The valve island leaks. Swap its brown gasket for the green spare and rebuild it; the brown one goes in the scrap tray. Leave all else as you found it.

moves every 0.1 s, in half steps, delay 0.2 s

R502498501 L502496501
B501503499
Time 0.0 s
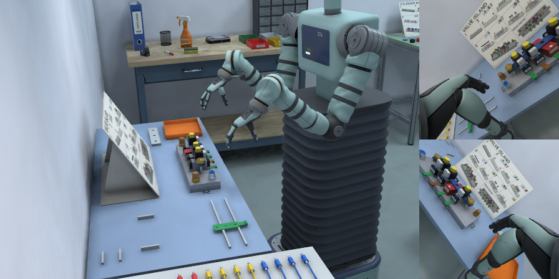C522 R498651704500600500407500463081t513490603i518589604m503590605e571654736 L521651604500600500593500537081t513510603i518411604m503410605e599650627

B503509498
R502496499 B505518495
B508528493
B511537491
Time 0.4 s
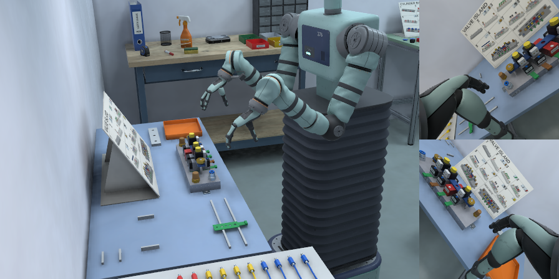C522 R499651702500600500407500464081t513490603i518589604m503590605e571654732 L520650602500600500593500536081t513510603i518411604m503410605e599650623

B513544489
B515550487
L502498501 B516556486
B518560485
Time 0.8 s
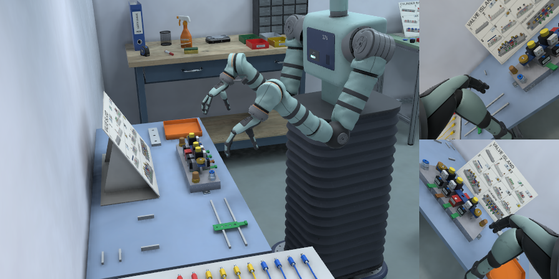C522 R501651682500600500405500468081t513490603i518589604m503590605e574654714 L518651581500600500595500532081t513510603i518411604m503410605e598650604

B519562484
B519565483
B519565484
B519563484
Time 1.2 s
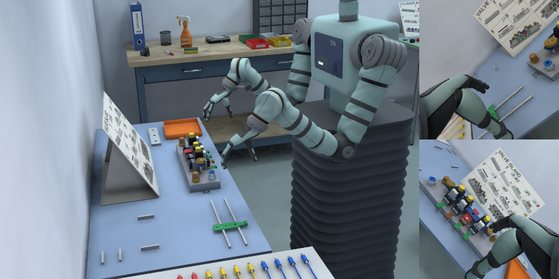C522 R502651662500600500404500472081t513490603i518589604m503590605e577654687 L515651561500600500596500528081t513510603i518411604m503410605e596650576

B518560485
B517556486
B515551487
B513544488
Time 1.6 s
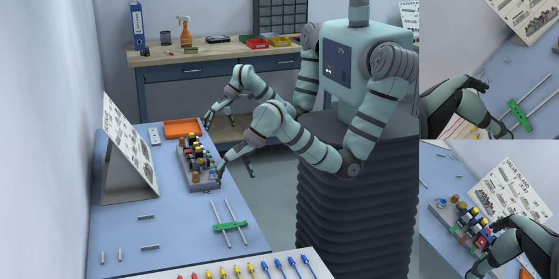C522 R503651639500600500403500476081t513490603i518589604m503590605e578654661 L511651537500600500597500524081t513510603i518411604m503410605e592650549

B511537490
B508529493
B505520495
B503510497
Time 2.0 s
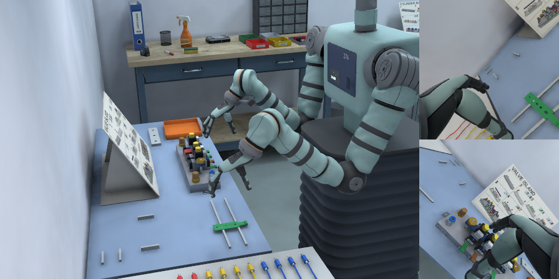C522 R502651625500600500402500479081t513490603i518589604m503590605e579654645 L508651522500600500598500521081t513510603i518411604m503410605e589650533

hold
hold
hold
hold
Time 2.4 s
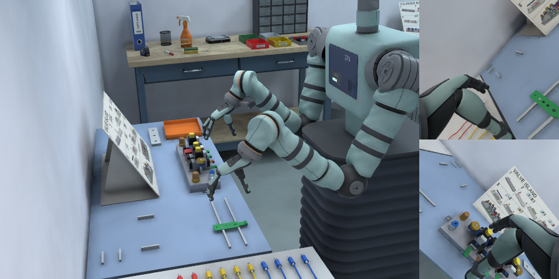C522 R502651624500600500402500480081t513490603i518589604m503590605e579654643 L507650522500600500598500520081t513510603i518411604m503410605e588650530

hold
hold
hold
hold
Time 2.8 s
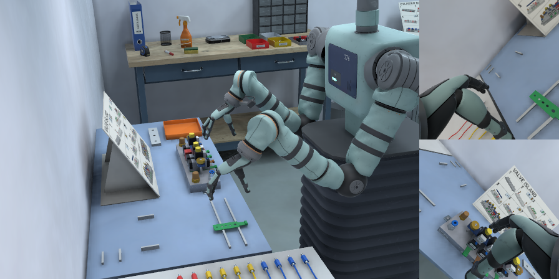C522 R502651623500600500402500480081t513490603i518589604m503590605e579654643 L507651521500600500598500520081t513510603i518411604m503410605e588650530

hold
hold
Ri501500500m501500500
Ri502500500
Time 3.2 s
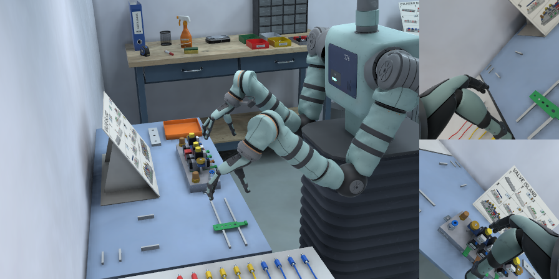C522 R502651623500600500402500480081t513490603i518589604m504590605e579654643 L507651521500600500598500520081t513510603i518411604m503410605e589650530

Rm502500500
hold
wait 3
R502482501t500502501i500495501m500497500e487498503 L510488493e502498484
R502468501t500508501i500489501m500492500e476494504 L519476483e505496466
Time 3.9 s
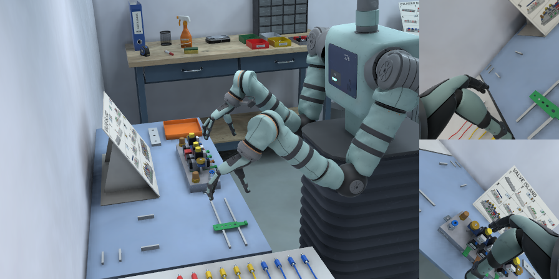C522 R502651623500600500402500480081t513490603i520589604m506590605e579654643 L507651521500600500598500520081t513510603i518411604m503410605e589650530

R502464501t500512501i500486501m500488500e472492503 L531464469e507494452
R502468501t500511501i500488500m500488500e474494503 L543452458e510490441
R502478501t500509500i500489500m500488500e483496501 L551442450e507488444
Rt500505499i500489500m500488500 L554438447e498488464
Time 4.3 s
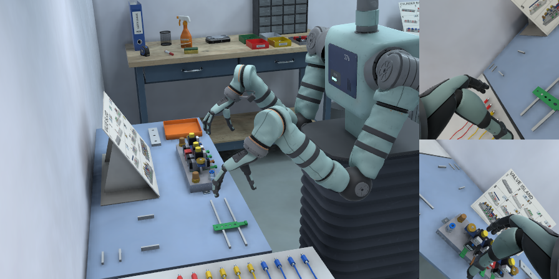C522 R502645623500600500402500480064t513500605i520574606m505578605e574653643 L513644515500600500598500520081t513510603i518411604m503410605e590648520

Rt500503498i500489500m500488500 L556436447e491486473
Rt500507500i500495500m500489500 L556434447e506474433
Rt500511500i500495500m500495500 L554436447e536452379
Rt500511500m500496500 L555436445e561432357
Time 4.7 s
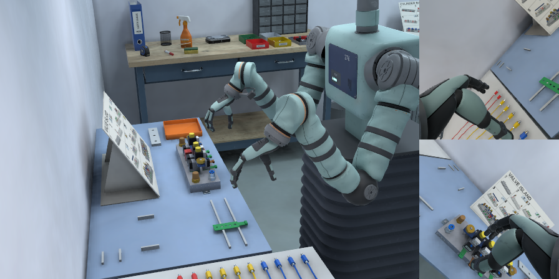C522 R502644623500600500402500480042t513508605i520562606m505562605e573652643 L526629501499600500598501520081t513510603i518411604m503410605e591645510

Rt500499500i500498500m500499500 L554442449e567424373
Rt501511498i500493498m500492498 L548448455e564426404
R501498502t500502500i500499500m500499500 L533460470e549442435
Rt500509498i500497499m500497499 L521472483
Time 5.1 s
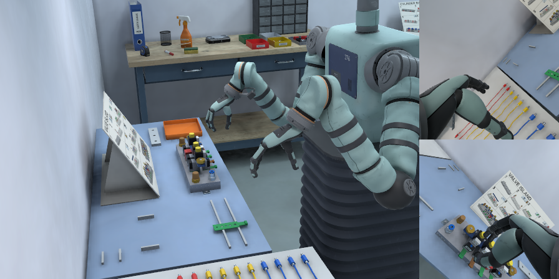C522 R503644623500600500402500480032t513515605i520559605m505559605e573652643 L536619491500600500598500520081t513510603i518411604m503410605e605630483

Rt499500501i500503501m500503501 L510484494
hold
Rt500498501
hold
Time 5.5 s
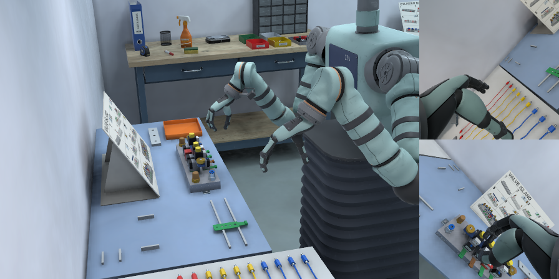C522 R502644623500600500402500480027t513520605i520558605m505559605e573652643 L538615489500600500598500520081t513510603i518411604m503410605e608625478

hold
hold
R503496503 L503496503
R503494505 L503494503
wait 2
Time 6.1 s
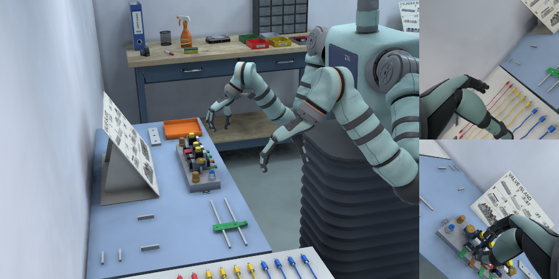C522 R503644623500600500402500480028t513519605i520559606m505560605e573652643 L539615489500600500598500520081t513510603i518411604m503410605e609625478

hold
R499494498499498502500
R490480483498494508500e481496515
R479460463496488515500e460490532
R474444443494482521500e437480547 L501496504
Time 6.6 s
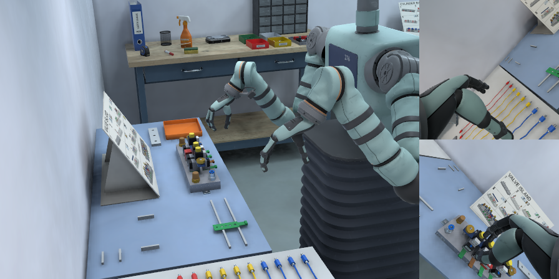C522 R501642621497600500403497478028t513519605i520559606m505560605e571652644 L539615489500600500598500520081t513510603i518411604m503410605e609625478

R475436427494474523500e418466562
R483438418494470521500e404450575
R492448423496470515500e395428585
R498468439500472508500e396406591
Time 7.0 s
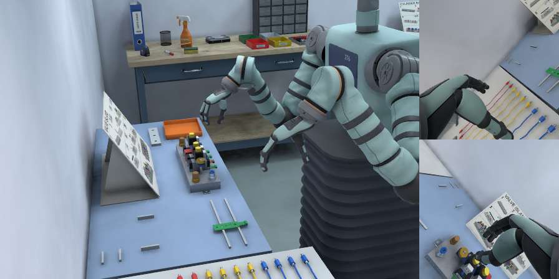C522 R496631608484599496408483464028t513519605i520559606m505560605e554644656 L538615489500600500598500520081t513510603i518411604m503410605e608624478

R497488468504480499500e405384596
R489502503507492490500e419368596 L503496503
R478508535507506483500e441360592
R468508564505518481500e464362585
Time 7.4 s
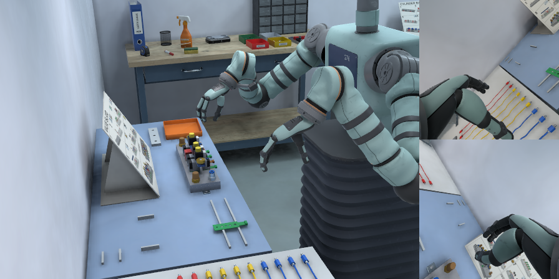C522 R494626597480598496416481449028t513519605i520559606m505560605e534620676 L538615489500600500598500520081t513510603i518411604m503410605e609624478

R462502583503528480500e485370577
R463494589500534484500e501388565
R469488583497534487500e509410548
R478488564495526488500e513434537
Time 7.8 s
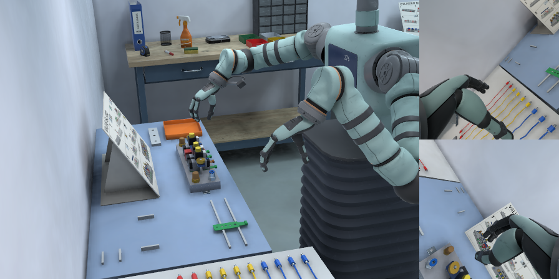C522 R486628613494600502406496466028t513519605i520559606m505560605e529593693 L539615489500600500598500520081t513510603i518411604m503410605e609624478

R486488542496518493500e510460524
R495492519
hold
hold
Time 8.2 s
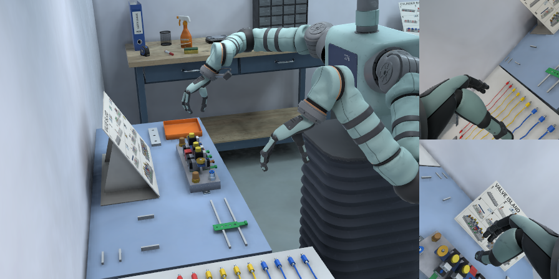C522 R483626623500600499402500480028t513519605i520559606m505560605e532583699 L539615489500600500598500520081t513510603i518411604m503410605e609625478

hold
hold
hold
R501500502 L502500501e508492492
R501510502e496514499 L502510501e542460462
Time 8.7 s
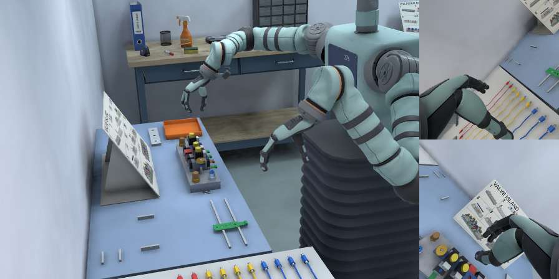C522 R483626623500600500402500480028t513519605i520559606m505560605e532583699 L539615489500600500598500520081t513510603i518411604m503410605e609624478

R502526501e494532498 L502526501e564434441
R502542501e492546500 L502540499e563432445
R500550500e490554499 L500550500502500501500e553442461
R499552502e490554499 L499550502e538454475
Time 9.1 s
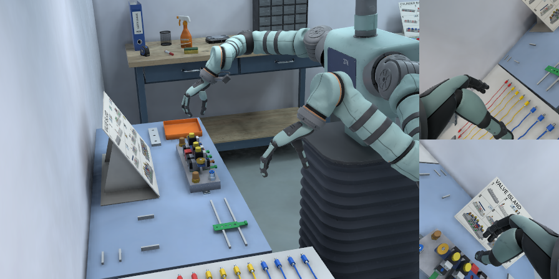C522 R483634623500600500402500480028t513519605i520559606m505560605e531589699 L539623489501600500598499520081t513510603i518411604m503410605e620613468

R501548502e489550501 L501544502e527466485
R501540502500500500500e489546501 L501540502e519476491
R503536503e489544501 L504538501e514484496
R504526501e489538501 L504526501e509492498
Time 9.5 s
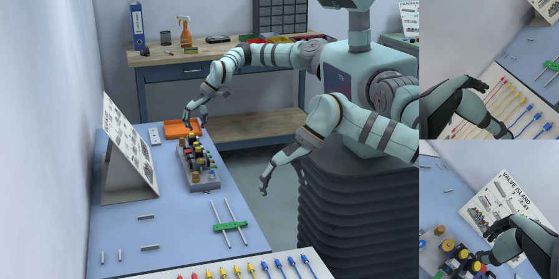C522 R482644623500600500402500480028t513519605i520559606m505560605e529601699 L538633489501600500598499520081t513510603i518411604m503410605e627605464

Re491522502 L503508503499500502500e506490500
R504496501 Le502486501
L506496502
hold
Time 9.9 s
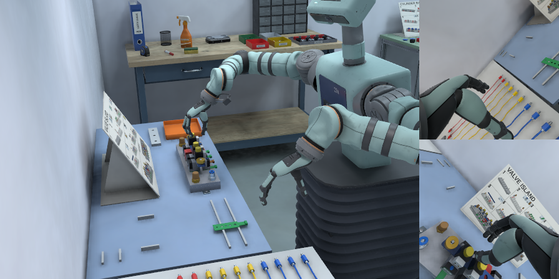C522 R482648623500600500402500480028t513519605i520559606m505560605e527606700 L538636489500600500598500520081t513510603i518411604m503410605e629604463

hold
R499504502
R499518502
R502534501
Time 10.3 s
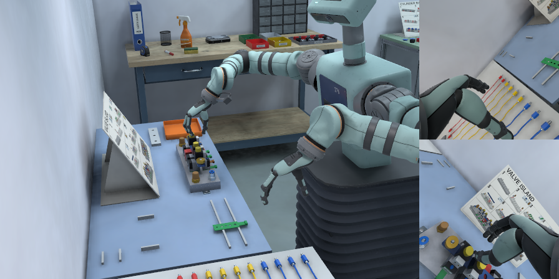C522 R483648623500600500402500480028t513519605i520559606m505560605e527606700 L539636489500600500598500520081t513510603i518411604m503410605e629603464

R504550501499500502500
R504558501
R504548501
R504532501
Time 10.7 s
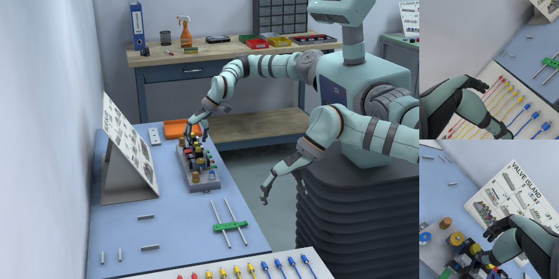C522 R483658623500600500402500480028t513519605i520559606m505560605e528612700 L539636489500600500598500520081t513510603i518411604m503410605e629604464

R502516501
hold
hold
Rt500505500i500496500m500497500
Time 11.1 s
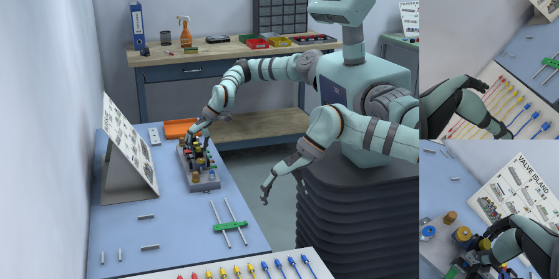C522 R483663623500600500402500480028t513519605i520559606m505560605e528615700 L539636489500600500598500520081t513510603i518411604m503410605e629604464

Rt500507500i500494500m500495500
Rt500507500i500494500m500495500
Rt500506500i500493500m500495500
R503498503t500506500i500493500m500499500
Rt500503499i500498499m500498499
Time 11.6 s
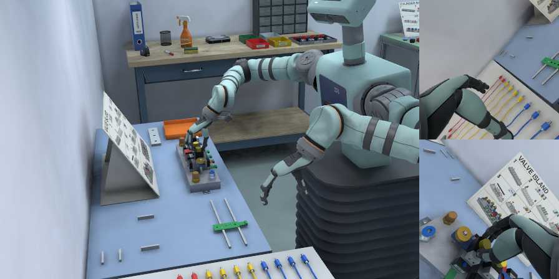C522 R483663623500600500402500480018t513524605i520554606m505556606e528615700 L539636489500600500598500520081t513510603i518411604m503410605e629604464

Rt501512496i499493497m500494497
Rt502521491i498489495m499489495 L501496502
Rt503526488i498486494m499486494
hold
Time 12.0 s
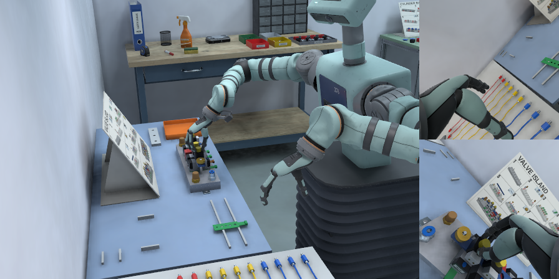C522 R483663623500600500402500480016t513526605i520553606m506556606e528615700 L539636489500600500598500520081t513510603i518411604m503410605e629603464

Rt503526489
hold
Ri497486495
hold
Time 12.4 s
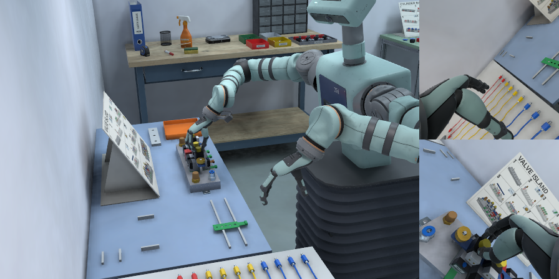C522 R483663623499600500402499480016t513526605i521553605m506556606e528615700 L538636489500600500598500520081t513510603i518411604m503410605e629603464

R501496502
R501492502
hold
R501490502
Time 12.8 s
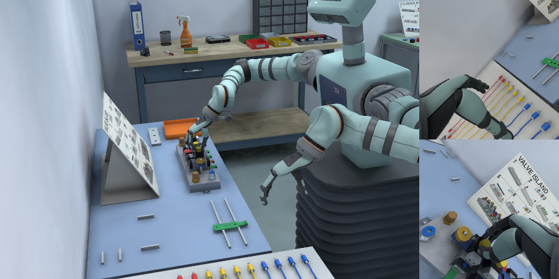C522 R483663623500600500402500480015t514527604i520553606m505556606e528615700 L538636489500600500598500520081t513510603i518411604m503410605e629603464

R501488502
R501486502
R503486503t501521491i499489496m500492497
R501488502t500517494i499491497m500494498
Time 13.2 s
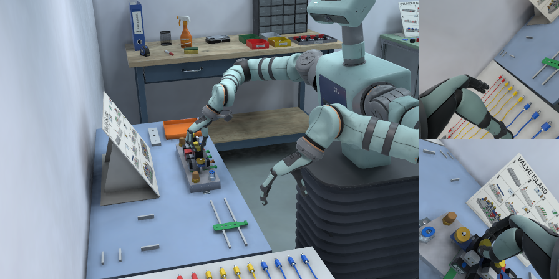C522 R483661623500600500402500480011t514529604i519551605m505553604e528614700 L539636489500600500598500520081t513510603i518411604m503410605e629603464

R500490500
hold
hold
hold
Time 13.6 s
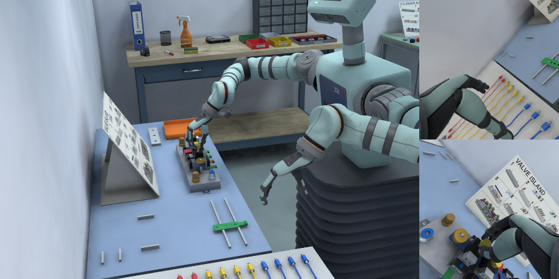C522 R483660623500600500402500480011t513529604i520551605m505554605e528613700 L538636489500600500598500520081t513510603i518411604m503410605e629603464

R501482502t502515495i499492498
R496468501t502513496i499493498m500494498
R482474497m500495498
R469492493t502512496i499494498
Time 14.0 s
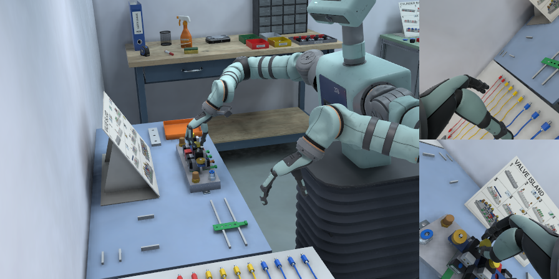C522 R482656623500600500402500480012t512528604i520551605m505554605e528611700 L539636489500600500598500520081t513510603i518411604m503410605e629603464

R451518490
R437544487
R430558484t502513496i499493498
R429566486t502514495m500494498
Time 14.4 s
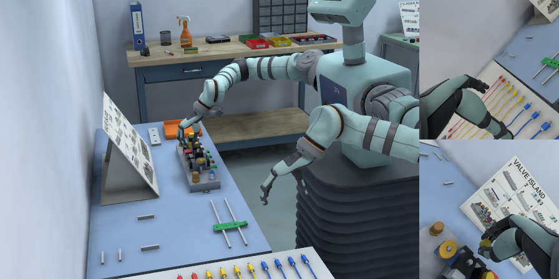C522 R472660621501600500402501480012t513528604i520551605m505554605e525615694 L539636489500600500598500520081t513510603i518411604m503410605e629603464

R446576491t502515494i498492497
R468584495
R486576498t502514495m499493497
R498560501
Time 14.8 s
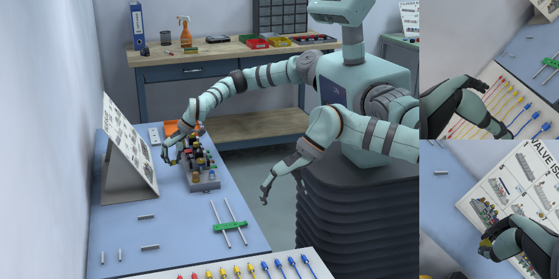C522 R459679618501600500402501480011t513529604i520551605m506554605e522625686 L538636489500600500598500520081t513510603i518411604m503410605e629603464

R501538502
R502522501t502511496i499494498m500495498
R502510501t501504499i500498500m500498500
Rt500499500i500501500m500501500
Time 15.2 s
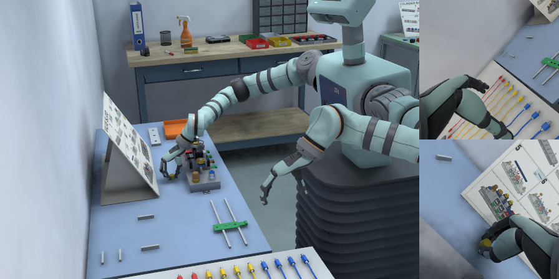C522 R459687618500600500402500480012t513528604i520551605m505554605e524630684 L539636489500600500598500520081t513510603i518411604m503410605e629603464

Rt500499500m500502500
Rt500499500i500502500m500502500
Rt500498500i500503500m500503500
Rt500494500i500507500m500506500
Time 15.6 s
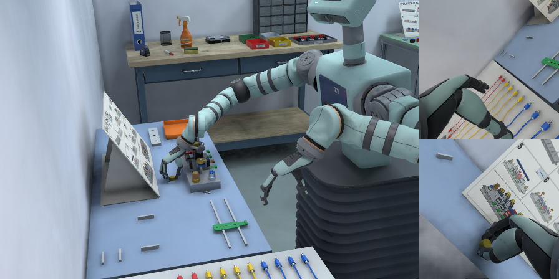C522 R459688618500600500402500480015t513526604i520553605m505555605e524630684 L539636489500600500598500520081t513510603i518411604m503410605e629603464

Rt500492500i500508500m500507500
Rt500491500i500507500m500506500
Rt500493500i500505500
hold
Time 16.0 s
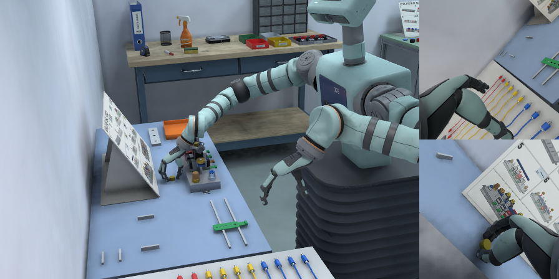C522 R459688618500600500402500480030t513519604i520561605m505562605e524630684 L539636489500600500598500520081t513510603i518411604m503410605e629603464

Rt500499500i500501500m500499500
Rt500505500i500499500
Rt501511498i500495499m500496499
Rt501516497i499493499m500494498
R501494502t501517496i499492499m500493498
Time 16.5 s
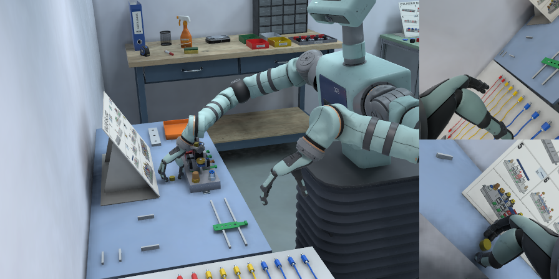C522 R459688618500600500402500480028t513520604i520561605m505561605e524630684 L539636489500600500598500520081t513510603i518411604m503410605e629603464

R503480503t499493502i500502501m500501501
R505460504t499488503i501504501
R512440510t499486503i501504501m500503502e495466517
R512452510t500495500m500501500
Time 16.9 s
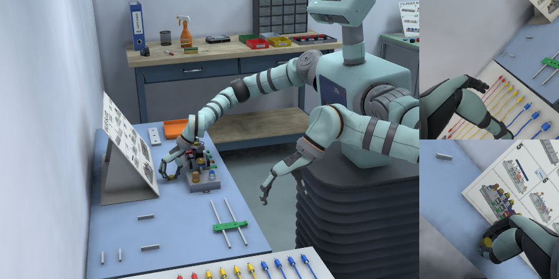C522 R459684618500600500402500480023t513523604i519558605m505559605e524629685 L538636489500600500598500520081t513510603i518411604m503410605e629603464

Rt500499500
Rm500499500
Rt500503500i500498500
R503490503t500506500i500494500m500496501
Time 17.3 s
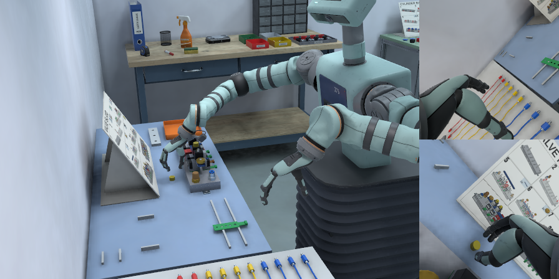C522 R461678619500600500402500480029t513518605i520560606m505560605e523625687 L539636489500600500598500520081t513510603i518411604m503410605e629603464

R507480506t500506500i500494500m500495500
R507474506t500505500i500494500m500494500
R507474504t500500499i500498500m500499500
R519456514t500495500i500505500m500505500
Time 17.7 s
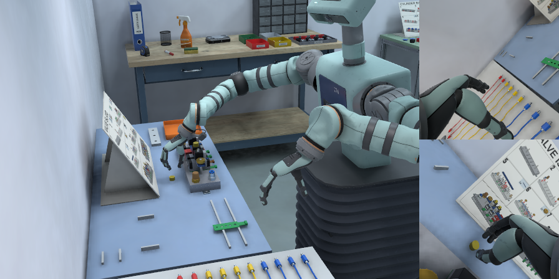C522 R461676620500600500402500480019t513523605i520555606m505556606e523623689 L538636489500600500598500520081t513510603i518411604m503410605e629603464

R534428528
R544412535
R548408536
R546410536
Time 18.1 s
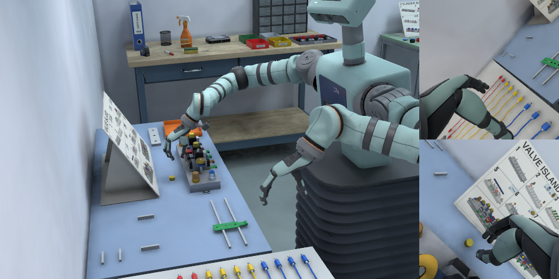C522 R468661625499600500402499480027t513520605i520559606m505560606e526615696 L538636489500600500598500520081t513510603i518411604m503410605e629603464

R544416535
R539438530
R534468526
R524506519
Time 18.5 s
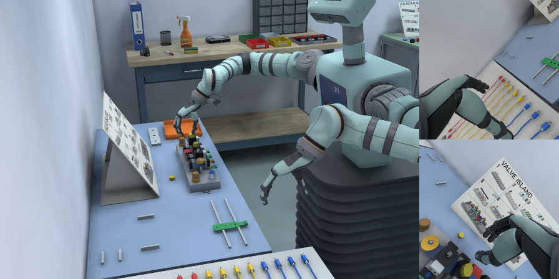C522 R476646631499600500402499480028t513519605i520559606m505560606e531604705 L539636489500600500598500520081t513510603i518411604m503410605e629603464

R515544513
R509566507
R503572503
R502558501
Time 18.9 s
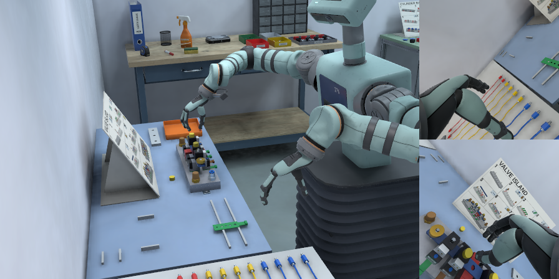C522 R481653634500600500402500480028t513519605i520559606m505560606e534607708 L539636489500600500598500520081t513510603i518411604m503410605e629603464

R504538501
R504520501
hold
hold
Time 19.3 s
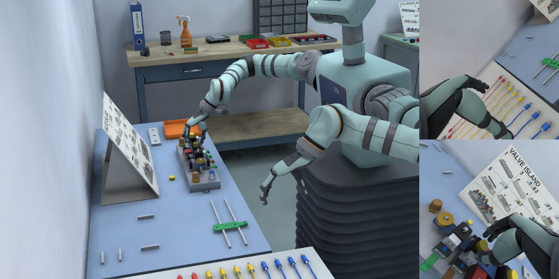C522 R481662634500600500402500480028t513519605i520559606m505560606e535612707 L538636489500600500598500520081t513510603i518411604m503410605e629603464

Rt500502500i500497500m500498500
Rt500506500i500493500m500494500
Rt500506500
Rt500506500i500493500m500494500
Rt500505499i500498499m500499499
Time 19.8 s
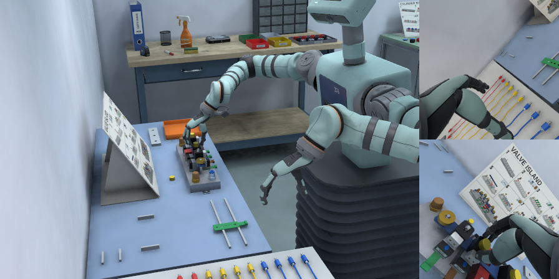C522 R481663634500600500402500480021t513522605i520555606m505557606e535612707 L539636489500600500598500520081t513510603i518411604m503410605e629603464

Rt500502499i499496499m500498499
Rt501509497i499493498m500495498
Rt502518494i498489496m500490496
Rt503525490i498485494m499486494
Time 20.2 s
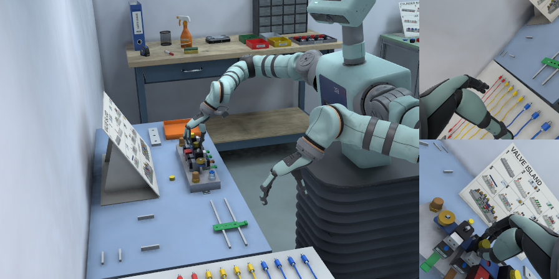C522 R481663634500600500402500480017t513525604i520553606m505556606e535612707 L539636489500600500598500520081t513510603i518411604m503410605e629603464

hold
Rt502523490
Ri497489496
hold
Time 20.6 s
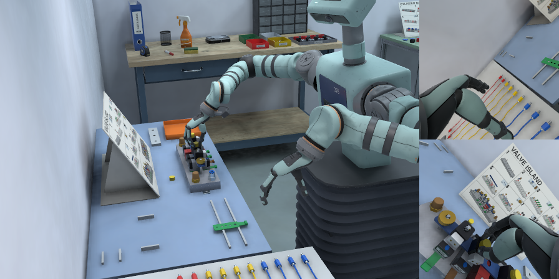C522 R481663634500600500402500480010t513528604i521549605m504552604e535612707 L539636489500600500598500520081t513510603i518411604m503410605e629603464

hold
R501492504
R501490504
R499490502
R499488502
R501486502
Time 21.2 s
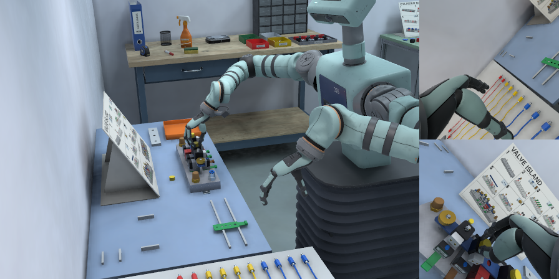C522 R481663634500600500402500480010t513528604i521549605m504552605e535612707 L538636489500600500598500520081t513510603i518411604m503410605e629603464

R501488502
R501488502
R501488502
R502490501
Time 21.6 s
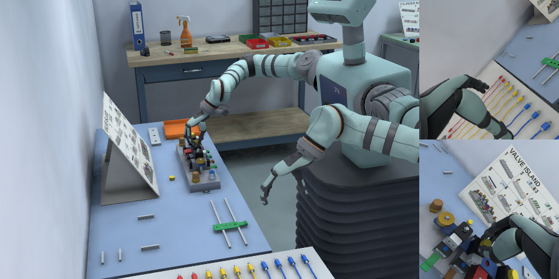C522 R481661634500600500402500480009t514529603i521549605m504553605e535611708 L539636489500600500598500520081t513510603i518411604m503410605e629603464

R502494501
hold
hold
R501482498t500518493i497491497m501490496
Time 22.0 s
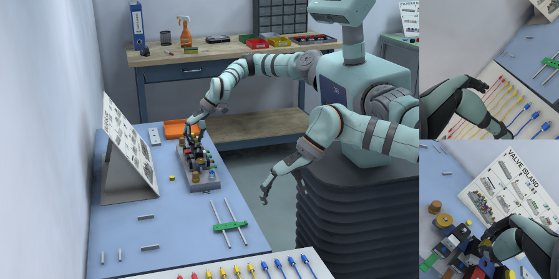C522 R481659634500600500402500480009t514529603i521549605m504553605e535610708 L539636489500600500598500520081t513510603i518411604m503410605e629603464

R496466493t499516493i498492497m501491496
R486474482t499515494i498493497m501492497
R474492466t500514495m500492497
R460518451i498494498
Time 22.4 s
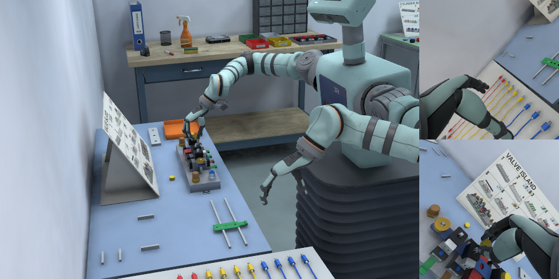C522 R479655632500600500402500480010t512529603i520549605m505553605e533609706 L539636489500600500598500520081t513510603i518411604m503410605e629603464

R452542441t502513495
R450556434t502513496i499495499
R451562437i499494498
R459574447t502512496e478546431
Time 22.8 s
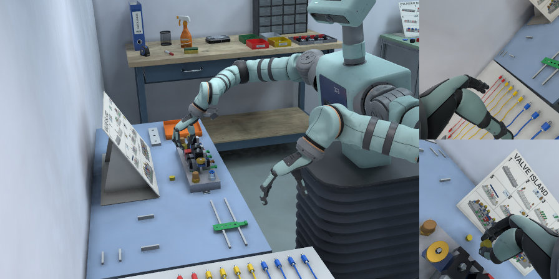C522 R467665618501600500402501480011t511528603i520549605m505554605e524618692 L538636489500600500598500520081t513510603i518411604m503410605e629603464

R470582460
R484576477t503513496i498495498
R494564492
R500544500
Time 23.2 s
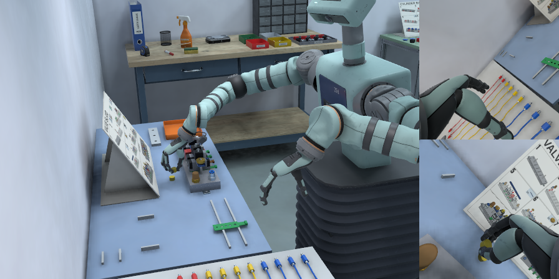C522 R461680610501600500402501480010t512528604i520549605m505554605e521627680 L538636489500600500598500520081t513510603i518411604m503410605e629603464

R501524502t501509497i499496499m500494498
R501510502t500503499i500498499m500498499
Rt500499500i501500500m500501500
Rt500499500i500501500m500502500
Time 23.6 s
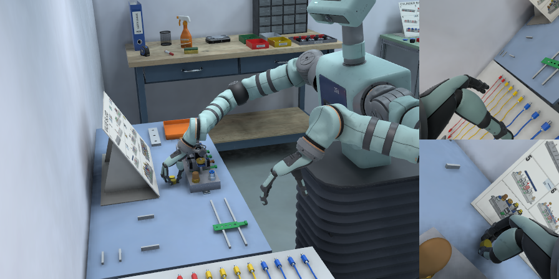C522 R461688610500600500402500480012t512528604i520550605m505554605e522631678 L539636489500600500598500520081t513510603i518411604m503410605e629603464

Rt500499500i500502500m500502500
Rt500498500i499503500m500502500
Rt500494500i500508500m500506500
Ri500509500m500507500
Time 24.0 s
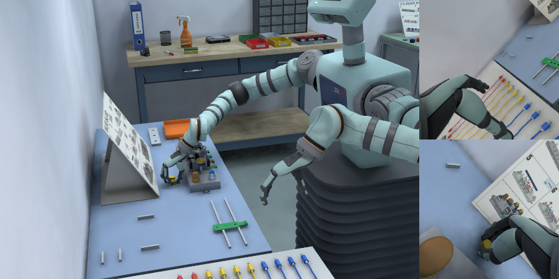C522 R461688610500600500402500480016t512525604i520552605m505556605e522631678 L539636489500600500598500520081t513510603i518411604m503410605e629603464

Ri500506500m500506500
Rt501498500m500504500
hold
hold
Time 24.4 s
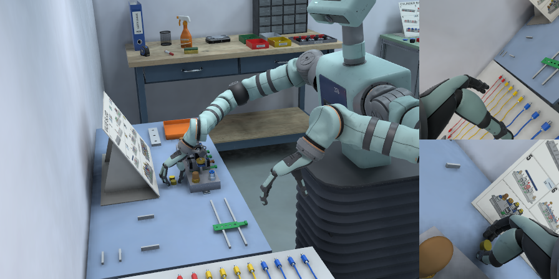C522 R461688610500600500402500480029t512520604i520560605m505563605e522631678 L539636489500600500598500520081t513510603i518411604m503410605e629603464

Rm500499500
Rm500498500
hold
R502494501
R502480501m500499500
R501464502m500498500
R502440507
R504422514
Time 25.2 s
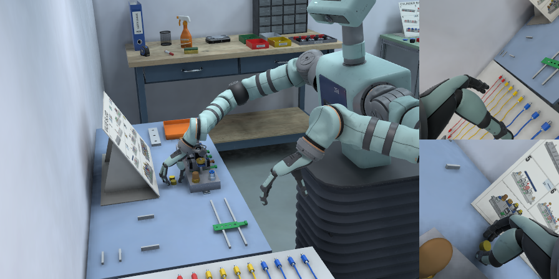C522 R461685610500600500402500480028t513520604i520560605m505561605e521630679 L538636489500600500598500520081t513510603i518411604m503410605e629603464

R513422535
R519430557
R525440575e522452569
R528448587
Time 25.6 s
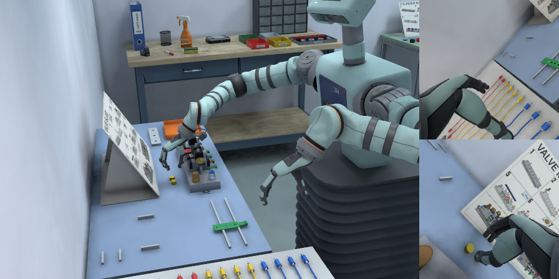C522 R463668617499600500402499480027t513520604i520560605m505560605e522621688 L539636489500600500598500520081t513510603i518411604m503410605e629603464

R529450589
R527450589
R528450587
R528452587
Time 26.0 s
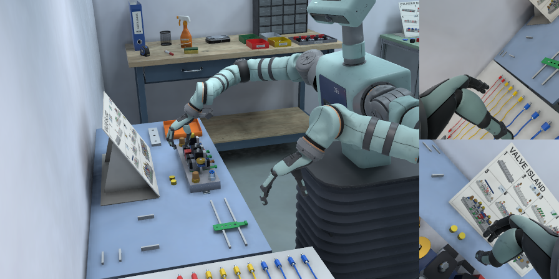C522 R468658633499600500402499480027t513520604i520560605m505560605e532610704 L539636489500600500598500520081t513510603i518411604m503410605e629603464

R525458580
R522470570
R516498552
R511526534
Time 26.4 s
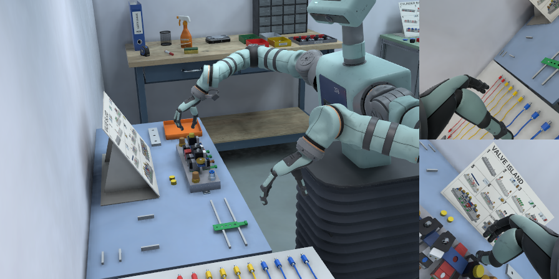C522 R474649651499600500402499480027t513520604i520560605m505560605e544599716 L539636489500600500598500520081t513510603i518411604m503410605e629603464

R506548516
R503556505
R502546501
R504530501
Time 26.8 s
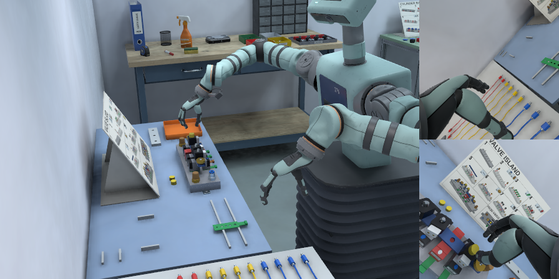C522 R476657657500600500402500480027t513520604i520560605m505560605e547602718 L539636489500600500598500520081t513510603i518411604m503410605e629603464

R504514501
hold
hold
Rt500501500i500498500m500498500
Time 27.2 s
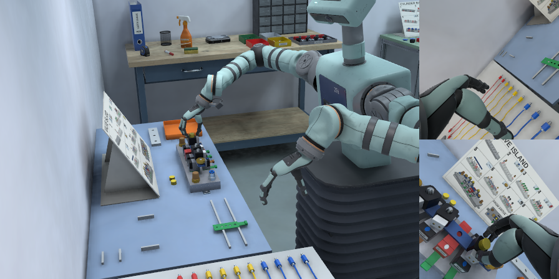C522 R476663657500600500402500480027t513520604i520560605m505560605e547604718 L539636489500600500598500520081t513510603i518411604m503410605e629603464

Rt500503500i500496500m500495500
Ri500495500
Rt500503500i500495500m500495500
Rt500503501i500495500m500501500
Ri500495500m500501500
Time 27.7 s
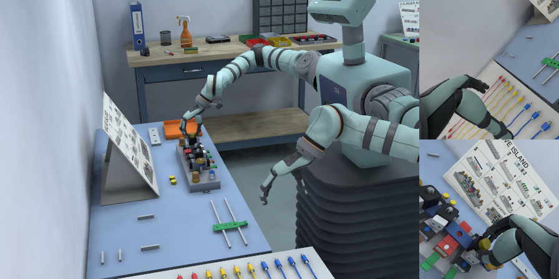C522 R476663657500600500402500480021t513522604i520555605m505557605e547604718 L538636489500600500598500520081t513510603i518411604m503410605e629603464

Rt500503501i500501500
Rt500505500i500501500
Rt500506500
Rt500503499i500498500m500499500
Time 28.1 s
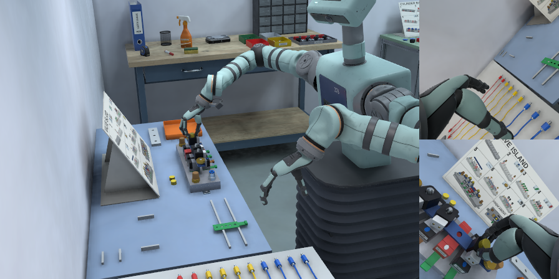C522 R476663657500600500402500480017t513527605i520554606m505558606e547604718 L539636489500600500598500520081t513510603i518411604m503410605e629603464

Rt501511496i499493498m500494498
Rt502520492i498489496m500490496
Rt502525489i498486495m500488495
Rm499491496
Rm499491496
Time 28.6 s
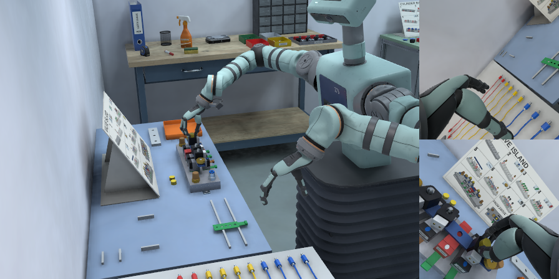C522 R476663657500600500402500480011t514529604i520552605m506554604e547604718 L539636489500600500598500520081t513510603i518411604m503410605e629603464

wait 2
R499494502
R499492502
R499490502
R499488502
R499486502
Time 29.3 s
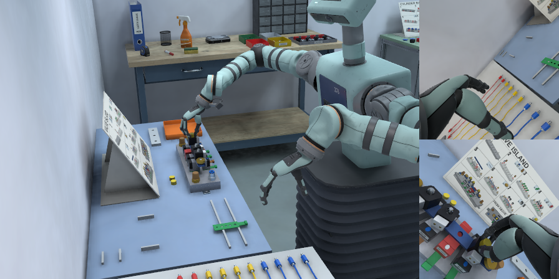C522 R476663657500600500402500480010t513529604i521551605m505554604e547604718 L538636489500600500598500520081t513510603i518411604m503410605e629603464

R501486502
R501488502
R501488502t502519492i497491496
R502490501t501514495i497493498m501492498
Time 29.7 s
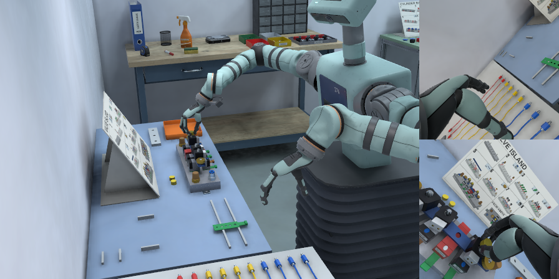C522 R476660657500600500402500480009t513530604i521550605m504554604e547603718 L539636489500600500598500520081t513510603i518411604m503410605e629603464

R502494501
Rm500492497
Ri498492497
R502494501
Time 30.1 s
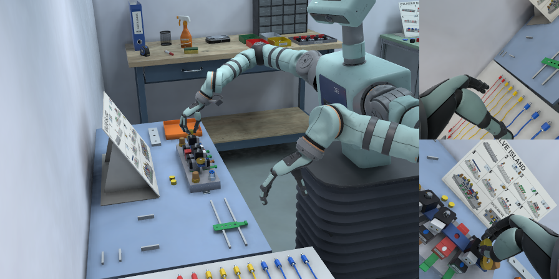C522 R476659657500600500402500480011t512530604i520551605m505555605e547602718 L539636489500600500598500520081t513510603i518411604m503410605e629603464

R500482500t502513496i499494498m501494498
R494472500t502512496
R482476499t502511496i499495498m501495498
R468490495t501510497
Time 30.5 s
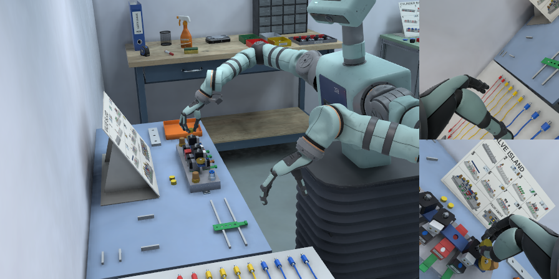C522 R475656657500600500402500480011t512529604i520551605m505554605e547601718 L539636489500600500598500520081t513510603i518411604m503410605e629603464

R450518492m500495498
R438544493
R433560494t502512496
R438570493t502514496i499494498m500494498
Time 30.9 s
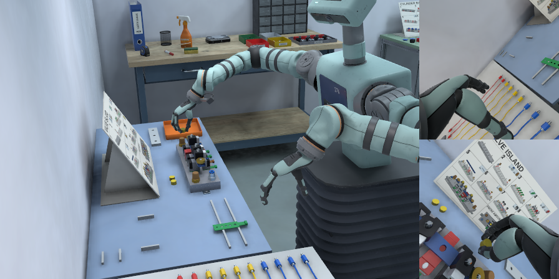C522 R463662656501600500402501480011t512529604i520551605m505554605e540608713 L538636489500600500598500520081t513510603i518411604m503410605e629603464

R450578494t503514495i498493498
R466582497
R482572497
R494556498m500493497
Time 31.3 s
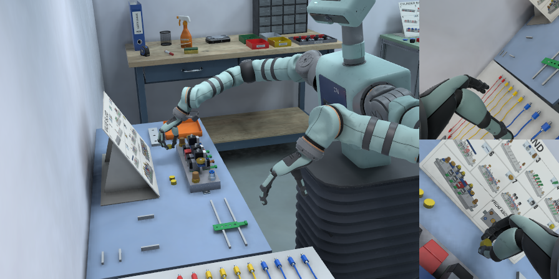C522 R453677655501600500402501480011t513530604i520551605m505555605e533620704 L538636489500600500598500520081t513510603i518411604m503410605e629603464

R500538500
R502522501t501509497i499494498m500495498
R501510502t500503499i500498499m500498499
Rt500499500i500501500m500501500
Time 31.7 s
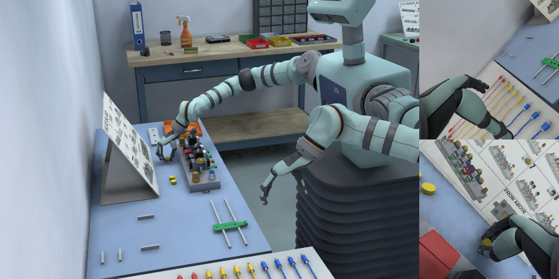C522 R452687654500600500402500480011t513529604i520551605m505554605e533625702 L539636489500600500598500520081t513510603i518411604m503410605e629603464

Ri500502500m500502500
Rt500499500i499502500m500502500
Rt500498500i500502500m500502500
Rt500492500i500506500m500506500
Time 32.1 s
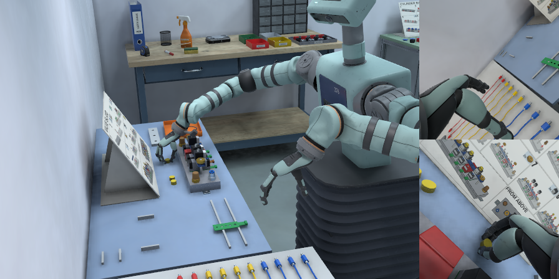C522 R452688654500600500402500480015t513528604i520553605m505557605e533625701 L539636489500600500598500520081t513510603i518411604m503410605e629603464

Rt500490500i500507500m500506500
Rt500490500i500507500m500503500
Rt500492500i500505500m500499500
Rm500497500
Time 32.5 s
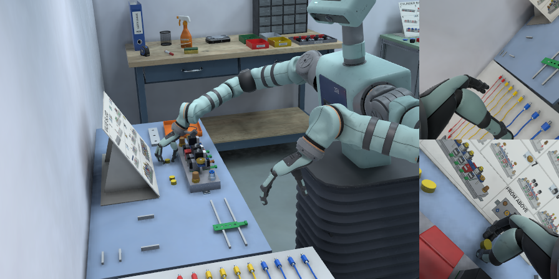C522 R452688654500600500402500480029t513519604i520560605m505562605e533625701 L539636489500600500598500520081t513510603i518411604m503410605e629603464

Rt500501500m500501500
Rt500510499i500496500m500499500
Rt501516498i499493499m500496499
Rt501516497i499492499m500494499
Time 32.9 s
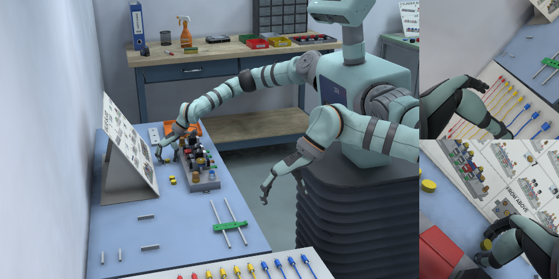C522 R452688654500600500402500480031t513518604i520562605m505561605e533626701 L539636489500600500598500520081t513510603i518411604m503410605e629603464

R502494501t500492501i500504500m500504500
R502478501t499480502i501513501m500512501e496484501
R502458501t499474501i501515501m500516501
R502432501t499486500m500510500
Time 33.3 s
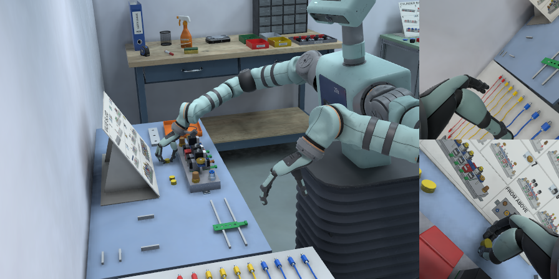C522 R452686654500600500402500480030t513520604i520562605m505563605e533624702 L538636489500600500598500520081t513510603i518411604m503410605e629603464

R502410501t500495500m500504500
R502398501
R504400501m500499500
R514418502
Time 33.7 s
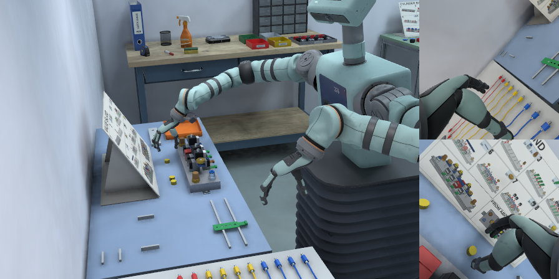C522 R452668654499600500402499480053t513507605i520571606m505572605e533615705 L539636489500600500598500520081t513510603i518411604m503410605e629603464

R532440505
R562460509
R584474513
R590480513
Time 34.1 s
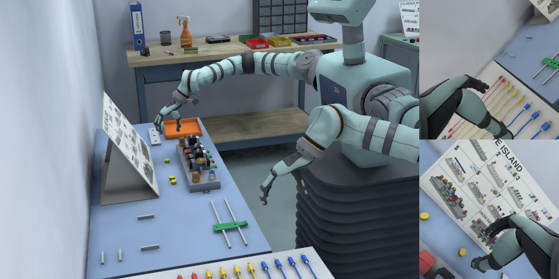C522 R461654655499600500402499480052t513507605i520571606m505572605e537606710 L538636489500600500598500520081t513510603i518411604m503410605e629603464

R582488511
R556510507
R530536504
R512556503
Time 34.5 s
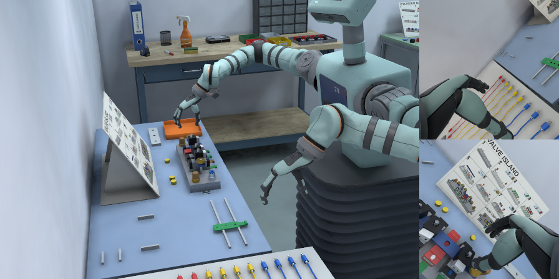C522 R475653657499600500402499480052t513507605i520571606m505572605e547600718 L539636489500600500598500520081t513510603i518411604m503410605e629603464

R504566501
R504554501
R504532501
R502512501
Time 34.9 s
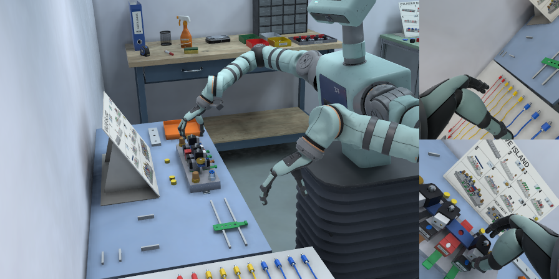C522 R477666657500600500402500480052t513507605i520571606m505572605e547606718 L538636489500600500598500520081t513510603i518411604m503410605e629603464

hold
R502498501
R502498501t500502500i500498500m500497500
Rt500504500i500496500m500495500
Rt500504500i500496500m500495500
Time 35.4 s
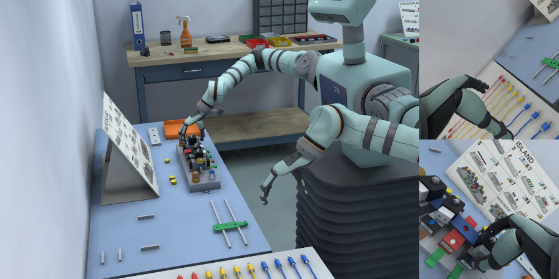C522 R477668657500600500402500480050t513508605i520570606m505570605e547607718 L539636489500600500598500520081t513510603i518411604m503410605e629603464

Rt500504500i500495500m500495500
Rt500504500i500495500m500495500
Rt500504500i500495500m500495500
Rt500504500i500494500m500495500
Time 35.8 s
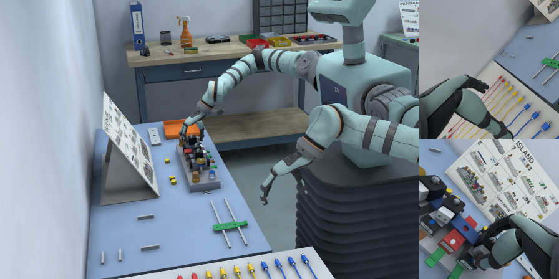C522 R477668657500600500402500480041t513512605i520565606m505565605e547607718 L539636489500600500598500520081t513510603i518411604m503410605e629603464

Rt500501500i500499500m500499500
Rt500506499i499497499m500498499
Rt500512498i499495499m500496498
Rt501515498i499493499m500494498
Rt501513498
Rt501514498i499492499m500492499
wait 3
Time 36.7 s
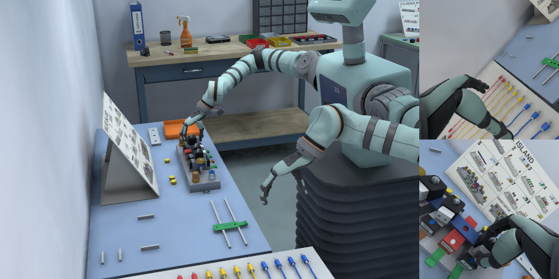C522 R477668657500600500402500480036t513514605i520562606m506563606e547607718 L539636489500600500598500520081t513510603i518411604m503410605e629603464

hold
R502480501
R502462501
R502450501
R502442501
R503440503
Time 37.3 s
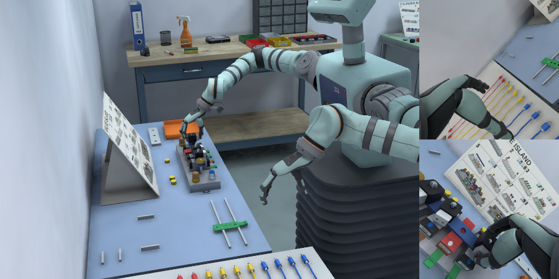C522 R477663657500600500402500480036t513514605i520562606m506562606e547603718 L538636489500600500598500520081t513510603i518411604m503410605e629603464

R502446509
R500474523
R498504543
R498530566
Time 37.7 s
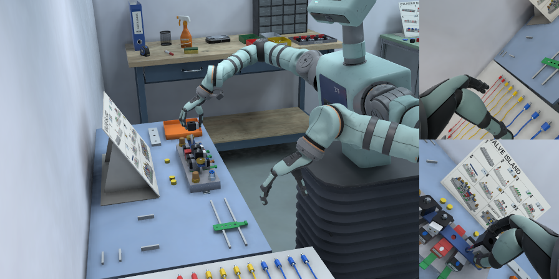C522 R477652659499600500402499480036t513514605i520562606m506562606e549598719 L539636489500600500598500520081t513510603i518411604m503410605e629603464

R496546580
R496552588
R497554593
R497554591
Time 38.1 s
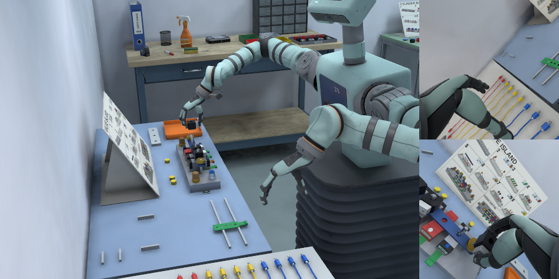C522 R476660673500600500402500480036t513514605i520562606m506562606e556596722 L539636489500600500598500520081t513510603i518411604m503410605e629603464

R497554586500502500500
R497554570
R499552549e494518500
R501546525
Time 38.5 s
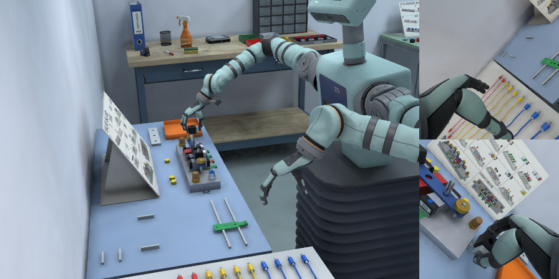C522 R475673693500600499402500480036t513514605i520562606m506562606e559598724 L539636489500600500598500520081t513510603i518411604m503410605e629603464

R502532507
R502516501
hold
hold
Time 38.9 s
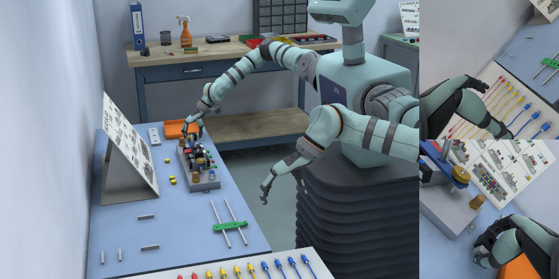C522 R475683698500600500402500480036t513514605i520562606m506562606e557601723 L538636489500600500598500520081t513510603i518411604m503410605e629603464

R502496499
R502498499
R501504498
R497512495500502500500
R499514498
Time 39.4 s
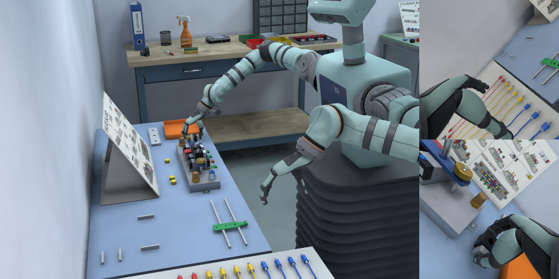C522 R475683698500600500402500480036t513514605i520562606m506562606e557602723 L539636489500600500598500520081t513510603i518411604m503410605e629603464

R500510500t501511498i500495499m499494498
R502504499t500504500i500498500m500498500
Rt500499500i500501500m500501500
Rt500499500i500502500m500502500
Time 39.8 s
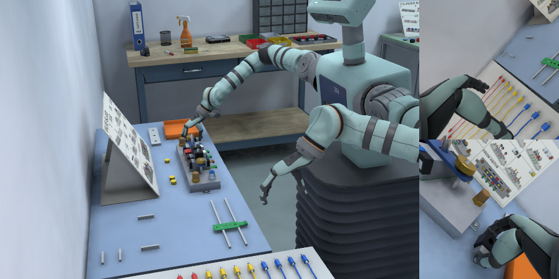C522 R474686697500600500402500481037t513513605i520562606m505562606e556604723 L538636489500600500598500520081t513510603i518411604m503410605e629603464

Rt500499500i500502500m500502500
Rt500498500i500502500m500502500
Rt500495500i500506500m500506500
Rt500494500i500507500m500507500
Rt500497500
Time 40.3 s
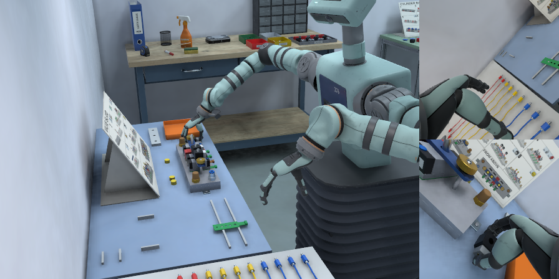C522 R474687697500600500402500481042t513511605i520565606m505565606e556604723 L538636489500600500598500520081t513510603i518411604m503410605e629603464

hold
hold
hold
hold
hold
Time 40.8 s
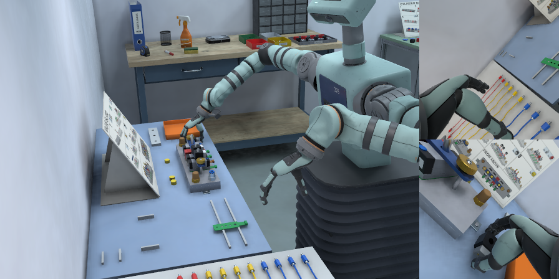C522 R474687697500600500402500481052t513507605i520571606m506572606e556604723 L539636489500600500598500520081t513510603i518411604m503410605e629603464

R501498498
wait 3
R502480499
R503462497
R504442487
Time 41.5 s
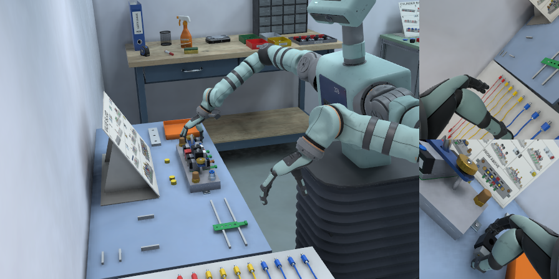C522 R474685697500600500402500481052t513507605i520571606m506572606e556604723 L538636489500600500598500520081t513510603i518411604m503410605e629603464

R505426474
R508424450
R511434430
R513450416
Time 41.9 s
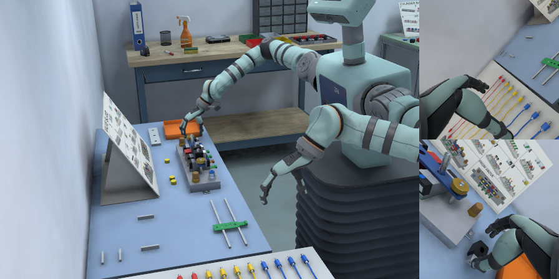C522 R475673692500600500402500481052t513507605i520571606m506572606e558596723 L539636489500600500598500520081t513510603i518411604m503410605e629603464

R513462408
R512466404
R514468406500498500500
R514468406
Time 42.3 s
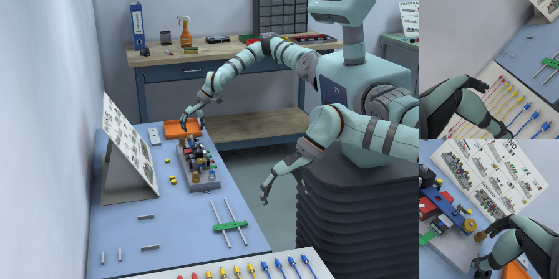C522 R477663673500600500402500481052t513507605i520571606m506572606e554597722 L539636489500600500598500520081t513510603i518411604m503410605e629603463

R514468404
R514472404
R513478408
R512500420
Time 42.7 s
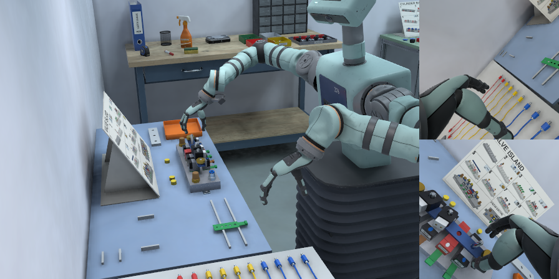C522 R480656649500600500402500481052t513507605i520571606m506572606e544603716 L539636489500600500598500520081t513510603i518411604m503410605e629603463

R511524437
R509544461
R505552483
R504544495
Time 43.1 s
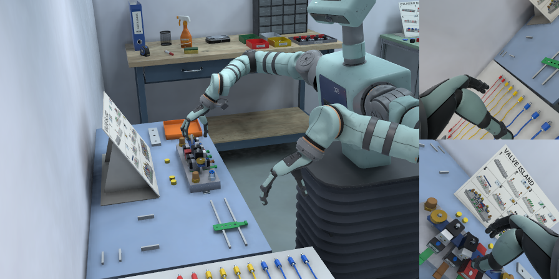C522 R481659636500600500402500481052t513507605i520571606m506572606e535611708 L538636489500600500598500520081t513510603i518411604m503410605e629603464

R502530501
R502514501
hold
R502496501500498500500
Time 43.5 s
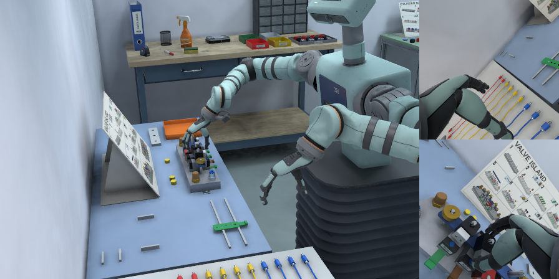C522 R481668634500600500402500480052t513507605i520571606m506572606e535616707 L539636489500600500598500520081t513510603i518411604m503410605e629603464

R501496502t500502500i500498500m500497500
Rt500504500i500496500m500495500
Rt500504500m500495500
R502498501t500504500i500496500m500494500
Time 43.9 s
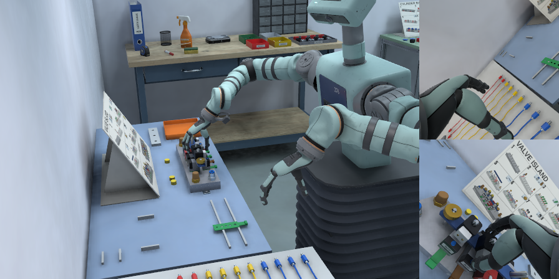C522 R481668634500600500402500480050t513507605i520571606m505570606e535616707 L539636489500600500598500520081t513510603i518411604m503410605e629603464

Rt500504500i500495500m500494500
Rt500504500i500495500m500494500
Rt500499500i500494500m500500499
Ri500494500
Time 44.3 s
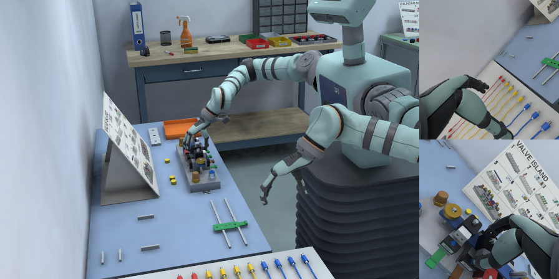C522 R481668634500600500402500480042t513511605i520565606m505565606e535616707 L539636489500600500598500520081t513510603i518411604m503410605e629603464

Ri500493499
Rt500503500i500498500m500498500
Rt501509499i499497499m500495499
Rt501515498i499495499m500493499
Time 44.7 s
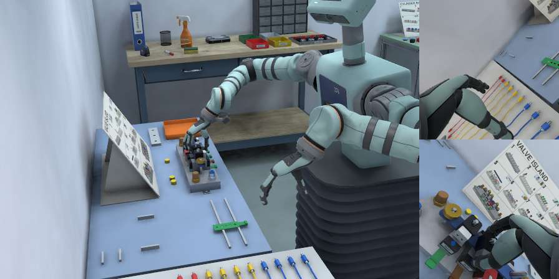C522 R481668634500600500402500480041t513509605i520560606m505565605e535616707 L538636489500600500598500520081t513510603i518411604m503410605e629603464

Rt501515498i499493498
Rt500513498m500493498
Rt500510499m500494499
hold
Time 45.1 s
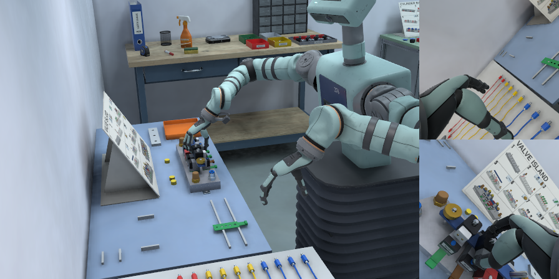C522 R481668634500600500402500480038t513512605i520560605m506563605e535616707 L539636489500600500598500520081t513510603i518411604m503410605e629603464

hold
R502480501i500494499
R501460502
R501446502
R502442501
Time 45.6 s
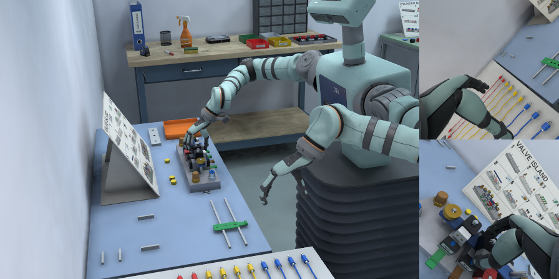C522 R481666634500600500402500480038t513511605i520560605m506563605e535614707 L538636489500600500598500520081t513510603i518411604m503410605e629603464

R501440496t501513498
R499444489t501514498i499493499m499493498
R492472471t501515498i499492499e476492475
R485500448e461512454
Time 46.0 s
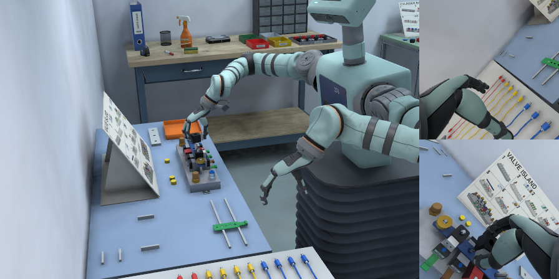C522 R481654634500600500402500480038t513511605i521560605m506563605e534608707 L539636489500600500598500520081t513510603i518411604m503410605e629603464

R479520426
R475530410
R473534403
R474534401
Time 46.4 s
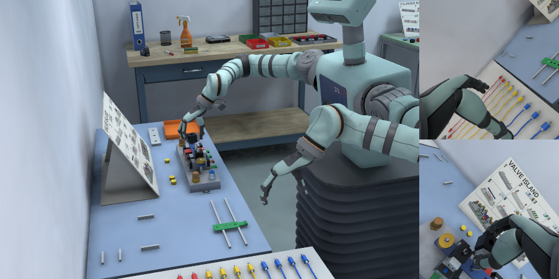C522 R477655620501600500402501480037t513512605i521560606m505563605e524613693 L539636489500600500598500520081t513510603i518411604m503410605e629603464

R474534401
R475534406
R479534419
R484540439
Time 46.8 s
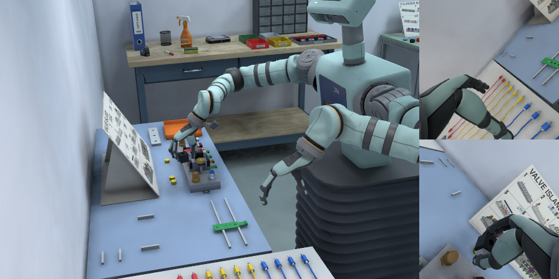C522 R469664596501600501402501480037t513512605i521560606m505563605e516620672 L539636489500600500598500520081t513510603i518411604m503410605e629603464

R493556467
R499568489
R501560502
R501540504
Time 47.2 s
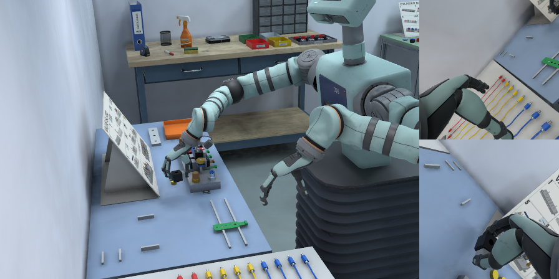C522 R467675587501600501402501480037t513512605i521560606m505563605e516627662 L539636489500600500598500520081t513510603i518411604m503410605e629603464

R503520503
hold
R501498502
hold
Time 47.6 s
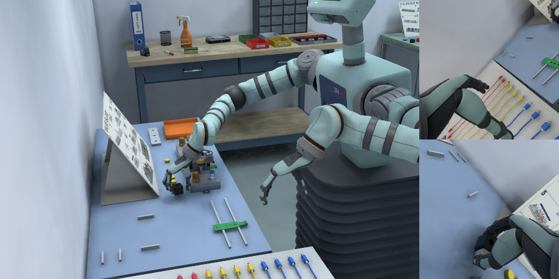C522 R467683587500600500402500480037t513512605i521560606m505563605e517631661 L539636489500600500598500520081t513510603i518411604m503410605e629603464

hold
R501498502500506500500
R501500502500512500500
R499502502500516500500
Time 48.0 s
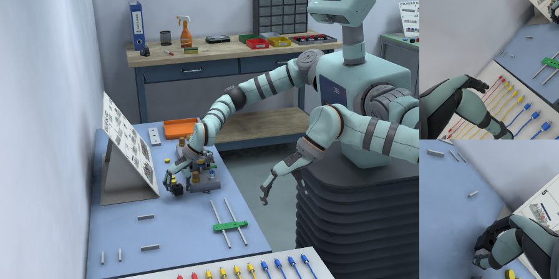C522 R467683587500600500402500483037t513512605i521560606m505563605e518631661 L539636489500600500598500520081t513510603i518411604m503410605e629603464

R499504502499520502500
R501504502499520502500e499500481
R501502502500516500500
R499506502500510500500
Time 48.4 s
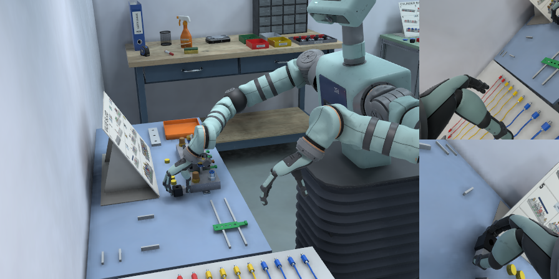C522 R466685587500600500400500497037t513512605i521560606m505563605e518632658 L539636489500600500598500520081t513510603i518411604m503410605e629603464

R501510502t501511499i499494499m500494499
R501506502t500504500i500498500m500498500
Rt500499500i500501500m500501500
Rt500499500m500502500
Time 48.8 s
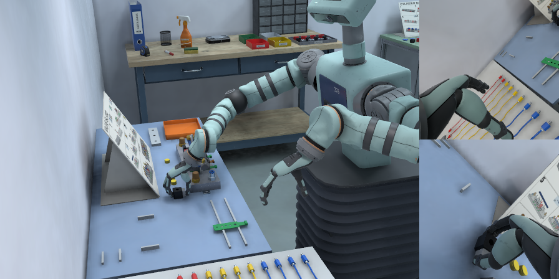C522 R466686587500600500400500500039t513510605i521560606m505563606e518632657 L539636489500600500598500520081t513510603i518411604m503410605e629603464

Rt500499500i500502500m500502500
Rt500498500i500503500m500503500
Rt500495500i500507500m500505500
Rt500494500i500511500m500506500
Rt500497500i499508500
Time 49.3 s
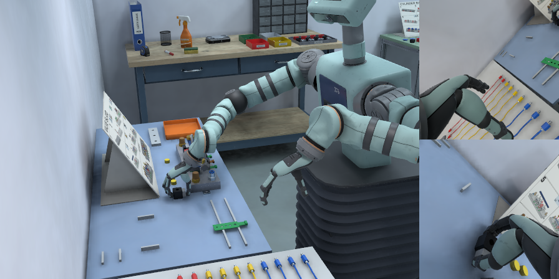C522 R466687587500600500400500500045t513508605i521564606m505567606e518632657 L538636489500600500598500520081t513510603i518411604m503410605e629603464

Rt500501500i499504499
hold
Rt500502500
hold
hold
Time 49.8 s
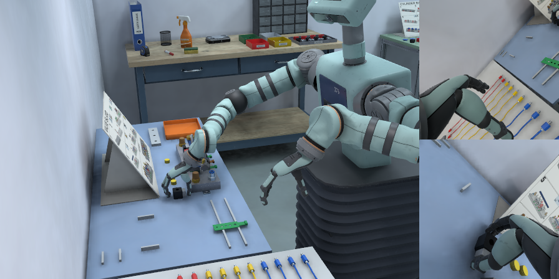C522 R466687587500600500400500500053t513506605i520572605m505571605e518632657 L539636489500600500598500520081t513510603i518411604m503410605e629603464

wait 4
R501480504
R503458505
R503438503
R505424505
R512432524500496500500
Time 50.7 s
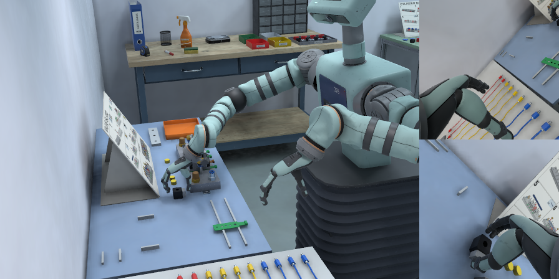C522 R466677588500600500400500500053t513506605i520572605m505571605e517629658 L539636489500600500598500520081t513510603i518411604m503410605e629603464

R521448543501492498500
R531456567501490498500
R540458586500488500500e514472597
R544458593500486500500
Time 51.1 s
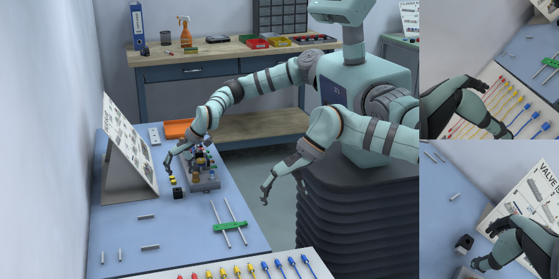C522 R470667596500600500400500495053t513506605i520572605m505571605e517624670 L538636489500600500598500520081t513510603i518411604m503410605e629603464

R545460592501486498500
R541466582501488496500
R534472572501488496500
R525488553501492498500
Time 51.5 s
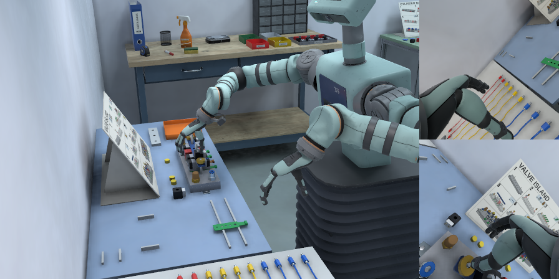C522 R480658615499600500401499484053t513506605i520572605m505571605e523617692 L539636489500600500598500520081t513510603i518411604m503410605e629603464

R517508534501496498500
R507534519
R502550507
R501546502
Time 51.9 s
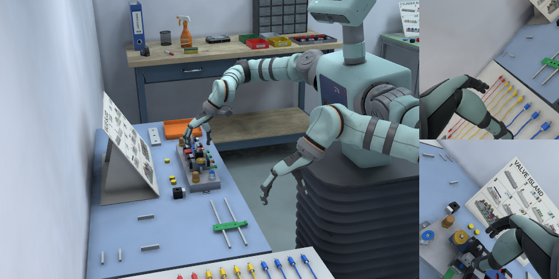C522 R484660623500600500402500480053t513506605i520572605m505571605e529616700 L539636489500600500598500520081t513510603i518411604m503410605e629603464

R504532501
R504514501
R501502502
hold
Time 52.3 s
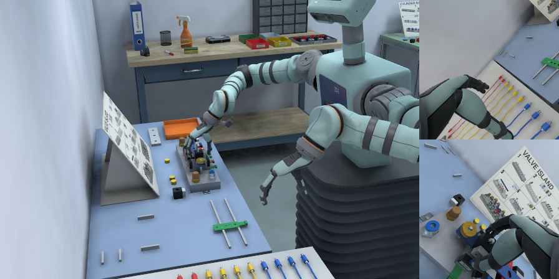C522 R484668623500600500402500480053t513506605i520572605m505571605e530621700 L538636489500600500598500520081t513510603i518411604m503410605e629603464

Rt500502500i500497500m500497500
Rt500504500i500495500m500495500
Ri500495500m500495500
Rt500504500i500495500m500495500
Rt500504500i500495500m500495500
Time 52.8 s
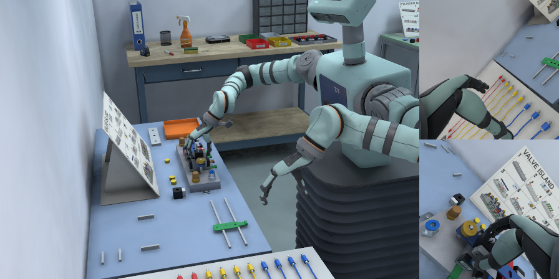C522 R484668623500600500402500480046t513509605i520568605m505567606e530621700 L539636489500600500598500520081t513510603i518411604m503410605e629603464

Rt500504500i500495500m500494500
Rt499504500i500495500m500494500
Rt500500499i501500500m500499499
Rt500506499i500499500m500498499
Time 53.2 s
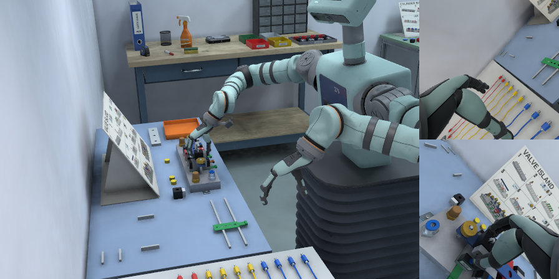C522 R484668623500600500402500480038t513511605i520563605m505562606e530621700 L539636489500600500598500520081t513510603i518411604m503410605e629603464

Rt501512498i500497499m500496498
Rt501515498i499494499m500493498
hold
Rt501514498i499493499m500492498
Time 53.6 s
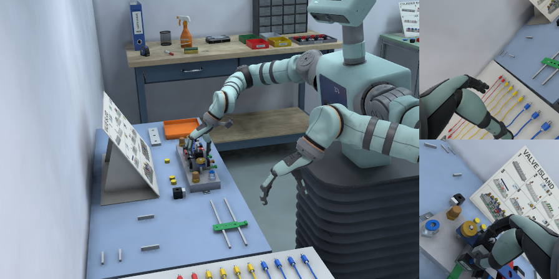C522 R484668623500600500402500480035t513514604i520562605m506562605e530621700 L539636489500600500598500520081t513510603i518411604m503410605e629603464

Rt500513498i499492499m499492498
hold
R502494501
R502480501
R502464501
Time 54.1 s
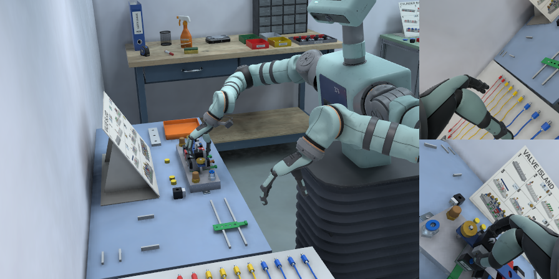C522 R484668623500600500402500480036t513513605i519562605m505562605e530621699 L539636489500600500598500520081t513510603i518411604m503410605e629603464

R501450502
R502440501
R503440497
R500446492
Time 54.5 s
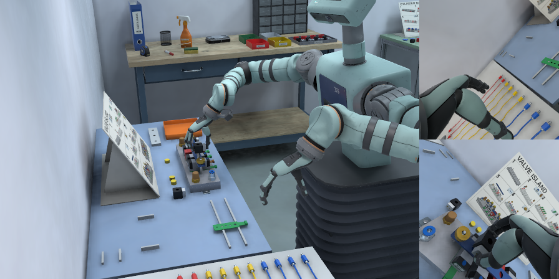C522 R484658623500600500402500480036t513513605i519562605m505562605e529615700 L539636489500600500598500520081t513510603i518411604m503410605e629603464

R495472474
R490502454
R486524432
R484538415
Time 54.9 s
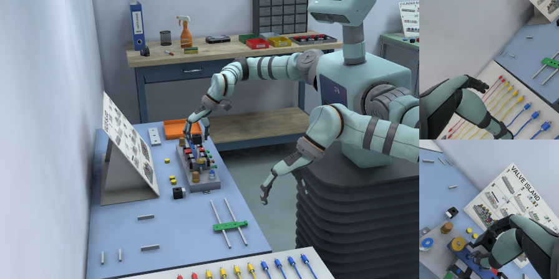C522 R482654615501600500402501480036t513513605i519562605m505562605e525613694 L539636489500600500598500520081t513510603i518411604m503410605e629603464

R485542406
R485544404
R485544406
R483544406
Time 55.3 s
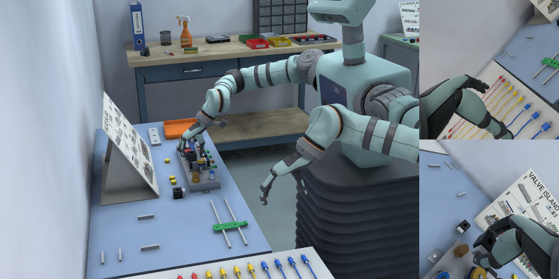C522 R478663597501600501402501481036t513513605i519562605m505562605e517622675 L538636489500600500598500520081t513510603i518411604m503410605e629603464

R483544406
R485544406
R486542415
R488540430
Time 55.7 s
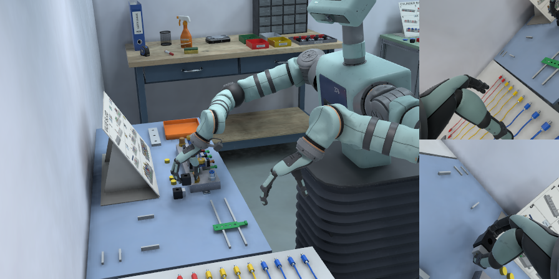C522 R473674574501600501402502481036t513513605i519562605m505561605e516628653 L539636489500600500598500520081t513510603i518411604m503410605e629603464

R493536459
R498532485
R501518498
hold
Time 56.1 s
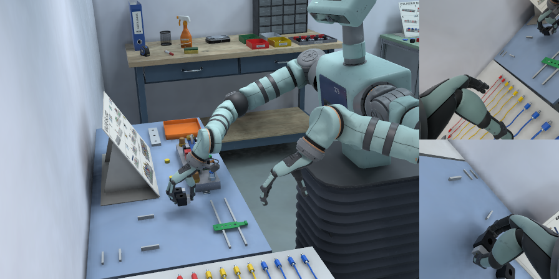C522 R471682565501600501402501480036t513513605i519562605m505561605e518631641 L539636489500600500598500520081t513510603i518411604m503410605e629603464

hold
R501496502499498502500
hold
hold
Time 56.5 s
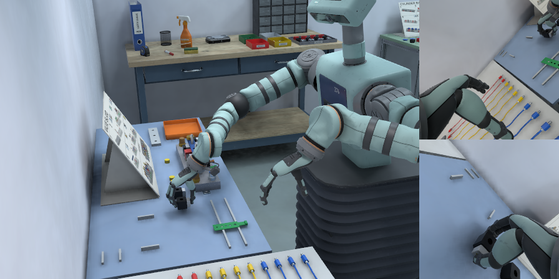C522 R471683565500600500402500480036t513513605i519562605m505561605e519631641 L539636489500600500598500520081t513510603i518411604m503410605e629603464

R499504502
R499512502500496500500
R501514502
R501512502t500511498i500494499m500494499
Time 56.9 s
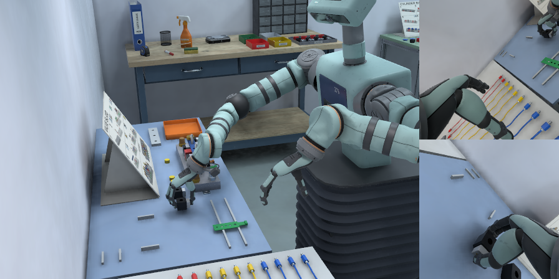C522 R471684565500600500402500478036t513513605i519562605m505561605e519632641 L539636489500600500598500520081t513510603i518411604m503410605e629603464

Rt500504500i500498500m500498500
Rt500499500i500501500m500501500
R501498502t500499500i500502500m500501500
Rt500499500i500502500m500502500
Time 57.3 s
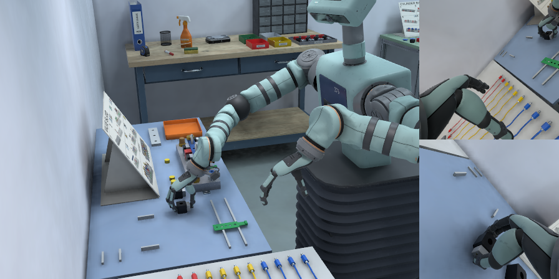C522 R471686565500600500402500478040t513511605i520563606m505563606e519633641 L539636489500600500598500520081t513510603i518411604m503410605e629603464

Rt500498500i500503500m500503500
Rt500495500i500507500m500507500
Rt500494500i500507500m500508500
Rt500497500
hold
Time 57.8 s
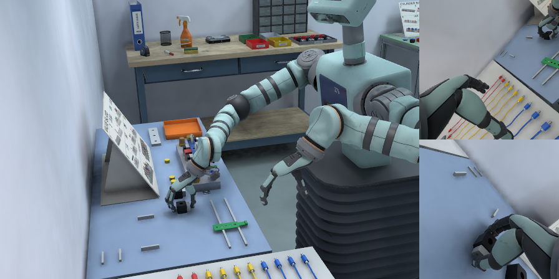C522 R471686565500600500402500478050t513507605i520569606m505569606e519633641 L539636489500600500598500520081t513510603i518411604m503410605e629603464

Rt500501500
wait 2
R501478502t500499500i500502500m500501500e494486500
R501458502e489478503
R503438503e488474507
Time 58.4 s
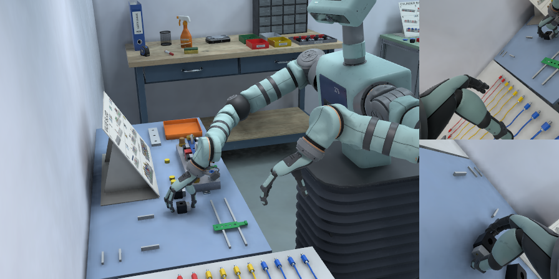C522 R471686565500600500402500478052t513507605i520571606m505572606e519632641 L539636489500600500598500520081t513510603i518411604m503410605e629603464

R504426507e487470511
R506436524
R512454547
R517466573
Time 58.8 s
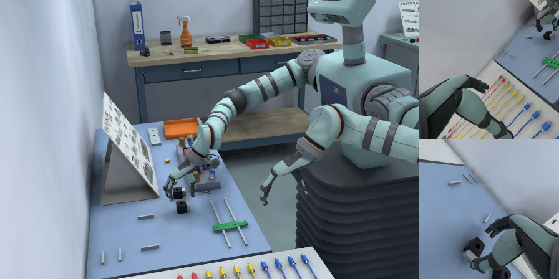C522 R471671567500600500403500478055t513506605i520573606m505573606e516626645 L539636489500600500598500520081t513510603i518411604m503410605e629603464

R522472593501502498500
R525474603
R527474605501502498500
R525474605e516478598
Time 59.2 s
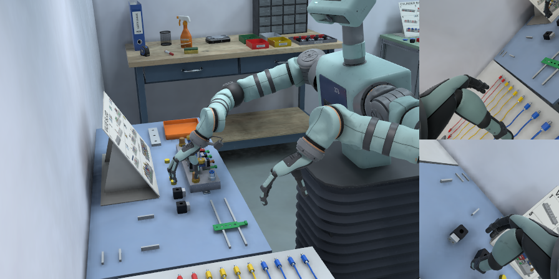C522 R475666583500600500402499479055t513506605i520573606m505573606e516625665 L538636489500600500598500520081t513510603i518411604m503410605e629603464

R524476600501502498500e522474593
R521482587
R518492569
R512516545
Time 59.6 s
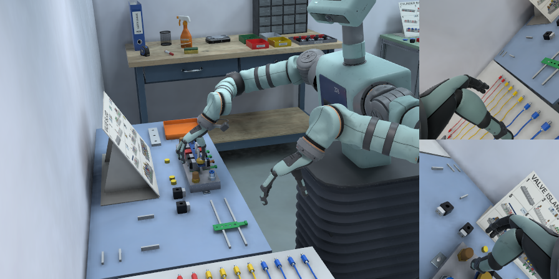C522 R481661605499600499402499479055t513506605i520573606m505573606e521620685 L539636489500600500598500520081t513510603i518411604m503410605e629603464

R504534522
R502536509
R501530502
R501516502
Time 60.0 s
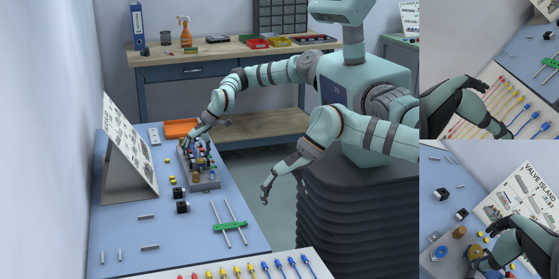C522 R483665613500600500402500480055t513506605i520573606m505573606e524622691 L539636489500600500598500520081t513510603i518411604m503410605e629603464

hold
hold
hold
R490496497
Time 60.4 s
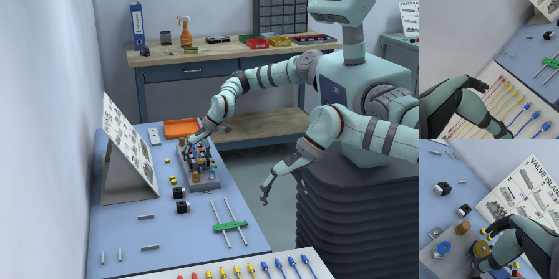C522 R482669613500600500402500480055t513506605i520573606m505573606e525624691 L539636489500600500598500520081t513510603i518411604m503410605e629603464

R478496498
R478498506
R479496515t500504500
R475496514t499508501
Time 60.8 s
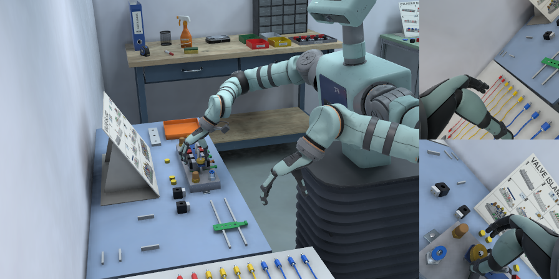C522 R479668613501600500402501480062t513499604i520573606m505573606e524624690 L539636489500600500598500520081t513510603i518411604m503410605e629603464

R473498507t499510501
R475498493t501512501
R480498482t504513501
R492496475t507512500
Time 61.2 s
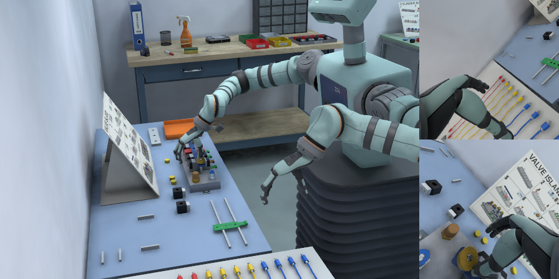C522 R474669614501600500402501479057t507503604i520573606m505573606e524623689 L538636489500600500598500520081t513510603i518411604m503410605e629603464

R506496472t508508500
R519496478t508502500
R527496487t506498500
R527496499t501494500
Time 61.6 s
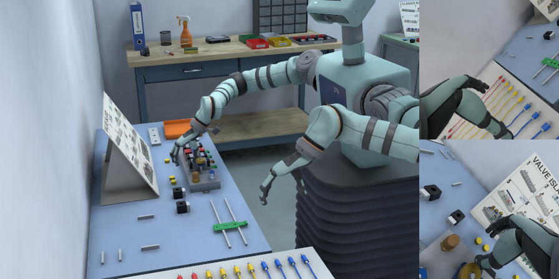C522 R475668608500600500402500479045t515515604i520573606m505573606e522624685 L538636489500600500598500520081t513510603i518411604m503410605e629603464

R524500511t500491501
R519500522t497488501
R513500529t494487500
R500500531t490488500
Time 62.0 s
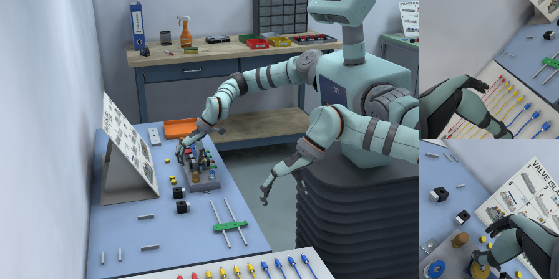C522 R479668610500600500402500480049t522511605i520573606m505573606e523624687 L539637488500600500598500520081t513510603i518411604m503410605e629603464

R487500532t489491499
R475498522t488498500
R471498508t489504500
R475498493t492508500
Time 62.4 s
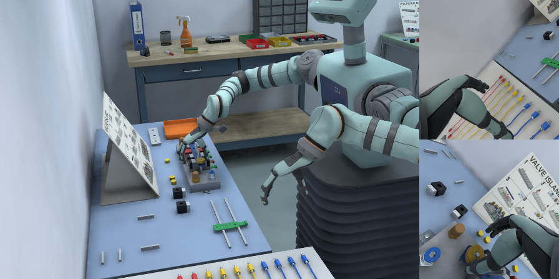C522 R477668614501600500402500480065t514495604i520573606m505573606e525624690 L539636489500600500598500520081t513510603i518411604m503410605e629603464

R482496483t497510500
R492496477t502510501
R503496474t506508501
R517496478t510506501
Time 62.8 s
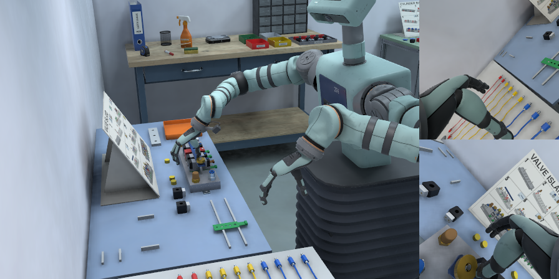C522 R473669611501600500402501479055t500505603i520573606m505573606e523624687 L538636489500600500598500520081t513510603i518411604m503410605e629603464

R525496484t514502501
R531498494t515496502
R531500507t514489502
R526502518500502500500t510483502
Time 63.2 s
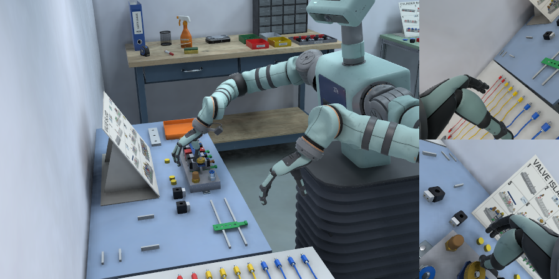C522 R476668609500600500402500479040t510521603i520573606m505573606e522624685 L538636489500600500598500520081t513510603i518411604m503410605e629603464

R515502527t503479501
R499500533t497481500
R486500529t492486499
R478498521t490493499
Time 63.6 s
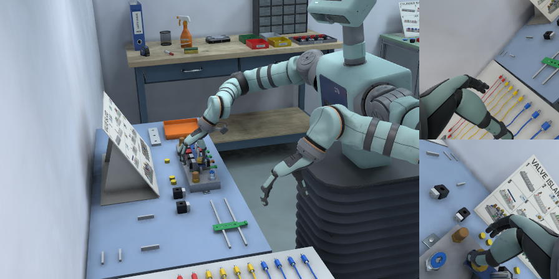C522 R479668612500600500402500480058t525503604i520573606m505573606e524624689 L539636489500600500598500520081t513510603i518411604m503410605e629603463

R473498509t490501500
R472498494t492506501
R478496483t493512501
R488496476t500514501
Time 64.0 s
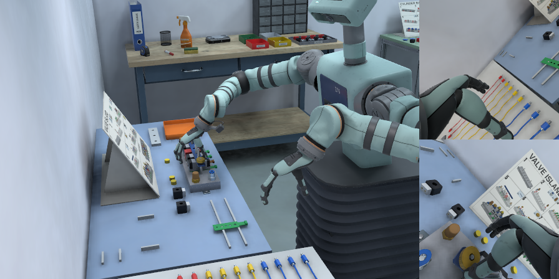C522 R475668614501600500402501480069t510491603i520573606m505573606e524624689 L539636489500600500598500520081t513510603i518411604m503410605e629603464

R500498471t506513501
R513498475t511510501
R526498480t515506502e496500491
R534498491t518500502e499498502
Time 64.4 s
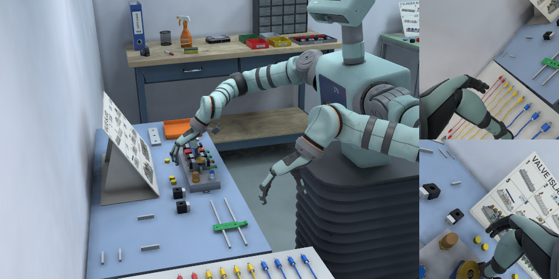C522 R473668610500600500402501479050t500510602i520573606m505573606e522624685 L538636489500600500598500520081t513510603i518411604m503410605e629603464

R532500505t516492502
R524502519t510486501
R513500529t503483501
R500500531t498484500
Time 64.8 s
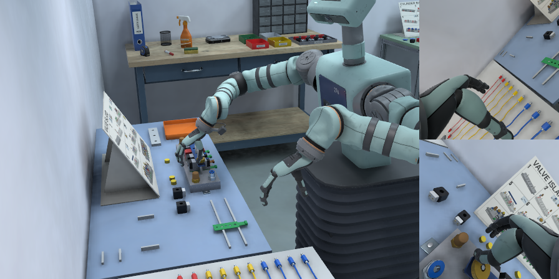C522 R479668609500600500402500480044t522516604i520573606m505573606e523624687 L539637488500600501598500520081t513510603i518411604m503410605e629603463

R488500528t493487500
R478498521t491493500
R472498511t490500501
R471498498t488506501
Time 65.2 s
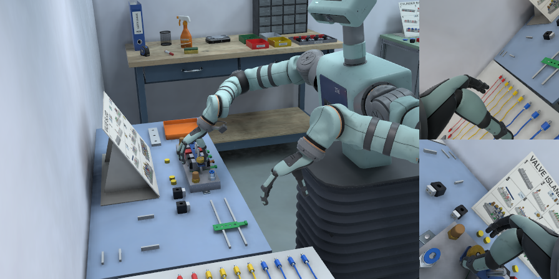C522 R477668614501600500402501480066t527495603i520573606m505573606e524623690 L539636489500600500598500520081t513510603i518411604m503410605e629603463

R472498488t486512502
R478498483t485518502
R485498481t484523502
R495500488t483524500
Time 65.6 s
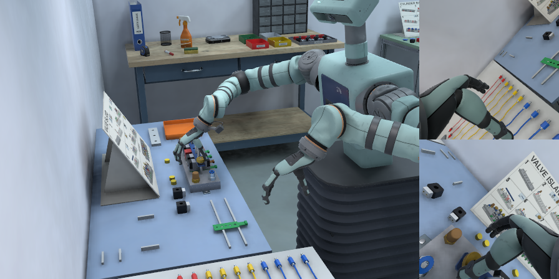C522 R475668611501600500402500480071t524489602i520573606m505573606e522624686 L540636489500600500598500520081t513510603i518411604m503410605e629603464

R511500497t483520499
R524498509t484515498
R529498516t486508498
R520498524t486500499
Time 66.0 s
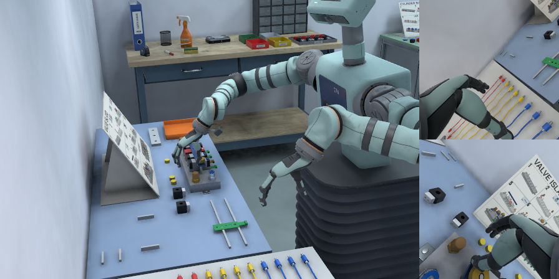C522 R476668608501600500402501481045t515516603i520573606m505573606e522624685 L538637489500600500598500520081t513510603i518411604m503410605e629603463

R510500532t485491500
R500500537t484484501
R491504539t481477501
R485506531t480471501
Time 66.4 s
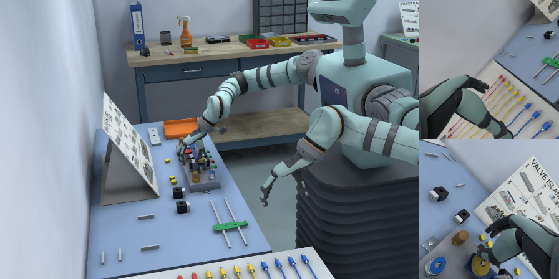C522 R478667611500600500402500481031t517529601i520573606m505573606e523623689 L539637488500600501598500520081t513510603i518411604m503410605e629603463

R482504514t487467500
R479498492t502483500
R485496479t512498502
R494496476t513506503
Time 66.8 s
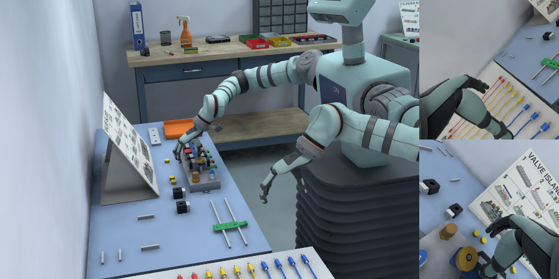C522 R474669614501600500402501480061t499499602i520573606m505573606e524623689 L539636490500600500598500520081t513510603i518411604m503410605e629603464

R505498476t511507502
R516498480t514506502
R526498482t518503502
R532500490t520497501
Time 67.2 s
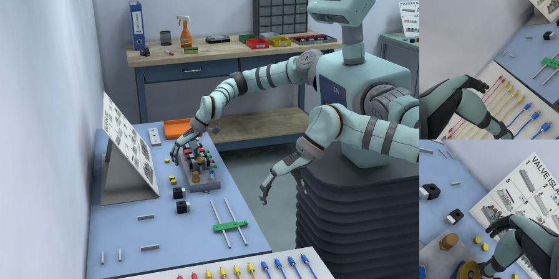C522 R473668610500600500402500480050t501510603i520573606m505573606e522624685 L538636490500600500598500520081t513510603i518411604m503410605e629603464

R533500501t519490501
R529502516t512483500
R515500529t503483500
R500500531t498487499
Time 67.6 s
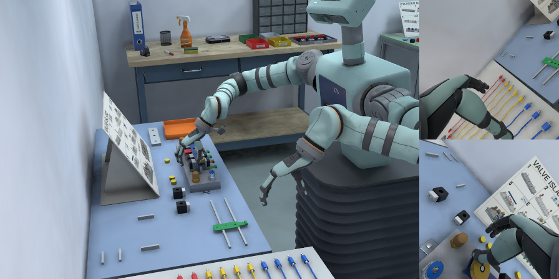C522 R478668609500600500402500480048t524512604i520573606m505573606e523624687 L539637488500600501598500520081t513510603i518411604m503410605e629604463

R487498525t495492499
R479498517t493497500
R473498507
R471498498t491507502
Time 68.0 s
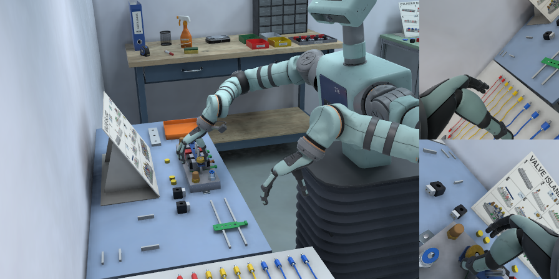C522 R477668614501600500402501480068t527492602i520573606m505573606e524624690 L539636489500600500598500520081t513510603i518411604m503410605e629603464

R474498491t489513502
R480498484t487519502
R485500481t485524502
R488500490t483524500
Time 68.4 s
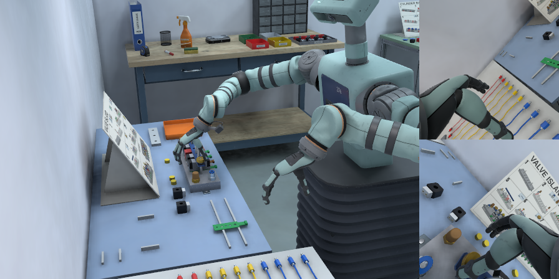C522 R475668611501600500402500480070t527491602i520573606m505573606e523624686 L540636489500600500598500520081t513510603i518411604m503410605e629603463

Rt483518498
Rt485512498
Rt492505499
Rt502493502
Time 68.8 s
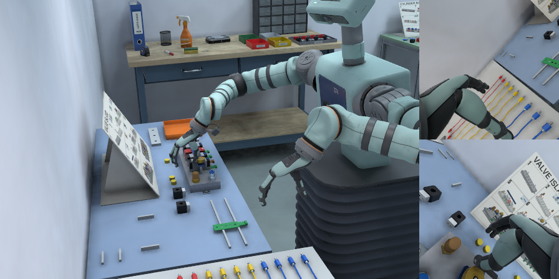C522 R473669610500600500402500480044t507516602i520573606m505573606e522624685 L538636489500600500598500520081t513510603i518411604m503410605e629603464

Rt506490503
Rt507490502
R502500499t507490501
Rt507491501
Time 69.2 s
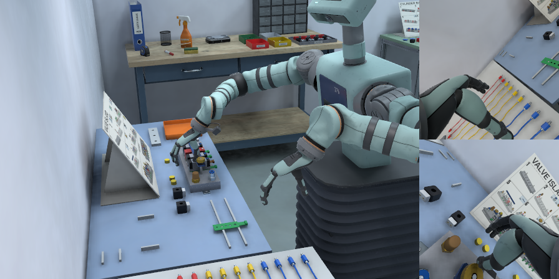C522 R473668609500600500402500480048t508512604i520573606m505573606e522624685 L538636489500600500598500520081t513510603i518411604m503410605e629603464

Rt507490500
Rt506489500
R504500499t504489499
R506500500t502488499
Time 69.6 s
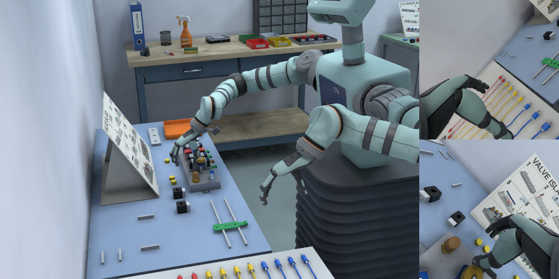C522 R473668609500600500402500480050t514510605i520573606m505573606e522624685 L538636489500600500598500520081t513510603i518411604m503410605e629603464

R513498497
R522498496t498489499
R529498502
R528498510t495491498
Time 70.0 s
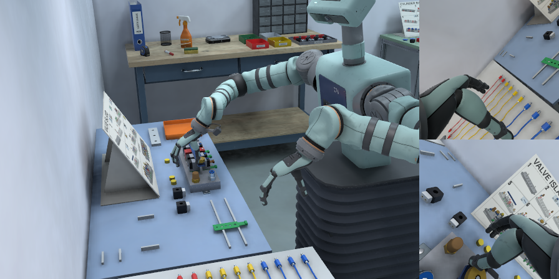C522 R475668608500600500402500480055t518505605i520573606m505573606e522625684 L538636489500600500598500520081t513510603i518411604m503410605e629603464

R521498520t494494499
R513498527t493498499
R513498520t495502500
R516498511t496504500
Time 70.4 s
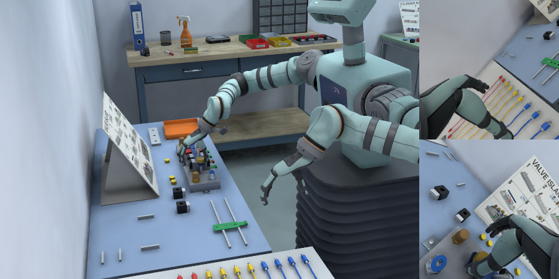C522 R479668611500600500402500480064t514497604i520573606m505573606e524625688 L539636489500600500598500520081t513510603i518411604m503410605e629603464

R513498504t500506501
Rt502506501
hold
hold
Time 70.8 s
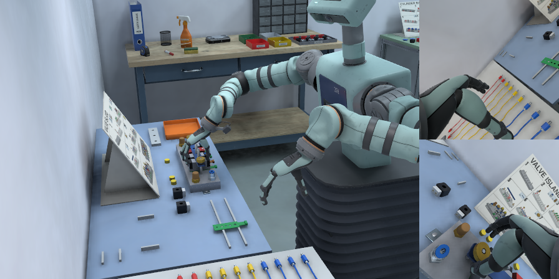C522 R482669612500600500402500480058t511503604i520573606m505573606e524624690 L539636489500600500598500520081t513510603i518411604m503410605e629603464

hold
hold
R501498504
hold
hold
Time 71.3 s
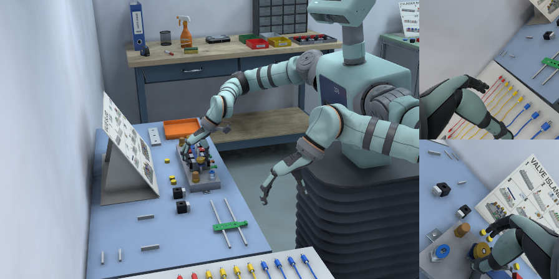C522 R481669612500600500402500480055t513505605i520573606m505573606e524624690 L539636489500600500598500520081t513510603i518411604m503410605e629603464

R501496502
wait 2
R494498500
R484498500
R482496505t500501500
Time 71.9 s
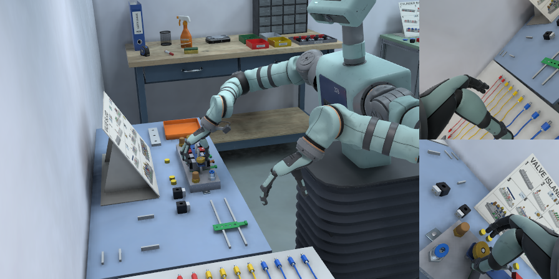C522 R481669612500600500402500480056t513504605i520573606m505573606e524624690 L539636489500600500598500520081t513510603i518411604m503410605e629603464

R481496515t500505500
R477498514t499509501
R473498507t499511501e495492496
R472496494t501513501
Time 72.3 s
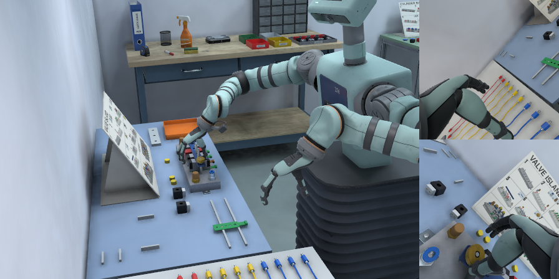C522 R477669614500600500402500480063t511498604i520573606m505573606e525624690 L539636489500600500598500520081t513510603i518411604m503410605e629603464

R480496482t504513501
R493496473t506511500
R506498472t507506500
R519496478
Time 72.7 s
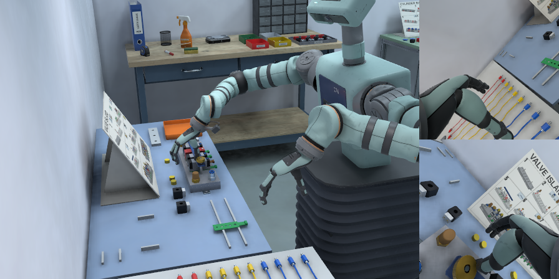C522 R472669612501600500402501480049t509511604i520573606m505573606e522623687 L538636489500600500598500520081t513510603i518411604m503410605e629603464

R525496486t506497500
R527498499t503494500
R526500509t501491500
R521500520t498489500
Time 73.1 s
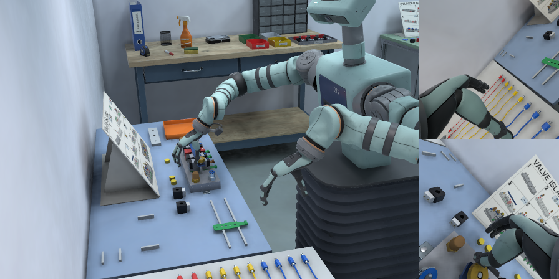C522 R477668608500600500402500480044t519516604i520573606m505573606e522624685 L539636489500600500598500520081t513510603i518411604m503410605e629603464

R513500529t495487500
R500498531t491487500
R489498532t490489500
R478498525t489496500
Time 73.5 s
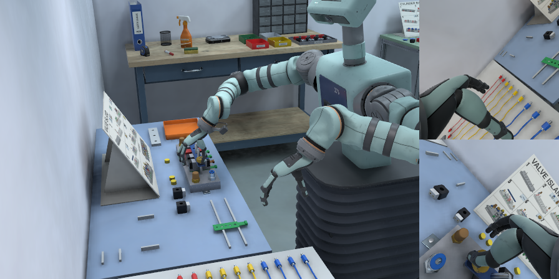C522 R479668611500600500402500480057t524503604i520573606m505573606e524624689 L539636488500600500598500520081t513510603i518411604m503410605e629603463

R471498513t488503500
R470498496t486509500
R476498483t491512500
R489498474t498511500
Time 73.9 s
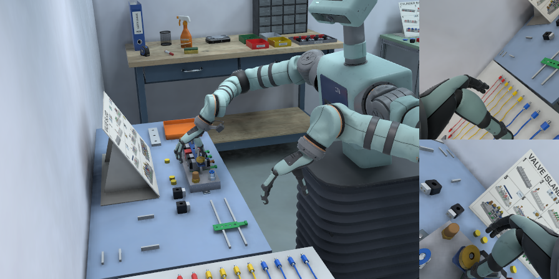C522 R474668614500600500402500480063t508497603i520573606m505573606e524623689 L539636489500600500598500520081t513510603i518411604m503410605e629603464

R504496472t503508501
R519496478t507505501
R527496487t510501501
R530498496t511495501
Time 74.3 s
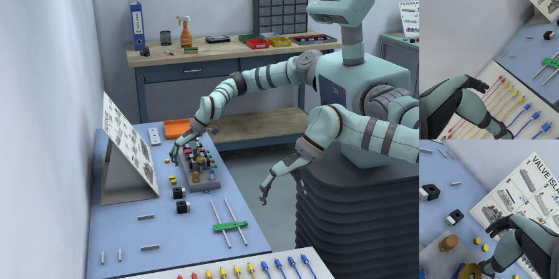C522 R473668609500600500402500480047t503513603i520573606m505573606e522624685 L538636489500600500598500520081t513510603i518411604m503410605e629603464

R529500506t510488502
R524502519t506482502
R517502530t500480501
R515500527t495484499
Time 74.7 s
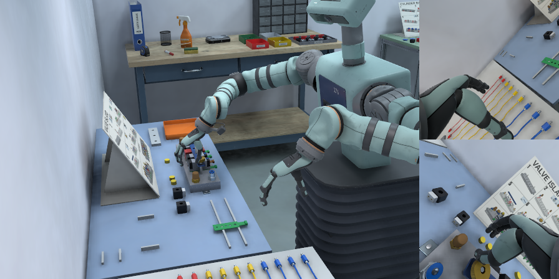C522 R478668609500600500402500480046t520514605i520573606m505573606e523624687 L539637488500600501598500520081t513510603i518411604m503410605e629604464

R516500517t490491499
R512500508t493498500
Rt496505501
hold
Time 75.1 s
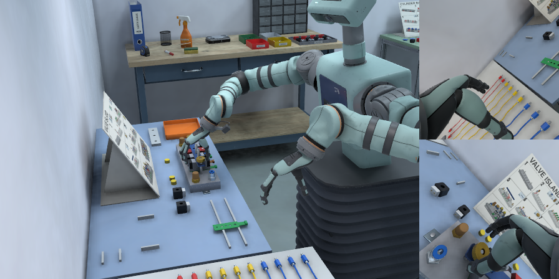C522 R481668613500600500402500480062t514498604i520573606m505573606e524624690 L539636489500600500598500520081t513510603i518411604m503410605e629603464

Rt500506500
Rt501500500i500499500m500498500
R507496504t500504500i500496500m500495500
R513496504t500504500
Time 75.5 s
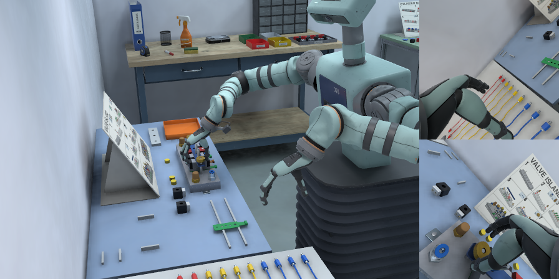C522 R481668612500600500402500480056t513504605i520573606m505572606e524624690 L539636489500600500598500520081t513510603i518411604m503410605e629603464

R515496504t500504500i500496500m500495500
R515494504t500503500i500496500
Rt500504500
R506496502
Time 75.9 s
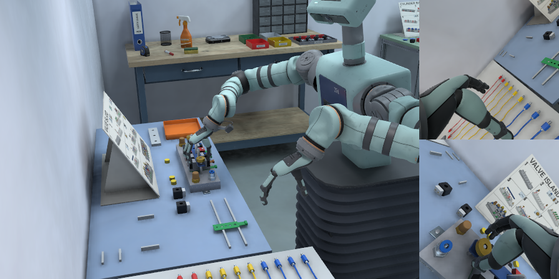C522 R484668613500600500402500480047t513508605i520568606m505567606e525624691 L539636489500600500598500520081t513510603i518411604m503410605e629603464

Rt500504500i500497500m500498500
R501498502t500504500i500495500m500494500
Rt500504500i500494500
Rt500505500i500494500m500494500
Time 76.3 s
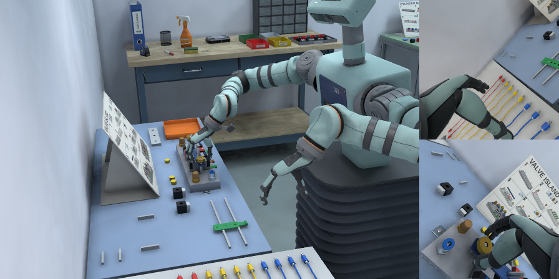C522 R485668613500600500402500480039t513512605i520564606m505564606e525624691 L539636489500600500598500520081t513510603i518411604m503410605e629603464

Rt500505500i500494500m500494500
Rt500505500i500494500m500494500
Rt500505500i500494500m500494500
Rt500505500i500494500m500494500
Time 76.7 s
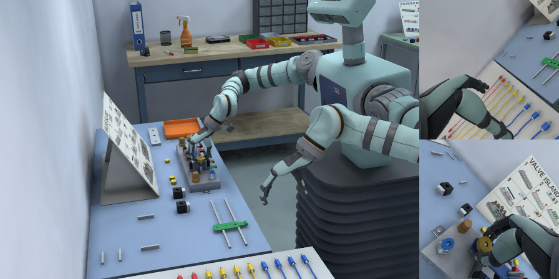C522 R485668613500600500402500480026t513518605i520557606m505556606e525624691 L539636489500600500598500520081t513510603i518411604m503410605e629603464

Rt500505499i500497499m500497499
Rt501512497i499495498m500495497
Rt501518495i499492497m500493496
R502496501t501517495
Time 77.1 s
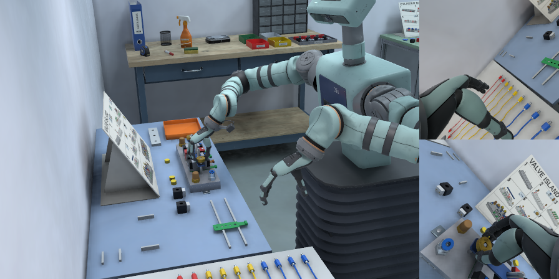C522 R484668613500600500402500480023t513519605i520555606m505554606e525624691 L538636489500600500598500520081t513510603i518411604m503410605e629603464

R502492501500496500500t501517495i499489497m500491496
R502494501500464500500
R501496502500428500500
R503496503498412499500
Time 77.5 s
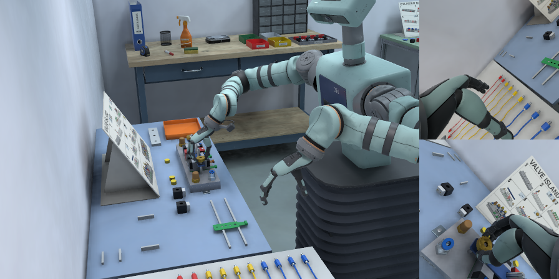C522 R484668613501600500405501469021t512520604i521554606m505554605e526623693 L538636489500600500598500520081t513510603i518411604m503410605e629603464

R503496503498414499500
R501496502498444501500
R502496501498480501500
R502496501500496500500t503517496
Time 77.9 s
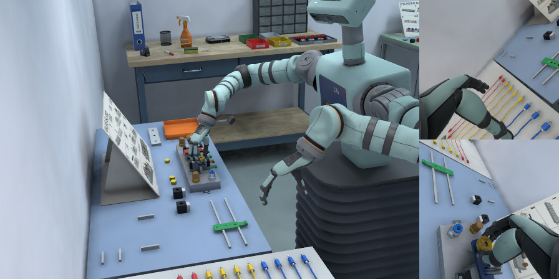C522 R484668613500600500436500423021t512521604i521555606m505554605e529620699 L538636489500600500598500520081t513510603i518411604m503410605e629603464

hold
hold
R501488502
R501480502
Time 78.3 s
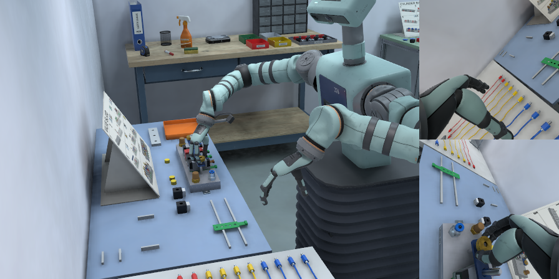C522 R484667613500600500438500422021t513520605i521554606m505554605e529620699 L538636489500600500598500520081t513510603i518411604m503410605e629603464

R504474501
R502468499
R500458492
R499452483
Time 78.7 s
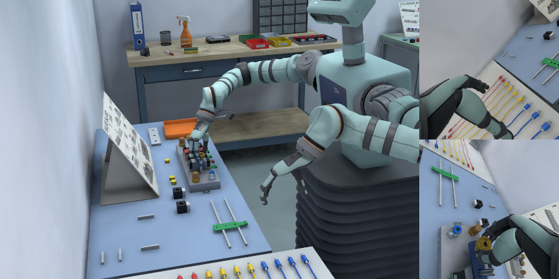C522 R485663613500600500438500422021t513520605i521554606m505553605e528617699 L539636489500600500598500520081t513510603i518411604m503410605e629603464

R498464479500502500500
R497484481500508500500
R499496481500516500500
R500500479499524502500t502518495i497490497m500492498
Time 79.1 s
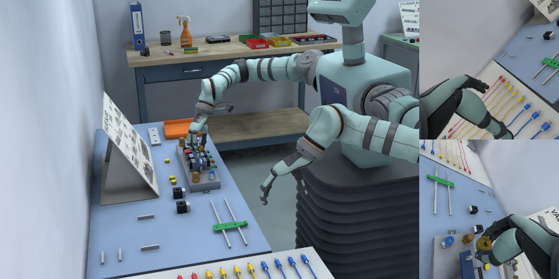C522 R484656609500600500436501423021t513520605i521554606m505553605e525614696 L539636489500600500598500520081t513510603i518411604m503410605e629603464

R497510468499530502500
R496520455498534499500
R494524446500536500500
R493528442500536500500
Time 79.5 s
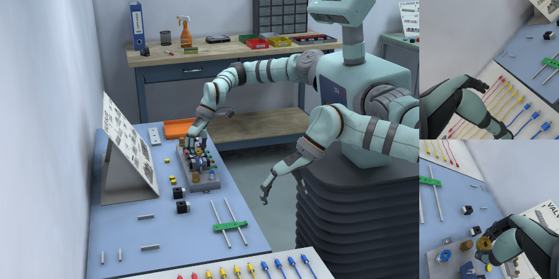C522 R483659601501600500421500439021t514520605i520555606m506553606e521617687 L539636489500600500598500520081t513510603i518411604m503410605e629603464

R495530445499536502500
R496528453499536502500
R498524464499534502500
R497522472499530502500
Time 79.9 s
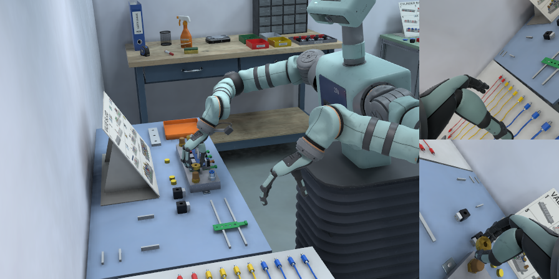C522 R480666588501600500406501466021t514520605i519555606m506553606e516622672 L538636489500600500598500520081t513510603i518411604m503410605e629603464

R499520481499520502500
R499520487500512500500
R499534483
R498550479
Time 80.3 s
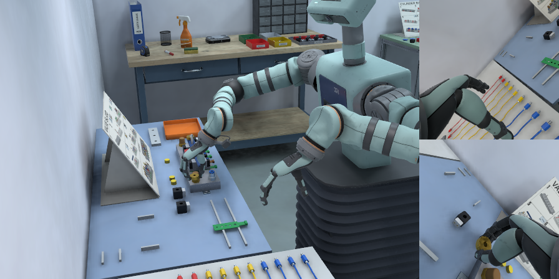C522 R480671584500600500402500479021t514520605i519555606m506553606e516625663 L539636489500600500598500520081t513510603i518411604m503410605e629603464

R501558482e509526476
R501556490
R501540498
R501524502t500514496i499492497m500494497
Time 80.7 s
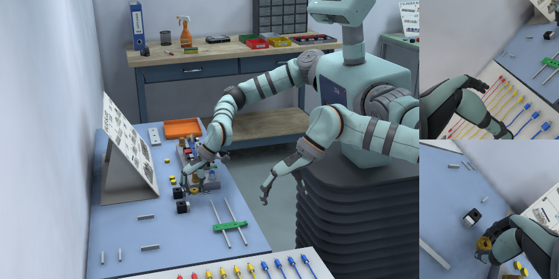C522 R479684580501600500402501480021t514520605i519555606m506553606e517631658 L539636489500600500598500520081t513510603i518411604m503410605e629603464

R503510503t500506499i500497499m500498499
Rt500499500i500501500m500501500
Rt500499500i500501500m500501500
Rt500498500i499502500m500502500
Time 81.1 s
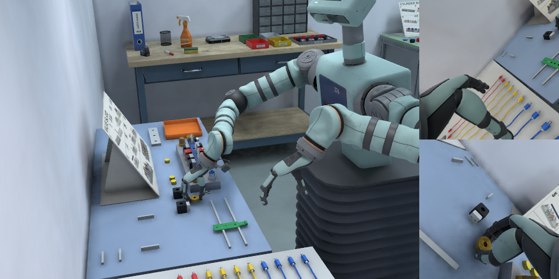C522 R479687580500600500402500480023t514519605i520555606m506554606e518633658 L539636489500600500598500520081t513510603i518411604m503410605e629603464

Rt500498500i500502500m500502500
Rt500496500i500506500m500506500
Rt499492500i500510500m500511500
Rt499495500i500508500
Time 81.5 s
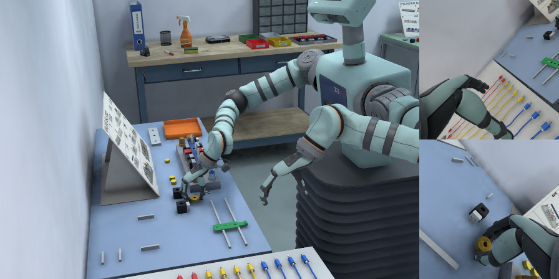C522 R479687580500600500402500480029t514516605i520559606m506557606e518633658 L539636489500600500598500520081t513510603i518411604m503410605e629603464

Rt499498500
hold
hold
Rt500501500
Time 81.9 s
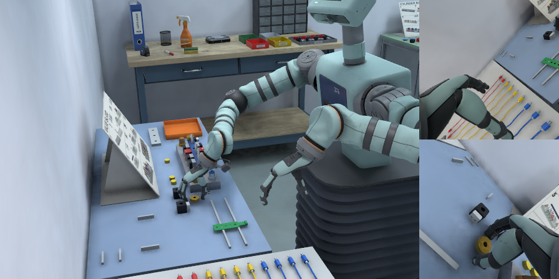C522 R479687580500600500402500480042t513512605i520566606m506567606e518633658 L539636489500600500598500520081t513510603i518411604m503410605e629603464

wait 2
R501480502t500496500i500504500m500504500
R501460502t500493500i500507500m500507500
R501434502
R500412508
R499406527e485448525
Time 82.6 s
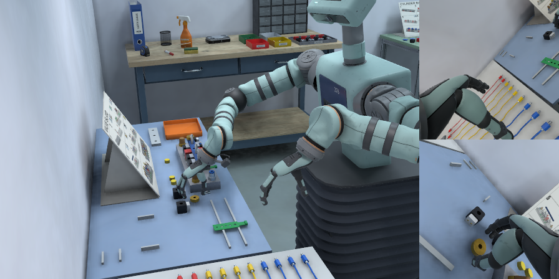C522 R479679580500600500402500480053t513507605i520572606m506572606e517630659 L539636489500600500598500520081t513510603i518411604m503410605e629603464

R497414549
R494436575
R491460597
R491474607
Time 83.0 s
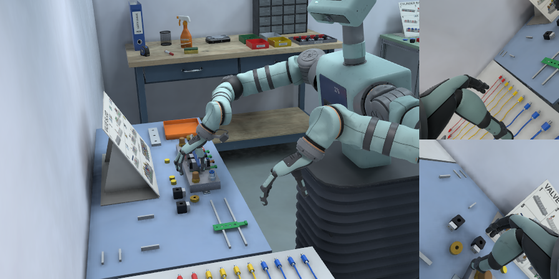C522 R478662590500600499402500480055t513505605i520573606m506573606e515620669 L539636489500600500598500520081t513510603i518411604m503410605e629603464

R491482607
R490486609
R490486609
R491486607
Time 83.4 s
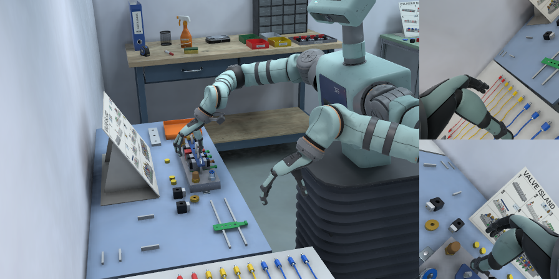C522 R476658613500600499402500480055t513505605i520573606m506573606e522615690 L539636489500600500598500520081t513510603i518411604m503410605e629603464

R489486607
R489486607
R491486607
R491486607
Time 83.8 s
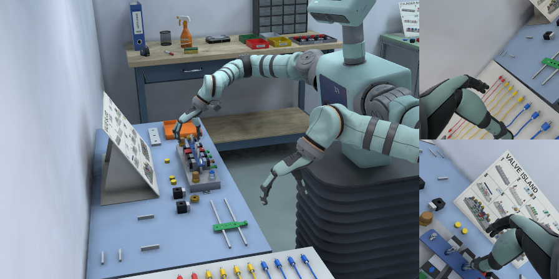C522 R474655637500600499402500480055t513505605i520573606m506573606e534609707 L539636489500600500598500520081t513510603i518411604m503410605e629603464

R492490604
R493508593
R492530579
R495552555
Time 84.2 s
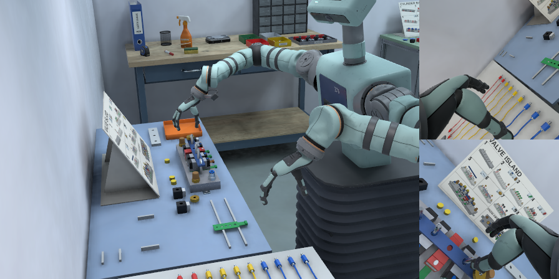C522 R472656661500600499402500480055t513505605i520573606m506573606e546601717 L539636489500600500598500520081t513510603i518411604m503410605e629603464

R498562529
R501550511
R501532504
R502514501
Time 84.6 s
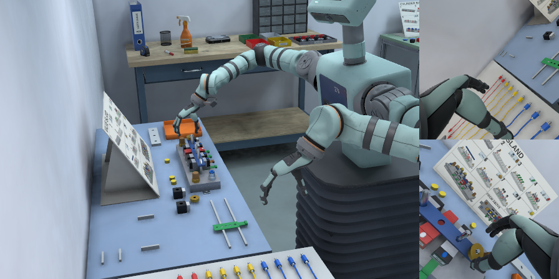C522 R471667667500600500402500480055t513505605i520573606m506573606e549605719 L538636489500600500598500520081t513510603i518411604m503410605e629603464

hold
hold
hold
hold
hold
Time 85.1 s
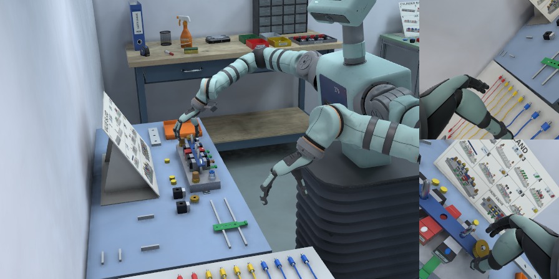C522 R471669667500600500402500480055t513505605i520573606m506573606e549606719 L538636489500600500598500520081t513510603i518411604m503410605e629603464

R502496499
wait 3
R488498497
R476498497
R478498506
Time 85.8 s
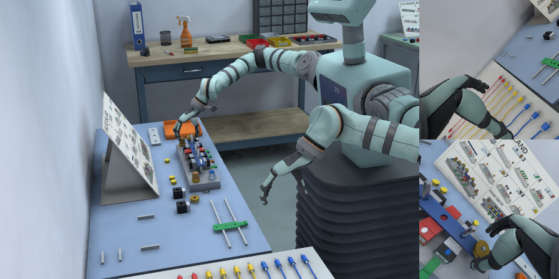C522 R470668666500600500402500480056t513505605i520573606m506573606e548607718 L539636489500600500598500520081t513510603i518411604m503410605e629603464

R481496515t499505500
R478496512t499509500m500500499
R474496503t499511500
R476496489t501512500
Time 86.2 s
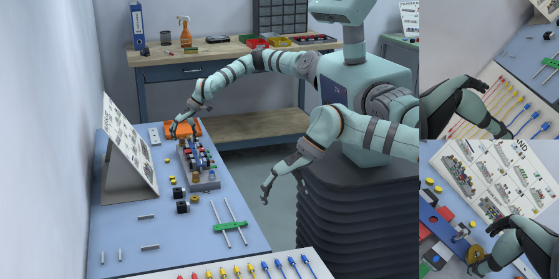C522 R466669668501600500402501480063t513498604i520573606m506573606e546608717 L539636489500600500598500520081t513510603i518411604m503410605e629603463

R483496479t504511500
R493496473
R506496472t506505501e488502490
R517496478t506500501e498496499
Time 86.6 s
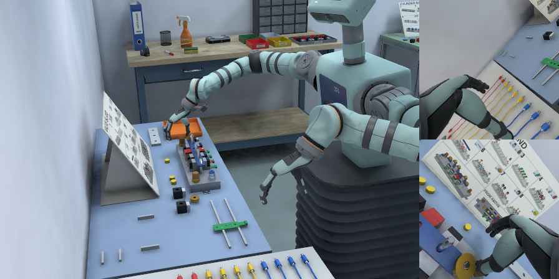C522 R461669666501600500402501480050t509511604i520573606m506573605e542610714 L538636489500600500598500520081t513510603i518411604m503410605e629603464

R525496486t503497501
R528498497t502494501
R526500509t501491500
R521500520t499488500
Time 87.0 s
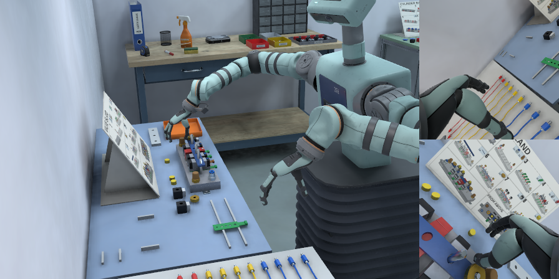C522 R464668662500600500402500480046t514515604i520573606m506573605e543609715 L538636489500600500598500520081t513510603i518411604m503410605e629603464

R513500529t495486500
R500500531t491486500
R489498532t490489499
R478498525t486496499
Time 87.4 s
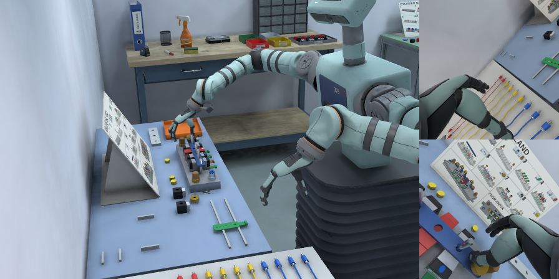C522 R468668664500600500402500480054t524506604i520573606m506573605e546607717 L539636489500600500598500520081t513510603i518411604m503410605e629603463

R472500511t487504500
R473498492t489508500
R479496480t495509500
R492496475t500509500
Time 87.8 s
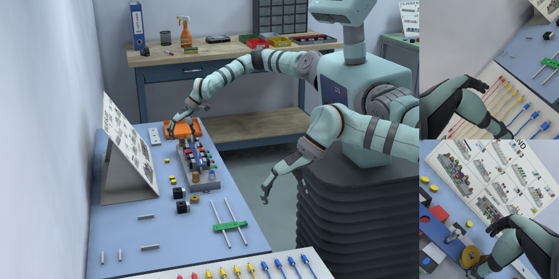C522 R463669669501600500402501480065t509496603i520573606m506573605e544609716 L539636490500600500598500520081t513510603i518411604m503410605e629603464

R505496474t505508501
R517496478t508505501
R526496482t512502502
R529498494t514496502
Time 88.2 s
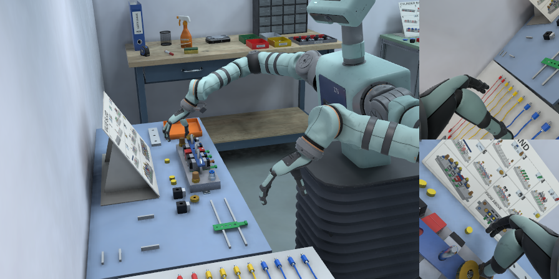C522 R462669664500600500402500479052t500509603i520573606m506573605e542610714 L538636489500600500598500520081t513510603i518411604m503410605e629603464

R530498504t514489502
R524500517t511483501
R517502528t506477501
R503504532t499476500
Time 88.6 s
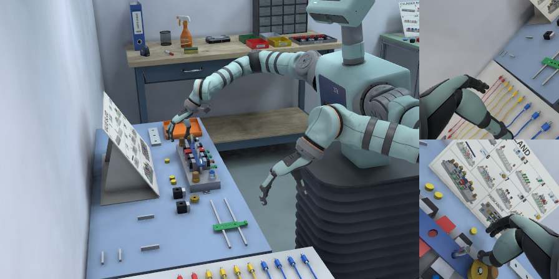C522 R466668663500600500402500479040t520521603i520573606m506573605e545608716 L538637489500600500598500520081t513510603i518411604m503410605e629603464

R491504531t495478500
R479502523t492487499
R473500509t490496500
R474498495t489504501
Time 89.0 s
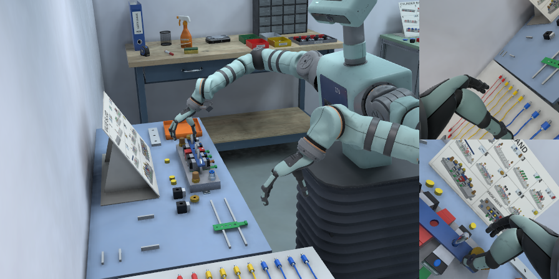C522 R466668668500600500402500480067t526494603i520573606m506573605e546608717 L539636489500600500598500520081t513510603i518411604m503410605e629603463

R477496485t487512502
R484496477t490518502
R494498469t498520502
R510498472t507517501
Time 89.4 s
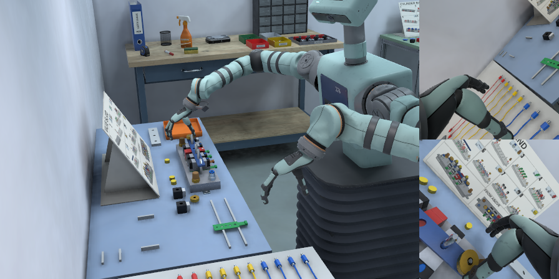C522 R463668667501600500402501479071t506490602i520573606m506573605e542610714 L539636490500600500598500520081t513510603i518411604m503410605e629603464

R523498477t513511501
R532498490t517507502
R533500501t517498502
R525500515t516488503
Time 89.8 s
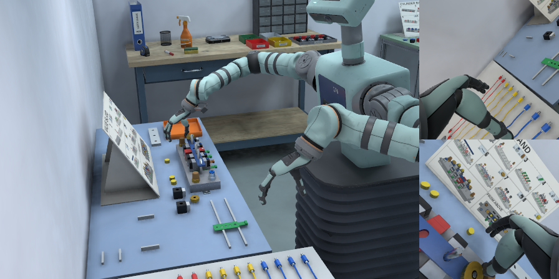C522 R463668663500600500402500479043t500518601i520573606m506573605e543609715 L538636489500600500598500520081t513510603i518411604m503410605e629603464

R516502525t512482503
R504504530t506476503
R494504529t499472502
R485504523t493470501
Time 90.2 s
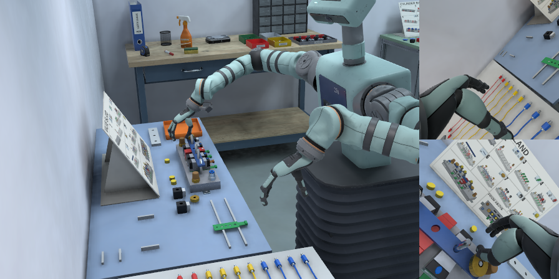C522 R467668665500600500402500480036t525524601i520573606m506573605e546607717 L539637488500600500598500520081t513510603i518411604m503410605e629603463

R481504515t486470500
R484506506t481473499
R488506497t478477499
R496504491t476482498
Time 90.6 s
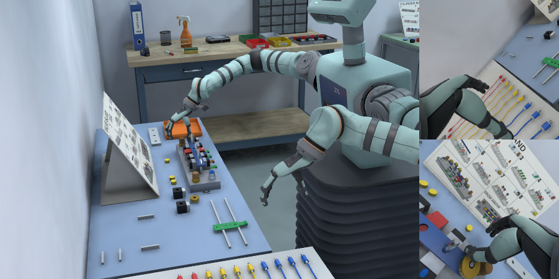C522 R462668666501600499402500481055t533506603i520573606m506573605e543609715 L539637488500600500598500520081t513510603i518411604m503410605e629603463

R505504489t477487498
R517504490t478491497
R526502495t481495497
R528502506t481499496
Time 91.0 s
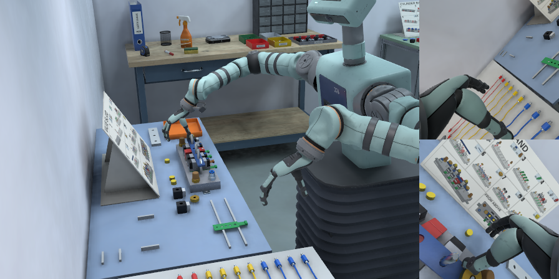C522 R462668662501600499402501481063t522498603i520573606m506573605e542610714 L538636489500600500598500520081t513510603i518411604m503410605e629603464

R525500515t483499496
R518498526t485501497
R508498529t488503498
R496498528t494504499
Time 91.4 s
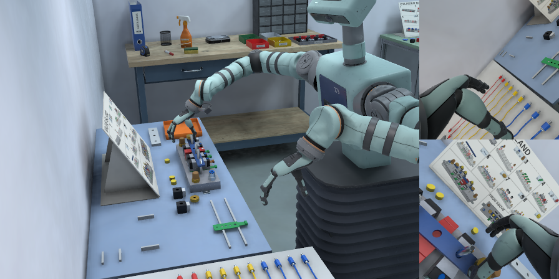C522 R467668663500600500402500481067t508494600i520573606m506573605e545608716 L539636489500600500598500520081t513510603i518411604m503410605e629603464

R488498521t506507503
R482498514t512509505
R479496502t511508504
R480496490t507504503
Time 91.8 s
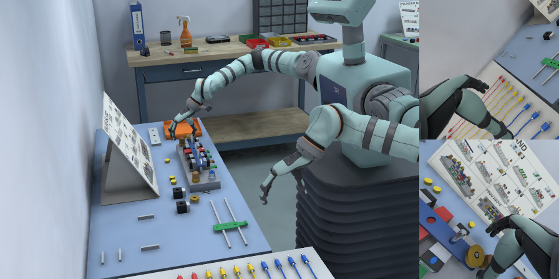C522 R465669668500600500402500480061t503500601i520573606m506573605e546608717 L538636489500600500598500520081t513510603i518411604m503410605e629603464

R485496481t506504502
R494498476t507504501
R504498472t509504501
R518498474t511502501
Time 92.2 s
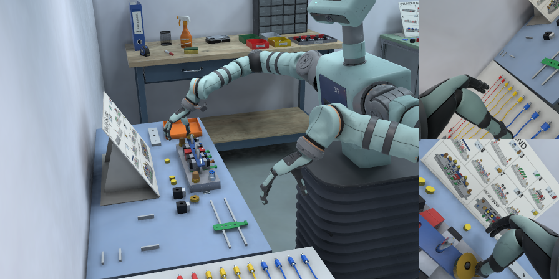C522 R461668667500600500402500479057t506504604i520573606m506573605e542610714 L538636489500600500598500520081t513510603i518411604m503410605e629603464

R528498481t511498501
R531500494t510493500
R529500508t505490500
R521498520t501489499
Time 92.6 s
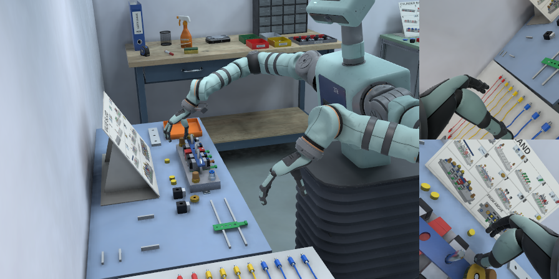C522 R464668662500600500402500479047t516514605i520573606m506573605e543610715 L538636489500600500598500520081t513510603i518411604m503410605e629603464

R513500529t496489499
R500500529t495491499
R489498526t494494500
R479498517t493499500
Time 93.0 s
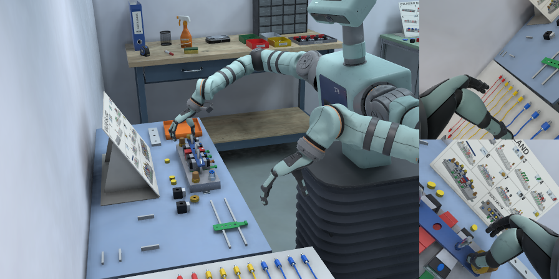C522 R467668666500600500402500480058t523503604i520573606m506573605e546608717 L539636489500600500598500520081t513510603i518411604m503410605e629603464

R473498507t491504501
R472498494t490509501
R476498481t491514501
R489498472t498514500e483504487
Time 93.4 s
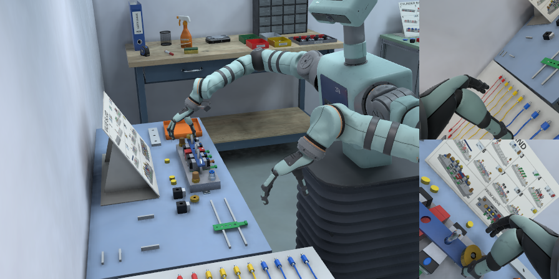C522 R464668669500600500402500480068t513493603i520573606m506573605e544609716 L539636489500600500598500520081t513510603i518411604m503410605e629603464

R502496471t502510500
R509494482t506506500
Rt506501501
Rt505499501
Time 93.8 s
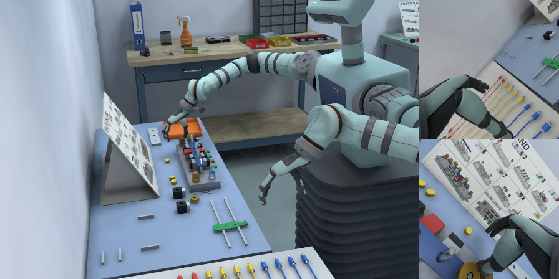C522 R461669663501600500402501479051t507510603i520573606m506573605e541610714 L538636489500600500598500520081t513510603i518411604m503410605e629603464

Rt504497501
Rt503495500
R507498498t502494500
R517498492t501494500
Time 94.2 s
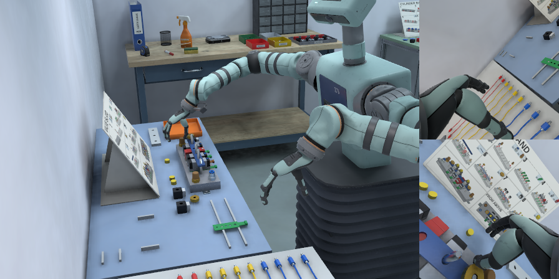C522 R461668663500600500402500480050t514511605i520573606m506573605e541610714 L538636489500600500598500520081t513510603i518411604m503410605e629603463

R524498494t499493500
R528498506t498492500
R524498517t496492500
R516498525t493493499
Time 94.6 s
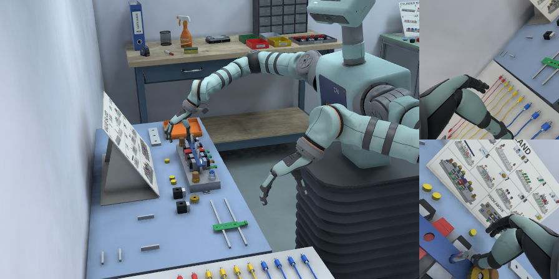C522 R465668662500600500402500480052t518509605i520573606m506573605e543609715 L538636489500600500598500520081t513510603i518411604m503410605e629603464

R511498526t491497499
R514500516t492502499
R514498508t495504500
R510496503t500504501
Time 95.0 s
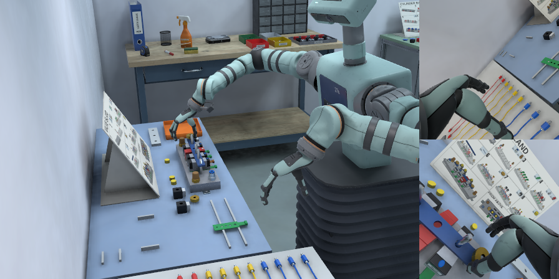C522 R469669666500600500402500480060t511501604i520573606m506573605e547606718 L539636489500600500598500520081t513510603i518411604m503410605e629603464

Rt502504501
hold
Rt502502500
R498498499
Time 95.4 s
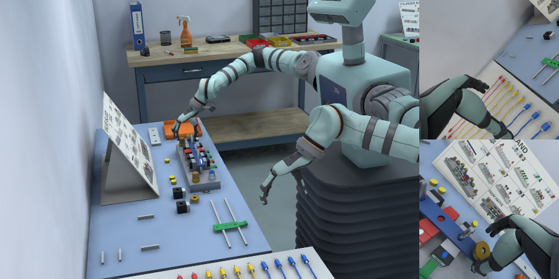C522 R470668666500600500402500480056t511504604i520573606m506573605e547606718 L539636489500600500598500520081t513510603i518411604m503410605e629603464

R488498497
R483498501
R482496512
R480496513t501506501
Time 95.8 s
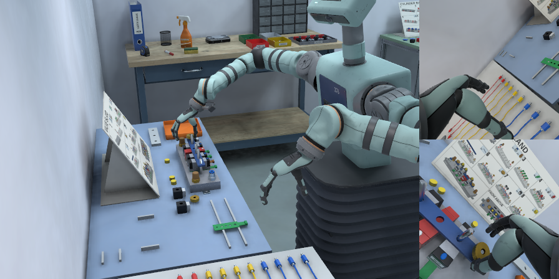C522 R468669666500600500402500480060t512501604i520573606m506573605e546607717 L539636489500600500598500520081t513510603i518411604m503410605e629603463

R475496508t502508501
R476498495t504509501
R480498484t505509501
R488496476t506506500
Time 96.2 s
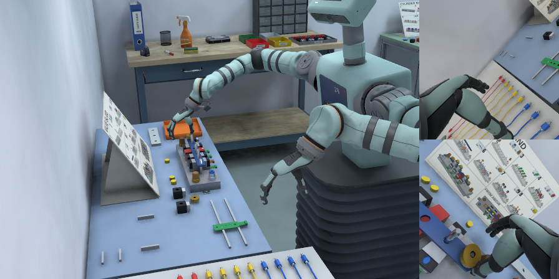C522 R464668669501600500402500480058t509503604i520573606m506573605e544608716 L539636489500600500598500520081t513510603i518411604m503410605e629603464

R501496473
R513496477t504499500
R519498485t502496500
R524498494t501494500
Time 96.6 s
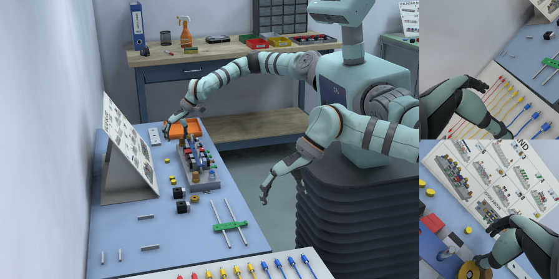C522 R461668664501600500402500480048t514512604i520573606m506573605e542610714 L538636489500600500598500520081t513510603i518411604m503410605e629603464

R528498506t499493500
R525498515t496492500
R516498523t494492500
R511498526t491494499
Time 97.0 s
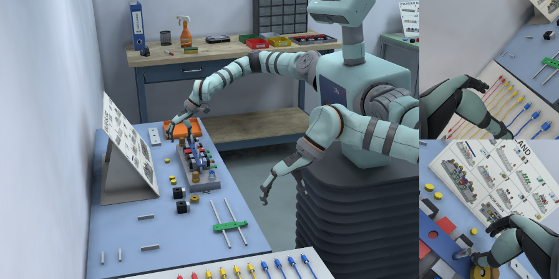C522 R466668662500600500402500480051t519510605i520573606m506573605e544608716 L539636489500600500598500520081t513510603i518411604m503410605e629603464

R515500521t490498499
R514498510t492502500
Rt498503500
R504496501t502503501
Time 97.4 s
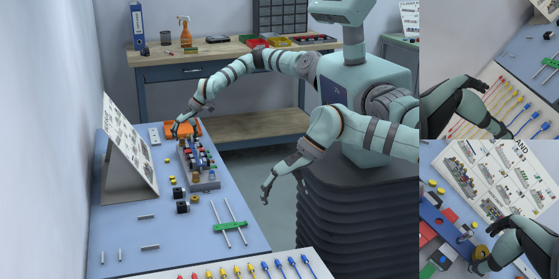C522 R469669667500600500402500480059t511502604i520573606m506573605e547606718 L539636489500600500598500520081t513510603i518411604m503410605e629603464

Rt503503500
hold
R506496502t501505500i500497499m500495500
R512496501t500506500
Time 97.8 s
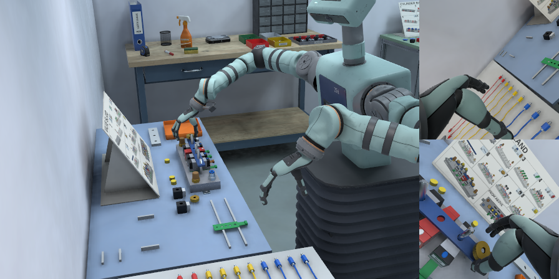C522 R470668667500600500402500480056t512505604i520573606m506573605e548606718 L539636489500600500598500520081t513510603i518411604m503410605e629603464

R516496502t500506500i500496500m500495500
R516494502t500501500i500499500m500499500
R512494503t501506500i500496500m500497500
Rt500500501i501500500m499500500
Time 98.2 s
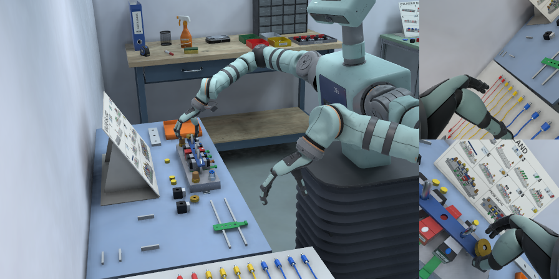C522 R472668667500600500402500480046t512510604i520570605m506568605e549604719 L538636489500600500598500520081t513510603i518411604m503410605e629603464

R504498501t500506500i500497500m500497500
Rt500501500i500498500m500499500
Rt500504499i500495500m500495500
Rt500504500i500495500m500495500
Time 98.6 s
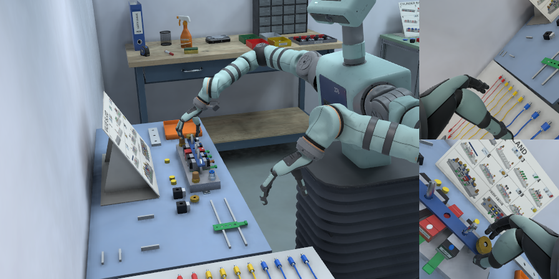C522 R473668667500600500402500480040t513514605i520567605m505566605e550604720 L538636489500600500598500520081t513510603i518411604m503410605e629603464

Rt500504500i500495500
Rt500504500i500496500m500495500
Rt500504500i500496500m500496500
Rt500504500i500496500m500496500
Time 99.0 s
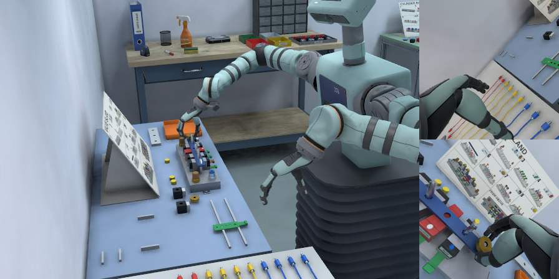C522 R473668667500600500402500480030t513518604i520561605m505561605e550604720 L539636489500600500598500520081t513510603i518411604m503410605e629603464

Rt500499500i500496500m500495500
Ri500496500
Ri500501500m500498500
Rt500507499i500499500
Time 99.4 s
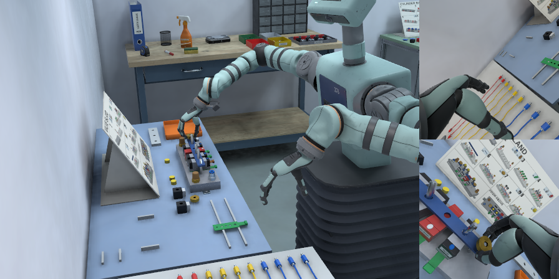C522 R473668667500600500402500480025t513518605i520557605m505556605e550604720 L539636489500600500598500520081t513510603i518411604m503410605e629603464

Rt501511498i500497499m500498499
Rt500509499i500497500
R502496501t500508498i499496499m500496498
R502494501500496500500t501509498m500495498
R502494499500466500500t501510498i499495499
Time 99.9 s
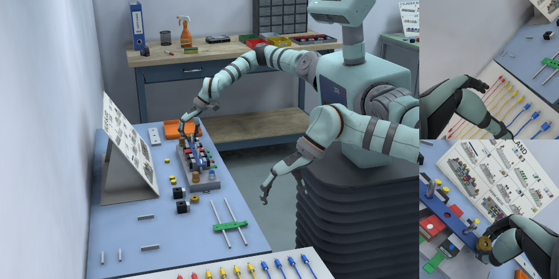C522 R473668667500600500402500480023t513521604i520557605m505556605e550604720 L539636489500600500598500520081t513510603i518411604m503410605e629603464

R502496501500430500500t501511497i499494498m500494498
R501496502500412500500t501513497
R499494502499414502500t502514496i499493498m500493497
R500494500498444501500t502515496i499492498m499492497
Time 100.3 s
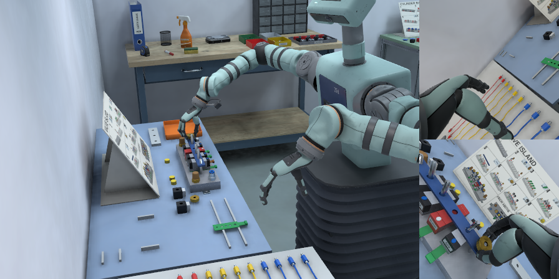C522 R473668667501600500415501447022t512522604i520557605m506556605e550603720 L538636489500600500598500520081t513510603i518411604m503410605e629603464

hold
R502498499500496500500
R502496499
hold
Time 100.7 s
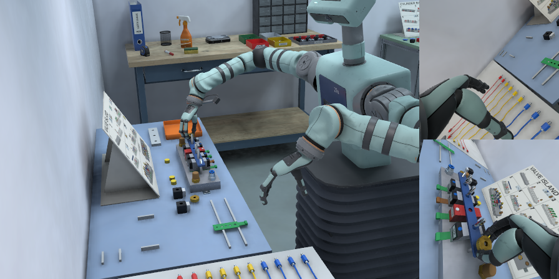C522 R473668667500600500438500422021t513522604i520557605m505555604e549606719 L538636489500600500598500520081t513510603i518411604m503410605e629603464

R502488501
R502480501
R502472501
R501468502
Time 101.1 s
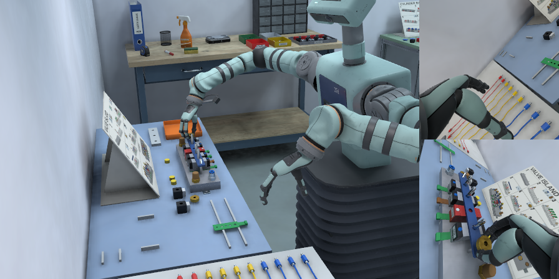C522 R473666667500600500438500422021t513522604i520557605m505554604e549605719 L538636489500600500598500520081t513510603i518411604m503410605e629603464

R497460510
R493456517
R493468519500502500500
R493488519500508500500
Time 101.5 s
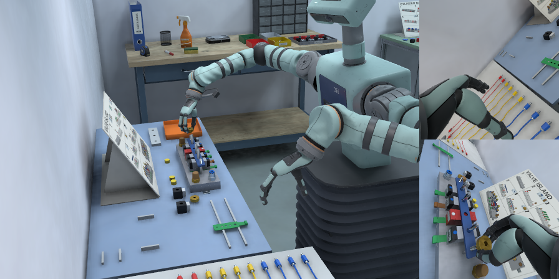C522 R472659668500600500438500422021t513522604i520557605m505554604e550602719 L539636489500600500598500520081t513510603i518411604m503410605e629603464

R490502520500516500500
R489510524500524500500
R484524535500530500500
R478536548502534501500t500515496m500494498
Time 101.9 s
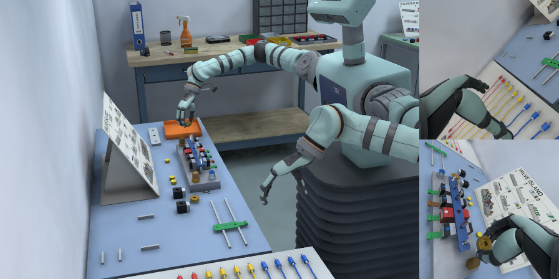C522 R470658673500600500431500428021t513522604i520557605m505554604e550601720 L538636489500600500598500520081t513510603i518411604m503410605e629603464

R474544555502536501500
R471548558499536502500
R471550558499536502500
R471550558502536501500
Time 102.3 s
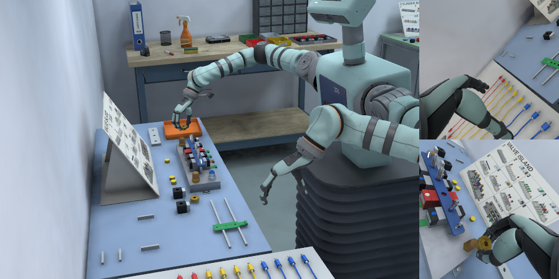C522 R465666684501600500415501448021t512522604i520557605m505555605e550604720 L539636489500600500598500520081t513510603i518411604m503410605e629603464

R475542551502532501500
R480532540501526502500e486514490
R489522526501520502500
R494514515502516501500
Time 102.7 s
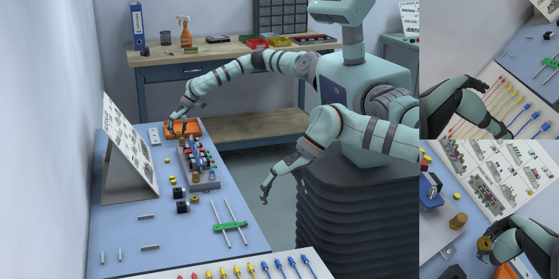C522 R459677695501600499404501471021t512522604i520556605m505555605e547609718 L538636489500600500598500520081t513510603i518411604m503410605e629603464

R497522512
R495532511
R498530508
R499522502t501512497i499493498m500495498
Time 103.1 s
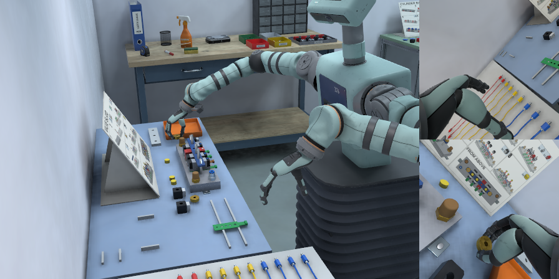C522 R457683699501600500402501479021t512522604i520556605m505555605e546612716 L539636489500600500598500520081t513510603i518411604m503410605e629603464

R502508501t501505499i500497499m500498499
R502500499t500499500i500501500m500501500
Rt500499500m500501500
Rt500498500i500502500m500502500
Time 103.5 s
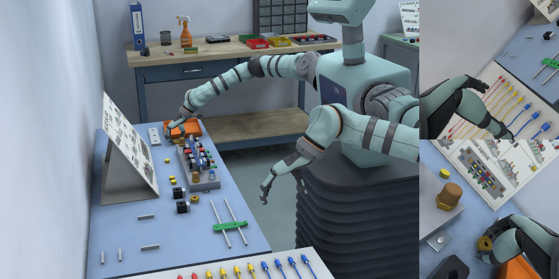C522 R456687700501600500402501479022t512521604i520557605m505555605e545615716 L538636489500600500598500520081t513510603i518411604m503410605e629603464

Rt500498500i500503500m500502500
Rt500495500i500505500m500506500
R502496501t501493500i500507500m500508500
hold
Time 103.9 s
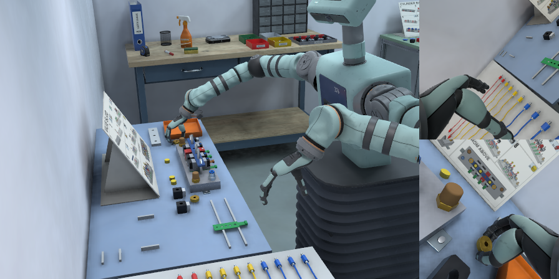C522 R456687700501600500402501479029t512518604i520561605m505559605e545615716 L538636489500600500598500520081t513510603i518411604m503410605e629603464

Rm501504500
hold
hold
hold
hold
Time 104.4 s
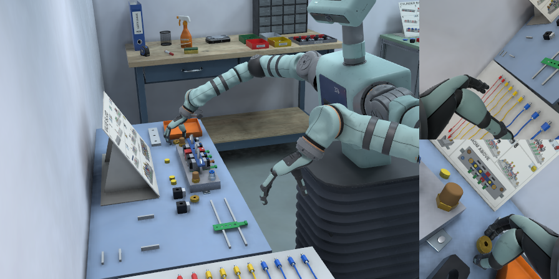C522 R456687700501600500402501479041t513512604i520566605m506566605e545615716 L539636489500600500598500520081t513510603i518411604m503410605e629603464

R502484501
R502470501
R502456499
R502448501
R502456499
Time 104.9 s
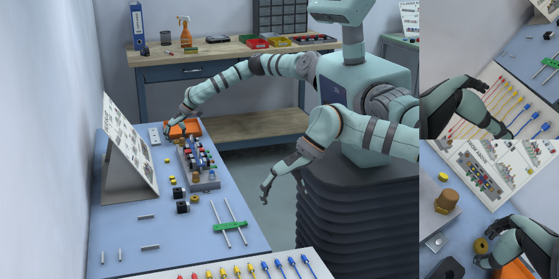C522 R456680700500600500402500479041t513512604i520566605m506566605e546611717 L538636489500600500598500520081t513510603i518411604m503410605e629603464

R502468501
R502482501
hold
hold
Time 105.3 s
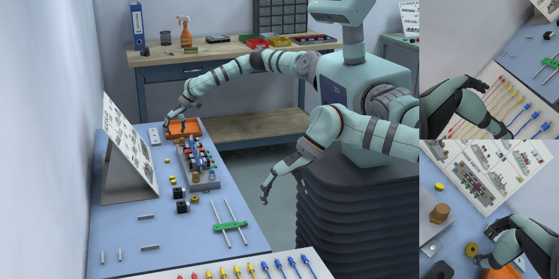C522 R456675700500600500402501479041t513512604i520566605m506566605e547608718 L539636489500600500598500520081t513510603i518411604m503410605e629603464

hold
Rt500498501i499504501m499497499
Rt500491501i497511501m499483490
Rt500483500i495518500m499473474
Rt500481498i494518498m500476466
Rt501485498m501488472
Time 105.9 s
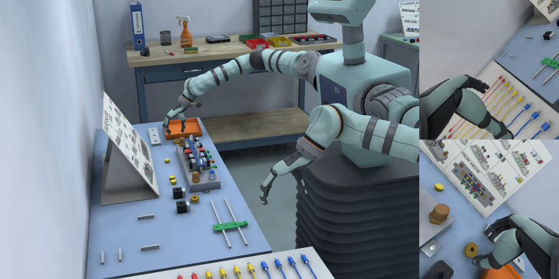C522 R456675700501600500402501479044t512507605i518574606m505555599e547608718 L539636489500600500598500520081t513510603i518411604m503410605e629603464

Ri498505498m501498485
Rt500497499m500499492
Rm500500495
hold
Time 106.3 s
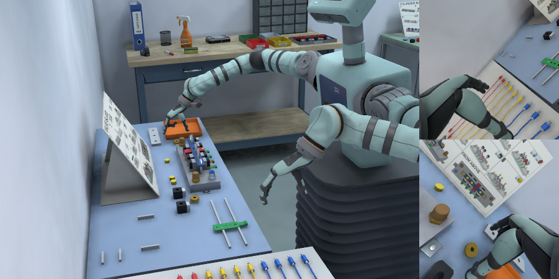C522 R456675700501600500402501479061t513490603i513588604m505537566e547608718 L539636489500600500598500520081t513510603i518411604m503410605e629603464

Rm500500499
hold
hold
R502480501
R502462499
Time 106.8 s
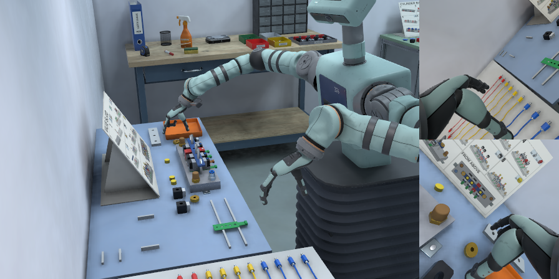C522 R456675700501600500402501479060t513490603i513589604m505537563e547608718 L539636489500600500598500520081t513510603i518411604m503410605e629603464

R505448489
R511442476t500508502i499492502
R522456452t500514502i499486502
R530474430t500516501i500483501
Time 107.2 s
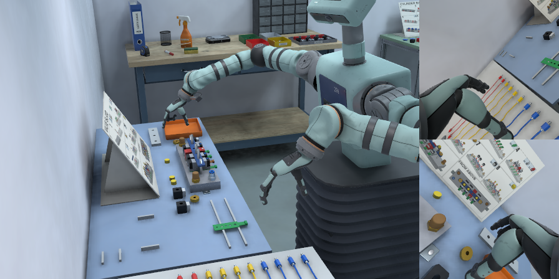C522 R458664696500600500402500480055t513493604i513585605m505537563e549602719 L539636489500600500598500520081t513510603i518411604m503410605e629603464

R534482416t500512500i500488500
R536488408t500510500i500489500
R539492407t500506500i500495500
R539490407t500505500i500495500
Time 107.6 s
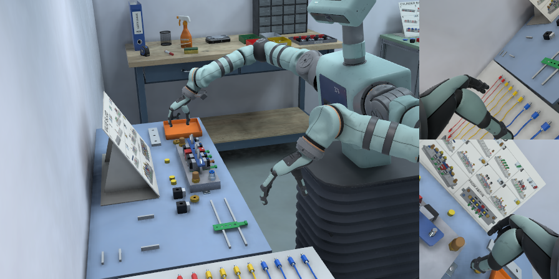C522 R465662677500600501402500480031t513509605i512568605m505537563e549599719 L539636489500600500598500520081t513510603i518411604m503410605e629603464

R539490407t500503500i500497500
R538490409t500503500
R538492409t500501500i500498500
R537494411t501508499i501491499m500500499e464516473
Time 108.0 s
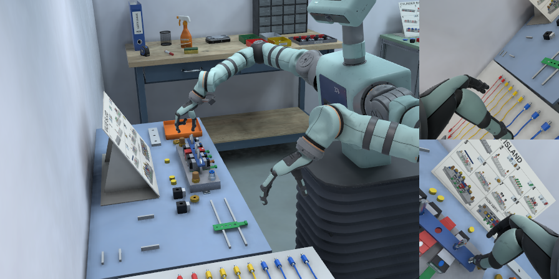C522 R472660659500600500402500480025t513513605i513564605m505537562e545602717 L539636489500600500598500520081t513510603i518411604m503410605e629603464

R532506424t500502500i500497500m501500500
R524520442i500502500m501500500
R515538467m500500501
R508550488i500503500
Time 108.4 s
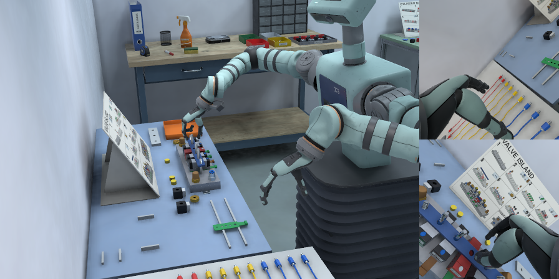C522 R478662642500600500402500480020t513516604i513561605m506537562e538606711 L538636489500600500598500520081t513510603i518411604m503410605e629603464

R505544497
R504530501
R502512501
hold
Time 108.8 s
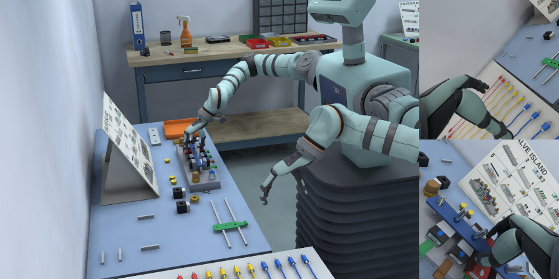C522 R479672640501600500402501480022t513515605i513564605m505537563e537612709 L539636489500600500598500520081t513510603i518411604m503410605e629603464

R502498501
Rt500504500i500497500
Rt500506500i500495500
hold
Rt500505500i500495500
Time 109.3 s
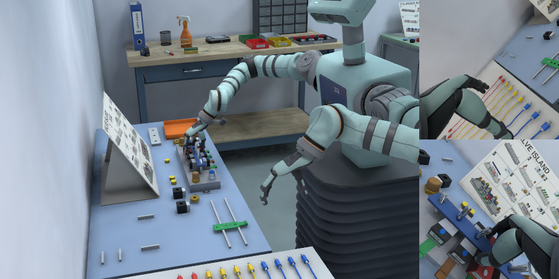C522 R479672640500600500402500479017t513519605i513560605m505537563e537613709 L539636489500600500598500520081t513510603i518411604m503410605e629603464

Rt500499500i500495500
Rt500499500i500495500
Rt500502500i500499500
Rt501510498i501493498m500500498
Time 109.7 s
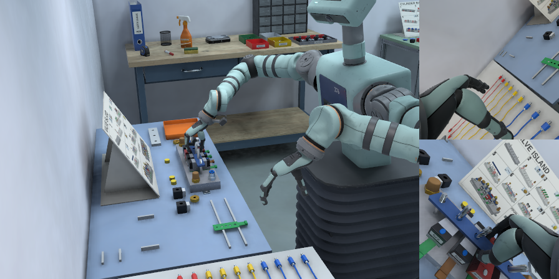C522 R479672640500600500402500479015t513519605i513557606m505537563e537613709 L539636489500600500598500520081t513510603i518411604m503410605e629603464

Rt501518495i502486495m500500497
Rt502522493i503481493
Rm500500497
Ri502481493m500500497
hold
Rm500500497
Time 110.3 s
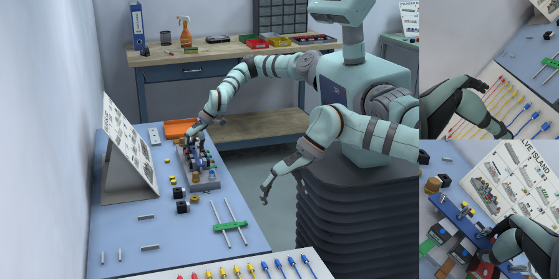C522 R479672640500600500402500480011t513523604i514555605m505537559e537613709 L539636489500600500598500520081t513510603i518411604m503410605e629603464

hold
R501494502
R501488502m500500498
R502482501
R502480501
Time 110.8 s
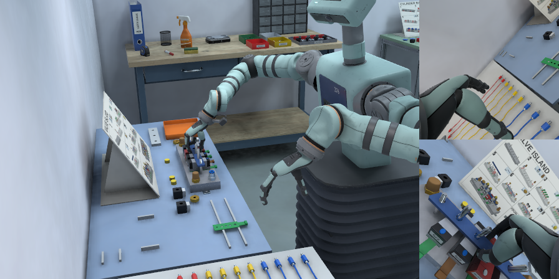C522 R479672640501600500402501479011t513522604i512555605m505537556e537612709 L539636489500600500598500520081t513510603i518411604m503410605e629603464

R501480502m500501498
R501478502
R499474502
R499470502
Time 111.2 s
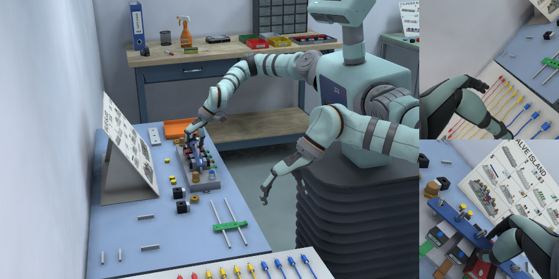C522 R479668640501600500402501479011t513522604i512555605m505538553e537610710 L539636489500600500598500520081t513510603i518411604m503410605e629603464

R501466504499502502500
R501460504
R499454504t499520493
R501446496t500516494
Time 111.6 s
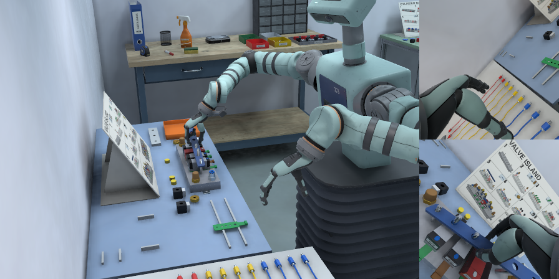C522 R479662640500600500402500480012t515522605i512555605m505538553e537607710 L539636489500600500598500520081t513510603i518411604m503410605e629603464

R499446483t500509497i501493498
R495468459t499492503i498509504m500499510
R491498437t499496503i499506504
R488518424t499498503i499503503
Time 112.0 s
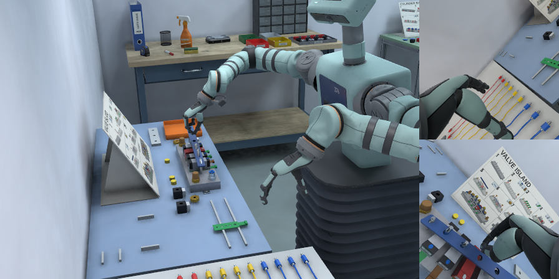C522 R478652635500600500402500480000t513534602i514544603m506537555e534604707 L539636489500600500598500520081t513510603i518411604m503410605e629603464

R493514450500500500500i500498501
R499502483t500504500i501495500
Rt500505500i501494500
Rt500503499
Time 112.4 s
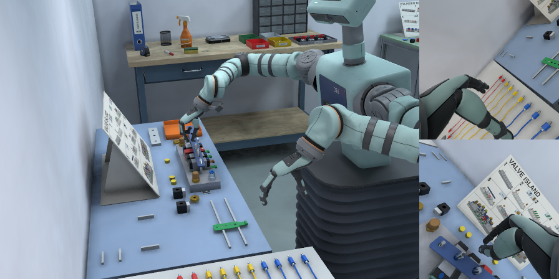C522 R476655625500600500402500480000t513532605i513548606m505537562e527608699 L538636489500600500598500520081t513510603i518411604m503410605e629603464

Rt501511496i502489495m500500498
Rt502519492i503481491m500500497
R501492502t502518493i503483492
R503480505t501504497i500496497m500499500
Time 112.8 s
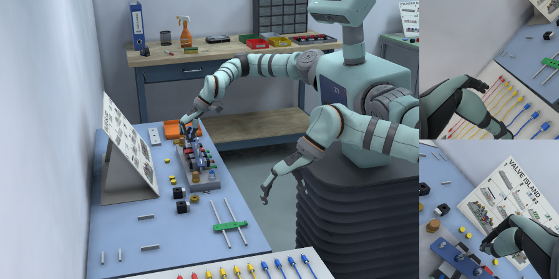C522 R476655625500600500402500480000t513535604i515543605m505537561e527608699 L539636489500600500598500520081t513510603i518411604m503410605e629603464

R506472516t502486500i499513500m500500502
R511476536t501477501i499522501
R512490553
R514510562t500488500m500500501
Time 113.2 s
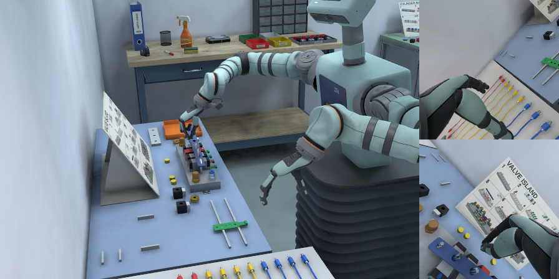C522 R476651627500600500402500480000t513531603i514548605m506536561e529605703 L538636489500600500598500520081t513510603i518411604m503410605e629603464

R513532556
R509558536
R504572516i499500499
R500568506
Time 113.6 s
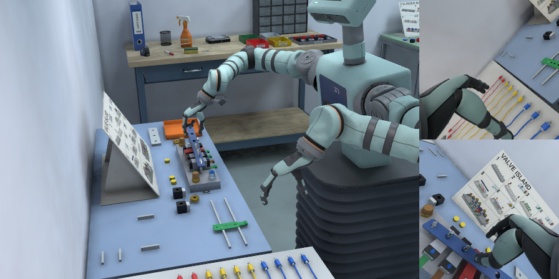C522 R479658639500600500402500480023t512515604i513565606m505537562e537606710 L539636489500600500598500520081t513510603i518411604m503410605e629603464

R501556502i500499500
R504540501i500499500
R504522501
Rt500504501i500496500
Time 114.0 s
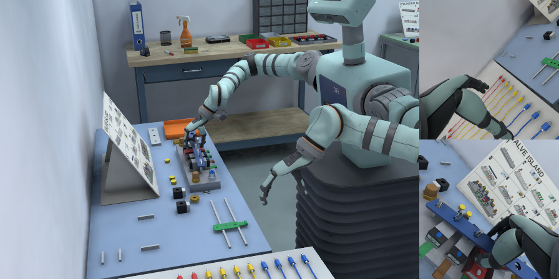C522 R479670640500600500402500480023t513515604i513564605m506536561e537613710 L538636489500600500598500520081t513510603i518411604m503410605e629603464

R504514501i500495500
Rt500504500i500495500
Rt500505500i500495500
Rt500505500i500495500
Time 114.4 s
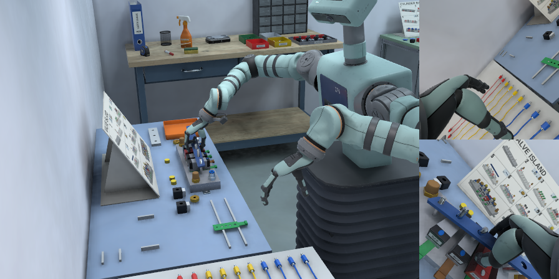C522 R479670640499600500402499480018t513518605i513560605m506537559e537613709 L539636489500600500598500520081t513510603i518411604m503410605e629603463

Ri500495500
Rt500505500i500494500
Rt500505500i501494500
Rt500505500i501494500
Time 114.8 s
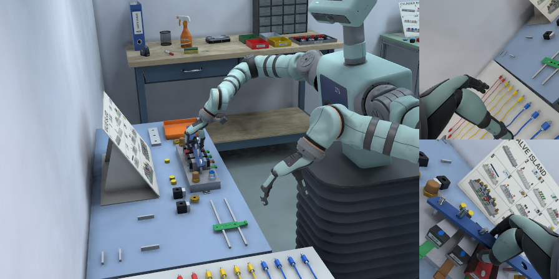C522 R479670640499600500402499480010t513523605i513554606m506537559e537613709 L539636489500600500598500520081t513510603i518411604m503410605e629603463

Rt500505500i501494500
Rt500501500i501494500
Rt500503499i500496499
Rt501511496i502488495m500500502
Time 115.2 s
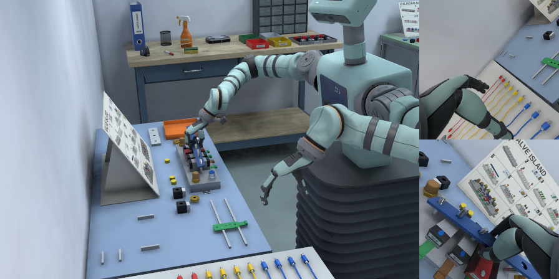C522 R479670640499600500402499480004t513527605i513549606m506537559e537613709 L539636489500600500598500520081t513510603i518411604m503410605e629603463

Rt502519493i503481491m500500499
Rt502520492i504481490m500500498
Ri502484492m500500498
Ri501486494m500500498
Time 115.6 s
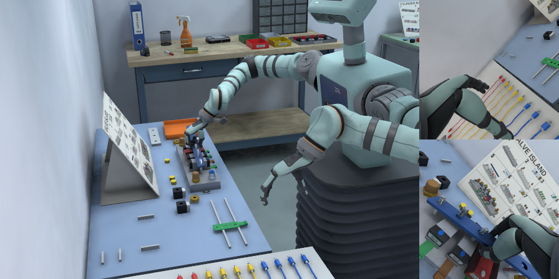C522 R479671640499600501402499480000t513530603i515543603m506539556e537613709 L539636489500600500598500520081t513510603i518411604m503410605e629603463

Ri502488495
hold
R507506504t501511497i501492497m500499500
R507502504t500502500i499498499m500500501
R505500504t500499500i499500500
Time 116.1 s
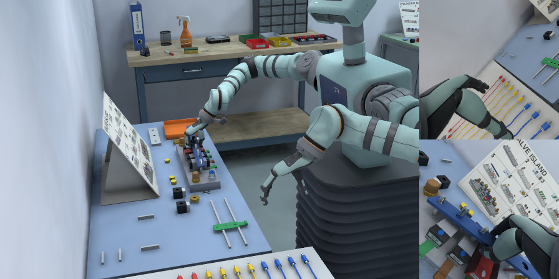C522 R479671640499600501402499480000t513530603i516543604m505541555e537613709 L539636489500600500598500520081t513510603i518411604m503410605e629603464

Rt500499499i500500499
R506494502t500499499i500500499
R505480495t500498500i499501499
R507468483t500491501i499510501m500498502
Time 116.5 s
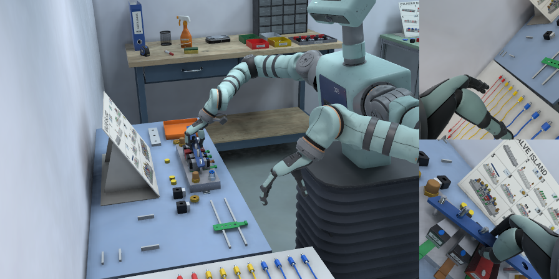C522 R479671640500600500402500480004t513528603i514546604m505541555e537613710 L539636489500600500598500520081t513510603i518411604m503410605e629603464

R511470461t500484501i499519501m500497504
R514480442t501483500i500520500m500498503
R519490424t500489500i500516499m500498504
R518496422t500499500i500503500
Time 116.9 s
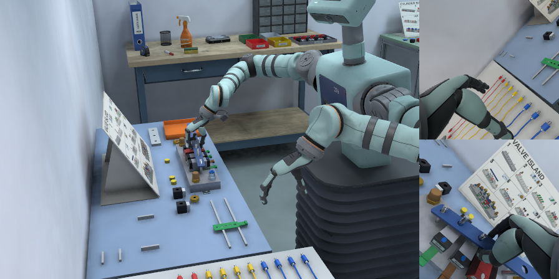C522 R481666634500600500402500480020t513516604i513560605m505538558e533613705 L539636489500600500598500520081t513510603i518411604m503410605e629603464

R516504434t500504501i500497501
R515510448i500495501
R511510461m500500501
R508508473t500501500i500498500
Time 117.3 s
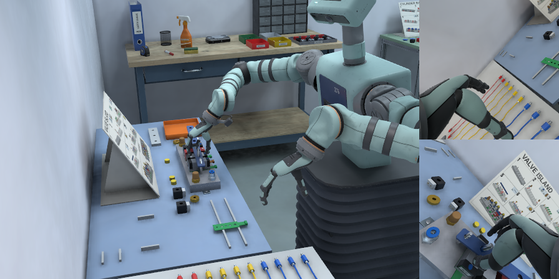C522 R484666618500600500402500480027t513512604i513567605m505537561e526618694 L538636489500600500598500520081t513510603i518411604m503410605e629603464

R506504487
hold
R501498502
hold
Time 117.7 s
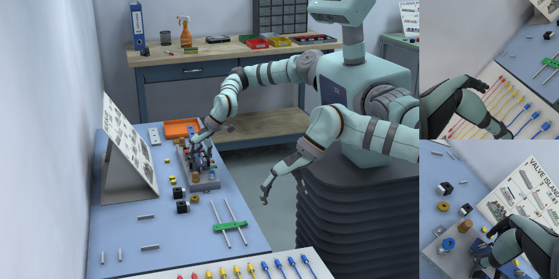C522 R485668613500600500402500480024t513514605i513565605m505537562e524620691 L539636489500600500598500520081t513510603i518411604m503410605e629603464

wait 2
R501498502
hold
R503498503
hold
R501498502
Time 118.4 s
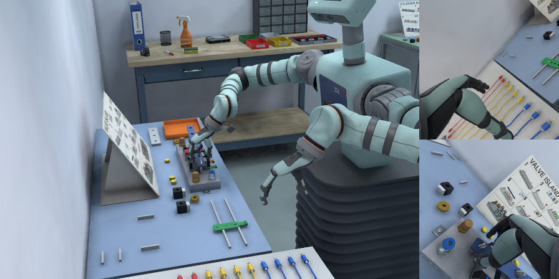C522 R485668613500600500402500480024t513514605i513565605m505537562e524620691 L539636489500600500598500520081t513510603i518411604m503410605e629603464

hold
R502500501502500501500
R502504501506500502500
R502510501512500503500
R502512501513500504500e489500478
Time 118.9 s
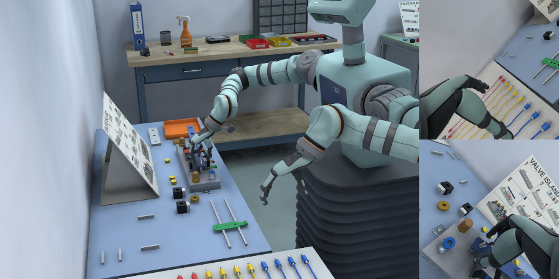C522 R485669613500600501402500480024t513514605i513565605m505537562e524621691 L539636489500600500598500520081t513510603i518411604m503410605e629603464

R502510499512500503500
R502506499510500503500
R501502502
hold
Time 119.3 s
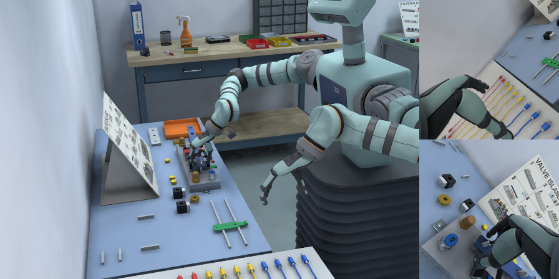C522 R485672613498599510402500480024t513514605i513565605m505537562e522621687 L539636489500600500598500520081t513510603i518411604m503410605e629603464

hold
Rt500504500i500496500
Rt500505500i500495500
Rt500505500i500495500
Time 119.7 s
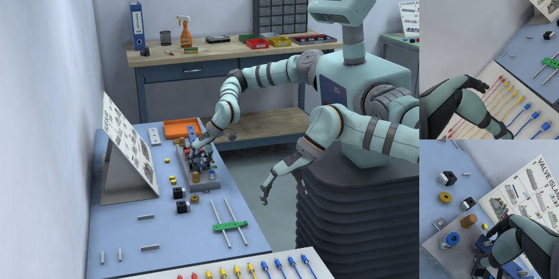C522 R485672613497599512402500480023t513514605i513564605m505537562e522621687 L539636489500600500598500520081t513510603i518411604m503410605e629603464

Rt500505500i500495500
Rt500505500i500495500
Rt500505500i500495500
Rt500505500i500501500
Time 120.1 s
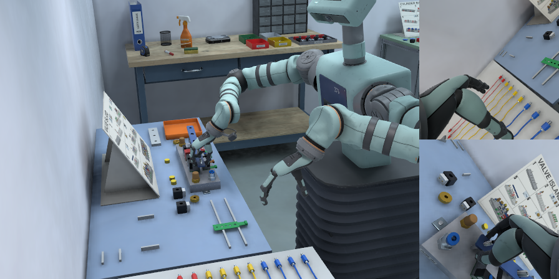C522 R485672613497599512402500480015t513520605i513558605m505537562e522621687 L539636489500600500598500520081t513510603i518411604m503410605e629603464

Rt500504499i500496499
Rt501513496i502485496m500500498
Rt502522492i504475491m500500497
Rt502525490i504473489
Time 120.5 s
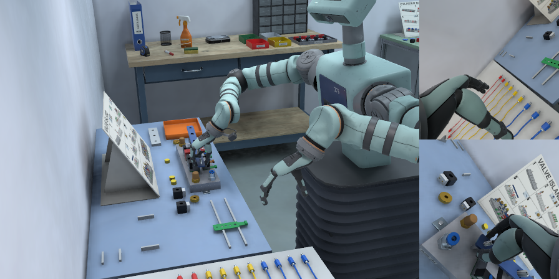C522 R485672613497599512402500480012t513523605i513557605m505537562e522621687 L539636489500600500598500520081t513510603i518411604m503410605e629603464

Rt502526490m500500497
hold
Rm500500497
Rt503526490
R502496501
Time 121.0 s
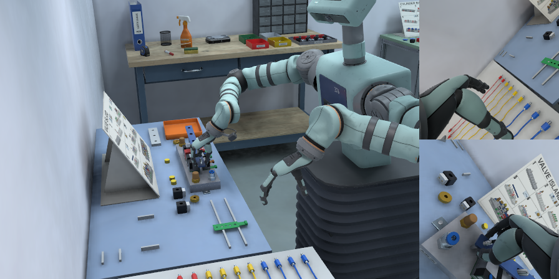C522 R485672613497599512402500480010t513523604i515556605m505537557e522621687 L539636489500600500598500520081t513510603i518411604m503410605e629603464

R502492501496500499500m500500498
R501488502492500498500
R501486502492498498500
R501486502492498498500m500500498
R501488502490500497500
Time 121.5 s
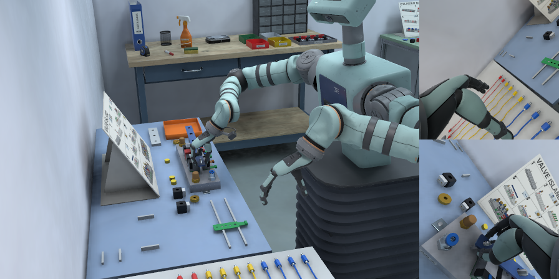C522 R485671613498600508402500480010t513523605i515556605m505537555e523620688 L538636489500600500598500520081t513510603i518411604m503410605e629603464

R501488502490500497500
R501488502492500498500
R501490502494500500500
Rt504526490m500501499
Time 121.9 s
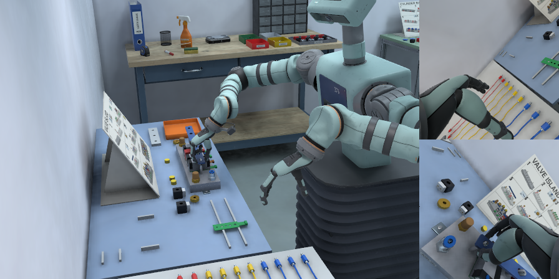C522 R485669613500600502402500480010t513523605i515556605m505537553e524620691 L539636489500600500598500520081t513510603i518411604m503410605e629603464

hold
R502496501
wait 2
R501494502498502499500
R501494502498504499500
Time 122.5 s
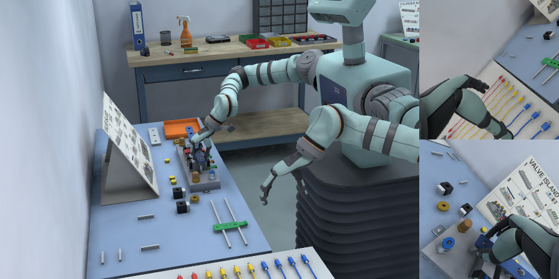C522 R485668613500600500402500480011t514523605i515556605m505538552e524620692 L539636489500600500598500520081t513510603i518411604m503410605e629603464

R502494501498504499500
R502494501
R502494501498502499500
Rt505526490
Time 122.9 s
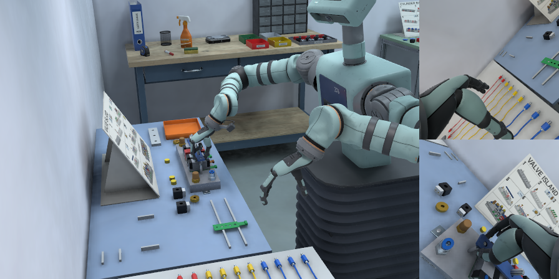C522 R485668614500600499402500482011t513523605i515556605m505538552e524619692 L539636489500600500598500520081t513510603i518411604m503410605e629603464

hold
hold
R502502501
R502506501502498501500
R502508501
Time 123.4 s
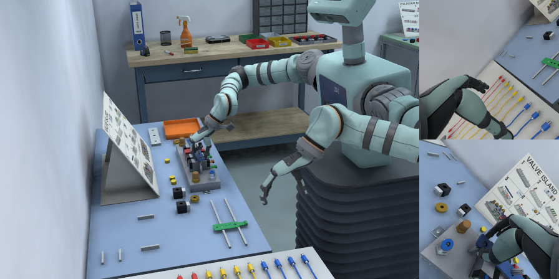C522 R485667614500600498401500483011t514523605i515556605m505538552e524620692 L538636489500600500598500520081t513510603i518411604m503410605e629603464

R502510501
R502510501
R502510501502500501500
R502508501
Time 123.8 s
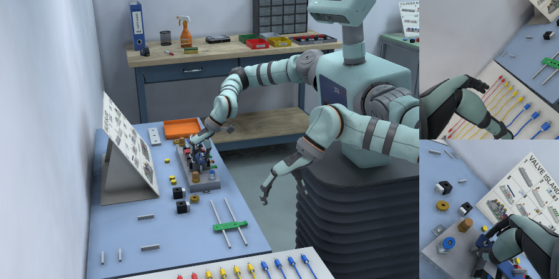C522 R485670613500600499402500482011t514523605i515556605m505538552e524621692 L539636489500600500598500520081t513510603i518411604m503410605e629603464

R502506501t504520493i501479492
R502504501t501507498i500493498
Rt500499500i500501500
Rt500499500
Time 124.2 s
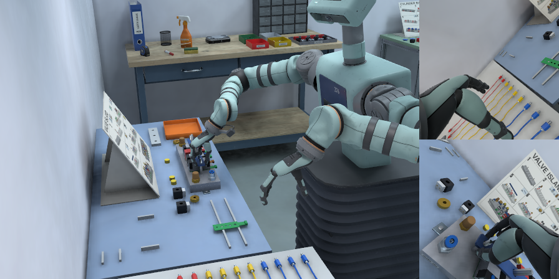C522 R485672613500600500402500482011t515523605i515556606m505538552e524622691 L539636489500600500598500520081t513510603i518411604m503410605e629603464

Rt500498500i500502500
Rt500498500
Rt500493500i500505500m500500502
Ri499506500m500499505
Rt499496500i498504500
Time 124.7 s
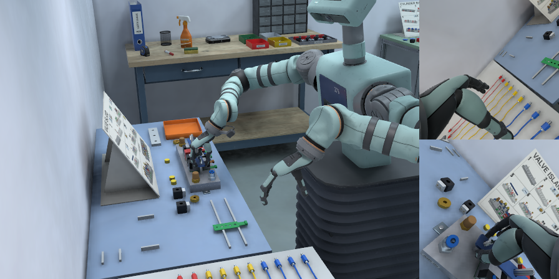C522 R485673613500600500402500482016t514520605i515559606m505538552e524622691 L539636489500600500598500520081t513510603i518411604m503410605e629603464

Rm500500505
R501494502m500500505
R503484505
R501474511m500499503
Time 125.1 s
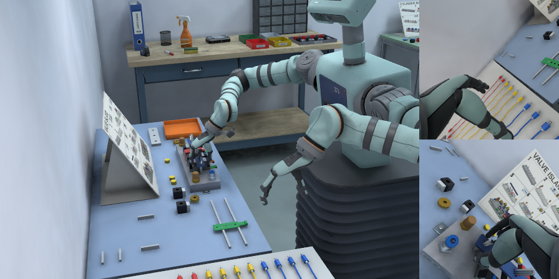C522 R485672613500600500402500482023t513515605i513564606m505537558e524622691 L539636489500600500598500520081t513510603i518411604m503410605e629603464

R496480530500498500500
R489490553
R486494571
R486496581500498500500
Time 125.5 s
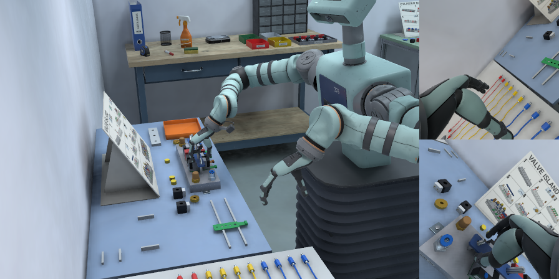C522 R484669618500600500402500481023t513515605i513564606m505536562e527619696 L539636489500600500598500520081t513510603i518411604m503410605e629603464

R485502585
R485500575
R490506557
R493508531
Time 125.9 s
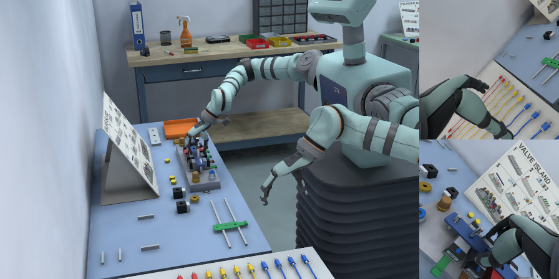C522 R480668636500600500402500480023t513515605i513564606m506536561e535613708 L539636489500600500598500520081t513510603i518411604m503410605e629603464

R498504514500500500500
hold
hold
hold
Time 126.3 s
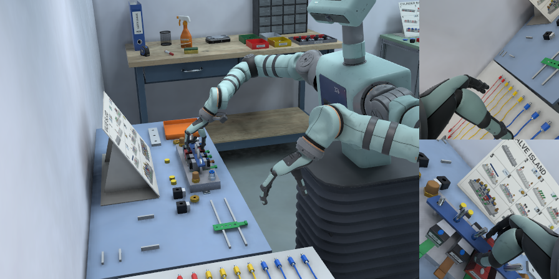C522 R479670641500600500402500480023t513515605i513564606m505536562e538612710 L538636489500600500598500520081t513510603i518411604m503410605e629603464

R502498501
hold
hold
R502498499
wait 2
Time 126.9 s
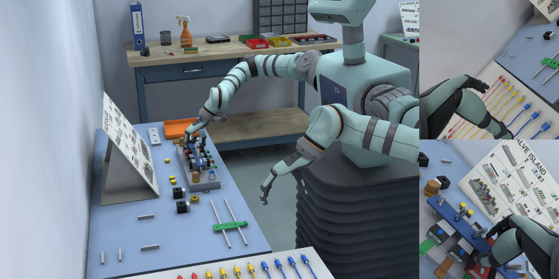C522 R479670640500600500402500480023t513515605i513564606m505536562e537613710 L539636489500600500598500520081t513510603i518411604m503410605e629603464

hold
R501506502
R501514504t500503500i500496500
R501510504t500506500i500494500
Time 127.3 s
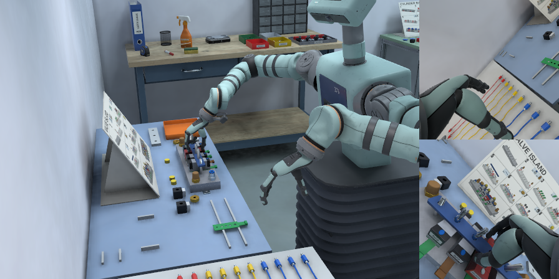C522 R479671640500600500402500480023t513515605i513564606m505536562e537613710 L539636489500600500598500520081t513510603i518411604m503410605e629603464

hold
R502498501t499505500i499494500
Rt500505500i500494500
Rt500505500i500499500
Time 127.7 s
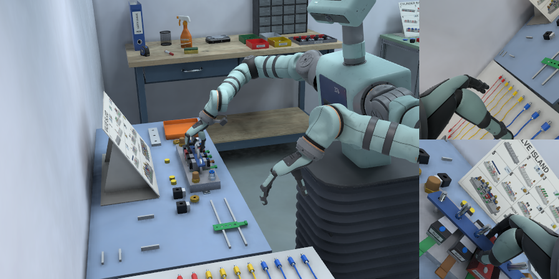C522 R479673641500600500402500480014t513520605i513558606m505536562e538614710 L539636489500600500598500520081t513510603i518411604m503410605e629603464

Rt500505499i501493498
Rt501515495i502483494m500500498
Rt502524491i504474490m500500497
Rt503526489i505472488
Rm500500497
Rm500500497
hold
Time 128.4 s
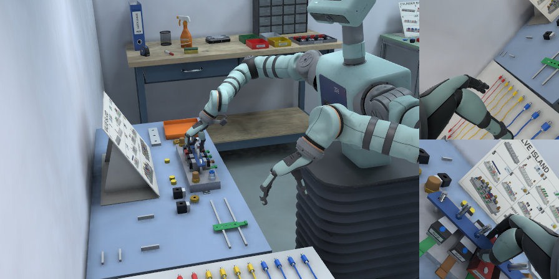C522 R479673640500600500402500480010t513523604i512555605m506536559e538614710 L538636489500600500598500520081t513510603i518411604m503410605e629603464

Rm500500497
hold
hold
Rm500500498
R502496501
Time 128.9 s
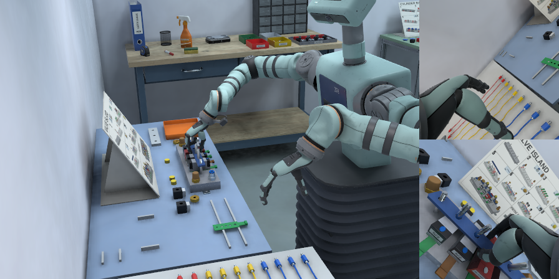C522 R479673640500600500402500480010t513523604i512555605m506536554e538614710 L539636489500600500598500520081t513510603i518411604m503410605e629603464

R502494501
Rm500501499
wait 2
R501492502
R501488502
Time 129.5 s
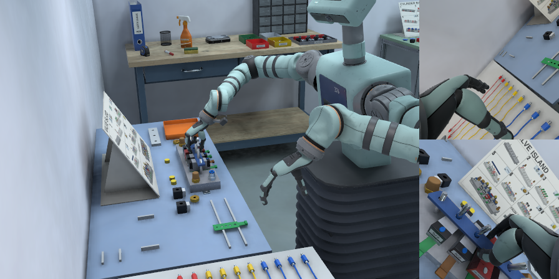C522 R479672640500600500402500480011t513523604i512555605m506537553e538614710 L539636489500600500598500520081t513510603i518411604m503410605e629603464

R501486502
R501488502
R501490502
hold
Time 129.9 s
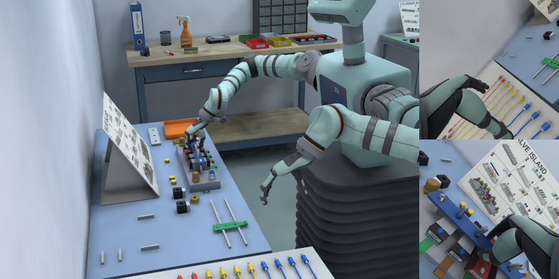C522 R479670641500600500402500480009t513524604i513554605m506537553e538613710 L539636489500600500598500520081t513510603i518411604m503410605e629603464

hold
Rt502526490
hold
R502492501
R502484501
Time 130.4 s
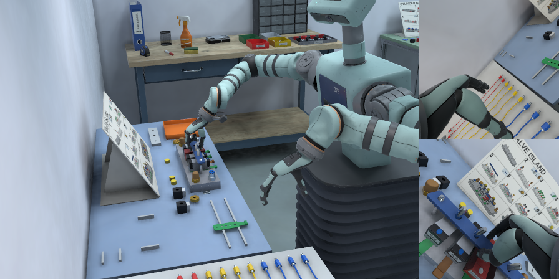C522 R479670641500600500402500480011t513523604i513554605m506537553e538612710 L539636489500600500598500520081t513510603i518411604m503410605e629603464

R503480503
R501478502
R502474501
R504470501e498480501
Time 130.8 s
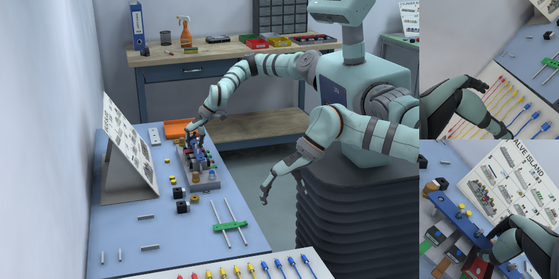C522 R479667641500600500402500480011t513522604i513554605m506537553e538611710 L538636489500600500598500520081t513510603i518411604m503410605e629603464

R503470503
R502468501
R499458496
R498454485
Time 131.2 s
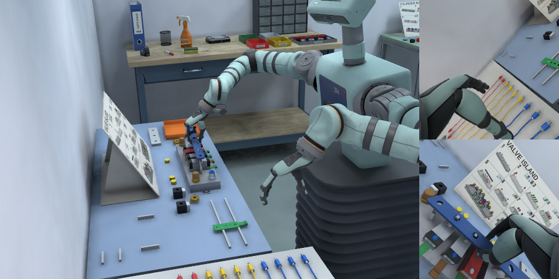C522 R479660641500600500402500480011t513522604i513554605m506537553e538606711 L538636489500600500598500520081t513510603i518411604m503410605e629603464

R496468462
R493488438
R486508417
R484522402
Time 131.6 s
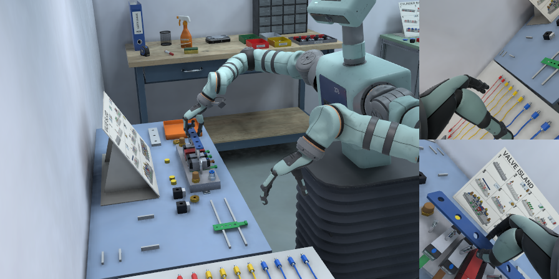C522 R478655633500600500402500480011t513522604i513554605m506537553e532606705 L539636489500600500598500520081t513510603i518411604m503410605e629603464

R485526396
R485526396
R487526397
R487528397
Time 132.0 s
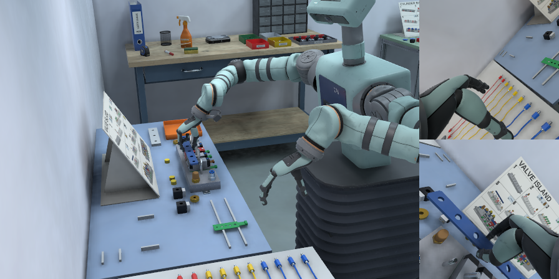C522 R473661610501600500402501480011t513522604i513554605m506537553e520615686 L538636489500600500598500520081t513510603i518411604m503410605e629603464

R485528396
R484530400
R487538413
R492544433e502522426
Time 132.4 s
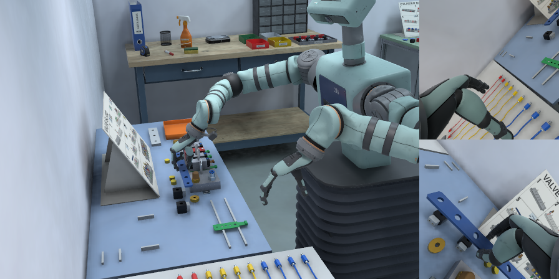C522 R469668587501600501402501480011t513522604i513554605m506537553e514621664 L539636489500600500598500520081t513510603i518411604m503410605e629603464

R496542462e507518454
R499534487
R502518501
R501504502
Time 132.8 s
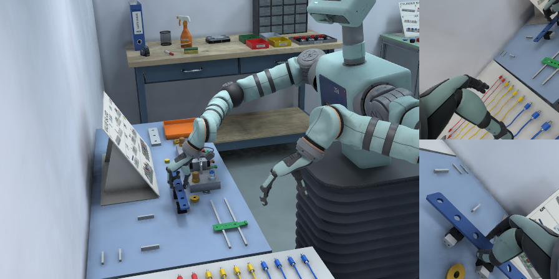C522 R468677577501600500402501480011t513522604i513554605m506537553e515625653 L539636489500600500598500520081t513510603i518411604m503410605e629603464

hold
hold
R502504501
R502512501
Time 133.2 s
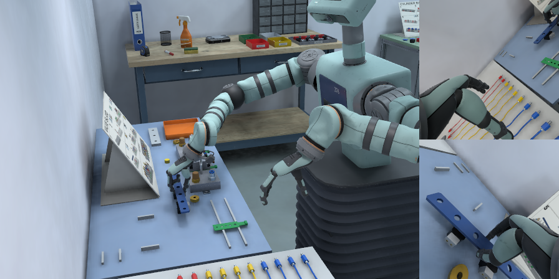C522 R468678577500600500402500480011t513522604i513554605m506537553e515626653 L539636489500600500598500520081t513510603i518411604m503410605e629603464

R501514502
R499512502t502521493i504480492
R501506502t500507498i501493498
Rt500499500i499500500
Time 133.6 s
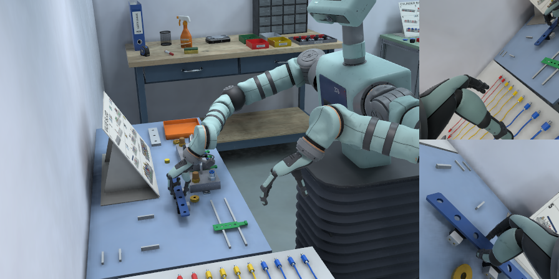C522 R467682577500600500402500480011t513522604i513555605m506537553e516628652 L539636489500600500598500520081t513510603i518411604m503410605e629603464

Ri499501500
Rt500498500i499501500
Rt500498500i500502500
Rt500495500i500505500m500500501
Rt500493500i500508500m500499505
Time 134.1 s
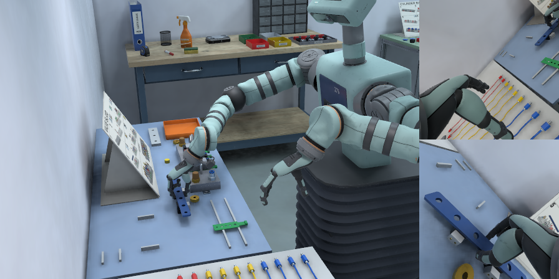C522 R468682577500600500402500480016t512519604i512558606m506537553e516628652 L539636489500600500598500520081t513510603i518411604m503410605e629603464

Rt500495500i500506500m500498506
Rm500499506
Rm500500505
hold
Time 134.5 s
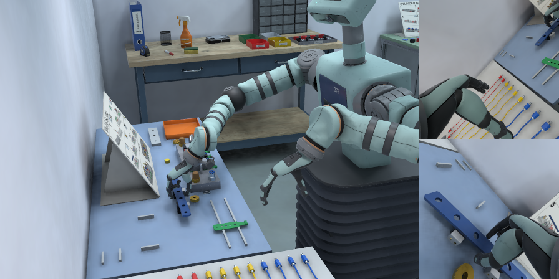C522 R468682577500600500402500480024t512514604i512564606m506536559e516628652 L539636489500600500598500520081t513510603i518411604m503410605e629603464

hold
Rt500501500
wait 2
R501486502
R501472502
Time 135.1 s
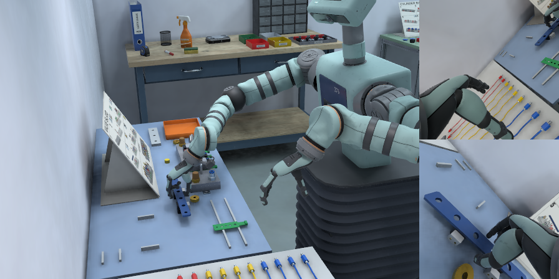C522 R468682577500600500402500480024t512514604i512565606m506536562e516628652 L539636489500600500598500520081t513510603i518411604m503410605e629603464

R501460502
R501456502
R502462501
R502472501
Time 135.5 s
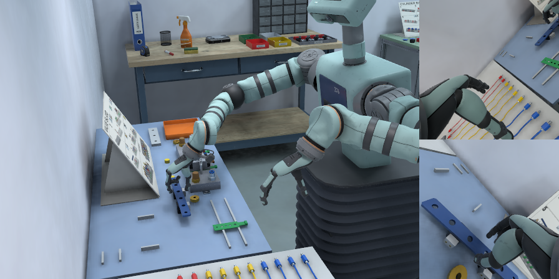C522 R468675577500600500402500480024t512514604i512565606m506536562e515625653 L539636489500600500598500520081t513510603i518411604m503410605e629603464

R501484502
hold
hold
hold
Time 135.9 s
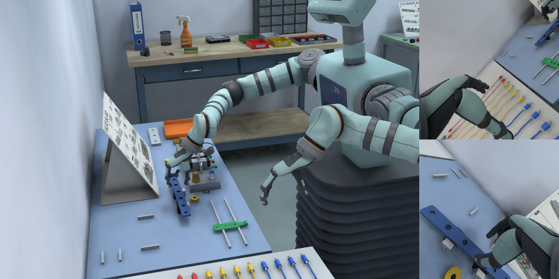C522 R467672577500600500402500480024t512514604i512565606m506536562e515623653 L539636489500600500598500520081t513510603i518411604m503410605e629603464

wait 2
Rt500497501i501504501m499500504
Rt500490501i503512501m499504519
Rt500482500i504519499m499523536
Rt501479498i505518498m499544537
Ri505513498m500547524
Rm502531507
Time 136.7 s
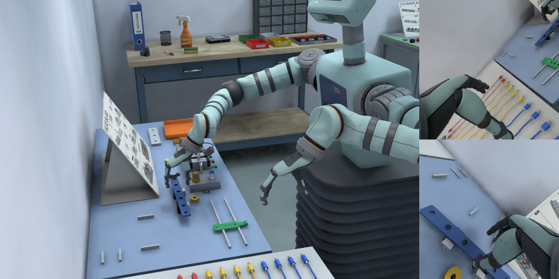C522 R467672577500600500402500480049t512502605i516579606m504546591e515623653 L539636489500600500598500520081t513510603i518411604m503410605e629603464

Rm501516500
hold
Rt500499500
hold
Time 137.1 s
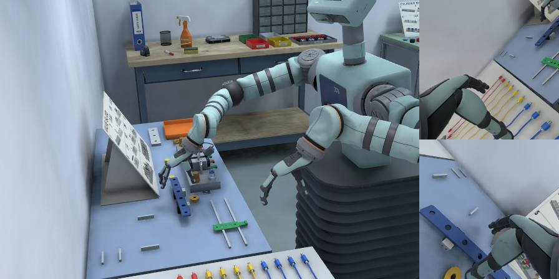C522 R468672577500600500402500480081t513490603i520589604m505587605e515623653 L539636489500600500598500520081t513510603i518411604m503410605e629603464

hold
R504484509
R505472520
R510474544
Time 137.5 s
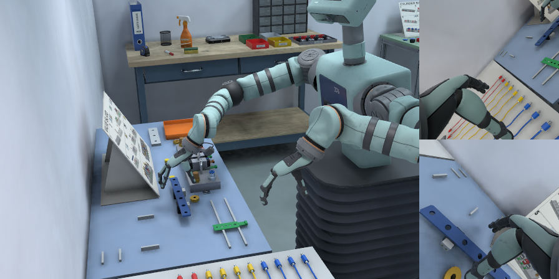C522 R468671577500600500402500480081t513489603i520589604m505589605e514623654 L539636489500600500598500520081t513510603i518411604m503410605e629603464

R516480569e500486568
R519482588
R520480599
R523480602
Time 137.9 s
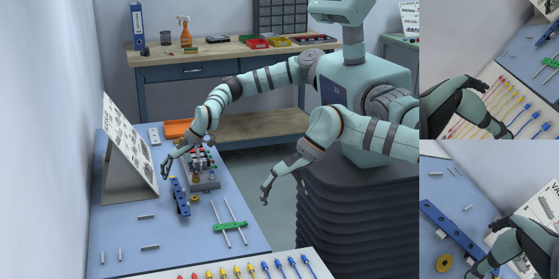C522 R471666591500600500402500480081t513489603i520589604m505589605e515620668 L539636489500600500598500520081t513510603i518411604m503410605e629603464

R523480602
R521480602
R521482602
R520484599
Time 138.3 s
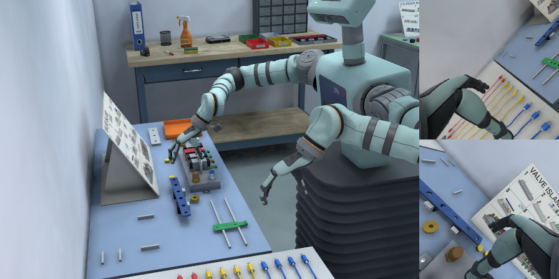C522 R475662613499600499402499480081t513489603i520589604m505589605e522616689 L539636489500600500598500520081t513510603i518411604m503410605e629604464

R520490591
R515512571
R510534546
R506552522
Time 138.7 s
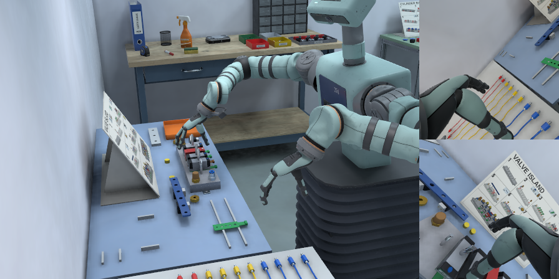C522 R479661630500600500402499480081t513489603i520589604m505589605e532611705 L539636489500600500598500520081t513510603i518411604m503410605e629603464

R502560509
R501550502
R502530501
R504512501
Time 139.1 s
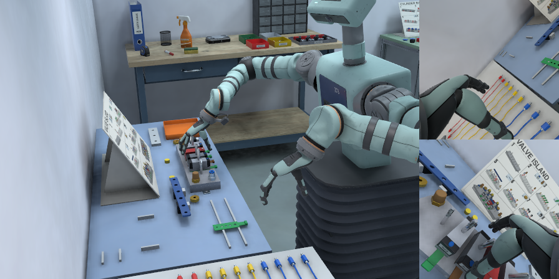C522 R480673634500600500402500480081t513489603i520589604m505589605e534617706 L538636489500600500598500520081t513510603i518411604m503410605e629603464

R504502501
hold
Rt500503501i500497501m500497500
Rt500505501i500495501m500495500
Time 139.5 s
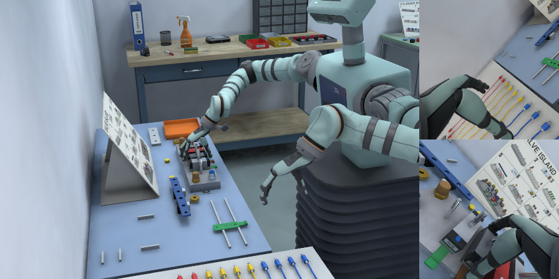C522 R480676634500600500402500480081t513489603i520589604m505589605e535618706 L539636489500600500598500520081t513510603i518411604m503410605e629603464

Rm500495500
Rt500505500i500495500m500495500
Rt499506500i500496500m500495500
Rt499506500i500496500m501495500
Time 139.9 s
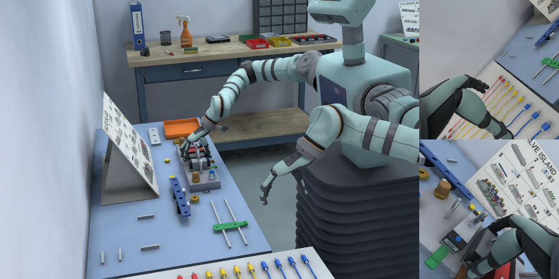C522 R480676634500600500402500480076t513495604i520583605m505584605e535618706 L538636489500600500598500520081t513510603i518411604m503410605e629603464

Rt500501500i500501500m501495500
Rt500505501i500498500m500498500
Rt500512501i500495501m500495500
Rt500519501i500491501m500492500
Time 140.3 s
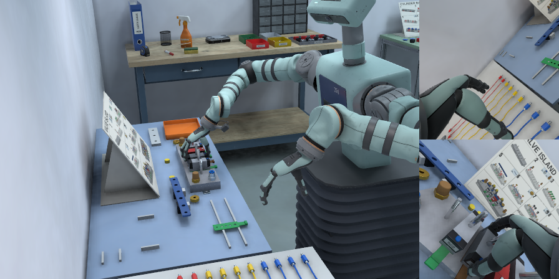C522 R480676634500600500402500480072t513497604i520581605m505581605e535618706 L538636489500600500598500520081t513510603i518411604m503410605e629603464

Rt501519501
Rt501519501i500491501m500490500
hold
Rm499490500
Ri499491501
R502496501
R502490501
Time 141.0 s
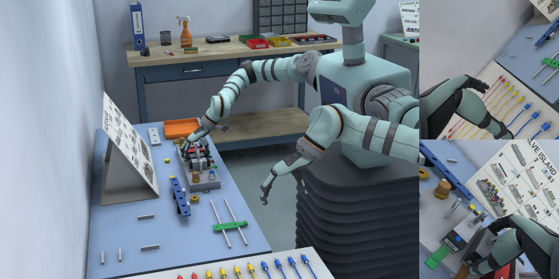C522 R480676634500600500402500480069t513499605i520581605m505581605e535618706 L539636489500600500598500520081t513510603i518411604m503410605e629603464

R502482501
R502476501
R502470501
R499452502e497468503
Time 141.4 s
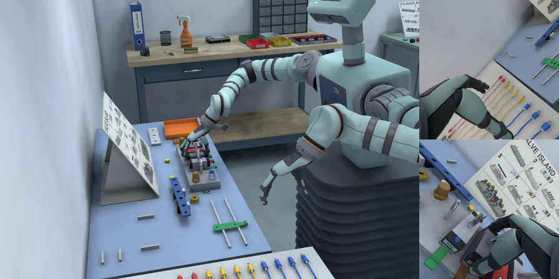C522 R480674634500600500402500480069t513499605i520581605m505581605e534616706 L538636489500600500598500520081t513510603i518411604m503410605e629603464

R498434506
R492422521
R483422539
R472440563
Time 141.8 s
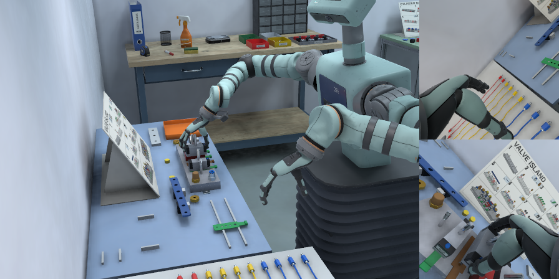C522 R480663635500600500402500480069t513499605i520581605m505581605e535608708 L539636489500600500598500520081t513510603i518411604m503410605e629603464

R463464579
R456480590
R455488593
R458492592
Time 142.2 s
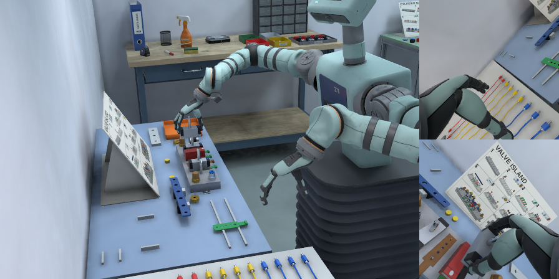C522 R473652650500600500402500480069t513499605i520581605m505581605e542600714 L539636489500600500598500520081t513510603i518411604m503410605e629603464

R458492592
R458494592
R458500590
R460516582
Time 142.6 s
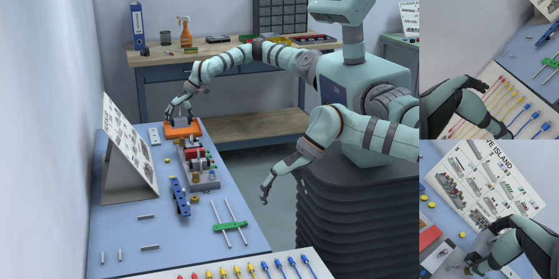C522 R463651670501600500402500480069t513499605i520581605m505581605e547598717 L538636489500600500598500520081t513510603i518411604m503410605e629603464

R468538570
R481564545
R492584523
R498590508
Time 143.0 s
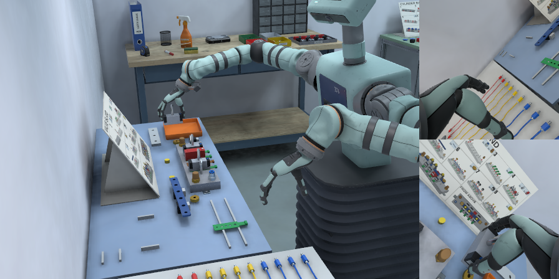C522 R455657687501600499402501480069t513499605i520581605m505581605e546603717 L538636489500600500598500520081t513510603i518411604m503410605e629603464

R502582501
R503560497e491528489
R503536497
R505516497
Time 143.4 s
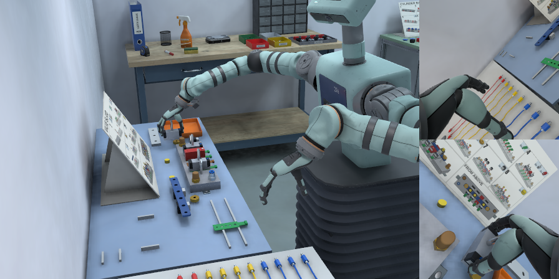C522 R454678689500600500402500480069t513499605i520581605m505581605e544612715 L538636489500600500598500520081t513510603i518411604m503410605e629603464

hold
R502496499
hold
hold
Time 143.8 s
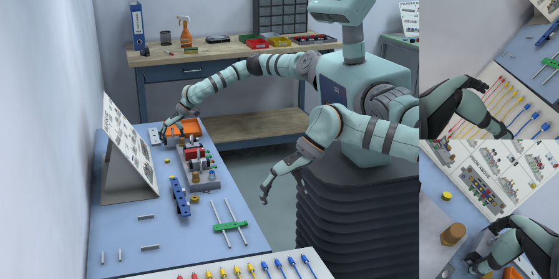C522 R454680689500600500402500480069t513499605i520581605m505581605e543613715 L539636489500600500598500520081t513510603i518411604m503410605e629603464

R501504498
R499512498
R501514498500502500500
R502512499t500514501i500493501m500493500
Rt500505500i500498500m500498500
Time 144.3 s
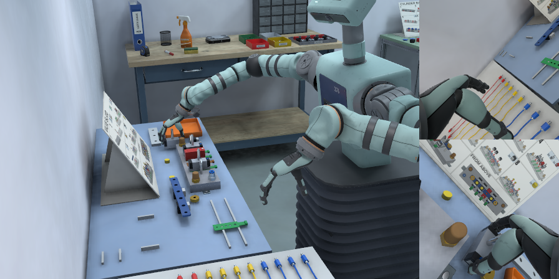C522 R453682689500600500402500480069t513499605i520581605m505581605e543614714 L538636489500600500598500520081t513510603i518411604m503410605e629603464

R502498501t500499500i500501500m500501500
Rt500499500i500501500m500501500
Rt500498500i500502500m500502500
Rt500498500i500502500m500502500
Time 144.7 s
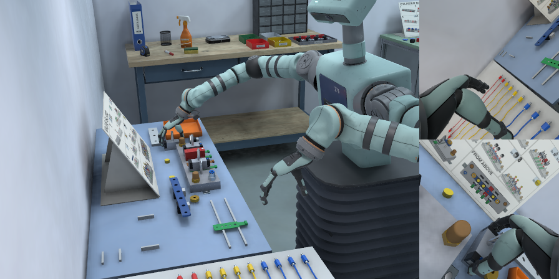C522 R453684689500600500402500481075t513496604i520583605m505583605e542615713 L539636489500600500598500520081t513510603i518411604m503410605e629603464

Rt500495500i500505500m500505500
Rt500494499i500505499m500506500
Ri500504499m500505500
hold
hold
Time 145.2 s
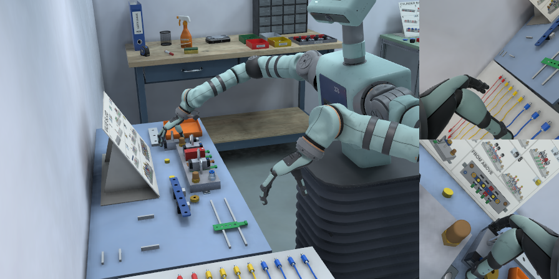C522 R453684689500600500402500481081t513490603i520589604m505589605e542615713 L539636489500600500598500520081t513510603i518411604m503410605e629603464

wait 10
R502484501
R502468501
R502450499
R502434499
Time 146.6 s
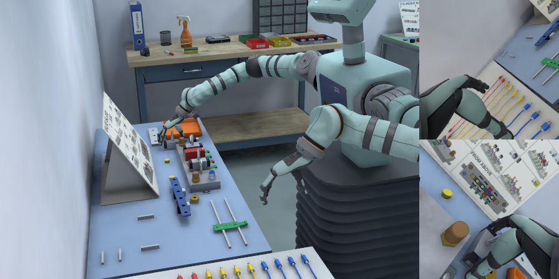C522 R453681689500600500402500481081t513490603i520589604m505589605e543613714 L538636489500600500598500520081t513510603i518411604m503410605e629603464

R502428501
R502432501
R500448500
R502466501
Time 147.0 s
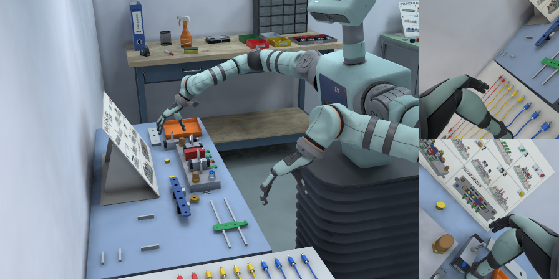C522 R454667689500600500402500481081t513490603i520589604m505589605e544606716 L539636489500600500598500520081t513510603i518411604m503410605e629603464

R502482501
hold
hold
hold
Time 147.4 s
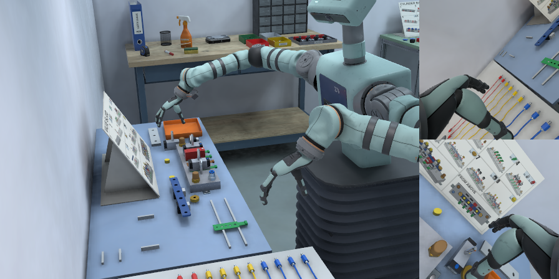C522 R453663689500600500402500481081t513490603i520589604m505589605e545604716 L539636489500600500598500520081t513510603i518411604m503410605e629603464

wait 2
Ri499500500m500496500
Ri497500500m499476497
Ri495500500m499455481
Ri494500500m500455466
Rm501473462
hold
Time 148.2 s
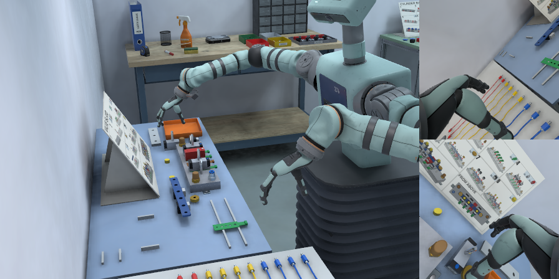C522 R453663689500600500402500481070t513490603i516590604m504554595e545604716 L539636489500600500598500520081t513510603i518411604m503410605e629603464

hold
Rm500499497
hold
hold
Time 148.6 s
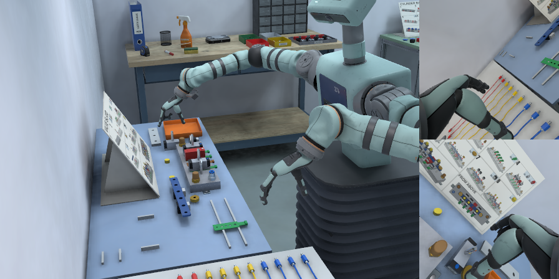C522 R453663689500600500402500481061t513489603i513588604m505537563e545604716 L539636489500600500598500520081t513510603i518411604m503410605e629603464

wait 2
R502492501
R502478499
R506462493
R517454484
R524454475500498500500t500507501i500497501
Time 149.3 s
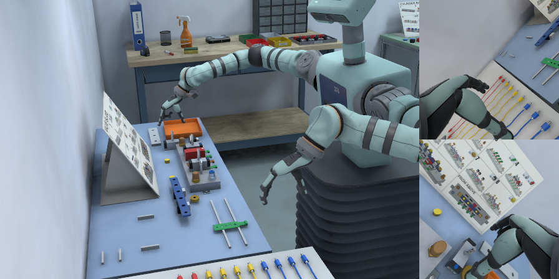C522 R454660689500600500402500481060t513489603i513588604m505536563e545602717 L538636489500600500598500520081t513510603i518411604m503410605e629603464

R520468479500494500500t500513501i500491501
R514486487500488500500t500515501i500488501
R511494489500478500500t500512500i500490500
R515496483498470499500t500512500
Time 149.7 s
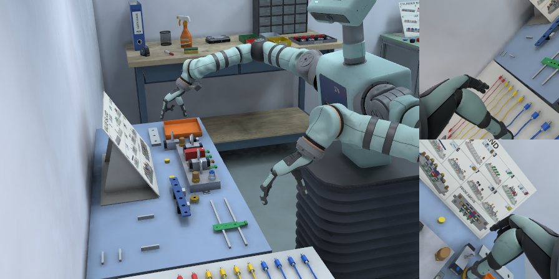C522 R458653684500600500403500476044t513501605i513579607m505536563e547599718 L539636489500600500598500520081t513510603i518411604m503410605e629603464

R521498477498466499500t500514500i500493499
R527500470500464500500t500513500i500490500
R533504464500462500500i500489500
R536506460498462499500t500502500i500490500
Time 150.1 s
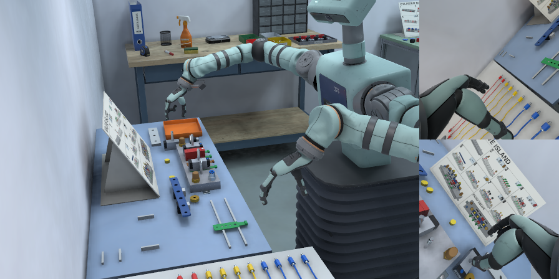C522 R461653680500600500410500456027t513514605i513571606m505536563e548599719 L538636489500600500598500520081t513510603i518411604m503410605e629603464

R536506460498464499500t500501500i500494500
R536506460500464500500i500497499
R537506458500462500500t500508498i500492498m500500498
R537506458499462498500t500502499i500497499m500500499
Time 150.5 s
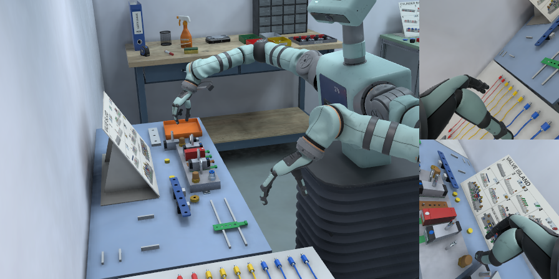C522 R468654671500600500426500432017t513519605i513560606m505536563e549601719 L539636489500600500598500520081t513510603i518411604m503410605e629603464

R537506458499464498500t500506499i500492499m500500499e493508496
R537506458500464500500t500497501i500503501m500500501
R536504460500462500500
R536504460500462500500
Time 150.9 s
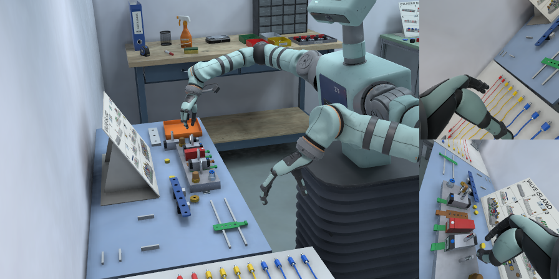C522 R476657662500600500448500414009t513524604i513554604m505536561e548603719 L539636489500600500598500520081t513510603i518411604m503410605e629603464

R537506458498464499500
R535506458498464499500
R534506462500462500500
R530506467500462500500
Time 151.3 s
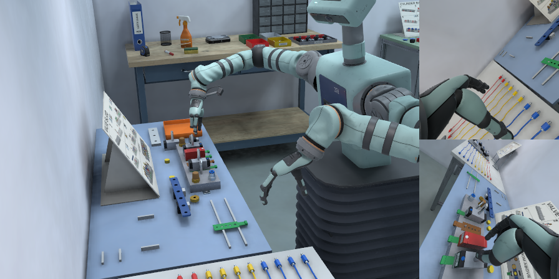C522 R483658652500600500475500403014t513521605i513558605m505536562e545607717 L539636489500600500598500520081t513510603i518411604m503410605e629603464

R527506472501464498500
R520508479501464498500
R515506483500468500500
R512506487500474500500
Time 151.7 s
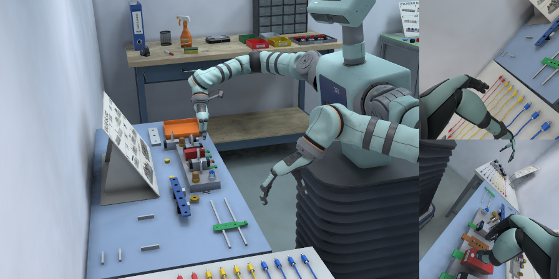C522 R490661645500600500507500400014t513521605i513558605m505536562e541611713 L539636489500600500598500520081t513510603i518411604m503410605e629603464

R514512487500484500500
R517520484
R520540479
R523558477
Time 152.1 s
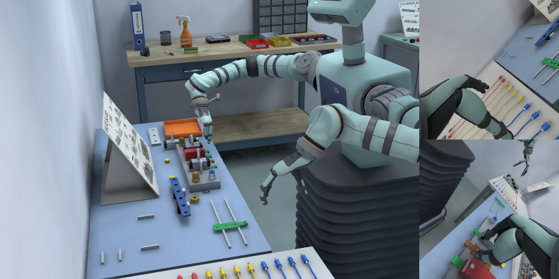C522 R492664641500600500520500402014t513521605i513558605m505536562e539614711 L538636489500600500598500520081t513510603i518411604m503410605e629603464

R514554485
R507538496
R504518499
R502504501
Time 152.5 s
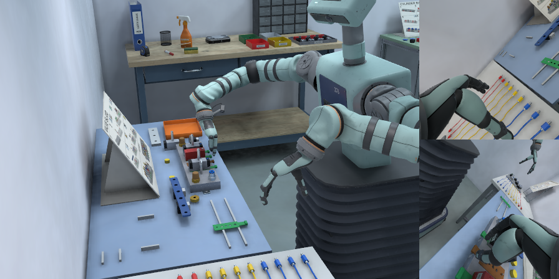C522 R495676638500600500520500402014t513521605i513558605m505536562e539621710 L538636489500600500598500520081t513510603i518411604m503410605e629603464

hold
hold
R500508500
R498520501
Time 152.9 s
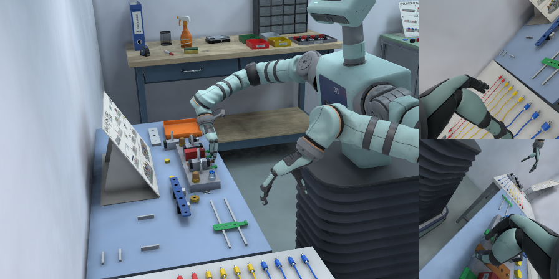C522 R495676638500600500520500402014t513521605i513558605m505536562e539621710 L539636489500600500598500520081t513510603i518411604m503410605e629603464

R499522502
R501518502
R502508501
R502500501
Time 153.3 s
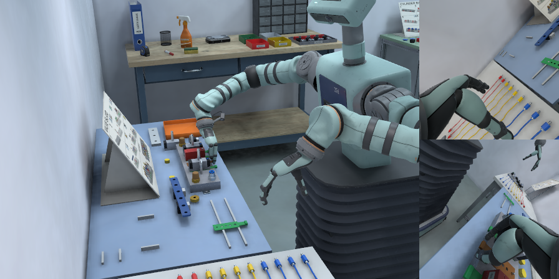C522 R495681638500600500520500402014t513521605i513558605m505536562e539624709 L538636489500600500598500520081t513510603i518411604m503410605e629603464

hold
Rt500504500i500498500
Rt500506500i500496500
Ri500495500
Rt500505500i500495500
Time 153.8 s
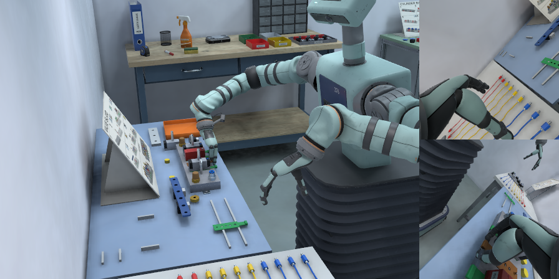C522 R495682638500600500520500402009t513524605i513556605m505536562e539624709 L539636489500600500598500520081t513510603i518411604m503410605e629603464

Rt500504500i500495500
Rt500504500i500495500
Rt500503499i500497499
Rt500505498i500495498m500500498
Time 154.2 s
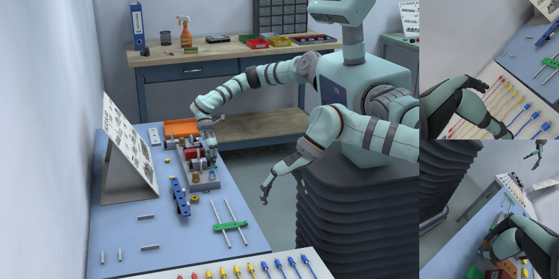C522 R495682638500600500520500402005t513527605i513553606m505536562e539624709 L539636489500600500598500520081t513510603i518411604m503410605e629603464

Rm500500497
Rt500507498i501493498
Rm500500497
hold
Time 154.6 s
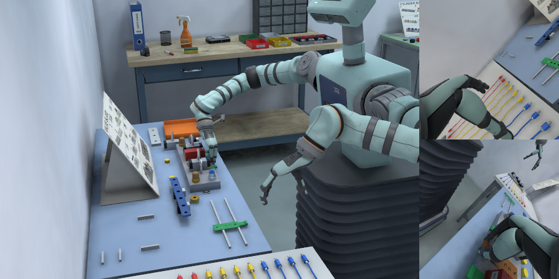C522 R495682638500600500520500402004t513527604i513552605m505536560e539624709 L539636489500600500598500520081t513510603i518411604m503410605e629603464

hold
R500492500m500500498
R500488500
R500486500
R500484500
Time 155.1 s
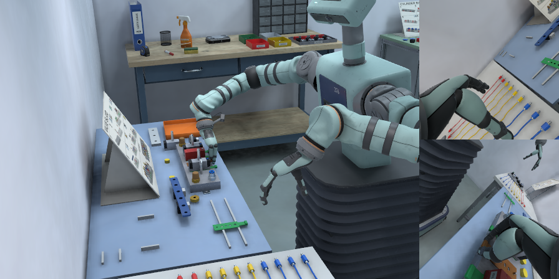C522 R495681638500600500520500402004t513528604i513552605m505537557e539624709 L539636489500600500598500520081t513510603i518411604m503410605e629603464

R500484500
R499486502
R499486502
R498484499
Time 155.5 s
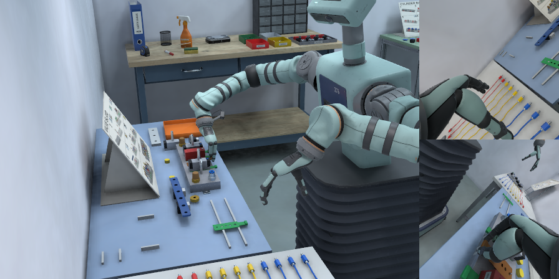C522 R494678638500600500520500402004t513528604i513552605m505537557e539622709 L539636489500600500598500520081t513510603i518411604m503410605e629603464

R498484499
R500486500
R500484500
R500480500
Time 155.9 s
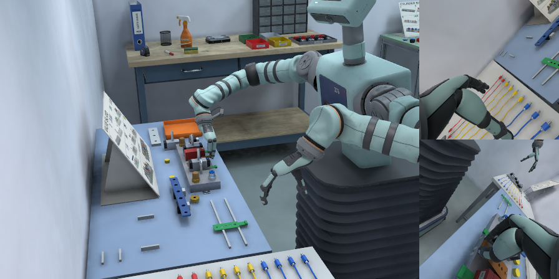C522 R494675637500600500520500402004t513528604i513552605m505537557e539621709 L539636489500600500598500520081t513510603i518411604m503410605e629603464

R502480501
R501482502
R501488502
R502494501
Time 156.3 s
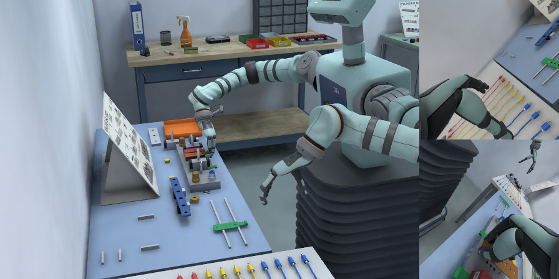C522 R494672637500600500520500402004t513528604i513552605m505537557e539619709 L538636489500600500598500520081t513510603i518411604m503410605e629603464

hold
hold
R502480501
R502458501
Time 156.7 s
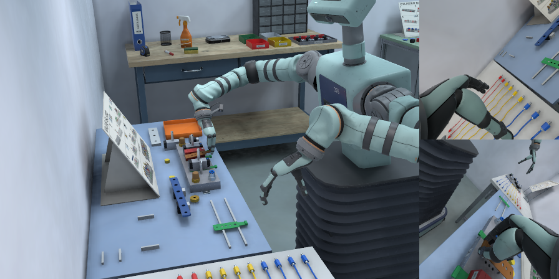C522 R494671637500600500520500402004t513528604i513552605m505537557e538619709 L539636489500600500598500520081t513510603i518411604m503410605e629603464

R502434501e496462505
R501414502e495450505
R500406508
R495410517
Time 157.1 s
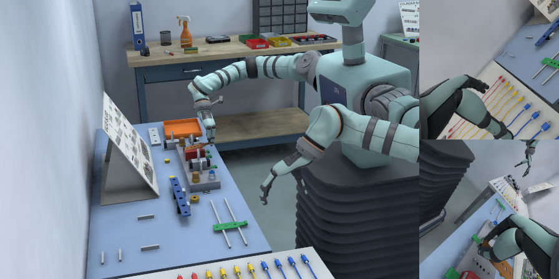C522 R494658638500600500520500402004t513528604i513552605m505537557e538611711 L539636489500600500598500520081t513510603i518411604m503410605e629603464

R493434525
R492462529
R493482525498508499500
R494492521500516500500
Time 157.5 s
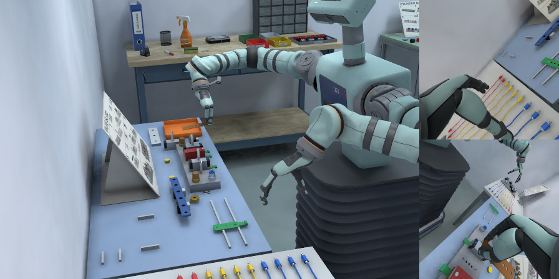C522 R492644642500600500520500402004t513528604i513552605m505537557e539603712 L539636489500600500598500520081t513510603i518411604m503410605e629603464

R492496527500524500500
R489500539500532500500
R483506553500536500500
R478512562500536500500
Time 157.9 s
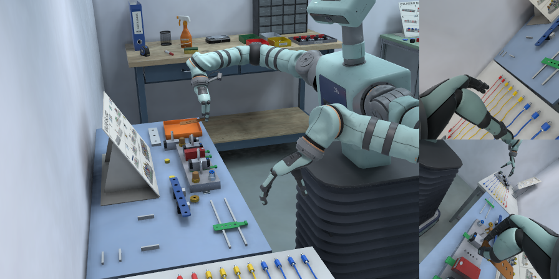C522 R490643649500600500502500400004t513528604i513552605m505537557e544601716 L538636489500600500598500520081t513510603i518411604m503410605e629603464

R477516568500536500500
R476516570502536501500
R476516570502536501500
R477516568500536500500
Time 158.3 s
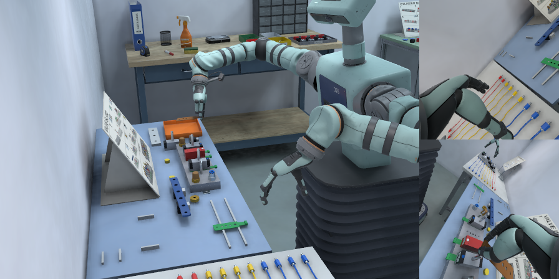C522 R484647663500600500474500403004t513528604i513552605m505537557e552597720 L539636489500600500598500520081t513510603i518411604m503410605e629603464

R477516568500536500500
R476516570501536502500
R477516568501536502500
R479516569500536500500
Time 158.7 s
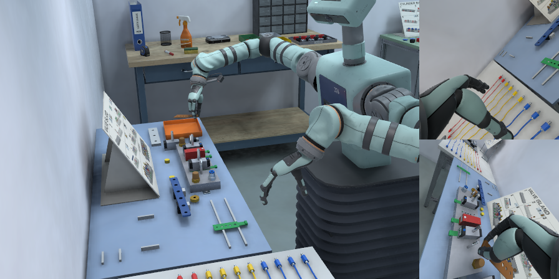C522 R479651679500600500448500414004t513528604i513552605m505537557e557595723 L539636489500600500598500520081t513510603i518411604m503410605e629603464

R477516568500536500500
R477516568502536501500
R477516568502536501500
R477514568502536501500
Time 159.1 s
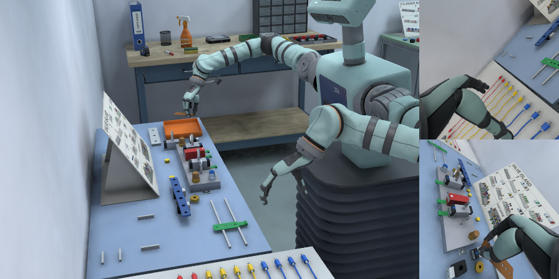C522 R473656694501600499427500432004t513528604i513552605m505537557e558595723 L539636489500600500598500520081t513510603i518411604m503410605e629603464

R477516568502536501500e494506498
R477516566501536502500e492506498
R479514559501532502500e492510498
R484512550502530501500e490510497
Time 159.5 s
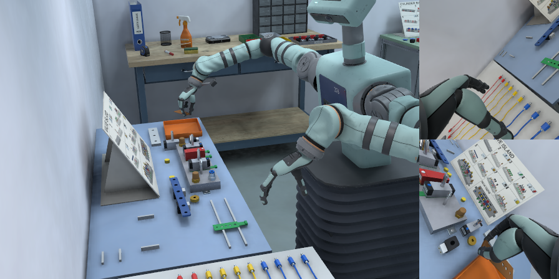C522 R468660710500600499411500454004t513528604i513552605m505537557e558596723 L539636489500600500598500520081t513510603i518411604m503410605e629603464

R488508536502530501500
R492508523500526500500
R495508517500518500500
R497512520502512501500
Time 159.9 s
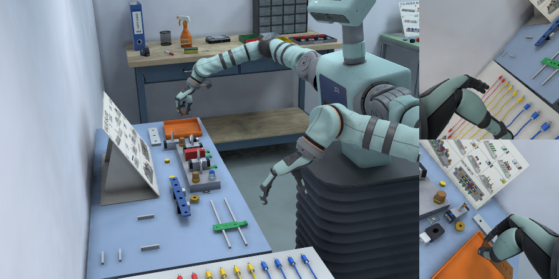C522 R465663718500600499403500475004t513528604i513552605m505537557e556597723 L538636489500600500598500520081t513510603i518411604m503410605e629603464

R494530523t502507499m500500499
R492548527
R495546519
R498534508
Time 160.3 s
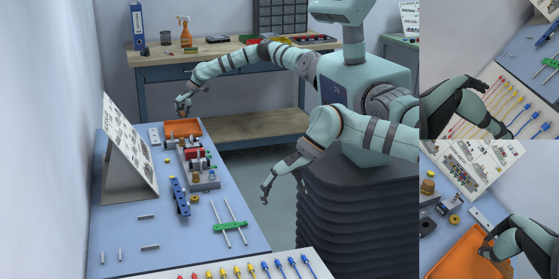C522 R463670723500600500402500480004t513528605i513552605m505537556e554603722 L539636489500600500598500520081t513510603i518411604m503410605e629603464

R501516502
hold
R502496499
hold
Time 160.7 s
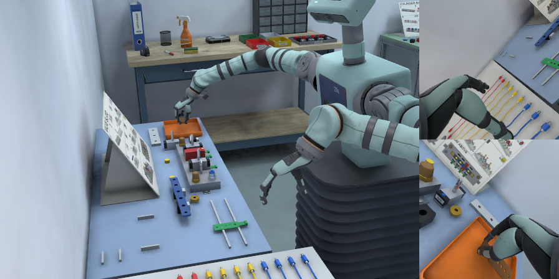C522 R463675725500600500402500480004t514528605i513552605m505537556e553607721 L538636489500600500598500520081t513510603i518411604m503410605e629603464

hold
Rt500507498
R501502502
R501512511
R501522513
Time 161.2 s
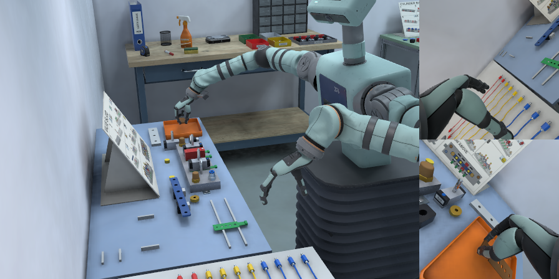C522 R463675725500600500402500480004t514528605i513552605m505537556e553607721 L538636489500600500598500520081t513510603i518411604m503410605e629603464

R500530506
R502532501
R502528501
R502522501
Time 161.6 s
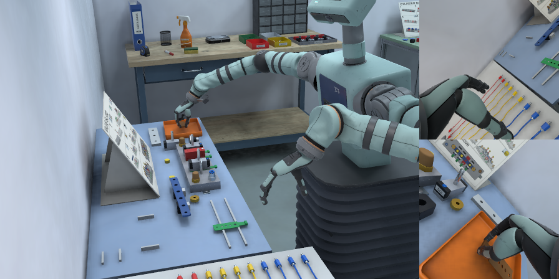C522 R462682727500600500402500480004t514528605i513552605m505537556e551612720 L538636489500600500598500520081t513510603i518411604m503410605e629603464

R502518499
R502510499t500503499i501497499
Rt500499500i500499500
Ri500501500
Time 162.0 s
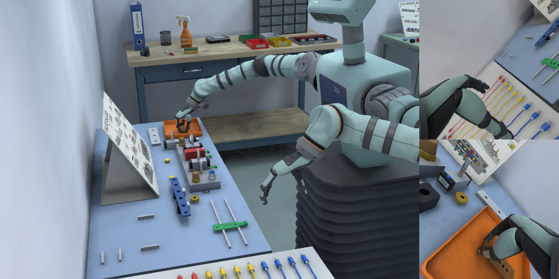C522 R462686727500600500402500480004t514528605i513552605m505537556e551616719 L539636489500600500598500520081t513510603i518411604m503410605e629603464

Rt500498500i500502500
Rt500498500i500503500
R502500501t500497500i500503500
Rt500489500i500509500m500500502
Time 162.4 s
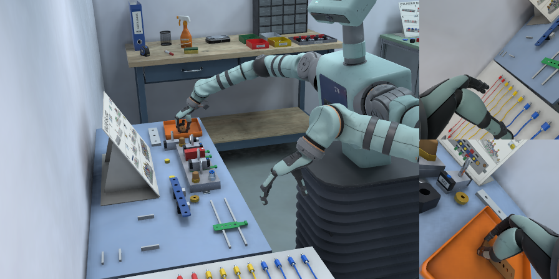C522 R462686727500600500402500480006t513526605i513554605m505537556e551616719 L539636489500600500598500520081t513510603i518411604m503410605e629603464

Rt499484500i499514500
Rt499484499i499514499
Rt499488499i499511499m500500505
hold
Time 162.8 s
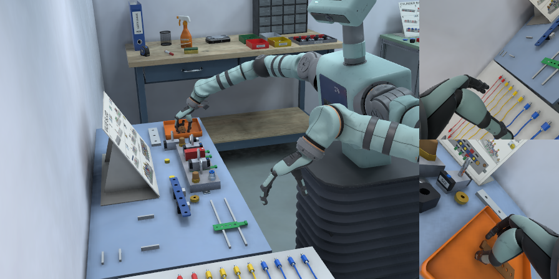C522 R462687727500600500402500480025t513514605i513565605m505537557e551616719 L539636489500600500598500520081t513510603i518411604m503410605e629603464

Rt500500499i500501501
Rt500506500i500497501
Rt501510500i501493500m500500499
Ri501493500m500500497
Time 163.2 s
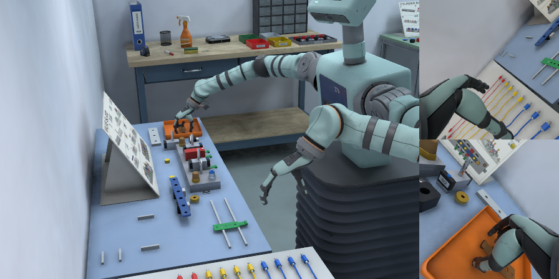C522 R462687727500600500402500480029t512512604i512570605m505537562e551616719 L539636489500600500598500520081t513510603i518411604m503410605e629603464

hold
Rt500504500i500495500m500500497
Rt500503500m500500497
Rt499497501i500499500m500500504
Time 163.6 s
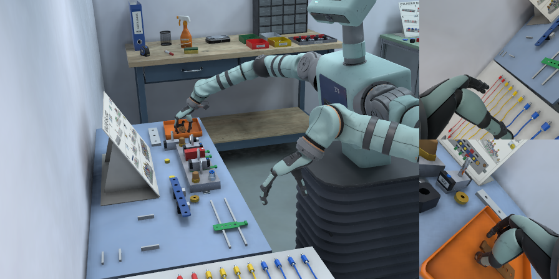C522 R462687727500600500402500480020t513518604i513564605m505537559e551616719 L539636489500600500598500520081t513510603i518411604m503410605e629603464

hold
Rm500500504
Rt500497500
Rt500497500
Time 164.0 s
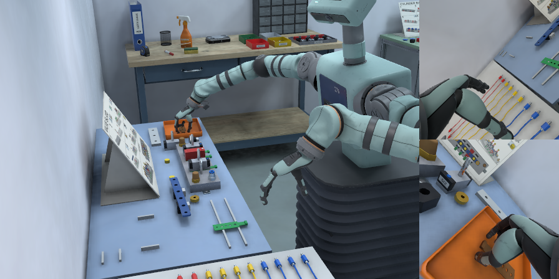C522 R462687727500600500402500480020t513517604i513563605m505536562e551616719 L539636489500600500598500520081t513510603i518411604m503410605e629603464

R502492501t500497500
R502478501t500497500i500501501
R501458498t500499500
R502442499t500501500
R502442499t500501500i500499499
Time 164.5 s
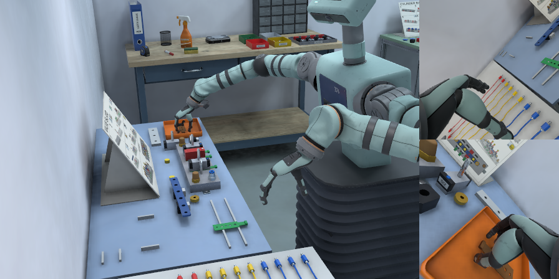C522 R462684727500600500402500480024t513514604i513564606m505536562e551613720 L538636489500600500598500520081t513510603i518411604m503410605e629603464

R502454499e503468503
R502472501
R502486501
hold
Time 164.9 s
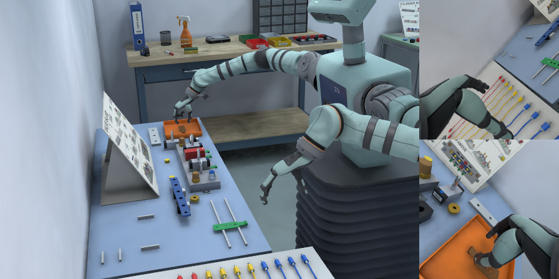C522 R462673727500600500402500480023t513515604i513563605m505536562e553606721 L539636489500600500598500520081t513510603i518411604m503410605e629603464

hold
hold
Rt500495501i500508500m500501504
Rt500483501i501519499m499508519
Rt498466494i503535492m498538534
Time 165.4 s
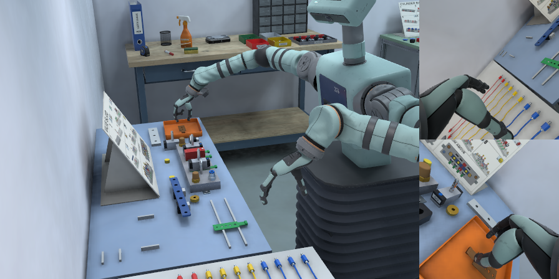C522 R462673727500600500402500480024t513514605i513565605m505536563e553606721 L539636489500600500598500520081t513510603i518411604m503410605e629603464

Rt499464487i505538485m498566525
Rt500471485m499565508
hold
Rt501493494m501515494
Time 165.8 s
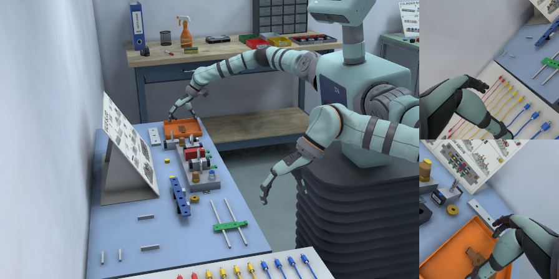C522 R462673727500600500402500480081t512473594i517607592m503602595e553606721 L538636489500600500598500520081t513510603i518411604m503410605e629603464

Rt501498497i500502499m501505498
R502494501t499499498m500502499
R502478499t500499499
R502460492
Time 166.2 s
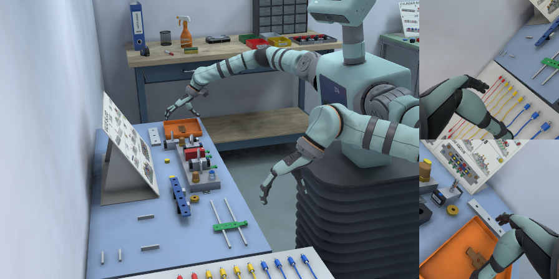C522 R462672727500600500402500480081t512469589i518610590m504610591e553606721 L538636489500600500598500520081t513510603i518411604m503410605e629603464

R508448473
R516446450t500502502i500496503m500497502
R523462425t500505504i500493505m500495504
R527484404m500495504
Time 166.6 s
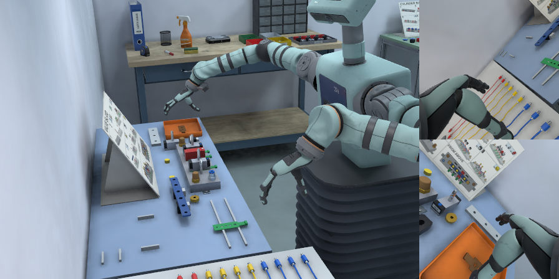C522 R464662719500600501402500480081t512470590i518608591m503609592e556598723 L539636489500600500598500520081t513510603i518411604m503410605e629603464

R528494394i500494504m500495504
R528498394t500502502m500495504
R528502394
R530502394498500501500t500502502
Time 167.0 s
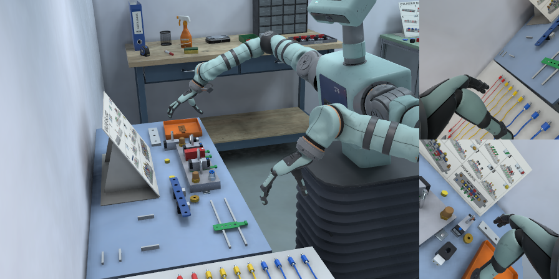C522 R470662696500600501402500480081t513474594i518602596m503603597e558592723 L538636489500600500598500520081t513510603i518411604m503410605e629603464

R530500394t500502501i500501499
R530498394i500498501m500498501
R528500394i500500501m501500500
R528500394t500501501i500501500m500499500
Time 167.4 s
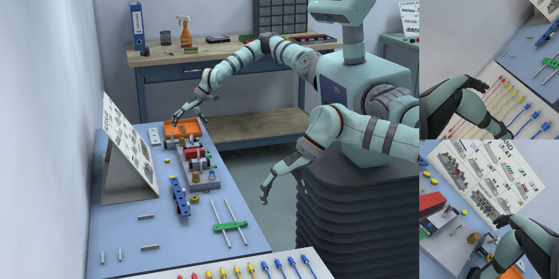C522 R475662675499600500402499480081t513476596i518601596m503601598e555595722 L539636489500600500598500520081t513510603i518411604m503410605e629603464

R528500394i500501500m500501499
R527500395
R529502396i500499500m500501500e445540460
R529502396
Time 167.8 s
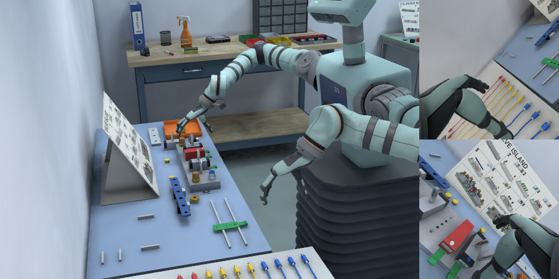C522 R481663648499600500402499480081t513477597i518602597m504602598e545604717 L538636489500600500598500520081t513510603i518411604m503410605e629603464

R529500396
R529500396
R529500396499500502500
R530500394
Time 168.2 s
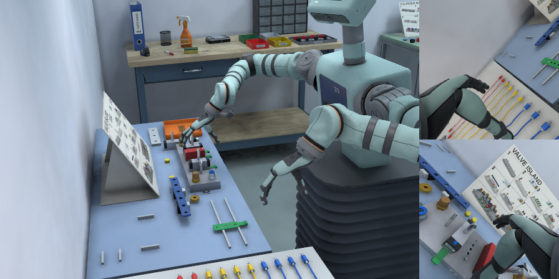C522 R487664625499600500402499480081t513477597i518601597m504602598e532613704 L539636489500600500598500520081t513510603i518411604m503410605e629603464

R530500394
R529500396
R529500398
R529500398e469512396
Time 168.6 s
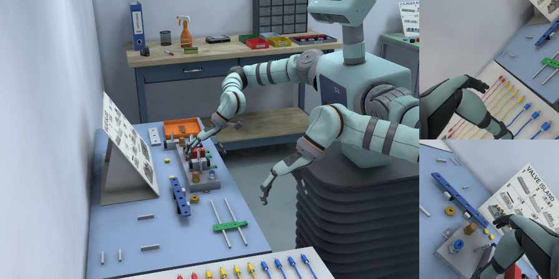C522 R492665601499600500402499481081t513477597i518601597m504602598e520620684 L539636489500600500598500520081t513510603i518411604m503410605e629603464

R529500396
R529500396
R529500398
R529500398
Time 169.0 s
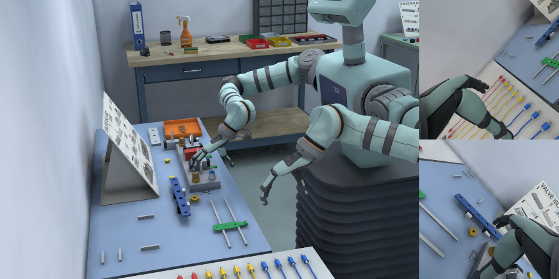C522 R497665580499600500402499481081t513477597i518601597m504602598e515623660 L539636489500600500598500520081t513510603i518411604m503410605e629603464

R529500398
R529502398
R528510402497498503500
R526522408
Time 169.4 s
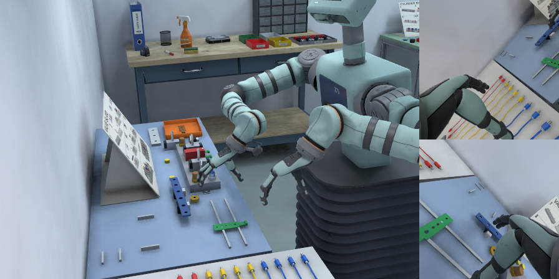C522 R503666557499600501402499481081t513477597i518601597m504602598e517624636 L539636489500600500598500520081t513510603i518411604m503410605e629603464

R520544429498500501500
R513562454
R506556479
R501538496
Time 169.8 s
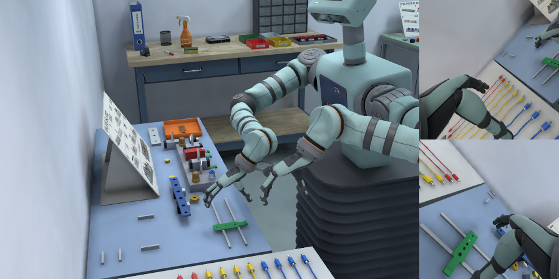C522 R507676540498600501402498481081t513477597i518601597m504602598e525628620 L539636489500600500598500520081t513510603i518411604m503410605e629603464

R499518504
R501504504
hold
hold
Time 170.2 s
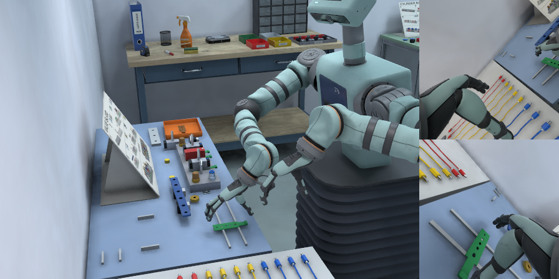C522 R507681539497600500402497480081t513477597i518601597m504602598e526630619 L539636489500600500598500520081t513510603i518411604m503410605e629603464

hold
hold
hold
R501498504
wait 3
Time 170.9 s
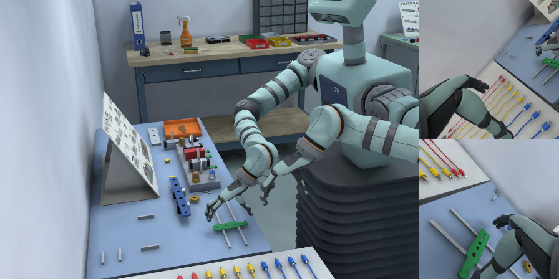C522 R507682539497600499402497480081t513477597i518601597m504602598e526630619 L539636489500600500598500520081t513510603i518411604m503410605e629603464

R501504502
R503514503500498500500e501500498
R503520505
R501520504
R501518502
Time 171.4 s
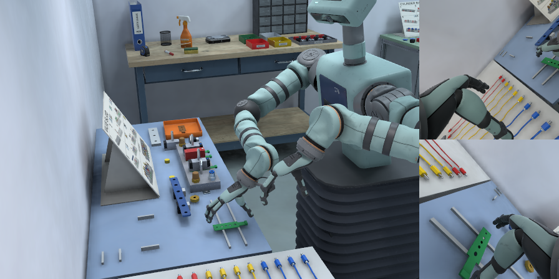C522 R507685540497600500402497479081t513477597i518601597m504602598e526631619 L539636489500600500598500520081t513510603i518411604m503410605e629603463

R504514501
R503506503
R501500502
hold
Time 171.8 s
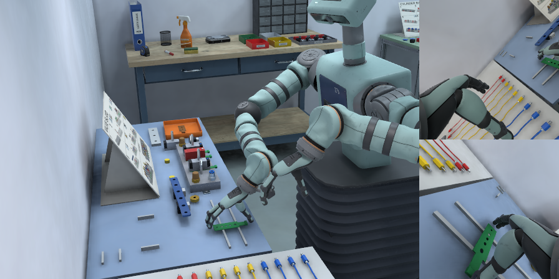C522 R507688540498600500402498479081t513477597i518601597m504602598e527633619 L539636489500600500598500520081t513510603i518411604m503410605e629603463

Rt500502501i500499501m500497502
Rt500506503i500497502m500495503
Ri500497503m500495504
Rt500504502i500496503m500495503
Ri500496503m500495503
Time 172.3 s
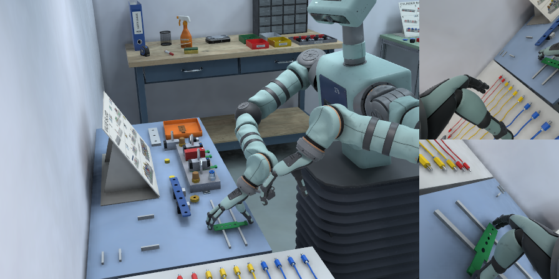C522 R507689540498600500402498479081t513480598i517599598m504598600e527633619 L539636489500600500598500520081t513510603i518411604m503410605e629603463

Rt500499500i500494504m500498501
Rt500496498
Rt500499499i500499500m500499500
Ri500499500
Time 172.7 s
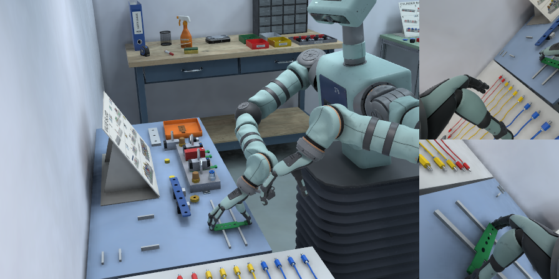C522 R507689540497600500402497479081t513482599i517596601m504595603e527633619 L539636489500600500598500520081t513510603i518411604m503410605e629603463

Rt500501500
Ri500500499
hold
hold
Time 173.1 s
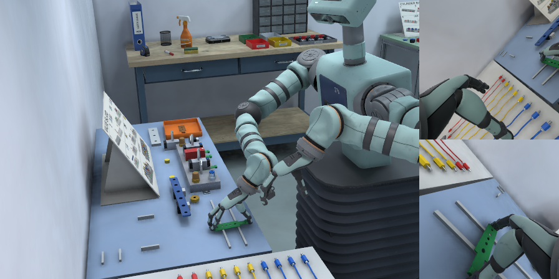C522 R507688540497600500402497479081t513481598i517594602m504594603e527632619 L539636489500600500598500520081t513510603i518411604m503410605e629603463

R503488503
R503476503
R500458506t500501501i500499500m500498501
R496444515t500502501
R489438540m500498501e469474537
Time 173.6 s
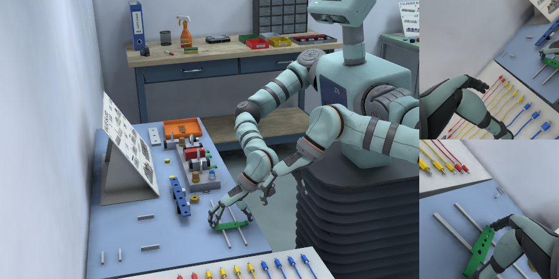C522 R507684540498600499402497479081t513481598i517591603m504594603e526631620 L539636489500600500598500520081t513510603i518411604m503410605e629603464

R483438568t500504502i501495501m500496501
R477452589t500505503i501494501m500495501
R476468601i500495501
R481480582t500504503m500497501
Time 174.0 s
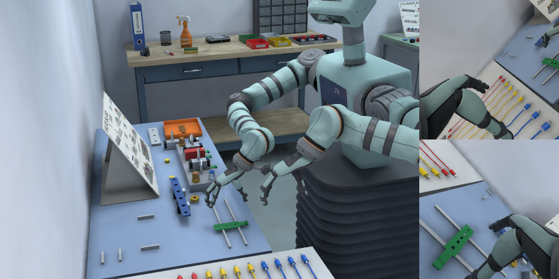C522 R504672553497600499402497479081t513485600i518583606m504590604e518626633 L539636489500600500598500520081t513510603i518411604m503410605e629603463

R491490539t500504502i500502499m500494501
Rt500505502m500494500
Rt500506502i500503498m500495500
Ri500503498m500495500
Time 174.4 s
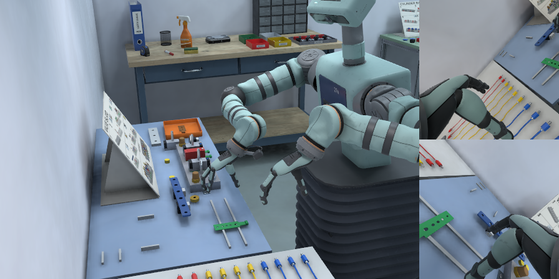C522 R501669563497600499402497479080t513489603i517579607m504584605e516626643 L539636489500600500598500520081t513510603i518411604m503410605e629603464

Rt500505501i500508498m500495500
Rt500505500m500495500
Rt500504500m500495500
R502494501t500495499m500510500
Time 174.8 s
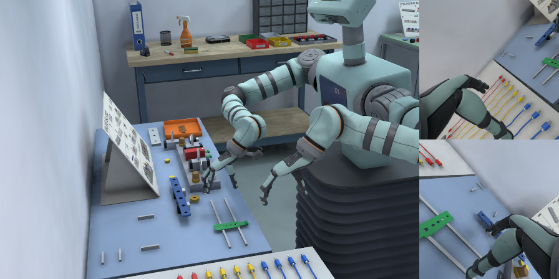C522 R501669563498600500402497479072t513497605i517586605m504577605e516626643 L539636489500600500598500520081t513510603i518411604m503410605e629603464

R504486495t500488497i500506497m500517498
R506486485t500484494i500511494m500521495
R511498470t500486492i500513492m500516492
R518514451i500512493m500510495
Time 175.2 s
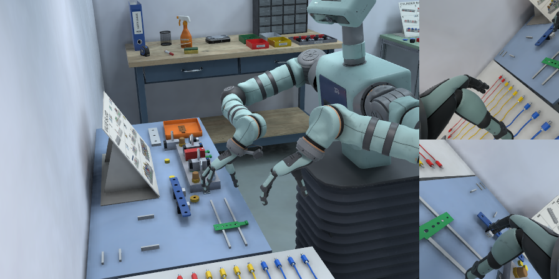C522 R502668561498600500402498479081t513484601i517592603m504595602e516625641 L539636489500600500598500520081t513510603i518411604m503410605e629603464

R523526434t499495496i500506495m500505497
R525532426t500498499
R523536434
R518536449
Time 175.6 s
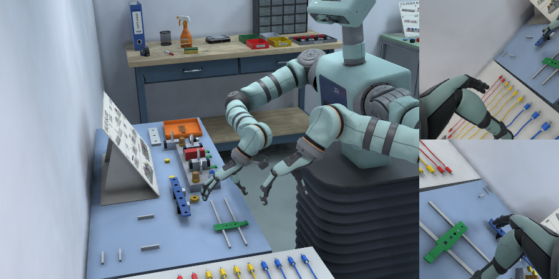C522 R505674548498600500402498480081t512478596i517601597m504602598e521627627 L539636489500600500598500520081t513510603i518411604m503410605e629603464

R512530472498500501500
R507522491
R502512501
hold
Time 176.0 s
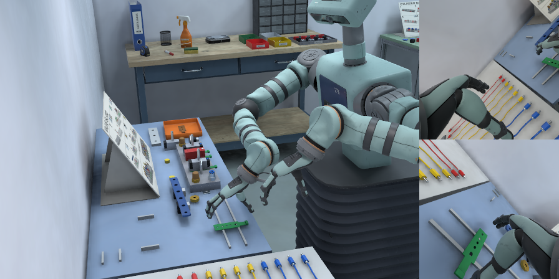C522 R508681540498600500402498480081t513478597i517601597m504602598e526630620 L539636489500600500598500520081t513510603i518411604m503410605e629603464

hold
hold
R502506501
R502514501
R501520502
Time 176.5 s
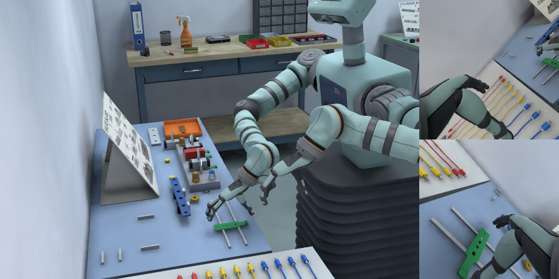C522 R508682540497600499402497480081t513478597i517601597m504602598e526631620 L539636489500600500598500520081t513510603i518411604m503410605e629603463

R501520502
R503518503
R503514503
R501506502
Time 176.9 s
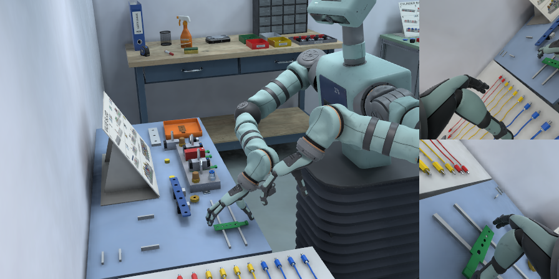C522 R508687540497600499402497480081t513478597i517601597m504602598e527633619 L539636489500600500598500520081t513510603i518411604m503410605e629603463

Re499494496
hold
Rt500502501i500498502m500497502
Rt500505503i500496503m500495503
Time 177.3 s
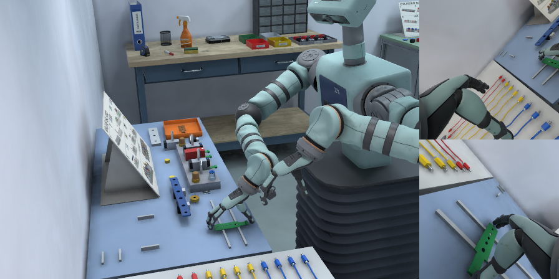C522 R508689540497600499402497480081t513478597i517601597m504602598e527633619 L539636489500600500598500520081t513510603i518411604m503410605e629603463

Ri500495503m500495503
Ri500493504m500495503
Rt500502501m500495503
Rt500501500i501500500m500495503
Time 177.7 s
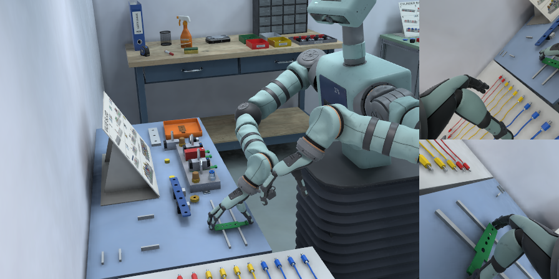C522 R508688540497600499402497480081t513482599i517597600m504597601e527633619 L539636489500600500598500520081t513510603i518411604m503410605e629603463

Rt500496498m500495503
Rt500498499i500498501m500499500
hold
Rt500501500
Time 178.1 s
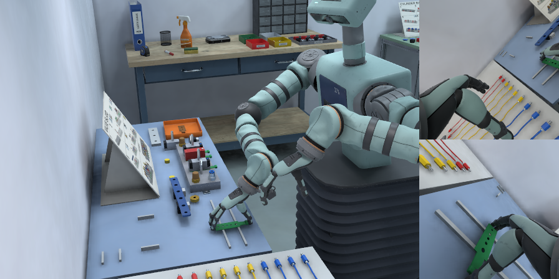C522 R508688540497600499402497480081t513480598i518595601m504593604e527633619 L539636489500600500598500520081t513510603i518411604m503410605e629603463

Rt500502501i500498501
hold
hold
R501488502
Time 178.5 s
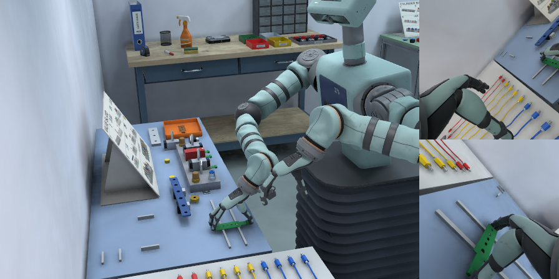C522 R508688540497600499402497480081t513481599i518594602m504593603e527633619 L539636489500600500598500520081t513510603i518411604m503410605e629603463

R501476502
R500458506m500499501
R498444516
R491438541
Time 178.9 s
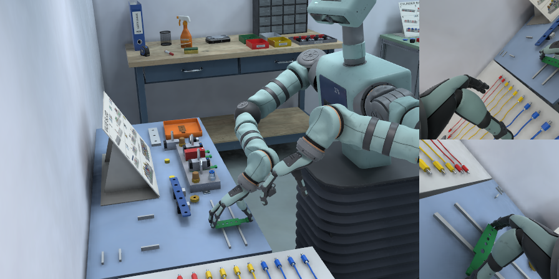C522 R508684540497600499402497480081t513481599i518594602m504594603e526631620 L539636489500600500598500520081t513510603i518411604m503410605e629603463

R484438566e462476560
R477452589e461478580
R474468601
R473474605
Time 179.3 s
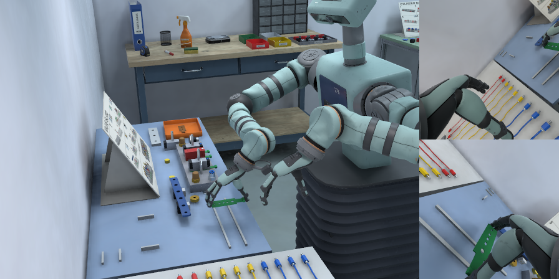C522 R504672553497600499402497479081t513481599i518594602m504593604e518627633 L539636489500600500598500520081t513510603i518411604m503410605e629603464

R473476605
R472476606
R474478607
R472478606
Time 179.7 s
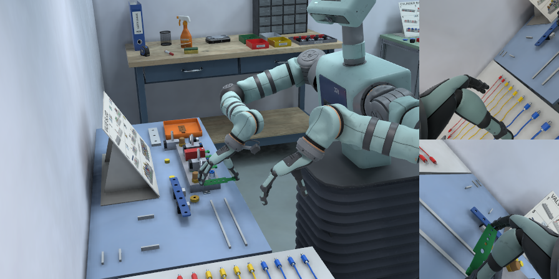C522 R498667576497600499402497479081t513481599i518594602m504593604e515625656 L539636489500600500598500520081t513510603i518411604m503410605e629603464

R472478606
R472476606
R473476605
R473476605
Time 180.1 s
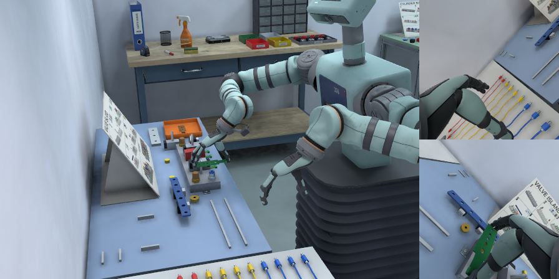C522 R492662599497600499402497479081t513481599i518594602m504593604e518620680 L539636489500600500598500520081t513510603i518411604m503410605e629603464

R473478605
R475484605
R476494599
R479520581
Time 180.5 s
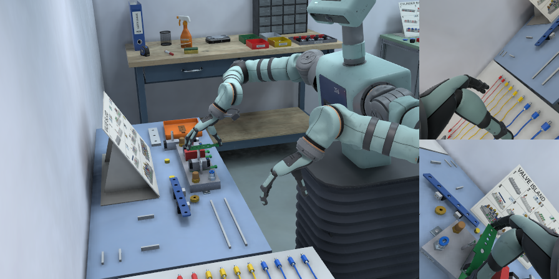C522 R487658622497600499402497479081t513481599i518594602m504593604e528613700 L539636489500600500598500520081t513510603i518411604m503410605e629603464

R483550560e532502534
R491572533500502500500e517526513
R499582512
R503566503
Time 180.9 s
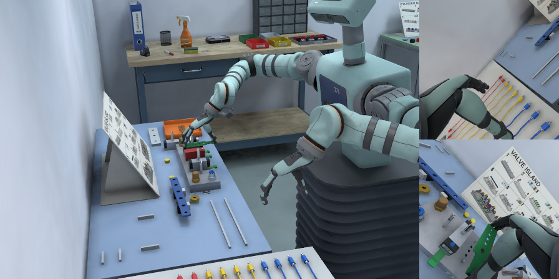C522 R483668635497600499402497480081t513481599i518594602m504593604e536613709 L539636489500600500598500520081t513510603i518411604m503410605e629603464

R504542501
R502518501
hold
R502498501
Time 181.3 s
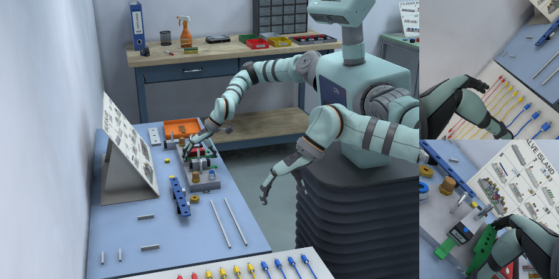C522 R483679636497600499402497480081t513481599i518594602m504593604e537620708 L539636489500600500598500520081t513510603i518411604m503410605e629603464

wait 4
R502496499
hold
hold
hold
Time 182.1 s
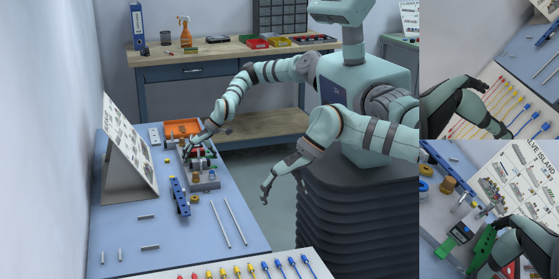C522 R483679635497600499402497480081t513481599i518594602m504593604e537620708 L539636489500600500598500520081t513510603i518411604m503410605e629603464

R502502501499498504500
R504506501498496506500
R503506503499498504500
R501504502499500504500
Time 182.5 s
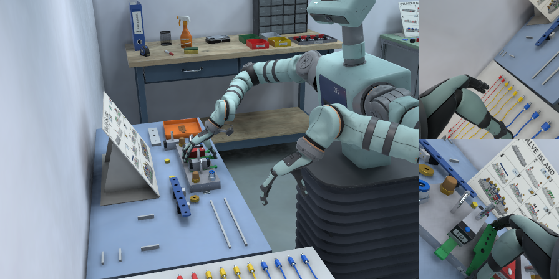C522 R483680635495600499402495479081t513481599i518594602m504593604e538621708 L539636489500600500598500520081t513510603i518411604m503410605e629603464

R502506501
R502506501
hold
hold
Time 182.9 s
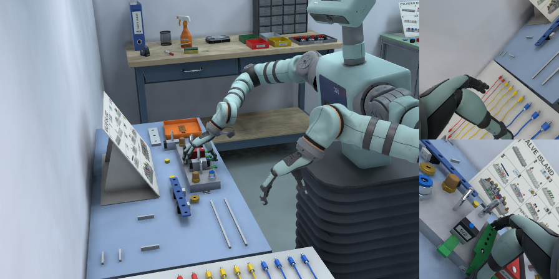C522 R483681635494600498402493479081t513481599i518594602m504593604e538622708 L539636489500600500598500520081t513510603i518411604m503410605e629603464

hold
Rt499500500
Rt500499500i500499500m500499500
Rt500499499i500501499m500501499
Rt499499499i500502499m500502499
Rt498498498i500503498m500503498
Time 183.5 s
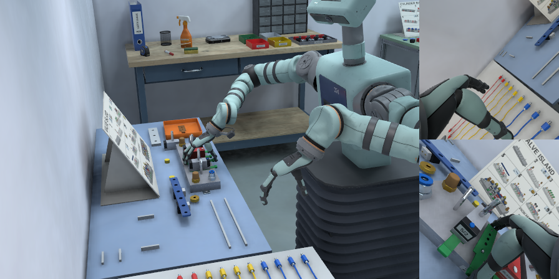C522 R483681635494600498402493479081t513480599i518594602m504593604e538622708 L539636489500600500598500520081t513510603i518411604m503410605e629603464

Rt500497498i500503498m500504498
Rt501497498i500505497m500506496
Rt501500500
hold
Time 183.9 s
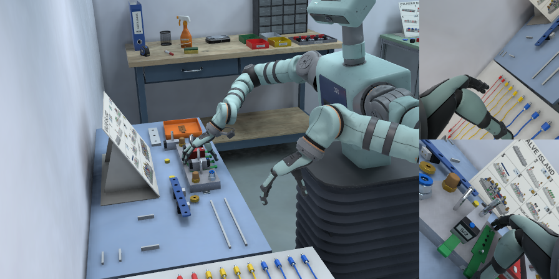C522 R483681635494600498402493479081t512477596i518598599m504598601e538622708 L539636489500600500598500520081t513510603i518411604m503410605e629603464

hold
R502484501
R502468501
R502452501
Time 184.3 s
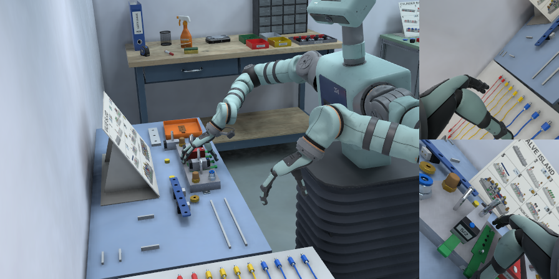C522 R483680635494600498403493479081t512478597i518600598m504601599e538622708 L539636489500600500598500520081t513510603i518411604m503410605e629603464

R501442502
R502448501
R502464501
R502482501
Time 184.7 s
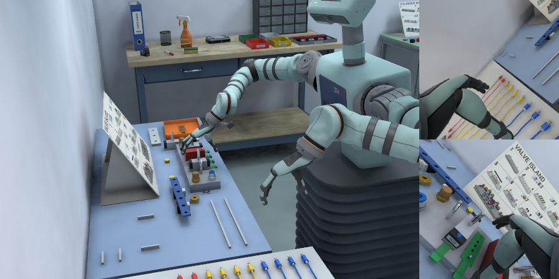C522 R483670635493600498403493479081t512478597i518600598m504601599e538616709 L539636489500600500598500520081t513510603i518411604m503410605e629603464

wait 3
Rt500501501i500498501m500499500
Rt500504503i501495503m500496502
Rt501508505i502492506m501493505
Rt501509505i502491505m502491506
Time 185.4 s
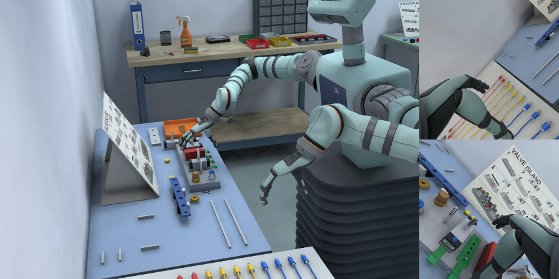C522 R483668635494600498403493479081t512479598i518599598m504600599e537615710 L539636489500600500598500520081t513510603i518411604m503410605e629603464

Rt500508504m502492505
Rm501495502
R501496502t500502501
hold
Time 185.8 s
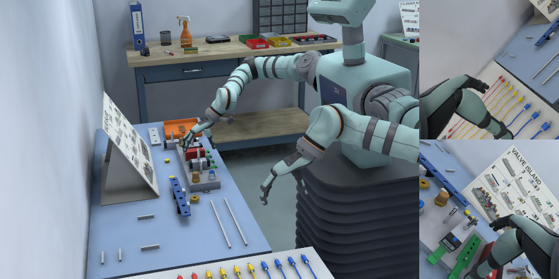C522 R483668635494600498403493479081t513488603i520590604m505591605e537615710 L539636489500600500598500520081t513510603i518411604m503410605e629603464

hold
R499480504
R495464509
R486462529
R474468549501500498500
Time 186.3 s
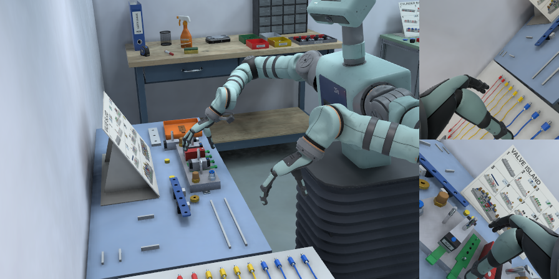C522 R482664636494600498402493479081t513489603i520589604m506590605e538612710 L538636489500600500598500520081t513510603i518411604m503410605e629603464

R462484570501500496500
R452500588
R449508594501500498500
R449508594501500498500
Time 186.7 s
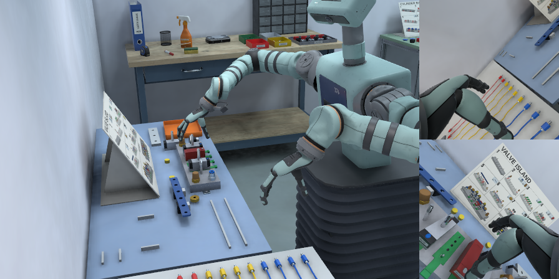C522 R476661648496600499402495479081t513489603i520589604m506590605e543605715 L539636489500600500598500520081t513510603i518411604m503410605e629603464

R449508594501502498500
R449508594502502499500
R449510592503500497500e495498496
R452516590501500496500
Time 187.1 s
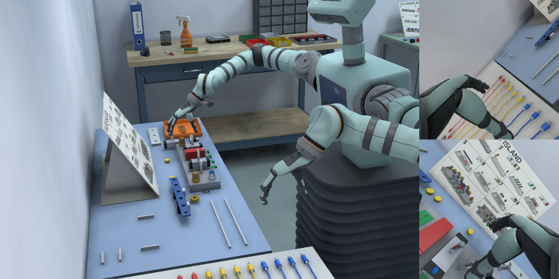C522 R463663672498600499402498479081t513489603i520589604m506590605e546604718 L539636489500600500598500520081t513510603i518411604m503410605e629603464

R461532572
R473550551
R488548528
R497536510
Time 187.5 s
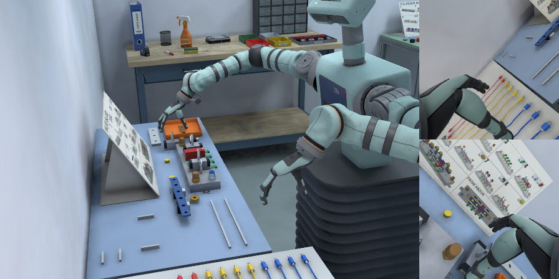C522 R455669687500600499402500479081t513489603i520589604m506590605e544608716 L538636489500600500598500520081t513510603i518411604m503410605e629604464

R502518501
hold
hold
hold
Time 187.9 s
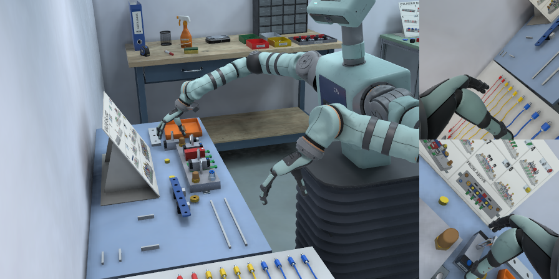C522 R453676689500600500402500479081t513489603i520589604m506590605e543611715 L538636489500600500598500520081t513510603i518411604m503410605e629604464

R502508499
R502518499
R502520499
R502520501
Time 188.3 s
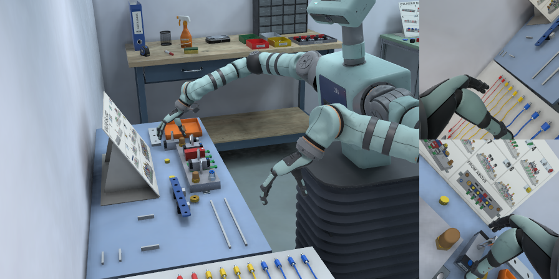C522 R453678689500600499402500479081t513489603i520589604m506590605e543612715 L539636489500600500598500520081t513510603i518411604m503410605e629603464

R502520501
R502516499
hold
R502500501
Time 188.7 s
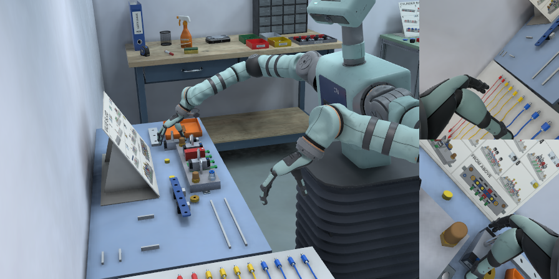C522 R453683689500600500402500479081t513489603i520589604m506590605e542615714 L538636489500600500598500520081t513510603i518411604m503410605e629603464

hold
Rt500506501i500490501m500495500
hold
Rt500506501i500492501m500495500
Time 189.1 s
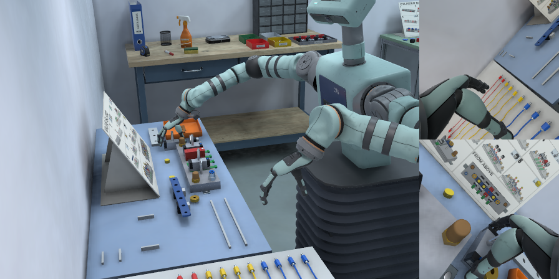C522 R453684689500600500402500479081t513490603i520587604m506589605e542615714 L539636489500600500598500520081t513510603i518411604m503410605e629603464

Rt500500501i500498500m500495500
Rm500495500
Rm500495500
Rm500495500
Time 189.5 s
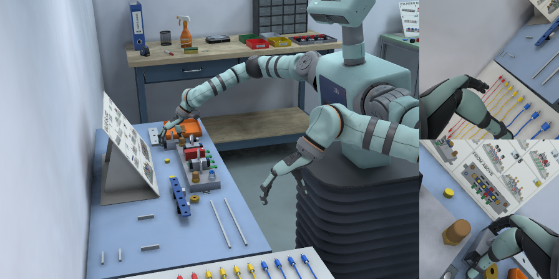C522 R453684689500600500402500479077t513492604i520581605m505582605e542615714 L539636489500600500598500520081t513510603i518411604m503410605e629603464

Rt500501500i500497501m500499500
Rt500507502i500494501m500497500
Rt500514503i500492501m500494500
Rt500518503i499490501m500492500
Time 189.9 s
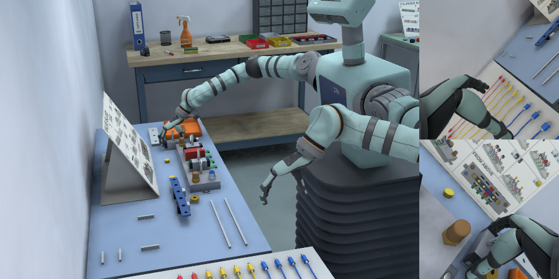C522 R453684689500600500402500479074t513493604i520579605m505580605e542615714 L539636489500600500598500520081t513510603i518411604m503410605e629604464

hold
Ri499489501m500491500
Ri499489500
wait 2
R502486501
R502470501
R502448501
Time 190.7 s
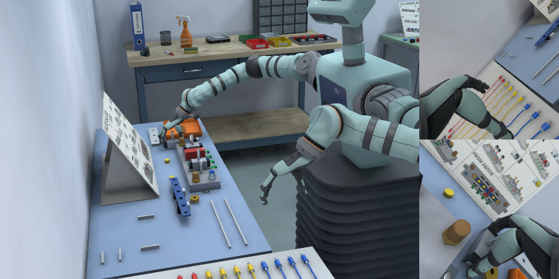C522 R453682689500600500402500479071t513495605i520578605m505579605e543614714 L538636489500600500598500520081t513510603i518411604m503410605e629603464

R503428497
R507410491
R512402480
R524416459
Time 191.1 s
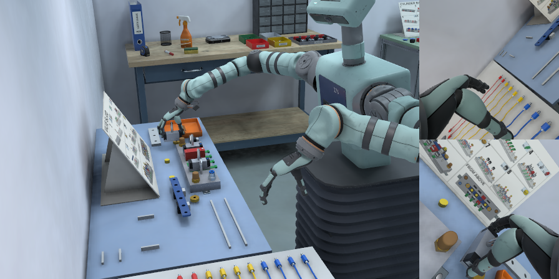C522 R454669688500600500402500479071t513495605i520578605m505579605e544607716 L538636489500600500598500520081t513510603i518411604m503410605e629604464

R535434435
R541454420
R545470413
R548478410
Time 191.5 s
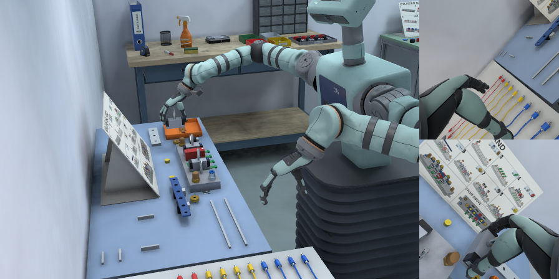C522 R460655675499600500402499479071t513495605i520578605m505579605e546599717 L539636489500600500598500520081t513510603i518411604m503410605e629603464

R549480408
R549480408
R548482410
R547492413e464508471
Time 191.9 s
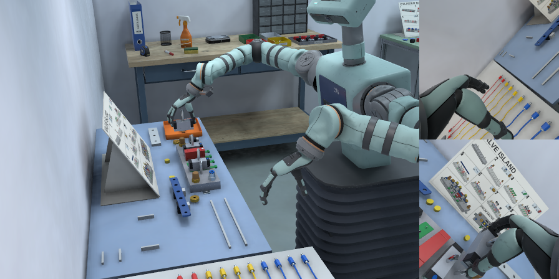C522 R470651655499600500402499479071t513495605i520578605m505579605e543599715 L538636489500600500598500520081t513510603i518411604m503410605e629603464

R544506419
R535532435
R525558455
R515574477
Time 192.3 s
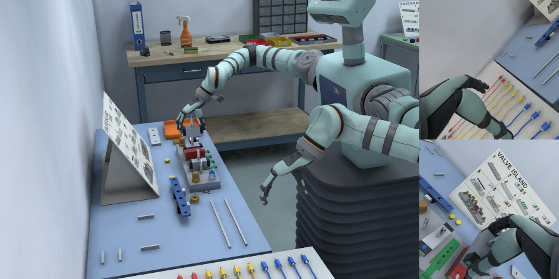C522 R479656636500600500402500479071t513495605i520578605m505579605e536603709 L539636489500600500598500520081t513510603i518411604m503410605e629603464

R508576494
R504558501
R501536502500500500500
R502516501
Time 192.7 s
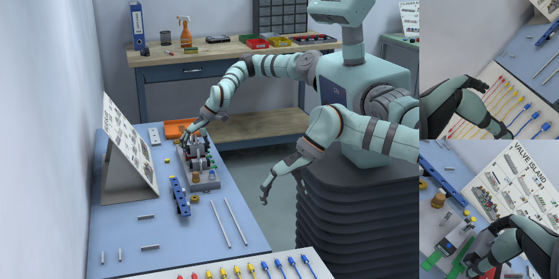C522 R480669634500600500402500479071t513495605i520578605m505579605e534613707 L538636489500600500598500520081t513510603i518411604m503410605e629604464

hold
hold
hold
R499502502
R498506501
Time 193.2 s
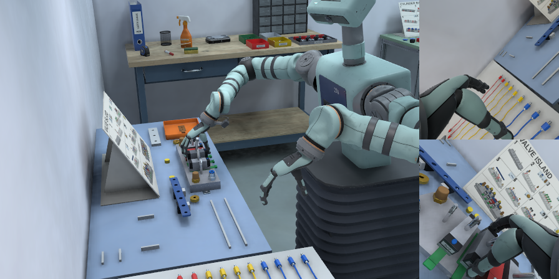C522 R480672634500600500402500479071t513495605i520578605m505579605e534615707 L539636489500600500598500520081t513510603i518411604m503410605e629603464

R499506502
R502504501
R502504501
R502504501
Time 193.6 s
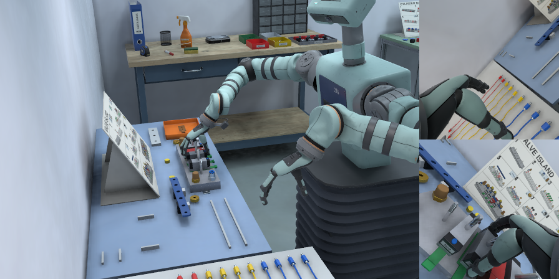C522 R480674635500600500402500479071t513495605i520578605m505579605e534616706 L538636489500600500598500520081t513510603i518411604m503410605e629603464

R502504501
R501502502
R501500502
hold
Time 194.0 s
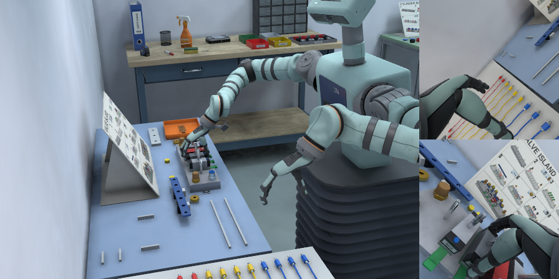C522 R480676634500600500402500479071t513495605i520578605m505579605e534617706 L539636489500600500598500520081t513510603i518411604m503410605e629603464

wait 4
R501498502
hold
hold
R502500501t500508502i500495501m500496500
Rt499500500i499500500m500499500
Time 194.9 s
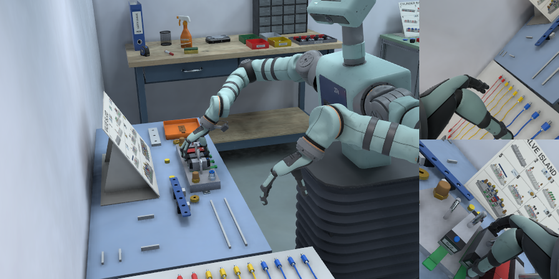C522 R480676635500600500402500479071t513495605i520578605m506579605e534617706 L539636489500600500598500520081t513510603i518411604m503410605e629603464

Rt500499500i500501500m500501500
Ri500501500m500502500
Rt501500500i500502500m500502500
R501498502t500499500i500503500m500503500
Rt500498499i500507500m500508500
Rt500497499i500506499m500508500
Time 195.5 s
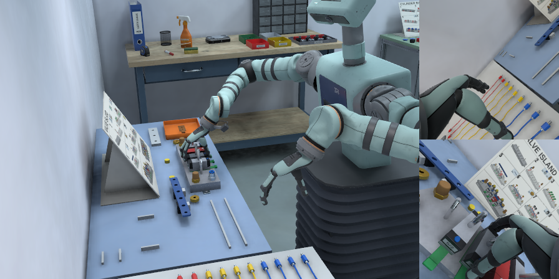C522 R480676635500600500402500479077t513492604i520581605m506581605e534617706 L539636489500600500598500520081t513510603i518411604m503410605e629603464

Rt500499500i500505499
hold
hold
hold
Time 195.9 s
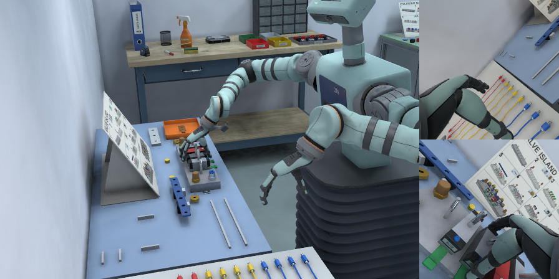C522 R480676635500600500402500479081t513490603i520590604m506590605e534617706 L539636489500600500598500520081t513510603i518411604m503410605e629603464

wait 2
R502480501
R502460501
R502438494
R499422483t500504501i500494501m500497500
R494428461500498500500t500510501i500488501m500492500
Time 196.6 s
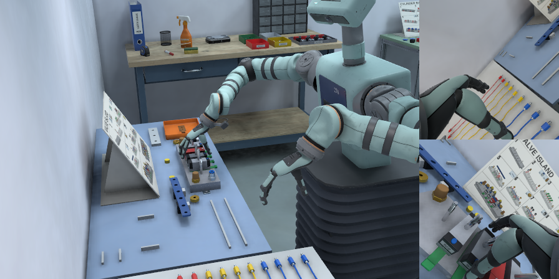C522 R480668634500600500402500479081t513490603i520590604m506590605e534613706 L539636489500600500598500520081t513510603i518411604m503410605e629603464

R491446437t500513501i500485501m500489500
R486472415500498500500i500488500m500489500
R486494403500496500500t500508500i500488500m500488500e447514416
R484502400500496500500i500494500m500488500
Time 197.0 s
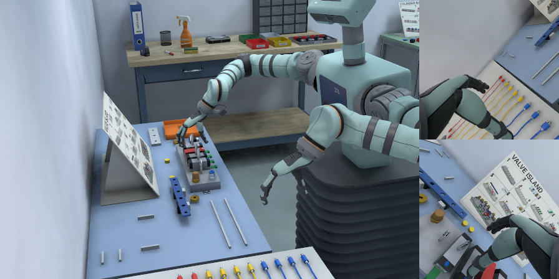C522 R477657621500600500402500478063t513501606i520574605m506579605e525611697 L539636489500600500598500520081t513510603i518411604m503410605e629603464

R484504400499496502500t499502498i500495500m500489500
R486506401t499507499i500496500m500495500
R486510401499498502500t500502500i500498500m500499500
R485520404498496501500t500507500i500495500m500497499
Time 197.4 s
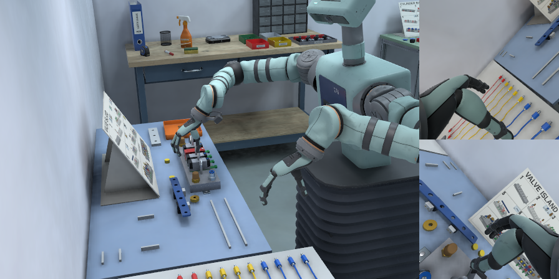C522 R474658601500600500403501476048t513506604i520567605m506567606e516614677 L538636489500600500598500520081t513510603i518411604m503410605e629603464

R487532413498496501500t500503500i500499500m500498500
R491552435t500504500i500498500m500498500
R495564459t501509499i500496499m500495499
R497554482t500502500i500501500m500501500
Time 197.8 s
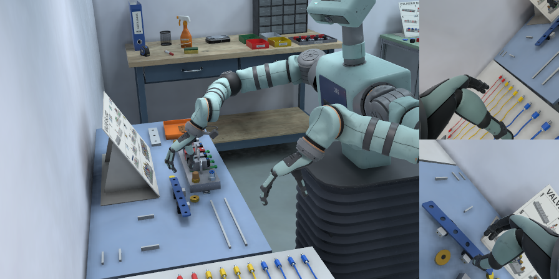C522 R470665581501600501404501474039t513512604i520563605m506565605e513620658 L539636489500600500598500520081t513510603i518411604m503410605e629603464

R499538496m500501500
R501520502
hold
hold
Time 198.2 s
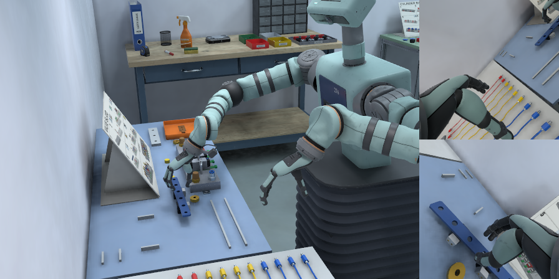C522 R469675577500600500404500474036t513515604i520564605m506564605e515625654 L539636489500600500598500520081t513510603i518411604m503410605e629603464

hold
R498508501500504500500
R496520501500506500500
R497524503
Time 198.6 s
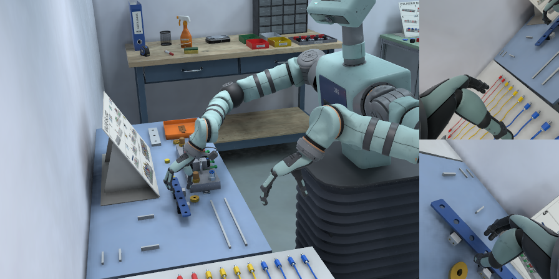C522 R469678576500600500403500475037t513515604i520564605m506564605e515625654 L539636489500600500598500520081t513510603i518411604m503410605e629603464

R499522502500502500500
R501514502
hold
hold
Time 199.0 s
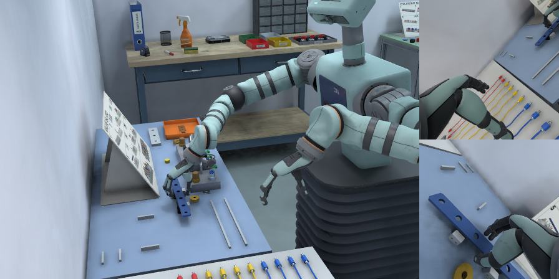C522 R468682576500600500403500477037t513515604i520564605m506564605e516628652 L539636489500600500598500520081t513510603i518411604m503410605e629603464

Rt500503500i500497500m500497500
Rt500505500i500495500m500495500
Ri500495500
Rt500504500i500495500m500495500
Rt500504500i500495500m500495500
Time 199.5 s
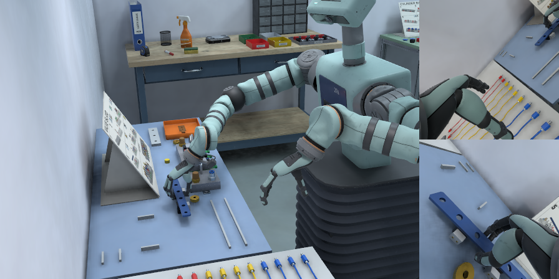C522 R468682576500600500403500477029t513518604i520560605m506560605e516628652 L539636489500600500598500520081t513510603i518411604m503410605e629603464

Rt500504500i500495500m500495500
Rt500504500i500494500m500495500
Rt500504499i500498499m500498499
Rt501512497i499495498m499496498
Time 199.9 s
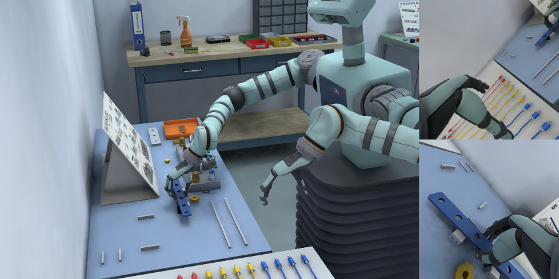C522 R468682576500600500403500477023t513520605i520556606m506556606e516628652 L539636489500600500598500520081t513510603i518411604m503410605e629603464

Rt502520493i499492497m499493496
Rt502520493i499491497m499492496
Rt502520494i499489497m500490497
Rm500490497
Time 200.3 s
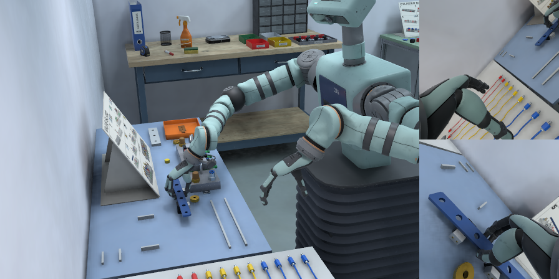C522 R468682576500600500403500477021t513523604i520556605m505556605e516628652 L539636489500600500598500520081t513510603i518411604m503410605e629603464

Ri498489497
hold
hold
hold
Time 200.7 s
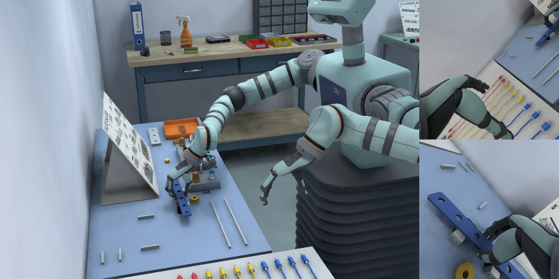C522 R468682576500600500403500477021t513522604i520555605m506555605e516628652 L539636489500600500598500520081t513510603i518411604m503410605e629603464

R501494502
hold
hold
hold
R501484502
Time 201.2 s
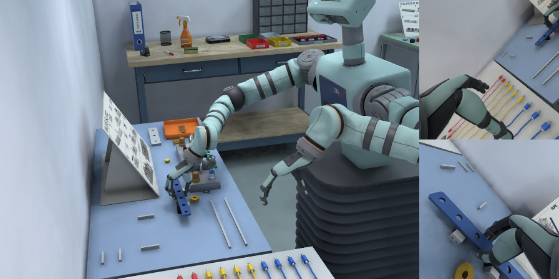C522 R468682577500600500403500477021t513522604i520555605m505555605e516628653 L539636489500600500598500520081t513510603i518411604m503410605e629603464

R503470505e495482505
R504452516e491472518
R507440533e492470535
R512444561e495474561
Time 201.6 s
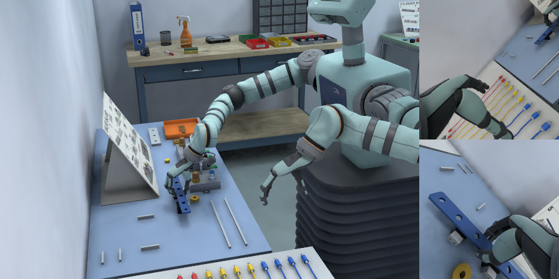C522 R468676578500600500403500477021t513522604i520555605m505555605e515624655 L538636489500600500598500520081t513510603i518411604m503410605e629603464

R516454585500502500500e502476582
R516460598e510476592
R516462600e518472592
R517466602501502498500
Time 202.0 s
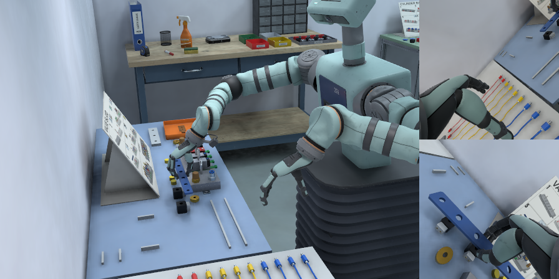C522 R471667591499600500403499477021t513522604i520555605m505555605e515619672 L539636489500600500598500520081t513510603i518411604m503410605e629604464

R517466602
R517466602501502498500
R517466602
R518466600
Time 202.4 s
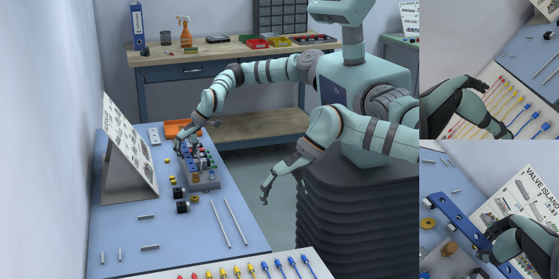C522 R475659616499600499402499478021t513522604i520555605m505555605e523612692 L539636489500600500598500520081t513510603i518411604m503410605e629604464

R517470596501502498500
R515486579
R510506559
R505520535502502501500
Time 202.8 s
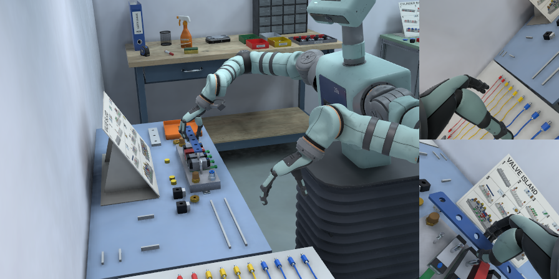C522 R478654634500600499402500479021t513522604i520555605m505555605e535604708 L539636489500600500598500520081t513510603i518411604m503410605e629603464

R504524516
R503514505
hold
R502498501
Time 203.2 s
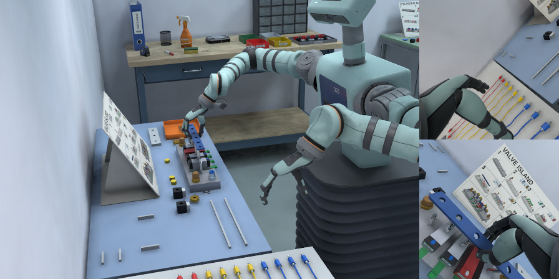C522 R479658640500600500402500480021t513522604i520555605m505555605e538605711 L538636489500600500598500520081t513510603i518411604m503410605e629603464

hold
hold
R500504500500498500500
R500510500500496500500t501520494i499490497
R500510500
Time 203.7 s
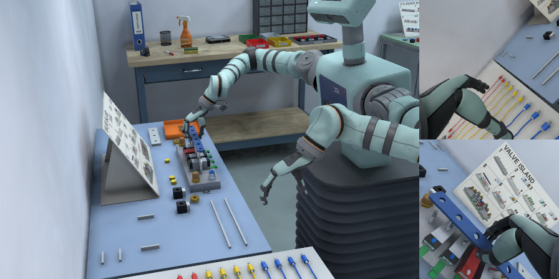C522 R479659640500600500402500480021t513522604i520555605m505555605e538606711 L539636489500600500598500520081t513510603i518411604m503410605e629603464

R501510502
R501510502
R502510501
R502514501
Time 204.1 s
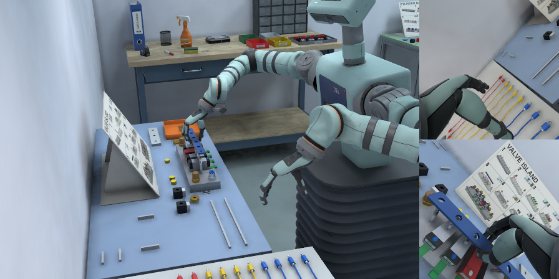C522 R479662640500600500402500478021t513522604i520555605m506555605e537607711 L538636489500600500598500520081t513510603i518411604m503410605e629603464

R502516501
R504514501
R502510501
R502510501
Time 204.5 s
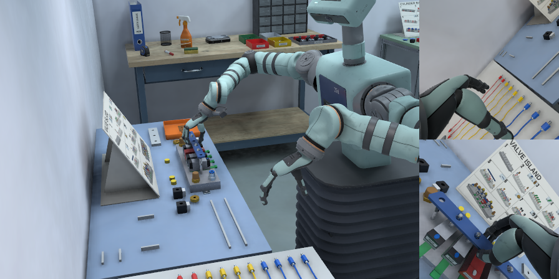C522 R479666640500600500402500478021t513522604i520555605m506555605e537610710 L538636489500600500598500520081t513510603i518411604m503410605e629603464

R501514502
R501516502
R502516501
R502510501
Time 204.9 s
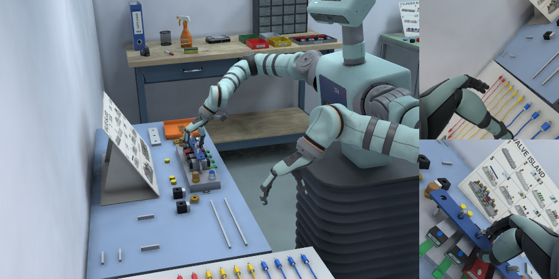C522 R479669640500600500402500478021t513522604i520555605m506556605e537612710 L539636489500600500598500520081t513510603i518411604m503410605e629603464

hold
hold
Rt501510497i499495499m500495498
Rt501500500i500499500m500499500
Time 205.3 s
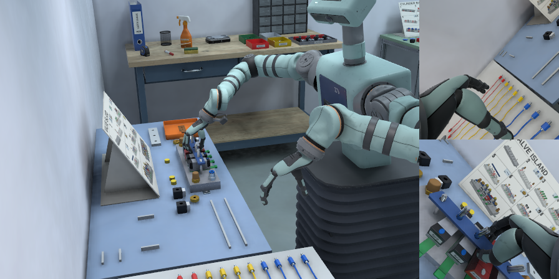C522 R479671640499600500402500478022t513521604i520555605m506555605e537613710 L539636489500600500598500520081t513510603i518411604m503410605e629603464

Rt500499500i500501500m500501500
Rt500499500i500502500m500502500
Rt500499500i500503500m500503500
Rt500498500i500504500m500504500
Rt500493500i500509500m500509500
Rt500495500i500510500m500510500
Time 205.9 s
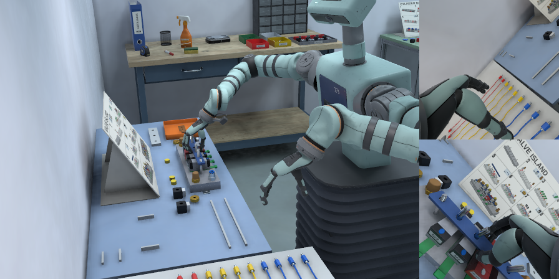C522 R479671640500600500402500478026t513519605i520557605m506558605e537613710 L539636489500600500598500520081t513510603i518411604m503410605e629603464

Ri500510501m500509501
Ri500508501
hold
Ri500503500
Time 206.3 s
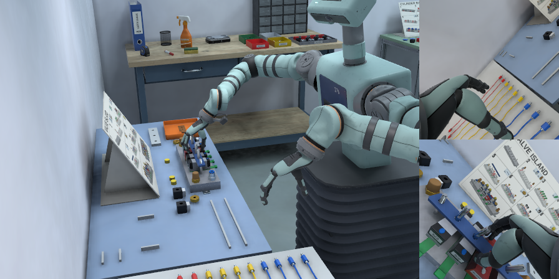C522 R479671640499600500402500478039t513514605i520566605m506566605e537613710 L539636489500600500598500520081t513510603i518411604m503410605e629603464

hold
Ri500500499m500501500
Ri500499500
R502492501
R502474501i500497500m500500501
R502452492i500497500m500498500
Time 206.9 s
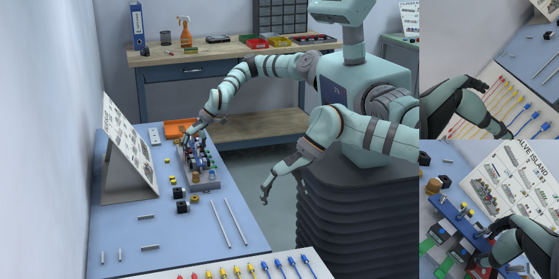C522 R479671640500600500402500478041t513514605i520568605m505567605e537612710 L539636489500600500598500520081t513510603i518411604m503410605e629603464

R505432476
R503430453t500499500i500500501m500499500e468474472
R502446426i500501500
R503464407
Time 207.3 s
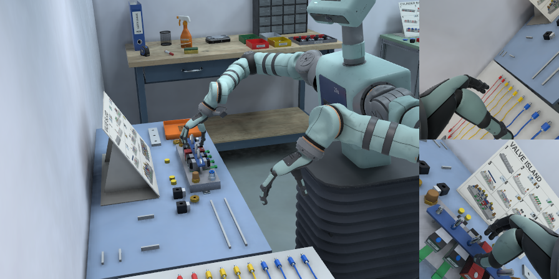C522 R479658635500600500402500478039t513514605i520566606m505566605e534607707 L539636489500600500598500520081t513510603i518411604m503410605e629603464

R503480399
R506488398
R506490398500502500500
R506490398
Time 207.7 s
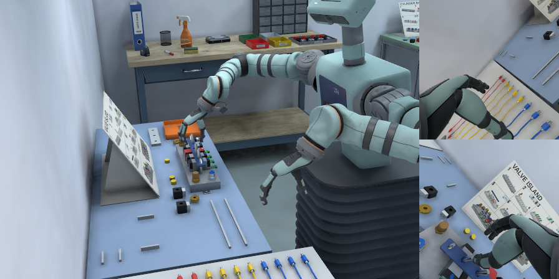C522 R479654616500600500402500478041t513513605i520566605m505566605e521609691 L538636489500600500598500520081t513510603i518411604m503410605e629603463

R506490398
R504502404498500501500
R503522414
R504548435
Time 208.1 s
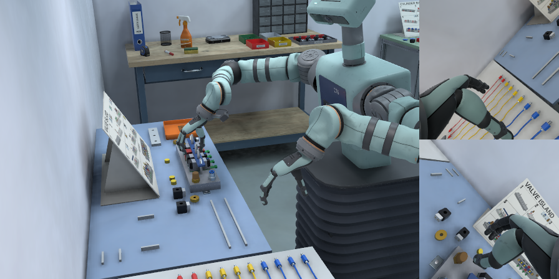C522 R480653593501600501402501479041t513513605i520566605m505566605e513611669 L539636489500600500598500520081t513510603i518411604m503410605e629604464

R503576461
R502590484
R502590499
R501576504
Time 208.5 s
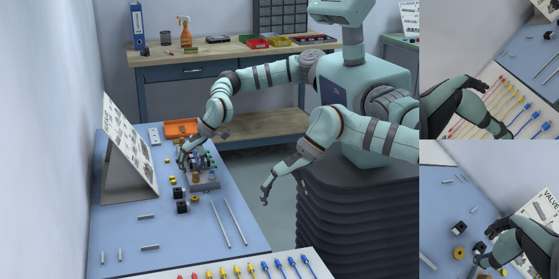C522 R480666579501600501402501480041t513513605i520566605m505566605e514620659 L539636489500600500598500520081t513510603i518411604m503410605e629604464

R501552504
R501528504e505510497
hold
hold
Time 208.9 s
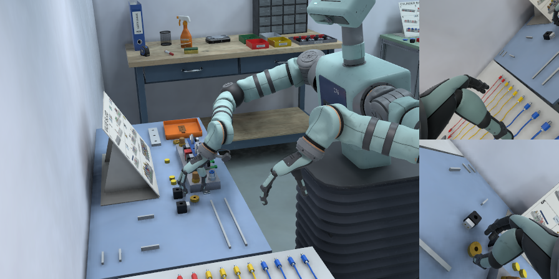C522 R480681579500600500402500480041t513513605i520566605m505566605e516627658 L539636489500600500598500520081t513510603i518411604m503410605e629603464

hold
R501498502
R501504502
R503516503
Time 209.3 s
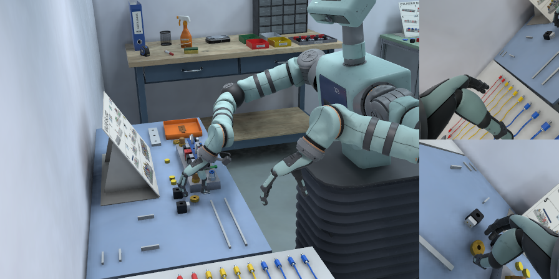C522 R480681579500600500402500479041t513513605i520566605m505566605e516627658 L539636489500600500598500520081t513510603i518411604m503410605e629603464

R503522503
R503524503
R503518503
hold
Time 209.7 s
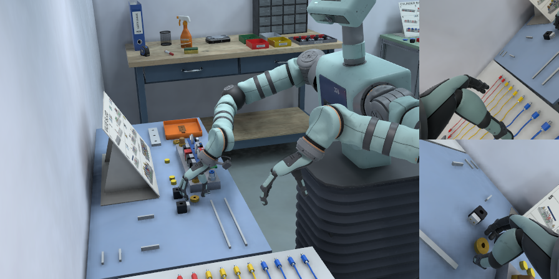C522 R480687580500600500402500480041t513513605i520566605m505566605e517629658 L539636489500600500598500520081t513510603i518411604m503410605e629603464

hold
Rt500503500i500497500m500497500
Rt500505500i500495500m500495500
Rt500505500i500495500m500495500
Rt500505500i500495500m500495500
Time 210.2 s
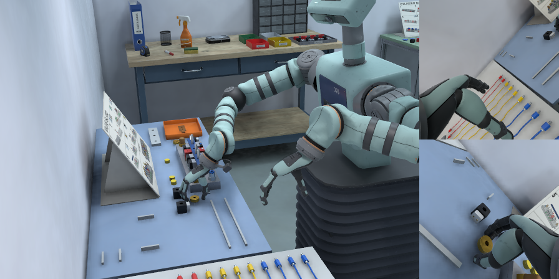C522 R480687580500600500402500479034t513516605i520563605m505562605e517630657 L539636489500600500598500520081t513510603i518411604m503410605e629603464

Rt500504500i500495500m500495500
Rt500504500i500495500m500495500
Rt500504500i500495500m500494500
Rt499500500i500495500m500499500
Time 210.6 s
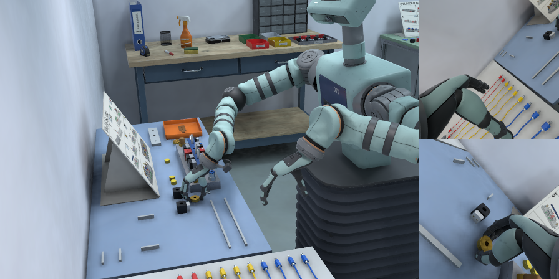C522 R480687580500600500402500479026t513520605i520558605m505558606e517630658 L539636489500600500598500520081t513510603i518411604m503410605e629603464

Rt500506498i500498499m500497498
Rt501513496i499496498m500495497
Rt502519495i499494498m500493497
Rt501516495i499493498
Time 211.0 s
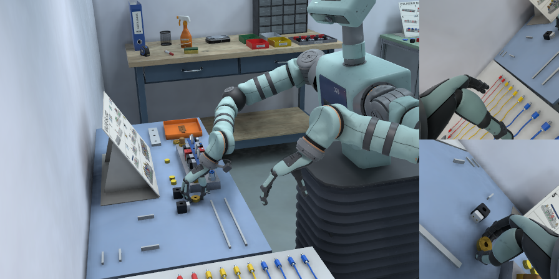C522 R480687580500600500402500479023t513521604i520556605m506556605e517630658 L539636489500600500598500520081t513510603i518411604m503410605e629603464

R501496502t501515496i499492498m499492497
hold
hold
R501480504
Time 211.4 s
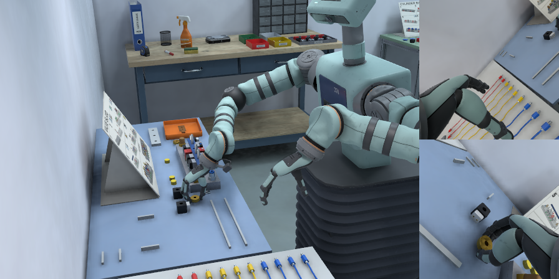C522 R480687580500600500402500479022t513522604i520557605m505556605e517630658 L539636489500600500598500520081t513510603i518411604m503410605e629603464

R502458509
R504436524
R509422542
R512426568
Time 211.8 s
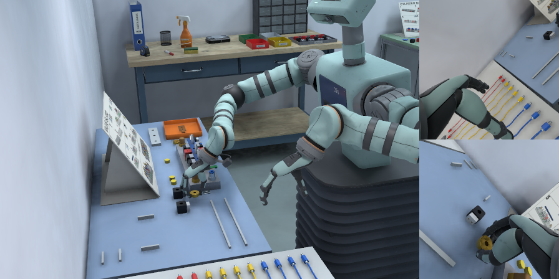C522 R480679582500600500402500479022t513522604i520557605m505556605e516626661 L538636489500600500598500520081t513510603i518411604m503410605e629603464

R513436587e505454580
R513444595e511452586
R513448593
R513460580
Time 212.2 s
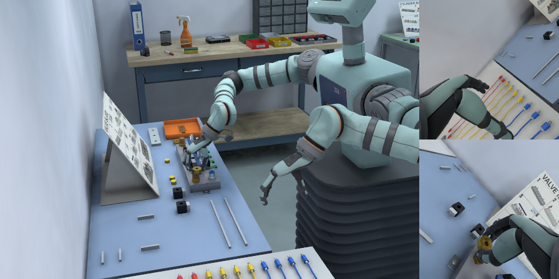C522 R483665599499600499402499479022t513522604i520557605m505556605e517617678 L539636489500600500598500520081t513510603i518411604m503410605e629603464

R509474563
R508498540
R505514520
R502510509
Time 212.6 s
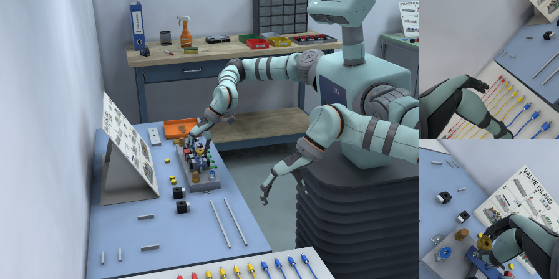C522 R485661613500600500402500479022t513522604i520557605m505556605e522612691 L539636489500600500598500520081t513510603i518411604m503410605e629604464

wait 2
R502498501
hold
R501506502
R499514502
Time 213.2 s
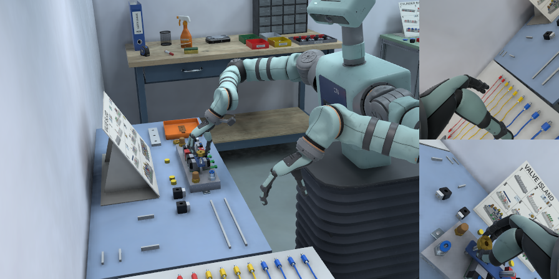C522 R485662613500600500402500479022t513522604i520557605m505556605e522613692 L539636489500600500598500520081t513510603i518411604m503410605e629604464

R499514502
R501512502
R501512502
R503514503m500493498
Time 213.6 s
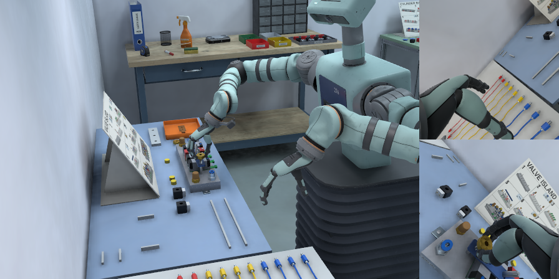C522 R485666613500600500402500480022t513522604i520557605m505556605e523615692 L538636489500600500598500520081t513510603i518411604m503410605e629604464

hold
R502500501
hold
hold
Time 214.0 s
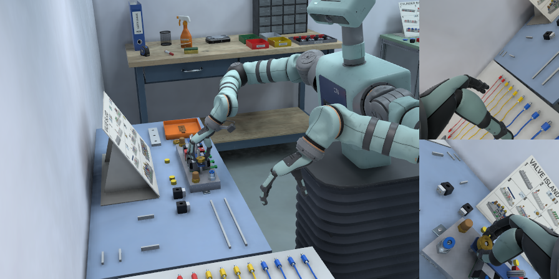C522 R485668613500600500402500480022t513522604i520557605m505556605e523616692 L538636489500600500598500520081t513510603i518411604m503410605e629604464

R502498501500536500500
R502498501500570500500
R502498501500582500500
R502498501502578501500t501511497i499493498m500494498
R502496501502548501500t500504499i499498499m500498499
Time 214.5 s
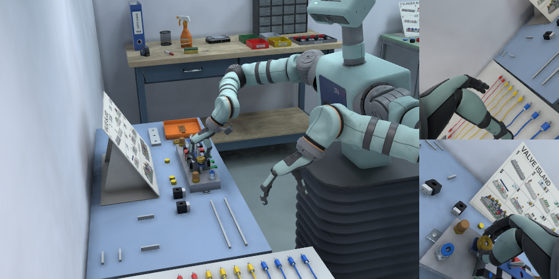C522 R485668613500600499401500513022t512522604i520557605m505556605e519617683 L539636489500600500598500520081t513510603i518411604m503410605e629603464

Rt500499500i500501500m500501500
Rt501499500i500502500m500501500
Rt501498500i500502500m500502500
R501498502t501498500i500502500m500502500
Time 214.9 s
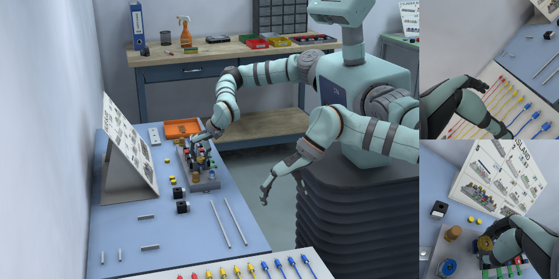C522 R485668613500600500409500541024t512521604i520558605m505558605e516616677 L538636489500600500598500520081t513510603i518411604m503410605e629604464

Rt500495500i500505500m500506500
Rt500489500i500511500m500511500
Rt500487500i500512500m500513500
hold
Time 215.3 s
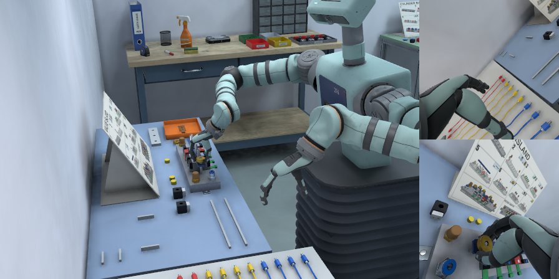C522 R485668613500600500409500541036t512516604i521564605m505564605e516616677 L539636489500600500598500520081t513510603i518411604m503410605e629604464

hold
hold
hold
hold
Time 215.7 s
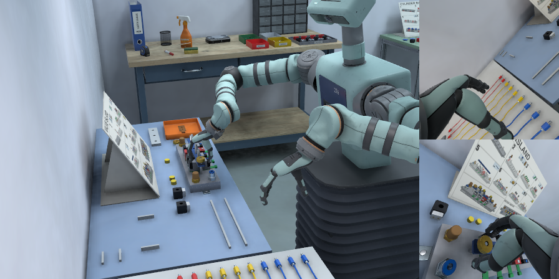C522 R485668613500600500409500541055t512506604i521572605m505573605e516616677 L539636489500600500598500520081t513510603i518411604m503410605e629604464

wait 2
R501496502500494500500
R499498502500488500500
R498498501500478500500
R496498501500470500500
R496498501500466500500
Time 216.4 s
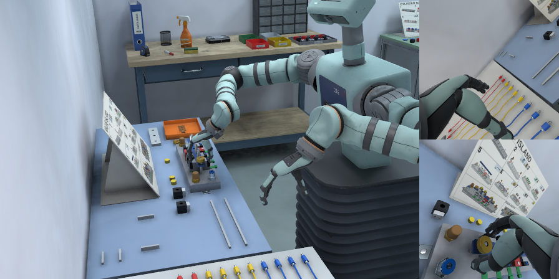C522 R485668613500600500406500535055t512506604i521572605m505573605e517617679 L539636489500600500598500520081t513510603i518411604m503410605e629604464

R496498501498464499500
R496498501498464501500
R496498501499464502500
R496498501500466500500e510492524
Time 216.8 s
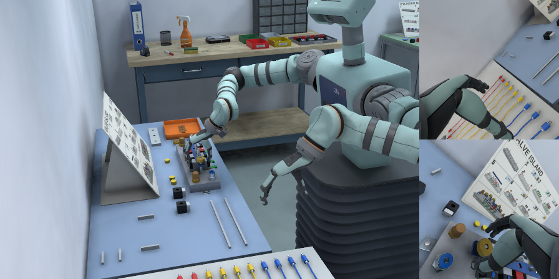C522 R483668613500600500400500509055t512506604i520572605m505573605e520618685 L539636489500600500598500520081t513510603i518411604m503410605e629604464

R496498501498470499500
R498498501498478499500
R498498501500486500500
R490496499500492500500
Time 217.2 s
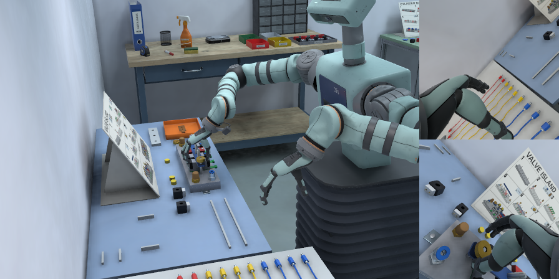C522 R482669613500600500401500485055t512506604i520572605m505573605e522617690 L539636489500600500598500520081t513510603i518411604m503410605e629603464

R485496496
R487498488
R489498480t500505501
R483496481t501507501
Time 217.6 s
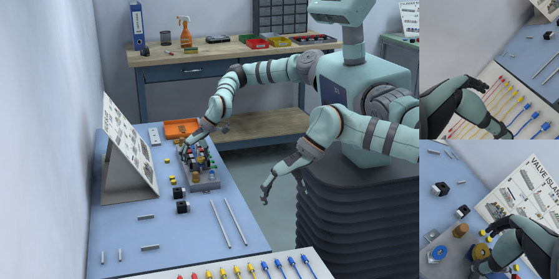C522 R480669612500600500402500480060t512501604i520572605m505573605e522617688 L539636489500600500598500520081t513510603i518411604m503410605e629603464

R477496487t501510501
R473498501t500512501
R473498513t497514500
R483496524t493512500
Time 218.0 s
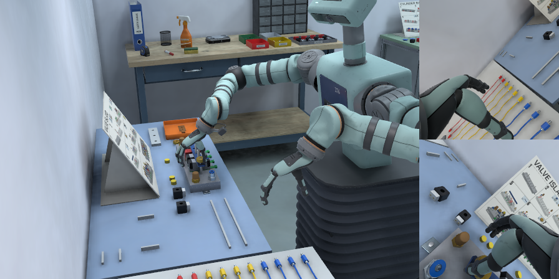C522 R476669608501600500402501480061t517499604i520572605m505573605e520618685 L539636489500600500598500520081t513510603i518411604m503410605e629603464

R493498531t491507499
R506498531t490501499
R518498526t492496500
R525498515t494492500
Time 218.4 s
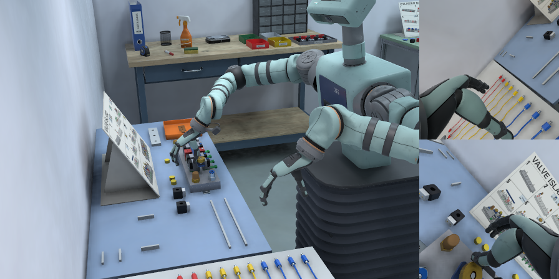C522 R473668612500600500402500480044t515516604i520572605m505573605e521617688 L538636489500600500598500520081t513510603i518411604m503410605e629603464

R528500504t497489500
R527500491t500488500
R521498483t503488500
R511498476t506490501
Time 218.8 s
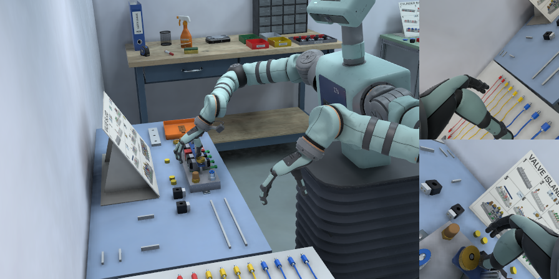C522 R477669614500600500402500480048t506512604i520572605m505573605e523617690 L538636489500600500598500520081t513510603i518411604m503410605e629603464

R499496473t510495501
R488496476t512500501
R478496481t513505501
R472498496t508509501
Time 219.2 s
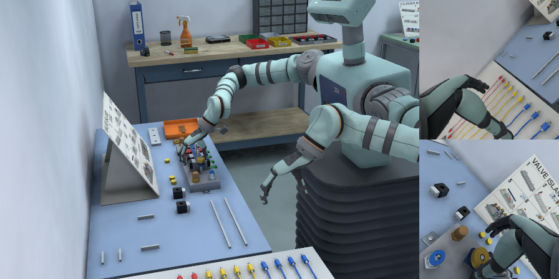C522 R479669610500600500402500479064t506496603i520572605m505573605e521618686 L539636489500600500598500520081t513510603i518411604m503410605e629603464

R472498511t502510501
R481498522t497510500
R492498529t495509500
R505498533t493506500
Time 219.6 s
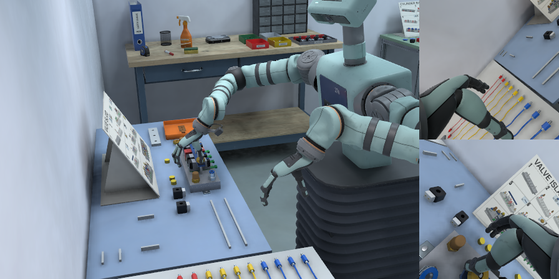C522 R473669609501600500402501480056t524504604i520572605m505573605e520618686 L538637488500600500598500520081t513510603i518411604m503410605e629603463

R517498530t491500501
R524500519t489493501
R531502509t486486501
R532502497t487480501
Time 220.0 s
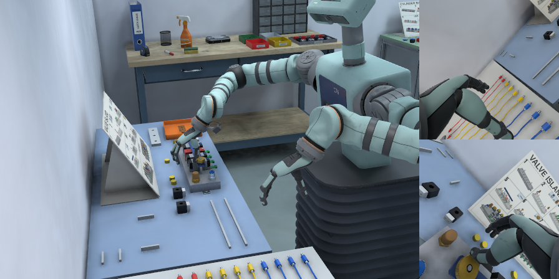C522 R475668614500600500402500480037t519523603i520572605m505573605e522617690 L538636489500600500598500520081t513510603i518411604m503410605e629603464

R529502485t492474500
R518500474t500474500
R504500470t507480499
R488498476t511490500
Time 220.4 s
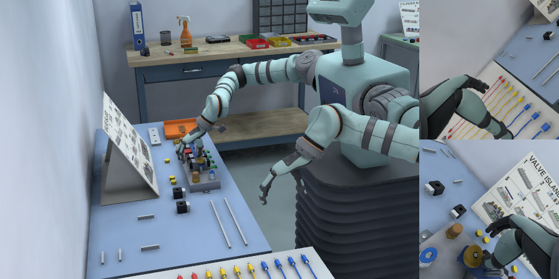C522 R479668612500600500402500479057t500503603i520572605m505573605e522618689 L539636490500600500598500520081t513510603i518411604m503410605e629604464

R480498484t511498501
R476496497t510505501
R474496509t506510502
R480498521t501513501
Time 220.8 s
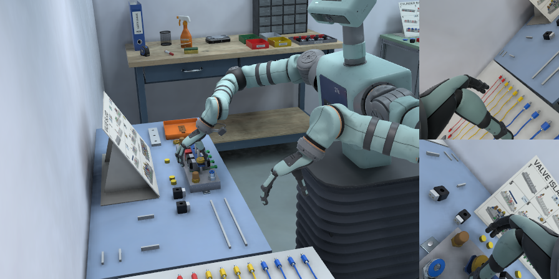C522 R476669608500600500402501480070t515490602i520572605m505573605e520619685 L539636489500600500598500520081t513510603i518411604m503410605e629603464

R488498530t495514501
R501500534t492512501
R512500532t489509501e510490524
R520500526t480506501
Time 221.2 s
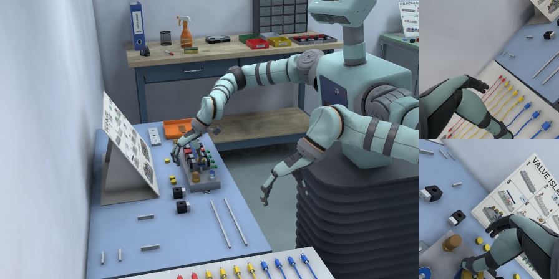C522 R474668611500600500402500481056t531504603i520572605m505573605e521618688 L539637488500600501598500520081t513510603i518411604m503410605e629603463

R524500519t476502501
R523502506t472497501
R519502499t470491501
R512502493t470487501
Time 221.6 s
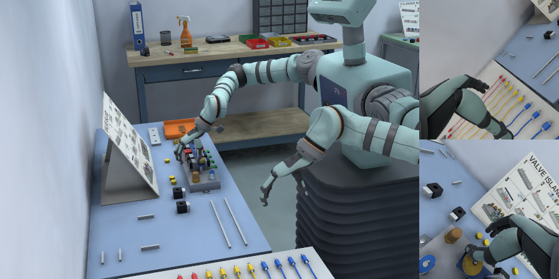C522 R478668612500600500402500481042t530518602i520572605m505573605e522617689 L538637488500600500598500520081t513510603i518411604m503410605e629603463

R499502489t471486499
R484500489t476494497
R477500492
R470498502t487506498
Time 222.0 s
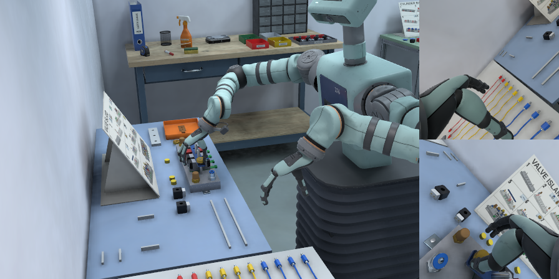C522 R479668609501600500402500481060t508500604i520572605m505573605e521618686 L539636489500600500598500520081t513510603i518411604m503410605e629603464

R470498512t490511499
R472498525t492517499
R476498533t490521499
R486500536t486524499
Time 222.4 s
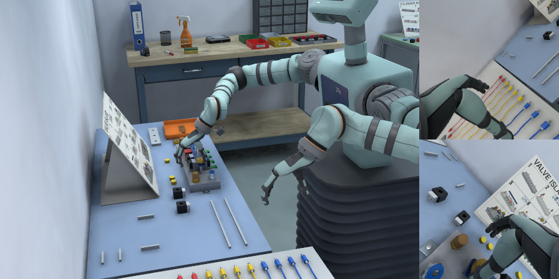C522 R476668608501600500402501481071t511490603i520572605m505573605e520618685 L540636489500600500598500520081t513510603i518411604m503410605e629603463

R494500538t480523498
R503500532t475521498
R510500524t472520497
R511500513t470520497
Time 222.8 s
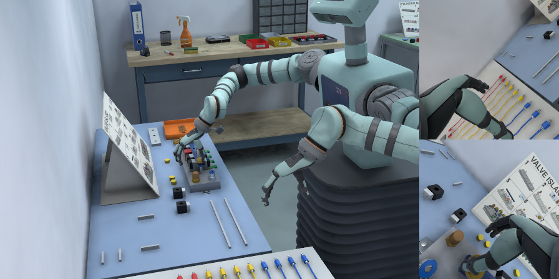C522 R477668611501600499402500481062t526498603i520572605m505573605e522618689 L539637488500600501598500520081t513510603i518411604m503410605e628602463

R510500503t473521496
R512500495t487518496
R520498495t502503500
R517494499t513491504
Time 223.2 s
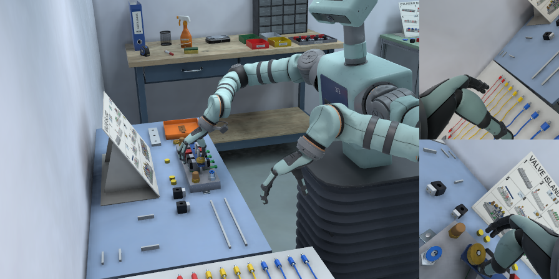C522 R479669613500600500402500481045t496516601i520572605m505573605e522618690 L538636490500600500598500520081t513510603i518411604m503410605e628603464

R510494501t513488504
Rt514489503
Rt516492501
Rt508497501
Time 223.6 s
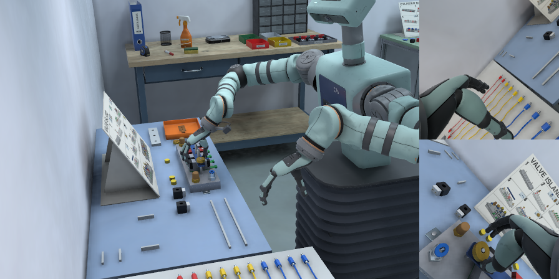C522 R482668612500600500402500480052t505508604i520572605m505573605e523618690 L539636489500600500598500520081t513510603i518411604m503410605e629603464

Rt502500500
hold
R501498502t498501500
hold
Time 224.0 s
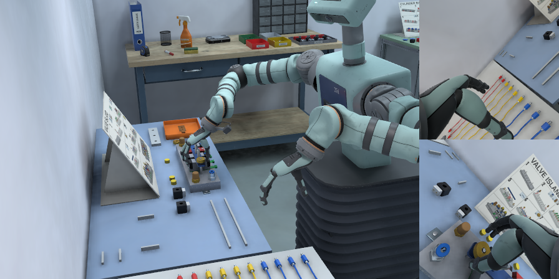C522 R482669612500600500402500480055t514505605i520572605m505573605e523618690 L538636489500600500598500520081t513510603i518411604m503410605e629603464

hold
hold
R492498498
R485496496
R487496488
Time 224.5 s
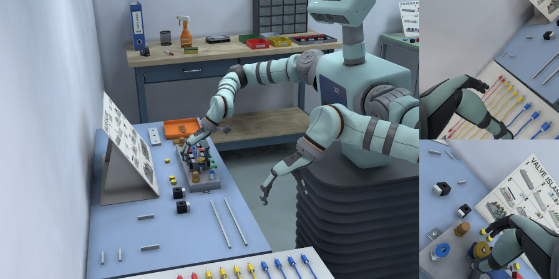C522 R481669612500600500402500480056t513504605i520572605m505573605e522618690 L539636489500600500598500520081t513510603i518411604m503410605e629603464

R489496480t500505500
R485496481t501508500
R477496487t501511500
R473496501t499512500
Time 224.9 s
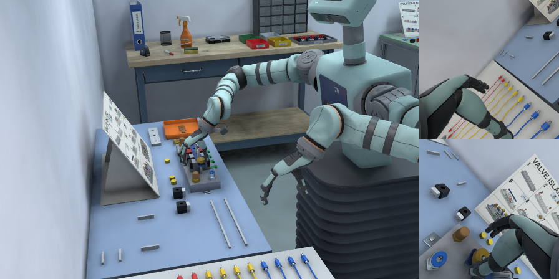C522 R478669609500600500402501480062t514498604i520572605m505573605e521619686 L539636489500600500598500520081t513510603i518411604m503410605e629603464

R474498511t496511500
R483498524t494509500
R493498531t493504500
R506498531t492500500
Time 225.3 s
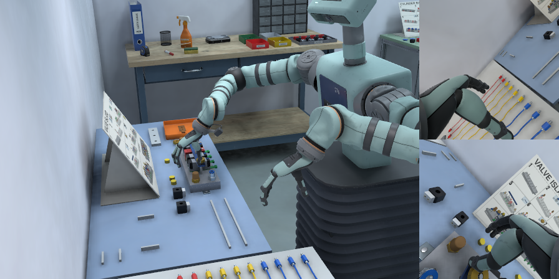C522 R473669609500600500402500480051t518509604i520572605m505573605e520618685 L538636489500600500598500520081t513510603i518411604m503410605e629603463

R518498526t493496500
R525498515t495492500
R528498504t497489500
R527498491t501487501
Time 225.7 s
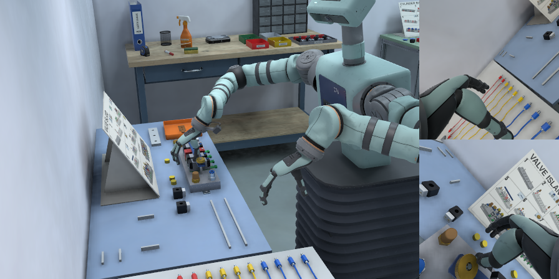C522 R474669614500600500402500480044t510516604i520572605m505573605e523618690 L538636489500600500598500520081t513510603i518411604m503410605e629603464

R522498481t504487501
R513496475t508490501
R502496471t512495501e486500475
R488496476t513501501e486498475
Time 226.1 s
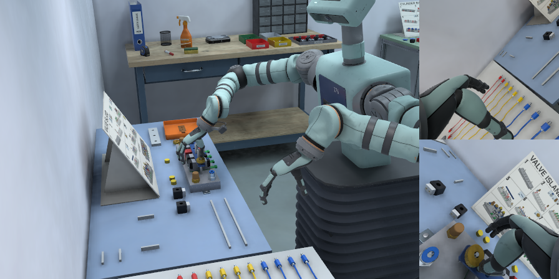C522 R479669612500600500402500479060t503500603i520572605m505573605e522618689 L539636489500600500598500520081t513510603i518411604m503410605e629603464

R480496484t511506501
R474498497t507510501
R474498509t502511500
R483496522t498511500
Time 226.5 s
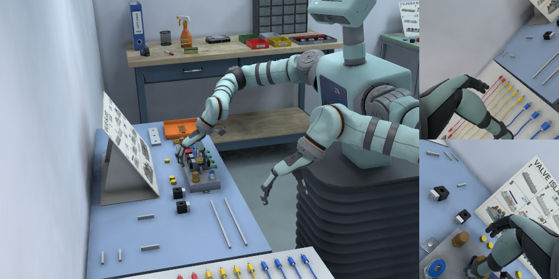C522 R476669608501600500402501480064t518497604i520572605m505573605e520618685 L539636489500600500598500520081t513510603i518411604m503410605e629603463

R492496529t495509500
R504496530t491505500
R515498527t489500501
R524500519t489494501
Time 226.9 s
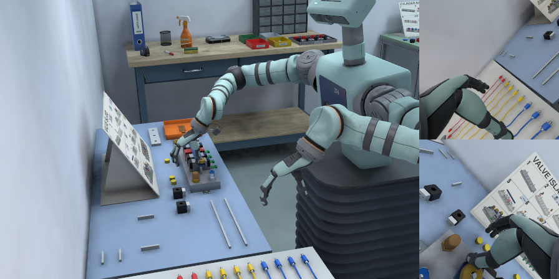C522 R473668612500600500402500480046t523514604i520572605m505573605e521617688 L538636489500600500598500520081t513510603i518411604m503410605e629603463

R531500509t488488501
R530502496t491482501
R529502485t496477501
R529500487t503478500
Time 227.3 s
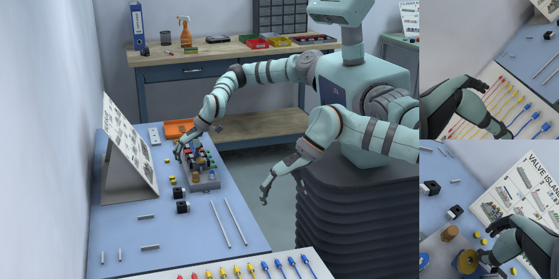C522 R476668614500600500402500480039t508521603i520572605m505573605e522617690 L538636489500600500598500520081t513510603i518411604m503410605e629604464

R524498494t510483499
R515496500t509494500
R506498502t505504501
Rt503508501
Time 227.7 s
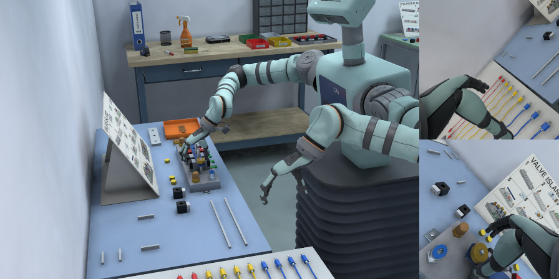C522 R481669612500600500402500480063t509497603i520572605m505573605e522618690 L539636489500600500598500520081t513510603i518411604m503410605e629604464

Rt501508501
hold
Rt500502500
hold
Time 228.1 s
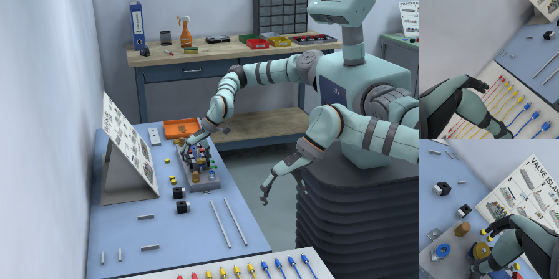C522 R482669612500600500402500480056t513504605i520572605m505573605e522618690 L538636489500600500598500520081t513510603i518411604m503410605e629604464

R502496501
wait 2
R503480503
R503460503
R500438508
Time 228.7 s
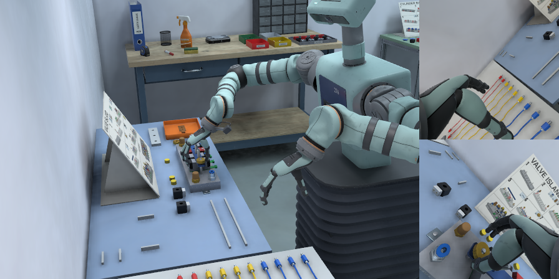C522 R482668612500600500402500480055t513505604i520572605m505573605e522617690 L539636489500600500598500520081t513510603i518411604m503410605e629604464

R495426517t500503500i499496500m500497500
R490434537t500505500i499494500m500495500
R485452560t500505500
R477480581t500505500i500497500m500495500
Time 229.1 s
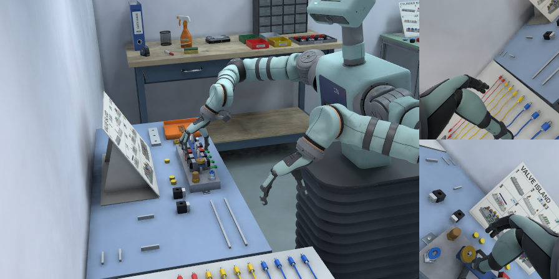C522 R481655615500600500402500480052t513507604i520571605m505572605e523608694 L539636489500600500598500520081t513510603i518411604m503410605e629604464

R473502596m500498500
R472514600t500508499i500496500m500496499
R472518598t500501500i500499500m500499500
R472518598
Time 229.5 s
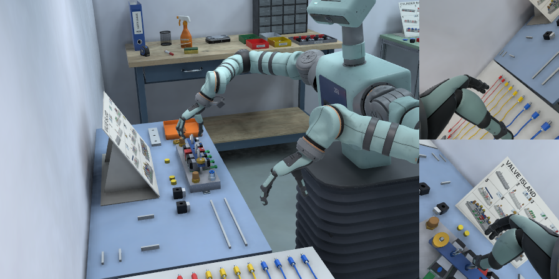C522 R475653636500600500402500480041t513513604i520566605m505567605e533605707 L539636489500600500598500520081t513510603i518411604m503410605e629604464

R473516596
R473518596i500501500
R472518598e533484524
R472518598e526484518
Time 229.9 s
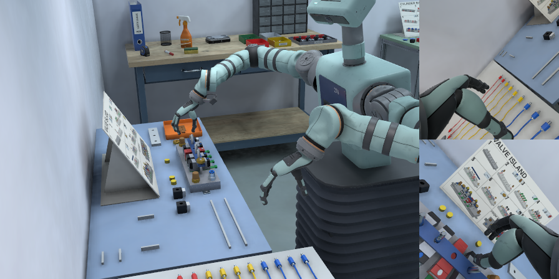C522 R470657655500600500402500480040t513513604i520565605m505566605e543602715 L539636489500600500598500520081t513510603i518411604m503410605e629604464

R473516596
R473518596
R473518596
R474530592
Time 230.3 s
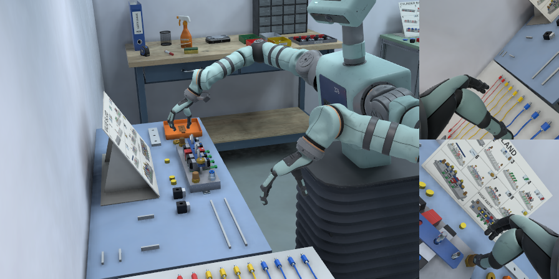C522 R463661676500600500402500480041t513513604i520566605m505566605e548600719 L539636489500600500598500520081t513510603i518411604m503410605e629603464

R477544583
R483558562
R491566539
R497556520
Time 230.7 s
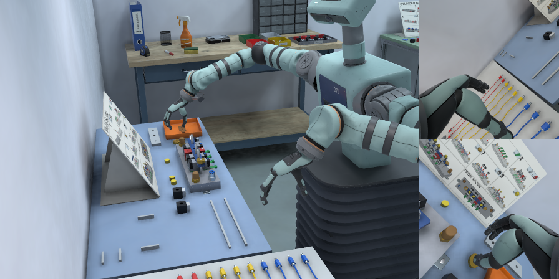C522 R458670696500600500402500480041t513513604i520566605m505566605e548605718 L539636489500600500598500520081t513510603i518411604m503410605e629603464

R500536506
R502516501
hold
hold
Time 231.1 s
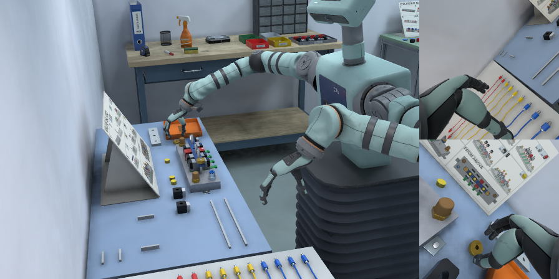C522 R456681700500600500402500480041t513513604i520566605m505566605e546611717 L538636489500600500598500520081t513510603i518411604m503410605e629603464

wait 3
R502496499
hold
hold
R502510499
R502522499
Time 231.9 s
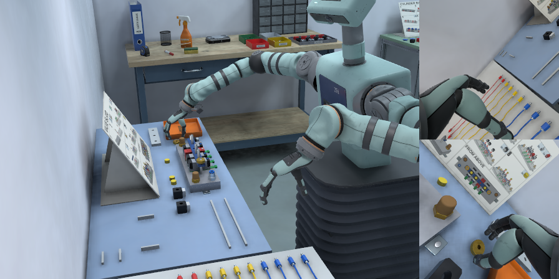C522 R457681700500600500402500480041t513513604i520566605m505566605e546611717 L539636489500600500598500520081t513510603i518411604m503410605e629603464

R500524500
R500520500
R502512499
hold
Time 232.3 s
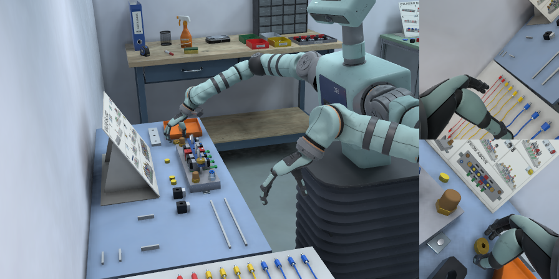C522 R456686699500600500402500480041t513513604i520566605m505566605e546614716 L538636489500600500598500520081t513510603i518411604m503410605e629603464

hold
R502496501t500503500i500498500m500497500
Rt500505500i500495500m500495500
Rt500505500m500495500
Rt500505500i500496500m500495500
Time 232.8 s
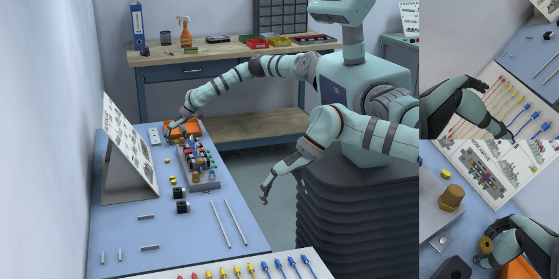C522 R457687699500600500402500480038t513514605i520565605m505565605e546615716 L539636489500600500598500520081t513510603i518411604m503410605e629603464

Rt500504500i500496500m500495500
Rt500504500i500496500m500495500
Rt500504500i500496500m500495500
Rt500499500i500496500m501500500
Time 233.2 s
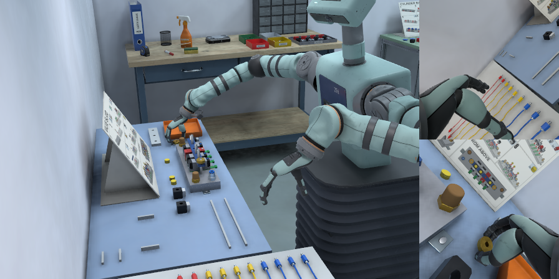C522 R456687699500600500402500480027t513519605i520559605m505559606e546615716 L538636489500600500598500520081t513510603i518411604m503410605e629603464

Rt500499500i500496500
Rt500505499i500499500m500497499
Rt501513497i500498499m500493498
Rm500494498
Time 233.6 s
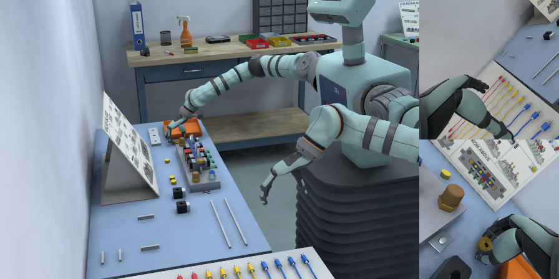C522 R456687699500600500402500480026t513518605i520556605m506558606e546615716 L539636489500600500598500520081t513510603i518411604m503410605e629603464

Rt501512497i499496499m500494498
Ri499495499
Rm499493498
Rt501512497
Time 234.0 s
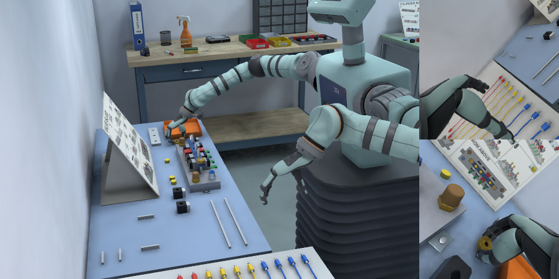C522 R457687699500600500402500480023t513521604i520557605m506557606e546615716 L538636489500600500598500520081t513510603i518411604m503410605e629603464

hold
R502494501
R502478499i499494498
R506460493m500493497
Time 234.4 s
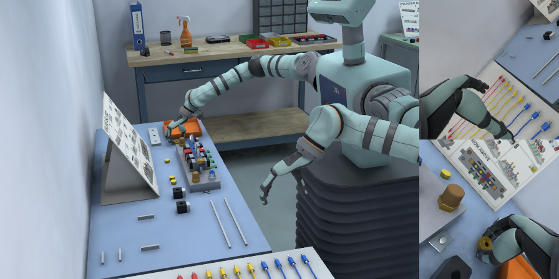C522 R457687699500600500402500480023t513521604i520557605m505556606e546615716 L538636489500600500598500520081t513510603i518411604m503410605e629603464

R514438479
R523424461t500513497
R536430439t501515496i499494499m500493497
R545444421t501516495m500492497
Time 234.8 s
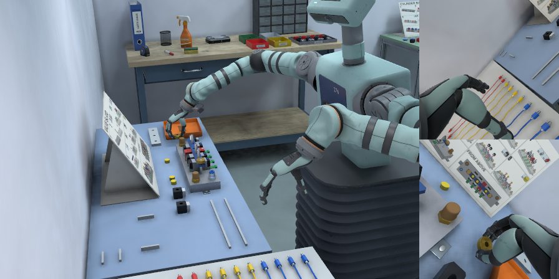C522 R460674693500600501402500480022t513521604i520556605m505556605e548606719 L539636489500600500598500520081t513510603i518411604m503410605e629603464

R549452414i499493498
R549456414
R544462423t500515496
R537470436
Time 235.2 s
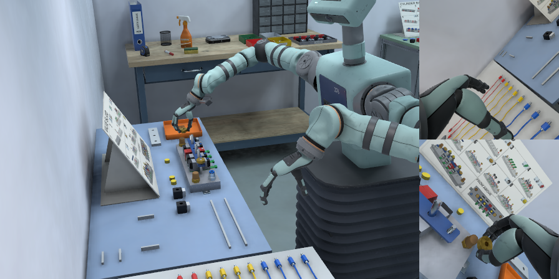C522 R470664675500600501402500480022t513522604i519556605m505556605e551599720 L539636489500600500598500520081t513510603i518411604m503410605e629603464

R525486457
R515500477
R507502490498500499500
hold
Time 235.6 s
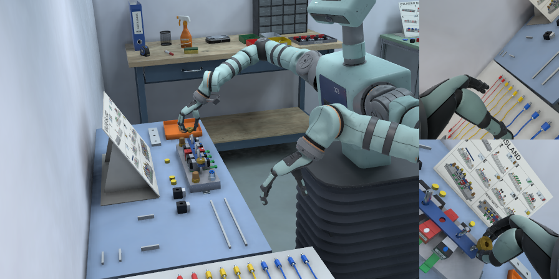C522 R474662667500600500402500480022t512521604i519556605m505556605e550599720 L539636489500600500598500520081t513510603i518411604m503410605e629603464

hold
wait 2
R501504502
R501510504
R499510504
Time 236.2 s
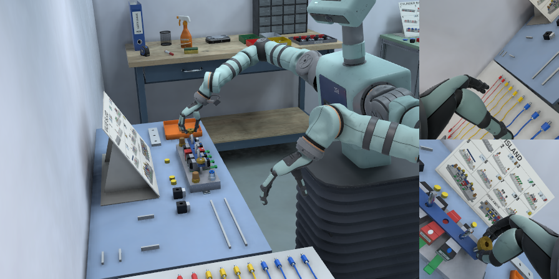C522 R474663666500600500402500480022t512521604i519556605m505556605e550599720 L539636489500600500598500520081t513510603i518411604m503410605e629603464

R501508502
R502508501
R502510499
R502512501
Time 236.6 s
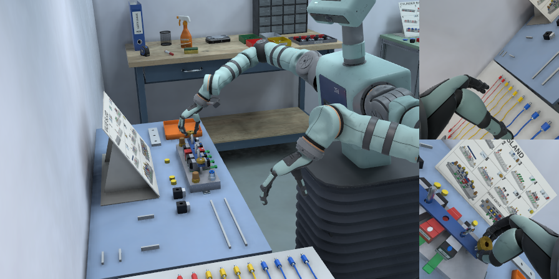C522 R474665667500600500402500480022t512522604i519556605m505556605e550601720 L538636489500600500598500520081t513510603i518411604m503410605e629603464

R504510501
R504504501
hold
hold
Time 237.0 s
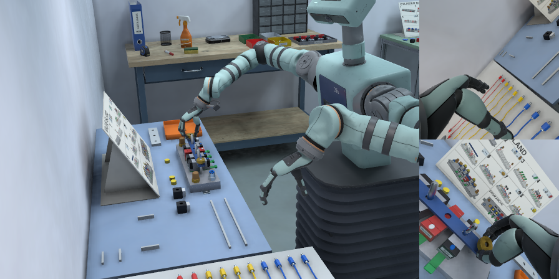C522 R474668667500600500402500480022t512522604i519557605m505557605e550602719 L538636489500600500598500520081t513510603i518411604m503410605e629603464

hold
R502498501500534500500
R504498501500570500500e475516485
R502496501500582500500
R502498501502576501500t501511498i499494499m500493498
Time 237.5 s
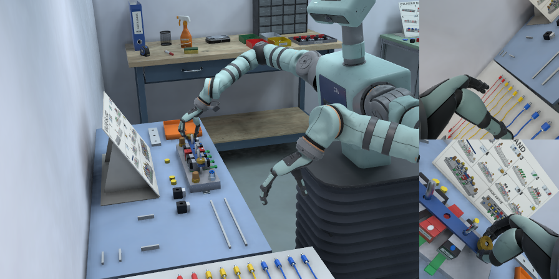C522 R474668667500600500400500498022t512522604i520557605m505557605e547604718 L539636489500600500598500520081t513510603i518411604m503410605e629603464

R502496501502548501500t500504499i500498499m500498499
Rt500499500i500501500m500501500
Ri500502500m500501500
Rt500499500i500502500m500502500
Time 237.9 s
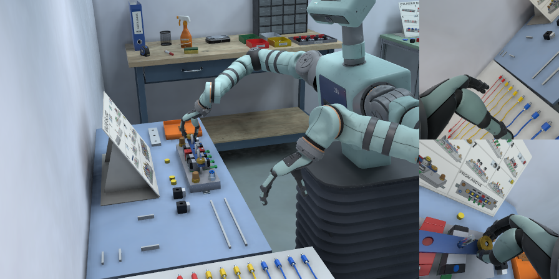C522 R474668667500600500409500541024t512521604i520558605m505558605e542607714 L538636489500600500598500520081t513510603i518411604m503410605e629603464

Rt500498500i500502500m500502500
Rt500494500i500505500m500506500
Rt501489500i500511501m500511500
Rt501487500i500513500m500512499
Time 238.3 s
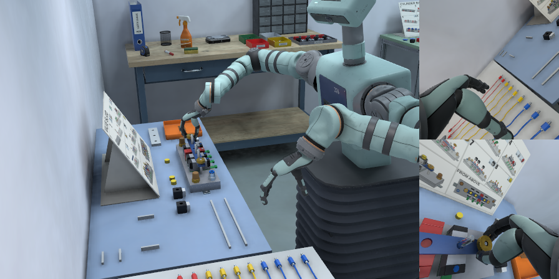C522 R474668667500600500409500541028t512520604i520560605m505560606e542607714 L539636489500600500598500520081t513510603i518411604m503410605e629603464

Ri500509500m500509500
hold
hold
hold
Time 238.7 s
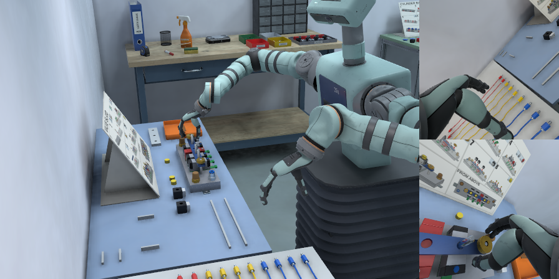C522 R474668667500600500409500541053t513507604i520573605m505572605e542607714 L539636489500600500598500520081t513510603i518411604m503410605e629603464

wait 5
R504498501
hold
hold
hold
R499498502500494500500
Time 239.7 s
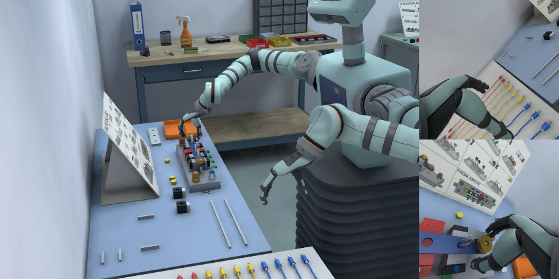C522 R474668667500600500409500541055t513506604i520573605m505573606e542607714 L539636489500600500598500520081t513510603i518411604m503410605e629603464

R498498501500488500500
R498498499500480500500
R498498499500470500500
R496498499500466500500
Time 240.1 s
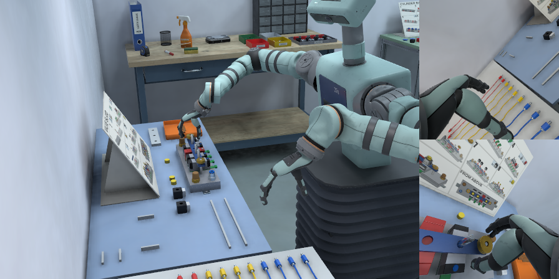C522 R473668667500600500405500533055t513506604i520573605m505573606e543607715 L538636489500600500598500520081t513510603i518411604m503410605e629603464

R496498499499464502500
R494496500498464501500
R496498501498464499500
R496498499500466500500
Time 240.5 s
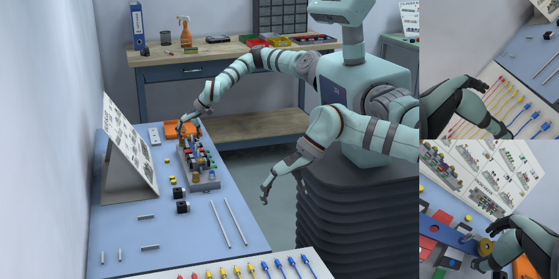C522 R472668667500600500400500506055t513506604i520573605m505573606e546605717 L539636489500600500598500520081t513510603i518411604m503410605e629603464

R496498499499470502500
R498498499500476500500
R498496501500484500500
R492496498
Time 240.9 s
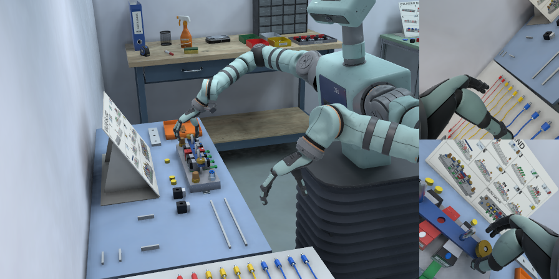C522 R471669666500600500401500483055t513506604i520573605m505573606e547604718 L539636489500600500598500520081t513510603i518411604m503410605e629603464

R487498494
R487498486
R489496478
R485496481t501506501
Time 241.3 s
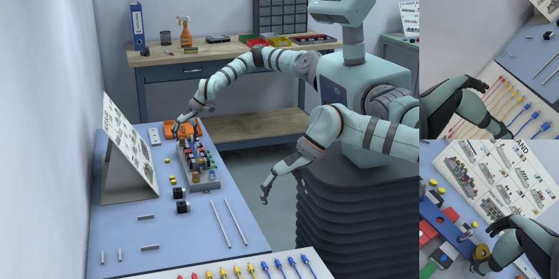C522 R469669665500600500402500480060t512501604i520573605m505573606e545605717 L539636489500600500598500520081t513510603i518411604m503410605e629603463

R477498487t501508501
R474498497t499510500
R476498510t496512500
R483498522t494511500
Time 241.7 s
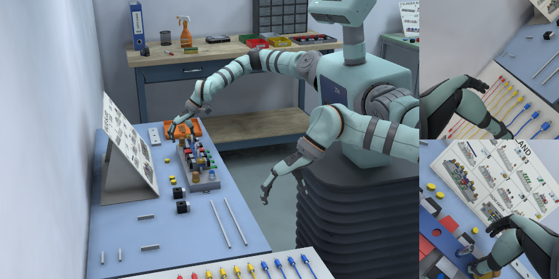C522 R464669662500600500402500480060t518501604i520573605m505573606e542608714 L539636489500600500598500520081t513510603i518411604m503410605e629603463

R493498531t491507500
R505500533t490502500
R517500528t490496500
R526500518t492491500
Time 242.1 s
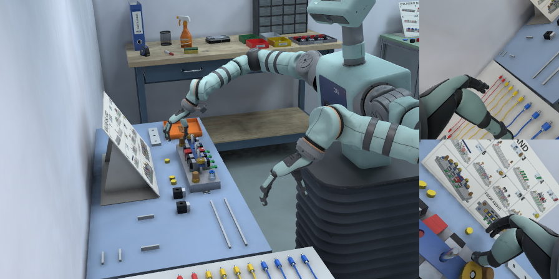C522 R462668666500600500402500480043t515517604i520573605m505573606e543607715 L538636489500600500598500520081t513510603i518411604m503410605e629603464

R532500505t496488500
R529498492t500486500
R522498481t503487500
R509498474t506490500
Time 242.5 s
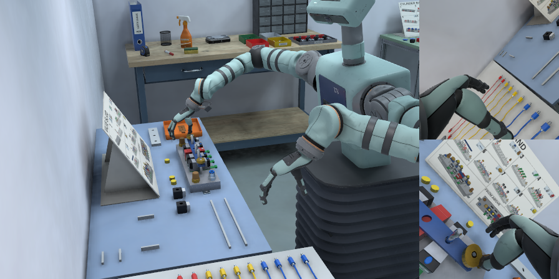C522 R467669668500600500402500480051t504510604i520573605m505573606e546605717 L539636489500600500598500520081t513510603i518411604m503410605e629603464

R497496472t509495500
R488496476t510500501
R480496484t510504501e478504483
R474496497t506508501e483502487
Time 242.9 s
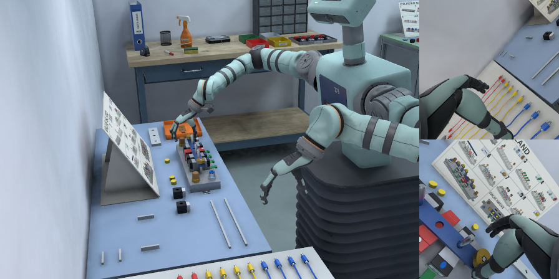C522 R467669663500600500402500480064t510496604i520573605m505573606e544607716 L539636489500600500598500520081t513510603i518411604m503410605e629603464

R474498509t502509500
R482498520t497510500
R492498529t494509500
R505498533t493507500
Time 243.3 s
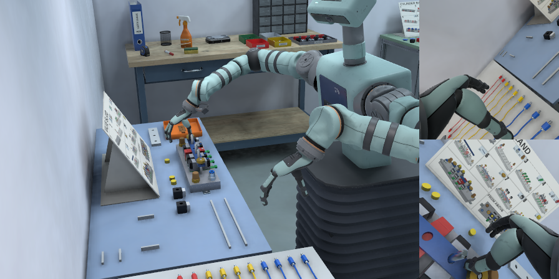C522 R462669663500600500402500480058t524503604i520573605m505573606e541607714 L539636489500600500598500520081t513510603i518411604m503410605e629603463

R517500530t490501501
R525502522t488494501
R532502513t486487501
R531504500t483479501
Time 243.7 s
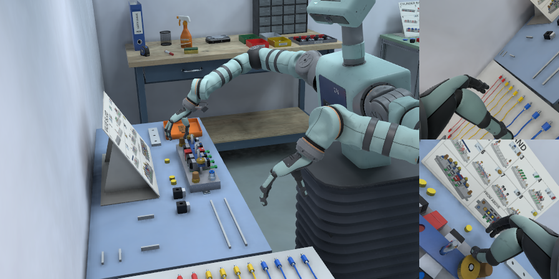C522 R464668667500600500402500481037t523524603i520573605m505573606e544605716 L538637489500600500598500520081t513510603i518411604m503410605e629603464

R527504491t484471501
R521504485t487464501
R511506482t492458500
R502506484t497454499
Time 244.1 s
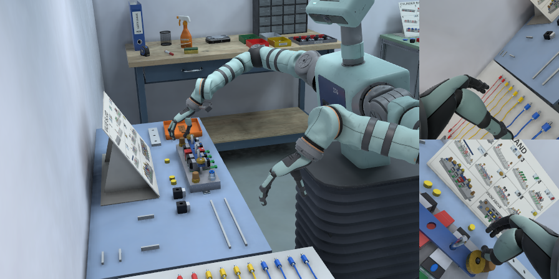C522 R466668664499600500402499480030t506530600i520573605m505573606e545605717 L538637489500600500598500520081t513510603i518411604m503410605e629604464

R496508491t501452496
R492508500t507452494
R493508510t513456494
R498508522t516463494
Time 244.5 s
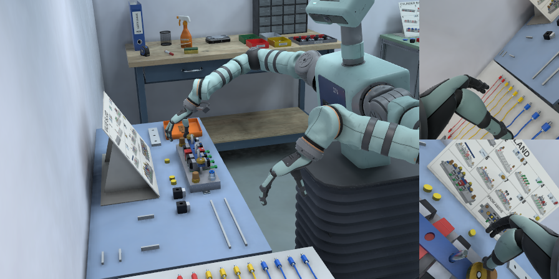C522 R462667662500600500402500479048t499512604i520573605m505573606e542607714 L538637489500600500598500520081t513510603i518411604m503410605e629604464

R505506528t517468493
R517506530t514473493
R528506525t510475493
R537506517t508476494
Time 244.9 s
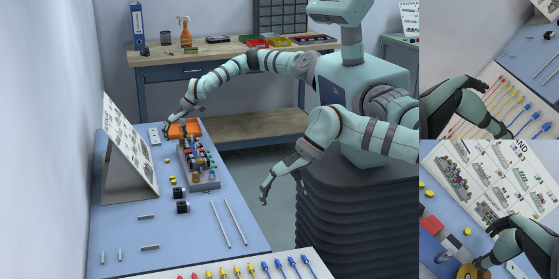C522 R461668666500600500402500480051t515510606i520573605m505573606e543606715 L538637489500600500598500520081t513510603i518411604m503410605e629604464

R541506503t509476495
R533500486t512487496
R518496480t503505500
R505500474t494513503
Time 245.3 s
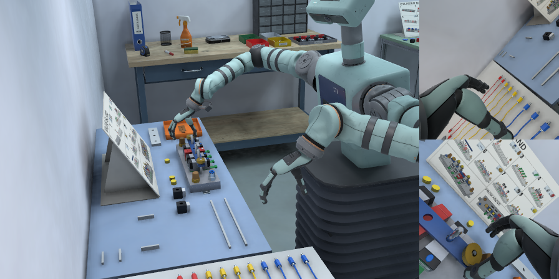C522 R468668668499600500402499480071t521490601i520573605m505573606e546604717 L539636490500600500598500520081t513510603i518411604m503410605e629604464

R496500476t492513503
R488498482t494509502
R482496489t497506501
R477496500t497508501
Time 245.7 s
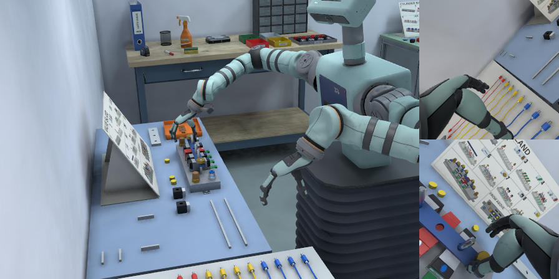C522 R466669662500600500402500480061t516499604i520573605m505573606e544606715 L538636489500600500598500520081t513510603i518411604m503410605e629603463

R476498512t496509501
R481498522t493509500
R491498531t490508500
R505500535t488504499
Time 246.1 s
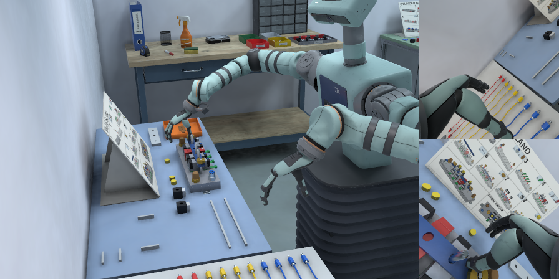C522 R462668663500600500402500481052t520509605i520573605m505573606e541608714 L539637488500600500598500520081t513510603i518411604m503410605e629603463

R517500530500498500500t487498499
R528500520t490492499
R531500507t494488500
R527500491t499487500
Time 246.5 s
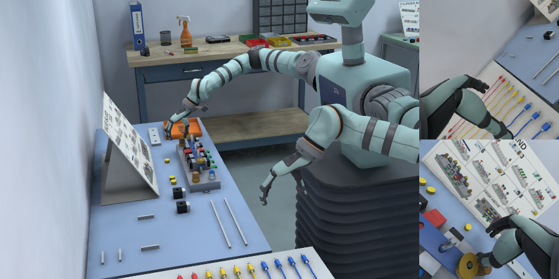C522 R465669668500600500402500480045t506515603i520573605m505573606e545605716 L538636489500600500598500520081t513510603i518411604m503410605e629603464

R521498483t503488501
R522498488t507490501
R522498496t510494501
R514496502t508499501
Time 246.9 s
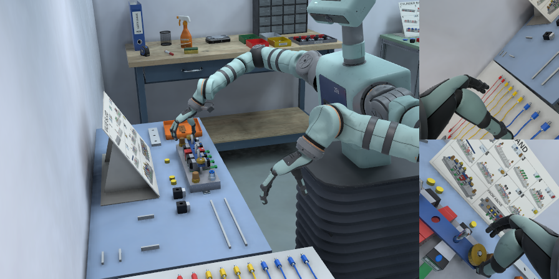C522 R469669666500600500402500480058t505502604i520573605m505573606e546605718 L538636489500600500598500520081t513510603i518411604m503410605e629603464

R506496502t504504500
hold
Rt500504500
hold
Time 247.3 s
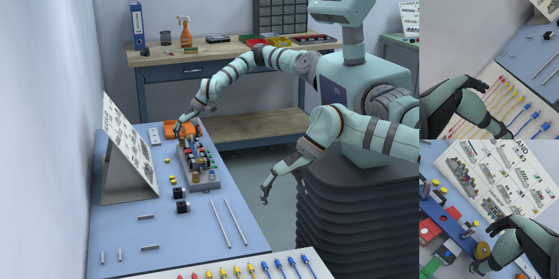C522 R471669666500600500402500480056t513504604i520573605m505573606e547604718 L539636489500600500598500520081t513510603i518411604m503410605e629603464

R494496498
R487496496
R487498488
R489498480t500503500
R485498479t502506501
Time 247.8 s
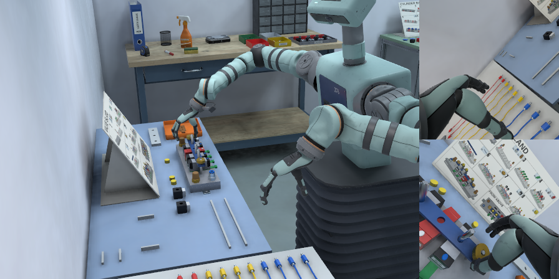C522 R469669665500600500402500480059t512501604i520573605m505573606e545605717 L539636489500600500598500520081t513510603i518411604m503410605e629603464

R477498485t502508501
R474498497t500510501
R476498512t498512500
R483498522t495511500
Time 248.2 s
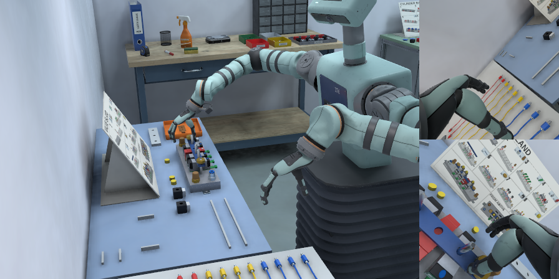C522 R465669662500600500402500480061t516499604i520573605m505573606e542608714 L539636489500600500598500520081t513510603i518411604m503410605e629603463

R494498529t492507499
R506498531t491502500
R517498528t490497500
R526500518t492492500
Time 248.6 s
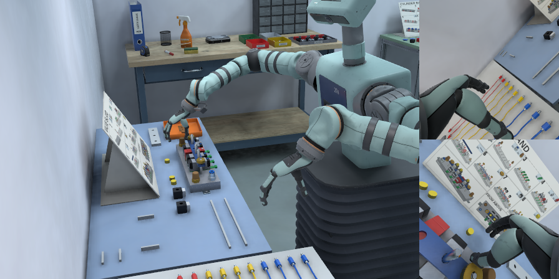C522 R462668665500600500402500480045t517515604i520573605m505573606e543607715 L538636489500600500598500520081t513510603i518411604m503410605e629603464

R529500506t495488500
R527500491t499485500
R522498481t503485500
R511496474t508488501
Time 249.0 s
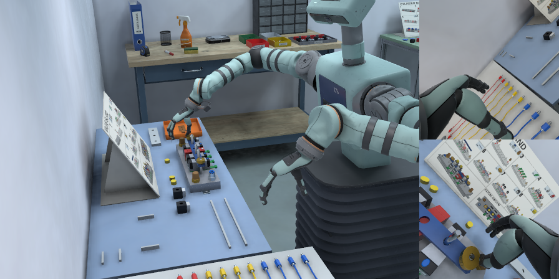C522 R466669668500600500402500480047t505514603i520573605m505573606e546605717 L538636489500600500598500520081t513510603i518411604m503410605e629603464

R500496471t511493501
R489498474t512498501
R483498481t511503501
R484496483t506507501
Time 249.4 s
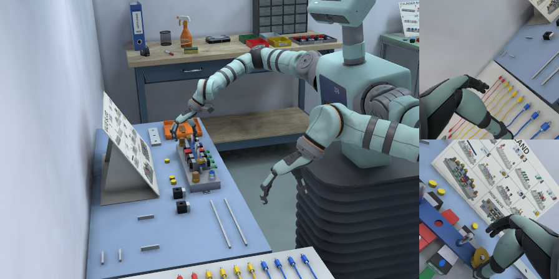C522 R468669663500600500402500480064t508497604i520573605m505573606e544607716 L539636489500600500598500520081t513510603i518411604m503410605e629603464

R494496484t502508500
R501498490t498506500
R503496497t496504500
hold
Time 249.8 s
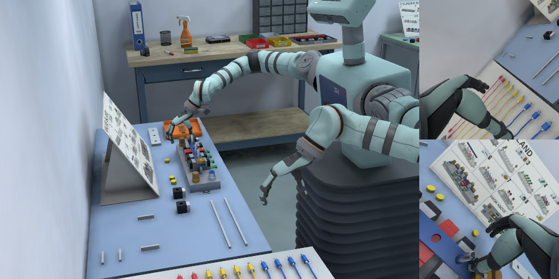C522 R465669659500600500402500480058t517503604i520573605m505573606e541609714 L538636489500600500598500520081t513510603i518411604m503410605e629603463

Rt498501500
R502496501
R501486502
R505474504t500503500i500497500m500497500
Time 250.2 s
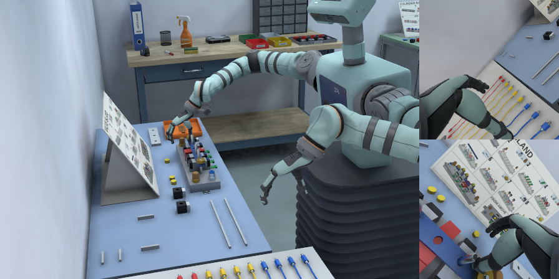C522 R465669659500600500402500480055t513506604i520573605m505573606e541609714 L539636489500600500598500520081t513510603i518411604m503410605e629603464

R512478508500496500500t500506500i500495500m500495500
R521486514500492500500i500495500
R532492528500486500500t500505500i500495500m500495499
R538498534500482500500t500507500m500496499
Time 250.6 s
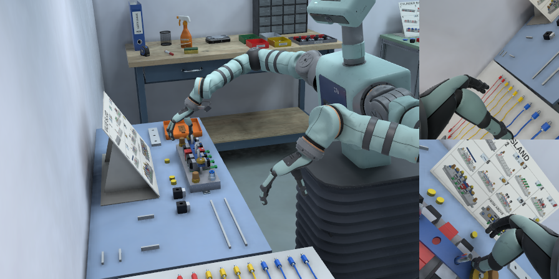C522 R467665660500600500402500478048t513509604i520570605m505570606e544605716 L538636489500600500598500520081t513510603i518411604m503410605e629603464

R532504528500486500500t500501500m500498500
R522508517500492500500t500508499i500496499m500496499
R510516509499496498500t499499500i500499500m500500501
R503522503499492498500
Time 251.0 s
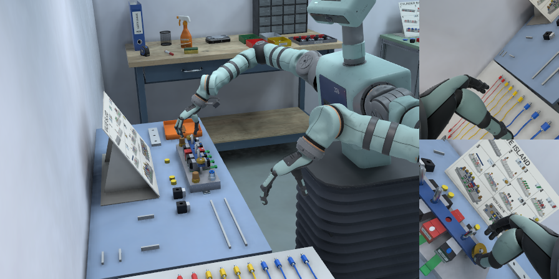C522 R473665666499600500405499468039t513514604i520566605m505566605e550601720 L539636489500600500598500520081t513510603i518411604m503410605e629603464

R504516501501462498500m500501501
R504504501502430501500t500498500i500501500
R501496502499414502500
R500494500498410499500
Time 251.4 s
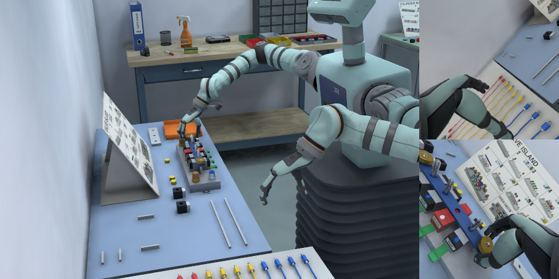C522 R474670667501600501414501448039t512514604i520565605m505566606e550602720 L538636489500600500598500520081t513510603i518411604m503410605e629603464

R501494498498436501500
R501496498498474501500
hold
Rt500502500i500499500m500497499
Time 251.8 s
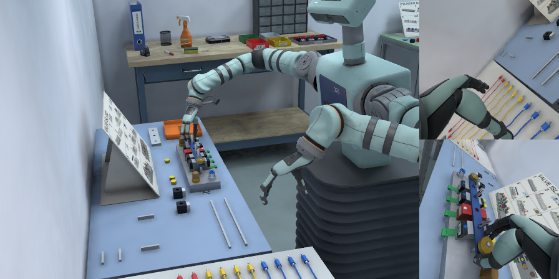C522 R474669667499600500452500412040t513513604i520566605m505565606e547608718 L538636489500600500598500520081t513510603i518411604m503410605e629603464

Rt500505500i500495500m500494499
hold
Rt500504500i500495500m500495500
Rt500504500i500496500m500496500
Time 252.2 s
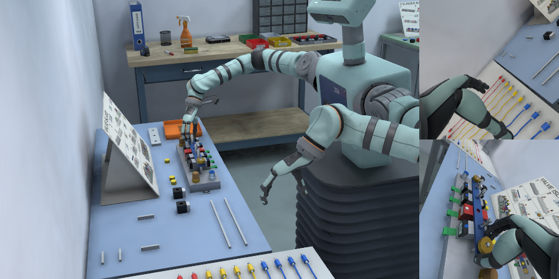C522 R474669667500600500452500412034t513516604i520563605m505562605e547608718 L539636489500600500598500520081t513510603i518411604m503410605e629603464

Rt500504500i500496500m500496500
Rt500504500i500496500m500501500
Rt500504500i500496500
Rt500499500i500498500
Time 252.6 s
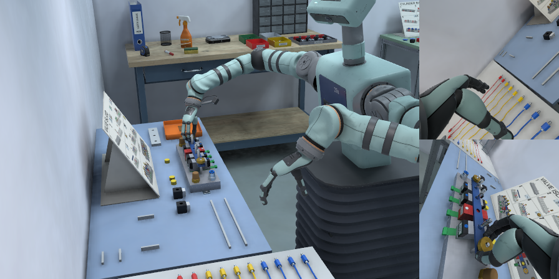C522 R474669667500600500452500412025t513520605i520557605m505559605e547608718 L539636489500600500598500520081t513510603i518411604m503410605e629603464

Rt501508498i499496499m500494499
Rt502519494i499491497m500489497
Rt502521493i499490497m500489496
R502496501500502500500i499490497m499489496
R502496501500532500500t502520493
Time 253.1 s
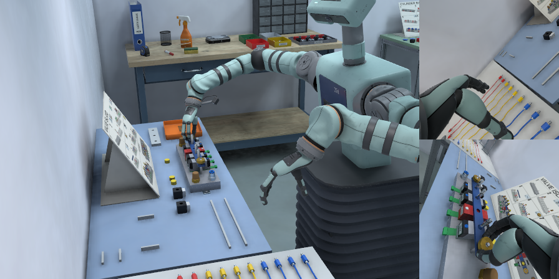C522 R474669667500600500452500412022t513522604i520555605m506558605e547608718 L538636489500600500598500520081t513510603i518411604m503410605e629603464

R502498501502568499500t502521493
R502498501502584501500t502522493i498490497m500488496
R504496501500588500500t502525491i498488496m500486495
R504498501498588499500t502527489i497487496m500485494
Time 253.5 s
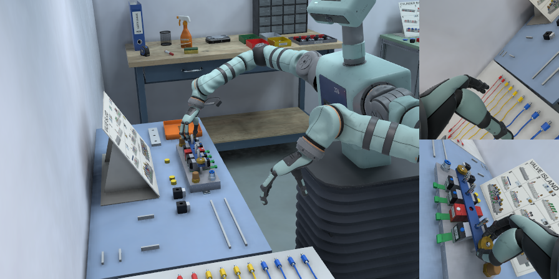C522 R474669667501600501421501439021t514523604i521555605m505558605e549602719 L539636489500600500598500520081t513510603i518411604m503410605e629603464

R502498501499590502500t502526490
R501496502501592502500
R501496502501594502500e461522475
R503496503502592501500
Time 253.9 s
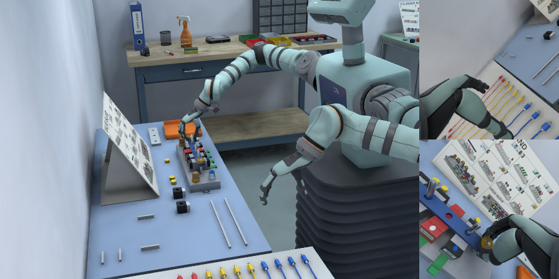C522 R474669666501600500400501503020t514524604i520556605m506558605e547604718 L538636489500600500598500520081t513510603i518411604m503410605e629603464

R503496503502590501500
R503496503502564501500
R503496503502528501500
R505496504
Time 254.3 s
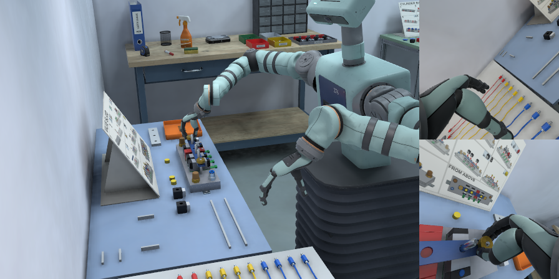C522 R474669666499600499420500560020t515524604i520556605m506558605e538608711 L538636489500600500598500520081t513510603i518411604m503410605e629604464

hold
Rt499523491i498486496m499486495
Rt499511497i499494498m500493498
Rt500499500i500501500m501500500
Rm500501500
Rt500499500i500501500m500502500
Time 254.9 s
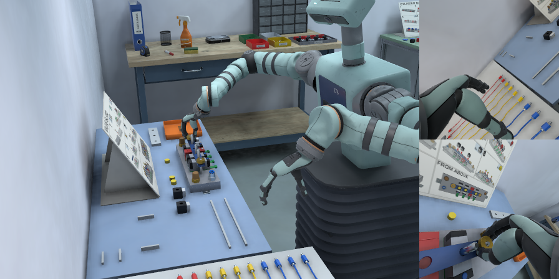C522 R474669666499600500422499562022t515523604i520557605m506559606e537609710 L538636489500600500598500520081t513510603i518411604m503410605e629604464

Rt499498500i499501500m500502500
Rt499496500i499503500m500503500
Rt499491500i499507500m500506500
Rt498493500i500507499m500504499
Ri500504499m500501499
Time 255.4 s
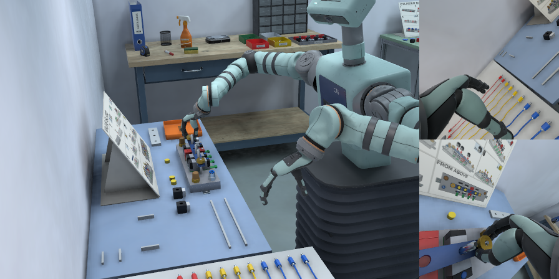C522 R474669667499600500422500562029t515520604i520561606m506562606e537609710 L539636489500600500598500520081t513510603i518411604m503410605e629604464

R502496501500498500500i501500500
R502498501500476500500i500498500
R502498501500446500500
R501498502500430500500
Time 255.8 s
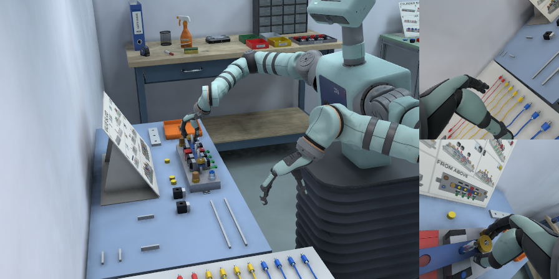C522 R474669667500600500420500560039t513514604i520566605m506565605e539608712 L538636489500600500598500520081t513510603i518411604m503410605e629604464

R501496502498424499500
R504496501498422499500
R502496501498424499500
R499496502499448502500
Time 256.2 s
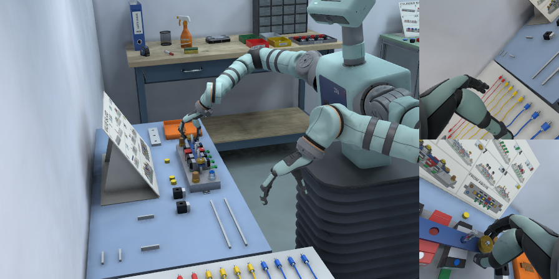C522 R474669667500600500401500511038t513514604i520564605m506565605e547604718 L539636489500600500598500520081t513510603i518411604m503410605e629604464

R499496502499478502500
hold
hold
R503480497
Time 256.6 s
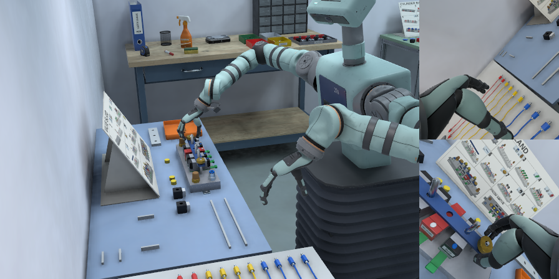C522 R474669667500600501402500480038t513514604i520564605m506565605e549602719 L538636489500600500598500520081t513510603i518411604m503410605e629603463

R504466495
R505470489498496499500
R507478483498492499500
R507484475500488500500
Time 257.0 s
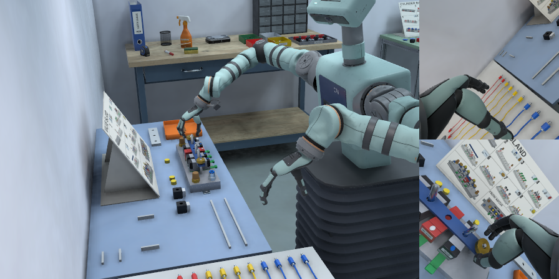C522 R474665666500600500402500480038t513514604i520564605m506565605e549600719 L539636489500600500598500520081t513510603i518411604m503410605e629603464

R510486465500482500500
R513484447500472500500
R517482430500466500500
R520482422500464500500
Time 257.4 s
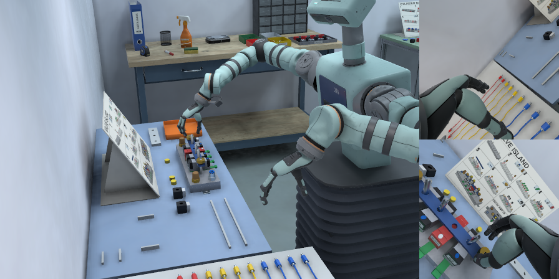C522 R476662659500600500405500468038t513514604i520564605m506565605e547600718 L539636489500600500598500520081t513510603i518411604m503410605e629603463

R518480420498462499500
R518480420498462499500e466510474
R520480421500464500500e464508471
R520478421500464500500
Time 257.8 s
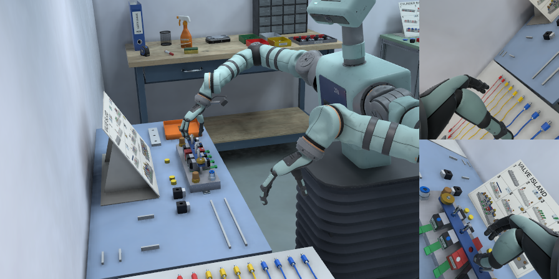C522 R479658642500600500418500443038t513514604i520564605m506565605e540603713 L539636489500600500598500520081t513510603i518411604m503410605e629603464

R520480422498462499500
R519482426498464499500
R516484434500468500500
R512488451498474499500
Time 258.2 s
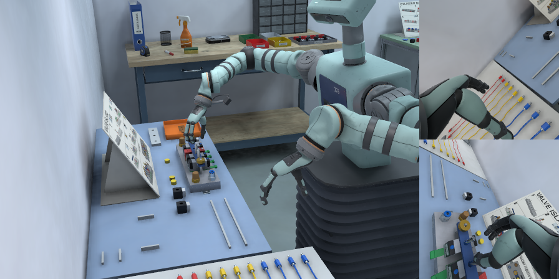C522 R483654624500600500437500422038t513514604i520564605m506565605e532605705 L539636489500600500598500520081t513510603i518411604m503410605e629603464

R508496471498482501500
R507514483499490502500
R506534487
R504552493
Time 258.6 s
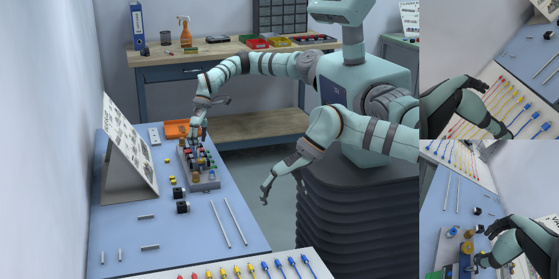C522 R485654614500600500452500412038t513514604i520564605m506565605e528608700 L538636489500600500598500520081t513510603i518411604m503410605e629603464

R502564499
R501554502
R501532502
R501514502
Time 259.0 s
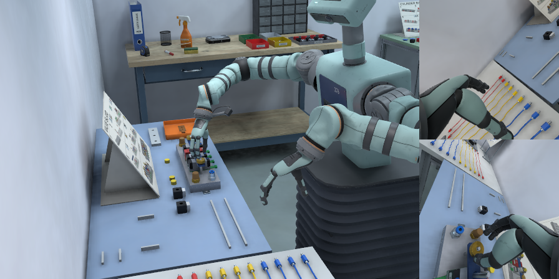C522 R485666613500600500453500412038t513514604i520564605m506565605e528615699 L539636489500600500598500520081t513510603i518411604m503410605e629603464

hold
hold
Rt500503500i500498500m500498500
Rt500505500i500496500m500496500
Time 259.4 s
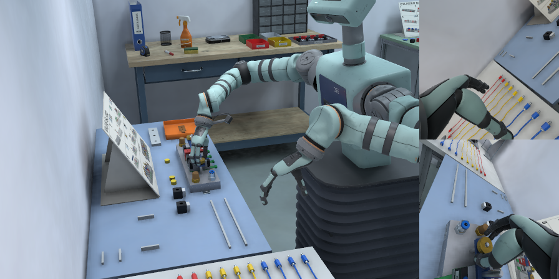C522 R485669613500600500452500412037t513514604i520564605m506564605e528616699 L539636489500600500598500520081t513510603i518411604m503410605e629603464

Ri500496500m500496500
Rt500504500i500496500m500496500
Rt500504500i500496500m500496500
Rt500499500i500496500m500496500
R502498501i500496500m500496500
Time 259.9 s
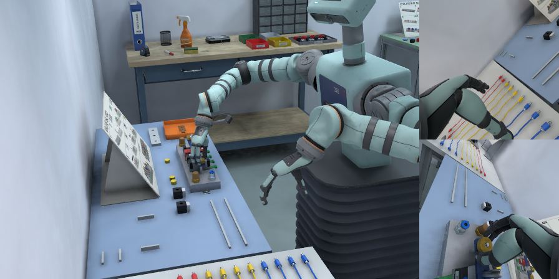C522 R485669613500600500452500412028t513519605i520559605m506559605e528616699 L539636489500600500598500520081t513510603i518411604m503410605e629603464

Ri500496500m499500500
Ri500496500m500501500
Rt500505500i500499500m500498500
Rt501514497i499495498m500493498
Rt501515497
R501498502500506500500t501516496i499493498m500493497
R504498501501538498500t502518495i499491498m500491497
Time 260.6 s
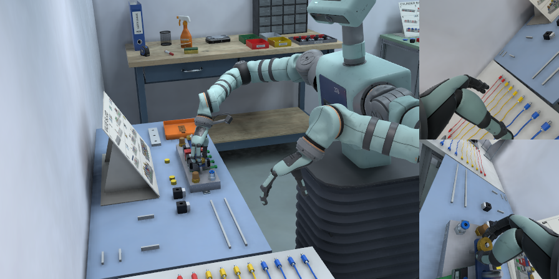C522 R485669613500600500452500412023t513520604i520555605m505556605e528616699 L539636489500600500598500520081t513510603i518411604m503410605e629603464

R504498501501572498500t502519494i499491497
R502498501499588502500t503520494i498490497m499490496
R502496501499594502500t504522492i498489496m499488495
R502496501499594502500t504525491i498488496m499486494
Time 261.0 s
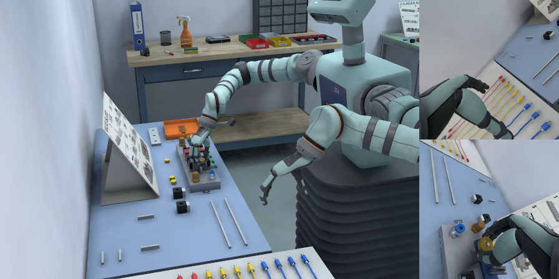C522 R485669613501600500419501442022t512521604i520555605m506557605e527618697 L539636489500600500598500520081t513510603i518411604m503410605e629603464

R501496502500592500500t504526490i498486495
R503496503502592501500
R503496503502588501500
R503496503501564502500
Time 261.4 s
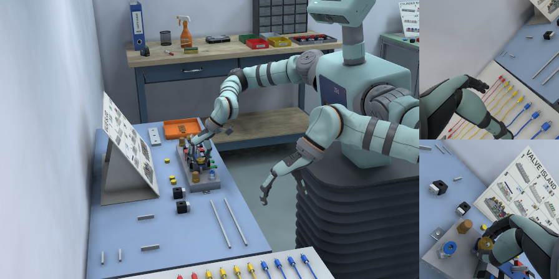C522 R485669613501600499400501508021t514523604i520555605m506557605e521622685 L538636489500600500598500520081t513510603i518411604m503410605e629603464

R503496503502538501500
R505496504502528501500
R505496504502528501500t502524491
R503496503501528498500
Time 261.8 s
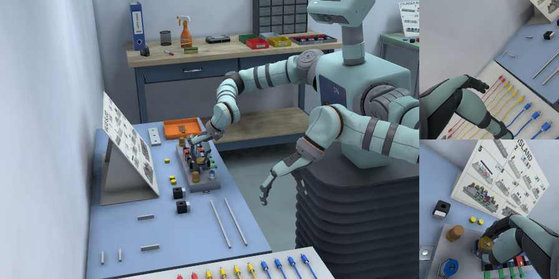C522 R485669613499600500410499544020t514523604i520555605m506557605e517620677 L538636489500600500598500520081t513510603i518411604m503410605e629603464

R510498493501524498500e477434462
R508498500501522498500e471364448
R504496507501516498500t503521492m499482493e483390464
Rt502521491i498486496m499484494
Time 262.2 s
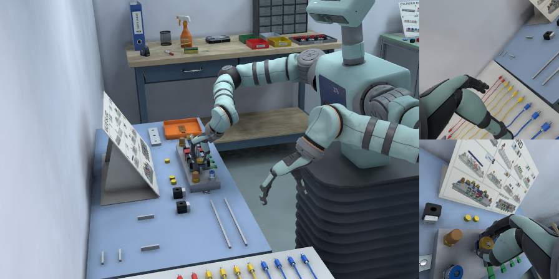C522 R485670612500600500420500560014t514529602i520554604m506556605e513605669 L538636489500600500598500520081t513510603i518411604m503410605e629603464

Rm499486495
Rm499485494
Rt500516494i498491497m500489496
Rt500506498i499497499m500497499
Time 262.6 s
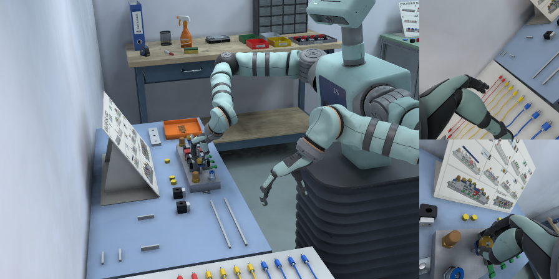C522 R485669612500600500421500562015t515527603i520553605m505556605e512600667 L538636489500600500598500520081t513510603i518411604m503410605e629604464

Rt499501500i500500499m500501500
Rt499500499i500501499m500501499
Rt499500499i500501499m500501499
Rt499500499i499501500m500501499
Rt499495500i499504500m500504499
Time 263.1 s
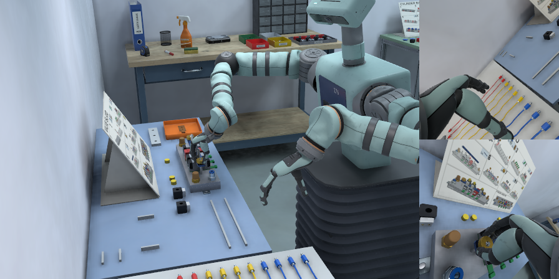C522 R485669612500600500421500562022t516524604i521557605m505559606e512600667 L539636489500600500598500520081t513510603i518411604m503410605e629604464

Rt498491501i499508501m500507500
Rt497489501i499508500
Rt498494501i500504500m500502500
R501496502500494500500
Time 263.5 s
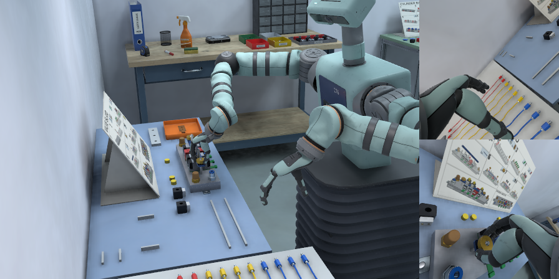C522 R485669613500600500421500562034t514518604i520563605m505564605e512600667 L539636489500600500598500520081t513510603i518411604m503410605e629604464

R501496502500466500500i500499500
R501498502498436499500t500501500i500499500
R501498502498426499500
R501498502498424501500
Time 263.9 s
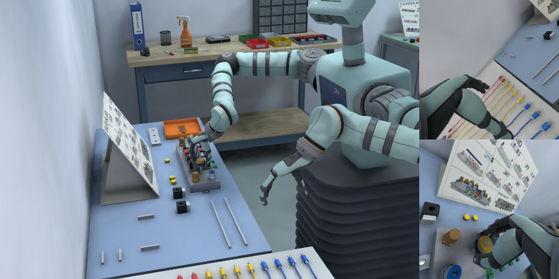C522 R485669612500600501412500547039t513513604i520565605m505565605e514602674 L538636489500600500598500520081t513510603i518411604m503410605e629604464

R501498502498424501500e526506563
R501496502499430502500
R501496502500458500500
R501498502498486499500
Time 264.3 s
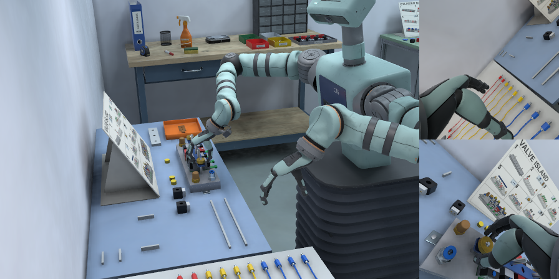C522 R485669613500600501401500486038t513514604i520565605m505565605e519604687 L539636489500600500598500520081t513510603i518411604m503410605e629603464

hold
hold
R502478501t500496500i500504500m500503500
R502460501t500493500i500507500m500507500
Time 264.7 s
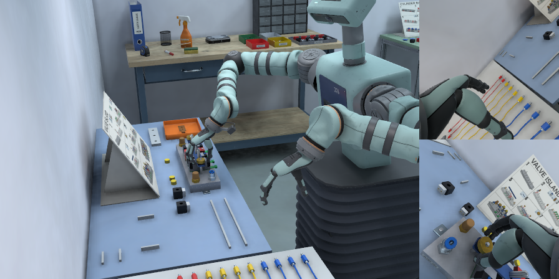C522 R485669613500600500402500480038t513514604i520565605m505565605e520604689 L539636489500600500598500520081t513510603i518411604m503410605e629603464

R501450498
R500450492
R493472473
R487498451
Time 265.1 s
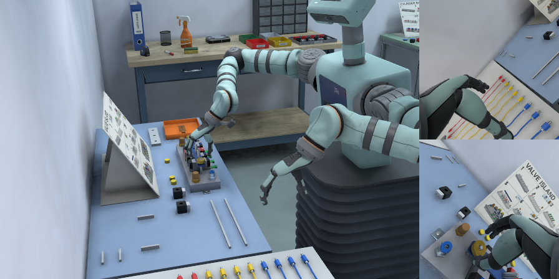C522 R485661612500600500402500480050t513508604i520571605m505571605e520599689 L539636489500600500598500520081t513510603i518411604m503410605e629603464

R481518428
R477530412
R476534406
R476534406499498502500e484530402
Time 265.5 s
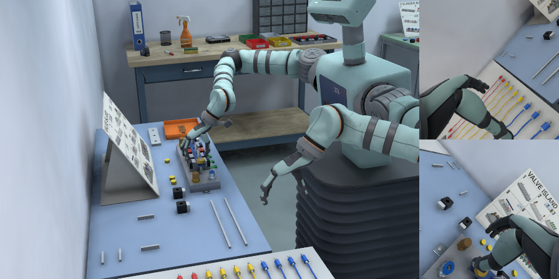C522 R481662599500600500402500480052t513507604i520571605m505572605e514603674 L539636489500600500598500520081t513510603i518411604m503410605e629603464

R475534404
R476534406
R480534417
R482534433
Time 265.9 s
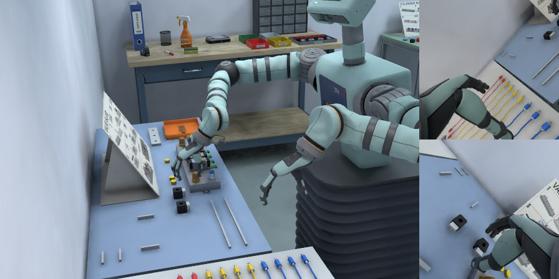C522 R475671578501600501402501479052t513507604i520572605m505572605e512610652 L539636489500600500598500520081t513510603i518411604m503410605e629603464

R489532459
R496528484
R501516498
hold
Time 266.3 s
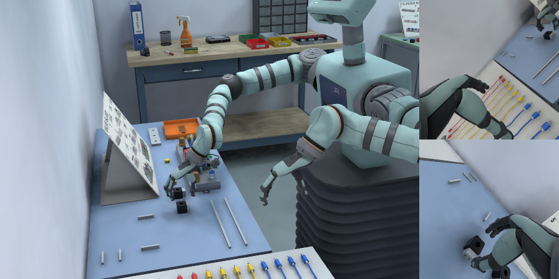C522 R471678565500600501402501479052t513507604i520572605m505572605e514616640 L538636489500600500598500520081t513510603i518411604m503410605e629603464

R501498502
hold
R501500502
R501510502
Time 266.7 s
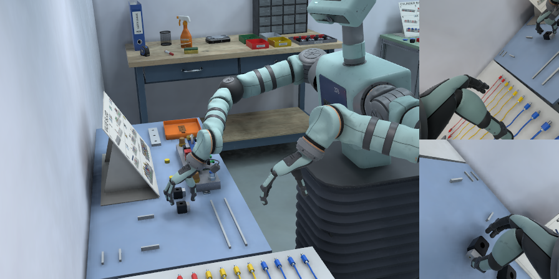C522 R471680565500600500402500479052t513507604i520572605m505572605e514616640 L539636489500600500598500520081t513510603i518411604m503410605e629603464

R503522505500498500500
R503526505
R501522502
R502512501
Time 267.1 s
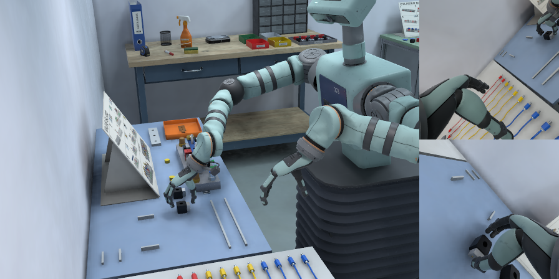C522 R471685565500600500402500478052t513507604i520572605m505572605e515619640 L539636489500600500598500520081t513510603i518411604m503410605e629603464

hold
hold
Rt500504500i500497500m500497500
Rt500506500i500495500m500495500
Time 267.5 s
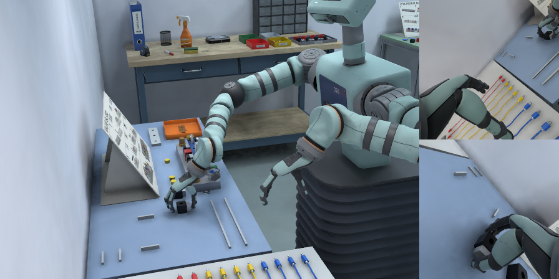C522 R471686565500600500402500478052t513507604i520571605m505572605e515620639 L539636489500600500598500520081t513510603i518411604m503410605e629603464

Ri500495500
Rt500505500i500495500m500495500
Rt500504500i500495500m500495500
Rt500504500i500495500
Rt500499500i500501500m500495500
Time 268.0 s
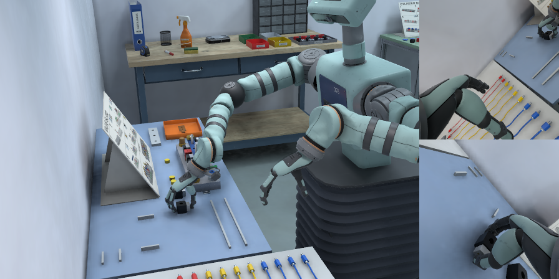C522 R471687565500600500402500478040t513513604i520566605m505566605e515620639 L539636489500600500598500520081t513510603i518411604m503410605e629603464

Rt500504500i500499500m500499500
Rt500510498i500496499m500497499
Rt501516497i499493499m500496498
Rt501514497
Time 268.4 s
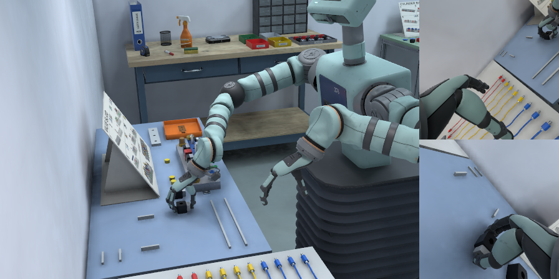C522 R471686565500600500402500478039t513513605i520565605m505564605e515620639 L539636489500600500598500520081t513510603i518411604m503410605e629603464

Rt501514498i499492499m500493499
Rt501513498
hold
hold
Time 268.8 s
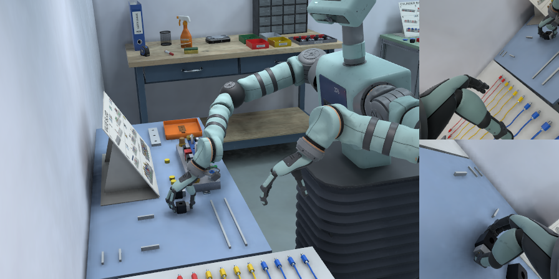C522 R471687565500600500402500478036t513515604i520564605m505564605e515620639 L539636489500600500598500520081t513510603i518411604m503410605e629603464

hold
hold
R501496504
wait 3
R503480503
R504460509e491474510
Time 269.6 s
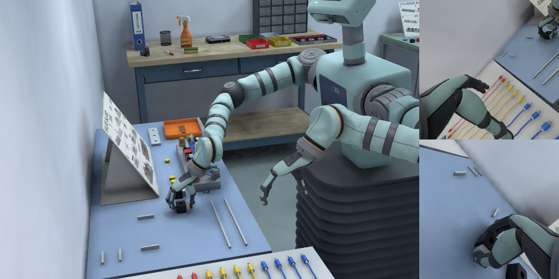C522 R471686565500600500402500478036t513515604i520564605m505564605e515620639 L539636489500600500598500520081t513510603i518411604m503410605e629603464

R506440524e485460531
R510428544e484456551
R516434569e488458573
R518446590e494462590
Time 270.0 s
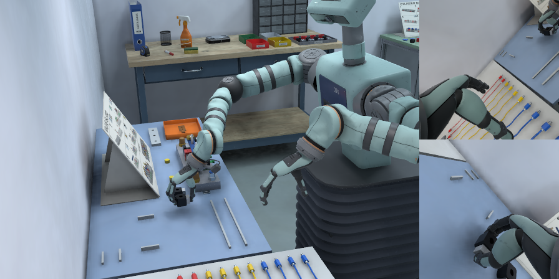C522 R472675570499600500402499478036t513515604i520564605m505564605e512613647 L538636489500600500598500520081t513510603i518411604m503410605e629603464

R520456599501502498500e501466594
R522462600e509468594
R522462600e517468594
R522464600e525468596
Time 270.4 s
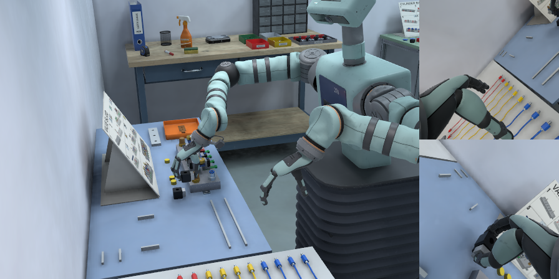C522 R476666588499600500402499479036t513515604i520564605m505564605e513605668 L539636489500600500598500520081t513510603i518411604m503410605e629603464

R521464602e532468592
R522464600e541468592
R519468588501502498500e541470576
R515474571
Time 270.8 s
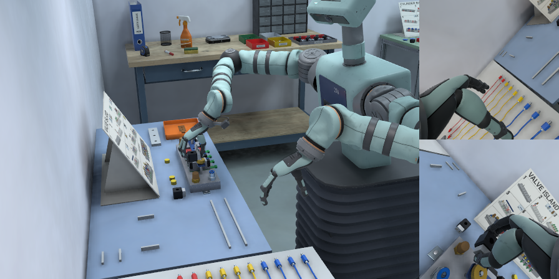C522 R482658612499600500402499479036t513515604i520564605m505564605e520598689 L539636489500600500598500520081t513510603i518411604m503410605e629603464

R509488548
R505504526
R503504511
hold
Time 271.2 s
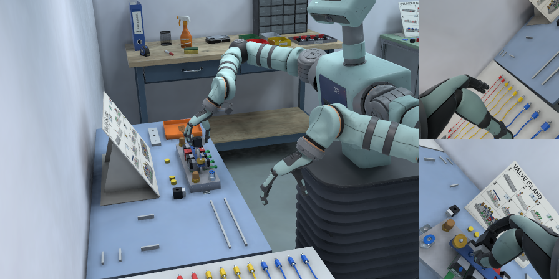C522 R484656623500600500402500480036t513515604i520564605m505564605e526595698 L539636489500600500598500520081t513510603i518411604m503410605e629603464

hold
hold
R503506503
R501514502500498500500
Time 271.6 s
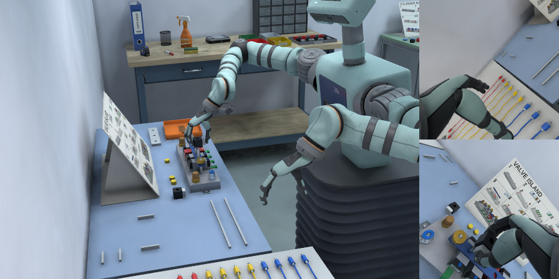C522 R484656623500600500402500480036t513515604i520564605m505564605e526595698 L538636489500600500598500520081t513510603i518411604m503410605e629603464

R502514501
R502512501
R502514501
R502520501
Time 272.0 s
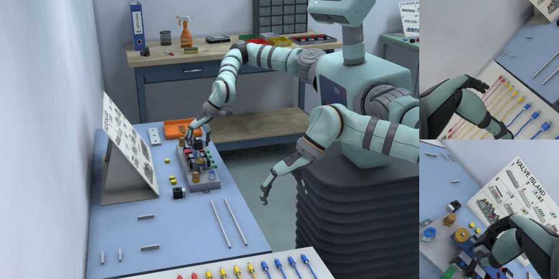C522 R484660623500600500402500479036t513515604i520564605m505564605e526597698 L538636489500600500598500520081t513510603i518411604m503410605e629603464

R501526502
R501532502
R502526501499500502500
R502516501
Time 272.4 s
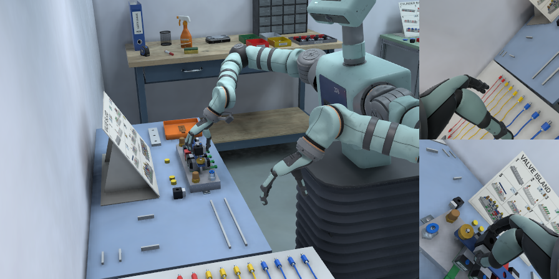C522 R484666623500600500402501479036t513515604i520564605m505564605e526601698 L539636489500600500598500520081t513510603i518411604m503410605e629603464

R501506502
hold
hold
hold
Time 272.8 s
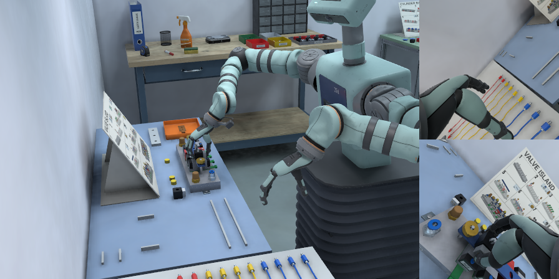C522 R484669623500600500402500479036t513515604i520564605m505564605e525602698 L539636489500600500598500520081t513510603i518411604m503410605e629603464

Rt500507499i500497500m500496499
Rt500501500i500500501m500499500
Rt500499500i500501500m500501500
Rt500498500i500501500m500502500
Rt500498500i500502499m500502500
Rt500497500i500503500m500503500
Rt500494500i500506500m500506500
Rt500495500
Rt500497500
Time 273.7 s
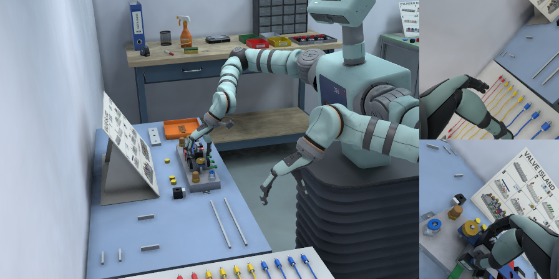C522 R484669623500600500402500479048t513509605i520569606m505569605e525602698 L539636489500600500598500520081t513510603i518411604m503410605e629603464

hold
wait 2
R502480501
R502462501
R501450498
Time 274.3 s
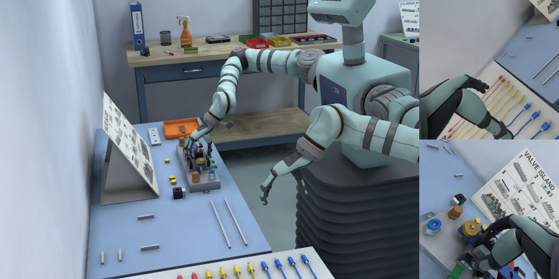C522 R484668623500600500402500479052t513507605i520571606m505571605e526601698 L539636489500600500598500520081t513510603i518411604m503410605e629603464

R498448491
R488468476
R479494457
R469514433e461516433
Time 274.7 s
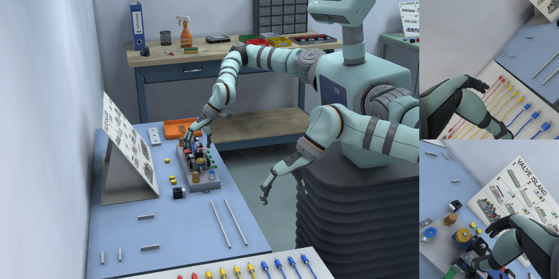C522 R483658620500600500402500479052t513507605i520571606m505571605e524597696 L539636489500600500598500520081t513510603i518411604m503410605e629603464

R462526419
R460528412
R460528412
R464526419
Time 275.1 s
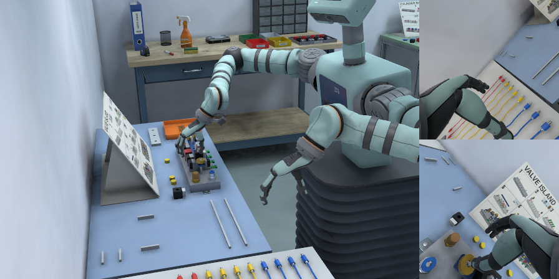C522 R475663606501600500402501479052t513507605i520571606m505571605e516602679 L538636489500600500598500520081t513510603i518411604m503410605e629603464

R469528431
R479542457
R491554481
R499548496
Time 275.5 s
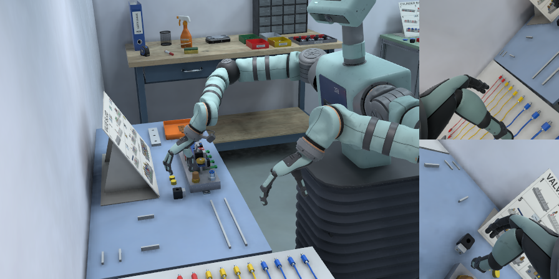C522 R467671589501600501402501479052t513507605i520571606m505572605e512609663 L539636489500600500598500520081t513510603i518411604m503410605e629603464

R501534502
R501518502
hold
hold
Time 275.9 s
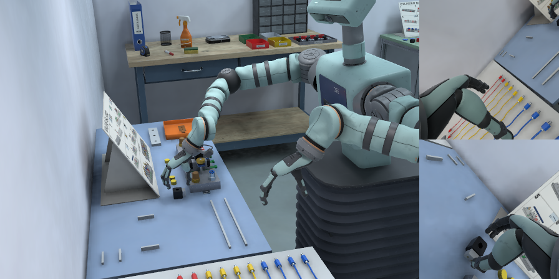C522 R466679588500600500402500479052t513507605i520571606m505572605e513615661 L539636489500600500598500520081t513510603i518411604m503410605e629603464

hold
R501512502500502500500
R501524502500504500500e501512490
R501526502e501512490
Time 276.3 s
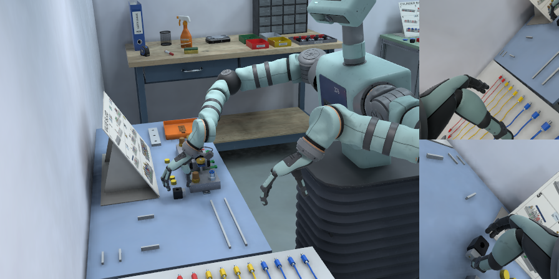C522 R466681588500600500402500480052t513507605i520571606m505572605e513616661 L539636489500600500598500520081t513510603i518411604m503410605e629603464

R501522502
R503512503
hold
hold
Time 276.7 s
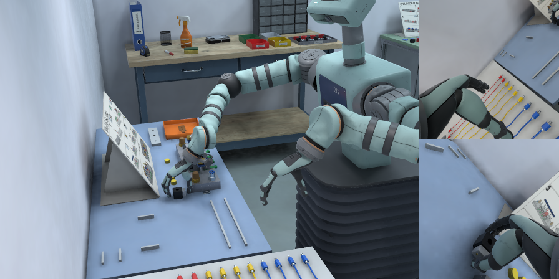C522 R466686588500600500402500481052t513507605i520571606m505572605e513618660 L538636489500600500598500520081t513510603i518411604m503410605e629603464

Rt500503500i500498500m500497500
Rt500505500i500496500m500495500
Rt500505500i500496500m500495500
Rt500505500i500495500m500495500
Rt500504500i500495500m500495500
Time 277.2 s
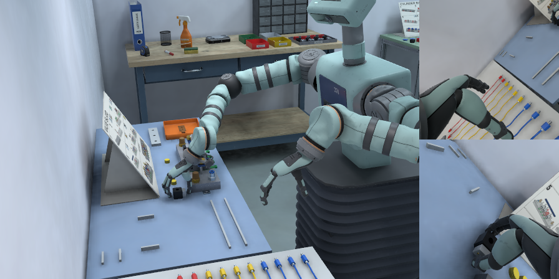C522 R467686588500600500402500481046t513510605i520569606m505568605e513618660 L539636489500600500598500520081t513510603i518411604m503410605e629603464

Rt500504500i500495500m500495500
Rt500499500i500494500m500499500
Rt500502500i500499500m500499500
Rt500508499i500497499m500496499
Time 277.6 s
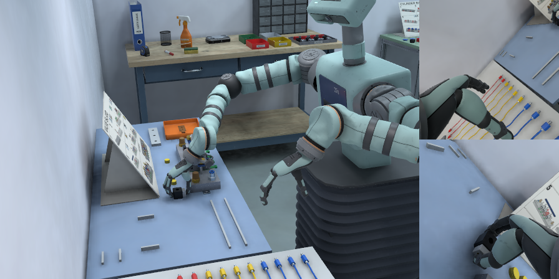C522 R467686588500600500402500481039t513513605i520564606m505564606e513618660 L539636489500600500598500520081t513510603i518411604m503410605e629603464

Rt501515498i499496499m500494498
Rt501515498i499494499m500493498
Rt501515497i499493499m500492498
hold
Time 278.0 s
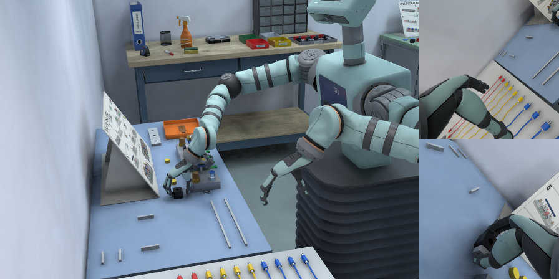C522 R467686588500600500402500481037t513514605i520563605m505563605e513618660 L539636489500600500598500520081t513510603i518411604m503410605e629603464

hold
R501480502
R501458502
R501432502
R502412507
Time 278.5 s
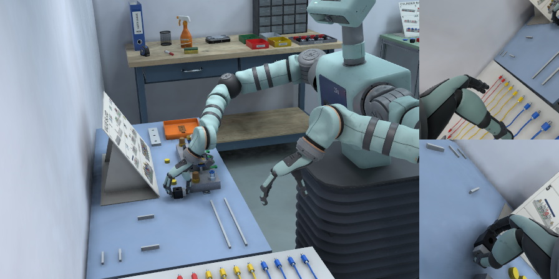C522 R467684588500600500402500481036t513514604i520563605m505563605e513616661 L538636489500600500598500520081t513510603i518411604m503410605e629603464

R508414525
R518428549e504450553
R525446575e512456574
R530460594e523466588
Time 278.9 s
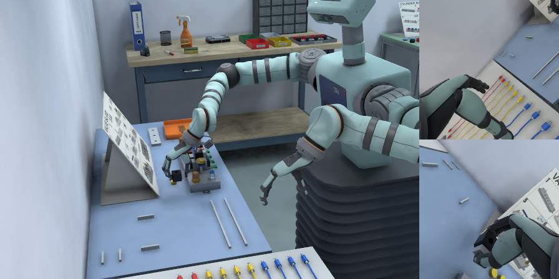C522 R468667591499600500402499480036t513514604i520563605m505563605e513605669 L539636489500600500598500520081t513510603i518411604m503410605e629603464

R532466600e534470595
R532468602e542470595
R532470600501498498500e549468591
R533470598
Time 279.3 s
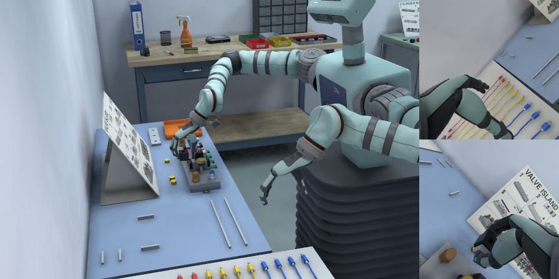C522 R474658611499600500402499480036t513514604i520563605m505563605e520598689 L539636489500600500598500520081t513510603i518411604m503410605e629603464

R528476585
R523488567
R515506542
R507518521
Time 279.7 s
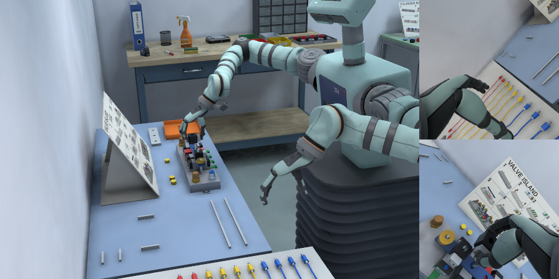C522 R481653630499600500402499479036t513514604i520563605m505563605e532592705 L539636489500600500598500520081t513510603i518411604m503410605e629603464

R502512509
hold
hold
hold
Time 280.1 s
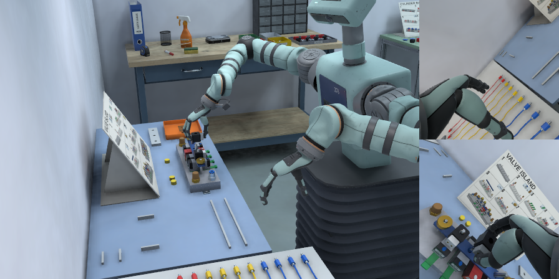C522 R482656635500600500402500480036t513514604i520563605m505563605e533593706 L538636489500600500598500520081t513510603i518411604m503410605e629603464

R502506501
R499514502500498500500
R498514501
R500512500
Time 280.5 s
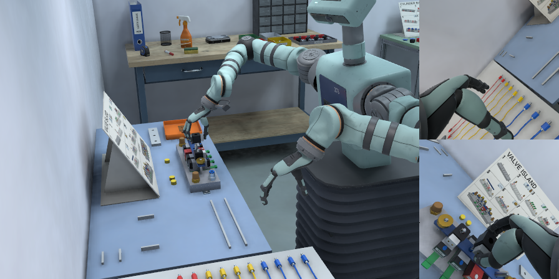C522 R482658635500600500402500479036t513514604i520563605m505563605e533594706 L539636489500600500598500520081t513510603i518411604m503410605e629603464

R502514501
R504518501
R504526501
R501532502
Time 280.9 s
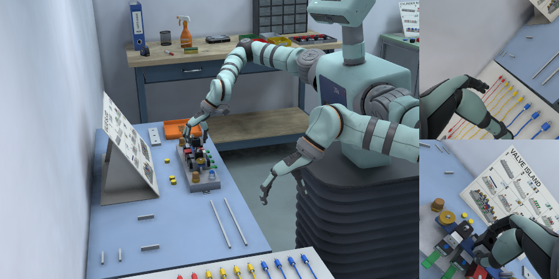C522 R482662635500600500402500479036t513514604i520563605m505563605e533597706 L539636489500600500598500520081t513510603i518411604m503410605e629603464

R501526502
R502516501
R502506501
hold
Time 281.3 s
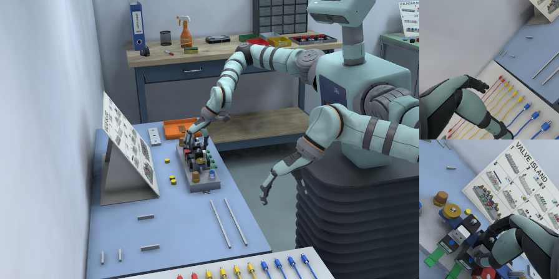C522 R481668635500600500402500479036t513514604i520563605m505563605e532600705 L538636489500600500598500520081t513510603i518411604m503410605e629603464

Rt500513498i500493499m499492498
hold
Rt500511498i500494499m500494498
Rt500504500i500498500m500498500
Rt500501500i499500500m501500500
Rt500500499i499501500m500501500
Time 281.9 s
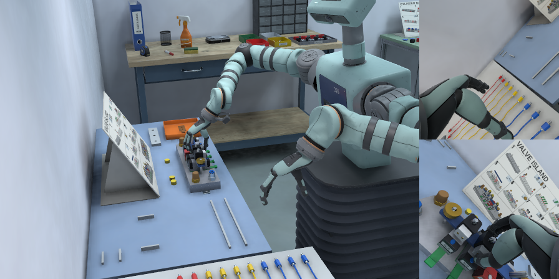C522 R481668635500600500402500479036t513514604i520563605m505563605e532600705 L539636489500600500598500520081t513510603i518411604m503410605e629603464

Rt500499500i500502500m500502500
Rt500499500i500502500m500502500
Rt500495500i500506500m500506500
R502498501t500494500i500507500m500507500
Rt500496500
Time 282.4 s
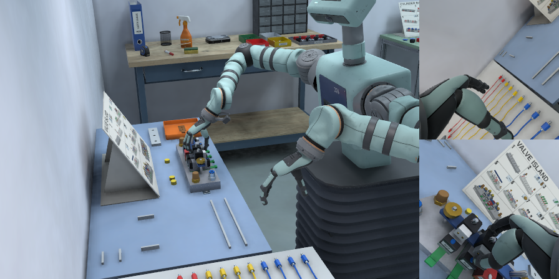C522 R481669635500600500402500479043t513511604i520566606m506566606e532600705 L539636489500600500598500520081t513510603i518411604m503410605e629603464

hold
hold
hold
R501478502
R501460504
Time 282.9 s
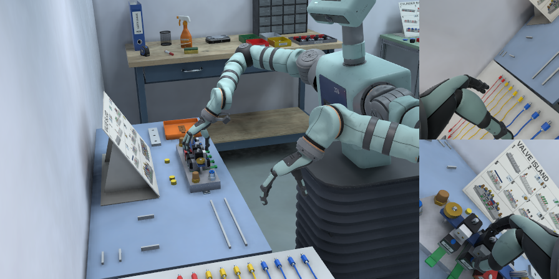C522 R482668635500600500402500479052t513507604i520572606m506572606e532600705 L539636489500600500598500520081t513510603i518411604m503410605e629603464

R500450516
R499450535
R495468563
R490494589
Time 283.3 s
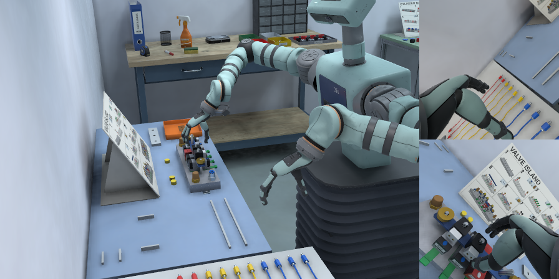C522 R481659638500600500402500479052t513507604i520572606m506572606e536595709 L538636489500600500598500520081t513510603i518411604m503410605e629603464

R488506603
R488510609
R488512609
R488512609
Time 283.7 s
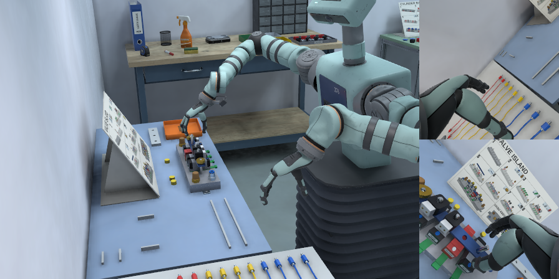C522 R479660660500600500402500479052t513507604i520572606m506572606e548590717 L539636489500600500598500520081t513510603i518411604m503410605e629603464

R488512609
R489512607
R489518599
R491528585
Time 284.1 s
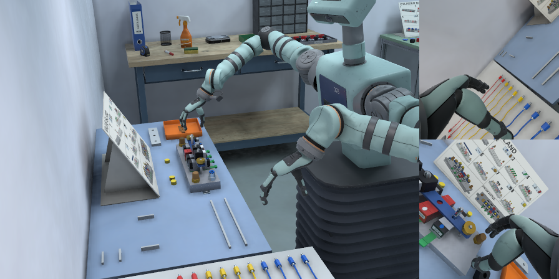C522 R476663684500600500402500479052t513507604i520572606m506572606e557587721 L539636489500600500598500520081t513510603i518411604m503410605e629603464

R495550557
R498566529e477524494
R501558511
R501538502
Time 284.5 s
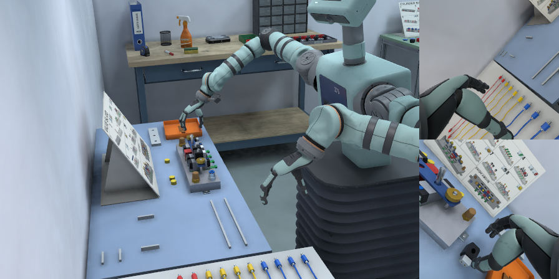C522 R474676697500600500402500479052t513507604i520572606m506572606e556590721 L538636489500600500598500520081t513510603i518411604m503410605e629603464

R502518499
hold
hold
hold
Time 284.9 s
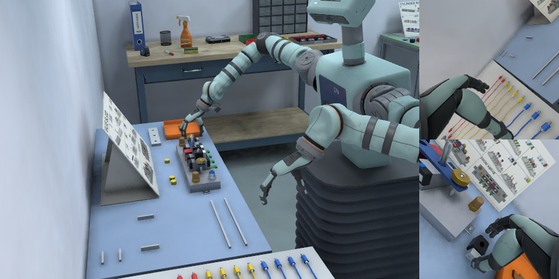C522 R474680697500600500402500479052t513507604i520572606m506572606e554593721 L538636489500600500598500520081t513510603i518411604m503410605e629603464

hold
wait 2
R501498498
hold
hold
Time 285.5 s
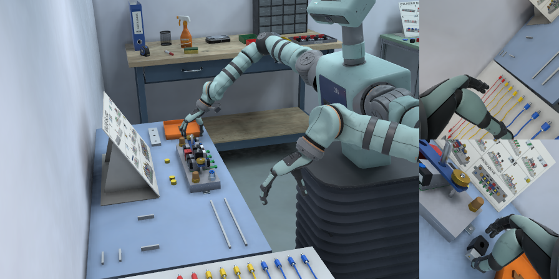C522 R474680697500600500402500479052t513507604i520572606m506572606e553593721 L539636489500600500598500520081t513510603i518411604m503410605e629603464

hold
R504510501
R504522501
R502526501
R502524501
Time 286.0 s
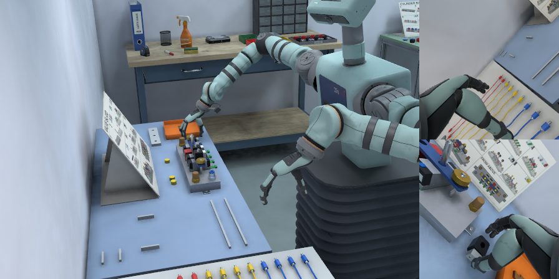C522 R474682697500600500402500479052t513507604i520572606m506572606e553595721 L539636489500600500598500520081t513510603i518411604m503410605e629603464

R502512501
R502502501
hold
Rt500504500i500498500m500497500
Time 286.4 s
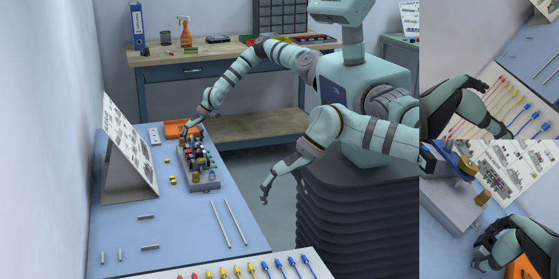C522 R474686697500600500402500479052t513507604i520572606m506572606e551597720 L538636489500600500598500520081t513510603i518411604m503410605e629603464

Rt500506500i500496500m500495500
Rt500506500i500496500m500495500
Rt500505500i500495500m500494500
Rt500504500i500495500m500494500
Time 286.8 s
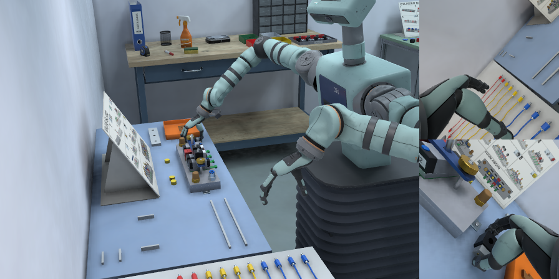C522 R474687697500600500402500479044t513511604i520569606m506568606e551597720 L539636489500600500598500520081t513510603i518411604m503410605e629603464

Rt500504500i500495500m500494500
Rt500499500i500494500m500499500
Rt500501500i500499500m500498499
Rt500507499i500498499m500496498
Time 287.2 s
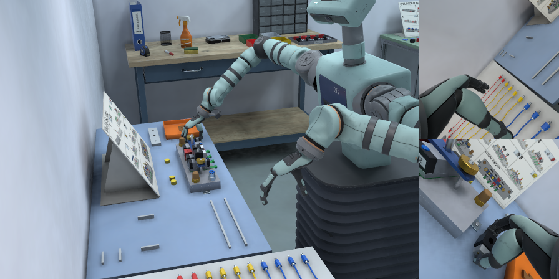C522 R474687697500600500402500479039t513513605i520564606m506564606e551597720 L539636489500600500598500520081t513510603i518411604m503410605e629603464

Rt501513498i500496499m500494498
Rt501516497i499494499m500493498
hold
Ri499493499m499492498
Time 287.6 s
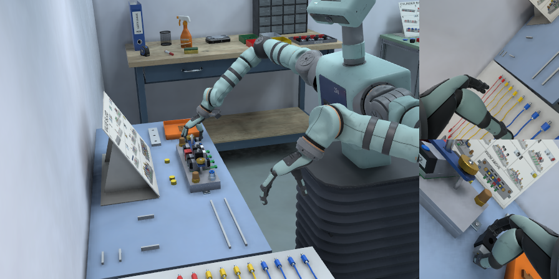C522 R474687697500600500402500479037t513514604i520563605m506563605e551597720 L538636489500600500598500520081t513510603i518411604m503410605e629603464

hold
hold
R502480499
R503458497
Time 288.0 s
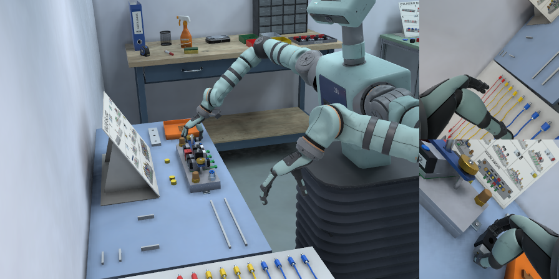C522 R474687697500600500402500479036t513514604i520563605m505563605e551597720 L539636489500600500598500520081t513510603i518411604m503410605e629603464

R504436487
R504420470
R506418448
R507426429
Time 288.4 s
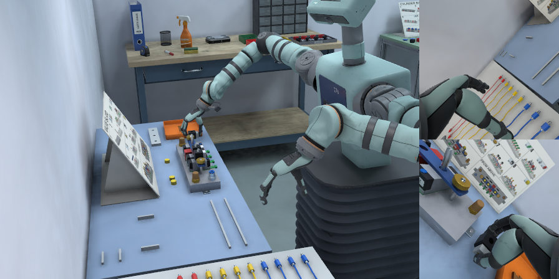C522 R475674694500600500402500479036t513514604i520563605m505563605e555591721 L539636489500600500598500520081t513510603i518411604m503410605e629603464

R507438415
R507450407
R508454405
R509456409500502500500
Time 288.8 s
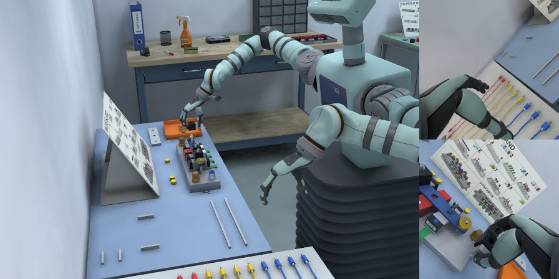C522 R476661676500600500402500479036t513514604i520563605m505563605e554588720 L539636489500600500598500520081t513510603i518411604m503410605e629603464

R509466424e466498480
R506478441
R506498464
R504516485
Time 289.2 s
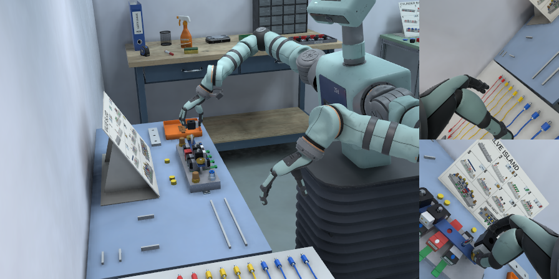C522 R477654659500600501402500480036t513514604i520563605m505563605e547588717 L539636489500600500598500520081t513510603i518411604m503410605e629603464

R502512494498498499500
hold
hold
Rt499514498m500493499
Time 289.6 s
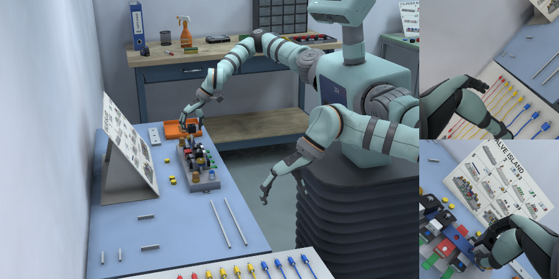C522 R477656657500600500402500479036t513514604i520563605m505563605e546589716 L538636489500600500598500520081t513510603i518411604m503410605e629603464

hold
hold
R501498502
hold
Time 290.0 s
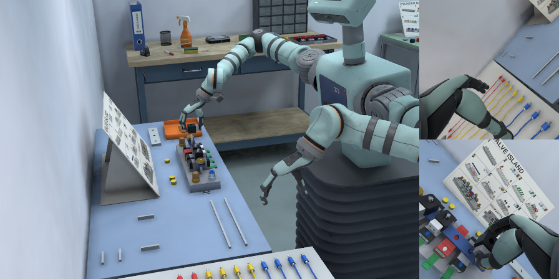C522 R477656657500600500402500479036t512514604i520563605m505563606e546589716 L539636489500600500598500520081t513510603i518411604m503410605e629603464

hold
hold
R501504502500502500500
R501512504500504500500t502514498m500492498
R501514502
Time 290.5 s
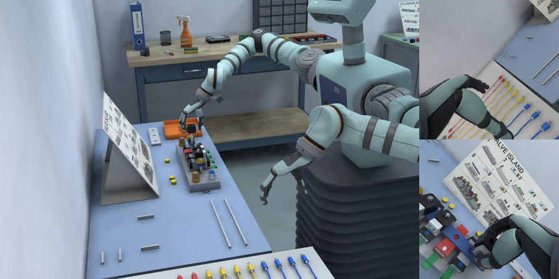C522 R477657657500600500402500479036t512514604i520563605m505563606e546589716 L539636489500600500598500520081t513510603i518411604m503410605e629603464

R502512501
R502514501
R504520501
R504528501
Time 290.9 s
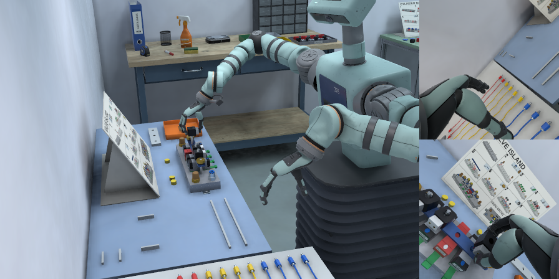C522 R477660657500600500402500481036t512514605i520563605m505563606e545591715 L538636489500600500598500520081t513510603i518411604m503410605e629603464

R502532501
R502526501
R502514501
R502504501
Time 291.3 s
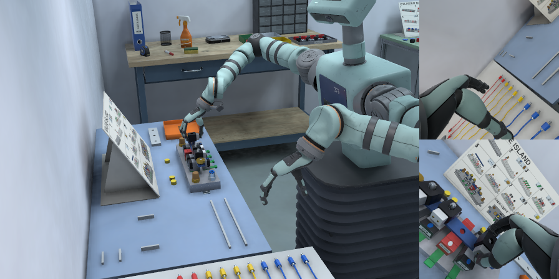C522 R477667657500600500402500481036t513514605i520563605m505563606e543594715 L539636489500600500598500520081t513510603i518411604m503410605e629603464

R502500501
hold
hold
Rt501511498i500495499m500494498
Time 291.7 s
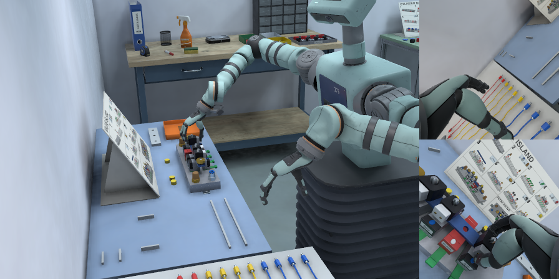C522 R477669657500600500402500481040t512512605i520565605m506565606e543595715 L539636489500600500598500520081t513510603i518411604m503410605e629603464

Rt500504500i500498500m500498500
Rt500499500i500501500m500501500
Rt500499500i500501500m500501500
Rt500498500i500502500m500502500
Rt500498500i500503500m500502500
Rt500495500i500506500m500507500
Rt500495500i500506500m500507500
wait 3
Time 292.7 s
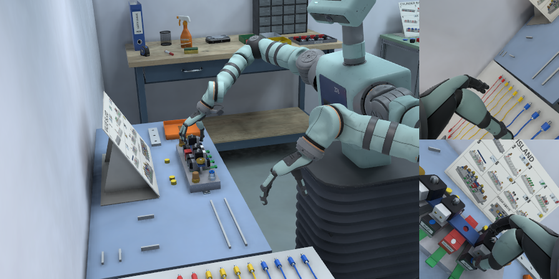C522 R477669657500600500402500481050t512508605i520570605m506571606e543595715 L539636489500600500598500520081t513510603i518411604m503410605e629603464

hold
R502480501
R502460501
R498440501
R488432499t500503500i500497500m500497500
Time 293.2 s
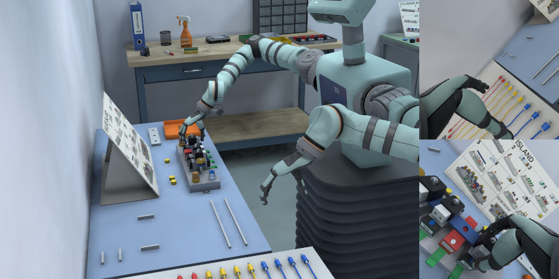C522 R477666657500600500402500481053t512507605i520571605m506572606e544593715 L538636489500600500598500520081t513510603i518411604m503410605e629603464

R468454497t500508500i500492500m500491500
R445484497t500512500i500489500m500488500
R421512494t500504500i500498500m500498499e450518463
R409530491499498502500i500499500m500498500
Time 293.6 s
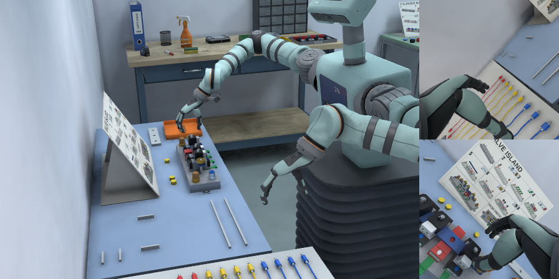C522 R470656657501600500402501481039t512513605i520565605m506564606e542591713 L539636489500600500598500520081t513510603i518411604m503410605e629603464

R419546492t500503500i500497500m500497500
R441560496t501504499i500497499m500496499
R469574498t501509498i500495499m500495498
R492582500t500501500i500499500m500499500
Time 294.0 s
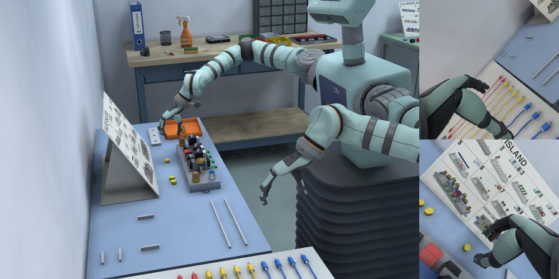C522 R453664655501600499402501480034t512516605i520562605m506562606e531599704 L538636489500600500598500520081t513510603i518411604m503410605e629603464

R499566502t500503500i500498500m500498500
R501544502t500498501i500500501m500501501
R504520501t500503500i500499500m500498500
Rt500499500i500501500m500501500
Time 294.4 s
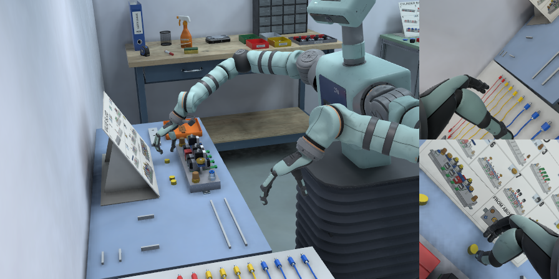C522 R450680655500600499402500480027t513520604i520559605m506559605e528607701 L539636489500600500598500520081t513510603i518411604m503410605e629603464

R502498501
hold
R502500501
R502510501
R500520500i500499500
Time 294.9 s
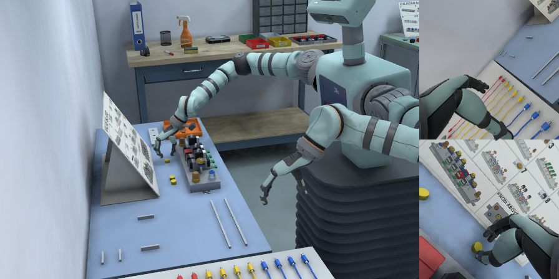C522 R451682655500600500402500480028t513519604i520560605m506560605e528608701 L539636489500600500598500520081t513510603i518411604m503410605e629603464

R502524501
R502522501
hold
R502502501
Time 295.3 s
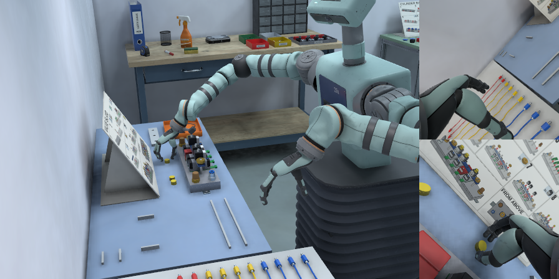C522 R450686655500600500402500480028t513519604i520559605m506560605e528611700 L538636489500600500598500520081t513510603i518411604m503410605e629603464

hold
Rt500504500i500496500m500496500
hold
Ri500496500m500496500
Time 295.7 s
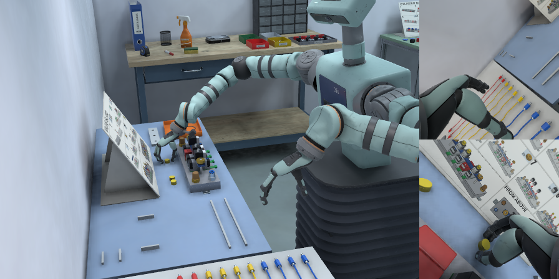C522 R450688655500600500402500480027t513520604i520558605m506559605e528612699 L539636489500600500598500520081t513510603i518411604m503410605e629603464

Rt500504500i500496500m500496500
Ri500496500m500496500
Rt500504500i500496500m500496500
Rt500504500i500495500m500495500
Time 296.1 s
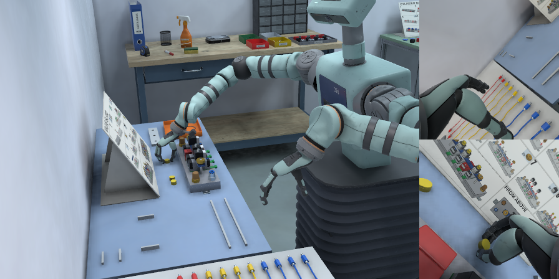C522 R450688655500600500402500480017t513524604i520553605m506553605e528611699 L539636489500600500598500520081t513510603i518411604m503410605e629603464

Rt500499500i500497500m500495500
R502498501t500505498i499498499m500498499
Rt501512496i499496498m499497497
Rt502519494i499494498m499495497
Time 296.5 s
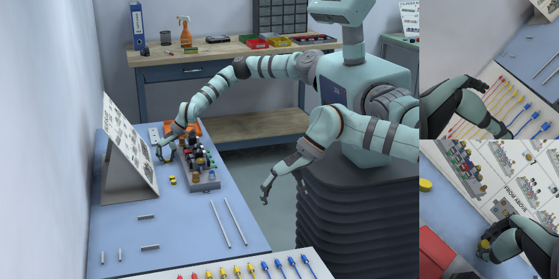C522 R450687655500600500402500480015t513523605i520550605m506550605e527611699 L539636489500600500598500520081t513510603i518411604m503410605e629603464

Rt501516495i499494498
Ri499493498m500493498
Rt500509498i499495498m500495498
hold
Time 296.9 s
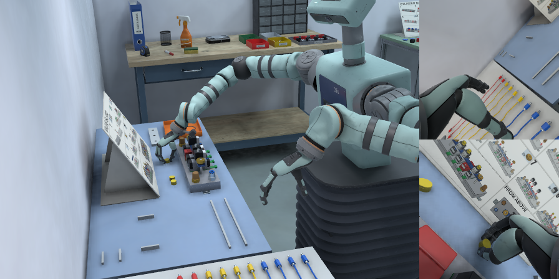C522 R450688655500600500402500480012t513527604i520551605m505552605e528611699 L539636489500600500598500520081t513510603i518411604m503410605e629603464

hold
R502482501i499496499
R504466501
R510444503
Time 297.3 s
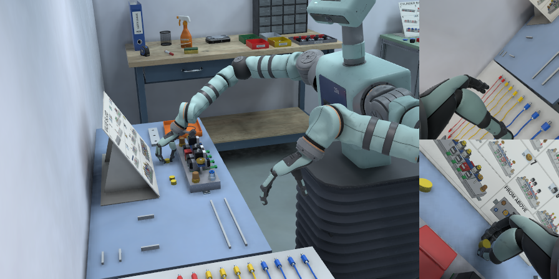C522 R450686655500600500402500480013t513526604i520550605m505551605e528611700 L538636489500600500598500520081t513510603i518411604m503410605e629603464

R518426503
R532420503t501511497e518448524
R546418505t501512496i499494498m500494497
R559424506t501514496m500493497
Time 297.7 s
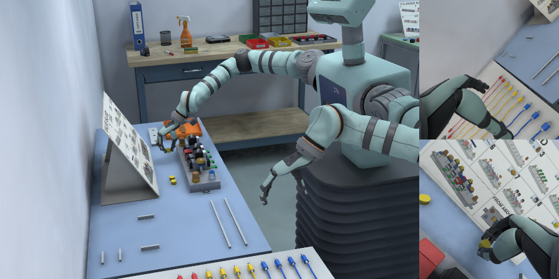C522 R454672655499600500402499480013t513526604i520551605m505552605e531602705 L538636489500600500598500520081t513510603i518411604m503410605e629603464

R567430504t502514495i499493498
R567440504
R563452505
R550474506
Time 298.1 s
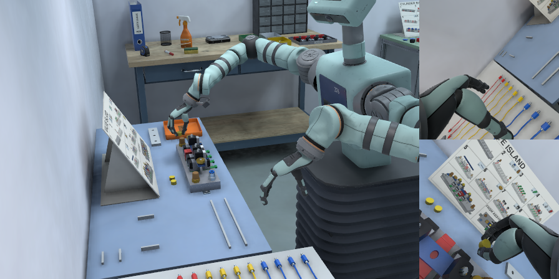C522 R469656656499600500402499480012t513527604i520550605m505552605e541592713 L539636489500600500598500520081t513510603i518411604m503410605e629603464

R536498504
R522514502t500511497i499494498
R510520501t500509498i499496498m500495498
R504514501501500498500
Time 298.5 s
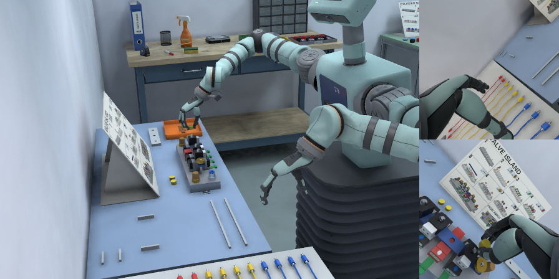C522 R476656657499600500402499480012t513527604i520550605m505552605e545589716 L539636489500600500598500520081t513510603i518411604m503410605e629603464

hold
Rt501510497
hold
hold
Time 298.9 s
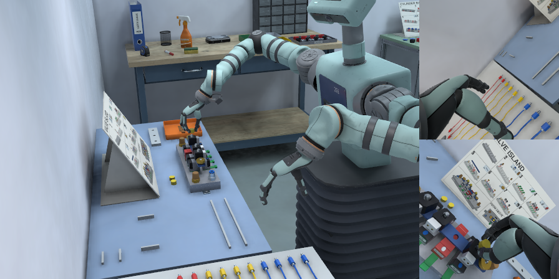C522 R476658657500600500402500480013t513526604i520550605m506552605e545590715 L539636489500600500598500520081t513510603i518411604m503410605e629603464

R502504499
R501512498
R500512500
R502508501
R504508501
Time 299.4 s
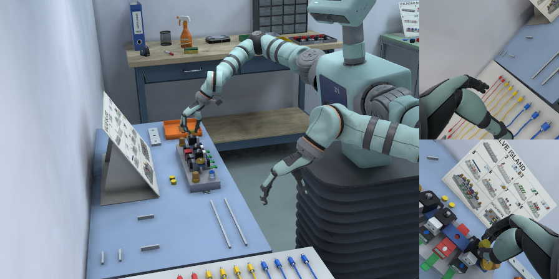C522 R476660657500600500402500480013t513526604i520550605m506552605e544591715 L539636489500600500598500520081t513510603i518411604m503410605e629603464

R502508501
R502504501t501510497m499494498
Rt501509497
hold
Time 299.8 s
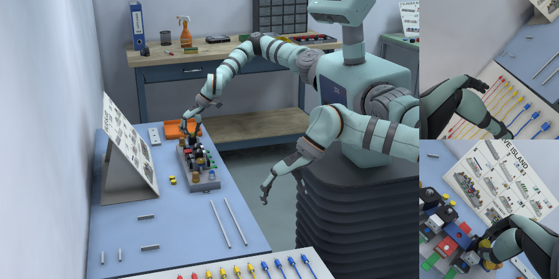C522 R476662657500600500402500480013t513526604i520551605m506552605e544592715 L539636489500600500598500520081t513510603i518411604m503410605e629603464

hold
Rt500505499i500498500m500497499
Rt500500501i501500500m501500500
Rt500499500i500501500m500501500
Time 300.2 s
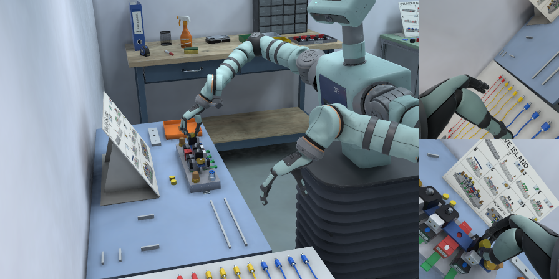C522 R476662657500600500402500480013t513526604i520551605m505552605e544592715 L538636489500600500598500520081t513510603i518411604m503410605e629603464

Rt500499500i500502500m500502500
Rt500498500i499502500m500502500
Rt500497500i500503500m500503500
Rt500496500i500505500m500505500
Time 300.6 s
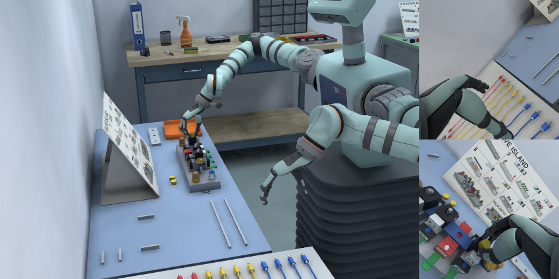C522 R476662657500600500402500480016t512524604i520553605m505554605e544592715 L539636489500600500598500520081t513510603i518411604m503410605e629603464

Ri500505500
hold
Rt500499500
hold
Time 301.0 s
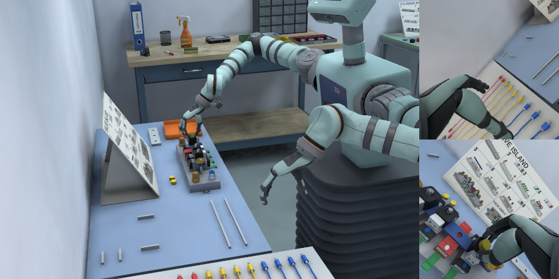C522 R476662657500600500402500480026t512520604i520558605m505559605e544592715 L539636489500600500598500520081t513510603i518411604m503410605e629603464

hold
R501480498t500499500i500501500
R500464494
R495454480
R488456461
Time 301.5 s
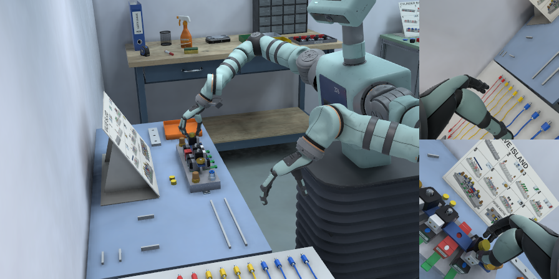C522 R476660656500600500402500480027t512520604i520559605m505559605e544591715 L538636489500600500598500520081t513510603i518411604m503410605e629603464

R480478436
R474500416e436518447
R470514406e430522433
R471520405
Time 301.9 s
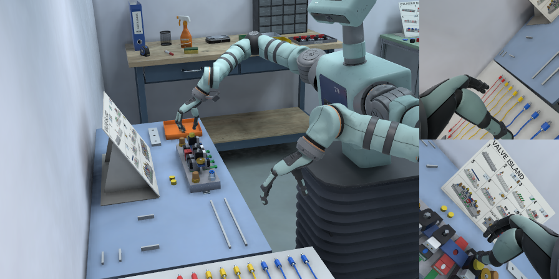C522 R472654645500600500402500480027t512520604i520559605m505559605e535592708 L539636489500600500598500520081t513510603i518411604m503410605e629603464

R471522405
R472528409
R475544418
R480564432
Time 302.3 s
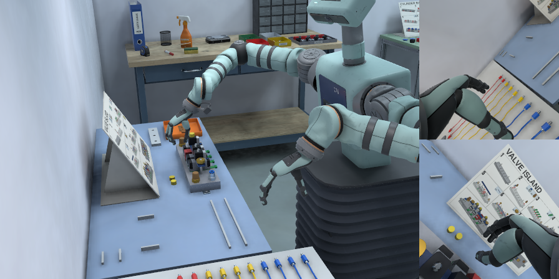C522 R464660622501600500402501480027t512520604i520559605m505559605e521599691 L538636489500600500598500520081t513510603i518411604m503410605e629603464

R489576457
R495580480
R499562496
R501540502e500522492
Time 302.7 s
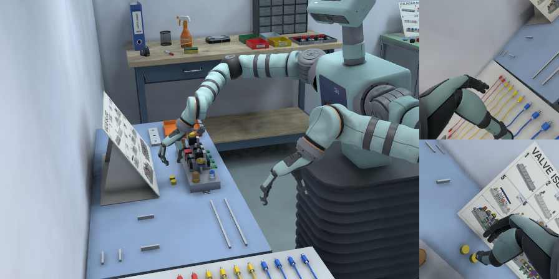C522 R460673611501600500402501480027t512519604i520559605m505559605e516610679 L538636489500600500598500520081t513510603i518411604m503410605e629603464

R503518503
R503504503
hold
hold
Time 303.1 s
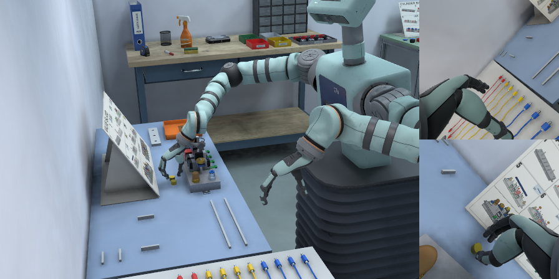C522 R460681611500600500402500480027t512520604i520559605m505559605e516613678 L539636489500600500598500520081t513510603i518411604m503410605e629603464

hold
hold
R501510502
R501522502
R501524502
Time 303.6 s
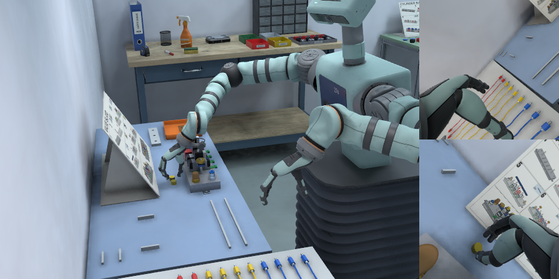C522 R460683611500600500402500480027t512520604i520559605m505559605e516613678 L539636489500600500598500520081t513510603i518411604m503410605e629603464

R504520501
R504512501
R501502502
hold
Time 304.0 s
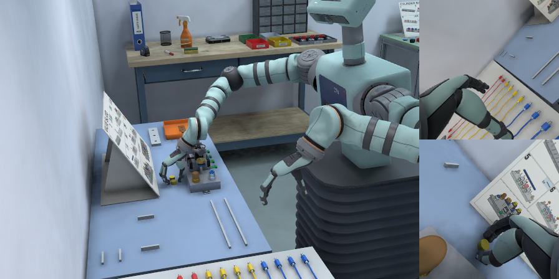C522 R460687611500600500402500480027t512520604i520559605m505559605e517616677 L538636489500600500598500520081t513510603i518411604m503410605e629603464

Rt501503500i500498500m500497500
Rt501505500i500496500m500495500
Ri500496500m500495500
Rt500504500i500496500m500495500
Rt500504500i500496500m500495500
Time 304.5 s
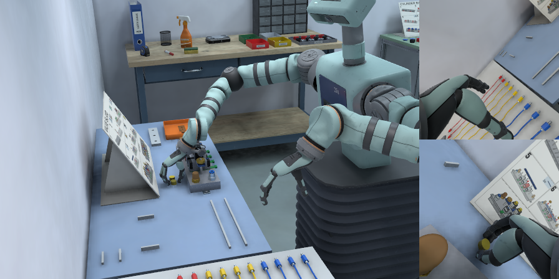C522 R460688611500600500402500480021t513523604i520557605m505556605e517616677 L539636489500600500598500520081t513510603i518411604m503410605e629603464

Ri500496500m500495500
Rt500499500i500496500m500500499
Rt500501499i500499500m500499499
Rt500508498i499498499m500496498
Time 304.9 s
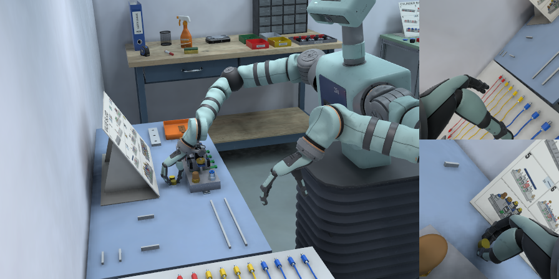C522 R460687611500600500402500480015t513525605i520553605m505552606e517616677 L539636489500600500598500520081t513510603i518411604m503410605e629603464

Rt501514496i499496498m500493498
Rm500494498
hold
Ri499495499
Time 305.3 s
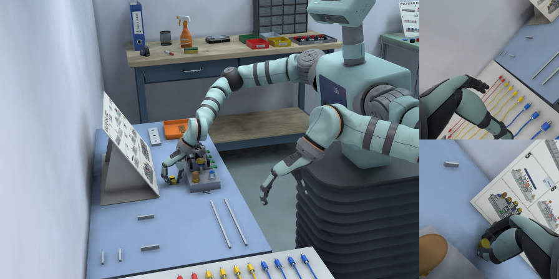C522 R460687611500600500402500480013t513526604i520552605m505551605e517616677 L539636489500600500598500520081t513510603i518411604m503410605e629603464

hold
Rm499494498
R501494502t501512496i499494498
R501482502
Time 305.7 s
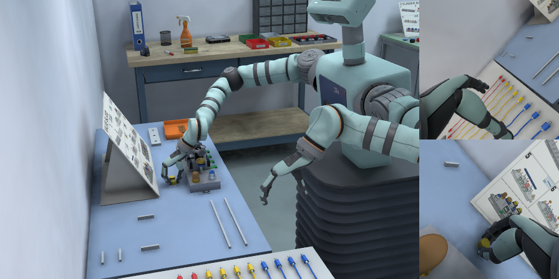C522 R460687611500600500402500480012t513527604i520553605m506551605e517616677 L539636489500600500598500520081t513510603i518411604m503410605e629603464

R502466501
R505444504t500513496i499493498m500494497
R510424509m500493497
R519416522t500514496e506446531
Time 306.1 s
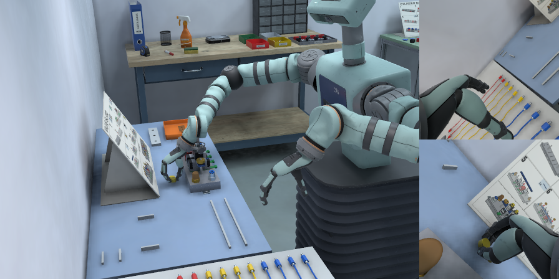C522 R460683611500600500402500480012t513527604i520553605m505551605e517613679 L538636489500600500598500520081t513510603i518411604m503410605e629603464

R530418535t501515495i499492497e515442544
R542430551
R551442562
R556452566
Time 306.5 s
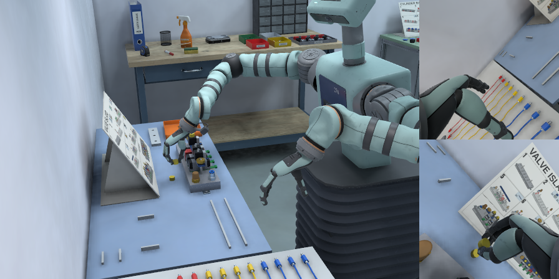C522 R467664618499600500402499480012t513527604i520552605m505550605e520601689 L539636489500600500598500520081t513510603i518411604m503410605e629603464

R554462565
R545474554
R534486541
R522504525
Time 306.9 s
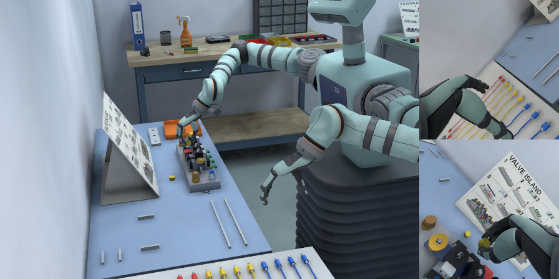C522 R477656630499600500402499480012t513527604i520552605m505550605e530594703 L539636489500600500598500520081t513510603i518411604m503410605e629603464

R511516511
R505512504
hold
hold
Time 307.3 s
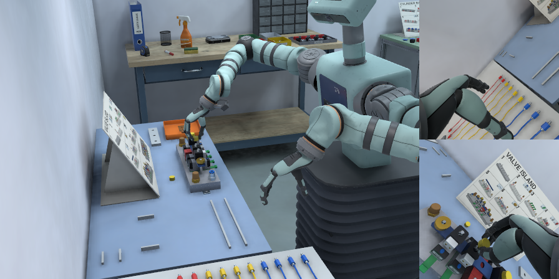C522 R481658634500600500402500480012t513527604i520552605m505550605e533594706 L539636489500600500598500520081t513510603i518411604m503410605e629603464

hold
R503504503
R503510505
R501512502
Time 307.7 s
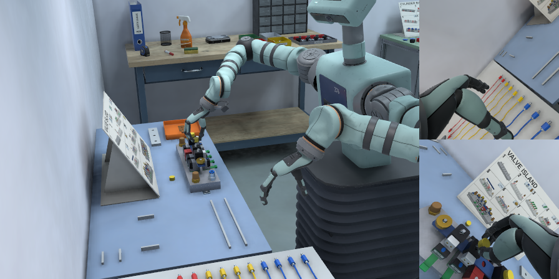C522 R481659635500600500402500480012t513527604i520552605m505550605e533594706 L539636489500600500598500520081t513510603i518411604m503410605e629603464

R501510502
R501508502
R502508501
Rt500514495
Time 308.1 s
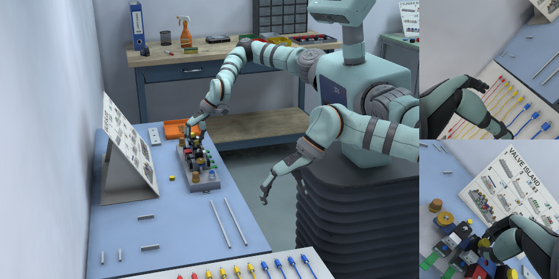C522 R481661635500600500402500480012t513527604i520552605m505550605e532596706 L539636489500600500598500520081t513510603i518411604m503410605e629603464

hold
hold
Rt500511497i499494499m500494498
Rt500504499i500498499m500498499
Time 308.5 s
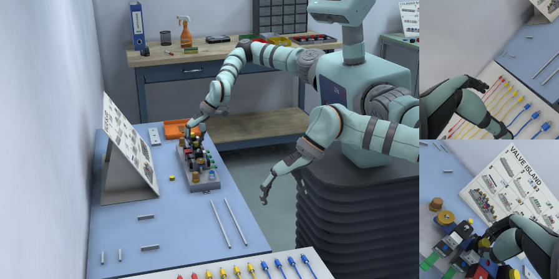C522 R481662635500600500402500480012t513527604i520552605m505551605e532596705 L538636489500600500598500520081t513510603i518411604m503410605e629603464

Rt500499500i500501500m500500499
Rt500499500m500501500
Rt500498500i500502500m500501500
Rt500498500i500502500m500502500
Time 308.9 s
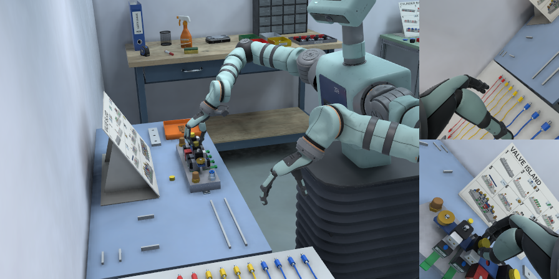C522 R481662635500600500402500480015t513526604i520554605m505552605e532596705 L539636489500600500598500520081t513510603i518411604m503410605e629603464

Rt500495500i500505500m500506500
Ri500505500m500507499
Rt500496500i500502500m500505500
hold
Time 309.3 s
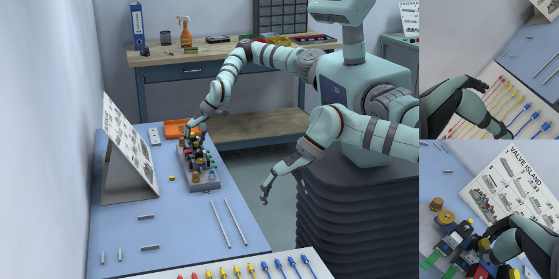C522 R481662635500600500402500480024t512522604i520558605m505558605e532596705 L539636489500600500598500520081t513510603i518411604m503410605e629603464

hold
hold
R501482502t500499500i500501500
R502464501
R495456495
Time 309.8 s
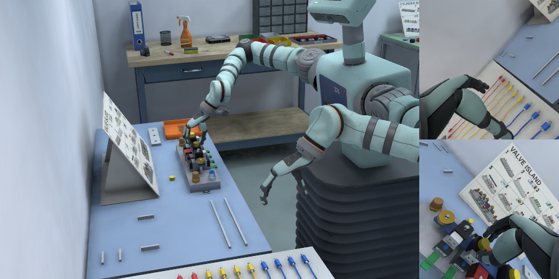C522 R481661635500600500402500480027t512520604i520559605m505560605e533596706 L538636489500600500598500520081t513510603i518411604m503410605e629603464

R486458490
R469482477
R455512467
R441534459e456526448
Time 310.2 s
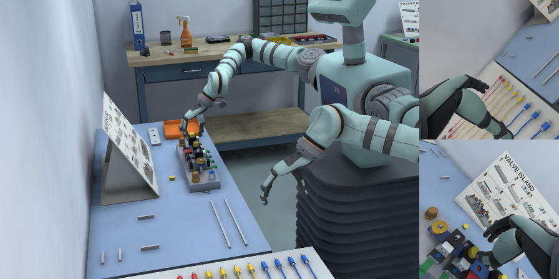C522 R476654631500600500402500480028t512519604i520560605m505560605e530593703 L539636489500600500598500520081t513510603i518411604m503410605e629603464

R434546453
R438556454
R449562461
R467570476
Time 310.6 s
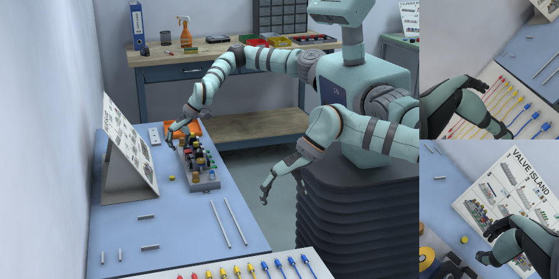C522 R463664622501600500402501480028t512519604i520560605m505560605e521601690 L538636489500600500598500520081t513510603i518411604m503410605e629603464

R486574490
R497560497
R502540501
R503518503
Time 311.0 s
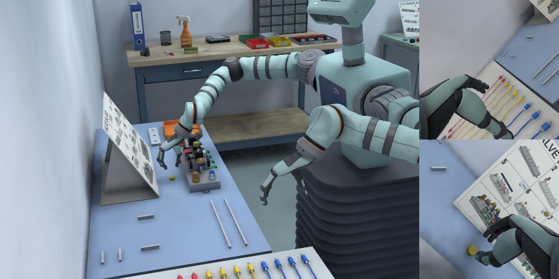C522 R458679618501600500402501480028t512519604i520560605m505560605e518611684 L539636489500600500598500520081t513510603i518411604m503410605e629604464

hold
R501498502
hold
R502500501
R501510502
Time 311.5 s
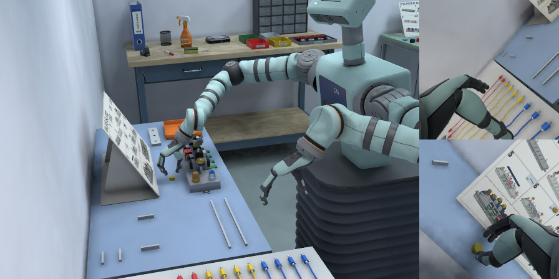C522 R458682618500600500402500480028t512519604i520560605m505560605e518612684 L539636489500600500598500520081t513510603i518411604m503410605e629603464

R503520505
R503524503
R501522502
hold
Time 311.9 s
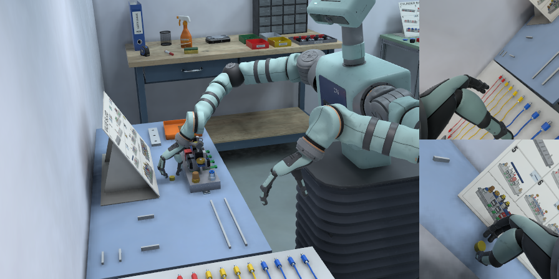C522 R458686619500600500402500480028t512519604i520560605m505560605e518615683 L539636489500600500598500520081t513510603i518411604m503410605e629603464

R504502501
hold
Rt501502500i500498500m501497500
Rt501504500i500496500m501495500
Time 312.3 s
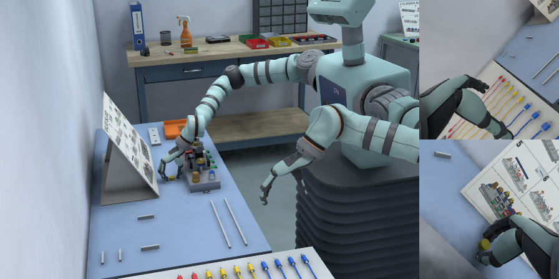C522 R458688619500600500402500480028t512519604i520560605m505560605e518616683 L539636489500600500598500520081t513510603i518411604m503410605e629603464

Ri500496500m500495500
Rt500504500i500496500m500495500
Rt500503500i500496500m500495500
Rt500503500i500496500m500495500
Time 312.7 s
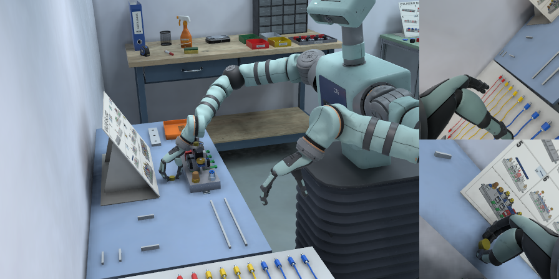C522 R458688619500600500402500480018t513524604i520555605m505554605e518616683 L539636489500600500598500520081t513510603i518411604m503410605e629603464

Rt500503500i500496500m500495500
R501498502t500498500i500496500m500501500
Ri500495500
Rt500503499i500499500m500498499
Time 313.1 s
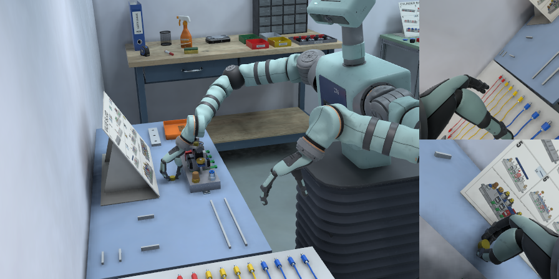C522 R458687619500600500402500480015t513523605i520551605m506551606e518616683 L539636489500600500598500520081t513510603i518411604m503410605e629603464

Rt501511498i499498499m500494498
Rt501517496i499496498m499491497
Rt501513497i499496498m499494498
Rt501511497
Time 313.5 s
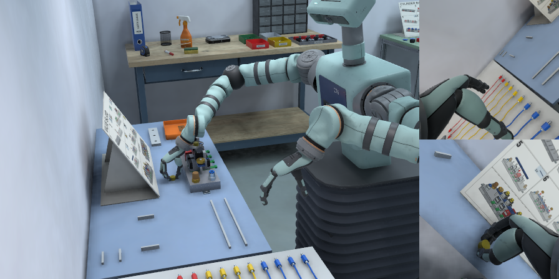C522 R458688619500600500402500480013t513525604i520550605m506551605e518616683 L539636489500600500598500520081t513510603i518411604m503410605e629603464

Rm500493497
Rt500510497
hold
R502494501
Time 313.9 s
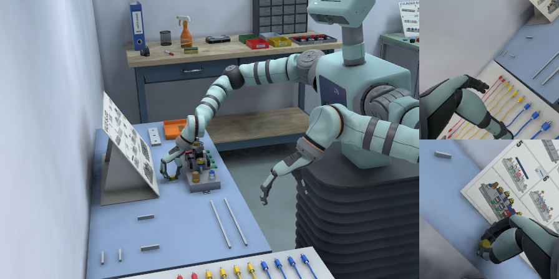C522 R458688619500600500402500480012t513526604i520550605m505551605e518616683 L539636489500600500598500520081t513510603i518411604m503410605e629603464

R502482501
R501466502e498476501
R504444501
R510424503
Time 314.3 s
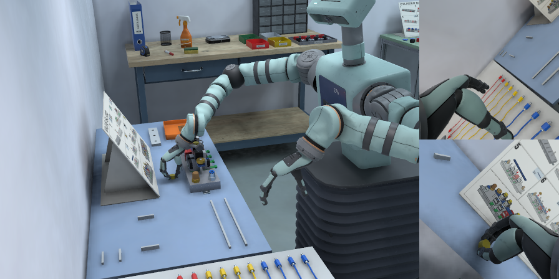C522 R458683619500600500402500480012t513525604i520550605m505551605e518614683 L538636489500600500598500520081t513510603i518411604m503410605e629603464

R523416506
R537414508t500512496i499495499
R553420511t500514496m499492497
R567430514t500515495i499494498m499491496
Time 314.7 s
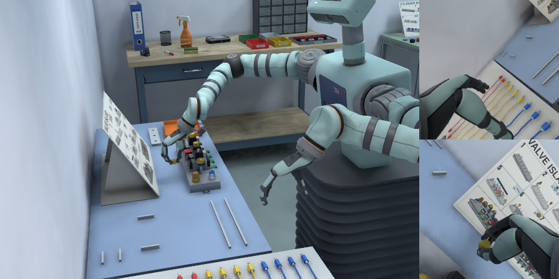C522 R464665620500600500402499480012t513526604i520550605m505551605e520603689 L539636489500600500598500520081t513510603i518411604m503410605e629603464

R570442516
R569454513
R555478511i499494498
R539500509e509490513
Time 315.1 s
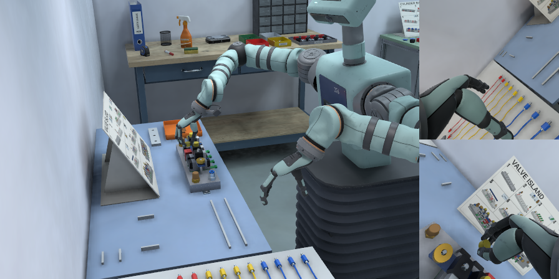C522 R477654622499600500402499480012t513526604i520550605m505551605e525595697 L539636489500600500598500520081t513510603i518411604m503410605e629603464

R524516505t500512496i499495498
R512522501t500510497i499496499m500493497
R506514502
hold
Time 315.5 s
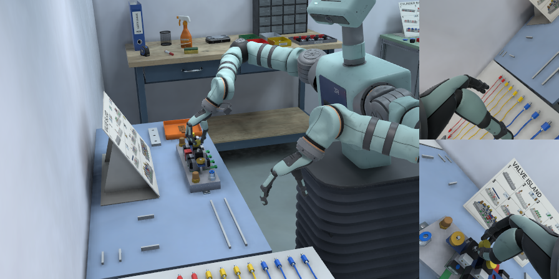C522 R483657623500600500402500480012t513526604i520550605m505551605e526595698 L538636489500600500598500520081t513510603i518411604m503410605e629603464

hold
hold
R500504500
R498510499
R500512500
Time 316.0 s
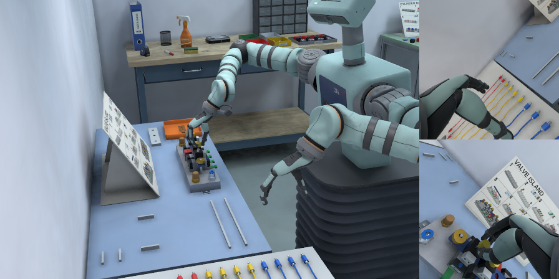C522 R483658623500600500402500480012t513526604i520550605m505551605e526596698 L539636489500600500598500520081t513510603i518411604m503410605e629603464

R501510502
R501508502
R502506501
R502502501
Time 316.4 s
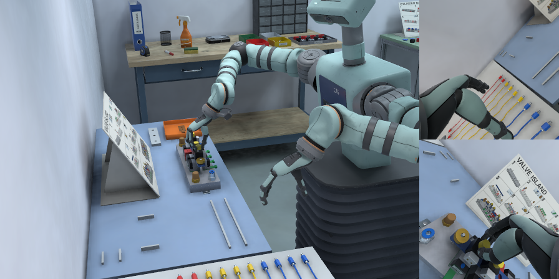C522 R483661623500600500402500480012t513526604i520550605m505551605e525598698 L538636489500600500598500520081t513510603i518411604m503410605e629603464

hold
hold
Rt499508498i499497499m500495498
Rt500503499i500499499m500498499
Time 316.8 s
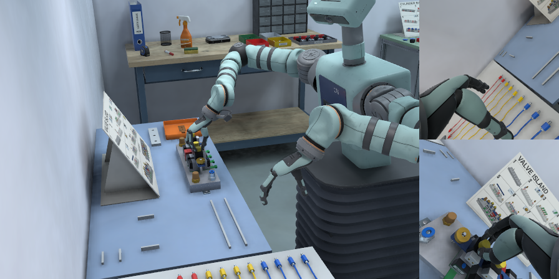C522 R483662623500600500402500480012t513526604i520550605m505551605e525598697 L539636489500600500598500520081t513510603i518411604m503410605e629603464

Rt500499500i500501500m500501500
Rt500499500i500501500m500501500
Rt500498500i500502500m500502500
Rt500498500i500503500m500502500
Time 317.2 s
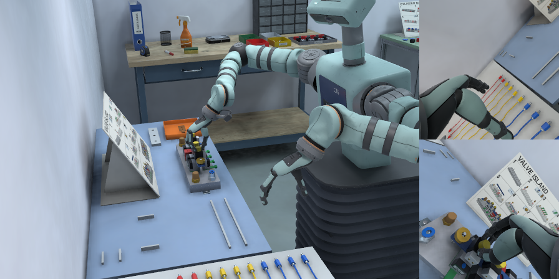C522 R483662623500600500402500480016t513524604i520551605m505552605e525598697 L539636489500600500598500520081t513510603i518411604m503410605e629603464

Rt500495500i500507500m500507500
Rm500506500
Rt500498500
Ri500502500
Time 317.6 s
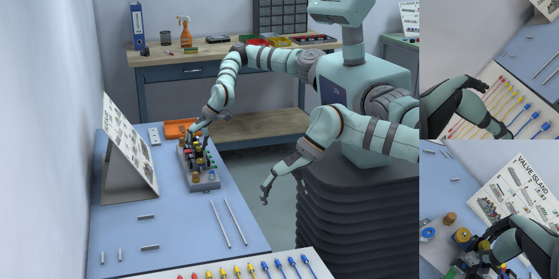C522 R483662623500600500402500480025t512520604i520557605m505558605e525598697 L539636489500600500598500520081t513510603i518411604m503410605e629603464

hold
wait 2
R501490502
R501484502
R502482501
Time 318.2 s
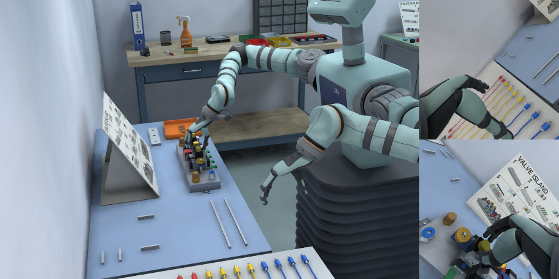C522 R483661623500600500402500480027t512520604i520559605m505559605e525598698 L539636489500600500598500520081t513510603i518411604m503410605e629603464

R502482501
hold
hold
hold
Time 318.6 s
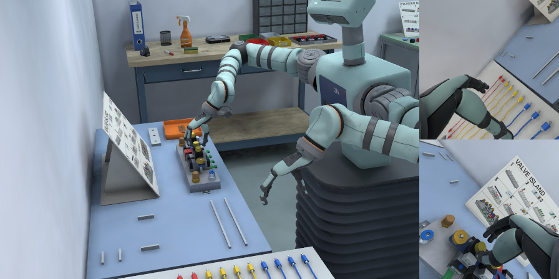C522 R483659623500600500402500480027t512520604i520559605m505559605e526596698 L539636489500600500598500520081t513510603i518411604m503410605e629603464

Rt500505500i500496500m501495500
hold
Rt500505500i500495500m500495500
Rt500504500i500495500m500494500
Rt500503500i500495500m500494500
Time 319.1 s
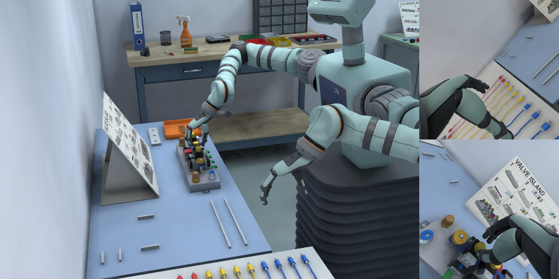C522 R483659623500600500402500480018t513524604i520555605m506555606e526596698 L539636489500600500598500520081t513510603i518411604m503410605e629603464

Rt500504500i500495500m500494500
Rt500504500i500495500
Rt500504500i500496500
Rt500501500i500499500m500498500
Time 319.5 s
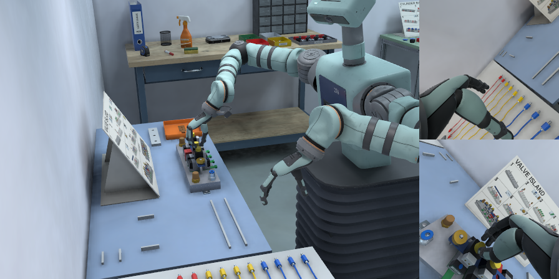C522 R483659623500600500402500480007t513529604i520548605m505548606e526596698 L539636489500600500598500520081t513510603i518411604m503410605e629603464

Rt501509497i499495498m500494497
R503500503t500502500i500499500m500499500
R503504505t501507498i499496499m500497498
R501506504t501514494i499493497m499494497
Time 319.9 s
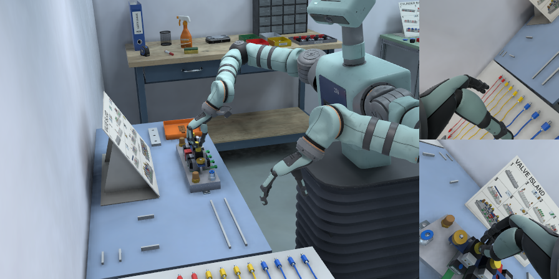C522 R483659623500600500402500480000t513534603i520545605m506544605e526596698 L539636489500600500598500520081t513510603i518411604m503410605e629603464

R501510502t499498501i501502501m500502501
R501512502
R503514503i501504502
R503508503t500494502i501504501m500504502
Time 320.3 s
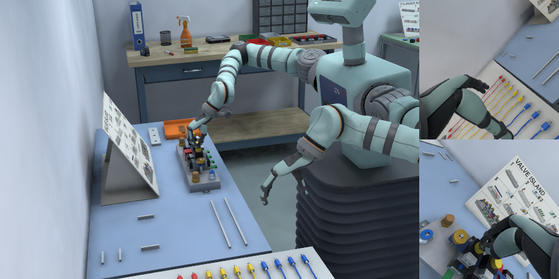C522 R483659623500600500402500480000t513536603i520544605m505543604e526597698 L539636489500600500598500520081t513510603i518411604m503410605e629603464

R503496505i501505501m500504502
R499488512t499493502m500504502
R495486526i500503501
R495488540t499500500i499499500m500500499
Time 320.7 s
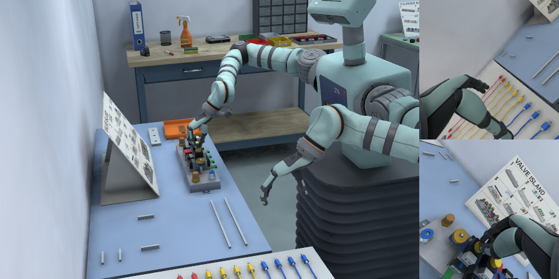C522 R482659624500600500402500480004t513531605i521548606m505547606e526596699 L538636489500600500598500520081t513510603i518411604m503410605e629603464

R494494552t500502499m500499499
R493500546
R497508526i500499500
R497514510
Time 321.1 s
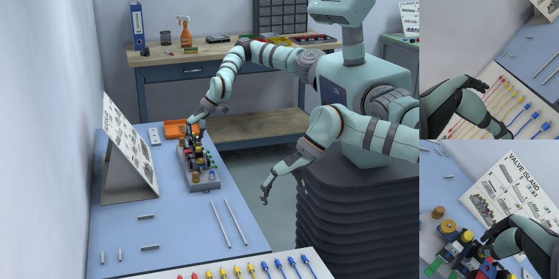C522 R481658634500600500402500480003t512532604i520547606m505547605e532594705 L539636489500600500598500520081t513510603i518411604m503410605e629603464

R499512502
R501512502
R501516502t500500501
R503510503
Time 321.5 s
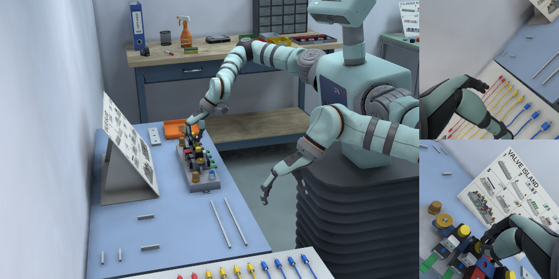C522 R480659634500600500402500480002t512532604i520546605m505546605e532595706 L539636489500600500598500520081t513510603i518411604m503410605e629603464

R503496503m500501501
R499488512t501500500i501501500
R496486528
R494488550
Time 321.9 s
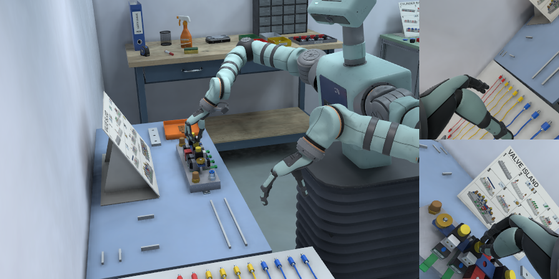C522 R480659635500600500402500480002t512532605i520547605m505547605e533595706 L538636489500600500598500520081t513510603i518411604m503410605e629603464

R488494573e537478531
R486496581
R486496573i499500500
R489502553t499500500
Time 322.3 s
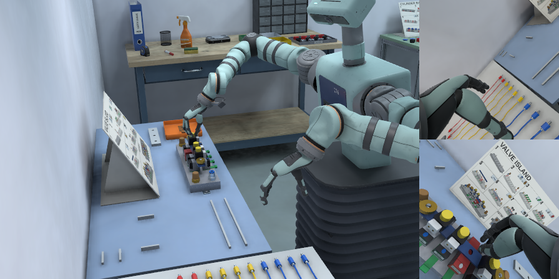C522 R477657651500600500402500480002t513532605i521547605m505547605e541591713 L539636489500600500598500520081t513510603i518411604m503410605e629604464

R494510528
R499512512
R501510502
R503514503
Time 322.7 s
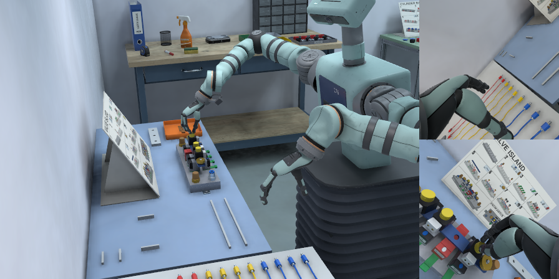C522 R476659657500600500402500480002t513532605i520547605m505547605e545590715 L539636489500600500598500520081t513510603i518411604m503410605e629603464

R503518503i501500500
R503514503t500494500i501506500m500506500
R503508503t501487499i501513500m501514500
R503502503t500483499i501517500m501517500
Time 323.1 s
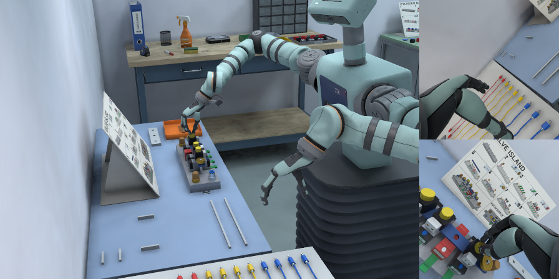C522 R476659657499600500402499480003t513532604i520547605m505547605e544591715 L539636489500600500598500520081t513510603i518411604m503410605e629603463

R501494502t500484500i501517501m501516501
R500490500t500495500i500506500m500507500
Rt500501500i499498500m499498500
Rt500504500m499495500
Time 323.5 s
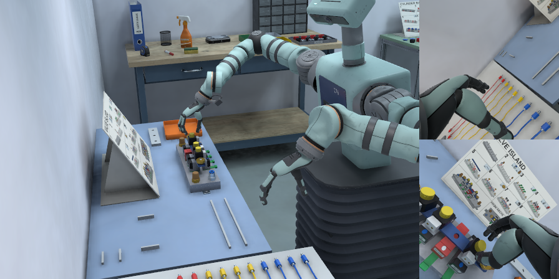C522 R476659657500600500402500480036t513516604i521564605m506564605e545590715 L538636489500600500598500520081t513510603i518411604m503410605e629603464

R504496501t500503501
Ri500498501
R502502501
R502510501i500499500
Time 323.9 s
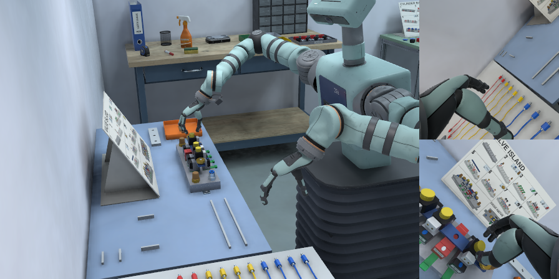C522 R476659657500600500402500480028t513519605i520560605m505560605e545590715 L539636489500600500598500520081t513510603i518411604m503410605e629603464

R502512501
R502512501
R502508501
hold
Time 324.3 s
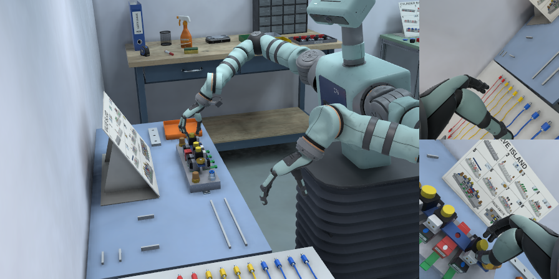C522 R476662657500600500402500480027t513520605i520559605m505559605e544591715 L539636489500600500598500520081t513510603i518411604m503410605e629603464

hold
Rt500504499i500498500m500498500
Rt500506499i500496500m500496500
Ri500496500
Rt500504500i500495500m500496500
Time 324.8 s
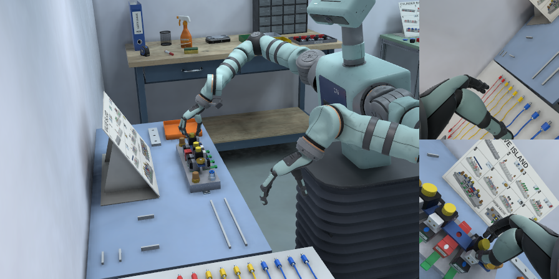C522 R476662657500600500402500480021t513523604i520556605m505557605e544592715 L539636489500600500598500520081t513510603i518411604m503410605e629603464

R502498501i500495500m500496500
Rt500502500i500495500m500496500
Rt500498500i500501500m500496500
Rt500502500i500499500m501500500
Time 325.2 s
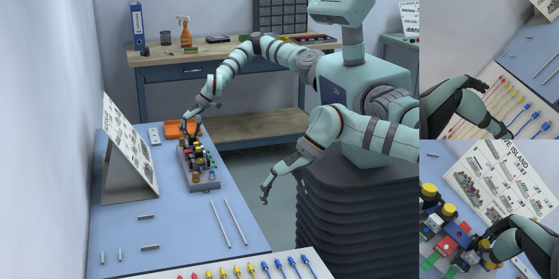C522 R476662657500600500402500480016t513524604i520553606m505553605e544592715 L538636489500600500598500520081t513510603i518411604m503410605e629603464

Rt500507498i499497499m500499499
Ri499495499m500498499
Rt500505499i499496499
R502496501t500505499m500497499
R502494501
R501492502t500507498i500495498m500496498
hold
Rt500509497i499494498
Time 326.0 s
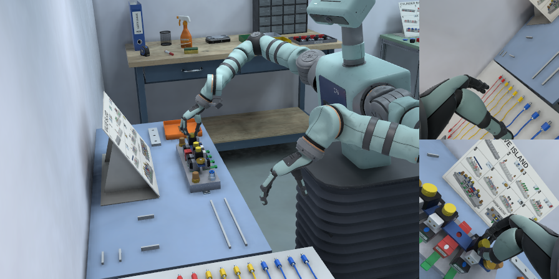C522 R476662657500600500402500480014t513526604i520552606m505553605e544591715 L538636489500600500598500520081t513510603i518411604m503410605e629603464

Rt500510497m500495498
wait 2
Rt500505499i499497499m500498499
Rt500500499i501500500m499500500
Rt500499500i500501500m500501500
R502494501t500499500i500502500m500502500
Rt500498500i499502500m500503500
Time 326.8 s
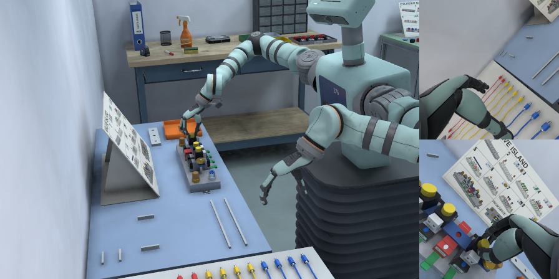C522 R476662657500600500402500480016t513525604i521553606m505553605e544591715 L538636489500600500598500520081t513510603i518411604m503410605e629604464

Rt500497500i500503500m500503500
Rt500496500i500505500m500504500
Ri500504500
hold
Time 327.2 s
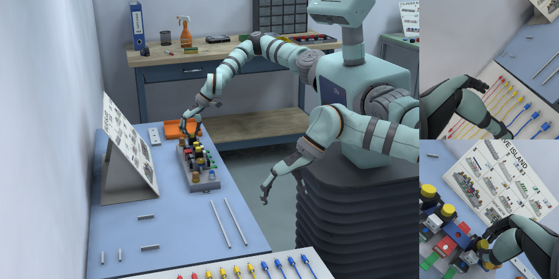C522 R476662657500600500402500480024t513521604i520558606m505558605e544591715 L539636489500600500598500520081t513510603i518411604m503410605e629603464

hold
Rt500499500
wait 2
R503486497
R505478489
R509482469
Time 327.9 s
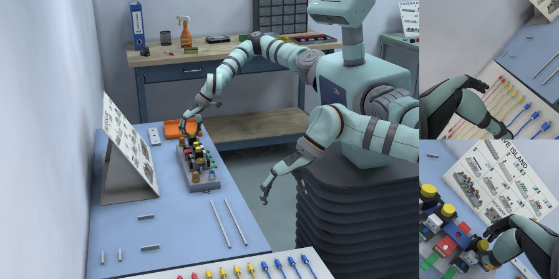C522 R476661657500600500402500480027t513520604i520559606m506559605e544591715 L538636489500600500598500520081t513510603i518411604m503410605e629603464

R512488449
R517492432
R519496424
R516502434
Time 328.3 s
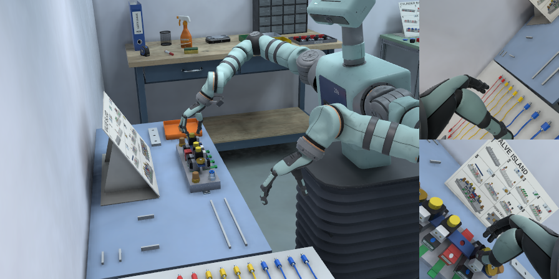C522 R478658649500600500402500480027t513520604i520559606m506559605e539592712 L539636489500600500598500520081t513510603i518411604m503410605e629603464

R514508450
R508514471
R505518489
R502512499
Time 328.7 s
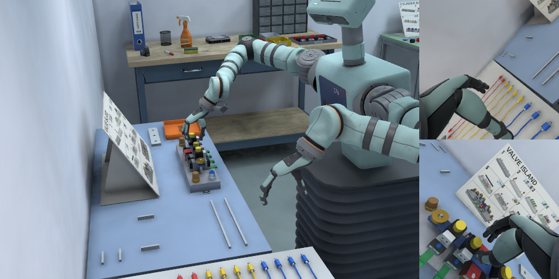C522 R480660635500600500402500480027t513520604i520559606m506559605e532596706 L538636489500600500598500520081t513510603i518411604m503410605e629603464

hold
hold
Rt500502500i500496499m500498500
Rt500504500i500494499m500496500
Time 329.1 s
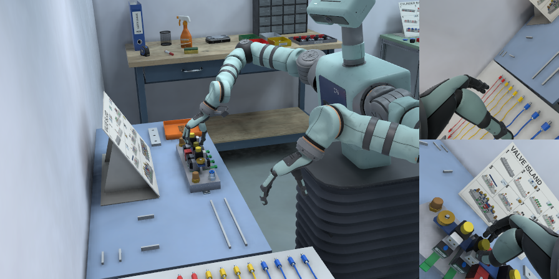C522 R480662634500600500402500480026t513520604i520559606m506559605e532597705 L539636489500600500598500520081t513510603i518411604m503410605e629604464

Ri500495500
Rt500504500i500496500m500496500
Rt500503500i500496500m500496500
Rt500503500i500496500m500496500
Rt500499500i500501500m500496500
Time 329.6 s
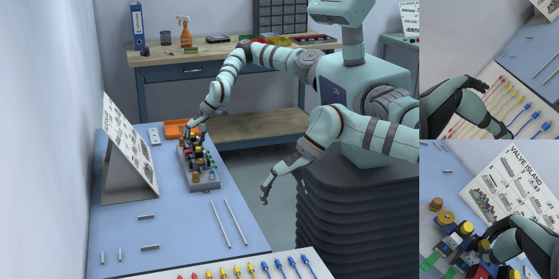C522 R480662634500600500402500480017t513524604i520553605m506554605e532597705 L539636489500600500598500520081t513510603i518411604m503410605e629603464

Rt500501500i499500500m499500500
Rt500506499i499498499m500499499
Rt501510497i499495498m500497498
Rt500506498i500497499m500498499
R502496501t501506498i500497499m500498499
R502494501m500497499
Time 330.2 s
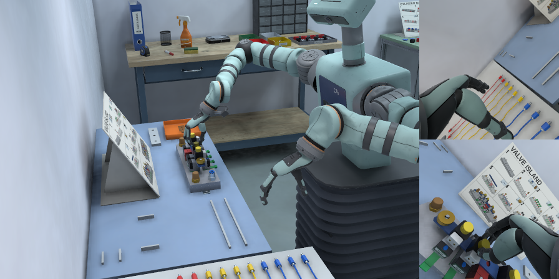C522 R481662634500600500402500480014t513526604i520552605m505552605e532597705 L539636489500600500598500520081t513510603i518411604m503410605e629604464

R502492501
Rt500507498i499496499
R502492501
Rt501509498m500496499
Ri499495499m500496498
hold
Rt501508498i499496499m500496498
Rt500503500i500499500m500499500
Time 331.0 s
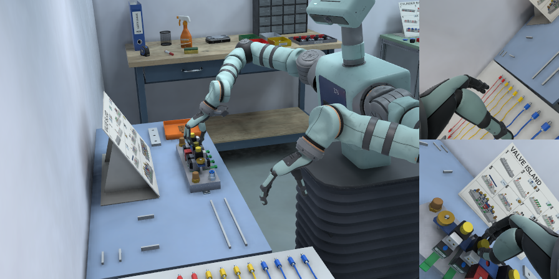C522 R480662634500600500402500480015t513525605i520552606m506552605e532596705 L538636489500600500598500520081t513510603i518411604m503410605e629604464

Rt500499500i500501500m500501501
Ri500502499m500502500
Rt500498499i500502499
Rt500498500i500503500m500503500
Rt500496500i500504501m500504500
Rt500497500i500504500m500505500
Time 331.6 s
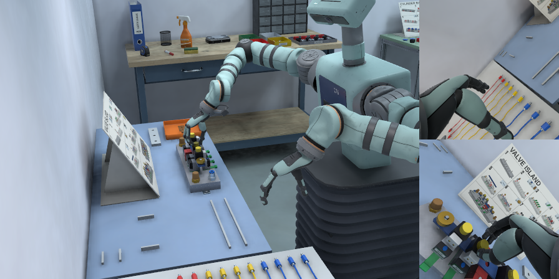C522 R481661634500600500402500480019t512523604i520555605m506555605e532596705 L539636489500600500598500520081t513510603i518411604m503410605e629604464

Ri500503500
hold
Rt500499500
hold
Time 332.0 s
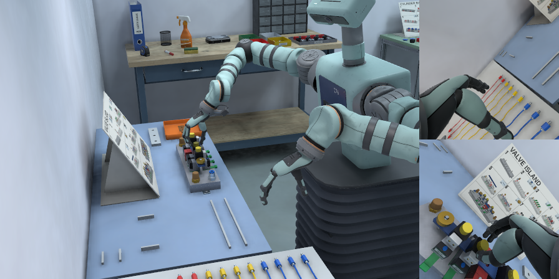C522 R481661634500600500402500480026t512520604i520559605m506559605e532596705 L539636489500600500598500520081t513510603i518411604m503410605e629603464

hold
R502488499
R505478491
R507480475
R511488460e477496473
R510500455
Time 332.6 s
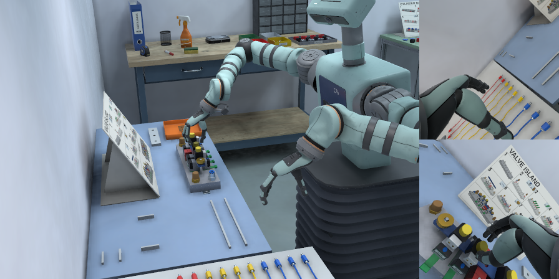C522 R481659633500600500402500480027t512520604i520559605m506559605e531595704 L539636489500600500598500520081t513510603i518411604m503410605e629603464

R509508461
R506516477
R504516493
R504510499
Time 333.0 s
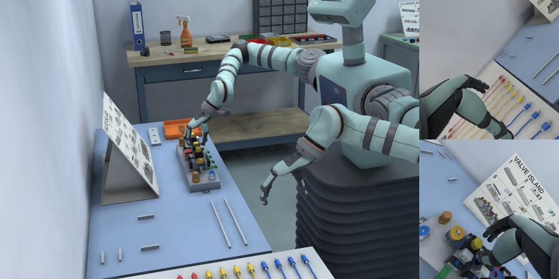C522 R483660624500600500402500480027t512520604i520559605m506559605e526597698 L538636489500600500598500520081t513510603i518411604m503410605e629603464

hold
hold
Rt500502500i500498500m500497500
Rt500504500i500495500m500495500
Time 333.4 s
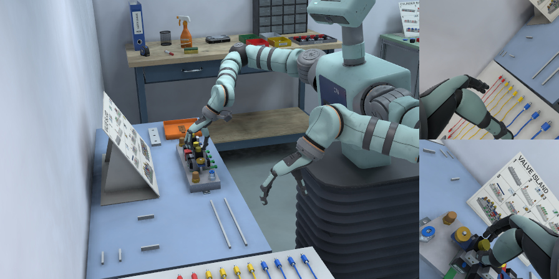C522 R483662623500600500402500480027t512520604i520559605m506559605e525598698 L539636489500600500598500520081t513510603i518411604m503410605e629603464

Rt500504500m500495500
Rt500504500i500495500m500495500
Rt500504500i500495500m500495500
Ri500495500m500495500
Rt500499500i500495500m499500500
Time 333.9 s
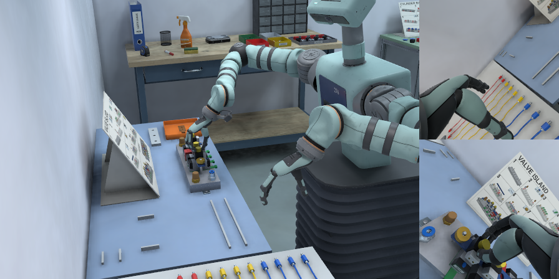C522 R483662623500600500402500480017t512524604i520553605m506554605e525598698 L539636489500600500598500520081t513510603i518411604m503410605e629603464

Rt500503499i499499499m499498498
Rt501507498i499498499m499496498
Rt501510497i499497498m500495498
Rt501507498i499497499m500496499
R501494502
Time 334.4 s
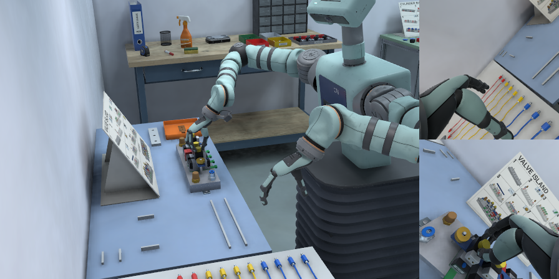C522 R483662623500600500402500480013t513526604i520551605m505552605e525598698 L539636489500600500598500520081t513510603i518411604m503410605e629603464

Ri499496499
R501492502
Rm500495498
R501492502t500508498
Rt500509498i499495499m500494498
Ri499495498
hold
Rt500507498i499496499m500496498
Rt500503499i500499500m500499499
Rt500499500i500501500m500501500
Rt500499500i500501500m500501500
Rt500498500i500502500m500502500
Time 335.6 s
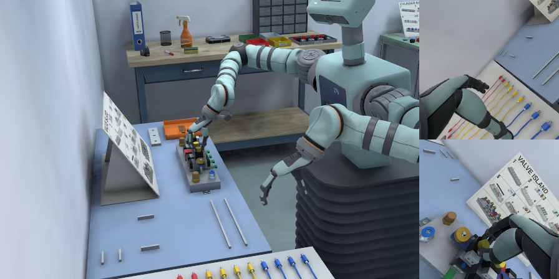C522 R483662623500600500402500480015t513525604i520552606m506552606e526598698 L538636489500600500598500520081t513510603i518411604m503410605e629603464

Rt500498500i500502500m500503500
Rt500495500i500507500m500506500
Rt500496500i500506500
Rt500498500i500504500
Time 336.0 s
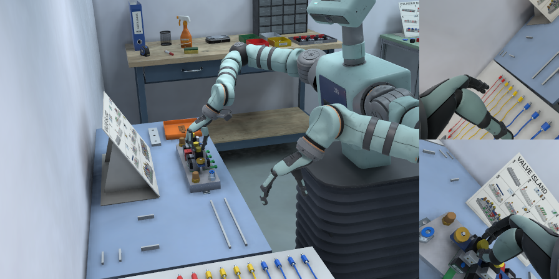C522 R483661623500600500402500480022t512522604i520556606m506556606e526598698 L539636489500600500598500520081t513510603i518411604m503410605e629603464

Rm500501499
hold
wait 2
R502484501t500497500i500502499m500502500
R502468501t500492500i500508499m500508500
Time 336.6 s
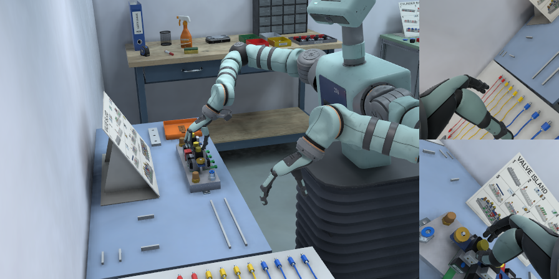C522 R483662623500600500402500480027t512520604i520560606m506559605e526598698 L539636489500600500598500520081t513510603i518411604m503410605e629603464

R503450503t500486500i500513500m500513500
R507434504t500483500i500517500m500517500
R521424506t500485500i500514500m500514500
R537426508
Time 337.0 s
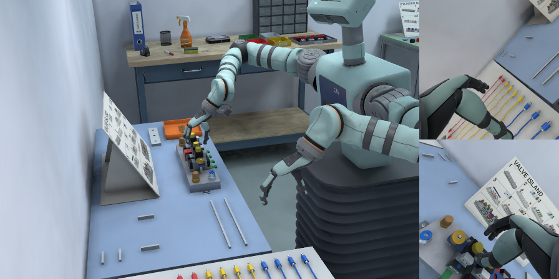C522 R483654623500600500402500480046t512510605i520569605m506569605e527592699 L538636489500600500598500520081t513510603i518411604m503410605e629603464

R549440512
R553456513
R541470509
R527482508
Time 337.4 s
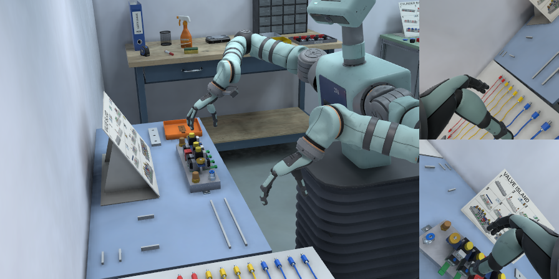C522 R491639625500600500402500480070t512498604i520580605m506580605e532584703 L539636489500600500598500520081t513510603i518411604m503410605e629603464

R515492504
hold
hold
hold
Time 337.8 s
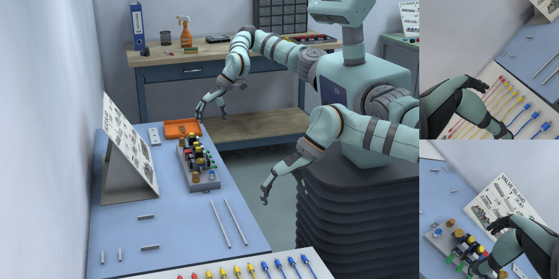C522 R496637626500600500402500480070t512498604i520580605m506580605e534583704 L539636489500600500598500520081t513510603i518411604m503410605e629603464

hold
hold
hold
hold
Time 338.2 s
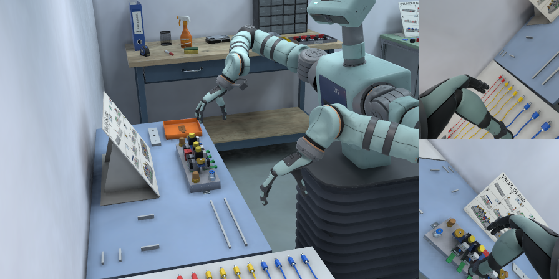C522 R496637626500600500402500480070t512498604i520580605m506580605e534583704 L539636489500600500598500520081t513510603i518411604m503410605e629603464

hold
hold
hold
hold
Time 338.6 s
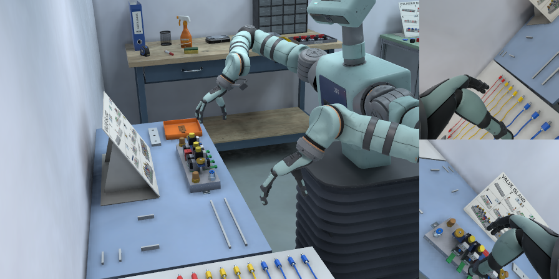C522 R496637626500600500402500480070t512498604i520580605m506580605e534583704 L539636489500600500598500520081t513510603i518411604m503410605e629603464

done
